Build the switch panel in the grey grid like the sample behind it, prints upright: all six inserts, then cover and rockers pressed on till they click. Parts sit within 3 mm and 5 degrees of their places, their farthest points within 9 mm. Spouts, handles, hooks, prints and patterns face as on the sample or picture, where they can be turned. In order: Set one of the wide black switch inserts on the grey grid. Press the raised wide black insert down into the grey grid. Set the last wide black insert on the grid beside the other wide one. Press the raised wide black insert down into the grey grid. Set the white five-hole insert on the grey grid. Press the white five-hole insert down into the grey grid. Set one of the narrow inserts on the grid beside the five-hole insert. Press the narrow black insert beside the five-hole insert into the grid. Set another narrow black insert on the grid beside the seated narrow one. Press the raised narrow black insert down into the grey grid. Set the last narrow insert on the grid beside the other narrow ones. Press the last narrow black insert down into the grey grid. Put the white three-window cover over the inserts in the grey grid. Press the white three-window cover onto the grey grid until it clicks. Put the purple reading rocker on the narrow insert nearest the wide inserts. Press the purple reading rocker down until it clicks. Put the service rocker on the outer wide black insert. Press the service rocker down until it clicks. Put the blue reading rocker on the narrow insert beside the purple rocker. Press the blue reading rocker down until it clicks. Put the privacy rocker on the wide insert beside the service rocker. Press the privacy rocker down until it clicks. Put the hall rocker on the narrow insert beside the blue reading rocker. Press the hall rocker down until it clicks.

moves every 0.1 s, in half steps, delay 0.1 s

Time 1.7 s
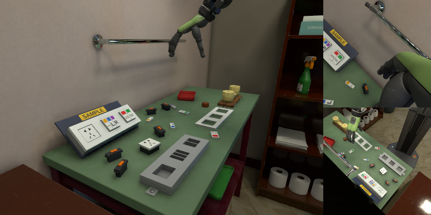C518 R521509444500600500404500528096t515488623i521606624m504606625r487607622e581398447

hold
Rm500498500
Ri498500500m500481499r500489501
Ri496500500m500456485r500458494
Ri495500500m502444462r502436467
Rm502457456r503447447
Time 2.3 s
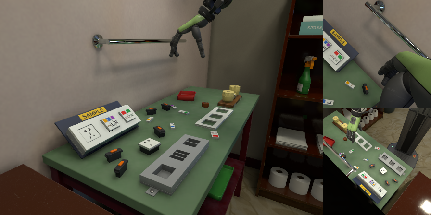C518 R521509444500600500404500528081t515488623i518606624m504563611r488565615e581398447

Ri498500500m502481467r502475456
Rm501495486r501496477
Rm500498493r500499493
Rt500501500i499499500m500500495r500500495
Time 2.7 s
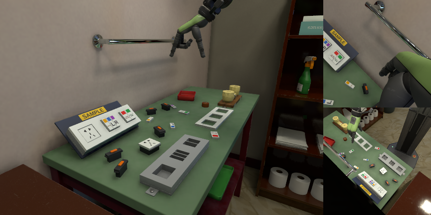C518 R521509444500600500404500528072t515488623i516605624m506543578r490539570e581398447

R505502497496498499500t500509501i499491501r500501496
R514504494490496497500t500512501i500489501
R524508491484492497500t500515501i500485501
R529510486478488495500t500513500i500487500
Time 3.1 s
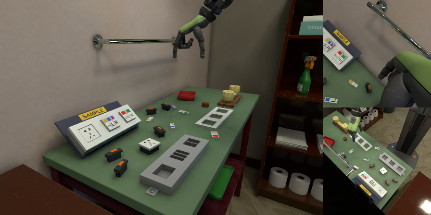C518 R524510443502600493403503525054t515500624i515593625m506544574r490540566e585400449

R535514482475484494500t500513500i500487500
R538514480473482494500t500513500i500488500
R542514480471480493500t500513500i500488500
R546514481469478492500t500511500i500493500
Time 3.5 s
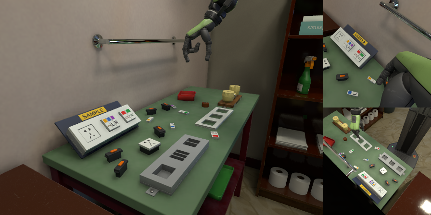C518 R532513438508596474401511510031t515515624i515577625m506544574r490540566e595406453

R551512478471478493500i500495500
R553510477472478496500t500501500i500496500
R553510477473478498500t500498500i500499500
R550508480477482501500t501509498i501490498m500500499r500500499
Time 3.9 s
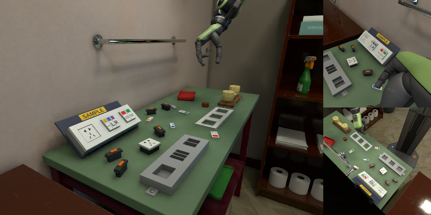C518 R544515433517589457401514491023t515520624i515572625m506544574r490540566e601412455

R543506482480486502500t500502500i500499500m500500501r500499500
R536504486485490502500t501509498i501491498m500500499r500500499
R524504491491494501500t499497501i499504501m500500501r500500501
hold
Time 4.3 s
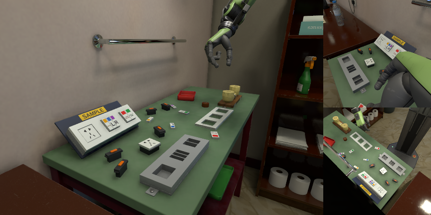C518 R552517429519583448402511482013t516527623i516566624m506544573r490540565e607416456

Ri499505501
hold
R500498500500500500500
B501500504
B502500516
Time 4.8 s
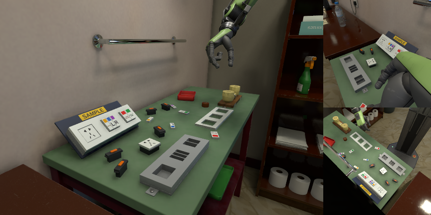C518 R552516429519583448402511481020t515523624i515571625m506544574r490540566e607416456

B505500532
R497500497 B507500548
R495500496 B509500559
B510501567
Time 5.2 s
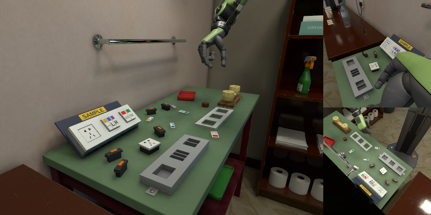C518 R539516422524583450405510471020t515522624i515571625m506544574r490540566e587416455

R499498497 B511501571
B511501570
B510501566
B509501558
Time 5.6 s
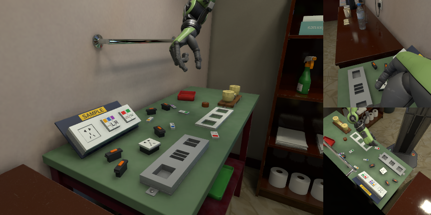C518 R515516405535583456413511452020t515522624i515571625m506544574r490540566e556416447

B508500548
B505500534
R503500503 B503500519
R503500503500500500500
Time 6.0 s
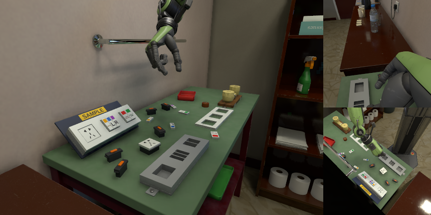C518 R503516392540583461420511441020t515523624i515571625m506544574r490540566e541416440

R503500503
hold
hold
hold
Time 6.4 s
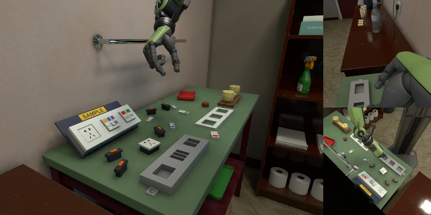C518 R503516393540583461420511440020t515522624i515571625m506544574r490540566e541416440

R501506517498498506500
R503512539498498514500
R504518556498496520500
R505522566499496525500
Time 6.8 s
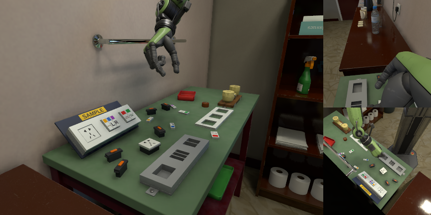C518 R503518396537585461420507440020t515522624i515571625m506544574r490540566e544418442

R503528576504494528500
R503530585507494531500
R504528587511494533500
R505528585515494532500
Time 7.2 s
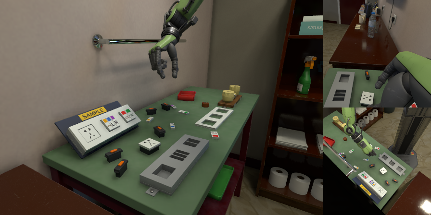C518 R503524415517592465424489436020t515522624i515571625m506544574r490540566e557429447

R506526581520494531500
R507524578520494529500
R506522575523494528500
R505522573525496529500
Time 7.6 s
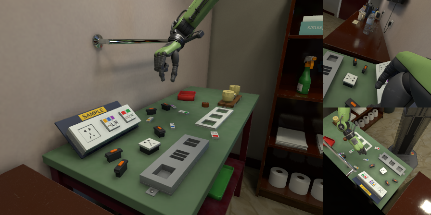C518 R504530433496597478430481431020t515522624i515571625m506544574r490540566e565434449

R505524571525498527500
R508522569525498527500
R506522569526500525500
R506522567528500525500
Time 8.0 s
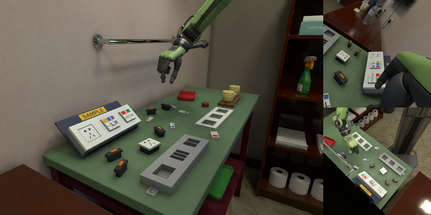C518 R504535449477597495436481426020t515522624i515571625m506544574r490540566e572441449

R507522565528502523500
R507520565529502522500
R506520563530504520500
R504520560530504520500
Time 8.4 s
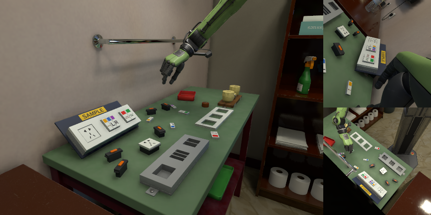C518 R505539465461591515438486423020t515522624i515571625m506544574r490540566e578449447

R504518554526506517500
R503516545523506513500
R502512534518504510500
R502510526515504507500
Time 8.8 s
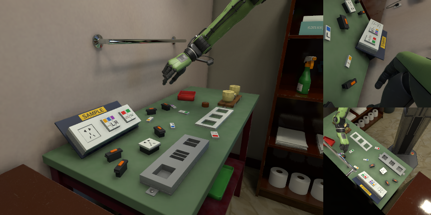C518 R505543476452581533436493423020t515523624i515571625m506544574r490540566e581456445

hold
R501502504
hold
hold
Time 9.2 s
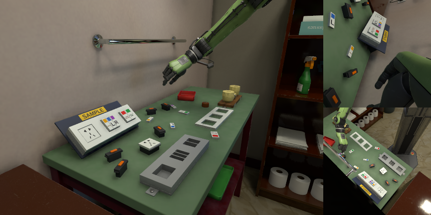C518 R506544479451579537435495424020t515522624i515571625m506544574r490540566e581457444

hold
R501510498e500510500
R501526498e500526500
R500542500e501542498
R497550501e501550498
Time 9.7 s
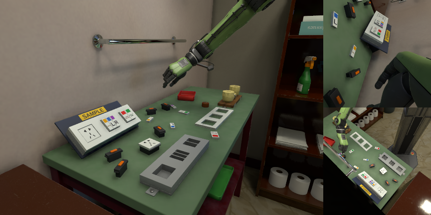C518 R506549479451579537435495424020t515523624i515571625m506544574r490540566e581462444

R497548501e501548498
R497538501e497540501
R499522502e497524501
hold
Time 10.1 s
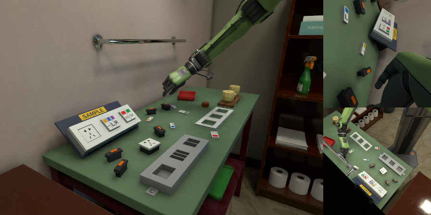C518 R506557479451579537435495424020t515523624i515571625m506544574r490540566e581469444

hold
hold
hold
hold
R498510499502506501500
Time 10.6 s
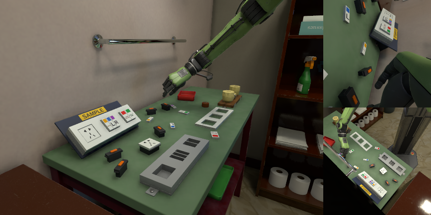C518 R506557479451579537435495424020t515522624i515571625m506544574r490540566e581470444

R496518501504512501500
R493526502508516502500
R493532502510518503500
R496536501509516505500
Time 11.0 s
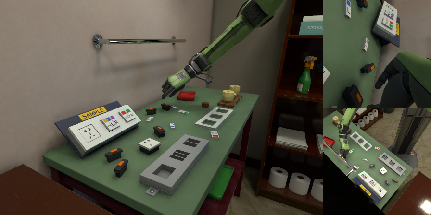C518 R505562480454577544429497430020t515522624i515571625m506544574r490540566e582476442

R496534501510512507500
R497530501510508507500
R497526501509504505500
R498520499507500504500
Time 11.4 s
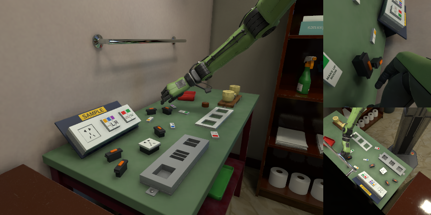C518 R504568481454571553423499436020t515523624i515571625m506544574r490540566e583484437

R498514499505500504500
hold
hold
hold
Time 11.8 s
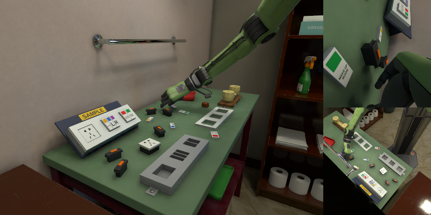C518 R504571481453569555423499436020t515522624i515571625m506544574r490540566e582487436

hold
R502486501498494499500
R502470501496488499500
R499458497494484498500
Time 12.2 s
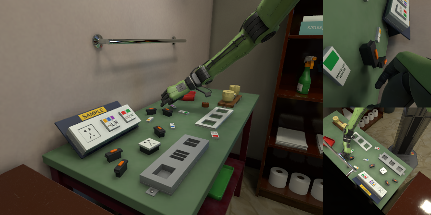C518 R504569481452569553425499434020t515522624i515571625m506544574r490540566e582485436

R495456488493482496500
R483458466493482487500
R474464444495484482500
R468478429499492483500
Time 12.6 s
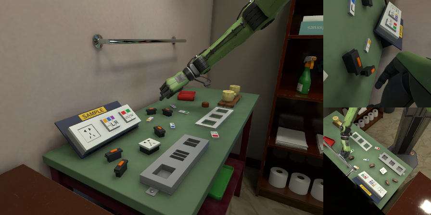C518 R501559474451576543435501424020t515522624i515571625m506544574r490540566e581471444

R469490425502498486500
R473494433503504490500
R479494445502506494500
R485494455501506496500
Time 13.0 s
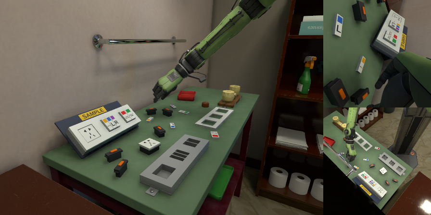C518 R495558460458579545434507425020t515522624i515571625m506544574r490540566e579465446

R490496465501506498500
R493498481500504500500
hold
hold
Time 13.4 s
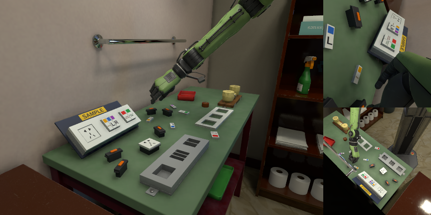C518 R493557455460579547432508427020t515522624i515571625m506544574r490540566e579464446

hold
B496500499
B485500494
B474500489
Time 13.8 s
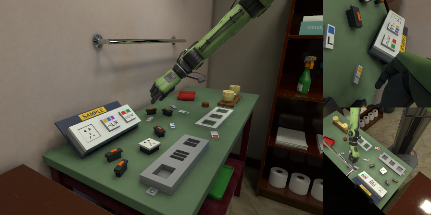C518 R496558456460579547432508427020t515522624i515571625m506544574r490540566e582465447

B473500488
R506496500 B483500492
hold
hold
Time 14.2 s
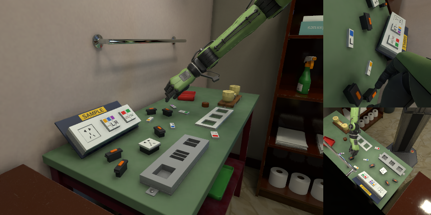C518 R509557460460579547430507429020t515522624i515571625m506544574r490540566e593465449

hold
hold
hold
hold
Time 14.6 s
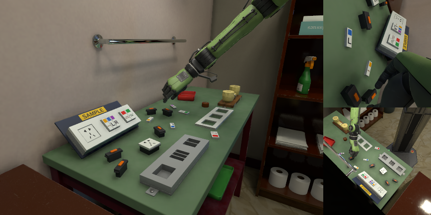C518 R507557460461579547430508429020t515522624i515571625m506544574r490540566e592464449

hold
R497508501499504502500
R501516504498506508500
R503524505498508512500
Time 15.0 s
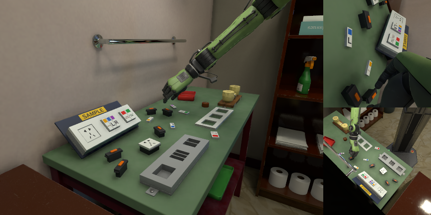C518 R507559460460578548428506430020t515522624i515571625m506544574r490540566e593468447

R496532505500510513500
R493536502502510513500
R491536501505506512500
R496532501506502508500
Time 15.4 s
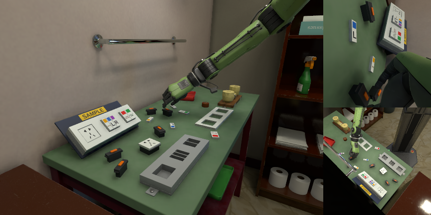C518 R505566461456574551424500435020t515522624i515571625m506544574r490540566e597481441

R497526501506502506500
R497518501
R498512499503500503500
hold
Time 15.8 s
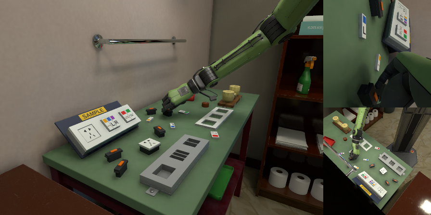C518 R505570461454570554423499436020t515522624i515571625m506544574r490540566e598488437

R500502500
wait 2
Rt500505500i500496500
Rt500506500i500490500
hold
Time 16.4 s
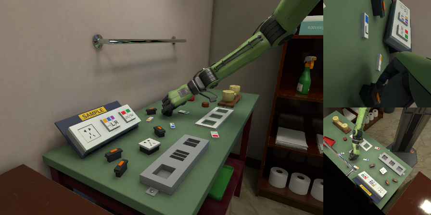C518 R505571461454570554424499436017t515524625i515570625m506544574r490540566e598488437

Rt500505500i500495500
Rt500501500
Rt501505499i501495499m500500499r500500499
Rt501509497i501490497m500500497r500500497
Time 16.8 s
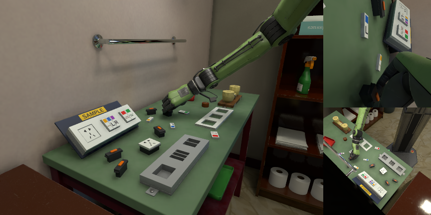C518 R505571461454570554424499436012t515528625i515564626m506544574r490540566e598488437

hold
Rt500510497i501489497m500500497r500500497
Rm500500497r500500497
Ri502491498m500500497
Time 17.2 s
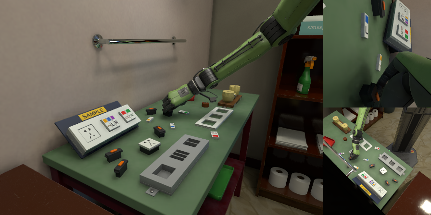C518 R505571461454570554424499436010t515528624i515563625m506544571r490540563e598488437

Rt501510498m500500497r500500497
hold
R500496500i501490497m500500497r500501497
R502478501499494497500
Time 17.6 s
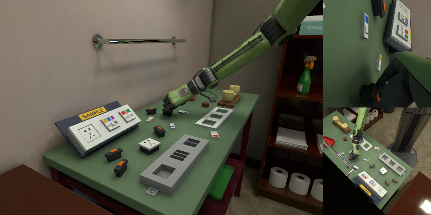C518 R505571461454570554424499436010t515529624i516563626m506544568r490540560e598488437

R504460501497488495500
R504452495496484492500m500500497r500501498
R503454482499480489500
R507462464504474487500
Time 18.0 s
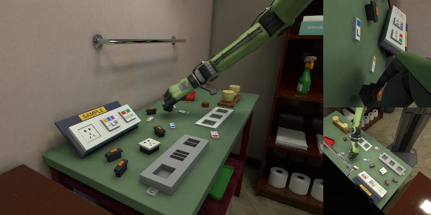C518 R506563461452573548430501429010t515528624i516563626m506544565r490542557e596475444

R510474447506470487500m500501499r500501499
R516488428507470490500
R521498412511472493500
R523502405509476497500
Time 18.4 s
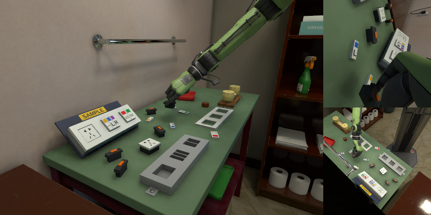C518 R507558450449575542445510417010t515528624i515563626m506545563r490543556e594466448

R525502401508482500500
R526502401506488502500
R528500402501492504500
R530498403498496506500
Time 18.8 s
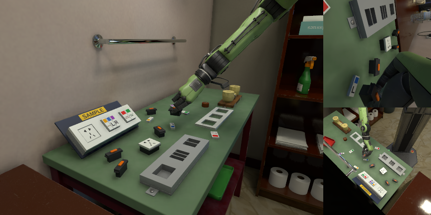C518 R513559426444572540457516411010t515528624i515563626m506545563r490543556e601470446

R530494404496500507500
R529492406492504506500
R530492411487508507500
R527494420486508506500
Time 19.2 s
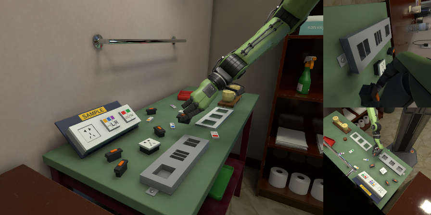C518 R519558406441571538456510411010t515528624i515563626m506545563r490543556e614482437

R523494432486510504500
R517496447489510503500
R512496460491508501500
R507498479
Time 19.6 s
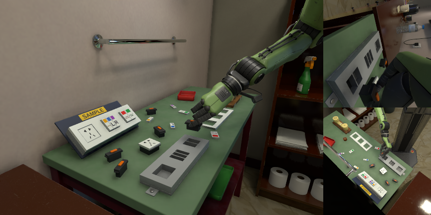C518 R524557392441572536449501414010t515528624i515563626m506545563r490543556e623491426

R502500494
R500500500498500499500
hold
hold
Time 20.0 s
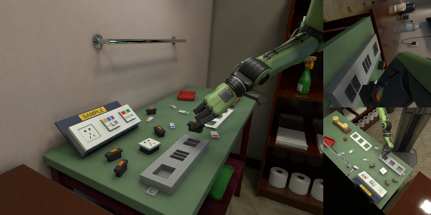C518 R524556390441573535448499415010t515528624i515563626m506545563r490543556e624492425

hold
hold
B500500504
B500500515
B500500525
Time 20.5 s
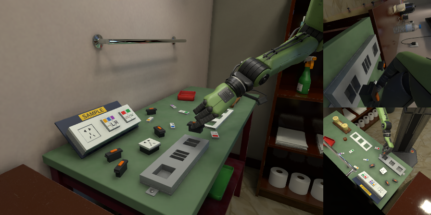C518 R524556390441573534448499414010t515528624i515563626m506545563r490543556e624492425

B500500525
Rt502510498
hold
hold
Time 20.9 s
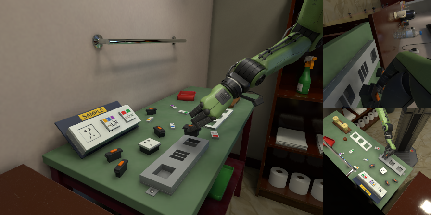C518 R521556384439573531453499412010t516528624i515563626m506545563r490543556e618492426

hold
hold
R498502499
R496510499504504501500
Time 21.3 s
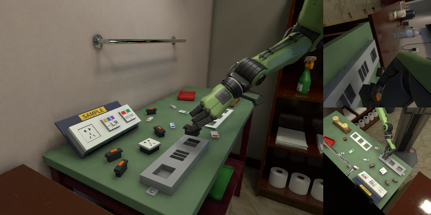C518 R521557385439573531453499412010t516528625i515563626m506545563r490543556e618492426

R494522498506506502500
R496526499503504503500
R499524497501502503500
R500520500501500503500
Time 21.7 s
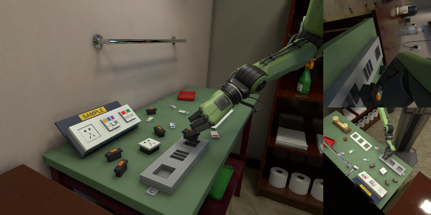C518 R520561385439571535450500413010t516528625i515563626m506545563r490543556e620496420

R500514500501500503500
R500508500
hold
hold
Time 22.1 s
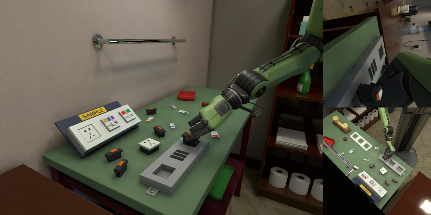C518 R520563385438570536450500413010t516528625i515563626m506545563r490543556e621499416

R501502498
R503504499499500502500
R500506500
R500506500
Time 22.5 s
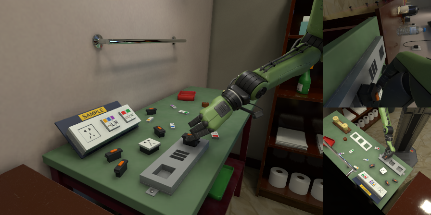C518 R520564385438570536450500413010t516528625i515563626m506545563r490543556e622499416

R500504500
R500504500
R500504500
hold
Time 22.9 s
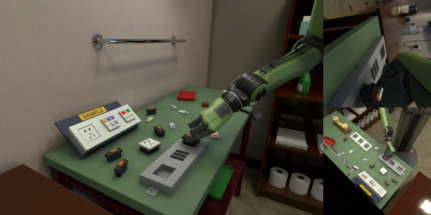C518 R520565385438569536450500413010t516528625i515563626m506545563r490543556e622500415

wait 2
Rt500505499i501495499
R500500500t500499500i500499500
R500498500t500498500i500502500
R500496500t500497500i500503500
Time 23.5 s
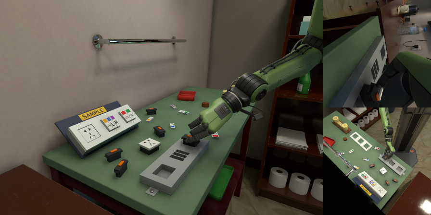C518 R520565385438570536450500413013t516527625i515564626m506545563r490543556e622500415

R500490500501500498500t500497500i500504500
R500482500499500497500t500497500
R503478505499500496500t500499500i500503500m500499505r500498504
R505480512500498494500m500498507r500499505
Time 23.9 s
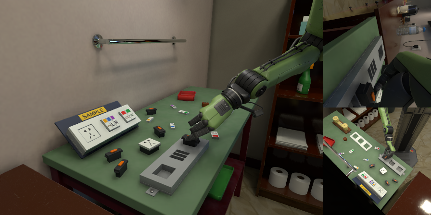C518 R520562385439571535450500413017t516524625i515568626m506545564r490543557e621497419

R511486520499498491500m500498508r500499505
R515494526499500489500m500500505r500499506
R511498518500500492500m500501504
Rm500500502r500499504
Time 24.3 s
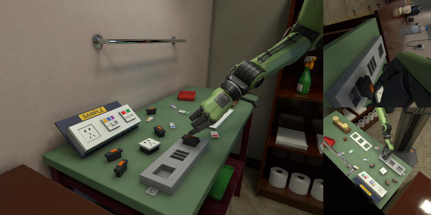C518 R523560389444575535451503413017t516524625i516569626m506543572r490541564e617490427

Rm500500502
hold
hold
hold
R499504502m500500501
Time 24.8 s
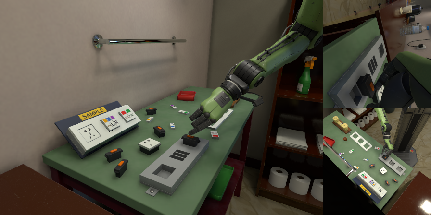C518 R523560389444575535451504413017t516524625i516569626m507543574r490540566e617490427

R501506503
R502506501
R502506501
R499508502
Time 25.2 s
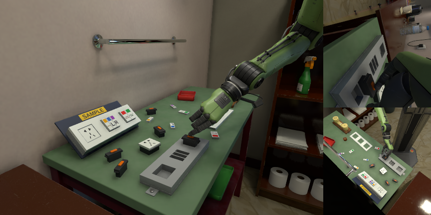C518 R523561390444575535451503413017t516524625i515569626m507543574r490540566e618491427

R499510502502502501500
R502510501i500499499
R504512501
R501512503500500500500
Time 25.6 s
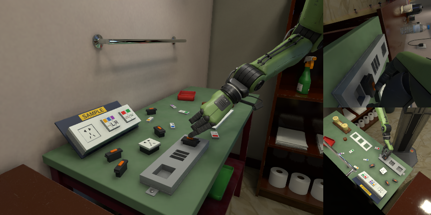C518 R523563390443574535450503413017t516524625i515569625m507543574r490540566e619492425

R501512503500500500500
R501512503502502501500
R501514503
R503514505
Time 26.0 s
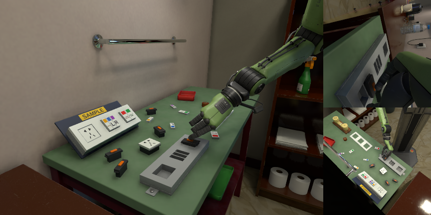C518 R523565389443574536449503414016t516524625i515568625m507543574r490540566e620494423

R503514509i500501501
hold
hold
R500490506503498497500t500498500i501505502
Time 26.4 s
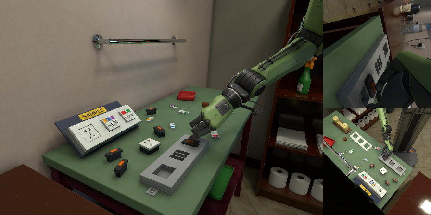C518 R523565389442573535450501414016t516524625i515567625m507543574r490540566e620495422

R494468506504496495500i501506502
R475460513502502492500i501504501
R461468525500514492500i500500499
R449480535500524494500i499499499
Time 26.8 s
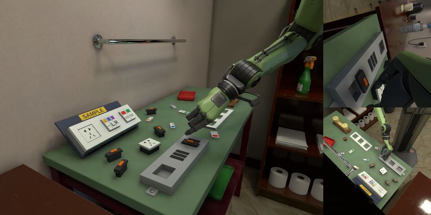C518 R519559393446576538447505415020t515522625i516572626m507543574r490540566e613490429

R444492539497530495500
R444496539494532498500
R447496536494534498500
R451498535494534500500
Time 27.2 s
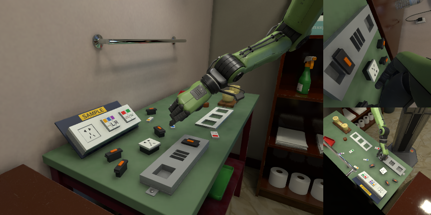C518 R508558402459578546429504430020t515522625i515571626m507543574r490540566e604493430

R455498530492530500500
R460496527493526502500
R466496523494524500500
R473498519496518501500
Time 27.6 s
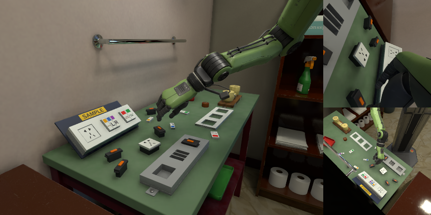C518 R500557408469581549416500446020t515522625i515571626m507543574r490540566e598496428

R479498512496514501500
R487498507
hold
hold
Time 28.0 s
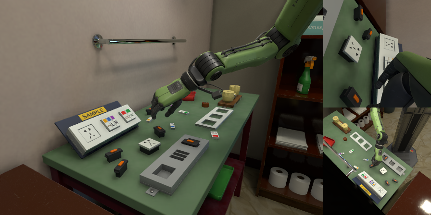C518 R497557410471582550413499451020t515522625i515571626m507543574r490540566e596498427

hold
R499516504
R498532506498502499500
R496540507
R496540507498502499500
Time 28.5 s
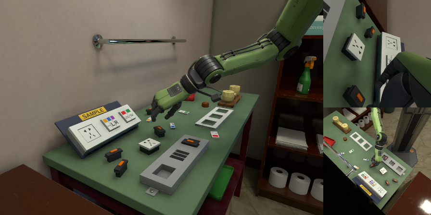C518 R497561410472582549412499452020t515522625i515571626m507543574r490540566e597499425

R497536503
R497528501
R499522502
R499516502
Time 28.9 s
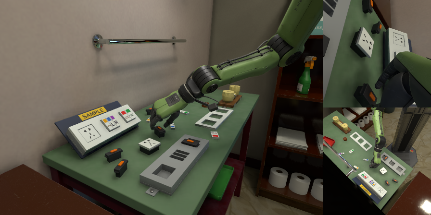C518 R496569411472583549412499452020t515522625i515571626m507543574r490540566e597504420

R500508500
hold
hold
Rt499505500i500495500
Ri500494500
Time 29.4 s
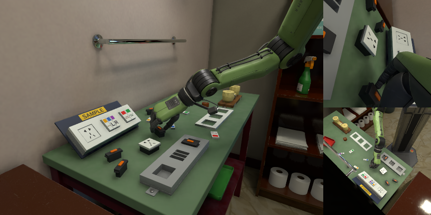C518 R496570411473583549412499452020t515522625i515571626m507543574r490540566e596505419

Rt500506500i500494500
Rt500505500i500494500
Rt500505500i500495500
Rt500503499i500496499
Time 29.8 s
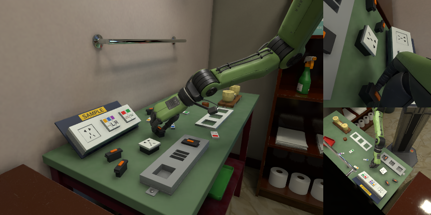C518 R496570411473583549412499452011t515528625i515566626m507543574r490540566e596505419

Rt501507497i502492497m500500497r500500498
Rt501509497i502490497r500500497
Rt501511497m500500497
Rm500500497r500500497
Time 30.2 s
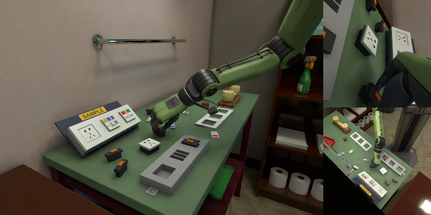C518 R496570412473583549412499452010t515529624i516563625m507543572r490540564e596505419

Rt501510498m500500497r500500497
Ri501490497m500500497
Rm500500497r500501497
R500496500
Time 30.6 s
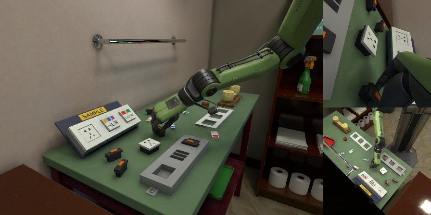C518 R496570412473583549412499452009t515529624i516564625m507543569r490540560e596505419

R500482500m500500497r500501497
R503464499502498501500
R514452494504492501500m500500497r500501498
R527448487504484501500
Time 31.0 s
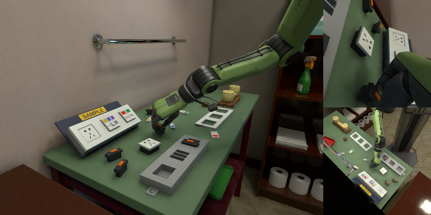C518 R496566411472582549412499452009t515529624i515563625m507544566r490542557e597503422

R544456478504476499500
R557472472503470497500m500501499r500501499
R564484468500468494500
R564492468498470493500
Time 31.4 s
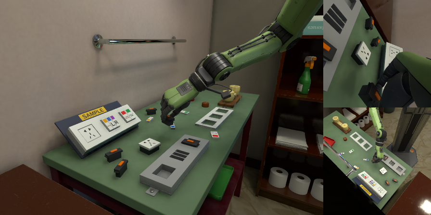C518 R506557406463581545424501436010t515529624i515563625m507544563r490543556e602487435

R559496470498472493500
R549498476498476493500
R539498481498482493500
R529500486497488495500
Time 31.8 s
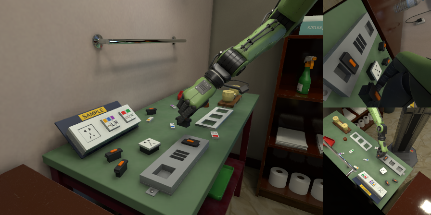C518 R518556400459584536438504422010t515529624i515563625m507545563r490543556e603478440

R517500493
hold
R500500500500498500500
hold
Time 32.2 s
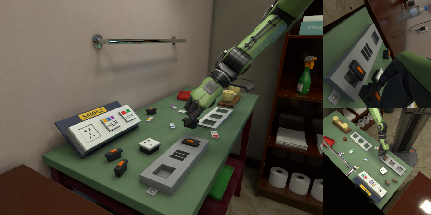C518 R521556398460585534441504420010t515529624i515563625m507545563r490543556e603476441

hold
B499500502
B494500511
R500498500 B485500527
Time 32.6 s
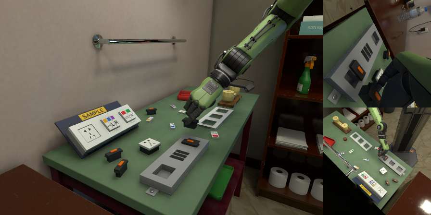C518 R521557398459585533442504419010t515529624i515563625m507545563r490543556e603476441

B477499540
B477499540
B485500526
hold
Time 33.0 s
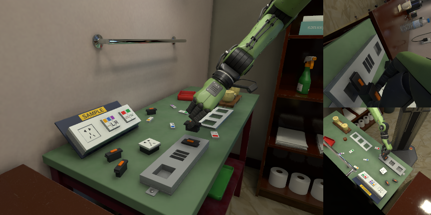C518 R522556391456585529450504414010t515529624i515563625m507545563r490543556e599476442

hold
hold
hold
hold
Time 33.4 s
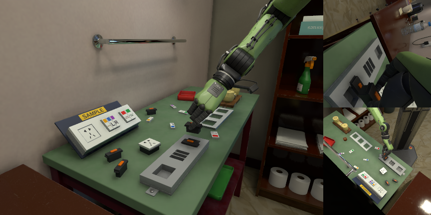C518 R522557389456585529451504413010t515529624i515563625m507545563r490543556e599476442

hold
hold
hold
hold
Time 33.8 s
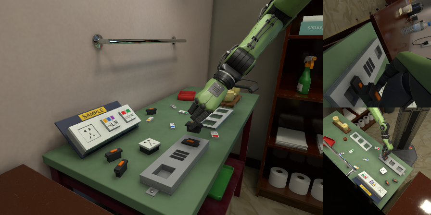C518 R523556390456585529451504413010t515529624i515563625m507545563r490543556e599476442

hold
R502512501499502502500
R501524503497506503500
R501526503496504505500
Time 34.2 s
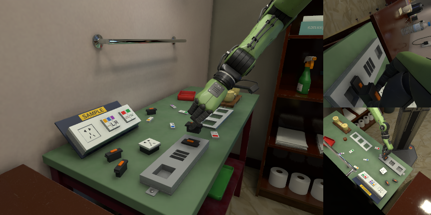C518 R523558390455585529450503413010t515529624i515563625m507545563r490543556e602479439

R502524501498502506500
R502520501
R502514501499500504500
R501508498
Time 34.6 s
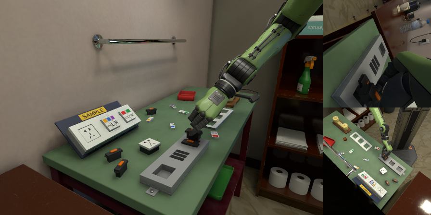C518 R523563390453584528449500414010t515529624i515563625m507545563r490543556e607484436

hold
R500500500
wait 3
R500502500
R500506500
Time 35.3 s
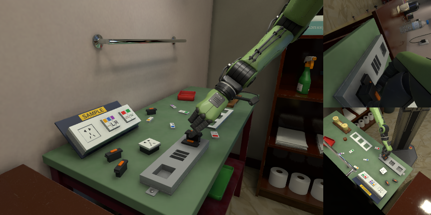C518 R523564390452583528449500414010t515529624i515563625m507545563r490543556e607485435

R501506498499500502500
R501506498
R502506501
hold
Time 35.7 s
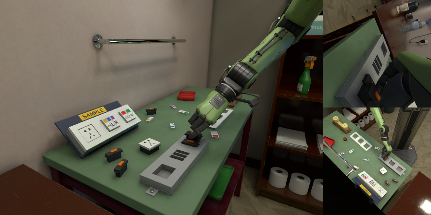C518 R523565390451583528449499414010t515529624i515563625m507545563r490543556e609486434

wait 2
R500500500t501505499i501496499
Rt501500500i500499500
R500498500t500498500i500501500
R500496500t500497500i500503500
R500488500501500498500t500497500i500503500
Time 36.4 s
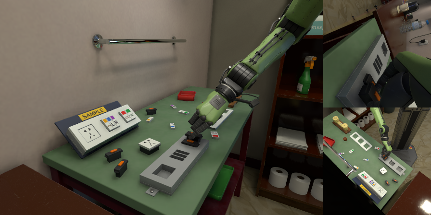C518 R523565390452583528449499414013t515527624i515565626m507545563r490543556e608486434

R500480500501500496500
R501478504502500492500i500502500m500499504r500499503
R503480509503500490500m500499507r500497506
R509486518504500489500m500498507r500498507
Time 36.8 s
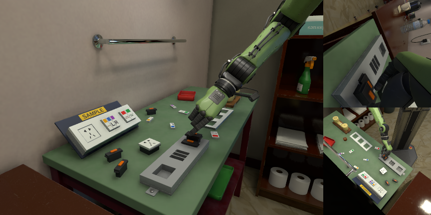C518 R523561391455585529449502414016t515525624i515568626m507544565r490542557e605482438

R516494524506500487500m499500506r500498506
R512498516m499500502r500500504
Rm500500502r500500503
Rm500500502
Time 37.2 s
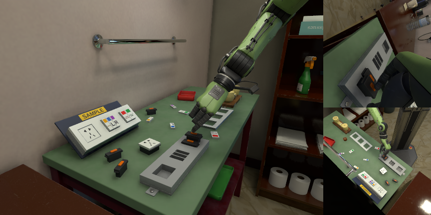C518 R526560395461587531449508414016t515525624i515569626m506543572r490540565e599473443

hold
R500500500m500501502
R500502500
R501504503
R501506503
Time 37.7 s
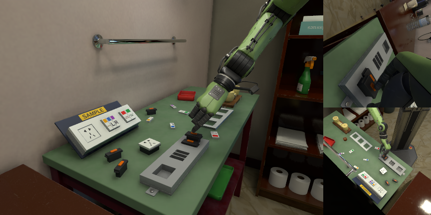C518 R526560395461586531449508414016t515525624i515569625m506543574r490540566e599474442

R501506503
R501508503499500502500
R501510503
R503510505i500501500
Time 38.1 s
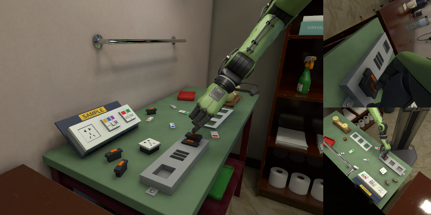C518 R526562395459586530449506414016t515525624i515569625m507543574r490540566e601476442

R503512505502502501500
R503514505501502503500
R503514505
R505514506
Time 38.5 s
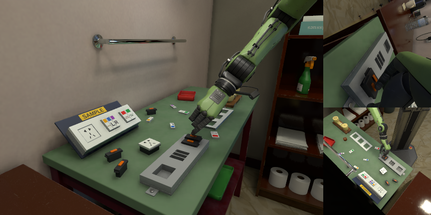C518 R526563394458585530449505414016t515525624i514569625m507544574r490540566e604479440

R503514505502502501500
R504516508
R503514509i501500501
R503512511
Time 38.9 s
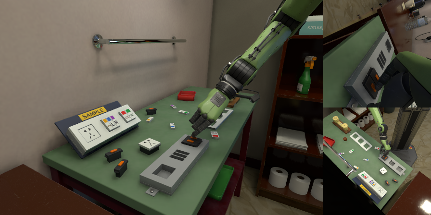C518 R526565394456585530448504415016t515525624i515567625m507544574r490540566e606481438

hold
R504512514503502497500i501503501
Ri501504501
R504508514t500496500i501509501
R500490506506498495500t500488500i502519501
R493472496508496496500t500485500i502525501
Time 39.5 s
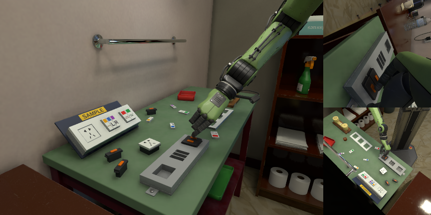C518 R526565394457585531448504415018t515523625i515568625m507544574r490540566e605480439

R473464485506500502500i501517500
R455468482505506510500t500494500i499503500
R438480479503512518500i498496500
R424492474500514521500i499495500
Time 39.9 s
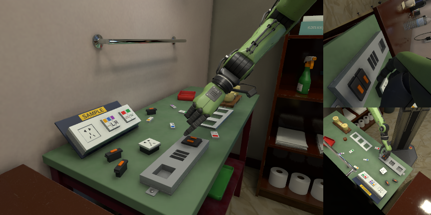C518 R520559392455583534447506415041t515510625i516589626m506544574r490540566e602481439

R418500473500514521500
R418500473503512518500
R426500475504508514500
R438500479503506509500
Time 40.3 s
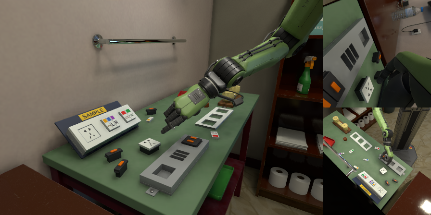C518 R501557387447575540438499421039t515510625i515584626m506544574r490540566e600502421

R451500483503506505500
R462498486503504503500
R479498493
hold
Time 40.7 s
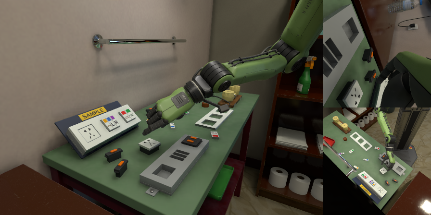C518 R492557383446572544436498423039t515510625i515584626m506544574r490540566e596509414

R500500500
hold
R500504500
R497516503
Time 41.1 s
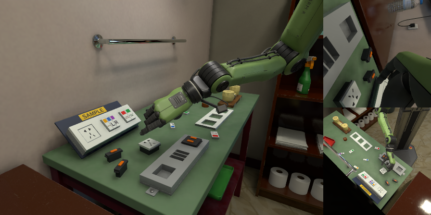C518 R491557383446572544436498423039t515510625i515584626m506544574r490540566e596509413

R494530505500502500500
R494538506
R494540506501502498500
R495536503
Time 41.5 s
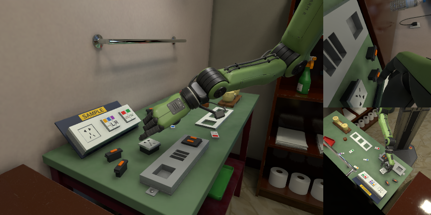C518 R490564385446572544435499424039t515510625i515584626m506544574r490540566e596511410

R496528501
R499522502
R499516502
hold
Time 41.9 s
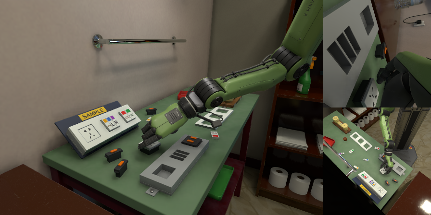C518 R489569385447572545435499424039t515510625i515584626m506544574r490540566e595513407

hold
hold
Rt500507500i500493500
Rt500501500i500499500
Rt500506500i500494500m500500498r500500499
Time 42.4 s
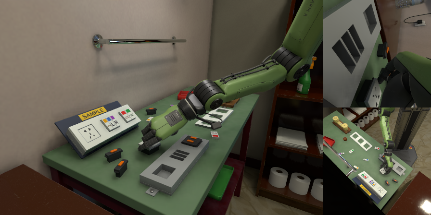C518 R489570385447572545435499424038t515510625i515583626m506544574r490540566e595513407

Rt500503500i500495500m499500500r500500501
Ri500495500
Rt500503500i500496500m500500501r500500501
Rt500502499i500497499
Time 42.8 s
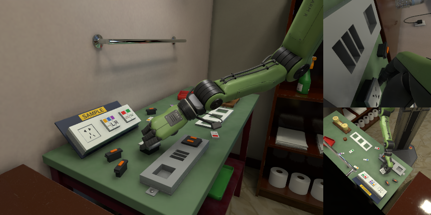C518 R489570385447572545435499424030t515515624i515576625m506544574r490540566e595513407

Rt500506499i500493499m501500498r500500498
Rt501509499i501490499m500500497r500500497
Ri501491499
Rt501511499i501490499m500500497r500500497
Rm500500497r500500497
Rm500500497
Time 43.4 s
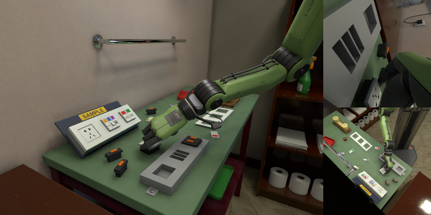C518 R489570385447572545435499424029t515516624i515575626m506544570r490541563e595513407

Rt500510499m500500497r500500497
hold
R500492500i501490498m500500497r500501497
R502476501499498502500
R504460495501496504500m500500497r500501498
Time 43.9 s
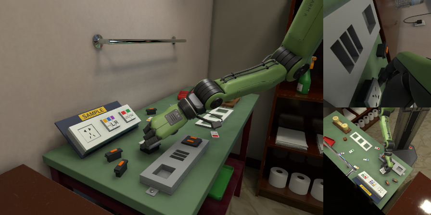C518 R489568385446572544435498424029t515516624i515575625m506544566r490541558e595512408

R509450486503494503500
R516450467503492503500m500501498r500501498
R524460444501490503500
R531474428501490503500
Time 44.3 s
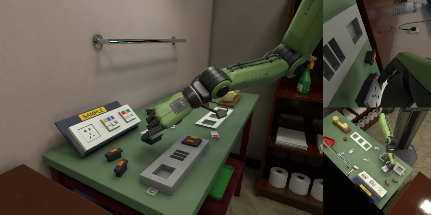C518 R493558378442570542440498420029t515516624i515575625m506544563r490542556e599511409

R533486422500492500500
R533494428499494497500
R528498437498494499500
R524500449498496499500
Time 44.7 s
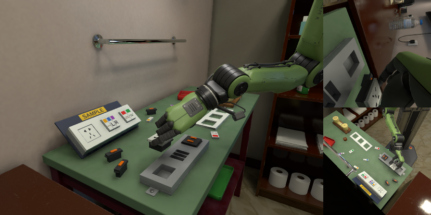C518 R499556363440570539444498417029t515516624i515575625m506545563r490543556e605517396

R521500458499496497500
R513498471
R507500485
hold
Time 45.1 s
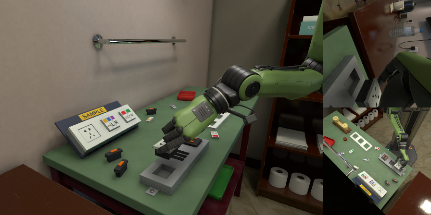C518 R502556357440571537446498416029t515516624i515575625m506545563r490543556e608519390

hold
hold
B500500503
B500500509
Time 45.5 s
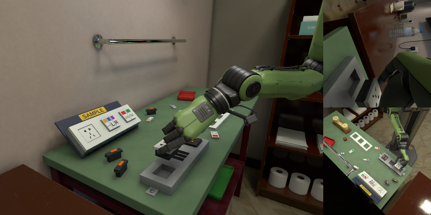C518 R502556357440571537446498416029t515516624i515575625m506545563r490543556e608519389

B500500513
B500500510
hold
hold
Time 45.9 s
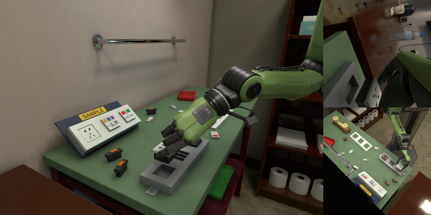C518 R501556353439571535448498415029t515516624i515575625m506545563r490543556e607519389

hold
R496510492501500498500
R494522486
R493526487501500498500
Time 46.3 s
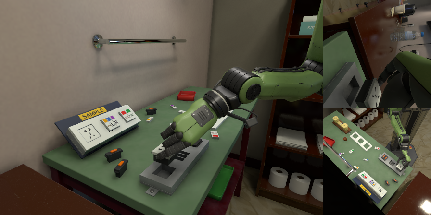C518 R501558352440572535448499415029t515516624i515575625m506545563r490543556e606519388

R497522495
R501518498
R503514499
R500508500500500500500
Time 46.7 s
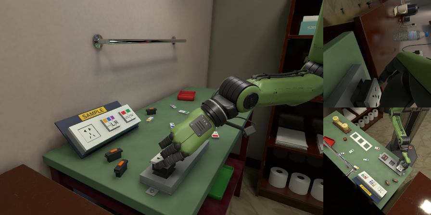C518 R500563351440572535448499414029t515516624i515575625m506545563r490543556e606520385

R501504498
hold
hold
R500500500
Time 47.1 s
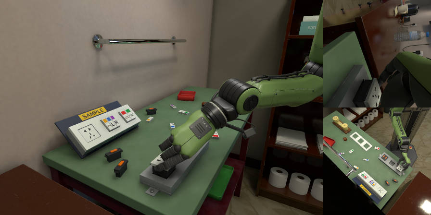C518 R500564351441572535448499414029t515516624i515575625m506545563r490543556e606520384

R500504500
R501506498
R501504498
R500504500
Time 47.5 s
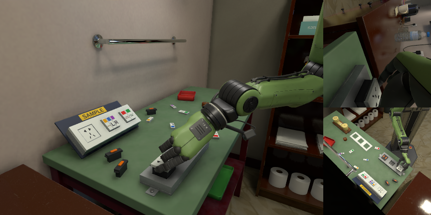C518 R500565351441572535448499414029t515516624i515575625m506545563r490543556e606521384

R500504500
R500504500
hold
hold
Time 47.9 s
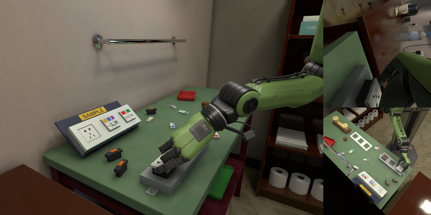C518 R500565351440572535448499414029t515516624i515575625m506545563r490543556e606521384

Rt501508499i501493499
R500500500t500503500i500498500
R500498500500500500500t500499500i500501500
R500496500t500498500i500502500
R500492500t500496500i500503500
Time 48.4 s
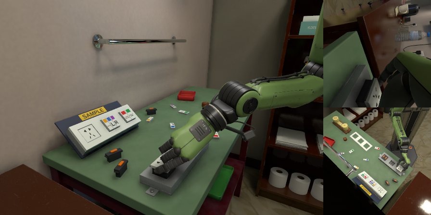C518 R500565351440572535448499414031t514515625i515577625m506545563r490543556e606521384

R500486500t500496500i500503500
R501482498t500497500i500503500m500500501r500500501
R501484498t500499500i500503500m500499505r500499505
R500490500t501501500m500498507
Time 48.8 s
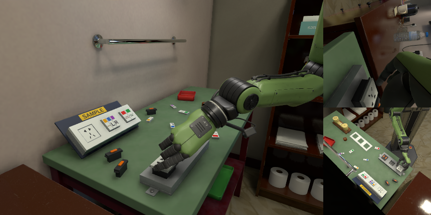C518 R500562351440572535448499414036t514511625i515580625m506545563r490542556e606520385

Rm500499508r500499505
Rm500500506r500499505
Rm500501504r500499505
Rt500504500i500496500m500500503r500499504
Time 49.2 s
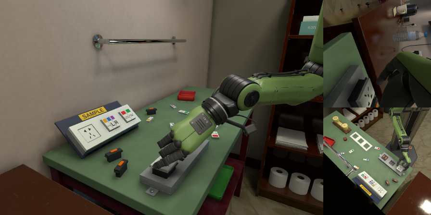C518 R500561351440572535448499415035t515512625i515581625m506543572r490541562e606520385

Rt500512500i500488500
Ri500488500m500500501
Rt500511500i500488500
R500502500t500509500i500494500
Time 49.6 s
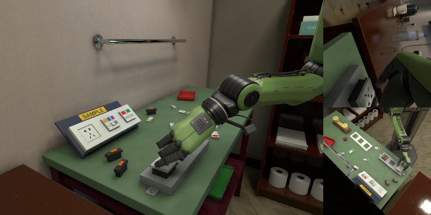C518 R500561351440572535448499415022t515521625i515572626m506543574r490540566e606520385

Rt500503500i500495500
Rt500504500
R500502500t501506498i501491498m500500499r500500499
R500504500t500502500i500499500m500501500r500501500
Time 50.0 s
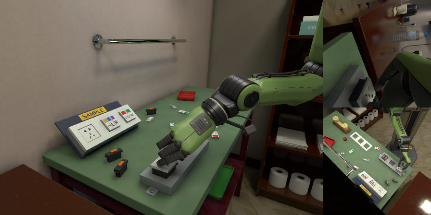C518 R500561351440572535448499415011t515528625i515565626m506543574r490540566e606520385

R500504500m499500500r500500501
R502506501m500500501r500500501
R502508501t500498500
R501510503
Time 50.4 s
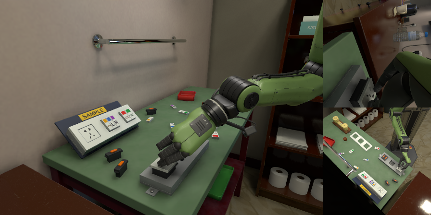C518 R500562351440572535448499414009t515530624i515564625m506544575r490540566e606520385

R501512503
R502514501
R502516501i500501500
R502516501t503498501
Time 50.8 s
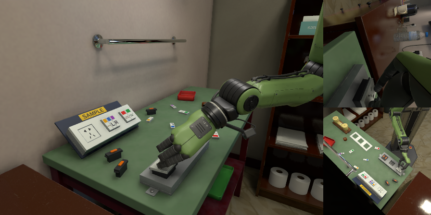C518 R500564351440572535448499414009t513530624i515564626m506544575r490540566e606520385

R504518501t503498501
R504522501t504498501m500500499
R504526501
R504532501t505499501
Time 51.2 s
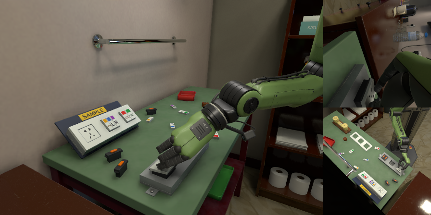C518 R500564351439571535449497414010t512529624i515563625m506544575r490540566e606520385

R507536504
R510540507t506500501i499503501
Rt507499501
R505524506t507499500
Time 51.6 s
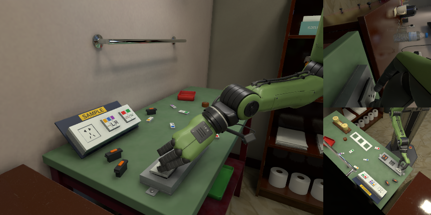C518 R500566351438571534449497414010t512529625i515564625m506544574r490540566e607520385

Rt508499500i500502500
hold
R505520506t509496500i500504500
R505494504501500498500t509495501i500505501
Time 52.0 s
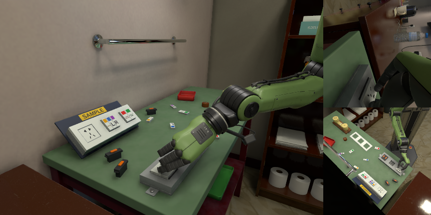C518 R500566351438571534449497414010t513530624i515565625m506544574r490540566e607520385

R506466506497500501500t509494501
R511454526496504499500i500501500
R521460548497510489500t497500500i500499500
R528480565498518480500t494502500i500498500
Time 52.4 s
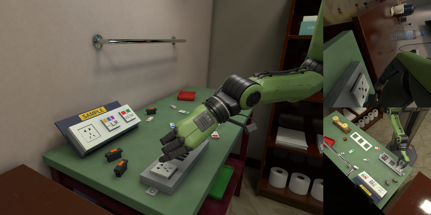C518 R503559357442573535446498416017t521524625i515569626m506544574r490540566e608517393

R527494573499522477500
R526500573501526475500
R525500568501528475500
R524498566503530478500
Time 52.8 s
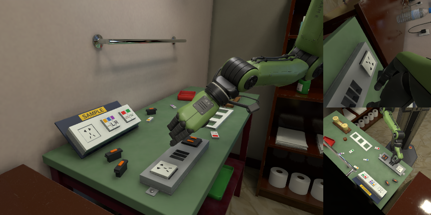C518 R510559373463582544432508427014t516527625i515567626m506544574r490540566e605511408

R522498563504532480500
R521500561505532483500
R520500558505532485500
R518500556504534487500
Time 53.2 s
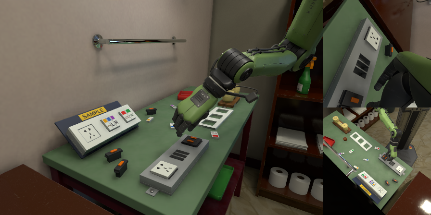C518 R516559385483584552420519443014t516527625i515567626m506544574r490540566e602506415

R519500554505536489500
R519500552507534490500
R519500552507534492500
R519500552508536494500
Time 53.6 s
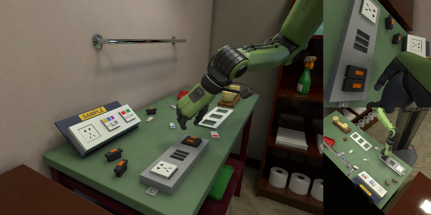C518 R521559398506582557409528470014t516527625i515567626m506544574r490540566e598501422

R518500552508536494500
R518500550509534497500
R519498548509534499500
R519498548511536499500
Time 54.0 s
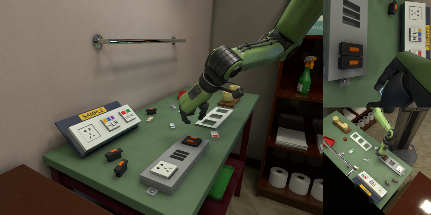C518 R526559408524578558405531496014t516527625i515567626m506544574r490540566e596498425

R518500550511536499500
R519498548510534501500
R519498548512534502500
R519498548511534504500
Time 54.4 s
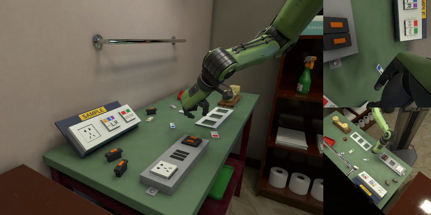C518 R531559419538574555408530524014t516527625i515567626m506544574r490540566e594496427

R519498548513534504500
R519496546513532504500
R519496546515532507500
R521498548514532509500
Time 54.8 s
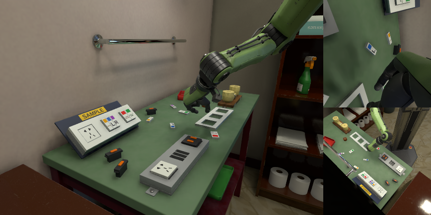C518 R536558428549571551416523549014t516527625i515567626m506544574r490540566e592494429

R521498548516532509500
R523496549516530509500
R522496551517530512500
R523496549517528512500
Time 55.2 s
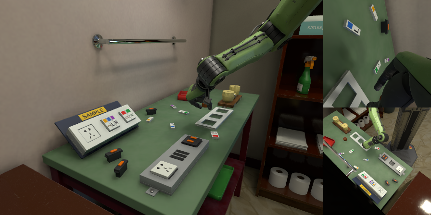C518 R541558439555569547428510569014t516527625i515567626m506544574r490540566e592491431

R522496544517528512500
R518498537515524511500
R514498529512520508500
R512496523511516505500
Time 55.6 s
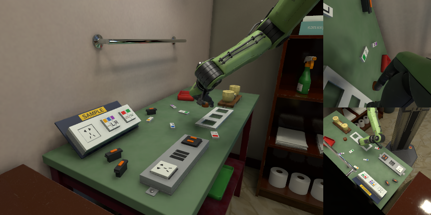C518 R545558447558568544442497581014t516527625i515567626m506544574r490540566e591490432

R507496517509512505500
R503498509505506504500
R501498503
hold
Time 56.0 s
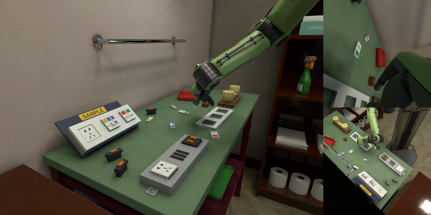C518 R546557449559568543447492584014t516527625i515567626m506544574r490540566e591490432

hold
B500500501
B501500507
B503500517
B506500530
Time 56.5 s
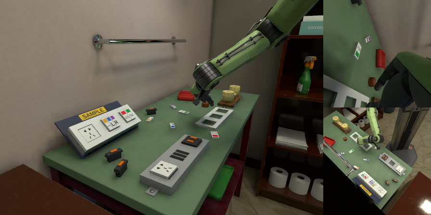C518 R544557448558568544446492584014t516527625i515567626m506544574r490540566e590490432

B508500542
R497500497 B510500552
B512501560
R499500497500500500500 B513501567
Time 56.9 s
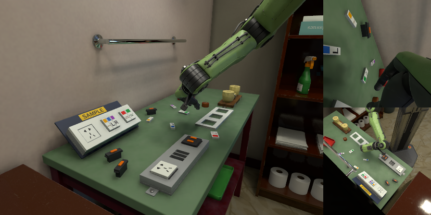C518 R522557433551568553433492574014t516527625i515567626m506544574r490540566e570490423

B514501573
B514501576
B515501577
B515501577
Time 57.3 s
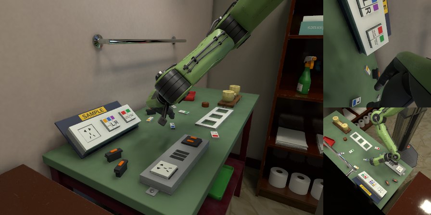C518 R496557404538568563418492557014t516527625i515567626m506544574r490540566e544490406

B514501575
B513501571
B512501564
B511501556
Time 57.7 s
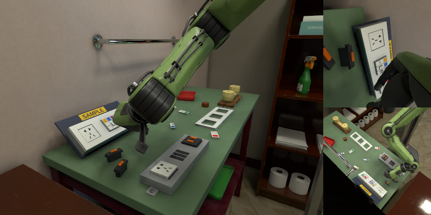C518 R478557373523568569408492539014t516527625i515567626m506544574r490540566e525490385

B509501547
R501500503 B507500536
B505500525
B503500512
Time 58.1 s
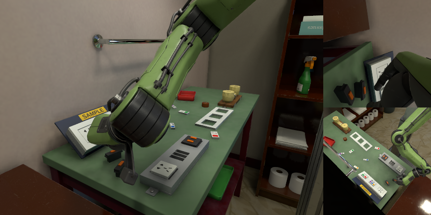C518 R471557356516568572404492528014t516527625i515567626m506544574r490540566e517490374

R501500503
hold
hold
hold
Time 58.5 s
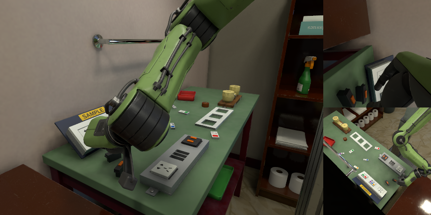C518 R471557354515568572404492527014t516527625i515567626m506544574r490540566e516490372

hold
R503516505499502496500
R503532509498504493500
R505540510498504493500
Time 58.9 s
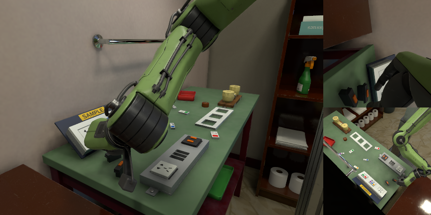C518 R471560355517568572404494528014t516527625i515567626m506544574r490540566e516491371

R506538508495504494500
R505534506494502498500
R503530505492500500500
R501522504494500500500
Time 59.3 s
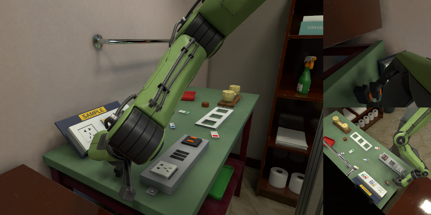C518 R472568357520570568405498530014t516527625i515567626m506544574r490540566e519495370

R501514504496500501500
hold
R502502501
hold
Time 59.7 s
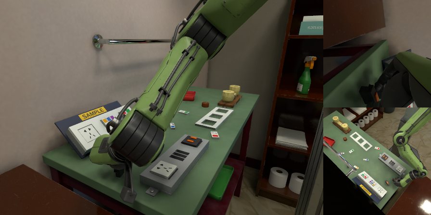C518 R472570357520572567405499530014t516527625i515567626m506544574r490540566e520495370

hold
Rt499505500i500494500
Rt499506500i500493500
Rt499506499i500493499
Rt500506499i501494499
Ri501495499r500500499
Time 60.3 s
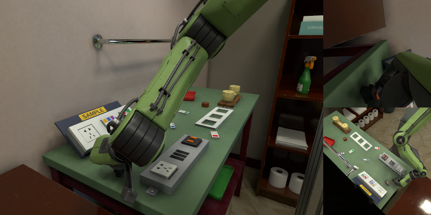C518 R472570357520572567405499530005t515532625i515561626m506544574r490540566e520495370

Rt501508498i501491498m500500497r500500497
Rt501510497i501490497
Rt501511497i501490497m500500497r500500497
Rm500500497r500500497
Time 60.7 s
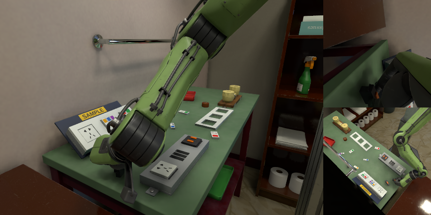C518 R472570357520572567405499530003t515533624i516559626m507544571r490540564e520495370

Rm500500497
Rm500500497r500500497
R500496500
R500480500504500501500m500500497r500501497
R501462498508498502500
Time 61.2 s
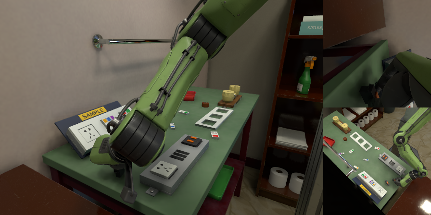C518 R472570357520571567405498530003t515533624i516559626m507544568r490540560e520494371

R503454490509490499500
R508456481508482494500m500500497r500501498
R512466474504476487500
R514478467501472484500
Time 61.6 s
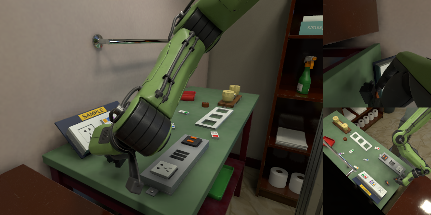C518 R473560355515567573402499521003t515533624i516559626m507544565r490542557e517490373

R516488463500470481500m500501499r500501499
R516492461498470480500
R516494461498470480500
R516496461497468482500
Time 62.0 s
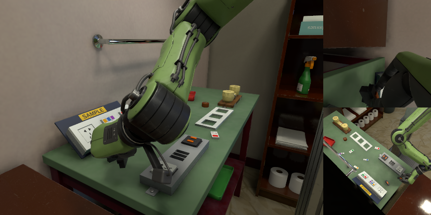C518 R476558347507566575401513498004t515533624i516559626m507545563r490543556e517488375

R516500461495468484500
R518502462497468484500
R518502464497468484500
R518502464496468486500
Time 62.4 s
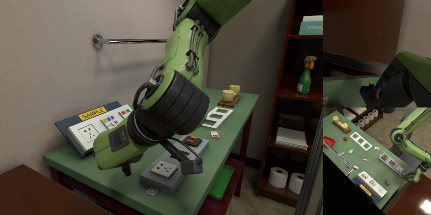C518 R479557339497568574407525474004t515533624i516559626m507545563r490543556e518488376

R518502464495468488500
R519502464495468488500
R519502464495466488500
R519502464495466490500
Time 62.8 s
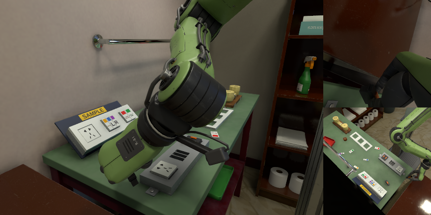C518 R482558331486571570418532452004t515533624i516559626m507545563r490543556e519487377

R518500462495466490500
R518500462494466492500
R519502464494466492500
R519500464494466492500
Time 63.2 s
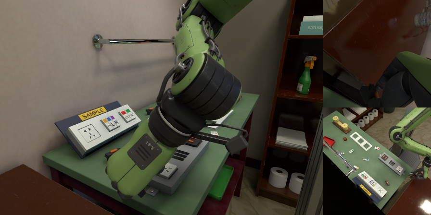C518 R486558323474574562436535431004t515533624i516559626m507545563r490543556e520486379

R520500462494466494500
R521500460493464496500
R520500462493464496500
R522500463492466498500
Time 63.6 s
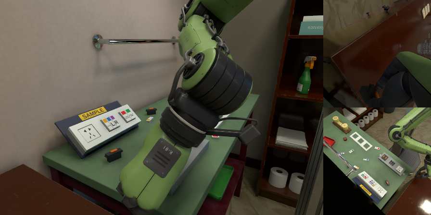C518 R489558315464578551455534417004t515533624i516559626m507545563r490543556e521486379

R523500461490466497500
R521500460490466499500
R521500460489466501500
R521498460489466503500
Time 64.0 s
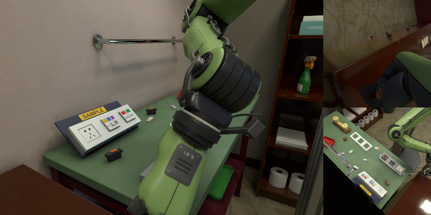C518 R493558305453581533481528406004t515533624i516559626m507545563r490543556e524487381

R523498459489466503500
R523498459486466504500
R522498457484468505500
R522498457483470507500
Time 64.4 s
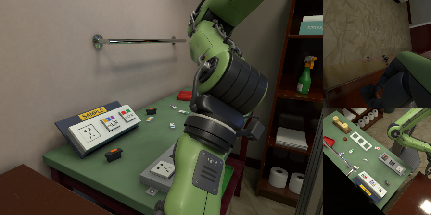C518 R498557295444582512505519402004t515533624i516559626m507545563r490543556e528490381

R522498455481472509500
R524498455478474510500
R521498458481480509500
R518498464482486509500
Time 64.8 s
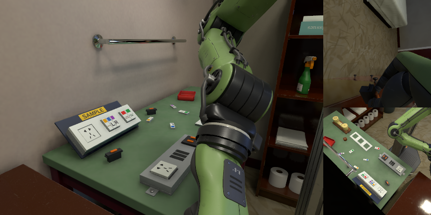C518 R502557284438578489524506403004t515533624i516559626m507545563r490543556e536495381

R515498471483488507500
R513498479487492507500
R508498488
R502498494497500501500
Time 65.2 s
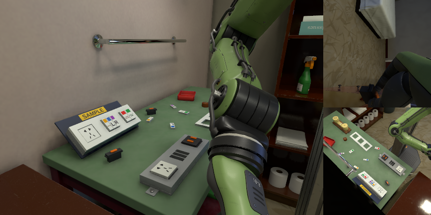C518 R505556278435573477531497405004t515533624i516559626m507545563r490543556e542499379

R500500500498500499500
hold
hold
hold
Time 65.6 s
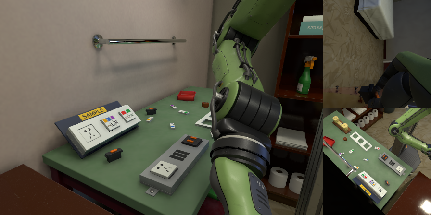C518 R505556278436573476531496405004t515533624i516559626m507545563r490543556e542498380

hold
B500500497
B500500490
B500500479
B500500467
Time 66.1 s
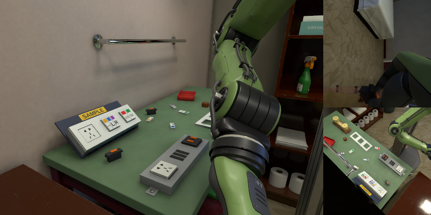C518 R504556280435573477529496404004t515533624i516559626m507545563r490543556e544498381

B500500456
B500500447
B500500439
B500500432
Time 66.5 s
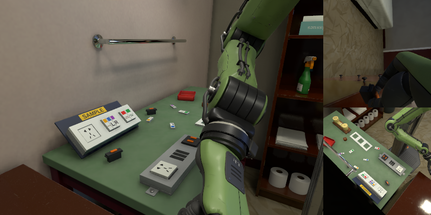C518 R500556294433573487516496401004t515533624i516559626m507545563r490543556e554498390

R499500502 B500500427
B500500424
R500500500 B500500421
B500500420
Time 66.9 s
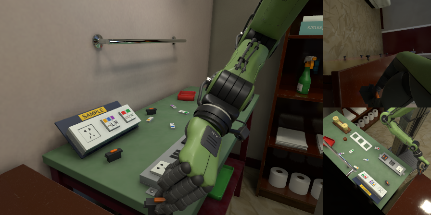C518 R498556319431573502494496400004t515533624i516559626m507545563r490543556e572498401

B500500421
B500500425
B500500430
B500500436
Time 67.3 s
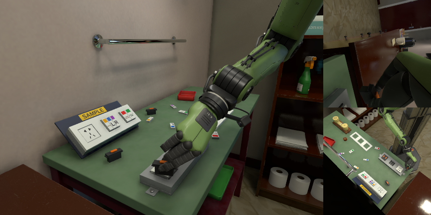C518 R501556344434573517471496404004t515533624i516559626m507545563r490543556e592498407

B500500443
B500500451
B500500460
B500500471
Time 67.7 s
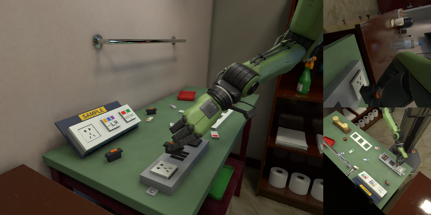C518 R506556360437573527457496410004t515533624i516559626m507545563r490543556e603498408

B500500483
R499498497
hold
hold
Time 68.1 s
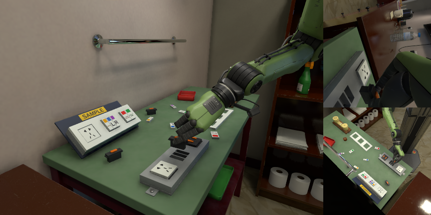C518 R509556365439573531452496413004t515533624i516559626m507545563r490543556e608498408

hold
hold
R499512502498504499500
R497524503499506497500
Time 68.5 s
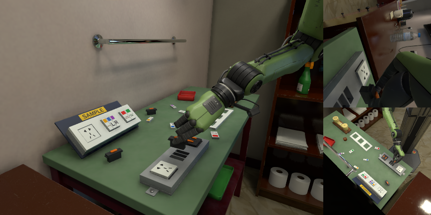C518 R509556365439573531452496412004t515533624i516559626m507545563r490543556e608498408

R497526503500506500500
R500522500
R502518501
R502514501
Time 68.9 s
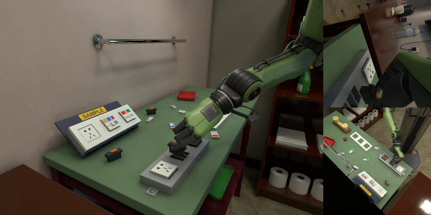C518 R508562366440573533449496414004t515533624i516559626m507545563r490543556e610502403

R500510500
hold
hold
hold
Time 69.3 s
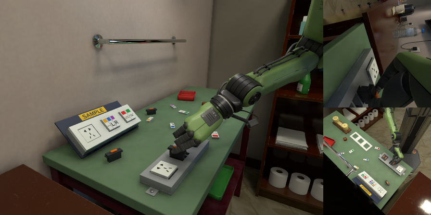C518 R508563366440573533448496414004t515533624i516559626m507545563r490543556e610503402

R500502500
R500504500499500502500
R500504500
R500504500
R501504498
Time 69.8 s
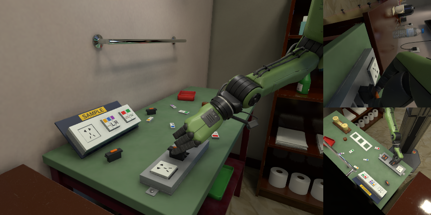C518 R508564366439573533449495414004t515533624i516559626m507545563r490543556e610503401

R501506498t502510497
hold
hold
hold
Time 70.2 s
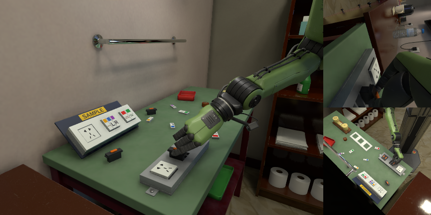C518 R508565366439572533448495414005t514533625i516560626m507545563r490543556e610503400

Rt502505499i501495499
R500500500t500500501i500499500
Rt500498500i500501500
R500498500t500497500i500503500
R500490500t500496499i499504499
R500480500498500499500i499504500
R501478503499500497500m500500502r500499503
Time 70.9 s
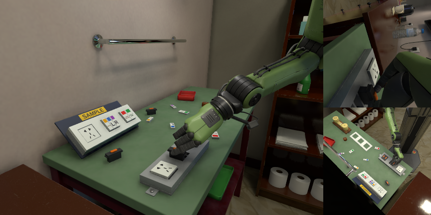C518 R508563366439573532449495414009t514530624i515563625m507545563r490543556e610503401

R506480508499500496500m500500504r500499505
R510488516500498494500t501500500m500499505r500499505
R512496521500498494500m499499508r500499506
R508500515499500496500r500499505
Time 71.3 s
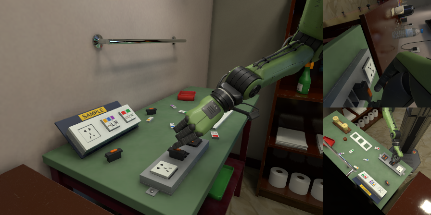C518 R510560369442575531449497414011t515528624i515565626m507544568r490541562e608497409

Rm500500505r500499504
Rm500500502
Rm500500502
hold
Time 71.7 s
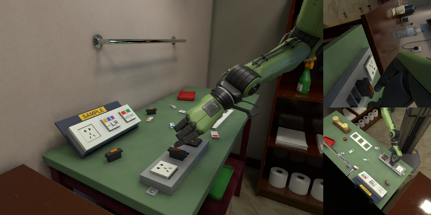C518 R511560369443576531449497414011t515528624i515565626m506543573r490540566e608496410

R502504501
R502506501
R501506503
R501506503
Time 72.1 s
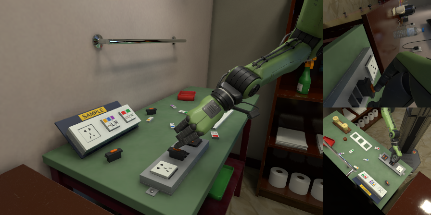C518 R511561369443576531449497414011t515528624i515565626m506543574r490540566e608497410

R503508503i500499499
R503510503
R503512503
R501514504
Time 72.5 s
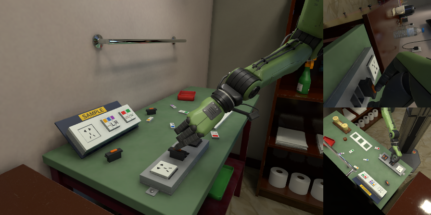C518 R511562369442576531449496414012t515528624i515566625m506544574r490540566e609497409

R501514504
R503516505500502500500
R503518503i500498499
R505520506503502499500i501497500
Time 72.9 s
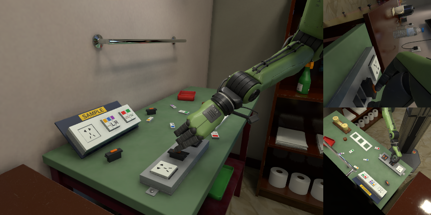C518 R511564369441575530449495414012t515528624i515566625m506544574r490540566e609499407

R505520510
R505518510
R505514510
Ri501496499
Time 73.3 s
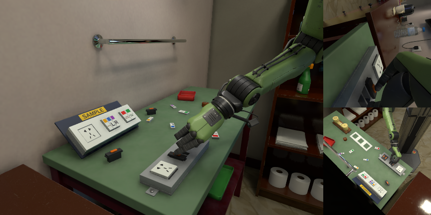C518 R511566370441575531449495414012t515528624i515567626m506544574r490540566e610499406

R504510508
Ri501495499
R504506508t500498500i501497499
R503486505501496496500
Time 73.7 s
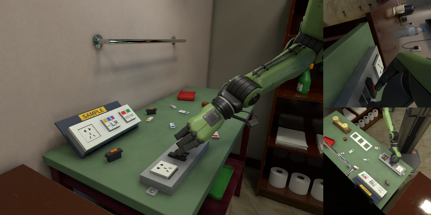C518 R511566370441575531449495414012t515528624i515567625m506544574r490540566e610499406

R500464508501494496500
R493460523498494493500
R488472545498498487500i499502500
R486490565493504481500i499503501
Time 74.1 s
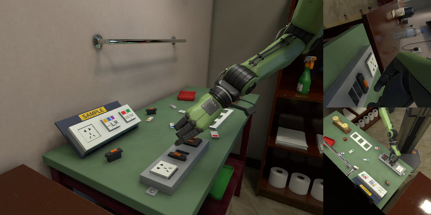C518 R510560375445578528451497413013t515526624i516565625m506544574r490540566e602489419

R481502576490512478500
R479508581488520477500
R480510580486524479500
R483510576483526480500
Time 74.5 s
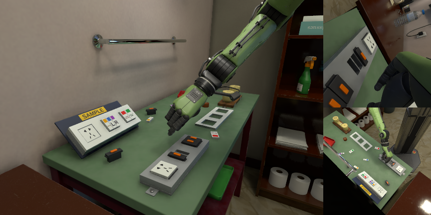C518 R507561392462589526440498420014t515526624i515567626m506544574r490540566e586473432

R482508572481528481500
R484506566478526483500
R487504561478526485500
R489504557477526487500
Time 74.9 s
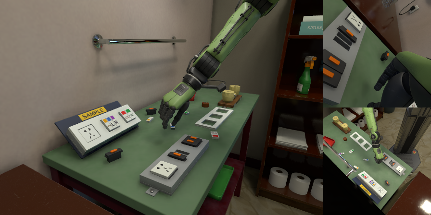C518 R504563406478596517426495433014t515526624i515567626m506544574r490540566e576463435

R489502555476526488500
R492500554476526490500
R493498550476526490500
R495498549478528491500
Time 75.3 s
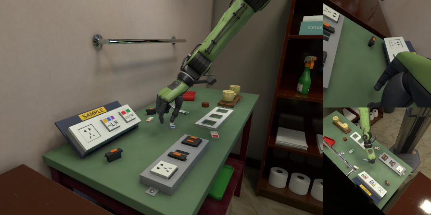C518 R503563416487599505415491448014t515526624i515567626m506544574r490540566e574461436

R495496549480528492500
R495496549480530492500
R496496547481530492500
R496496547481532494500
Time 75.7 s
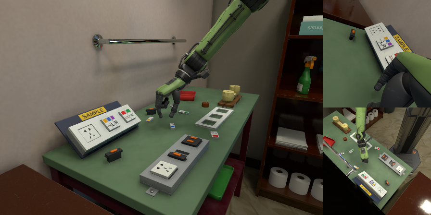C518 R502562427494599489404491472014t515526624i515567626m506544574r490540566e573461436

R496494547483532495500
R496496547483532495500
R498496546485532495500
R498496546485534495500
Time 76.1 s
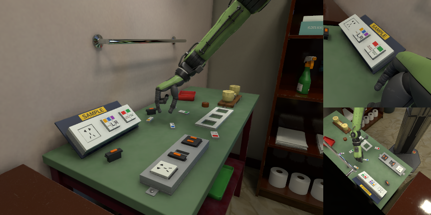C518 R501561437494597478400493497014t515526624i515567626m506544574r490540566e573462435

R497496543485534495500
R497496543486534498500
R499496544486534498500
R499496544486534498500
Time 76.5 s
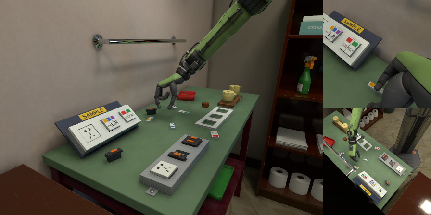C518 R501560446489594469403497523014t515526624i515567626m506544574r490540566e574464435

R500496542485534500500
R500498540485534502500
R500498540485532502500
R500496540485532502500
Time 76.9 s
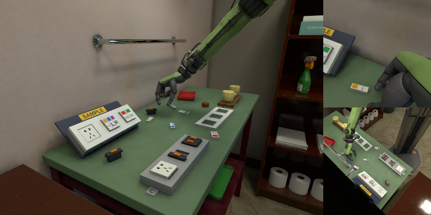C518 R500559455480590462412500547014t515526624i515567626m506544574r490540566e575466434

R499496537484534503500
R499498537484534503500
R501498536486534504500
R501498536486532504500
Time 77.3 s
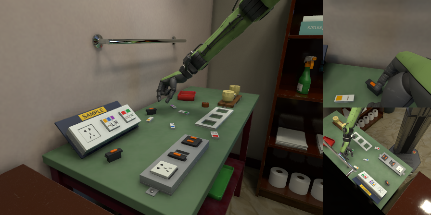C518 R500558463468585458426505567014t515526624i515567626m506544574r490540566e575469433

R500498534486530506500
R499500529486528506500
R501500525488524505500
R500498519491518503500
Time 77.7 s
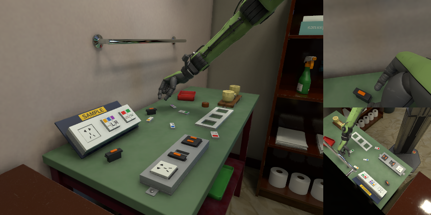C518 R500558469456579457440509579014t515526624i515567626m506544574r490540566e576471432

R500498515493512502500
R500500508496506501500
hold
hold
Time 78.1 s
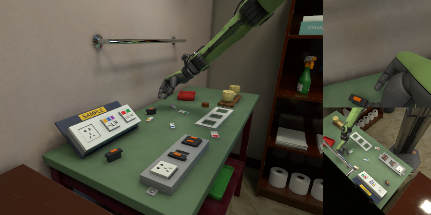C518 R500557472452577457446512583014t515526624i515567626m506544574r490540566e576472432

R500500500500500500500
R499502497502502501500
R490508493506504500500
R481516488510506501500
R474524482513508500500
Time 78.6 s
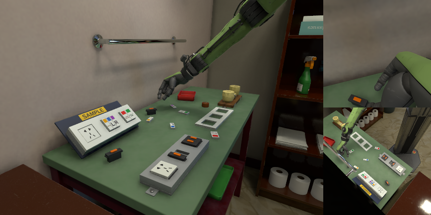C518 R497559471451578462448509585014t515526624i515567626m506544574r490540566e576474431

R470528480515512500500
R469532480512514502500
R470532482509512505500
R475530486505508506500
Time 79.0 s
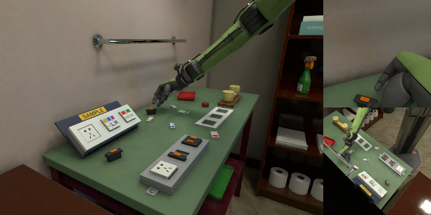C518 R491566467447580473456501590014t515526624i515567626m506544574r490540566e575482427

R482526490500504506500
R487518494500500506500
R493512496501500504500
R497506497499500502500
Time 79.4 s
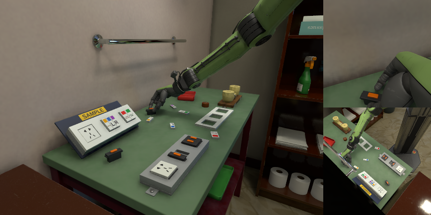C518 R488570466443578474457499590014t515526624i515567626m506544574r490540566e572489422

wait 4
R499498502
hold
hold
hold
Rt500508500i500494500
Rt500510500
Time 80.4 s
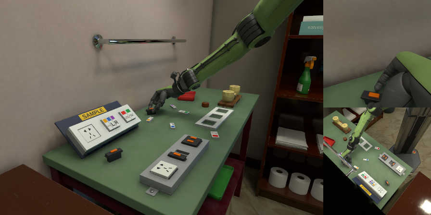C518 R488570466443578474457499590014t515526624i515567626m506544574r490540566e572489422

Rt500505500i500494500
Rt500504500i501494500
Rt501501499i501496499
Rt501507498i501493498m500500498r500500498
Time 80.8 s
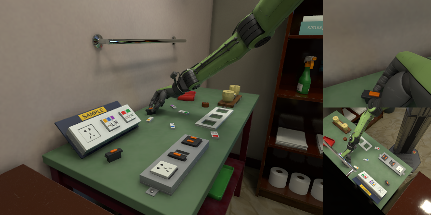C518 R488570466443578474457499590004t515533625i515561626m506544574r490540566e572489422

Rt501509497i501491497m500500497r500500497
Ri501492497
Rt501510497i502491497m500500497r500500497
Rm500500497r500500497
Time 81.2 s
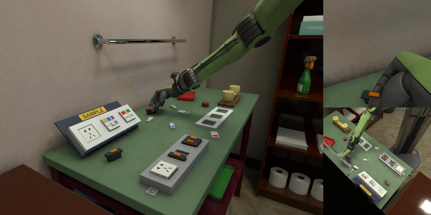C518 R488570466443578474457499590003t515534624i516560625m506544572r490541563e572489422

Rm500500497
Rm500500497r500500497
hold
R502488501499498502500m500500497r500501497
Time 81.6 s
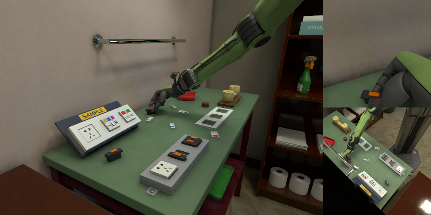C518 R488570466443578474457499590003t515534624i516560625m506544568r490541559e572489422

R501470503497492501500
R502456501496484501500m500500497r500501498
R502450492496478501500
R501452484496474499500
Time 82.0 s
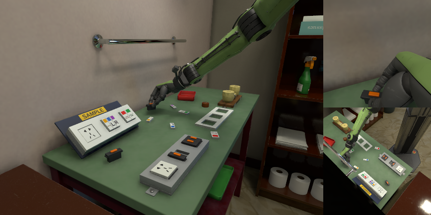C518 R488562465446577466448501585003t515534624i516560625m506544565r490542556e574481427

R500456473497470495500m500501498r500502499
R502462465500466494500
R504468461500464494500
R505472458500464494500
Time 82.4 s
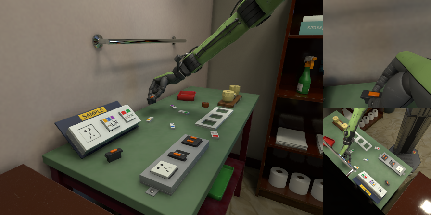C518 R489554458459579454429504570004t515534624i516560625m506545563r490544555e573471433

R505474456500464494500
R506476454500464494500
R505478449499464496500
R506478447497464495500
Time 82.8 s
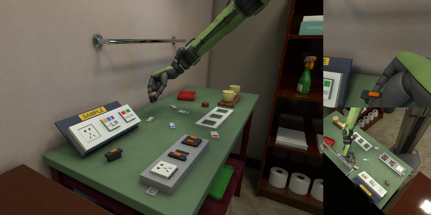C518 R490550449474580446415507552004t515534624i516560625m506545563r490544555e571464435

R508478448497464495500
R508478446497464497500
R506476445496464499500
R507474444494466498500t502509498
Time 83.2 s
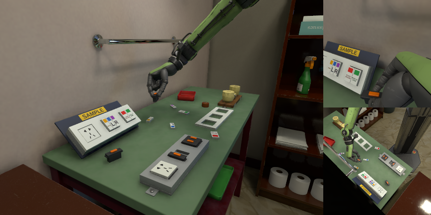C518 R493545436493579439403510524004t515534624i516560625m506545563r490544555e566456436

R510476442494466498500
R508476440494464498500
R508474440492464500500
R509474438492464500500
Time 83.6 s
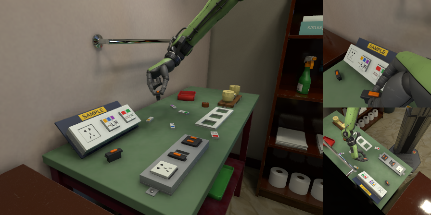C518 R495540423510576436401512498004t516534624i516560625m506545563r490544555e561451436

R511474438492466500500
R511472437493466502500
R512470435492464504500
R512470435493464502500
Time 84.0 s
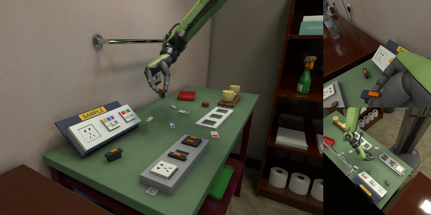C518 R498535411525573437404510474004t516534624i516560625m506545563r490544555e557447435

R512470435493466502500
R512470435492466504500
R514468433492466504500
R514468433494466505500
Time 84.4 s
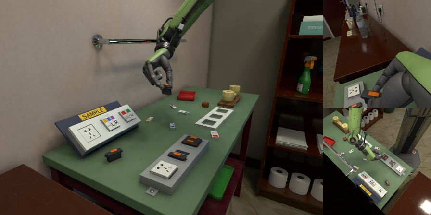C518 R501528395541570442415505447004t516534624i516560625m506545563r490544555e548441433

R514468433496466507500
R514468435496466507500
R513468437496466505500
R511472443498468506500
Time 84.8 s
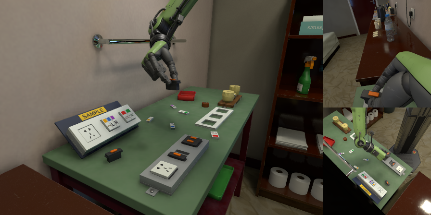C518 R505521382551571452432500427004t516534624i516560625m506545563r490544555e540434429

R511476451498472506500
R511480459499478504500
R508484469501484503500
R506490481501490503500
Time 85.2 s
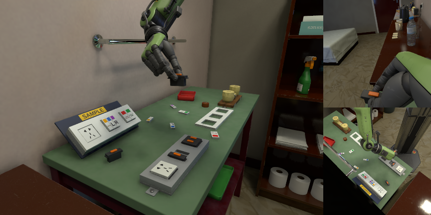C518 R507517373557573462445498416004t516534624i516560625m506545563r490544555e534428425

R502494492499496502500
hold
hold
R502500501
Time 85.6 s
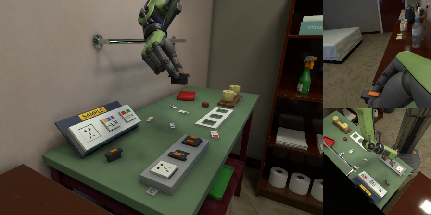C518 R507516372557573462447497415004t516534624i516560625m506545563r490544555e533427424

R501504498
R501512498t502510497i500492498e498510499
R500524500e498524499
R499536502e498536499
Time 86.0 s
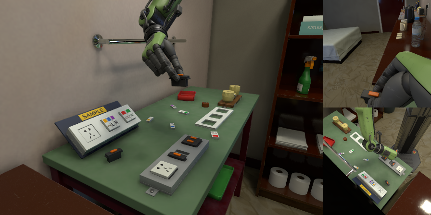C518 R507519372557573462447498415003t516535624i515561626m507545563r490544555e533430424

R498546499e500542500
R498554499e500546500
R499554497e500546500
R499550497e500544500
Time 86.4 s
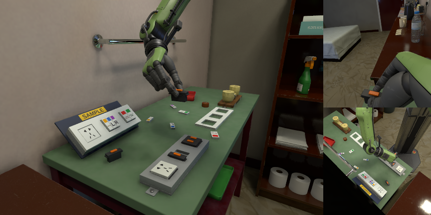C518 R507530372556574463447498416003t517535624i515561626m507545563r490544555e534440424

R498546499t500508498i501490497e498544499
R498546499e498544499
R498546499e498544499
R498548499e498544499
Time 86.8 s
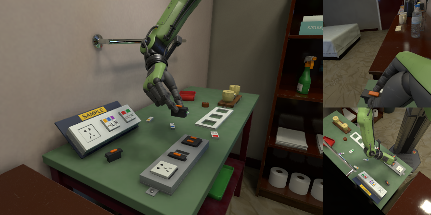C518 R507540372556574463447498415003t516534624i515560626m507545563r490544555e534450424

R496548499e498544499
R497546497e498544499
R499546497e498544499
R498546499e500544500
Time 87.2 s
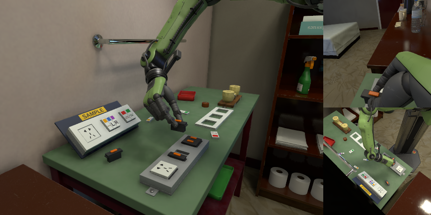C518 R507550372556574463447498415003t516534624i515560626m507545563r490544555e533460424

R498544499e500544500
R498536499e498542499
R498526499e498532499
Re498514499
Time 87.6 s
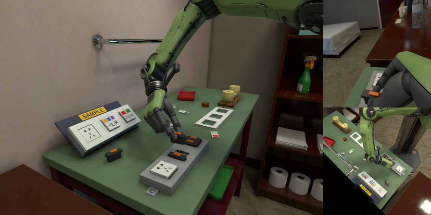C518 R507557372557573462447498415003t516534624i515560626m507545563r490544555e533469424

hold
Rt499509497
hold
hold
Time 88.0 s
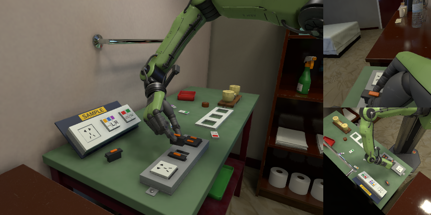C518 R507557372557573462447498415003t515535624i515561626m507545563r490544555e533469424

R508508496499496504500
R513514492498494508500
R513518493500496508500
R508518496503498509500
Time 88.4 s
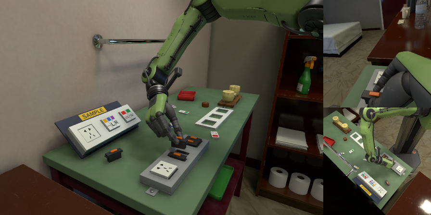C518 R509560371555575463450495414003t514535624i515561626m507545563r490544555e534470425

R503518497504500508500
R503514497505500506500
R501510498
R500502500
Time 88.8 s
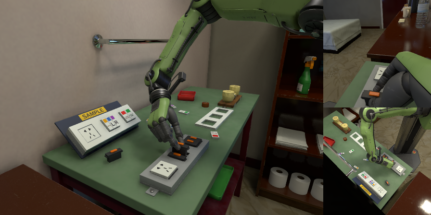C518 R509563371551579466450495414003t514535624i515561626m507545563r490544555e534470425

hold
hold
R500502500501508496500
R500504500502514492500
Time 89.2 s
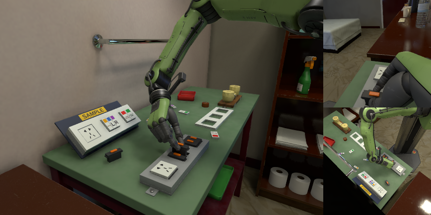C518 R509564371552578465448496415003t514535624i515561626m507545563r490544555e534471425

R502506501502512494500
R502506501
R500506500
R499504497502500501500t502508498i502490497
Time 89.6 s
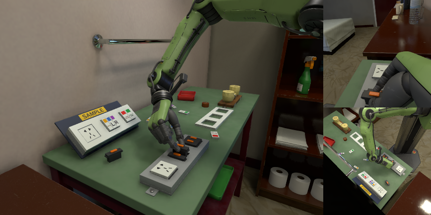C518 R509565371552577463444498417003t514535624i515561626m507545563r490544555e535472426

hold
R500500500
R502500501
hold
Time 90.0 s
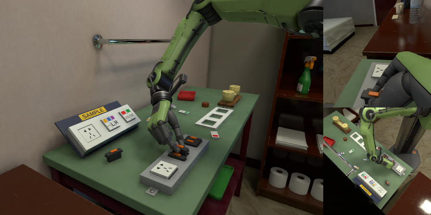C518 R509565371552577463444498417003t515534624i516560626m507545563r490544555e535472425

Rt501507498i501493498
Rt500502499i500498499
Rt500499500i500501500
R500498500t500498500i500502500
R500496500501502498500t500497500i500504500
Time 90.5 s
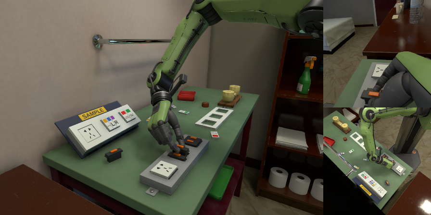C518 R509565371552577463444498418006t515533624i516562626m507545563r490544555e535472426

R500490500497500497500t500496500i499504500
R499484502493498496500t500496500i499504500m500499505r500498504
R501482504492498493500m500499504r500499505
R504484508492500493500m500499508r500499505
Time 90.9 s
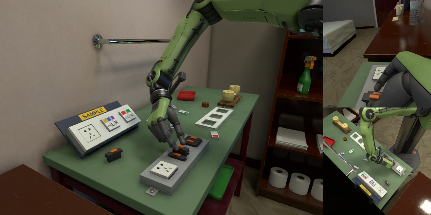C518 R509562371554575461444497417011t515529624i515566626m507544565r490542557e535471426

R510490516492500493500t500499500m500500505r500499506
R514496521492498493500m500500503
R512500514m500500502r500499504
Rm500500502r500499502
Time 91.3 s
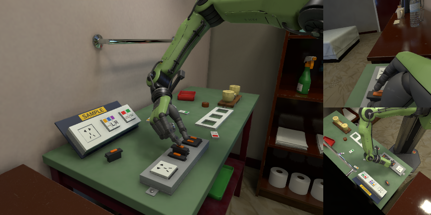C518 R512561375557570457444495417013t515528624i515567626m507544571r490541564e537473427

hold
R501500498500500500500m500500502
R500500500m500500502r500500501
R501504503
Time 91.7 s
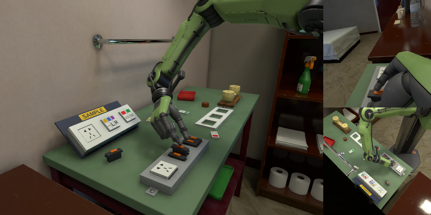C518 R512561375558570457444495417013t515528624i515567626m507543573r490540566e537473427

R501506503
R502508501502502501500
R500508500
R500508500504502501500
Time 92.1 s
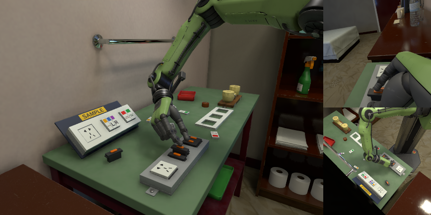C518 R512562375557570457444495418012t515528624i516566626m507543574r490540566e538474427

R498510499504502501500i499500499
R497512501504502501500
R499514502504502501500
R499516502506502502500
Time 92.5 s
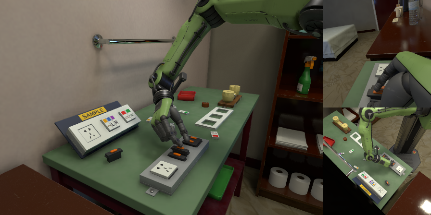C518 R512563375556571458443496418011t515528624i516564624m507544574r490540566e538474427

R499518502505502504500i498502501
R501522504506504502500i497503502
R500526506506504502500
Ri497503501
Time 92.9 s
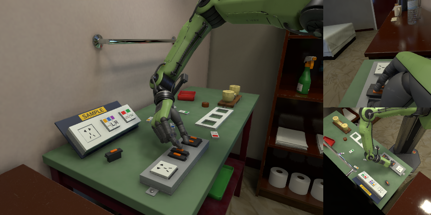C518 R512565375554573458441497419012t515528624i516564625m507544574r490540566e538474428

Ri497504501
hold
hold
R499506502i497505501
R499494502e496482499
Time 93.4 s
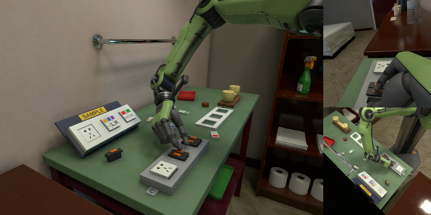C518 R512565375553574458441497419011t515528624i515564625m507544574r490540566e538474428

R499474502i497506501e496466499
R502458501i498502500e496454499
R503456499i500498499e498454499
R503468499502500501500i501497499e498464499
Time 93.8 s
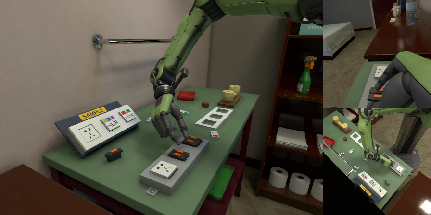C518 R512559375553574459441498419014t515528624i514569626m507544574r490540566e538468428

R500486500
hold
hold
hold
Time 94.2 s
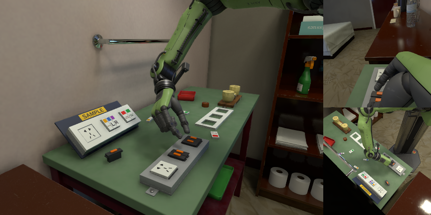C518 R512556375553574459441498419013t515527624i515566625m507544574r490540566e538464427

hold
B500500504
B500500515
B500500532
R499498497 B500500548
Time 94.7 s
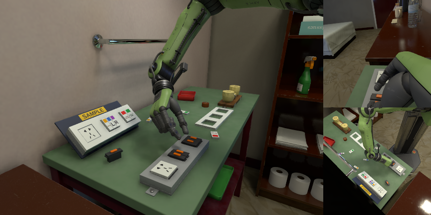C518 R509556371555574462445498417013t515527624i515566625m507544574r490540566e533464424

B500500560
B500500566
B500500569
R503500499 B500500568
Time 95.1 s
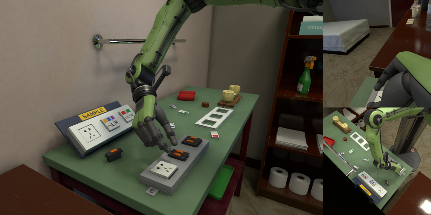C518 R501556351561574473462498408013t515527624i515566625m507544574r490540566e514464408

B500500562
B500500551
B500500537
B500500521
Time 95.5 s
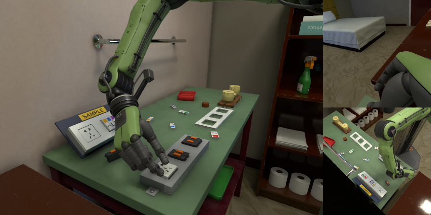C518 R497556334565574483477498403013t515527624i515566625m507544574r490540566e501464392

hold
R499500504
hold
hold
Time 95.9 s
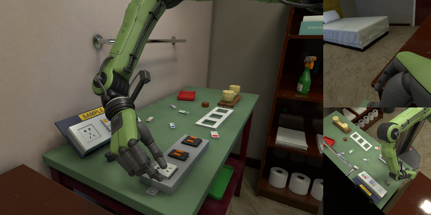C518 R497556333565574484478498402013t515527624i515566625m507544574r490540566e500464391

hold
R496500505497496503500t500499500i500501500
R493498515491492508500
R490500520488490513500
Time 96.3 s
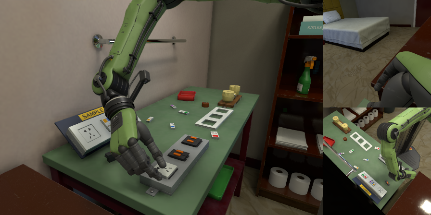C518 R496556334563575483481495402013t515527624i515567625m507544574r490540566e500464391

R487500521485488516500
R484500524483486520500
R483500528483484522500
R482500532480484523500
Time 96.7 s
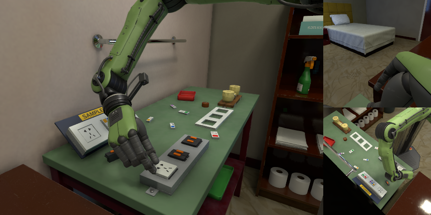C518 R492556339554582480492481402014t515527624i515567625m507544574r490540566e502466394

R482500532480484525500
R482500530481484528500
R482500530482484526500
R482500532483486526500
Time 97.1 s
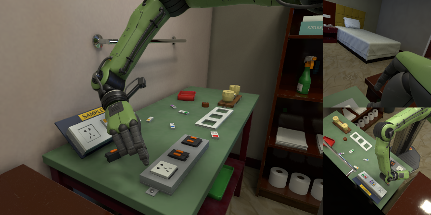C518 R488557345542587473507468406014t515527624i515567625m507544574r490540566e504468396

R482502532483486528500
R482500532483486528500
R482500530483486528500
R482502530483488528500
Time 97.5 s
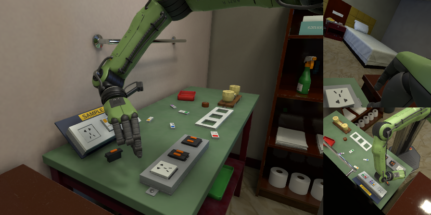C518 R483557353525590464527458413014t515527624i515567625m507544574r490540566e506471399

R484502531484488531500
R484500533484488531500
R484500531486490531500
R482502530486490531500
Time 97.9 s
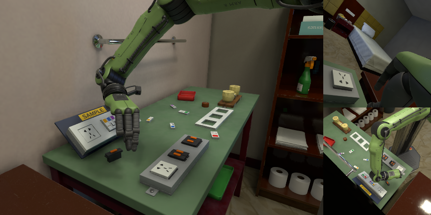C518 R479557358510589456542456420014t515527624i515567625m507544574r490540566e508472401

R482502530488490532500
R484502531488490532500
R484502531488490532500
R484502531490492532500
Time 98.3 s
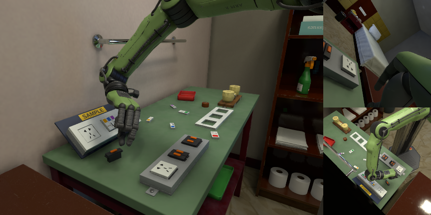C518 R474557366490584447559462429014t515527624i515567625m507544574r490540566e511475403

R484502531490492532500
R485502529492492533500
R485502529494492532500
R486502525496494528500
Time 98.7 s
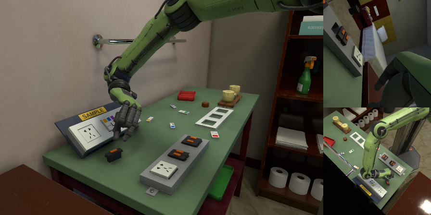C518 R470557372473576440571474435014t515527624i515567625m507544574r490540566e514477405

R489502522494496525500
R491502516496496520500
R493500510498496514500
R496500507500498508500
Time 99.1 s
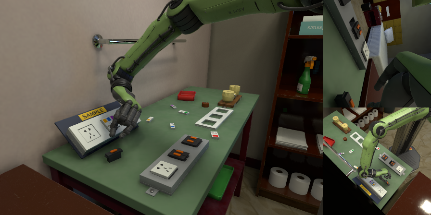C518 R468557375465570438576483437014t515527624i515567625m507544574r490540566e515479406

hold
hold
R501500498
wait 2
R499500497
hold
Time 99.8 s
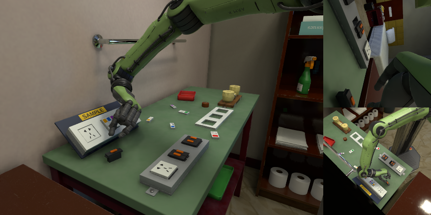C518 R467558376463569437577484438014t515527624i515567625m507544574r490540566e515479406

R501500498
hold
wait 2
R499510497499504504500
R497520495499506510500
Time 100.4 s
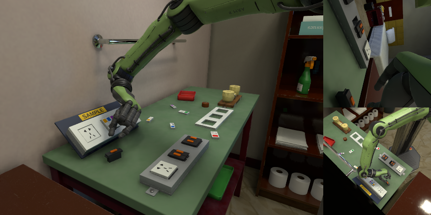C518 R467558375463569437577485438014t515527624i515567625m507544574r490540566e516479407

R495532494502508513500
R495538494504512514500
R495538494508512509500
R495532494511510504500
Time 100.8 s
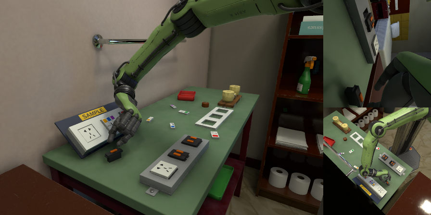C518 R466565374452566442573493432014t515527624i515567625m507544574r490540566e519482408

R497524495511506499500
R499518496509504497500
R499512497508504496500
R498508499507504498500
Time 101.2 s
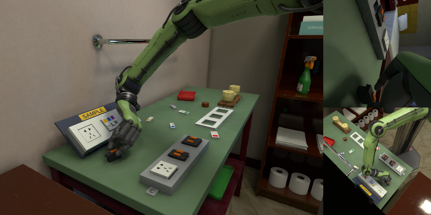C518 R466570374450570449569497428014t515527624i515567625m507544574r490540566e518482408

hold
R501500498
hold
hold
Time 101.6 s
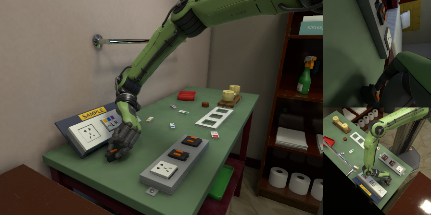C518 R465571374450572452568499427014t515527624i515567625m507544574r490540566e518481408

R500500500
hold
hold
hold
R502500501
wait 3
Rt500505500i500492500
Ri500490500
Rt500505500i500494500
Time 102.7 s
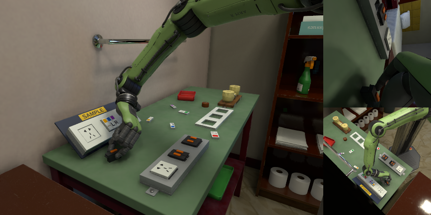C518 R466571374450572452568499427010t515529624i515564626m507544574r490540566e518481408

Rt500504500i501495500
Rt500501499i500497499
Rt500504499i501493498m500500499r500500499
Rt501509497i502489496m500500497r500500497
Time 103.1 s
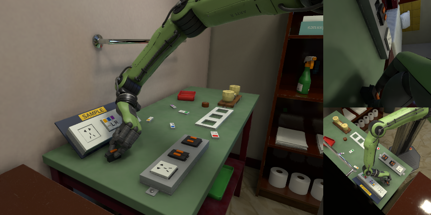C518 R466571374450572452568499427005t515531624i516558626m507544574r490540566e518481408

Ri501491497
Rt501510497m500500497r500500497
Rm500500497r500500497
Rt501509498m500500497
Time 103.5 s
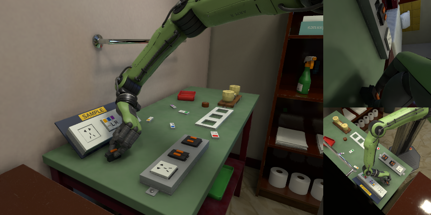C518 R466571374450572452568499427004t515532624i516558625m507544570r490541562e518481408

Rm500500497r500500497
hold
R500494500m500500497r500501497
R500482500e500484500
R500464500e500468500
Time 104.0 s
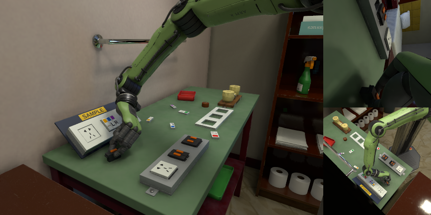C518 R465570374450572451568499427004t515532624i516558625m507544566r490541559e518480408

R501452498m500500497r500501498e498456499
R503448499e498452499
R503454499e500456500
R502466501e502464501
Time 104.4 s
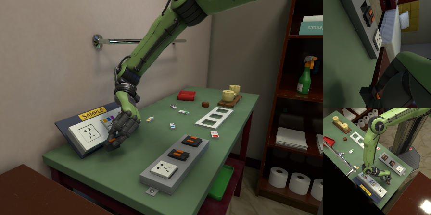C518 R465560374450571451569498427004t515532624i516558625m507544563r490542557e518470408

R502484501
hold
hold
hold
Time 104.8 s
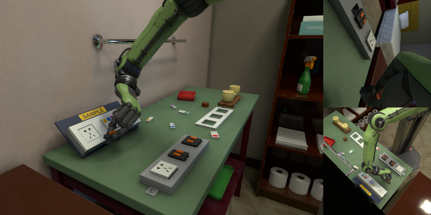C518 R466557374450572451568499427004t515532624i516558625m507544563r490542556e518467408

hold
R506502481496500501500
R512506462491502501500
R517510445491502501500
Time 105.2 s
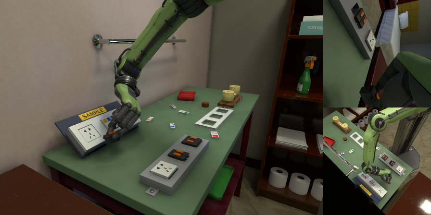C518 R466557371449570450568497427004t515532624i516558625m507544563r490542556e519469409

R519512431492502504500
R524514417498500506500
R527514408505500506500
R526514410512502510500
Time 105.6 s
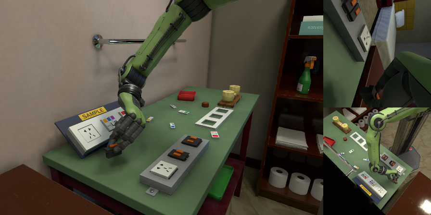C518 R471560355447567448568497427004t515532624i516558625m507544563r490542556e520469409

R523514419515504513500
R518512436519510514500
R512510454521516515500
R510508468519522514500
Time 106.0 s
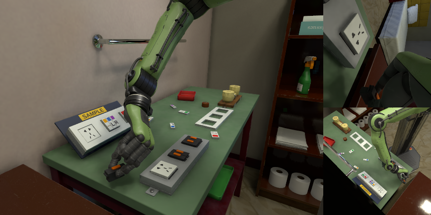C518 R475563340438567460563512423004t515532624i516558625m507544563r490542556e519469409

R508504475517528514500
R508498480512532510500
R510494482508534509500
R512490483503534505500
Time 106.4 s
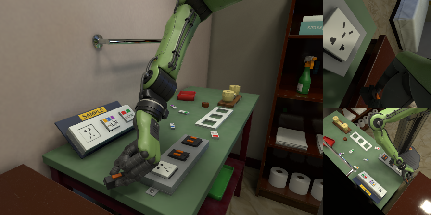C518 R476563335426565481544526414004t515532624i516558625m507544563r490542556e525475411

R515486479497536503500
R516486476489534501500
R520486470486532498500
R520486469482530497500
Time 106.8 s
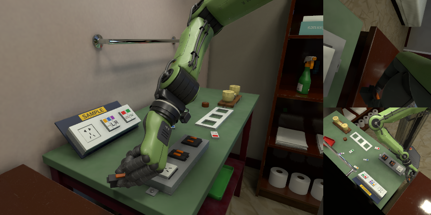C518 R479560331423563499520523405004t515532624i516558625m507544563r490542556e536487412

R519486466480530496500
R516488467479528493500
R516490469480526492500
R513494473483524493500
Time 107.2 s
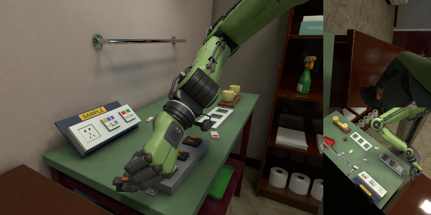C518 R483558325426567506499508400004t515532624i516558625m507544563r490542556e547502409

R510494476485520493500
R508496481489516495500
R507496485493512496500t502509497m500501499r500501499
R504498493497506497500
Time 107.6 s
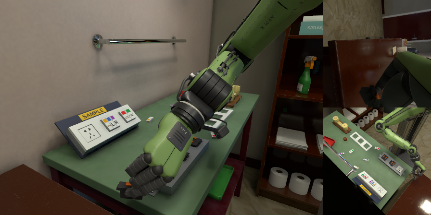C518 R486557320431571510485499401004t515532624i516558625m507544563r490542556e555511403

R501500498498502499500
R500500500
hold
B500500499
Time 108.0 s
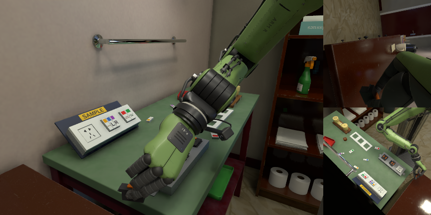C518 R486557320431572510483498401005t516532624i516558625m507545562r490543555e555512403

B496500491
B490500476
B484501458
B479501444
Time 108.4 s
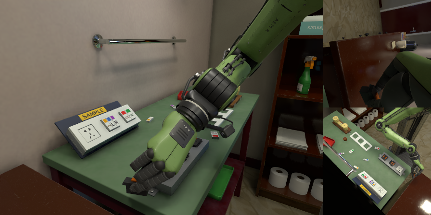C518 R489557330432572515477498403005t516532624i516558625m507545562r490543555e564512409

R503498503500500500500 B475501436
B473502433
R500500500 B474502434
B477501443
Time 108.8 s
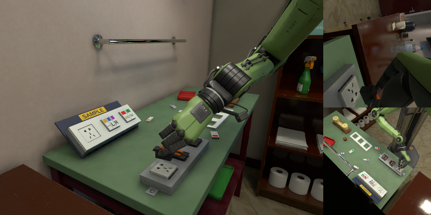C518 R504557359437572528458498409005t516532624i516558625m507545562r490543555e592511422

B482501456
B488500469
R497500497 B494500486
R497500497
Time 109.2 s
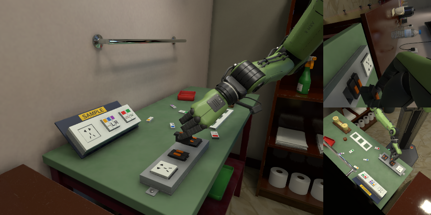C518 R513556373439572534449498414005t516532624i516558625m507545562r490543555e607511426

hold
hold
hold
hold
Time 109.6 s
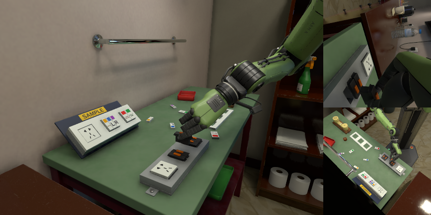C518 R513557372439572534450498414005t516532624i516558625m507545562r490543555e607512426

R501512503
R501522504502498501500
R501524503
R500522500
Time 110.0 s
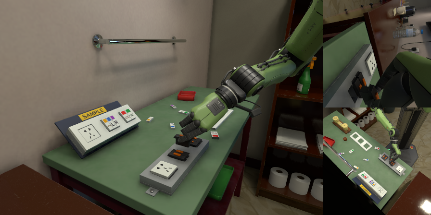C518 R513560373439571534450499413005t516532624i516558625m507545562r490543555e609513424

R500520500t500509498
R500514500
R500508500500500500500
hold
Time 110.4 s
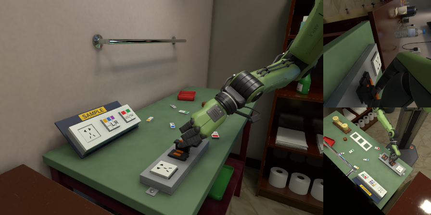C518 R513563373439571534450498413005t515532624i516558625m507545562r490543555e610515421

hold
R500502500498502499500
R501504498496504499500
R501506498
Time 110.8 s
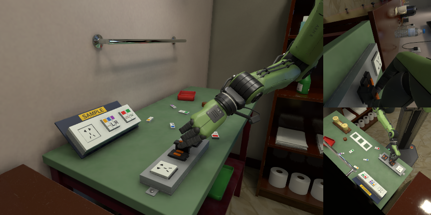C518 R513564373439572534449497414005t515532624i516558625m507545562r490543555e611516421

R500506500
R500506500
R500504500
R500502500
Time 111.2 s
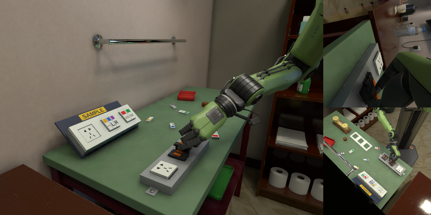C518 R513565373439572534449497414005t515532624i516558625m507545562r490543555e611517420

R500502500
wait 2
R500498500
R500494500
R501492498
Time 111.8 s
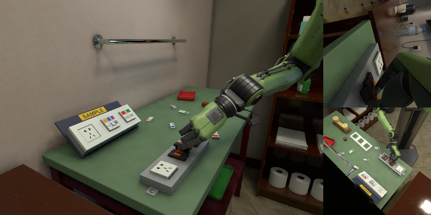C518 R513565373440572534449497414005t515532624i516558625m507545562r490543555e611517420

R503494499
hold
R500498500
hold
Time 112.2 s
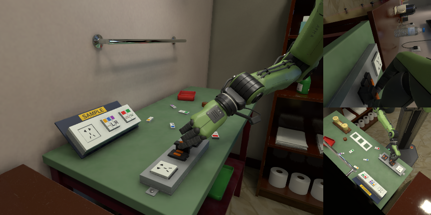C518 R513564372440572534449497414005t515532624i516558625m507545562r490543555e611516421

hold
hold
R498502499498502499500
hold
R500504500
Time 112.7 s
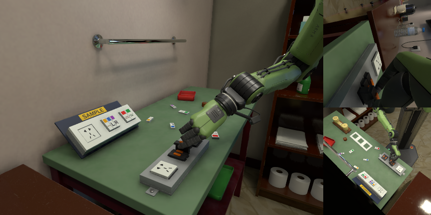C518 R513564372440573534448497415005t515532624i516558625m507545562r490543555e611516420

R500506500
R500506500
hold
hold
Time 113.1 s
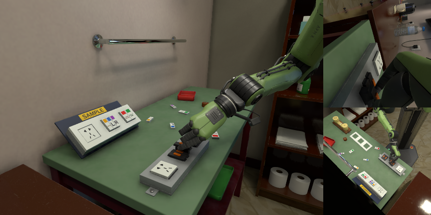C518 R513565372440573534448496415005t515532624i516558625m507545562r490543555e611517420

hold
hold
R499502502
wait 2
Rt501507498i501494498
R500500500t500502499i500498499
Rt500499500i500501500
R500496500t500498500i500502500
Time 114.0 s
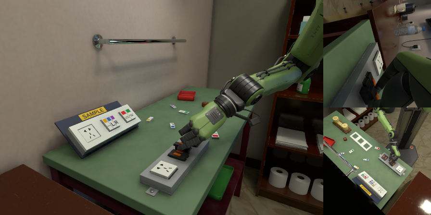C518 R513565373440573534448497415006t515531624i516559625m507545562r490543555e611517420

R500488500t500497500i499503500
R500482500t500496500i499503500
R503478503499500497500t500498500i499504500m500500501r500499501
R506480508499500496500i499504500m500499505r500498505
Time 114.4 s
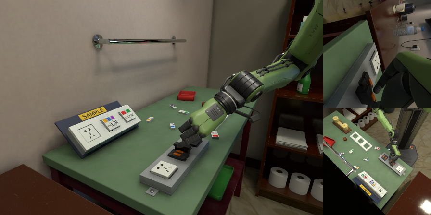C518 R513562373441573533448497415011t515527624i515562625m507545562r490543556e609514423

R510488516502500494500t500501500i500503500m500497506r500497506
R512494521502500492500m499500506r500498507
R510498516502500494500m499500503r500499506
R505500506m500500502
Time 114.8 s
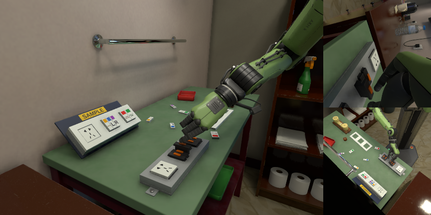C518 R515560376444575534448500415011t515528624i515565625m507543569r490540562e606507429

Rm500500502
R500500500500500500500m500500502r500500501
R500500500m500500502
Rm500500502
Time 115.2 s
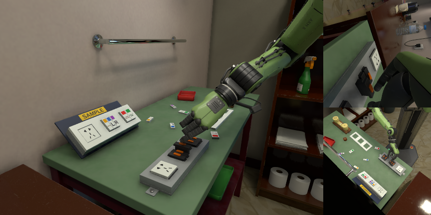C518 R515560377444576534448500415011t515528624i515566625m506543571r490540566e605506431

R501502503m500500502
R503506503m500500502
R503508503m500500502
R501506503500500500500
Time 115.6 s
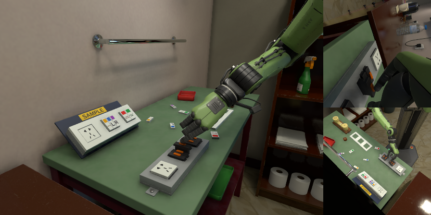C518 R516561377444576534448500414011t515528624i515566625m507543573r490540566e605506431

R501508503
R501510503
R501510503
R501512503
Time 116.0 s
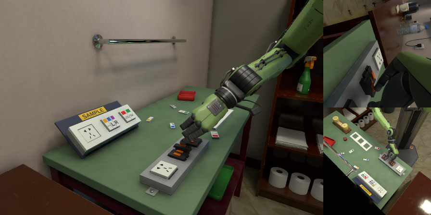C518 R516562377444576534448500414011t515528624i515566625m507543574r490540566e606507430

R503514503
R503514503
R503516505
R500518506500500500500i500498500
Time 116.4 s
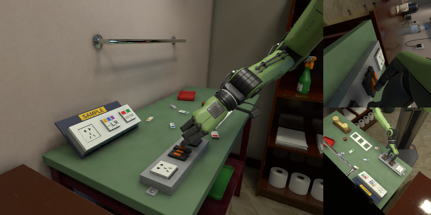C518 R516564377444575534448499414012t515528624i515566625m507543574r490540566e608509428

R502518507
R503516509
R503516511
hold
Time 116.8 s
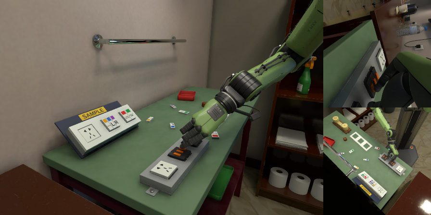C518 R515565377442575532449498414011t515528624i515564625m507543574r490540566e608509427

hold
Ri500501500
hold
R505508512i500502500e504492501
R505494512i500502501e504478501
R503476509e502462501
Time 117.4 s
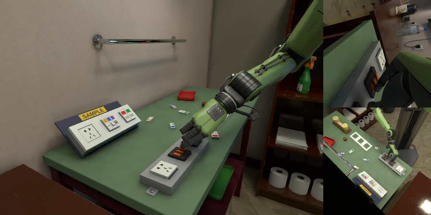C518 R516565377443575533449498414011t515528624i515566625m507543574r490540566e609508427

R503454505e496450505
R504442501e493442510
R503446499e494448506
R500452500e497454503
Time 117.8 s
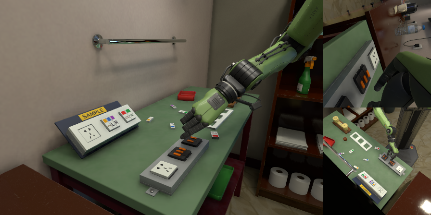C518 R516555378444576533449500414012t515528624i515566626m507543574r490540566e608496429

R500454500e499456502
R502454501e500456500
R502454501e500456500
R500456500e501458498
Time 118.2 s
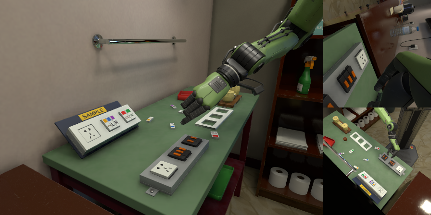C518 R516545378444576533448500414012t515528624i515566626m507543574r490540566e608486429

R500458500e503460497
R500466500e507464492
R500476500e507476490
hold
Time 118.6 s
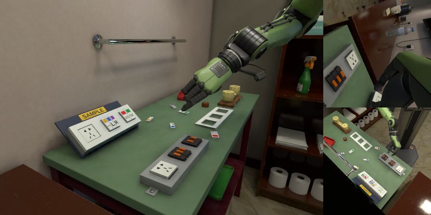C518 R516538378444576534448500414012t515528624i515566626m507543574r490540566e608480428

hold
R500500500
hold
hold
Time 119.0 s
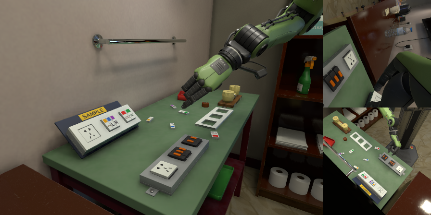C518 R516536378444576534448500414012t515528624i515566626m507543574r490540566e609478427

B500500499
B500500492
B500500483
B500500481
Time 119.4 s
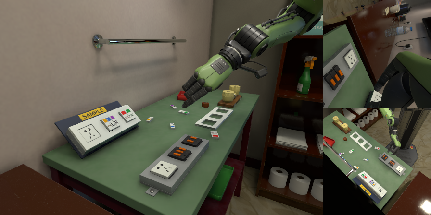C518 R517536381445576535446500416012t515528624i515566626m507543574r490540566e611478428

hold
hold
hold
R508508515499498496500t500494500i500505499 B500500500
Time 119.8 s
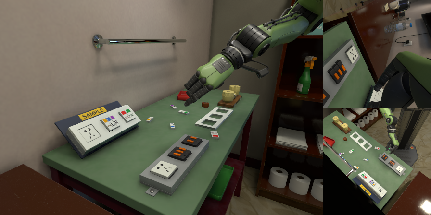C518 R518536383445576536445500417012t515528624i515566626m507543574r490540566e613478428

R517516534499498489500t500486500i500514499
R524522551497498484500t501478500i500522500
R525528560493500481500t501474500i500526500
R525536567488500477500t500476500i500523500
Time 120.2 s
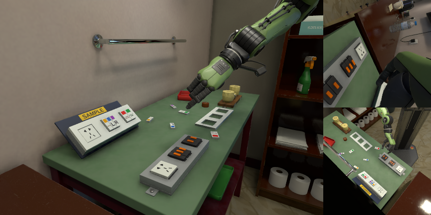C518 R522540391451581534446503416036t515512624i515583626m507543574r490540566e609469435

R527540569482502476500t500482499i500516499
R524534564475500478500t500490499i500509499
R521526555470500482500
R519518546469502486500
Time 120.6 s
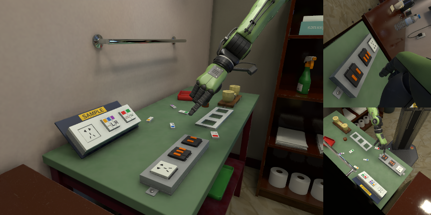C518 R529549406467593518446497416068t515490624i515603625m507543574r490540566e598451444

R519512539468504488500
R518506535468506488500
R520504536468510488500
R521504540468514488500
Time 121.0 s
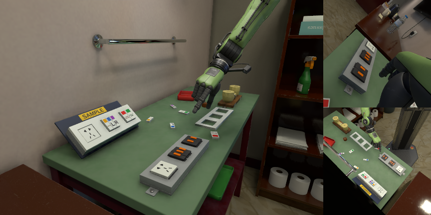C518 R533551413476597496441482421068t515489624i515603625m507543574r490540566e598450445

R522502543471516487500
R522502543475518486500
R524502545478522485500
R523504547478524485500
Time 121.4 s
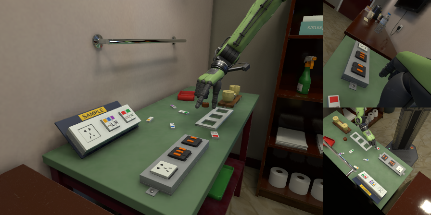C518 R538552422484597479429474435068t515489624i515603625m507543574r490540566e600452444

R523504547479524485500
R525506548481526486500
R525506548484526485500
R525506548484528485500
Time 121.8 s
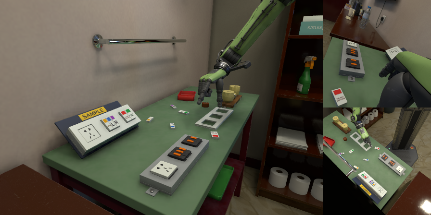C518 R544553432490594468415475454068t515489624i515603625m507543574r490540566e603455443

R524506545483528486500
R524508545483530488500
R524508543485530489500
R526508544485530489500
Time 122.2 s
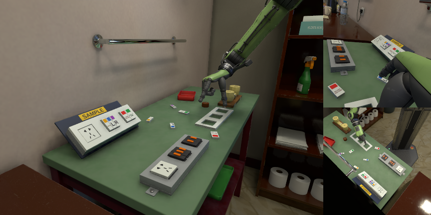C518 R549554440490591459406478474068t515489624i515603625m507543574r490540566e606458441

R526508544485530489500
R524510543486530490500
R525510541486530490500
R525508541486532491500
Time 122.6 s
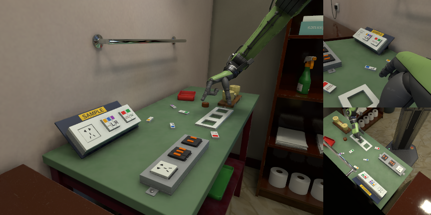C518 R554555450488586451401484498068t515489624i515603625m507543574r490540566e608463439

R525508541486532491500
R525508541488532492500
R524510539488532492500
R524510537488532492500
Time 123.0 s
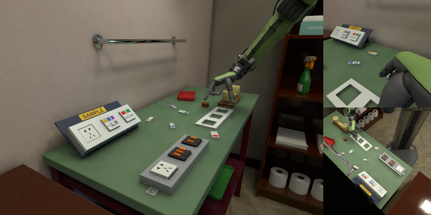C518 R560557459479581446404493526068t515489624i515603625m507543574r490540566e609470435

R525508535489530495500
R520506531491528495500
R517506526493524496500
R514504521495518496500
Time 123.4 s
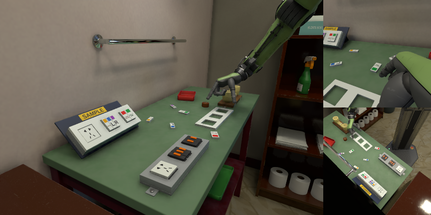C518 R564559466471578445411499545068t515489624i515603625m507543574r490540566e607474432

R510502516497514497500
R506502508499508497500
hold
hold
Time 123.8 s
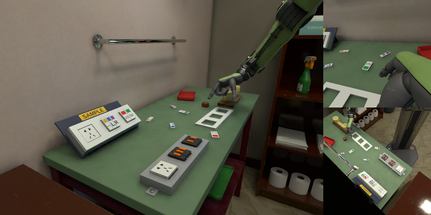C518 R565559468469578445414502551068t515489624i515603625m507543574r490540566e607475431

hold
R493512487499500502500
R484524476499502504500
R479534466499504504500
R478538464501504504500
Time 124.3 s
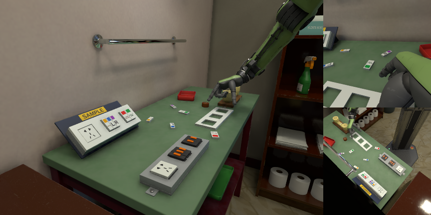C518 R563563465467577445415500552068t515489624i515603625m507543574r490540566e607478429

R480538464
R482532471502502501500
R484528476503502499500
R487524481505502497500
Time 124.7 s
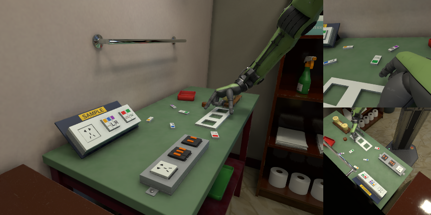C518 R559570458465577447416499554068t515489624i515603625m507543574r490540566e607482426

R492520487
R495514490503500497500
R497506495503500499500
hold
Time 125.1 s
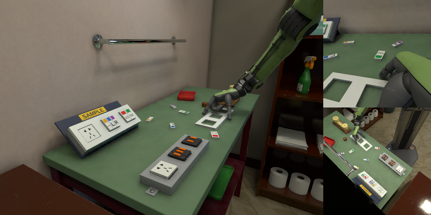C518 R557574455466579449416499554068t515489624i515603625m507543574r490540566e608482425

hold
Rt500506501i500496501
Rt500513501i500489501
Rt499507502i500496501
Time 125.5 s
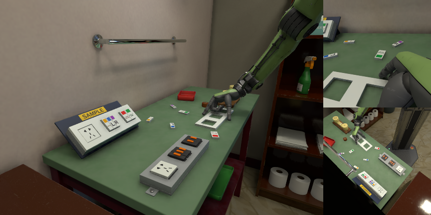C518 R557574455466579449416499554062t516493624i515597626m507543574r490540566e608482425

Rt499509502i500495501m500500497r500500497
Rt498508501i500495501
Rm500500497r500500497
Rm500500497r500500497
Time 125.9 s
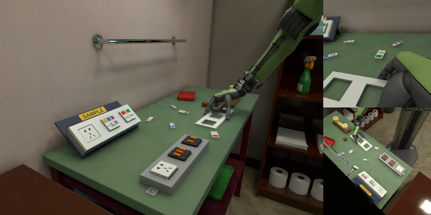C518 R557574456466579449416499554056t517498625i515594627m507543571r490540563e608482426

Rt498508501m500500497r500500497
Rt498509501m500500497
Rm500500497r500501497
Rm500500497
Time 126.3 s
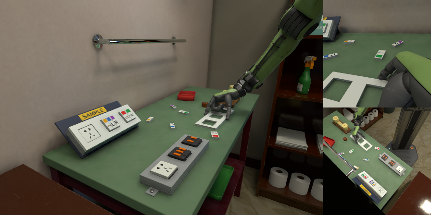C518 R557574455466579449416499554056t517498625i515594627m507543568r490540560e608482426

R498498499499500502500m500500497r500501497
R500482500495494503500m500500497r500501498
R500464500492488504500t499507501i500495501m500501498
R495450494488484505500t501506501i500494501m500501498r500501499
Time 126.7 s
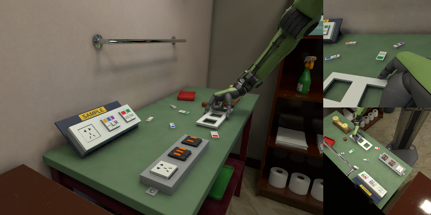C518 R557570455467577445414499551055t515500625i515595626m507543564r490542557e609480427

R486444483486480506500t502506501i500493501m500501499r500501499
R472450456487476507500m500501499
R457464430489474507500
R449480415494476506500
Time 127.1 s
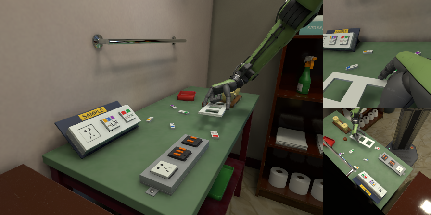C518 R553561448473571435407499538055t516499625i514594627m507545563r490543556e610474432

R448494411498480508500
R447500408500486506500
R447502408505492506500
R447500406507496504500
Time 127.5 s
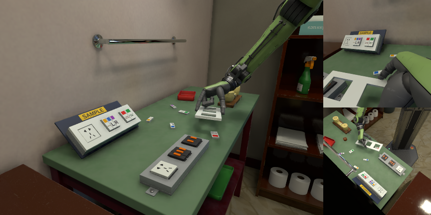C518 R540560426478569431403495525056t516499625i514594627m507545563r490543556e611471434

R450498405509498505500
R449498407510502503500
R450498405510508501500
R450496405511512499500
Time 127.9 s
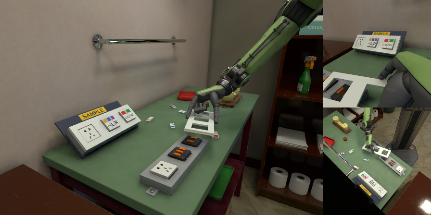C518 R529560406476573436404491526056t516499625i514594627m507545563r490543556e613474431

R450494405511516499500
R451494407509520499500
R454494410506524495500
R458494418502522494500
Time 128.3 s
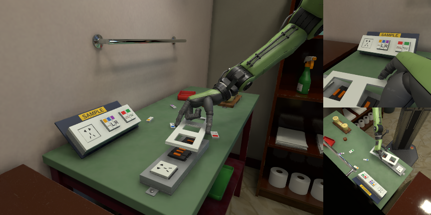C518 R519559386470578445408492539056t516499625i514594627m507545563r490543556e615485421

R465496431498520493500
R472496447498516493500
R481496461497512495500
R490498478
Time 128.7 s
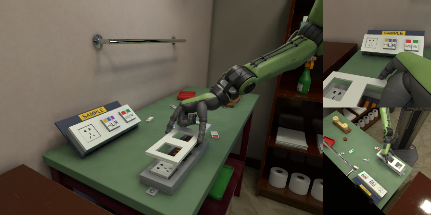C518 R512558374467579448413496550056t516499625i514594627m507545563r490543556e615495409

hold
R502498501500500500500
hold
R500500500
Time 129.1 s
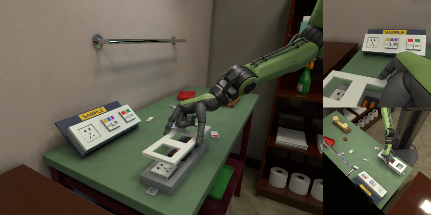C518 R512558373467578448414497550056t516499625i514594627m507545563r490543556e615496408

R497508495503500499500
R493518487505500497500
R494522486505500497500
R495522490503500497500
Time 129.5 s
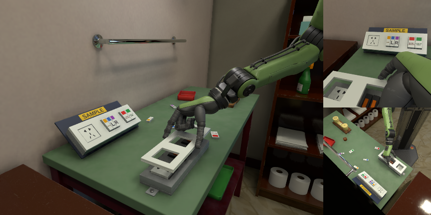C518 R511561371468580450414497550056t516499625i514594627m507545563r490543556e614498404

R498520493503500497500
R501516498
R500512500
R500510500
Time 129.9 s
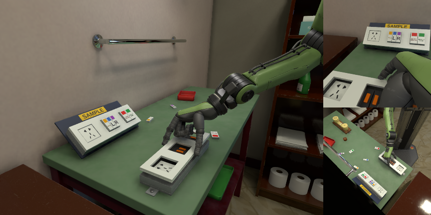C518 R511565371469581451414497550056t516499625i514594627m507545563r490543556e613500401

hold
hold
hold
R500502500497500501500
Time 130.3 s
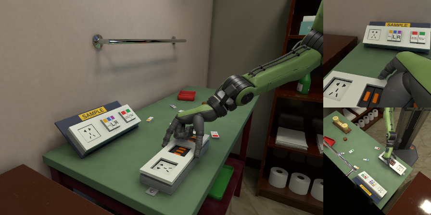C518 R510566371469581451414497550056t516499625i514594627m507545563r490543556e613500401

R500504500495500503500
R500504500
R500504500
R500502500500500500500
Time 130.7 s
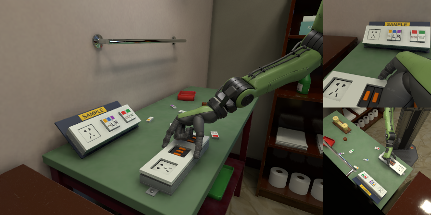C518 R510567371467580450414497551056t516499625i514594627m507545563r490543556e613501400

R500502500t502507501i500494501
R500502500
R501504498
hold
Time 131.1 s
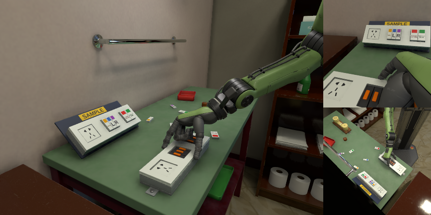C518 R511568371467580450414497551056t517499625i514594626m507545563r490543556e613501400

R500500500
hold
Rt500506501
Rt499505501i500495501
Rt500502500i500498500
Rt500499500i500501500
hold
R500496500
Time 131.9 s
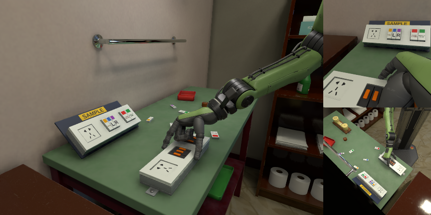C518 R511568370467580450414497551057t517498625i514596626m507545563r490543556e613501400

R500492500
R500488500
R500486500
R500486500t499498500i500502500m500499505r500498504
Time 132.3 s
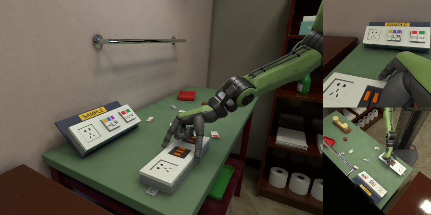C518 R511565370468580449414497551057t517498626i514596626m507545563r490543556e613500401

R500490500t499496499i501503499m500499506r500499505
Rt499496499i501503499m500500506r500499505
Rt499497499m500500506r500499506
Rm500500505r500499505
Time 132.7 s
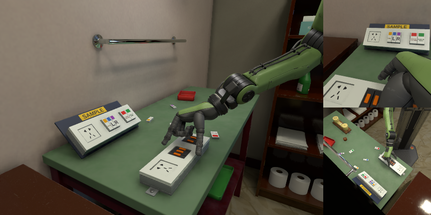C518 R511564371468580449414497551060t516494625i515595627m507544570r490541562e613500402

Rt499503500i500503499m500499505r500499504
R498500499499504497500t499511500i500495499r500500502
R497500501497506495500
R497500501499506496500t500510499
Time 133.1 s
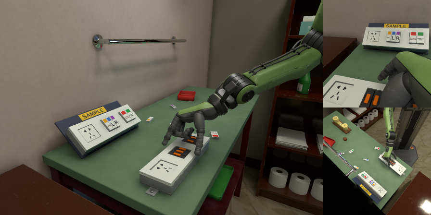C518 R510564371468580449415499552052t515501625i515592627m507543574r490540566e613500402

Rt500509500i500494499
R500502500500500500500t500509500i500491500
Rt500504500i500491500
Rt500503500i500497500
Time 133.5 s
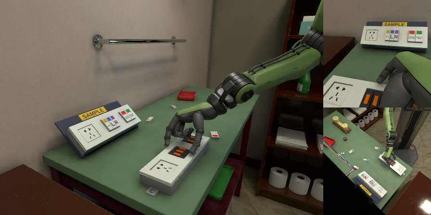C518 R510564371468580450415500553036t515512625i515582626m507543574r490540566e613500401

Rt500502500i500498500
Rt501515498i501486498m500500498r500500498
Rt500502500i500496500m499500500r500500501
Rt500498500i500502500r500500501
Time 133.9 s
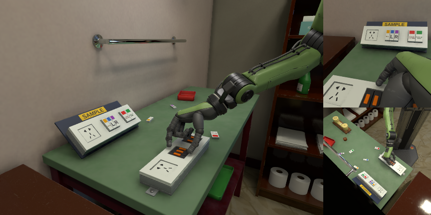C518 R510564371468580450415500553022t516521624i516572625m506543573r490540565e613500401

R500502500m500500501r500500501
hold
hold
R500504500
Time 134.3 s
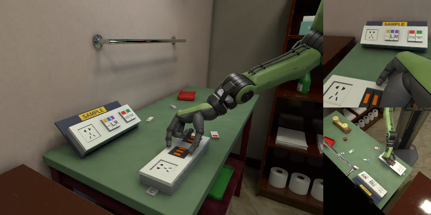C518 R510565371468580450415500553033t515514624i515580626m506543574r490540566e613500401

R500506500
R501508498
R501512498
R498516499
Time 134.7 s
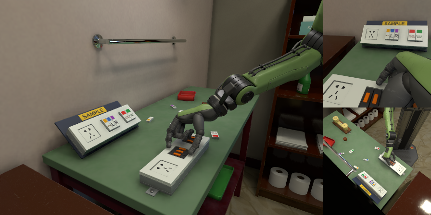C518 R511566371468580449415500553032t516515624i515581626m506543574r490540566e613500401

R498518499t499498500
Rt498498500
Ri499498499
R496518501t497497500
Ri499498500
R496516501t496497501
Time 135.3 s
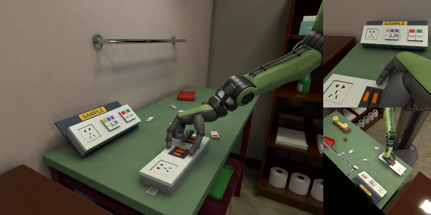C518 R511566371468580449415499553032t517515624i515582625m506543574r490540566e613500400

R496508501i499497500
R496498501t495496501i499497500
R496488501i499497500
R496476501t496495500i500499500
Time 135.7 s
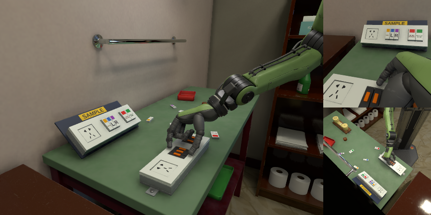C518 R511565371468580450415500553033t514514625i514579625m506543574r490540566e613500401

R497466501t501500500i501501500
R500462500
R500474500t503502499
hold
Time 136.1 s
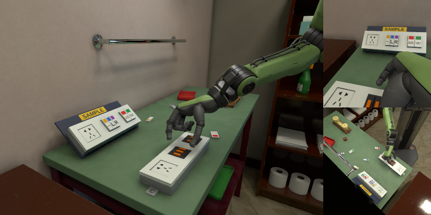C518 R510558371468580450415500553034t514512625i515580625m506543574r490540566e614498405

Rt501501500
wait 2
Rt500498501i499504501
Rt500490501i499513501
Rt500481500i500520500
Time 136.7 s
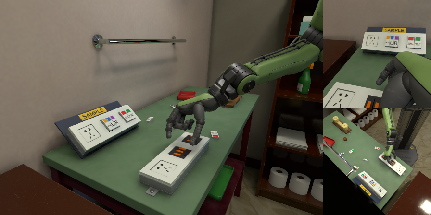C518 R510558371468580450415500553039t515510625i515585626m506543574r490540566e614498405

Rt500478498i500521498
Rt500484497i501514497
hold
hold
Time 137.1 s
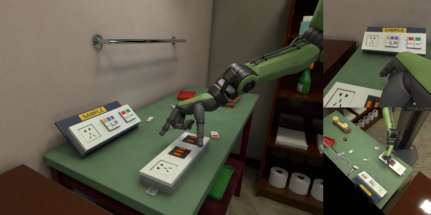C518 R510558371468580450415500553069t515489623i515603625m506543574r490540566e614498405

hold
hold
hold
B500500506
B500500519
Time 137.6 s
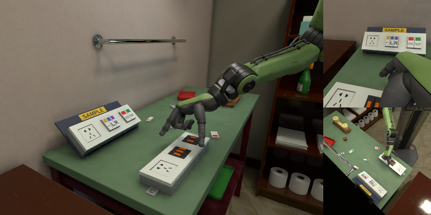C518 R510558370468580450415500553070t515488623i515603625m506543574r490540566e613498405

R499500497 B500500534
B500500537
B500500526
hold
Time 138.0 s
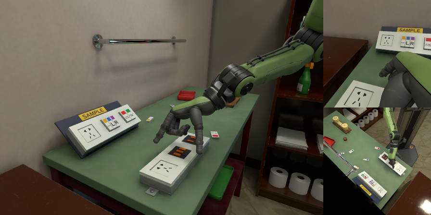C518 R506558359473580447411500545070t515488623i515603625m506543574r490540566e606498403

R503500503
hold
hold
hold
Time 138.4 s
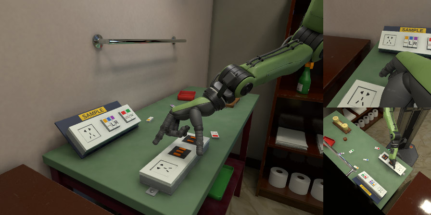C518 R507558360473580447411500545070t515488623i515603625m506543574r490540566e606498403

hold
hold
hold
hold
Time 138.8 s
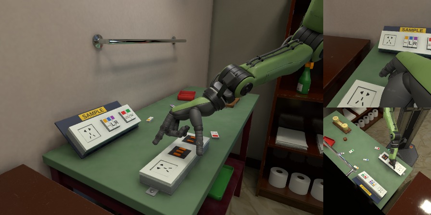C518 R507558360473580447411500545070t515488623i515603625m506543574r490540566e606498403

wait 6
R501500503t501502501i500499500
R502496520t500515502i500491501
R502494540501498503500t500517499i500488500
R504492560503494503500t500514497
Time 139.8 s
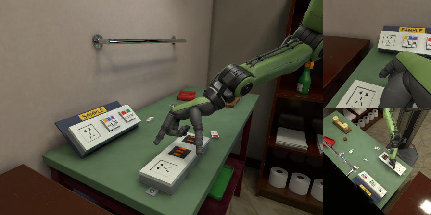C518 R507557362473580447411499545059t515496624i515595627m506543574r490540566e606495408

R506492575504494501500t500509491i500497498
R506490588504492499500t500504494i500494489
R505488598504490499500t500503495i500496493
R506488602504490495500t500505492i500496492
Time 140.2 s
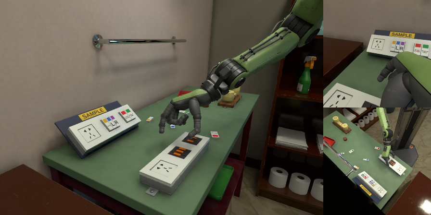C518 R508556377474581448409497541042t515508617i515588624m506543574r490540566e603486420

R505490604502490492500i500497492
R505490604499492489500t500504498i500496499
R505490604497494489500t500511498i501488497m500500497r500500497
R505490604495498488500t500503500i500498500m500501500r500500499
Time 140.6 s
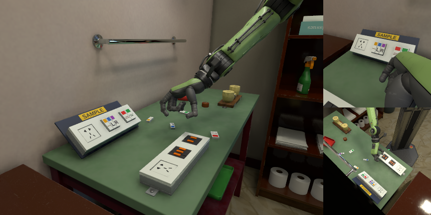C518 R510553402484583447406503533034t515514611i515581614m506543574r490540566e592463437

R507490605493502487500t500507497i500493497m500500498r500500498
R509488605492506487500t501508497i501492497m500500497r500500497
R512484604492510487500
R512482602493512487500t500492501i500508499m500500502r500500503
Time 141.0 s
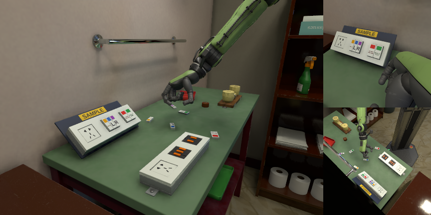C518 R512551422490582443407513534022t515521609i516573612m506544572r490540563e586455440

R512482602497516489500r500500504
R514482603500520487500i499511500
R515478601502524488500
R515478601503526490500
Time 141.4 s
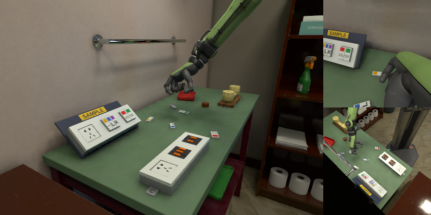C518 R515547444491580441413522544032t516515610i516580611m506543574r490540566e583449441

R515478601504530493500
R517478600504534495500
R518476598506534495500
R518478591505534497500
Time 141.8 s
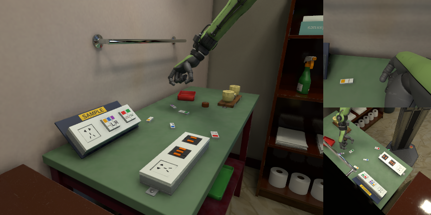C518 R518542469482582446428527565034t515513610i516581611m506544574r490540566e581447442

R516478584506534500500
R515480574506532502500
R513484560506526502500
R509488545506520502500
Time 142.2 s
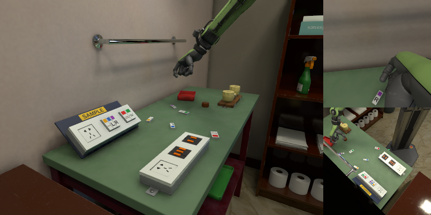C518 R521537487470584455446524581034t515513610i516581611m506544574r490540566e582447442

R506490533504516501500
R503494518
R501498504
hold
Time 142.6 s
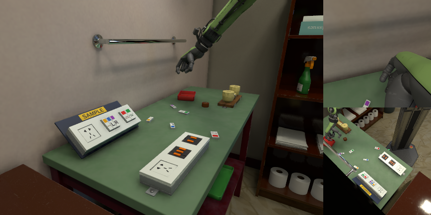C518 R522535493466585460453521586034t515513610i516581611m506544574r490540566e582447442

R500500500500500500500
hold
R500508500e500508500
R500522500e500522500
R500536500e500536500
R500548500e502544501
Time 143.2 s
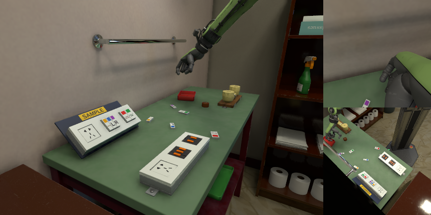C518 R522539493466585460454521586034t515513610i516581611m506544574r490540566e582452442

R500558500e504552499
R498554499e503550499
R497550501e503548499
R497546503e500544500
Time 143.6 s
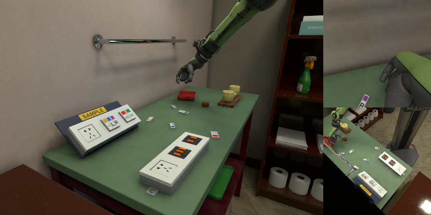C518 R522550493465585461454521586034t515513610i516581611m506544574r490540566e583463442

R499546504e500544500
R499544504e500542500
R499542502e497540501
R497532501e496534501
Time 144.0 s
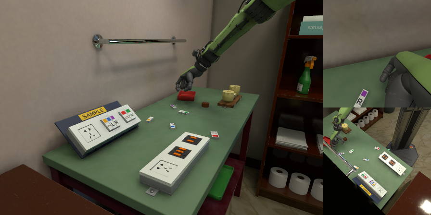C518 R522560493465585461454521586034t515513610i516581611m506544574r490540566e582472442

R497516501
hold
hold
hold
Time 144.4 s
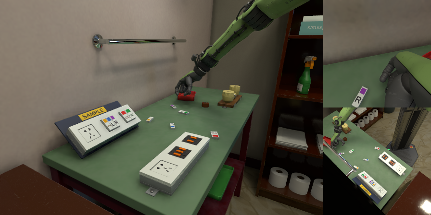C518 R522563493466585460454521586034t515513610i516581611m506544574r490540566e582475442

hold
R492508498504502499500
R485516493511504499500
R480522492517506499500
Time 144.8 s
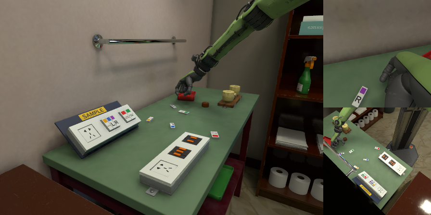C518 R521564493465586463455519587034t515513610i516581611m506544574r490540566e582474442

R478526489519508500500
R479526487518512502500
R481526488517512505500
R483528488514512509500
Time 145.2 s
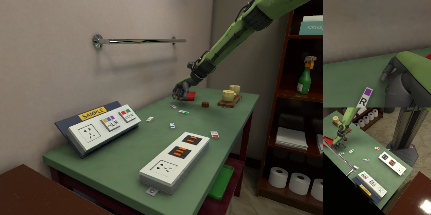C518 R517569491464590475460509591034t515513610i516581611m506544574r490540566e582475442

R483528488509510511500
R486524491503506509500
R489520495500502508500
R492516498500500506500
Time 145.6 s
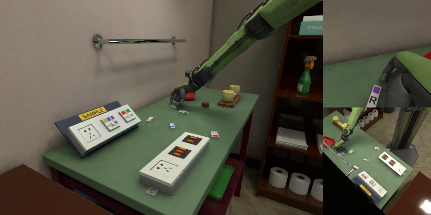C518 R513575489456588484466500594034t515513610i516581611m506544574r490540566e584486438

R494510498501500504500
R496504499
R500502500499500502500
hold
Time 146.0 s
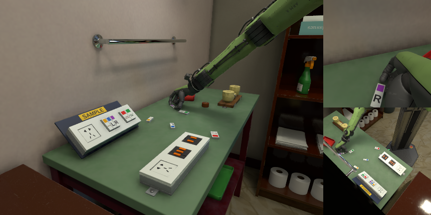C518 R512577489453587484466499594034t516513610i516581611m506544574r490540566e584489437

hold
R501504498t500504497i500496497
R499506497i500495497
Rt500504497
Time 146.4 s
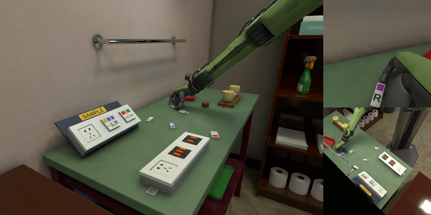C518 R512577489453587484466499594030t516516608i516577609m506544574r490540566e584489437

Rt500504499i501497499
Rt500502499i500499499
Rt500503499i501497499m500500499r500500499
Rm500500497r500500497
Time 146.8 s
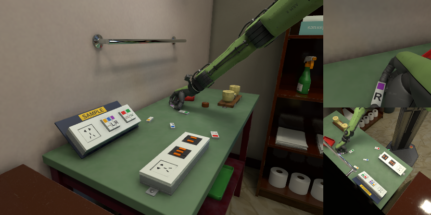C518 R511578489453587484466499594027t516518606i516576608m506544574r490540566e584490437

R500500500
Rm500500497r500500497
Rm500500497r500500497
R500498500
R502486501496494501500
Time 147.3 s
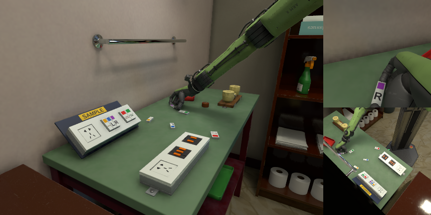C518 R512578489453587484466499594026t516519606i517576608m506544569r490540561e584490437

R501470503492488500500
R499456502490482497500
R497452495489478495500
R495454484488474490500
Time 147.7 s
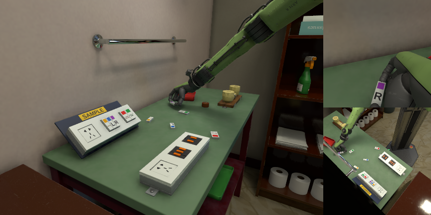C518 R512571489456586474457505590026t516519606i517576608m506544569r490540561e583481440

R492460470489470488500
R490472457490468486500
R489482446492466487500
R489490436492464487500
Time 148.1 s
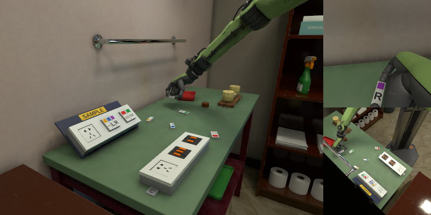C518 R510564481471587459439516577026t516519606i517576608m506544569r490540561e578472442

R490496432493464487500
R490502426495464488500
R489506419497464489500
R488512410499464489500
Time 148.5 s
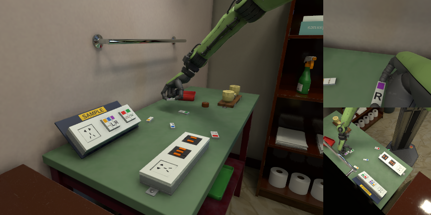C518 R509564466492587451422525558026t516519606i517576608m506544569r490540561e572466441

R490514403501466490500
R492516397500468492500
R495516394502470494500
R499516395504472495500
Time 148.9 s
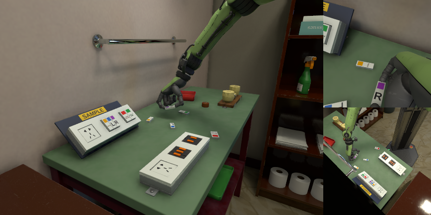C518 R508567444510587451412531537026t516519606i517576608m506544569r490540561e565461440

R502514394505472497500
R502514394513474500500
R504512401520476504500
R503508421527482508500
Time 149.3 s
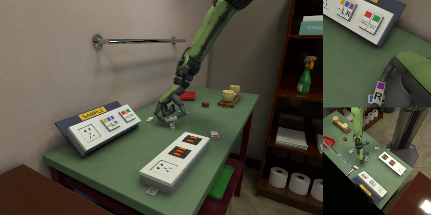C518 R508571422520590461407530521026t516519606i517576608m506544569r490540561e557457437

R501502444530490511500
R496494465531498516500
R495486484530506520500
R494478494525514522500
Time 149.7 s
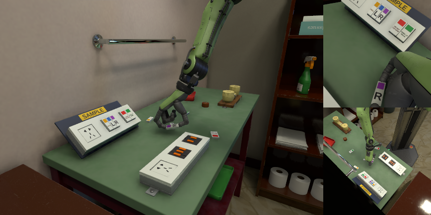C518 R508571412513598483404516521026t516519606i517576608m506544569r490540561e554456435

R495472496520518523500
R497468495514524523500
R503468484508526521500t501501500i500497499m500500499r500501500
R507470456496524520500
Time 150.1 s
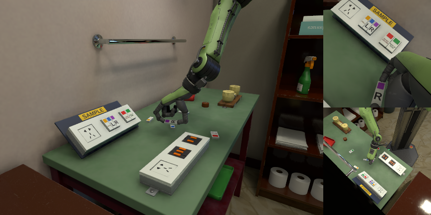C518 R506565411495600496407497536026t516519606i517576608m506544569r490540561e565462440

R510472426486518517500
R510474407479506512500
R508476400474498511500
R506478399472496510500
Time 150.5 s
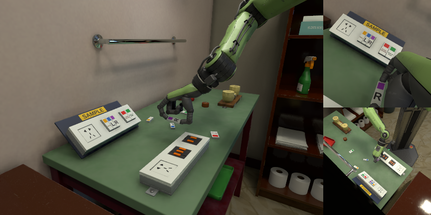C518 R508559395484598486411492546026t517518607i516576607m506544568r490541561e581480440

R507482404470496509500
R506484414472498508500
R506486426474500509500
R504490440479502506500
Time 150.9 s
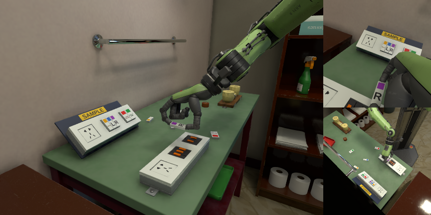C518 R509555374478591466411495546026t517518607i516576607m506544568r490541561e592498433

R503492457484504503500
R501496477491504501500
hold
R500500500
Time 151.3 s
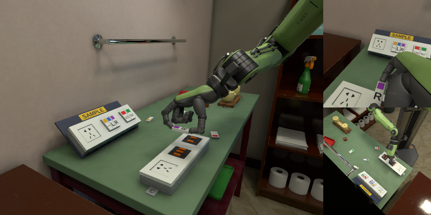C518 R510553366475587458412498548026t517518607i516576607m506544568r490541561e596505428

hold
B500500499
B500500491
B500500479
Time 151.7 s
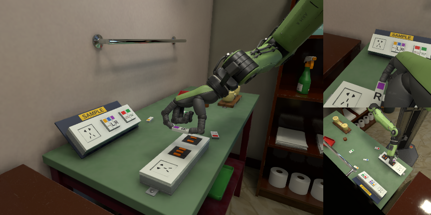C518 R510553366475587458412498548026t517518607i516576607m506544568r490541561e596505428

B500500474
R502500501 B500500482
hold
hold
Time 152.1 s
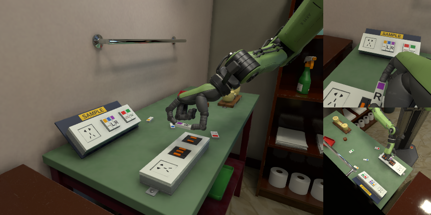C518 R513553373472587460415498553026t517518607i516576607m506544568r490541561e602504430

B500500500
R500506500e500506500
R502520501e500520500
R500532500e500532500
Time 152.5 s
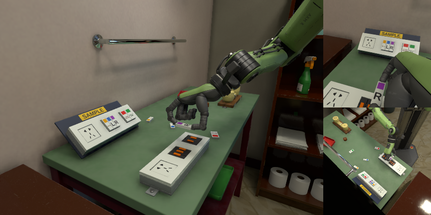C518 R512554373472587460415498553026t517518607i516576607m506544568r490541561e602507430

R500530500e499530502
R500518500e499518502
hold
hold
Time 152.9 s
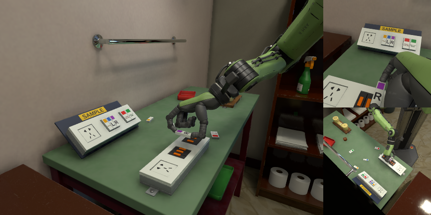C518 R512559373472587460415498553026t517518607i516576607m506544568r490541561e602511430

hold
hold
R499512497500498500500
R497522497499494502500t499502500
R497526497499494502500
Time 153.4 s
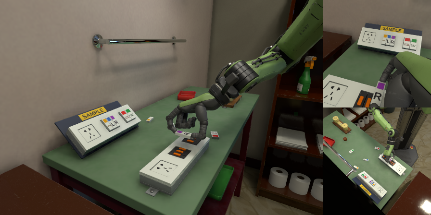C518 R512561373473587459415498552026t517518607i516576607m506544568r490541561e603513428

R499526497500496500500
R499522497500498500500
R498518499500498500500
R500516500
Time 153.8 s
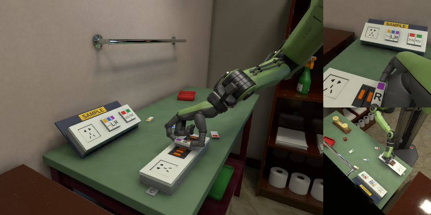C518 R512566373473587458413497550027t516518607i516576607m506544568r490541561e605516425

R500512500
R500506500
hold
hold
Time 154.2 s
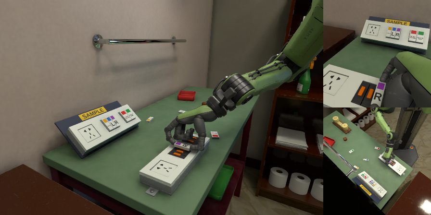C518 R512568373474587458413497549027t516518607i516576607m506544568r490541561e606517424

hold
R500502500498502499500
R500504500496502501500
R501504498
R500504500
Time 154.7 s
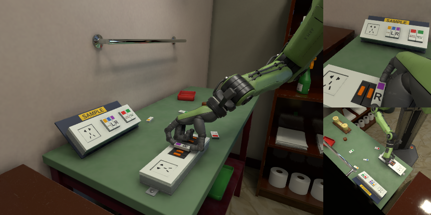C518 R512569373473586457414498550027t516518607i516576607m506544568r490541561e606517424

R500504500
R500504500
hold
hold
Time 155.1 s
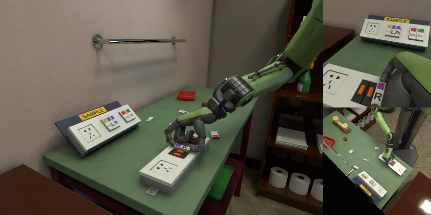C518 R512569373473586456414498550027t516518607i516576607m506544568r490541561e607517423

Rt500501500i500499500
Rt499500500i500499500
R498498499t499498500i500501500
Rt499497501i500503501
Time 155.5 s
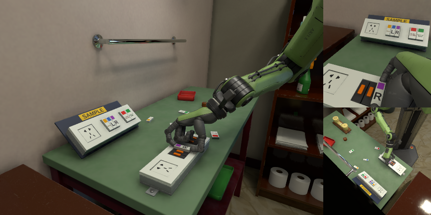C518 R512570373473586457414499550027t517518607i516576608m506544568r490541561e607517424

R498496499t499497502
R500494500
R500488500t500498501m500500501r500500501
R501484498t500499500i499500500m500500504r500499503
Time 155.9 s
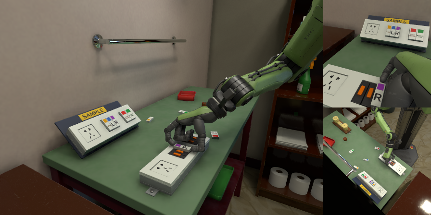C518 R512569373473586457414498550031t516515608i516579609m506544568r490541561e606517424

R509484492m500500505r500499504
R519488487499498497500r500499504
R523494486499496497500m500500503
R523498486499496497500
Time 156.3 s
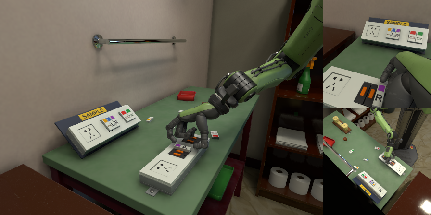C518 R514566371474586456413499549032t516514608i516579609m506544573r490540565e607515426

R520504489501496498500
R513506493
R507504498
hold
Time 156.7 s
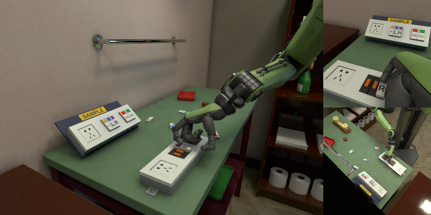C518 R518566369476586456412500547032t516514608i516579609m506543574r490540566e609516425

R500500500500500500500
hold
R501500498
R505502497
R509504497499500497500
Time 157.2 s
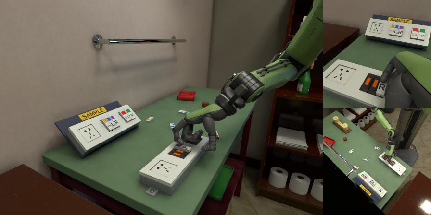C518 R518567369477586455412501547032t516514608i516579609m506543574r490540566e609516424

R509504499
R503504499
R499504497
R499504497
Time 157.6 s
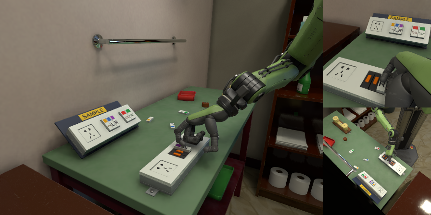C518 R519567368477586455412501547032t516514608i516579608m506543574r490540566e610516424

R499504497i500501501
R499502497500500500500
R501500498
R501498498i500502502
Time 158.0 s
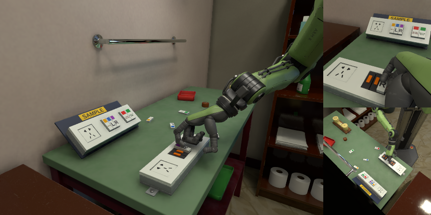C518 R519567368477586455412501547032t516514608i516578608m506543574r490540566e610517423

R497496503500500500500i499502502
R493496508
hold
Ri500499499
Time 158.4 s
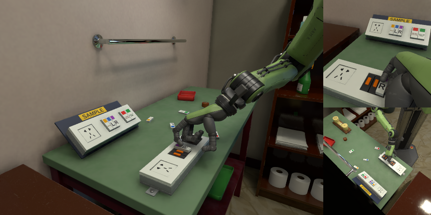C518 R518567369476586455412501548033t516514608i515580610m506543574r490540566e609516425

R500500500500500500500
hold
hold
R495500503
R492502506
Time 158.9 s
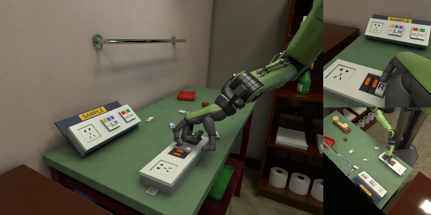C518 R518567369476586455412501548032t516514608i515579609m506543574r490540566e609516425

R494504505
R497506501500498500500
R498504499
R499504497500500500500
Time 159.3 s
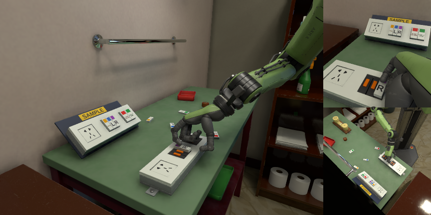C518 R517567370476586455412500547032t516514608i516579609m506543574r490540566e609515425

R499504497
R499502497
R501500498i500502501
R503498499
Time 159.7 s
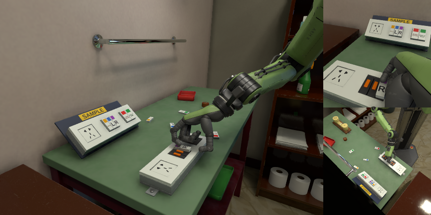C518 R516567369475586456412499547032t516514608i516578609m506543574r490540566e609517424

R507498498
R511496497501500498500
hold
R504498499i500499500
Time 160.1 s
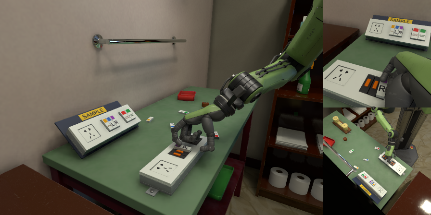C518 R518567369476586456412500547033t516514608i516580609m506543574r490540566e609516424

hold
hold
R501502498
R501504498
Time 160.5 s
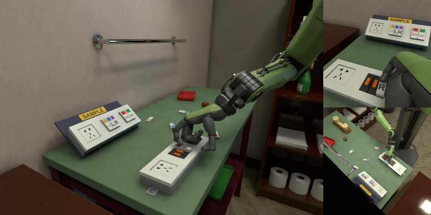C518 R518567369477587456412500547032t516514608i516580609m506543574r490540566e609516425

R500506500
R499508502500502500500
R499512502499504497500
R501516503499506496500
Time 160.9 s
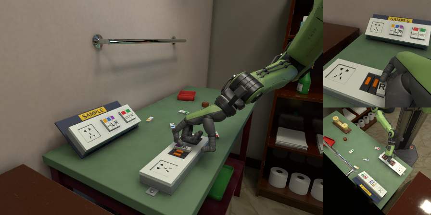C518 R517567369476586456412500548032t516514608i516578608m506543574r490540566e610517423

R503520503499508496500i499502501
R505522504499508496500i498502502
R505522504499504496500
Ri497503504
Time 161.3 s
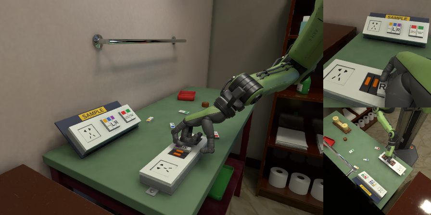C518 R517568369475586456414502551031t516514608i517577606m506543574r490540566e610519421

R509520505499502496500i497504505
Ri497506505
Ri496507506
hold
R510514503501498498500i496508506
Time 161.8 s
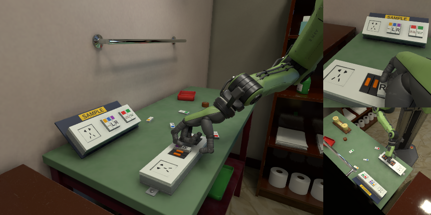C518 R517568369475586456414501551031t516514608i516576607m506543574r490540566e610519421

R508508502501496498500i496509506
R508502500500494500500
R508498500500494500500i496510504
R506496500500496500500i497509502
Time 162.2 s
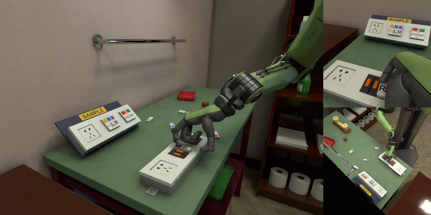C518 R517567369476586456412500548033t516514608i515581612m506543574r490540566e609517424

R506494502
R506494502i498502499
Ri501495497
Ri501493497
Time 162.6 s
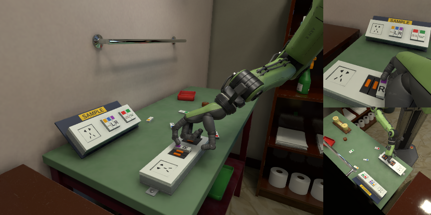C518 R518566369476586456412500547036t516514608i514587612m506543574r490540566e609515425

hold
Rt499499502i500498501
R497500501497498503500i500500501
R494502505494496505500t500499501
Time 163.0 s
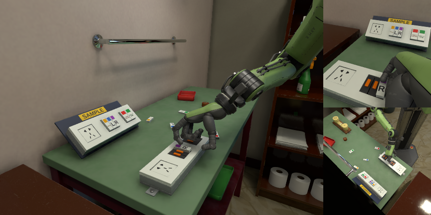C518 R518565369476586455412500547033t515514610i515581611m506543574r490540566e608514426

R487502508494496505500
R480500511494498505500
R477500512494500505500
R477500512494502505500
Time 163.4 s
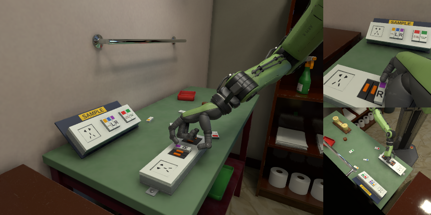C518 R514566371474583451411499545034t515513610i515581611m506543574r490540566e605511429

R483506507
R491512503497500503500
R496512501
R498510499
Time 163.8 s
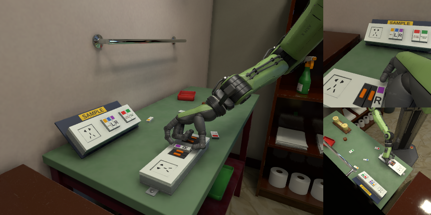C518 R511567372472581449411498545034t515513610i515581611m506543574r490540566e605512429

R498508499
R500506500
hold
hold
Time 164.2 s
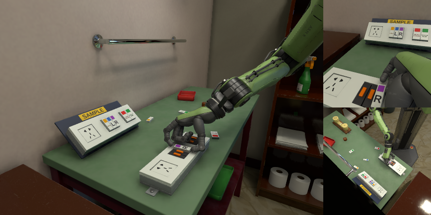C518 R511569372472581449411498546033t516514609i515581611m506543574r490540566e606513428

hold
R501504498t500504497i501495497
R499506497
R498506499t500505497
Rt500504499i500497499
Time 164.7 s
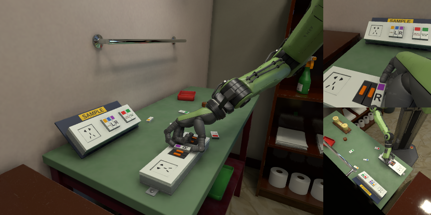C518 R511569372472581449411498546028t516517607i516576608m506543574r490540566e606514427

Rt499502499
Rt500502500i501497499m500500498r500500498
Rm500500497r500500497
Rm500500497
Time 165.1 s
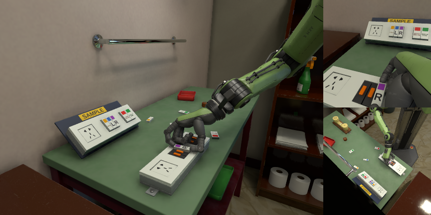C518 R511569372472581449411498546027t517518607i517575607m506543572r490540564e606514427

Rm500500497r500500497
Rm500500497r500501498
hold
R500500500
R500498500
R500496500
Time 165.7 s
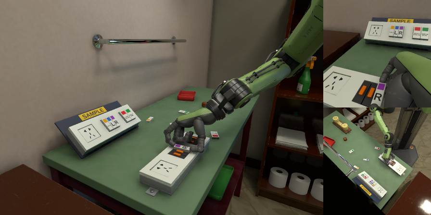C518 R511569372472581449411498546026t517518607i517575607m506543568r490541561e606513427

R498494499
R498492499
R500492500
hold
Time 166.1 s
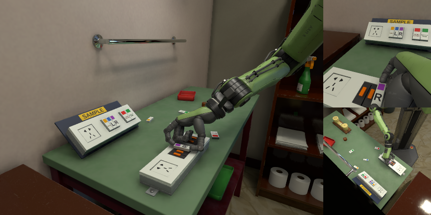C518 R511568372472581449411498546026t517518607i517575607m506543568r490541561e605513428

hold
hold
R501502498496506499500
R501504498494508498500
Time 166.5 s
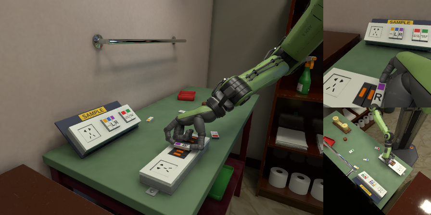C518 R511568372472581448412499547026t517518607i517575607m506543568r490541561e605513428

R500506500496506499500
R500506500
R500504500
R500502500
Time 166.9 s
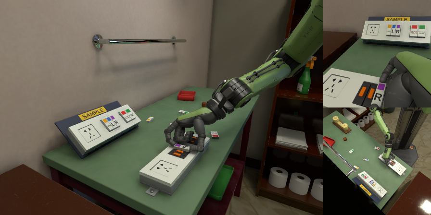C518 R511569372471580448413501549026t517518607i517575607m506543568r490541561e606514427

R500502500
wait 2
Rt500501500i500499500
R500500500t500501500i500500501
Rt499498500i500502500
R500498500t499497501i499503500
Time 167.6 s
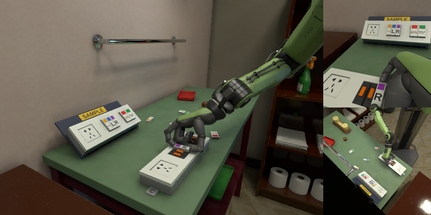C518 R511569372471580448413501549027t517518607i517576608m506543568r490541561e606514427

R500496500t499497502i499503501
R500494500
R500488500t500499501m500500502r500500502
R503484499m500500504r500499503
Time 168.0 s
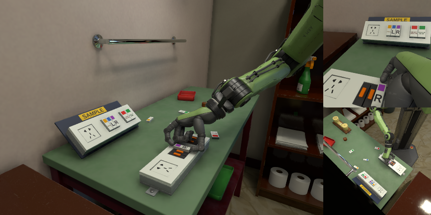C518 R511568372471580448413501549031t516515609i516579609m506543568r490541561e606513427

R510486495501498498500m500500505r500499504
R519488491499496497500
R525492487499496497500r500500502
R525498487501496496500m500500501
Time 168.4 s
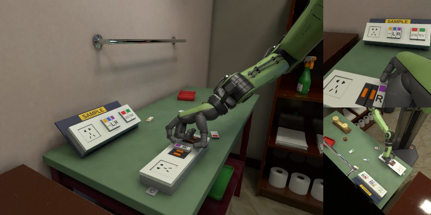C518 R514565371473580447412502548032t516514609i516579609m506543573r490540565e606510430

R520504489
R513506493
R507506498498498499500
hold
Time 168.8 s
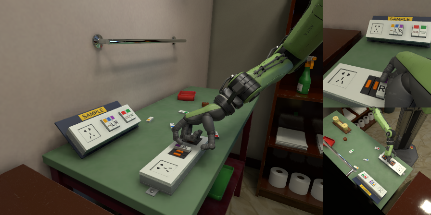C518 R518566369475581447411503546032t516514609i516579609m506543574r490540566e608510429

hold
hold
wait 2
R501498498
hold
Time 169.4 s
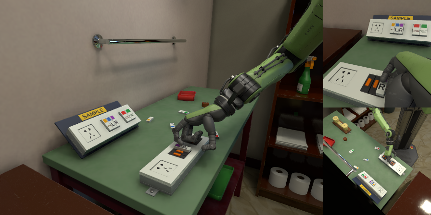C518 R518566369475581446411503546032t516514609i516579609m506543574r490540566e608510429

hold
hold
R500502500
R500504500
R498506499
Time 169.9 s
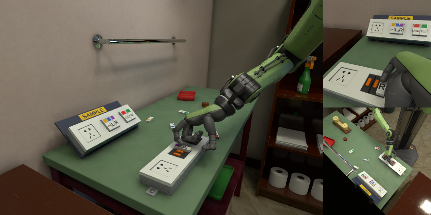C518 R518567369475581446411503546032t516514609i516579609m506543574r490540566e608510429

R498506499500502500500
R499510502501506498500
R501516503499508496500
R503518505499508496500i499502501
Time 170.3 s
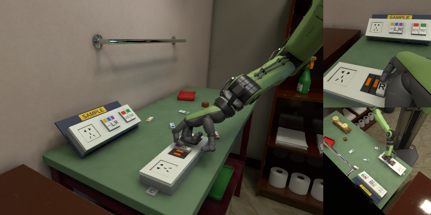C518 R517568369474581447413504548031t516514609i517578607m506543574r490540566e609513427

R503520505499508496500i499503503
R505520506i498504503
Ri498505505
Ri497507505
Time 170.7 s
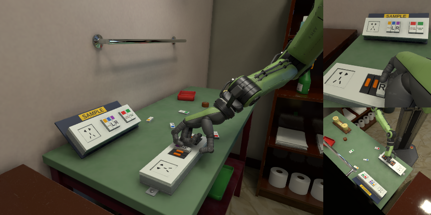C518 R517568369473581448414504551030t516514609i517575606m506543574r490540566e610515425

Ri497508506
R509514505t499499501i496511508
R507492504503498497500i496513509
R503470505507496498500i496515508
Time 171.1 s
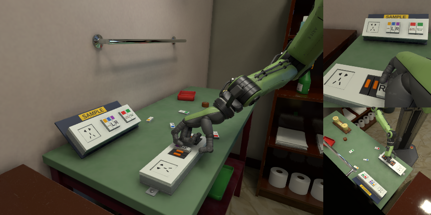C518 R516567369473581449414503551032t515514609i515578611m506543574r490540566e609515426

R503470518516494497500i497512504
R504476528522492496500i500499499
R503486539528492496500i501493497
R501494544533492496500i501492496
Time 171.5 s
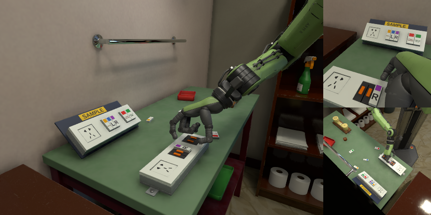C518 R516562375477589461412498547036t515513610i514585613m506543574r490540566e602506433

R499500550536492492500i501496497
R498502554536494492500
R499502556536496492500
R499500558536498492500
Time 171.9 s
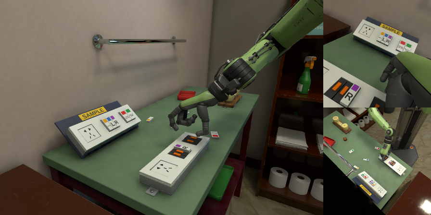C518 R516562387484597485409491541034t515513610i515581611m506543574r490540566e596498438

R498500560536498490500
R499502565536498490500
R500502567536500490500
R500502569537502488500
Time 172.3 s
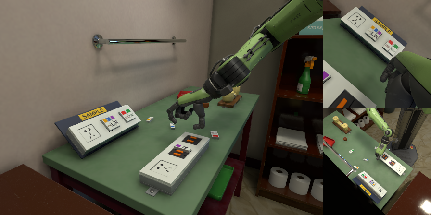C518 R516563402491599511408487537034t515513610i515581610m506543574r490540566e591493440

R499502571535504488500
R500502575533506487500
R498500579534506485500
R500500582534508485500
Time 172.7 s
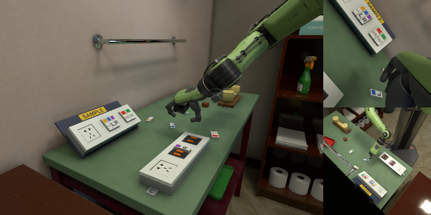C518 R517563417500594533408487537034t515513610i515581610m506543574r490540566e590492440

R501500586532510485500
R499500590533512483500
R498500594531514482500
R500500594528514484500
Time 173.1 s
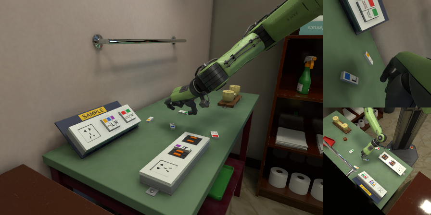C518 R517563439516581556410489542034t515513610i515581610m506543574r490540566e588494439

R502498589523514486500
R502496576519512487500
R503496559514510490500
R500496546511506493500
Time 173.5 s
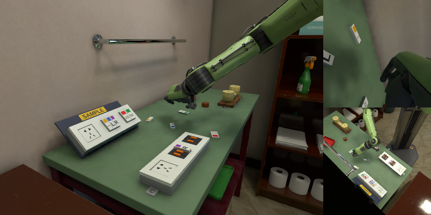C518 R518563456530570565413492549034t515513610i515581610m506543574r490540566e586495439

R501498525
R500498508503502499500
hold
hold
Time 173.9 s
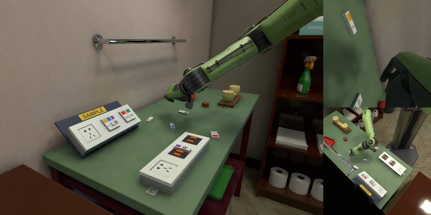C518 R518563460532568566414492550034t515513610i515581610m506543574r490540566e586496438

B501500499
B507500489
B517500473
R500500500 B525499461
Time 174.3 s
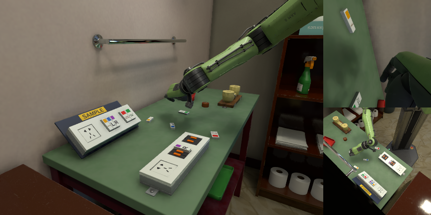C518 R520562462534568565416492553034t515513610i515581610m506543574r490540566e586496439

R498502499 B524499461
B516500475
hold
R503496499
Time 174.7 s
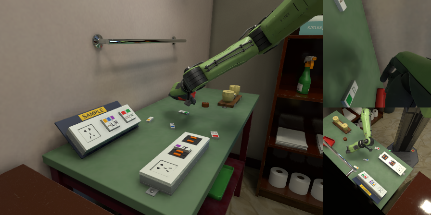C518 R524563469540568562420492560034t515513610i515581610m506543574r490540566e588495440

hold
hold
hold
hold
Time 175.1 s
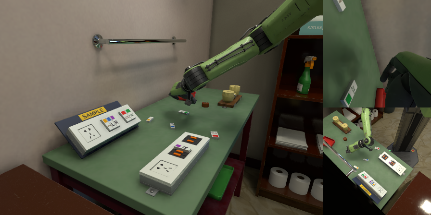C518 R523563468539568562420492559034t515513610i515581610m506543574r490540566e588495440

hold
R503516503496500499500
R502532507493500496500
R503542509491500495500
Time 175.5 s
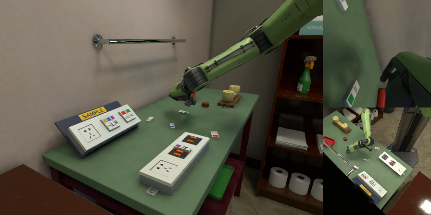C518 R524565469540569561420494559034t515513610i515581610m506543574r490540566e588496439

R504542508490498499500
R505538506491498501500
R503530503493500502500
R501522503495500503500
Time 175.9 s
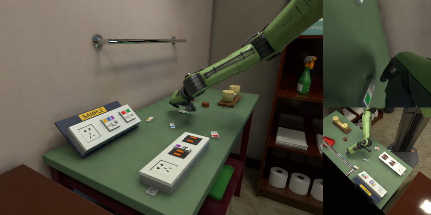C518 R525574470540573556420499559034t515513610i515581610m506543574r490540566e590503436

R501514503497500503500
R502508501
R501502498499500502500
hold
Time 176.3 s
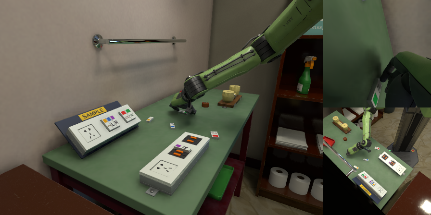C518 R525576470539574555420499559034t515513610i515581610m506543574r490540566e590503436

R500500500
Rt501503497i501495497
R500502500500500500500t501504497
R500504500i501495498
Rt501504499i500497500
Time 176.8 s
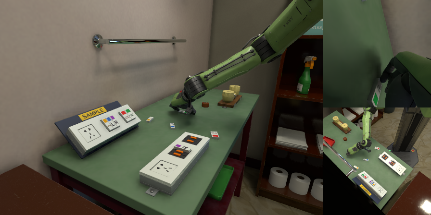C518 R525577470539574554420499559029t515516607i516577608m506543574r490540566e590503435

R501502498500500500500t500501500i500499500
Rt500503499i500497499m500500498r500500498
Rm500500497r500500497
Rt501503499m500500497
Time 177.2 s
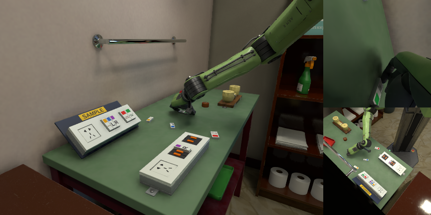C518 R525577470539575554420499559027t515518607i516576608m506543574r490540565e591504435

Rm500500497r500500497
Rm500500497r500501498
Rr500501498
R500496500
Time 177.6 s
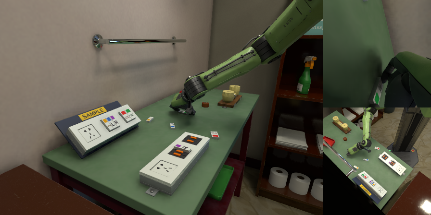C518 R525577470539575554420499559026t516519606i516576608m506543569r490541561e591504435

R500480500504500499500
R501460498509500497500
R499448491513494492500
R497444484514486488500
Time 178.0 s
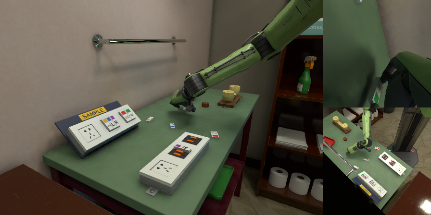C518 R525570470540570559418498558026t516519606i516576608m506543569r490541561e590499438

R494452477510478486500
R494466471507472483500
R493476469506470481500
R493482469503468482500
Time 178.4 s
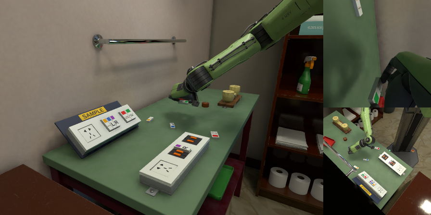C518 R523561464535561571409504541026t516519606i516576608m506543569r490541561e589491442

R493488469503468482500
R493490469503468482500
R493492469503468482500
R493494469503468482500
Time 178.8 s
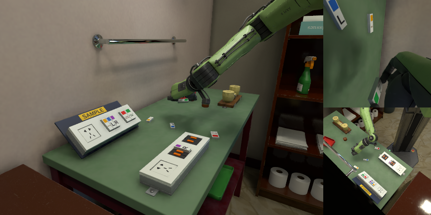C518 R522558459525556579403515521026t516519606i516576608m506543569r490541561e587485444

R494494467503468482500
R492496466503468482500
R492496466503468482500
R494498467503468482500
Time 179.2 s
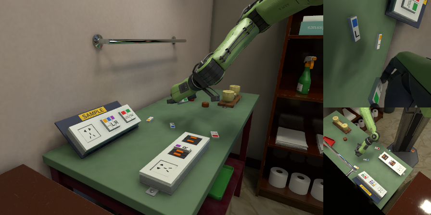C518 R519557452513552585404528498026t516519606i516576608m506543569r490541561e583478445

R492498464503466482500
R492498464503468482500
R493498462503468482500e467468498
R491500462501468484500t499501500i501496499m500500499e459462498
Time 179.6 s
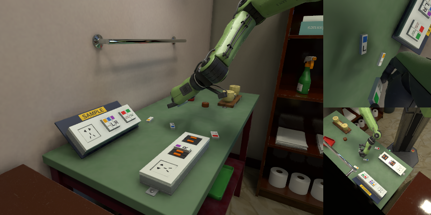C518 R517556444496548588413542473026t516519606i516576608m506543569r490541561e576469446

R490500459501466484500e471476497
R490500457503466484500e480486496
R492500458502466486500e472480496
R491502455500466485500
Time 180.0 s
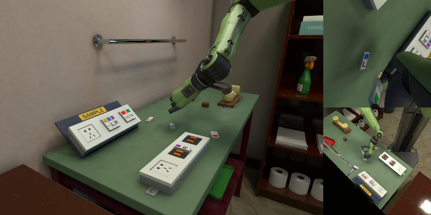C518 R514556435479548585429552453026t516518607i517575607m506543568r490541561e570465445

R490502453500466485500
R490502453500466485500
R494504452500466485500
R496504453500466485500
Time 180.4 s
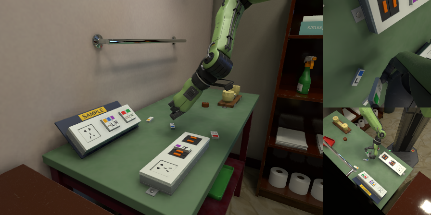C518 R511556424464551578449559438026t516518607i517575607m506543568r490541561e561459443

R500506454502466486500
R502504461504470487500
R495494490503488497500
R486482519501508511500
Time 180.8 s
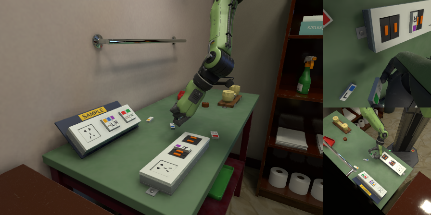C518 R510557417453552571466564431026t516518607i517575607m506543568r490541561e555455440

R488486524493522517500
R495498515485526516500
R496506501477522512500
R495510490474520511500
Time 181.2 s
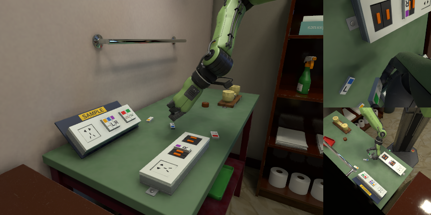C518 R509556420460555573449552432026t516518607i517575607m506543568r490541561e567462445

R493512483469518511500
R491514481469516513500
R490514478469516513500
R489512474469514511500
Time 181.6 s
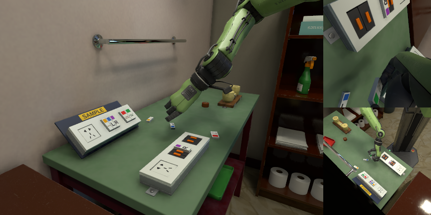C518 R507559416463568564436531430026t516518607i517575607m506543568r490541561e580474446

R493508481481508507500
hold
R498500499
hold
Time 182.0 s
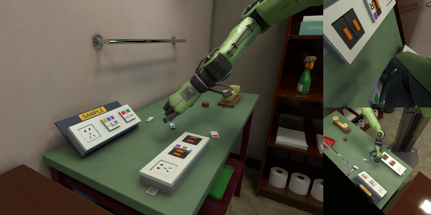C518 R507560414463572559432523430026t516518607i517575607m506543568r490541561e584478445

R499500497497500501500
R493506483486498504500
R485512468472496508500
R480512462465496510500
R481510461463496512500
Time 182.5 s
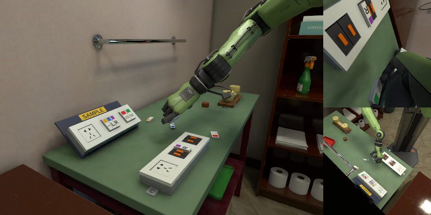C518 R505562410461576551433514427026t516518607i517575607m506543568r490541561e586481445

R481506459463496512500
R481502459465494512500
R481498459465494512500
R483494459464494514500t501502499i500497499
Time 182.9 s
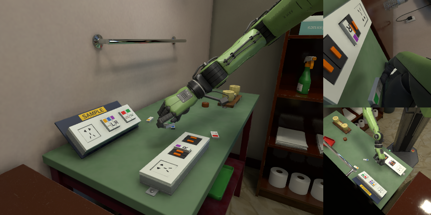C518 R500563399451584525436485425026t516518607i517575607m506543568r490541561e592492441

R485492460466494515500
R487490460466494515500
R487486460466494515500
R490482464466492515500
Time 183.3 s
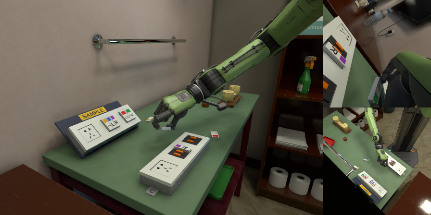C518 R496561390442582501442460430026t517519607i516575607m506543568r490541561e596501437

R500484473472484514500
R512484487481476513500
R523486499488470513500
R531486508493466510500
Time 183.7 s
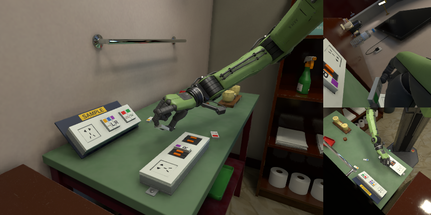C518 R496558384436575481453443432026t517519607i516575607m506543568r490541561e597503436

R535486515498464508500
R535484521502464507500
R536488534506464506500
R534490544510464503500
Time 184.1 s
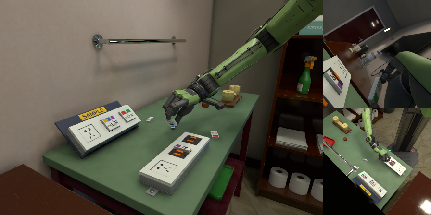C518 R505554387439569462479439423026t517519607i516575607m506543568r490541561e592491442

R530488551513466504500
R526486552515466505500
R516480543515466505500
R508474530517468507500
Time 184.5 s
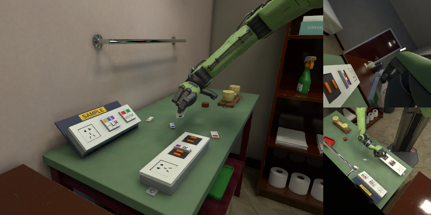C518 R511552397447571455499446416026t517519607i516575607m506543568r490541561e585481445

R502472515516468509500
R496470507515468511500
R494470500515468513500
R492470493513468512500t499502500
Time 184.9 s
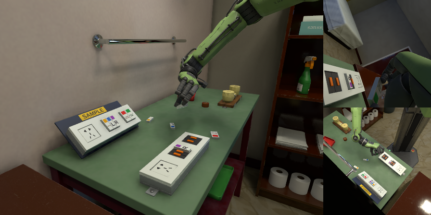C518 R511546401454574451526458413026t517519607i516575607m506543568r490541561e571466445

R493472487511466512500
R493472483511466512500
R494474477508466513500
R496476472508466515500
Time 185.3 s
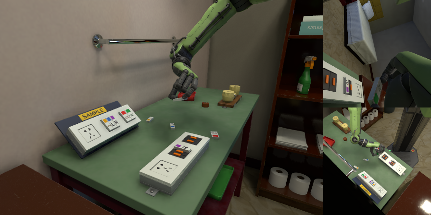C518 R510540398460574446551469420026t516518607i516575607m506543568r490541561e560456442

R496478467506466514500
R496478465503468516500
R497478463503468516500
R496478465504468514500
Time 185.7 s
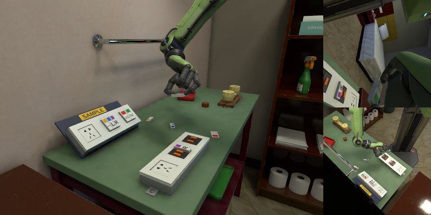C518 R509535391465572440572480434026t516518607i516575607m506543568r490541561e551448437

R497482470505470512500
R497486476503474509500
R498488480502480507500
R498490485501486504500
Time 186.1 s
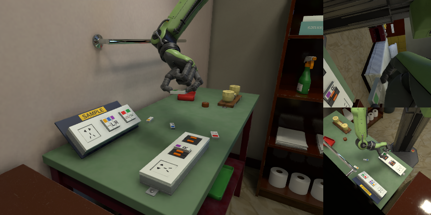C518 R509531385472571435586488450026t516518607i516575607m506543568r490541561e543442431

R500494492501492503500
hold
R500500500
hold
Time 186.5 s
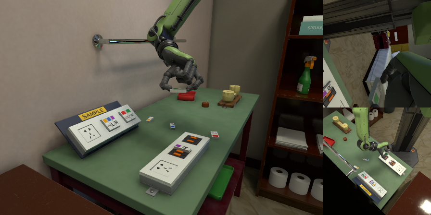C518 R509530383475571435589490455026t516518607i516575607m506543568r490541561e541440429

B499500499
R500500500 B491500495
B479500489
B470500488
B474500493
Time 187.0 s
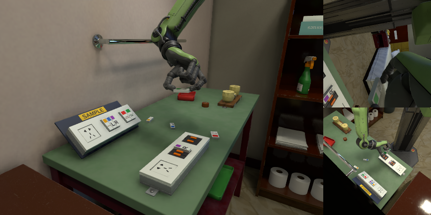C518 R513531387473572435587489452026t516518607i516575607m506543568r490541561e548440432

B486500499
hold
hold
hold
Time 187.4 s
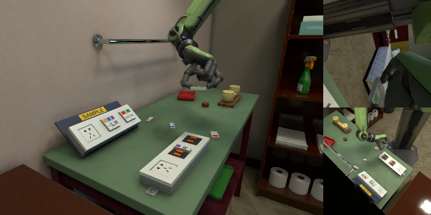C518 R522531389472571436587490451026t516518607i516575607m506543568r490541561e556440434

hold
hold
hold
hold
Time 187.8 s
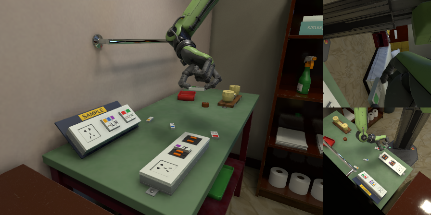C518 R522530389472571436587490451026t516518607i516575607m506543568r490541561e556441434

hold
hold
hold
R500508500e500508500
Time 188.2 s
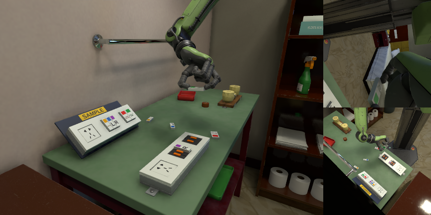C518 R522530389472571436587490451026t516518607i516575607m506543568r490541561e557441434

R498522499e500522500
R498536499e500536500
R500546500e500544500
R500556500e498548499
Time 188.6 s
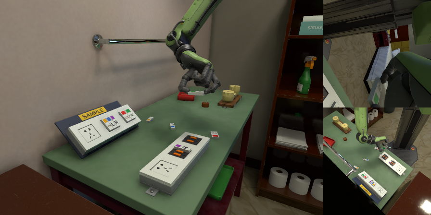C518 R522536389472571436587490451026t516518607i516575607m506543568r490541561e556448434

R499554497e498546499
R499548497e500544500
R498548499e500544500
R498546499e500544500
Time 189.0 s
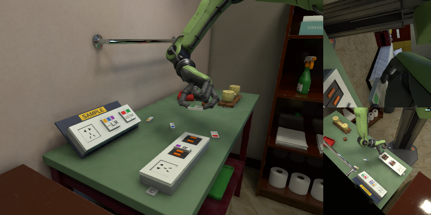C518 R522548389472572436587491451026t516518607i516575607m506543568r490541561e556458434

R496546499e500544500
R496544499e500544500
R498538499e502542501
R498526499e502532501
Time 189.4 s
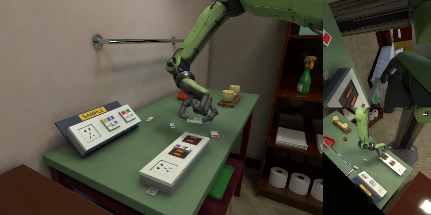C518 R522557389472572436587491451026t516518607i516575607m506543568r490541561e556468434

hold
hold
hold
hold
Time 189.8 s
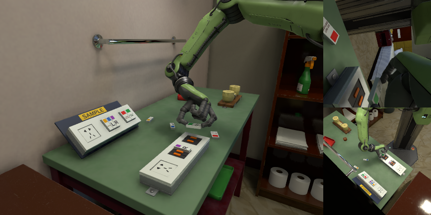C518 R522559389472571436587490451026t516518607i516575607m506543568r490541561e556469434

hold
R501508498504500501500
R499516496506500502500
R497520495508500502500
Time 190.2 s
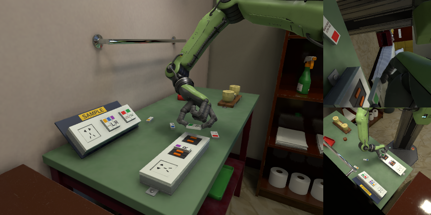C518 R522561389471572437587492451026t516518607i516575607m506543568r490541561e556469433

R497520497508500502500
R499520497508500502500
R501518498505500504500
R501514498503500503500
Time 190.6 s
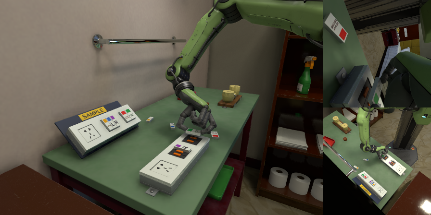C518 R522565389470575441587496451026t516518607i516575607m506543568r490541561e554470432

R500512500503502503500
hold
hold
hold
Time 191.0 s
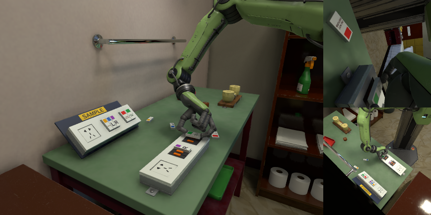C518 R522567389468575442586498450026t516518607i516575607m506543568r490541561e554470432

R501502498502500501500
R501506498
R500506500502500501500
R500504500
R500504500502500501500
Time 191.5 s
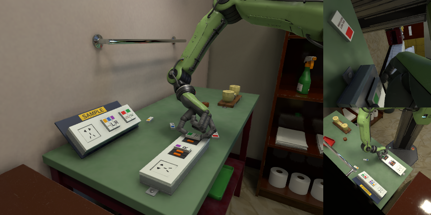C518 R522568389468576443586499450026t516518607i516575607m506543568r490541561e553470432

R501504498
hold
hold
Rt500502499i500498500
Rt500501500i500499500
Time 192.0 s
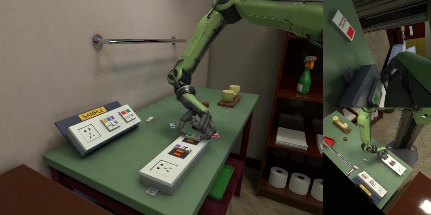C518 R522569389468576444586500450026t516518607i516575607m506543568r490541561e553470432

R500498500t500499500i500501500
Rt499498501i500502500
R502496501498500499500t499496502i499503501
R502494501498498499500
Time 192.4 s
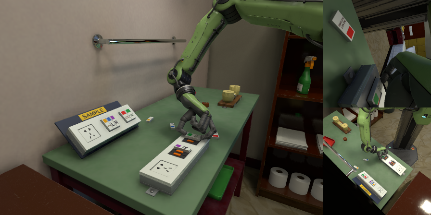C518 R522568389468576444587499450028t516517607i516576608m506543568r490541561e553470432

R500490500499498497500t500498501
R497488501497498497500m500500503r500499503
R491488508498498499500i500501500m500500505r500499504
R485490516502500501500m500500505r500499504
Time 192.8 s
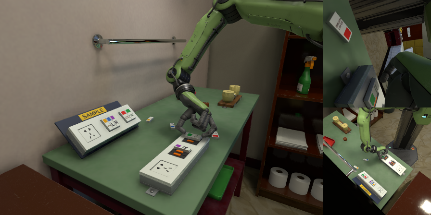C518 R521566389470575442587497451032t515514609i516578609m506543569r490541562e553469432

R478494518503504503500m500500504
R478498518505506504500r500500502
R483504514505506504500
R489506507505506504500
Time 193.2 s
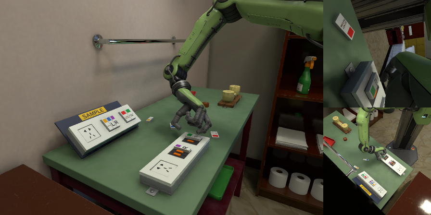C518 R517565393467577445586500449032t515514609i516579609m506543574r490540566e553469432

R495504503
hold
hold
hold
R505502497498500499500
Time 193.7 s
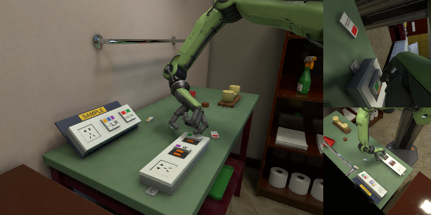C518 R516566394465577447585502447032t515514609i516579609m506543574r490540566e553469432

R509504497
R508504496
R503504497
hold
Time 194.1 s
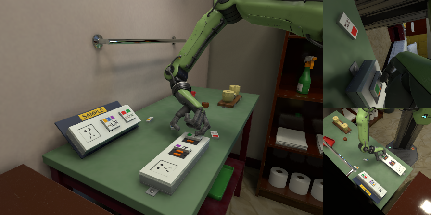C518 R517567393465577446585501447032t515514609i516579608m506543574r490540566e554470432

R499502497502500501500i500500501
R497502497
hold
R499500497i500501501
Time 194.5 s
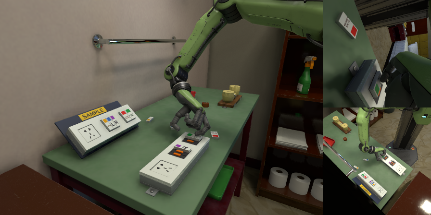C518 R517567393465577447585502447032t515514609i516579608m506543574r490540566e553469432

R498498499
R495496503
R492494506
R494496506
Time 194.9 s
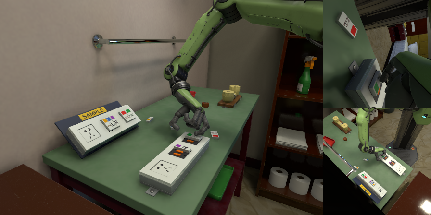C518 R516566393465577447585502447032t515514609i516580609m506543574r490540566e553469432

hold
R500500500
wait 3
R501502498
R501504498502500501500
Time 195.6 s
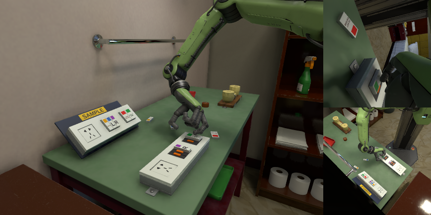C518 R516566394465577447585502447032t515514609i516580609m506543574r490540566e553469432

R500506500502498501500
R498506499503496503500
R498508499503494503500
R498512499505494504500t500500499i500499500
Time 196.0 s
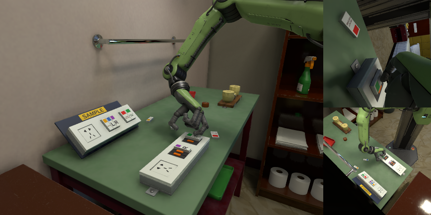C518 R516567393465577447586504449032t515514609i515580608m506543574r490540566e552469431

R497516501505494504500
R497518501505494504500
R497518503i500499502
R496516505503498503500i500500503
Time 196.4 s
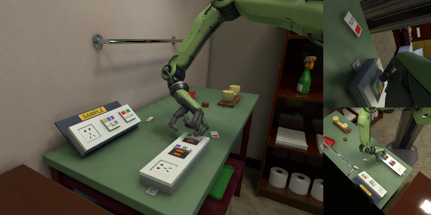C518 R516567393467578447588506453032t515514608i516579607m506543574r490540566e550468429

hold
Ri500500504
hold
R498512506499504502500i500500504
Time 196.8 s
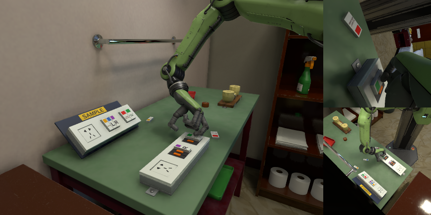C518 R516567393468579447588505454032t515514608i516579607m506543574r490540566e549468428

R498508506497508501500
R498502506496510501500
R499498504496510501500i500501503
R498494499496506501500i500500502
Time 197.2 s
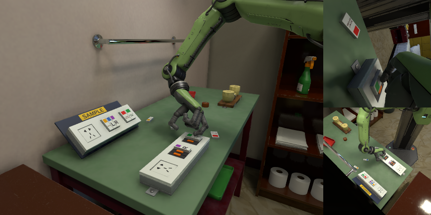C518 R516566394465577447585503448033t515514608i515580611m506543574r490540566e553469431

R499490497
R499492497498500499500i500499498
hold
hold
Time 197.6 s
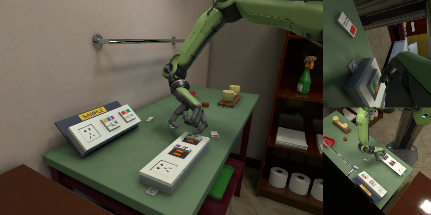C518 R516565394465577446585502447032t515514608i515579610m506543574r490540566e553469432

Ri500500499
R500500500
R500492500e500492500
R500478500e498478499
R500462500e500464500
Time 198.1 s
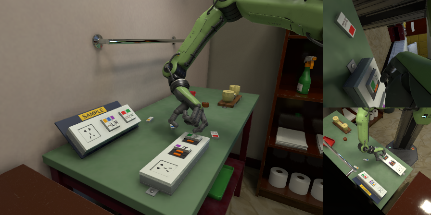C518 R515563394465577446585502447032t515514608i516579609m506543574r490540566e554467432

R503450499e500456500
R503446499e500452500
R502450501e500454500
R502450501e500456500
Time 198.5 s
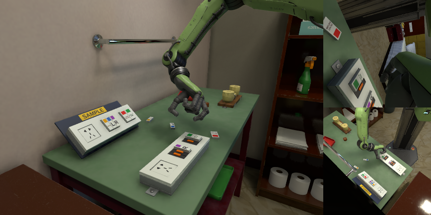C518 R515552394465576446585501447032t515514608i516579609m506543574r490540566e554457432

R502452501e500456500
R504454501e500456500
R504454501e500456500
R503458499e498456499
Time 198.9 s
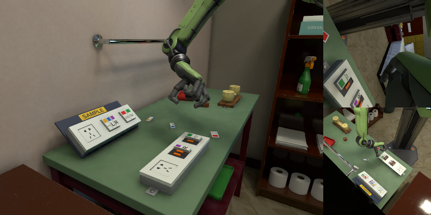C518 R515542394465576446585501447032t515514608i516579609m506543574r490540566e554447432

R503470499e496462499
hold
hold
hold
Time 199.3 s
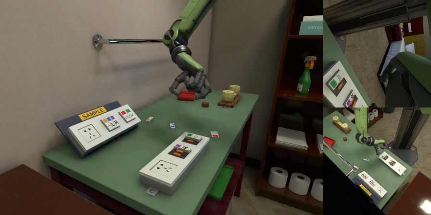C518 R516538394465577446585502447032t515514608i516579609m506543574r490540566e553442432

hold
hold
B500500501
R500498500 B504500510
B511500527
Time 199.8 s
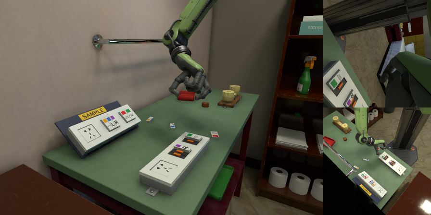C518 R516538393465577446585502447032t515514608i516579609m506543574r490540566e552442431

B517501544
R493502496 B520501553
R495500494 B520501551
B516501538
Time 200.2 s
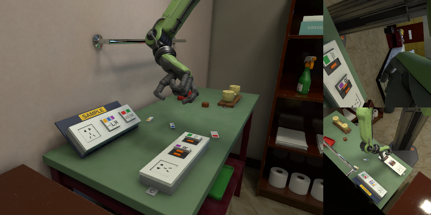C518 R502538380471577443590502457032t515514608i516579609m506543574r490540566e536442422

B508500519
R505498504
hold
R503500503
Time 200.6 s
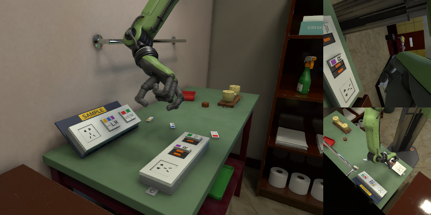C518 R494538369476577441593501464032t515514608i516579609m506543574r490540566e525442414

hold
hold
hold
hold
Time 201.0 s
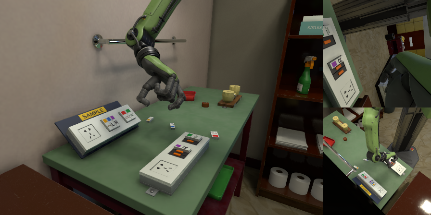C518 R495538370475577441593502463032t515514608i516579609m506543574r490540566e525442414

R503504511499506497500t500499502i500501502
R505510525495512494500
R508516536494518494500i500501501
R511518545492522491500
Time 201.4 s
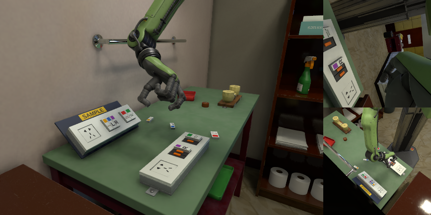C518 R496539373474576441591498458033t515513610i515580611m506543574r490540566e529446419

R514522557490528491500
R515528565490532491500
R518532570492532491500
R519532573493532489500
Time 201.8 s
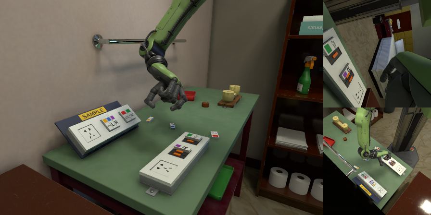C518 R498545386466574442579489440034t515513610i515580611m506543574r490540566e540455429

R521532575494534492500
R520532577494536494500
R521534580495536494500
R521534580497536495500
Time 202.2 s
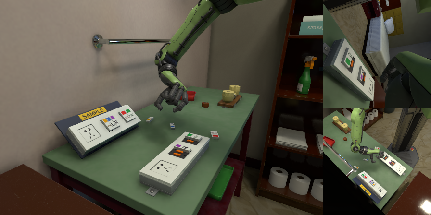C518 R502552403456573448560482422034t515513610i515580611m506543574r490540566e553466436

R520532577499534496500
R519532573501532496500
R519528567501530498500
R516524557503526499500
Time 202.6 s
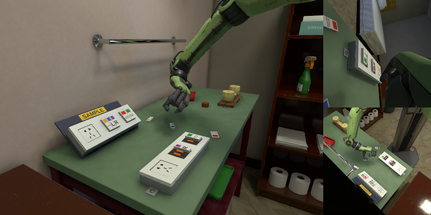C518 R507559420447575460538479410034t515513610i515580611m506543574r490540566e564474439

R513520546503520499500
R509514532503516499500
R505508516
hold
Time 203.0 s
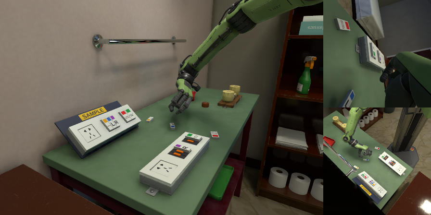C518 R509562429442575468526480406034t515513610i515580611m506543574r490540566e568478440

R500500500
hold
R498500499
R498504499504502495500
R499510497505504489500
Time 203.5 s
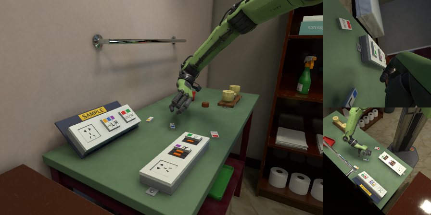C518 R509563430443577470524481405034t515513610i515580611m506543574r490540566e568477440

R497514497509506486500
R495518496511508485500
R493526496515512486500
R493532496516514490500
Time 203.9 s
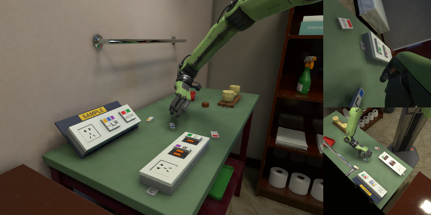C518 R508568429450584480516486402034t515513610i515580611m506543574r490540566e565475439

R495534496515512500500
R496530499512510510500
R498524499506508514500
R498518499503504516500
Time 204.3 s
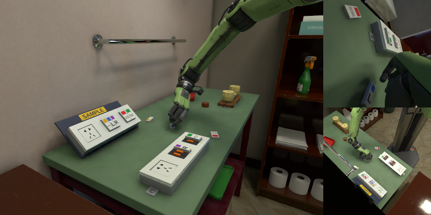C518 R507574429445583491509495401034t515513610i515580611m506543574r490540566e569477440

R498514499504502514500
R498510499503502509500
R498508499502502507500
R499504497500502506500
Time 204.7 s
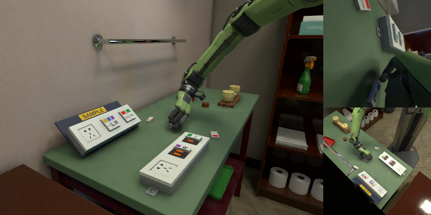C518 R507576429439579494507498400034t515513610i515580611m506543574r490540566e572480440

R500502500
hold
hold
R500504500501500503500t502504497i501496497
R500506500501500504500i501495497
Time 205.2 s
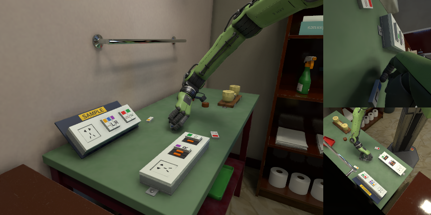C518 R507577430437578494507498400033t514514609i515580611m506543574r490540566e573481440

R501504498501500504500t502505497
Ri500497499
hold
Rt500502500i500497499m500500498r500500497
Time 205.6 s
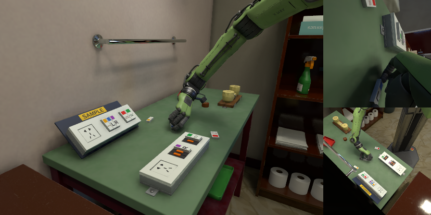C518 R506577430435576495507499400027t516518606i516576608m506543574r490540566e574482440

Rm500500497
Rm500500497r500500497
Rm500500497r500500497
hold
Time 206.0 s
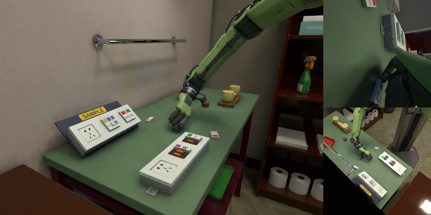C518 R507577429435576495507499400026t515518606i516576607m506543570r490540562e574482440

Rm500500497r500501498
R500492500e500494500
R500478500e500480500
R501462498e500464500
R501448498e498454499
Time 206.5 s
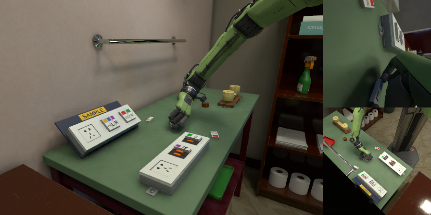C518 R506574430435576495507499400026t516518607i516576607m506543568r490541561e574478440

R501440498e496450501
R503444499e496452501
R503450499e500456500
R503452499e502458501
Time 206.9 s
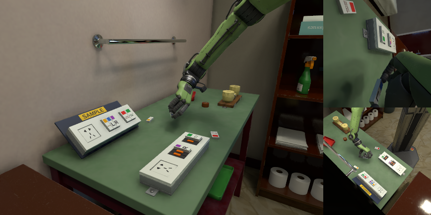C518 R506564430436576493508498400026t516518607i516576607m506543568r490541561e573470440

R503452497e500458500
R503452497e500456500
R503454499e502458501
R503464499e506462500
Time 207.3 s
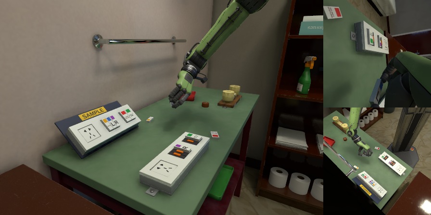C518 R506553430436576494508498400026t516518607i516576607m506543568r490541561e573457440

R503480499e504478499
hold
hold
hold
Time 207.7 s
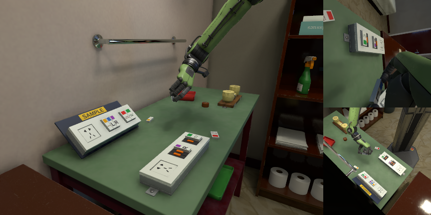C518 R507549429435576495507499400026t516518607i516576607m506543568r490541561e574455440

hold
hold
R506502500498504493500
R513506500498506487500
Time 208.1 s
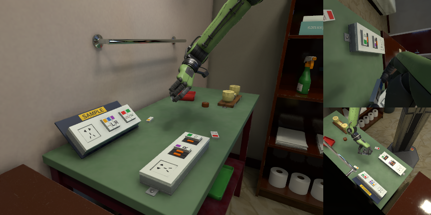C518 R507550430436576495507499400026t516518607i516576607m506543568r490541561e574454440

R520508498497508482500
R524510497496512478500
R526514496496516474500
R528514496498518472500
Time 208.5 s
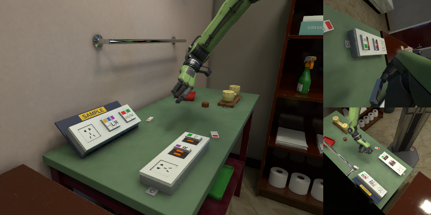C518 R512552429447585497498496400026t516518607i516576607m506543568r490541561e573452440

R531516495501518471500
R531518495501520469500
R529520494505522470500
R527522494510522474500
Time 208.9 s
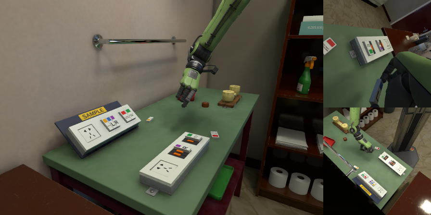C518 R519556429467594504483498402026t516518607i516576607m506543568r490541561e570448440

R518522491517520480500
R507522490523520486500
R498518487527520494500
R494514486529520501500
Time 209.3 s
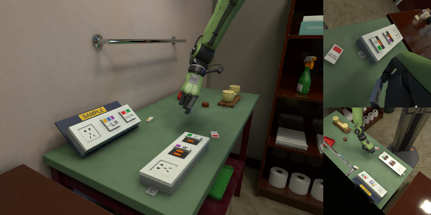C518 R522561427482596521468515406026t516518607i516576607m506543568r490541561e567445440

R499510489530520503500
R508506496530522505500
R518504502528522504500
R529502503526524504500
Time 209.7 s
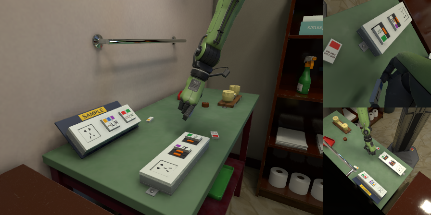C518 R523563427485588544454533418026t516518607i516576607m506543568r490541561e568446440

R536500505522528503500
R536496505520530502500
R534492504518532503500
R529492501513534504500
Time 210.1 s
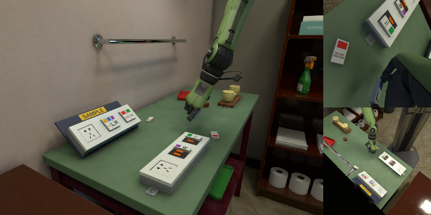C518 R531562428494580560437544436026t516518607i516576607m506543568r490541561e575449441

R527492500509534505500
R527492502507534504500
R527492502506536506500
R527494500505536506500
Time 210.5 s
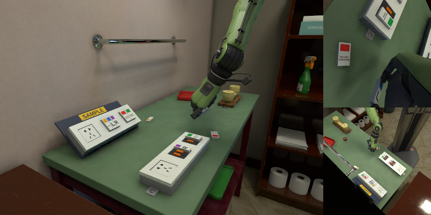C518 R537561429508575565422545457026t516518607i516576607m506543568r490541561e581453441

R529496501505536506500
R529498501504536508500
R527498502502534507500
R527498502502534507500
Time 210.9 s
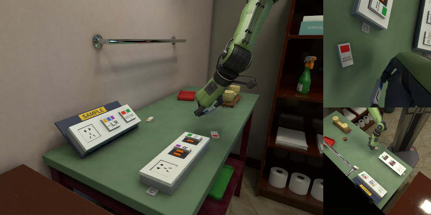C518 R544560429522574563411542481026t516518607i516576607m506543568r490541561e587457440

R527498502504536508500
R527498500504536508500
R525498499504534508500
R525498499504534508500
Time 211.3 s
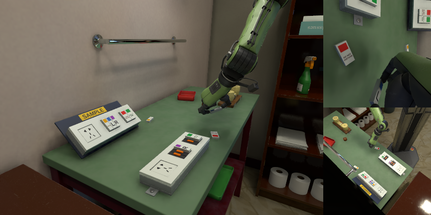C518 R550559429533575557407537506026t516518607i516576607m506543568r490541561e593461438

R525500501504534508500
R527500502506534508500
R525500501506534508500
R525500501506536508500
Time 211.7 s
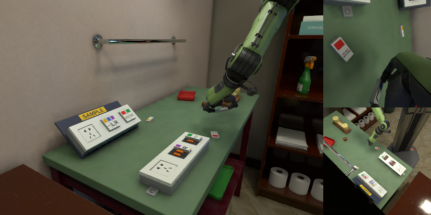C518 R556559429543575550410530531026t516518607i516576607m506543568r490541561e598466436

R527500502508536509500
R525500501508534509500
R525500501508534507500
R525500499510534507500
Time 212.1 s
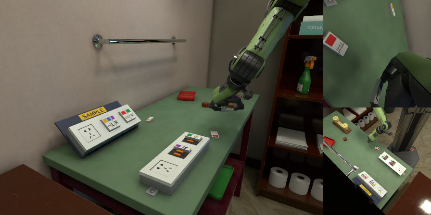C518 R562560429550576542420522555026t516518607i516576607m506543568r490541561e603471433

R527500500510534507500
R527500500510532507500
R525500499512532508500
R527500500512532508500
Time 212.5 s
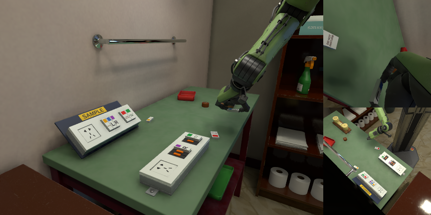C518 R568560429555576534435513575026t516518607i516576607m506543568r490541561e606476429

R529500501513532506500
R529502501513530506500
R525500499513528506500
R519500500511524505500
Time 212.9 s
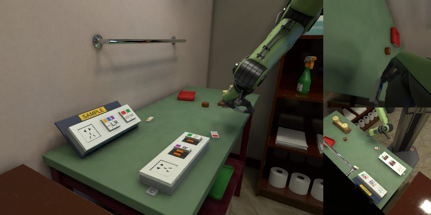C518 R574560428558576528454502589026t516518607i516576607m506543568r490541561e609480426

R513500500510518503500
R511500499508514500500
hold
hold
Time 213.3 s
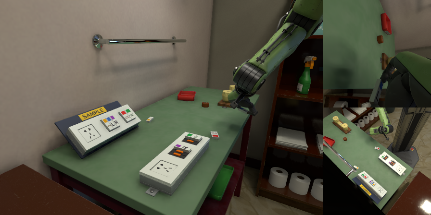C518 R577560428560576526465496594026t516518607i516576607m506543568r490541561e610483424

hold
B500500503
B501500511
B503500524
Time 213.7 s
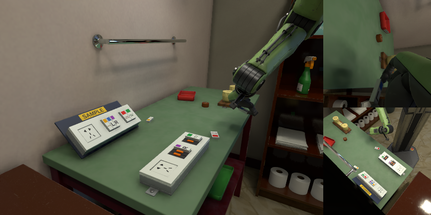C518 R577560428560575526465495594026t516518607i516576607m506543568r490541561e609483424

R498498499 B505500538
B506500550
B506500559
R499500497 B507500566
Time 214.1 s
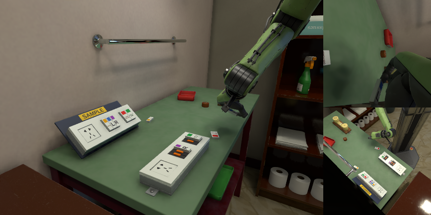C518 R560560420556575535452495588026t516518607i516576607m506543568r490541561e592483421

B508501572
B509501577
B510501578
B510501577
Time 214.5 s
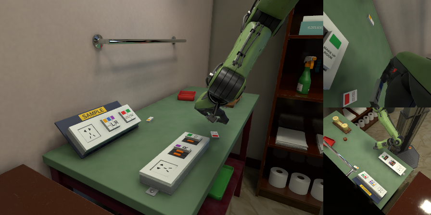C518 R539560406548575545436495577026t516518607i516576607m506543568r490541561e574483414

B509501575
B508501570
B507500562
B506500553
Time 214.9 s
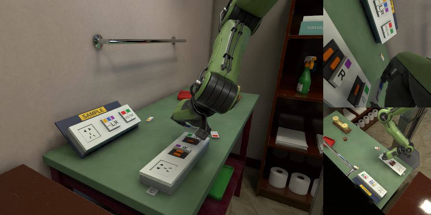C518 R518560383536575555420495560026t516518607i516576607m506543568r490541561e548483398

B505500543
B504500531
B502500518
R501500503
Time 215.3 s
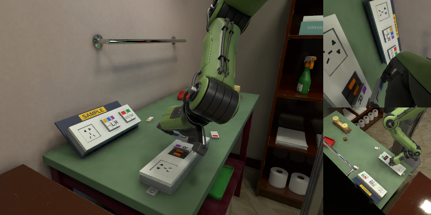C518 R511560373531575558415495552026t516518607i516576607m506543568r490541561e540483391

hold
R501500503
hold
hold
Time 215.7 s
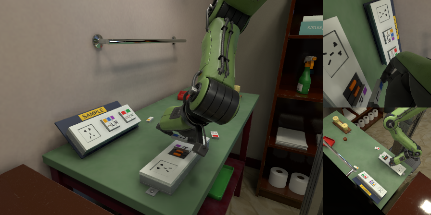C518 R511560373531575558414495551026t516518607i516576607m506543568r490541561e539483390

R499512496497498497500
R500524492491496495500
R500528492491496495500
R499526496493498496500
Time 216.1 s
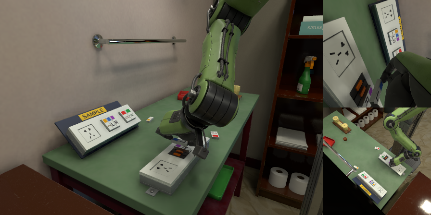C518 R511564372532577556413500550026t516518607i516576607m506543568r490541561e541484389

R499520497
R500514500499500497500
hold
R502502501
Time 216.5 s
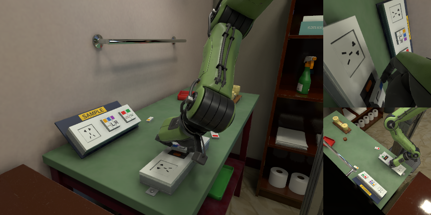C518 R511567372533577554413502549026t516518607i516576607m506543568r490541561e541485389

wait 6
R500502500
R500504500498500499500
R500506500
hold
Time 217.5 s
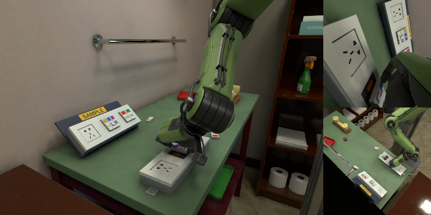C518 R511568372533578554413503549026t516518607i516576607m506543568r490541561e542486389

R500504500
R500504500
hold
hold
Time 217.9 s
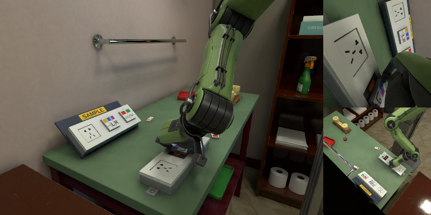C518 R511569372533578553413503550026t516518607i516576607m506543568r490541561e542486388

hold
R500498500t500501500i500499500
Rt500499500i500501500
Rt499498500i500502500
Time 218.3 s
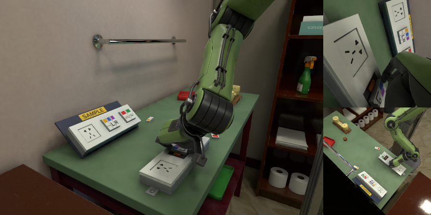C518 R511569372533578553413503550027t516518607i516576607m506543568r490541561e542486388

R500496500t499497501i499503502
R500494500
R500488500502498501500i500501501m500500501r500500501
R503482499t501499501m500500504r500499503
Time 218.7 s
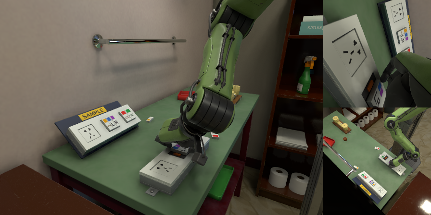C518 R511567372533577554413502549031t515515608i515579609m506543568r490541561e541485389

R509484490m500500505r500499504
R515488484498502499500r500499504
R521494479499504497500m500500503
R524500482499506497500
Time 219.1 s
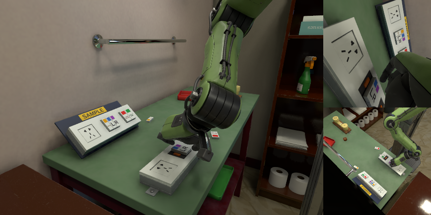C518 R514565369534578553413503550031t515515608i516579609m506543573r490540565e542485389

R519504487499506497500
R511506491498506499500
R506506495
hold
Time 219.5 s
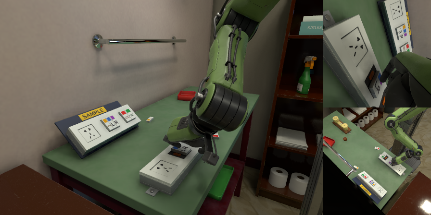C518 R517566367536578551415504553031t515515608i516579609m506543574r490540566e545488388

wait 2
R500502500
R500504500
R500504500
R500504500499498497500
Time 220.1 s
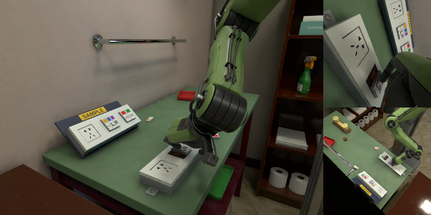C518 R517566367536578551415505553031t515515608i516579609m506543574r490540566e545488388

R500508500497494497500
R499510502495492494500i500501501
R499512502495492494500
R500514500495494494500
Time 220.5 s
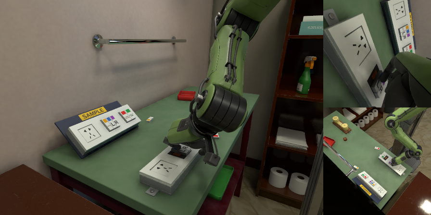C518 R517567367536578551414507550031t515515608i516579608m506543574r490540566e545487388

hold
R501514498i499502503
R501514498497498497500
Ri499503504
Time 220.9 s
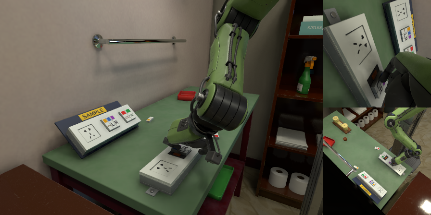C518 R517567368535578552413508548031t516515608i516578607m506543574r490540566e544486389

Ri499504504
hold
R503506497i499505504e508498496
R503488499e508482496
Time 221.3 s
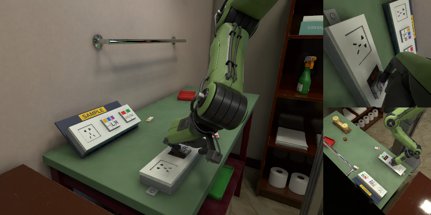C518 R517566367535578551412508548031t516515608i516578609m506543574r490540566e544485389

R502470501i499505503e505466497
R503456499i500500499e503456499
R503452497i501498498e500454500
R503460499e503458499
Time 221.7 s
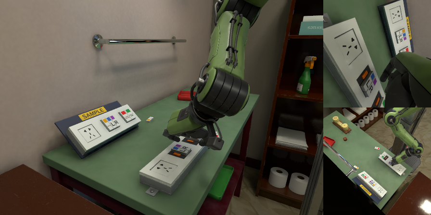C518 R517558367536578551412509547033t516515608i515581610m506543574r490540566e545477389

R500476500i500498499e503470497
Ri500499499
hold
hold
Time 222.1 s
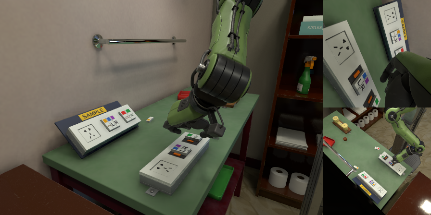C518 R517555367536578551413510547032t516515608i516579609m506543574r490540566e545473389

hold
hold
R492490504503500503500t500498501i500501502
R485480508505500506500
R481472513508498507500
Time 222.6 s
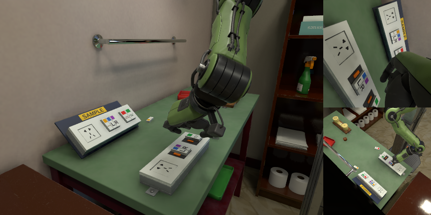C518 R516554368535578552412508548033t516514609i516580610m506543574r490540566e544472389

R481470515508498507500
R481472513508500509500
R484478510506500506500
R492488506503500503500
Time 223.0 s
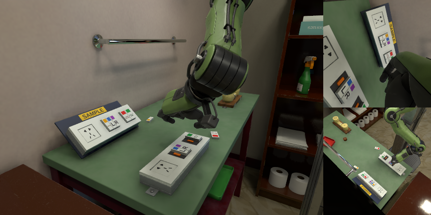C518 R512548371530577556412500547034t516513609i516580611m506543574r490540566e540469390

hold
R500498500
hold
R500500500
R500510500e500510500
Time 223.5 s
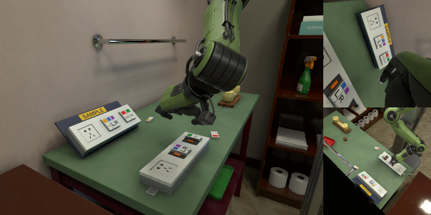C518 R511547371530577557412499547034t516513609i516580611m506543574r490540566e539468391

R500526500e500526500
R500542500e501540498
R500548500e503548499
R501548498e501548498
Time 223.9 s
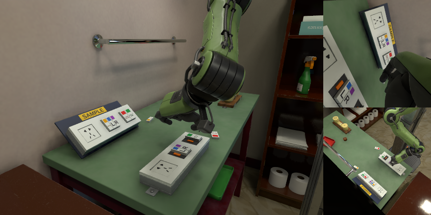C518 R511553372530577557412499547034t516513609i516580611m506543574r490540566e539476390

R501540498e499542502
R503524499e497528501
hold
hold
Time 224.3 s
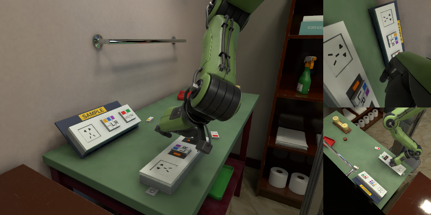C518 R511560371530577557412499547034t516513609i516580611m506543574r490540566e539482391

hold
hold
R500500500501504503500
R499498502502508507500
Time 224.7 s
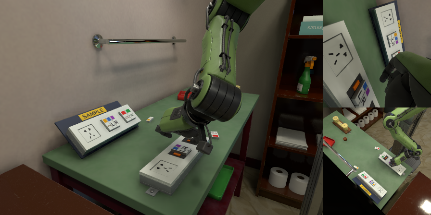C518 R511560371530577557412499548034t516513609i516580611m506543574r490540566e539482390

hold
R500500500501502503500
R500500500
R500504500500500500500
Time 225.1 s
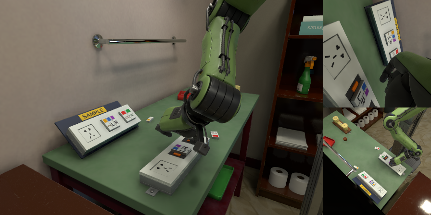C518 R511560372530577556414496551034t516513609i516580611m506543574r490540566e539482390

R500524500494502500500
R500544500487504502500
R500538500489502501500
R500520500
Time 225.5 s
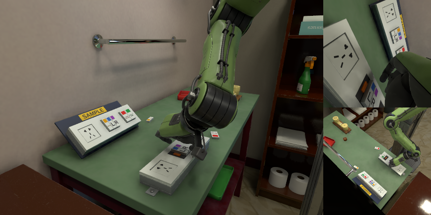C518 R511567372530580551415499552034t516513609i516580611m506543574r490540566e541484389

R500510500497500501500
R502506501
hold
R500500500500500500500
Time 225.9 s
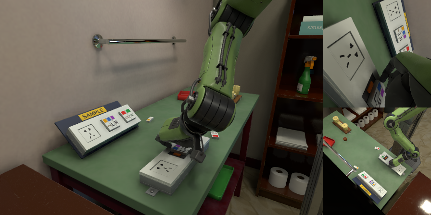C518 R511568372531581550415500553034t515513609i516580611m506543574r490540566e542484389

R500500500
hold
Rt501505497i501496497
R500504500t501506497
R500506500i501496497
Rt500504499i500497499
Rt500502499
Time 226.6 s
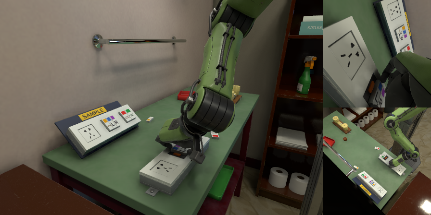C518 R511569372531581550415500553027t516517607i516576608m506543574r490540566e542485389

Rt500503499i500497499m500500498r500501498
Rm500500497r500500497
Rm500500497
R500502500500500500500m500500497r500500497
Rm500500497
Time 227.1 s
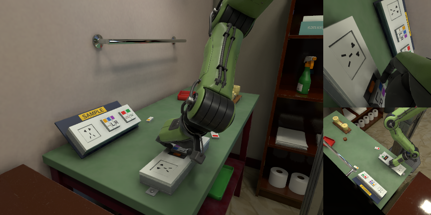C518 R511569372531581550415500553026t516519606i516575607m506543571r490540563e542485389

hold
R500500500
hold
R498498499
R498494499
R500494500502500501500
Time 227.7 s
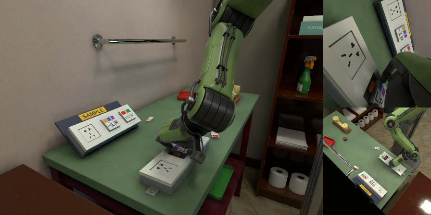C518 R511569372531581550415500553026t516519607i516575607m507543569r490541561e542485389

R500494500m500501499r500501499
R500494500i500499500
hold
R500498500
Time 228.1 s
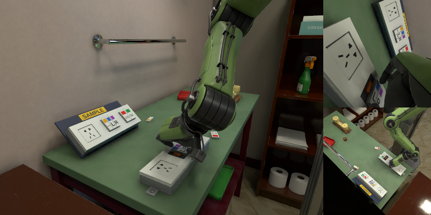C518 R511567372530581550415499553025t517519606i517574607m506544568r490541560e542484389

hold
R500500500500500500500
Rt499501500
Rt500499501i500502501m500500502r500500501
Rt499496502i499504502m500499504r500499504
Rt499494502i499506503m500500506r500499505
Rt499495502m500500505r500499505
hold
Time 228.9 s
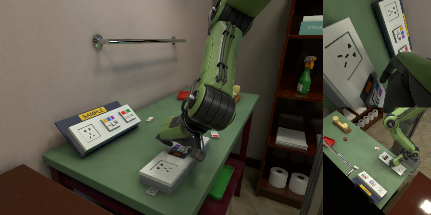C518 R511567372530581550415499553030t516516608i516577609m506543571r490541563e541484389

Ri500501501
hold
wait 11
R500490500499500502500
R501484498501500504500
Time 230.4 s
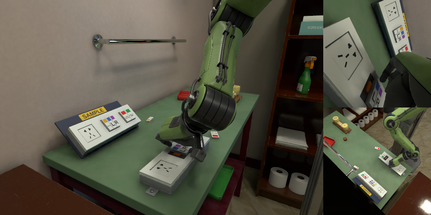C518 R511567372530581550415499553034t515513609i515580611m506544574r490540566e542484389

R501488498
hold
R500498500
R500500500
R500506500498500499500
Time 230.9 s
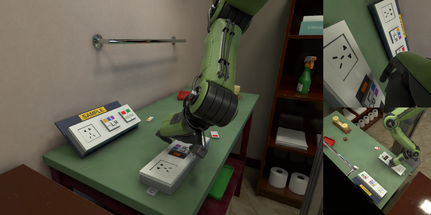C518 R511565371529581551415497553034t515513609i516580611m506544574r490540566e541483390

R500512500
R500512500497500501500
R501510498497500501500
R501508498498500499500
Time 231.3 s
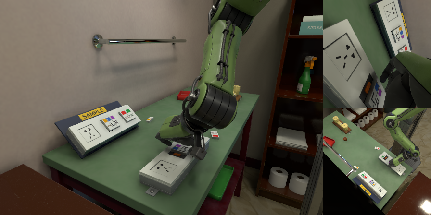C518 R511568371529582549415499553034t515513609i516580611m506544574r490540566e542483390

R500506500
R500504500
hold
hold
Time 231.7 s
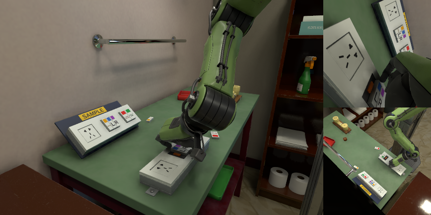C518 R511568371530582548415499553034t515513609i515580611m506544574r490540566e542484390

hold
R500502500t501505497i501496497
R500504500497500501500
R500504500
R500502500500500500500t501505499i500497499
Rt500501500
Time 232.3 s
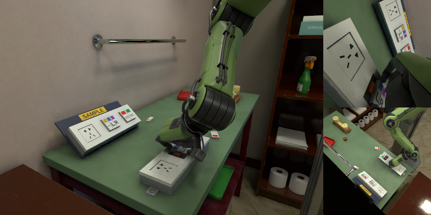C518 R511569371529583547415500553028t516518606i516577608m506544574r490540566e542484390

Rt500502500i500497499m500500497r500500498
Rr500500497
Rm500500497
Rm500500497r500500497
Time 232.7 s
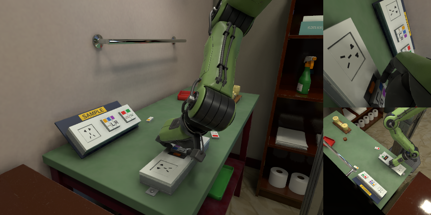C518 R511569371529583548415500553027t516519607i516576607m506544571r490540564e542484390

hold
hold
R500498500m500500498r500501498
hold
R500494500502500501500
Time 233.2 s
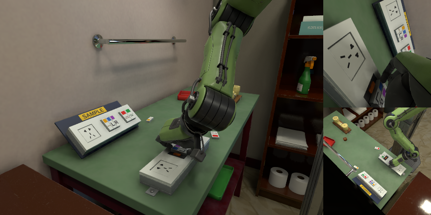C518 R511569371529583548415500553027t516519607i516576607m507544568r490541561e542484390

R500492500
R500492500502500501500
R500494500
hold
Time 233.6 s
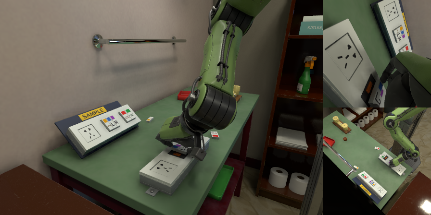C518 R511568371529582549415499553027t516518607i516576607m507544568r490541560e542483390

hold
hold
R502502501496496499500
R502504501494492498500
hold
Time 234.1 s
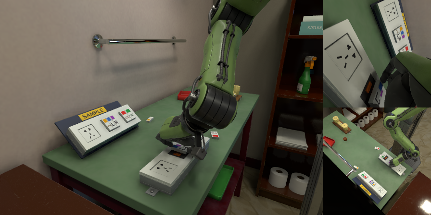C518 R511568371529583548415499552027t516518607i516576607m507544568r490541560e542483390

R500504500498498499500
R500504500
R500504500
hold
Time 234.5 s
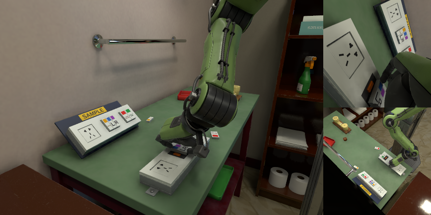C518 R511569372528584547413501550027t516518607i516576607m507544568r490541560e542482391

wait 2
Ri500499500
Rt500499500i500499500
R500498500t499498500i500502500
Rt499497501i499503501
R500496500i499503502
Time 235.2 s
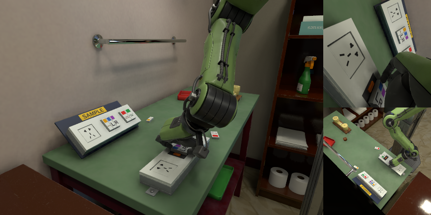C518 R511569371528584547413501550028t516517607i516576607m507544568r490541560e542482391

R500494500t500498501i500502501m500500502r500500501
R500490500500498500500m500500504r500499503
R503486499500498500500m500500505r500499504
R511486493m500500504r500499504
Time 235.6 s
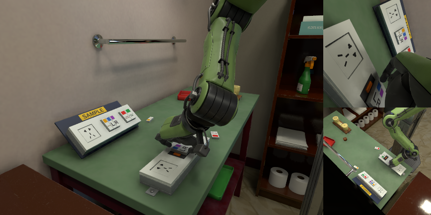C518 R511567371527584548413501549032t515515608i516579609m507544570r490541562e541481392

R519488485500502500500r500500503
R524494482499506497500
R524500482499508497500m500500501
R519504487499506497500
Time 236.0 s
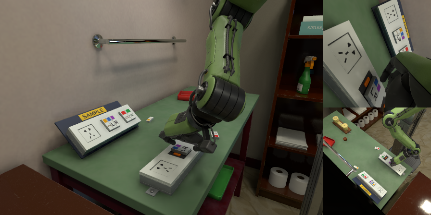C518 R514565369529584546414502551032t515515608i516579609m506544573r490540566e542481392

R511506491499504497500
hold
R501502498
hold
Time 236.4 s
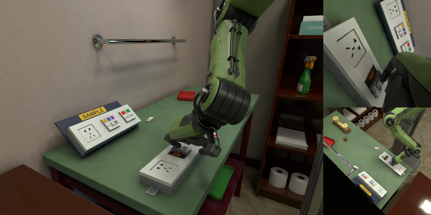C518 R517566367532584545416503553032t515515608i516579609m506544574r490540566e545484391

hold
R500502500
R500504500
R500504500
R502504501499498497500
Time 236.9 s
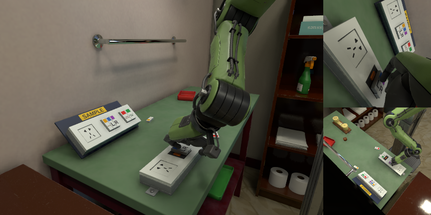C518 R517567367532583545416504554032t515515608i516579608m506544574r490540566e545484390

R501508503497494497500
R501510503497494497500
R499512502497494495500i499500502
R499514502497494495500
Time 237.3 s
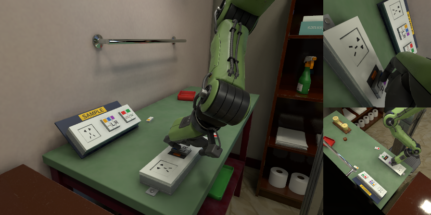C518 R517567367532583545414505551032t515515608i516579607m506544574r490540566e545483391

Ri499501503
R501514498497498497500i499502504
hold
hold
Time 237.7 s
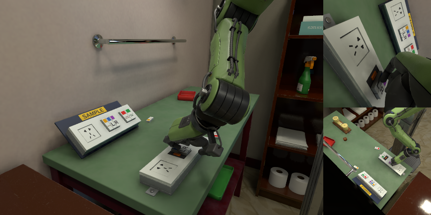C518 R517567368531584545413506549031t515515608i516577607m506544574r490540566e544483391

R503510497499500497500i499504504
R503508497500504500500i499504505
R501506498502506501500i499504504
R503502499502506501500
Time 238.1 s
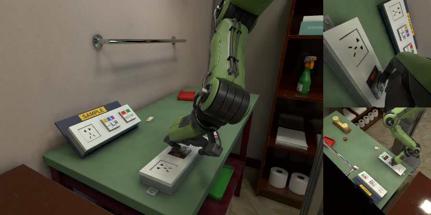C518 R517567367531584545414504551031t515515608i516577610m506544574r490540566e544483391

R503500499502504501500i499505502
R503498499502504501500i499505501
R503494499
R503490499501500503500i500499498
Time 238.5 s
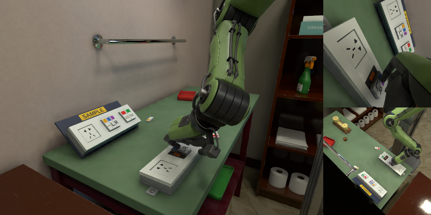C518 R517566367532583545416503554034t515515608i515583612m506544574r490540566e545484390

Ri501497498
Ri501497498
R500500500500500500500
hold
hold
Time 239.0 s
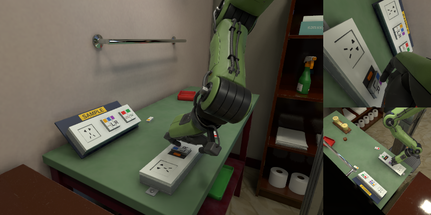C518 R517565367531584545416502554032t515515608i516580609m506544574r490540566e544483391

R501490498e500492500
R500472500e500474500
R500458500e500458500
R500450500e497452501
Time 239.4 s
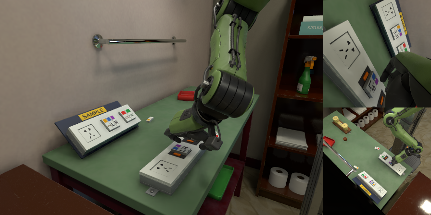C518 R517559367531583545416502554032t515515608i516580609m506544574r490540566e544478391

R500452500e499454502
R499462502e500460500
R499478502e501476498
hold
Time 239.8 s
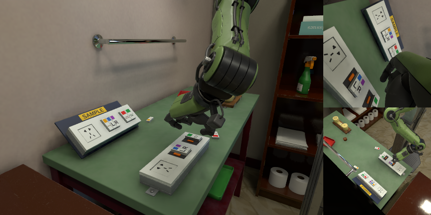C518 R517551367531583545416502554032t515515608i516580609m506544574r490540566e544470391

hold
R501500498
hold
hold
B498500496
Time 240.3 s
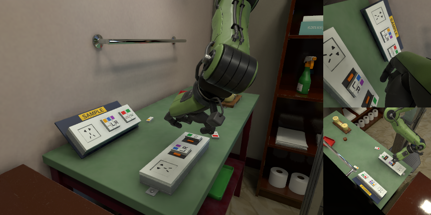C518 R517551367531584545416502554032t515515608i516580609m506544574r490540566e544470391

B494500485
B488500468
R503500505 B482501451
B477501439
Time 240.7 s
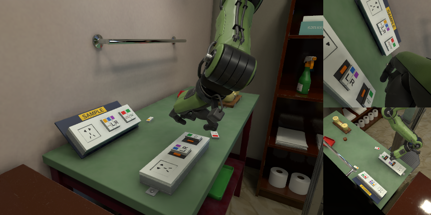C518 R524551378535583543420502561032t515515608i516580609m506544574r490540566e553470400

B474502433
B474502431
R503498499 B475502434
B478501443
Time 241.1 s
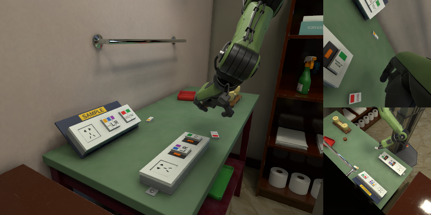C518 R545551403543584534434502575032t515515608i516580609m506544574r490540566e578470418

B482501455
B488501469
R497500497 B494500485
R495500496
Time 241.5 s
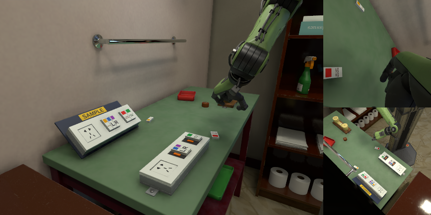C518 R558551414546584530442502582032t515515608i516580609m506544574r490540566e592470425

hold
hold
hold
hold
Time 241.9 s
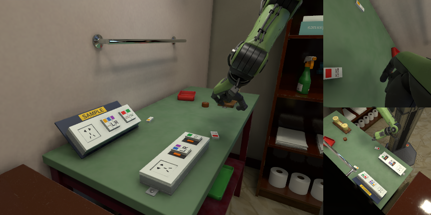C518 R557551413546583530442502581032t515515608i516580609m506544574r490540566e591470425

R498500499497494497500t500498502i499501502
R495502496495488494500
R493504496494482494500
R494506498490478491500
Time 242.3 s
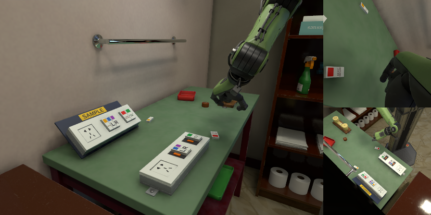C518 R556552413546583531436507576035t515513610i515581611m506544574r490540566e591469426

R496506499491472489500
R496506499490470486500
R494508498489468488500
R495508496489468488500
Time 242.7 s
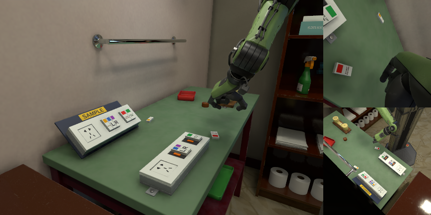C518 R555553413547581535424517562035t515513610i515581611m506544574r490540566e590466427

R497508497489468488500
R497506497491466489500
R496506499491466489500
R495508496491466489500
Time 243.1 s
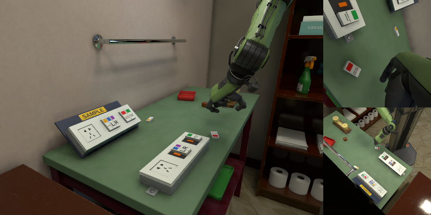C518 R554555412544580541412530537035t515513610i515581611m506544574r490540566e589461431

R497508497490466491500
R497508497490466491500
R497508497490466491500
R495508496492466491500
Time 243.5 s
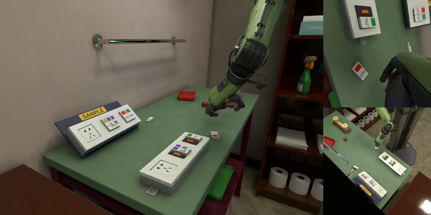C518 R553557412539580546408539511035t515513610i515581611m506544574r490540566e588458433

R497508497492466491500
R497508497490466493500
R496506499490466493500
R496506499492466493500
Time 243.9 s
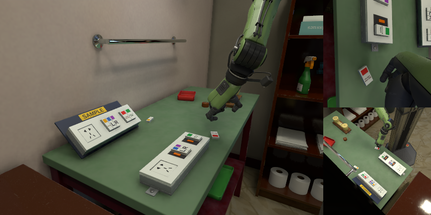C518 R552558412531581550411544485035t515513610i515581611m506544574r490540566e586454435

R497508497491466495500
R497508497489466495500
R495508496489464496500
R490508493489466496500
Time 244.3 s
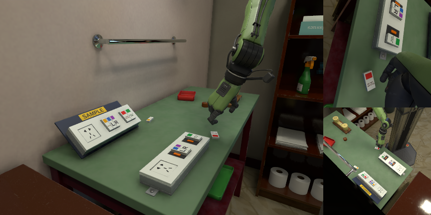C518 R551560411523583551419545462035t515513610i515581611m506544574r490540566e584451436

R483508488487466500500
R478508485485466502500
R476506482484468503500
R476506484484468503500
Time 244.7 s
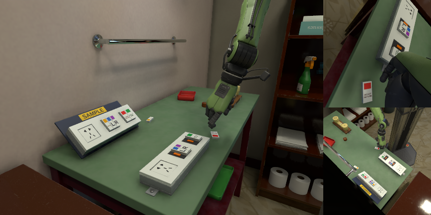C518 R546562408508589545433539436035t515513610i515581611m506544574r490540566e580449437

R478506485482468505500
R481506488480470504500
R484504491477472506500
R489504495477472506500
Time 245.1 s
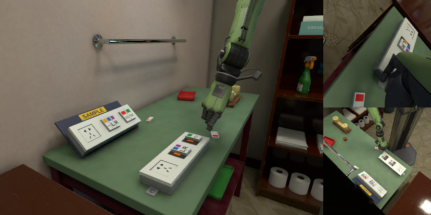C518 R541563405496595532449526418035t515513610i515581611m506544574r490540566e577447437

R496504501477474507500
R505502506474474509500
R514502515474474511500
R525500522477476514500
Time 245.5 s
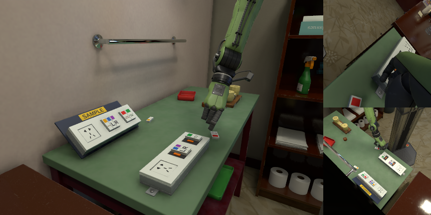C518 R541564405485598513466507406035t515513610i515581611m506544574r490540566e578448437

R532498527480476517500
R532496527483476520500
R520496517488478524500
R506498506492478527500
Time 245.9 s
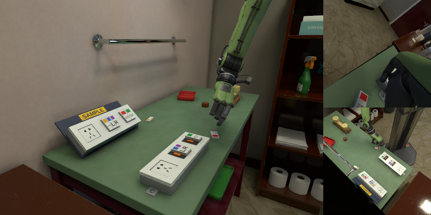C518 R546564410469595497483491402035t515513610i515581611m506544574r490540566e585451436

R499498502495480530500
R498498499497482529500
R500498500499484525500
R500498500501486523500
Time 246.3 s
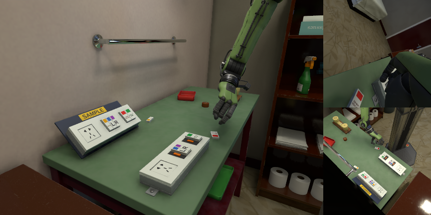C518 R545563410453588489498487401035t515513610i515581611m506544574r490540566e588455434

R499500502503488518500
R500500500502492513500
R500500500
hold
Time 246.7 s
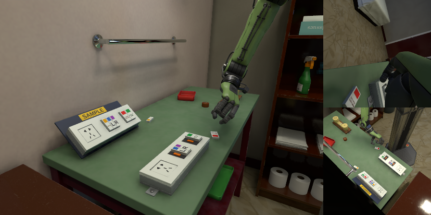C518 R545563410444581486507488401035t515513610i515581611m506544574r490540566e590457433

hold
R498508499503504497500
R496518499508510494500
R495526496510514495500
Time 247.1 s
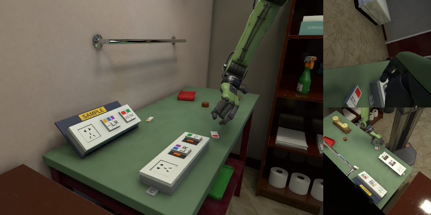C518 R545565410445583490504491400035t515513610i515581611m506544574r490540566e590458433

R495532496510516495500
R494536498509516499500
R494538498507514504500
R496534499505508510500
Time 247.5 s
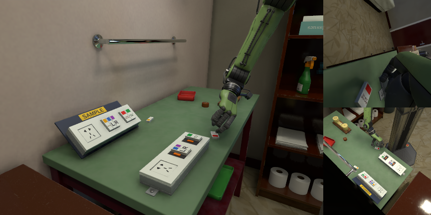C518 R543572410445583502492497400035t515513610i515581611m506544574r490540566e593464429

R496526499503504511500
R498516499503500509500
R498510499503500505500
R500506500
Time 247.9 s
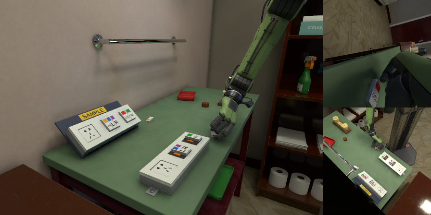C518 R543576410440580504491499400035t515513610i515581611m506544574r490540566e595469425

hold
hold
R500502500499500502500t501504497i501496497
R500506500t501505497i501495497
R501504498501500503500t502505497i501496497
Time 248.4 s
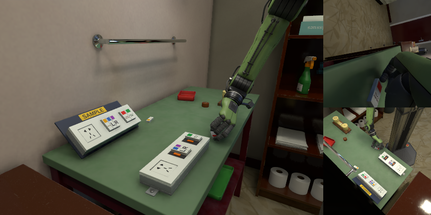C518 R543577410439579505491499400032t515515608i516579610m506544574r490540566e595470424

Rt502504499i501497499
R500500500i500499499
Rt500503500i500497499m500500499r500500499
Rm500500497r500500497
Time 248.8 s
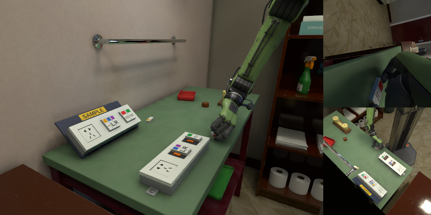C518 R542577410438579505491499400027t516518606i516576608m506544574r490540566e595470424

hold
Rm500500497r500500497
Rm500500497r500501498
R500496500498500499500m500500497r500501498
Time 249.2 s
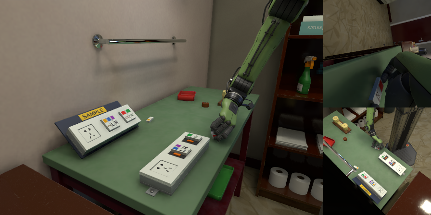C518 R542577410438579505491499400027t515518607i516576608m507544570r490541562e595470424

R500482500496494501500
R502464501492488500500
R501448504489484495500
R498440506487484488500
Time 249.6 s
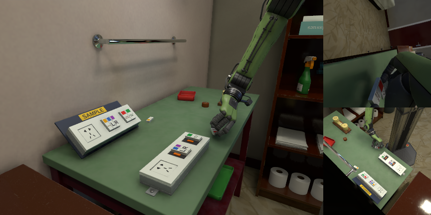C518 R543570410440580496498494400027t516518607i516576608m507544568r490541561e593464428

R496448505488490479500
R495462503492500470500
R495476503498508466500
R496488501502514467500
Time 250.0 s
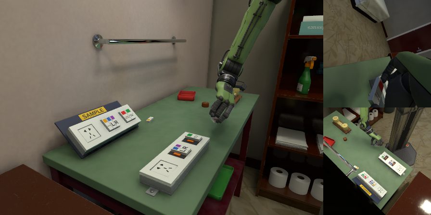C518 R542562411457590491498489401027t516518607i516576608m507544568r490541561e584453435

R489496495507518471500
R479500487513520473500
R463500476520520477500
R455500469524522482500
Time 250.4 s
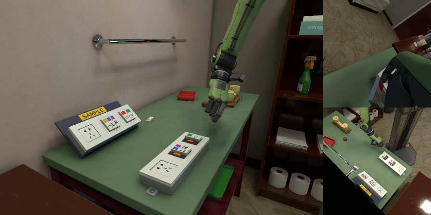C518 R539562409476597504482500402027t516518607i516576608m507544568r490541561e576447437

R461500471526522489500
R475498480527522494500
R488496490528524496500
R498496499528524498500
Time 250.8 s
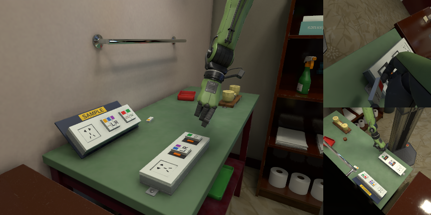C518 R533561405485595527466521408027t516518607i516576608m507544568r490541561e570445437

R508496507526526498500
R515496511524528497500
R521496515521530498500
R524494518521530498500
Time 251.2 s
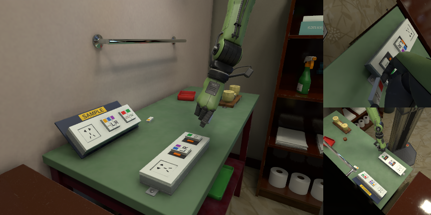C518 R536560408494589546449537422027t516518607i516576608m507544568r490541561e572445437

R525492520520532498500
R526492523517532499500
R526492523517532499500
R525492522516534501500
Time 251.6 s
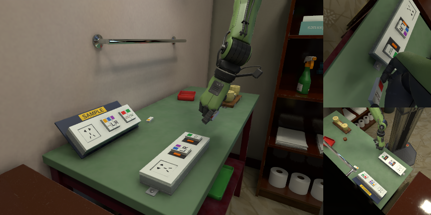C518 R542558413508582557433547442027t516518607i516576608m507544568r490541561e575447437

R514490515513534504500
R506490508513534506500
R501490504510534507500
R501490504510534509500
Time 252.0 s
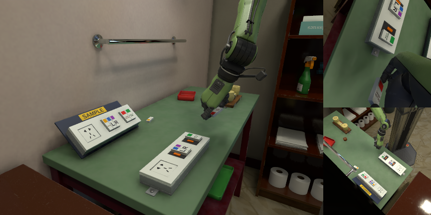C518 R545556416520577561419548466027t516518607i516576608m507544568r490541561e578450436

R501490504510534509500
R501490504509534511500
R501490504509534511500
R501490504509534511500
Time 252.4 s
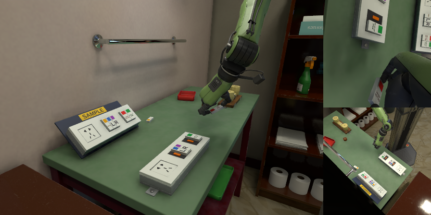C518 R545554417530575559410543492027t516518607i516576608m507544568r490541561e580453435

R501490504509534511500
R501490504509532511500
R501492504508532513500
R501492504510534514500
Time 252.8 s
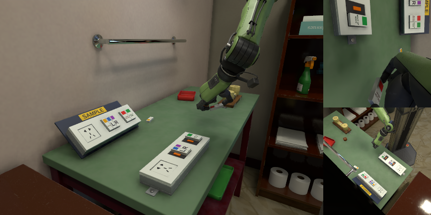C518 R546552418538574555408534517027t516518607i516576608m507544568r490541561e582457433

R500490506510534514500
R500490506510532514500
R501490504510532514500
R503490505510532514500
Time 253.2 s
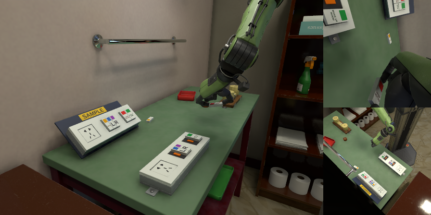C518 R546550419543574551411524539027t516518607i516576608m507544568r490541561e583461431

R503490505512532516500
R503490505512532516500
R501490504512530516500
R503490505512528516500
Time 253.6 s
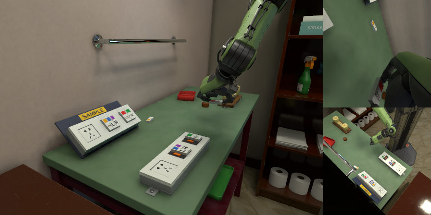C518 R547548420546576546423508563027t516518607i516576608m507544568r490541561e583466428

R503492503510524514500
R503492503509522511500
R501494503508518509500
R499496502506512506500
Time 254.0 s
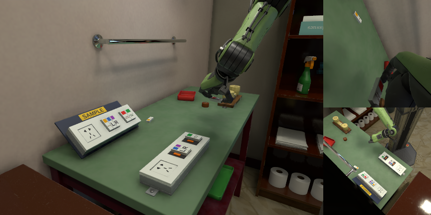C518 R548547420547577544434497575027t516518607i516576608m507544568r490541561e583469426

R499496502503506503500
R500498500
hold
R502500501500500500500
B500500501
B500500509
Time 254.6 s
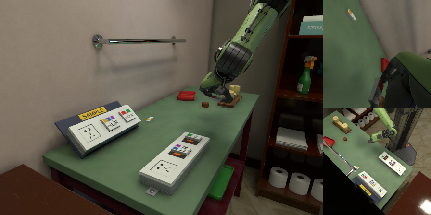C518 R548546420547577543437495577027t516518607i516576608m507544568r490541561e583469426

B500500525
R499500497 B500500543
R497498497 B500500556
R497498497 B500500564
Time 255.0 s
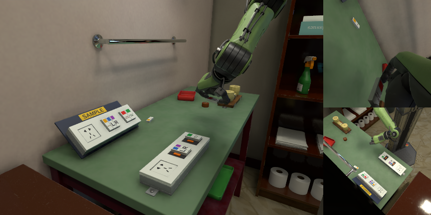C518 R540547414543577547430495571027t516518607i516576608m507544568r490541561e573469421

B500500567
R501500498 B500500565
B500500556
B500500543
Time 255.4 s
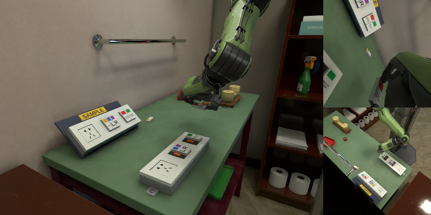C518 R526546396533577555418495556027t516518607i516576608m507544568r490541561e557469410

B500500528
R501500503
hold
R501500503
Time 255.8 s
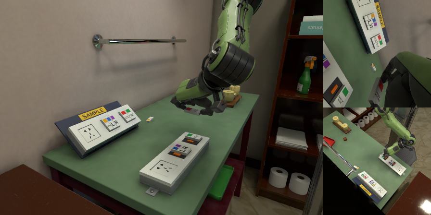C518 R521546389529577557414495550027t516518607i516576608m507544568r490541561e553469406

hold
hold
hold
R500506500
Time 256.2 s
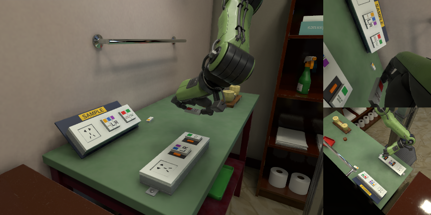C518 R522546389529577557414495551027t516518607i516576608m507544568r490541561e553469407

R500520500e500518500
R501536498e500536500
R501546498e500548500
R501548498e503548499
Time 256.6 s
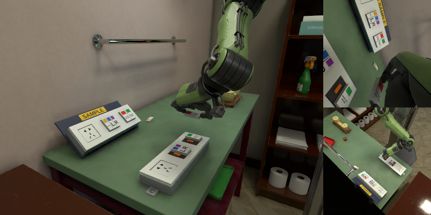C518 R522552389529577557414495551027t516518607i516576608m507544568r490541561e553476407

R503544499e500544500
R503530499e499532502
hold
R500502500
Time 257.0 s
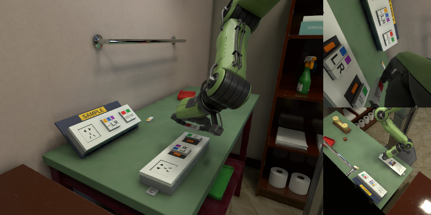C518 R522560389529577557414495551027t516518607i516576608m507544568r490541561e553483407

hold
hold
R498502499
R496512492496500499500
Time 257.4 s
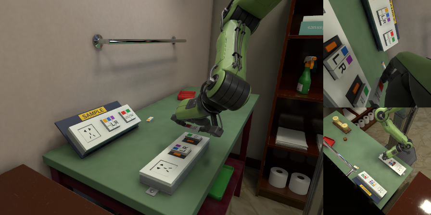C518 R522560389529577557414495551027t516518607i516576608m507544568r490541561e553483407

R492524485492498498500
R493528487492498498500
R495526494494500498500
R499520497496500499500
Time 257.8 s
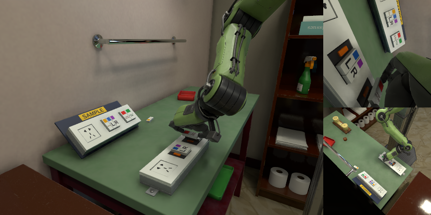C518 R520566387530579553414499550027t516518607i516576608m507544568r490541561e554486405

R500514500497500497500
R502508501
hold
hold
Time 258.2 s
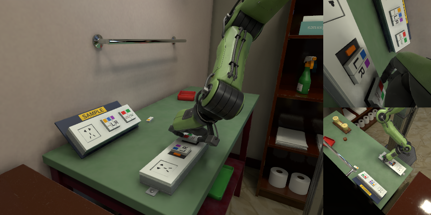C518 R521568387531579552414501550027t516518607i516576608m507544568r490541561e555487404

hold
R499500502
R501502503
R501504503
R502504501
R500504500
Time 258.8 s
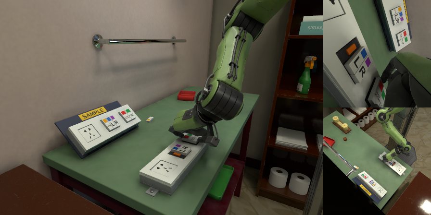C518 R521568387531580552414501551027t516518607i516576608m507544568r490541561e555487404

R500504500
hold
R501500498500498500500
hold
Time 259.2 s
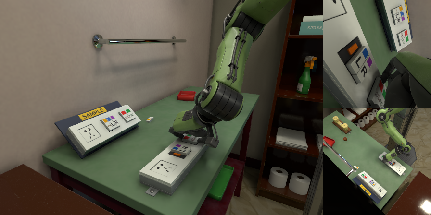C518 R521569387532580552414502550027t516518607i516576608m507544568r490541561e555487404

R500500500500500500500
Rt500502499
Rt500501500i500499500
Rt500499500i500501500
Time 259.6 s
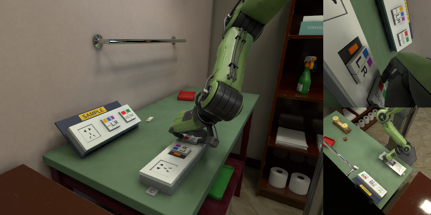C518 R521569387532580552414502550027t516518607i516576608m507544568r490541561e555487404

R501498498t499498501i500502500
Rt499497502i499503502
R500496500
R500492500500498500500t500498501
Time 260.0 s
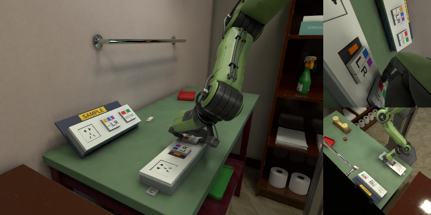C518 R521569387531580552414502550031t515516608i516579609m507544568r490541561e555487404

R500488500502498501500m500500503r500499503
R503484499502498501500m500500504r500499504
R509486492m500500505r500499504
R515490484498502499500
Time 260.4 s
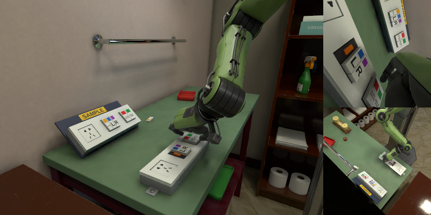C518 R521566386531579553413501549032t515515609i515579610m507544572r490540564e555486405

R520494481498506499500i500500499
R522498482499506497500m500500501r500500501
R519504487499506497500
R511506491
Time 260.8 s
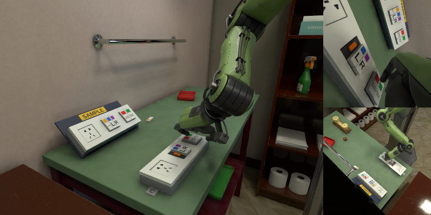C518 R525565383533580551415503552032t515515609i516579609m507544574r490540566e557487404

R506506495
R503502499500500500500
R500500500500500500500
R500500500
hold
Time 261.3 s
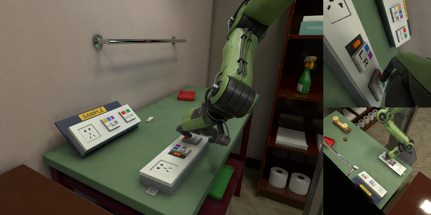C518 R526566382534580550415503553032t515515609i516579609m506544574r490540566e558489403

R500502500
R500504500
R500506500499498497500
R502506501
R501506503497496497500
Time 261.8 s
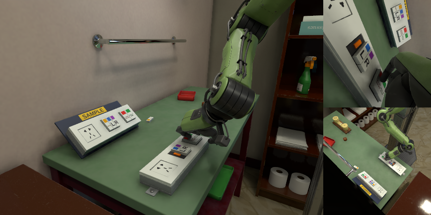C518 R526567382535579550415504553032t515515609i516579608m506544574r490540566e558489403

R499510502497492497500i500500501
R499514502495492494500
R502516501495492494500i500500502
Ri500500503
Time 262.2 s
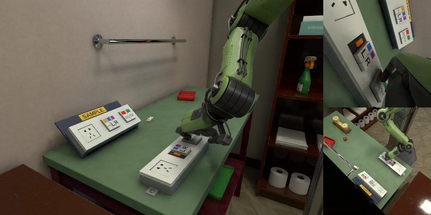C518 R526567383534580550413506549032t515515609i516579607m506544574r490540566e558487405

R501516498497498497500
Ri499501504
hold
R503514497i499503504
R503512497499502497500i499503504
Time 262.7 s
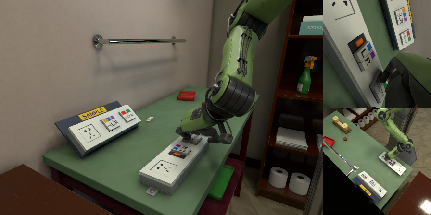C518 R526567383533580550412506548031t515515609i516578608m506544574r490540566e558487405

R503510497501504498500
R503506497502506501500i499504504
R503504499502506501500
R503502499502506501500
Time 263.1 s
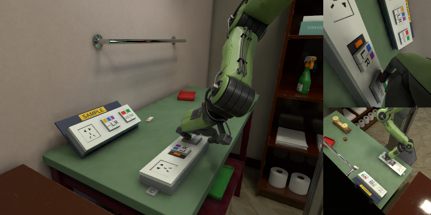C518 R526566382534580550414505551031t515515609i515578610m506544574r490540566e558488404

R503500499502506501500i500504501
R503496499502502501500
R503492499502500501500i500502499
R502492501i500499498
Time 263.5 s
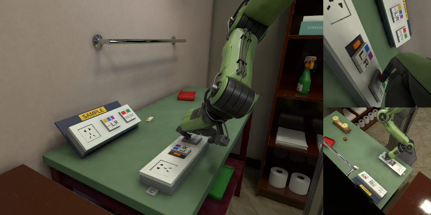C518 R526566382534580550415503553033t515515609i515582612m506544574r490540566e558488404

Ri500498498
Ri500497498
hold
R501498498t500498501i500500501
R501486498502498501500
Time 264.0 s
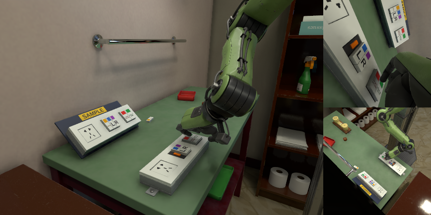C518 R526565383534579550415503553032t515515609i516579609m506544574r490540566e558488404

R500474500504498501500t500499501
R499480502
hold
R500500500500500500500
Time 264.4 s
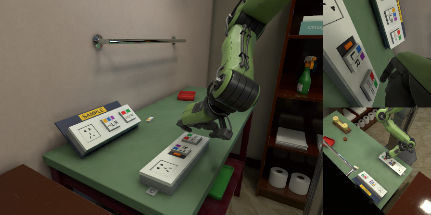C518 R526561383533579552415501552034t515513610i515580610m506544574r490540566e557487405

hold
B500500499
B500500491
B500500476
B500500459
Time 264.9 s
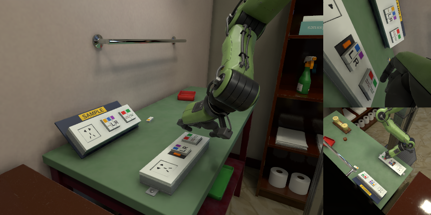C518 R528561385534579551416501555034t515513610i515580610m506544574r490540566e559487407

R503500503 B500500445
B500500436
B500500432
B500500433
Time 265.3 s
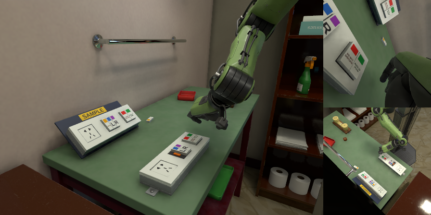C518 R539561402543579544428501569034t515513610i515580610m506544574r490540566e573486417

B500500438
B500500448
B500500462
B500500479
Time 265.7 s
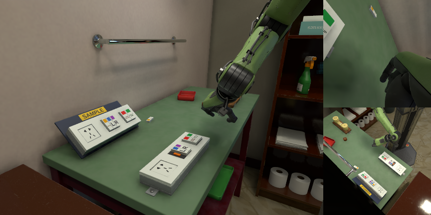C518 R551561414549579536439501580034t515513610i515580610m506544574r490540566e588486424

hold
R496498499
hold
hold
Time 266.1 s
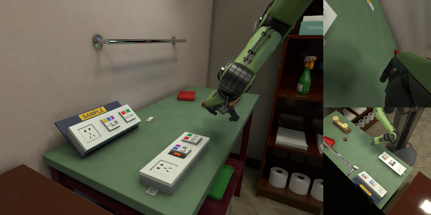C518 R552561415550579536440501580034t515513610i515580610m506544574r490540566e588487424

hold
R496500501498494499500
R489498503497486497500
R483498507495480496500
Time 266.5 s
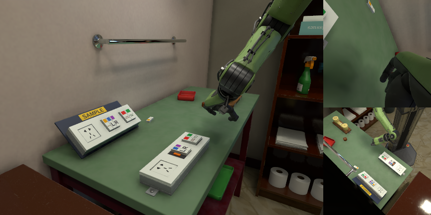C518 R551561415549579537437503577034t515513610i515580610m506544574r490540566e588485425

R478500510494474494500
R473500513494470492500
R469498513495466490500
R469498513497464491500
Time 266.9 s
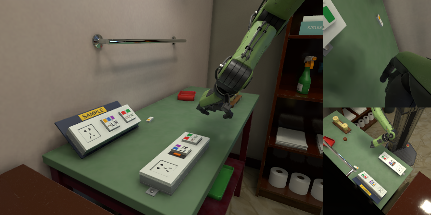C518 R545561418544578544422510561034t515513610i515580610m506544574r490540566e584480429

R469498511497464491500
R471500512497464491500
R473500513497464489500
R474500511497464489500
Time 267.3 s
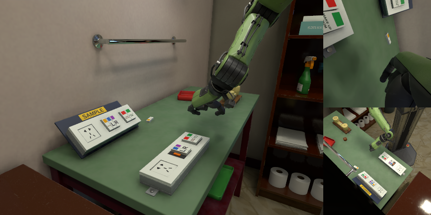C518 R538561421537576554409518538034t515513610i515580610m506544574r490540566e579474433

R472500510499466489500
R471500512499466489500
R474500511499464489500
R474500511499464489500
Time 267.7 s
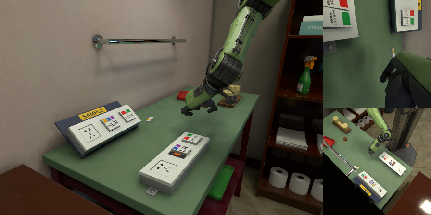C518 R532561424528573562404526513034t515513610i515580610m506544574r490540566e574467435

R474500511499464489500
R473502513502464488500
R472504510502466488500
R472506510499466489500
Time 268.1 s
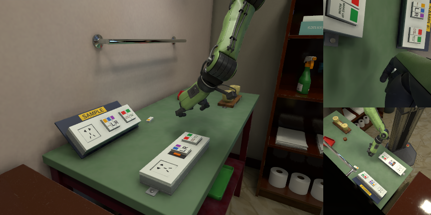C518 R526561426519571568406534491034t515513610i515580610m506544574r490540566e569462436

R472508508497464489500
R472512504493464489500
R473516498490466491500
R474520496484470491500
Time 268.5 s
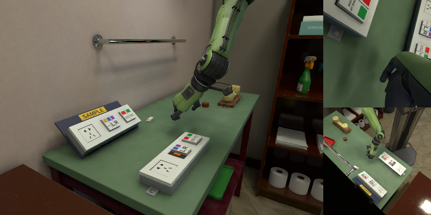C518 R519564428505573568417541463034t515513610i515580610m506544574r490540566e562457437

R474524496477472493500
R475524499473476494500
R477520501470480495500
R480516504466482494500
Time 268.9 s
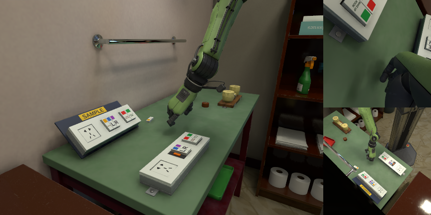C518 R514569427498584554427535441034t515513610i515580610m506544574r490540566e559454436

R484510505464484493500
R487502507466486494500
R491494508466486496500
R495486509464484495500
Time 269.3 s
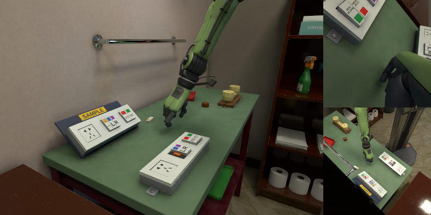C518 R511570428496595530436521426034t515513610i515580610m506544574r490540566e558454436

R496476513466484496500
R491466522473480500500
R484458531478474504500
R475454534489470509500
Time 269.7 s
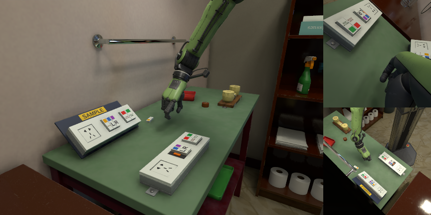C518 R508564432494599509449505414034t515513610i515580610m506544574r490540566e557454436

R467456534498468514500
R464464529500472521500
R465470525500476527500
R466476523498480533500
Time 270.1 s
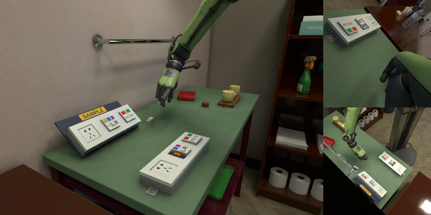C518 R501556438481598505466498406034t515513610i515580610m506544574r490540566e555454435

R464480522498484535500
R466482521499488535500
R467484519500490534500
R472488516501494532500
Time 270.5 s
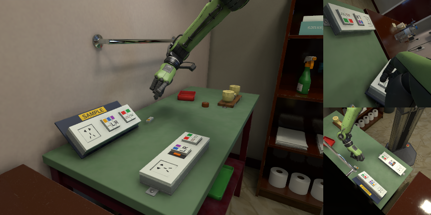C518 R492551443454589500480490403034t515513610i515580610m506544574r490540566e557462433

R474490515502496528500
R480492511502498521500
R485494508502498515500
R492498504501500509500
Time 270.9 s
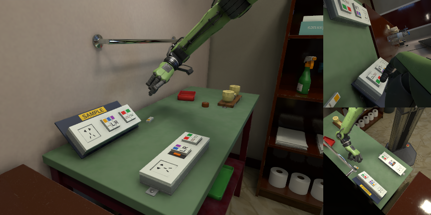C518 R487549445439580500484488402034t515513610i515580610m506544574r490540566e557467431

hold
hold
hold
R500504500
R500516500e500516500
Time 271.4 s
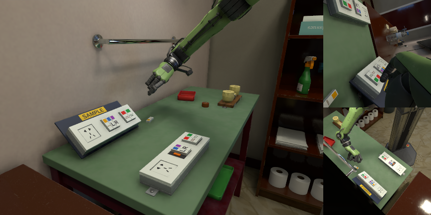C518 R486549446438579500484488402034t515513610i515580610m506544574r490540566e557468431

R500534500e500532500
R500546500e502544501
R499550502e502548501
R499544502e500544500
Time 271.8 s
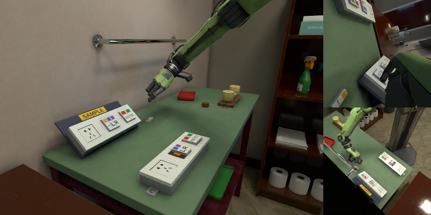C518 R487558446438579501484488402034t515513610i515580610m506544574r490540566e557477431

R500532500e498536499
R500516500e498518499
hold
hold
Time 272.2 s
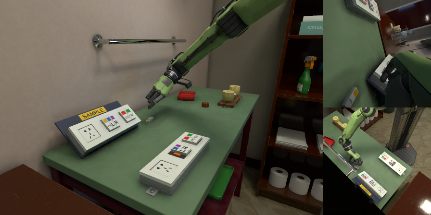C518 R486562446438579500484488402034t515513610i515580610m506544574r490540566e557482431

R498508499503504497500
R494520498507510492500
R492532500509516492500
R494538500510518495500
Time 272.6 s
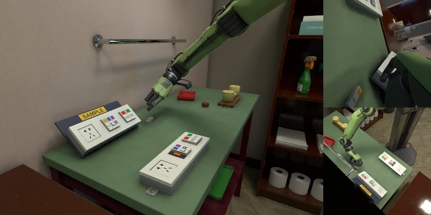C518 R486566446442581508477493403034t515513610i515580610m506544574r490540566e557481431

R494540500510516501500
R496538501510512507500
R496530501507508511500
R498522499505504510500
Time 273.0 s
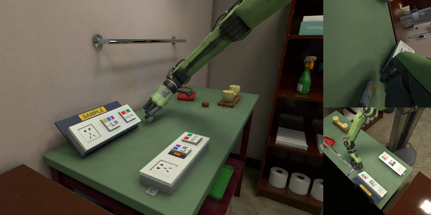C518 R484574446440578519468498405034t515513610i515580610m506544574r490540566e560486429

R498516499506502508500
R498512499505500506500
hold
hold
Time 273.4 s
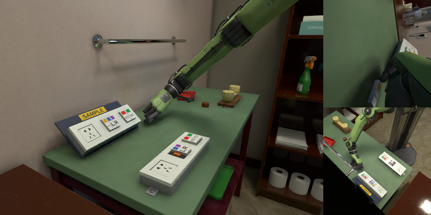C518 R484576446437575521467499406034t515513610i515580610m506544574r490540566e560489428

R502500501500500500500
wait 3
R500502500501500503500t501505497i501495497
R500506500501500504500
hold
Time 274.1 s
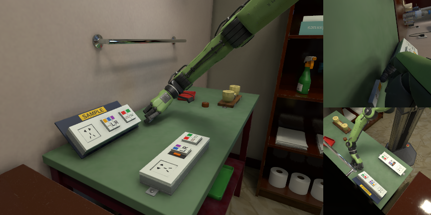C518 R484577447436574522467499406031t515515608i516578609m506544574r490540566e561490427

Rt502503499i501496500
R498500499t501502499i500497499
Rt501503499m500500497r500500497
Ri500497499
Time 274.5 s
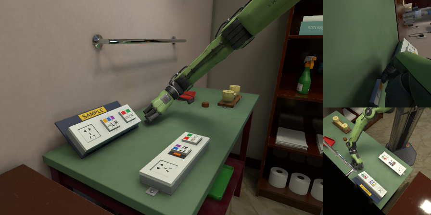C518 R484577447435573522467499406027t515517607i516575608m506544574r490540566e561491427

Rm500500497r500500497
Rm500500497r500500497
hold
hold
R500490500e500490500
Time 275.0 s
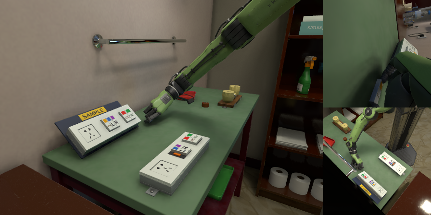C518 R484577447435573522467499406026t516519606i516576608m507544569r490540561e561491427

R500474500m500500499r500501499e500474500
R500458500e499460502
R503450499e499452502
R503450499e499452502
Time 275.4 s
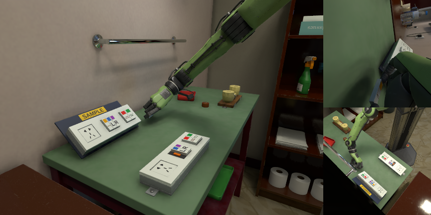C518 R484569447435573522467499406026t516519606i516576608m507544568r490541560e560483427

R501458498e503458499
R501474498e503472499
hold
hold
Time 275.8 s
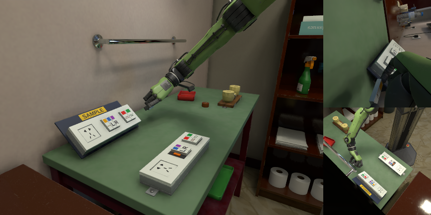C518 R484563447435573522467499406026t516519606i516576608m507544568r490541560e561477427

hold
hold
hold
R506492500499498496500
R513486498497496489500
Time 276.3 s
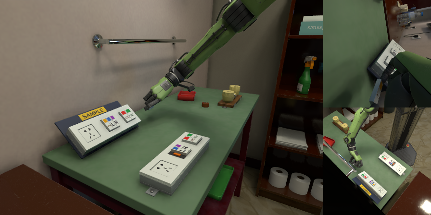C518 R484563447436573522467499406026t516519606i516576608m507544568r490541560e561476428

R523490494495498482500
R532498491495502475500
R540504487497506470500
R544506486499508468500
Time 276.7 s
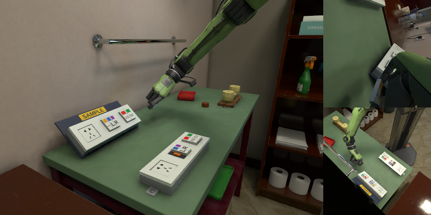C518 R490562445448583519467501405026t516519606i516576608m507544568r490541560e561468432

R547508485502510467500
R547510485504514468500
R545512485508518469500
R545516485513522473500
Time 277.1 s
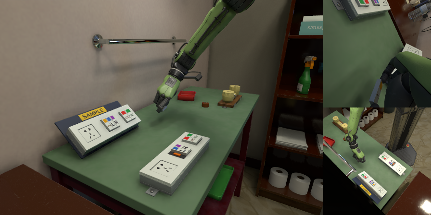C518 R500565443471593524460511409026t516519606i516576608m507544568r490541560e559458435

R539518483519522481500
R534518483525522487500
R529512486529520494500
R524508489530520499500
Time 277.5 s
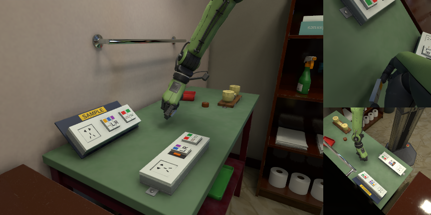C518 R509569440489590542449531420026t516519606i516576608m507544568r490541560e557452436

R522504490529522503500
R524500491527524506500
R526496491525526508500
R528494492520528508500
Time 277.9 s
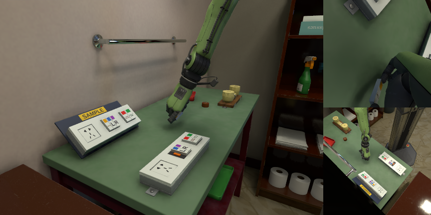C518 R515569438495579561435544438026t516519606i516576608m507544568r490541560e559453437

R530492492516530509500
R530490492516532509500
R531490493514534510500
R533490494510534509500
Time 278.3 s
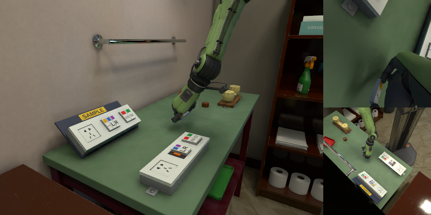C518 R521567437506571570420546460026t516519606i516576608m507544568r490541560e564457437

R533490494508534509500
R533492494507534511500
R535492494505534510500
R535492494505534510500
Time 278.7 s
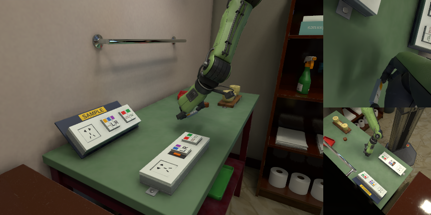C518 R529565436519568571410541485026t516519606i516576608m507544568r490541560e570461437

R536494492505534510500
R534494492505534512500
R534494492505534512500
R534496492505534512500
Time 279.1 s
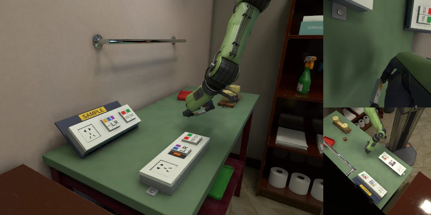C518 R536564434530568567406534506026t516519606i516576608m507544568r490541560e574464437

R534496492505534512500
R534494492505534512500
R536494492507534511500
R536496492507534511500
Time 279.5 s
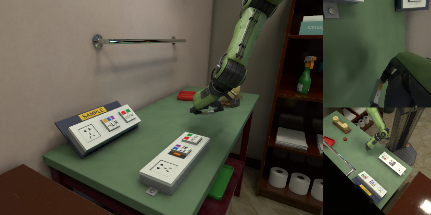C518 R545563432541569560409524535026t516519606i516576608m507544568r490541560e581470435

R536496492507534513500
R536494492507534513500
R536494490509534511500
R538494491509534511500
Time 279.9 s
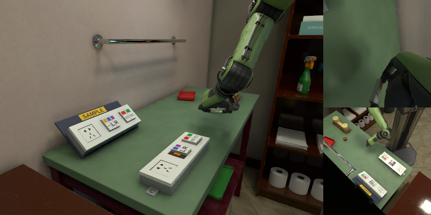C518 R553562430549570552419514558026t516519606i516576608m507544568r490541560e587475432

R540494492508532513500
R543496490507530513500
R538496491507528511500
R531496493508524509500
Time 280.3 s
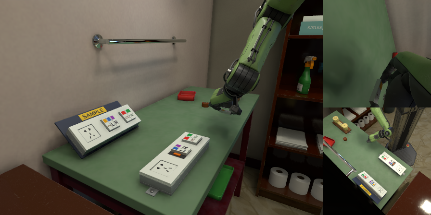C518 R562561428554572544434503575026t516519606i516576608m507544568r490541560e592478430

R521496494506518506500
R514498496505514504500
R507498498504508501500
R503498499
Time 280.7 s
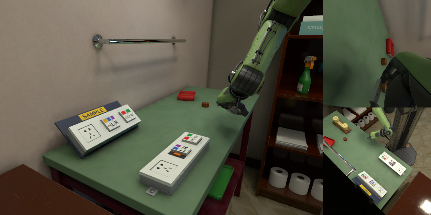C518 R566560427556573541445496583026t516519606i516576608m507544568r490541560e594480428

hold
R500500500
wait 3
R501500503
hold
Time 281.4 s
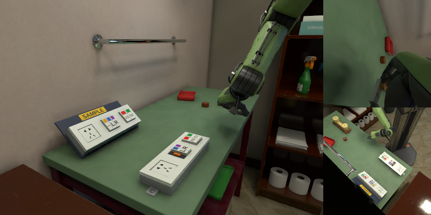C518 R567560427556572541445496583026t516519606i516576608m507544568r490541560e594480428

R500500500
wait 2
B502500503
B507500514
B513500530
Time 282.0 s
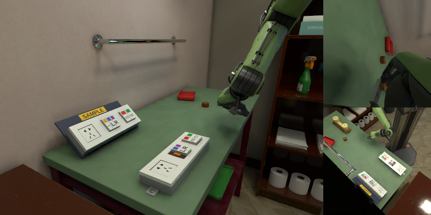C518 R566560426556572541444496583026t516519606i516576608m507544568r490541560e592480427

R495500496500500500500 B520501545
B526501557
B530502566
R499498497 B532502571
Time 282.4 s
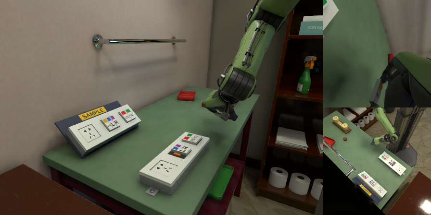C518 R549560414550573547435496576026t516519606i516576608m507544568r490541560e576480419

B533502572
B532502568
B529502563
B525501554
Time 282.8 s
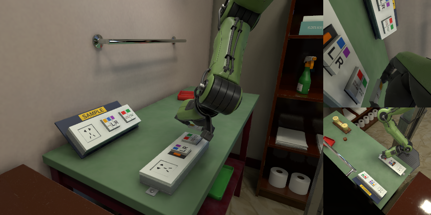C518 R522560388539572557420496560026t516519606i516576608m507544568r490541560e548480398

B520501541
B513501527
R503500505 B505500512
hold
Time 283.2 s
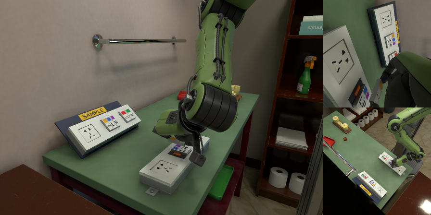C518 R508560367531572562413496549026t516519606i516576608m507544568r490541560e532480382

hold
hold
hold
hold
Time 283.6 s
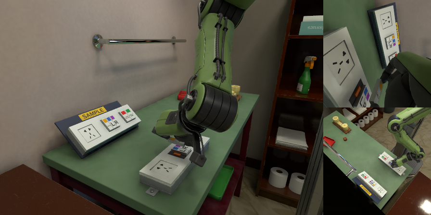C518 R509560369531572562413496549026t516519606i516576608m507544568r490541560e533480383

hold
R502500501
hold
hold
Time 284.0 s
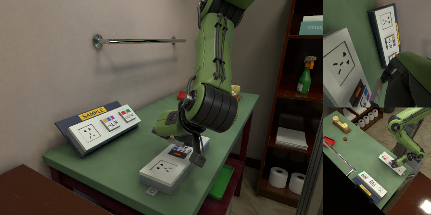C518 R509560369531572562413496549026t516519606i516576608m507544568r490541560e533480382

R501512498497498497500
R501524498494496494500
R502528501494498494500
R502524501
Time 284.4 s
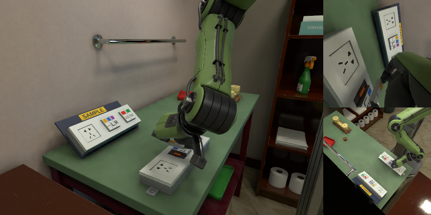C518 R509563368532573560412499548026t516519606i516576608m507544568r490541560e534481382

R500518500497500497500
R500514500
hold
hold
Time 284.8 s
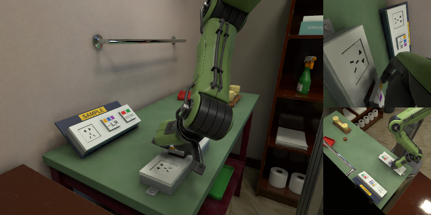C518 R509567368534574559412502548026t516519606i516576608m507544568r490541560e535483381

hold
R500502500
R501504503
R502504501499500497500
R502504501
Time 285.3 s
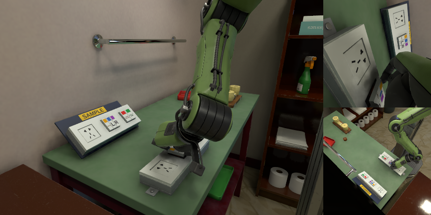C518 R509568369534574558412503548026t516519606i516576608m507544568r490541560e535483381

R500504500
R500504500
hold
hold
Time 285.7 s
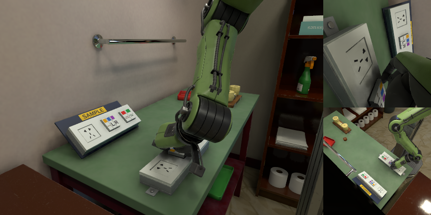C518 R509569368534574558412503548026t515519606i516576608m507544568r490541560e535483381

Rt500501500
R499500502i500499500
R499498502t500499500i500501500
Rt499498501i500502500
R500496500t499496502i499503502
R500492500500498500500i499502501
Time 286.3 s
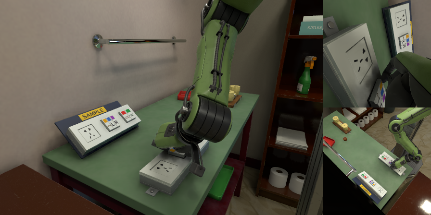C518 R509568369534574558412503548029t515517607i516578608m507544568r490541560e535483381

R500488500t500498501m500500501r500500501
R501484498502498501500m500500503r500499503
R507484490500500500500m500500504r500499504
R515488484498502499500t501500500m500500504r500499504
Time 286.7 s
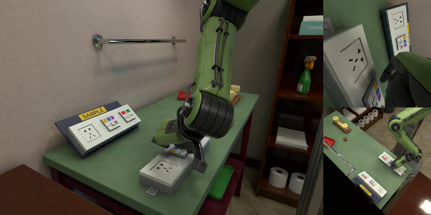C518 R510565368533574559411503546032t515515608i516579609m507544571r490540563e534481382

R522494482499506497500m500500503r500500503
R522500482499508497500
R517504486499506497500
R511506491499504497500m500500501
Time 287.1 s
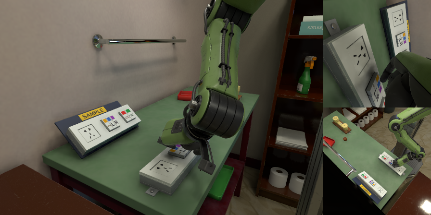C518 R514565364536574557413504550032t516515608i516579609m507544573r490540565e537483382

hold
R503502499500502500500
hold
hold
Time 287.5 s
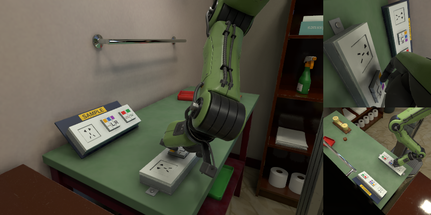C518 R515566364537574556414505551032t516515608i516579609m507544574r490540565e538485381

R495502503
R491504503502500501500
R491504501
R497504501500500500500
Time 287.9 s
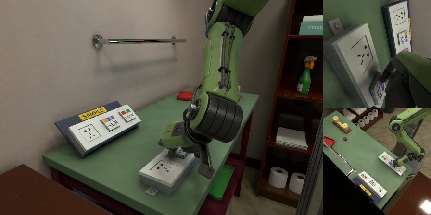C518 R514566364537573557414504551032t516515608i516579609m507544574r490540565e538485380

hold
R501504503
hold
R503502505
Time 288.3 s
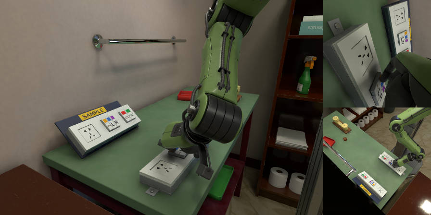C518 R514566364537573557414504551031t516515608i516579608m507544574r490540565e537485380

R503500503i500501501
R504498501
R506496495i500501501
R509496492498500499500
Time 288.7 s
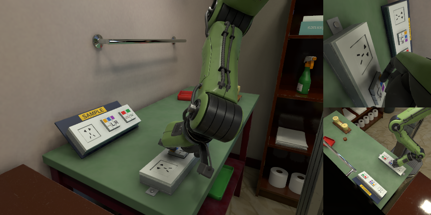C518 R514566365537574557414504551032t516515608i516580609m507544574r490540565e538485381

R506496494
hold
hold
hold
R500504500
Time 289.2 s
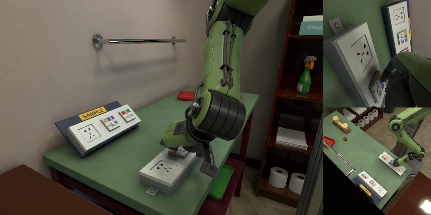C518 R515566364537574556414505551032t516515608i516580609m507544574r490540565e538484381

hold
R503504499499498497500
R502506501
R500508500497494497500i500499500
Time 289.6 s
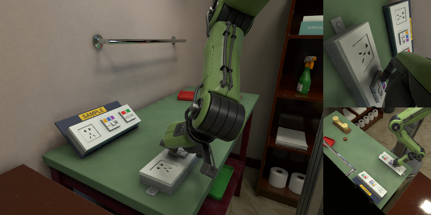C518 R515566364538574556414506550032t516515608i515580609m507544574r490540565e538485381

R499510502495492494500
R500514500494492494500
R500514500494492494500
R501514498495494494500
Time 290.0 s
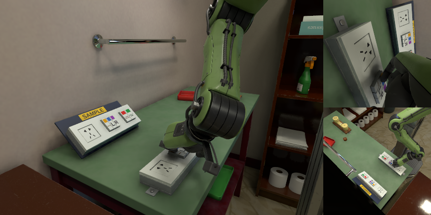C518 R515567365536574557411509546032t516515608i516579607m507544574r490540565e538483382

hold
hold
R501512496498502499500i500501503
R502508494500506500500
R502506494502506501500i500501503
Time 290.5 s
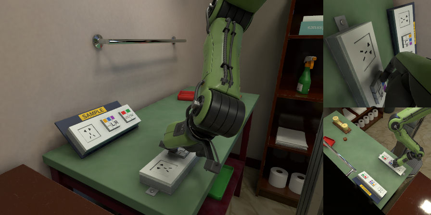C518 R515567365536574556412508546031t516515608i516578608m507544574r490540565e538483382

R501502496501506503500i500501503
R501500496501506503500
R503498497501506503500
R503494499502502501500i500502500
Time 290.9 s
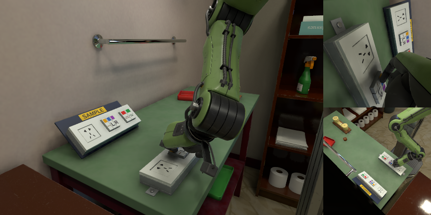C518 R515566364537574556413505550031t516515608i516579610m507544574r490540565e538484381

R502490501502500501500i500501499
Ri500500498
hold
hold
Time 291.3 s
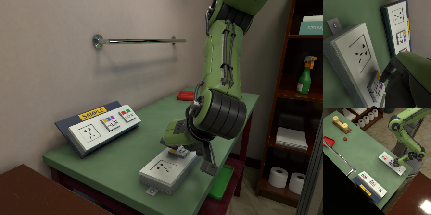C518 R515565364537574556414504551032t516515608i516580610m507544574r490540565e538484381

hold
R501500498
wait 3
R503480499502498501500t499495508i499508512
R505458497504494501500t500490514i500507514
R516442490500490500500t501490513
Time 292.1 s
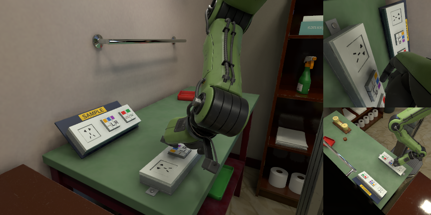C518 R515560363536573558413503549040t515510615i515587620m507544574r490540565e537482382

R526434483494488498500t500494508i500503505
R536436480491486495500i500502502
R540442479488488492500t499500501
R535454482489490495500
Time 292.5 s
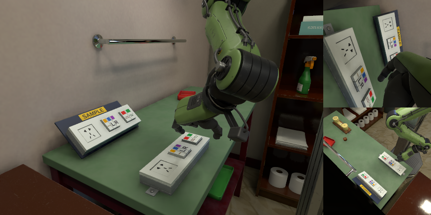C518 R522547359532576556409509540047t515505624i515589624m507544574r490540566e535473388

R526466485491494495500
R516482490495496496500
hold
hold
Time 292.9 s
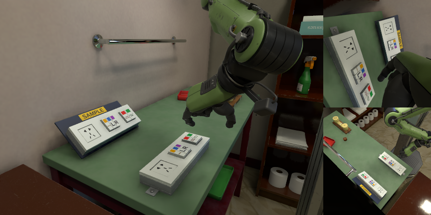C518 R526542357532578554408513536047t515504623i515589624m507544574r490540566e535470389

hold
hold
hold
hold
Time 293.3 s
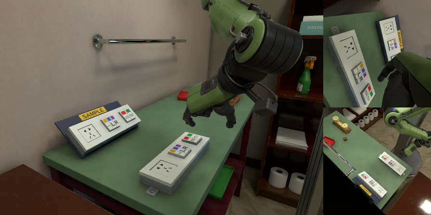C518 R526542357532578554408513536047t515504623i515589624m507544574r490540566e535470389

hold
hold
hold
hold
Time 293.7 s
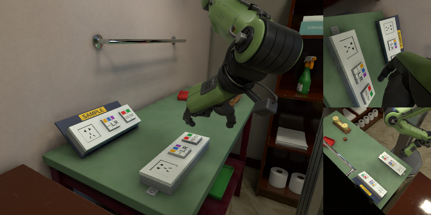C518 R526542357532578554408513536047t515504623i515589624m507544574r490540566e535470389

done
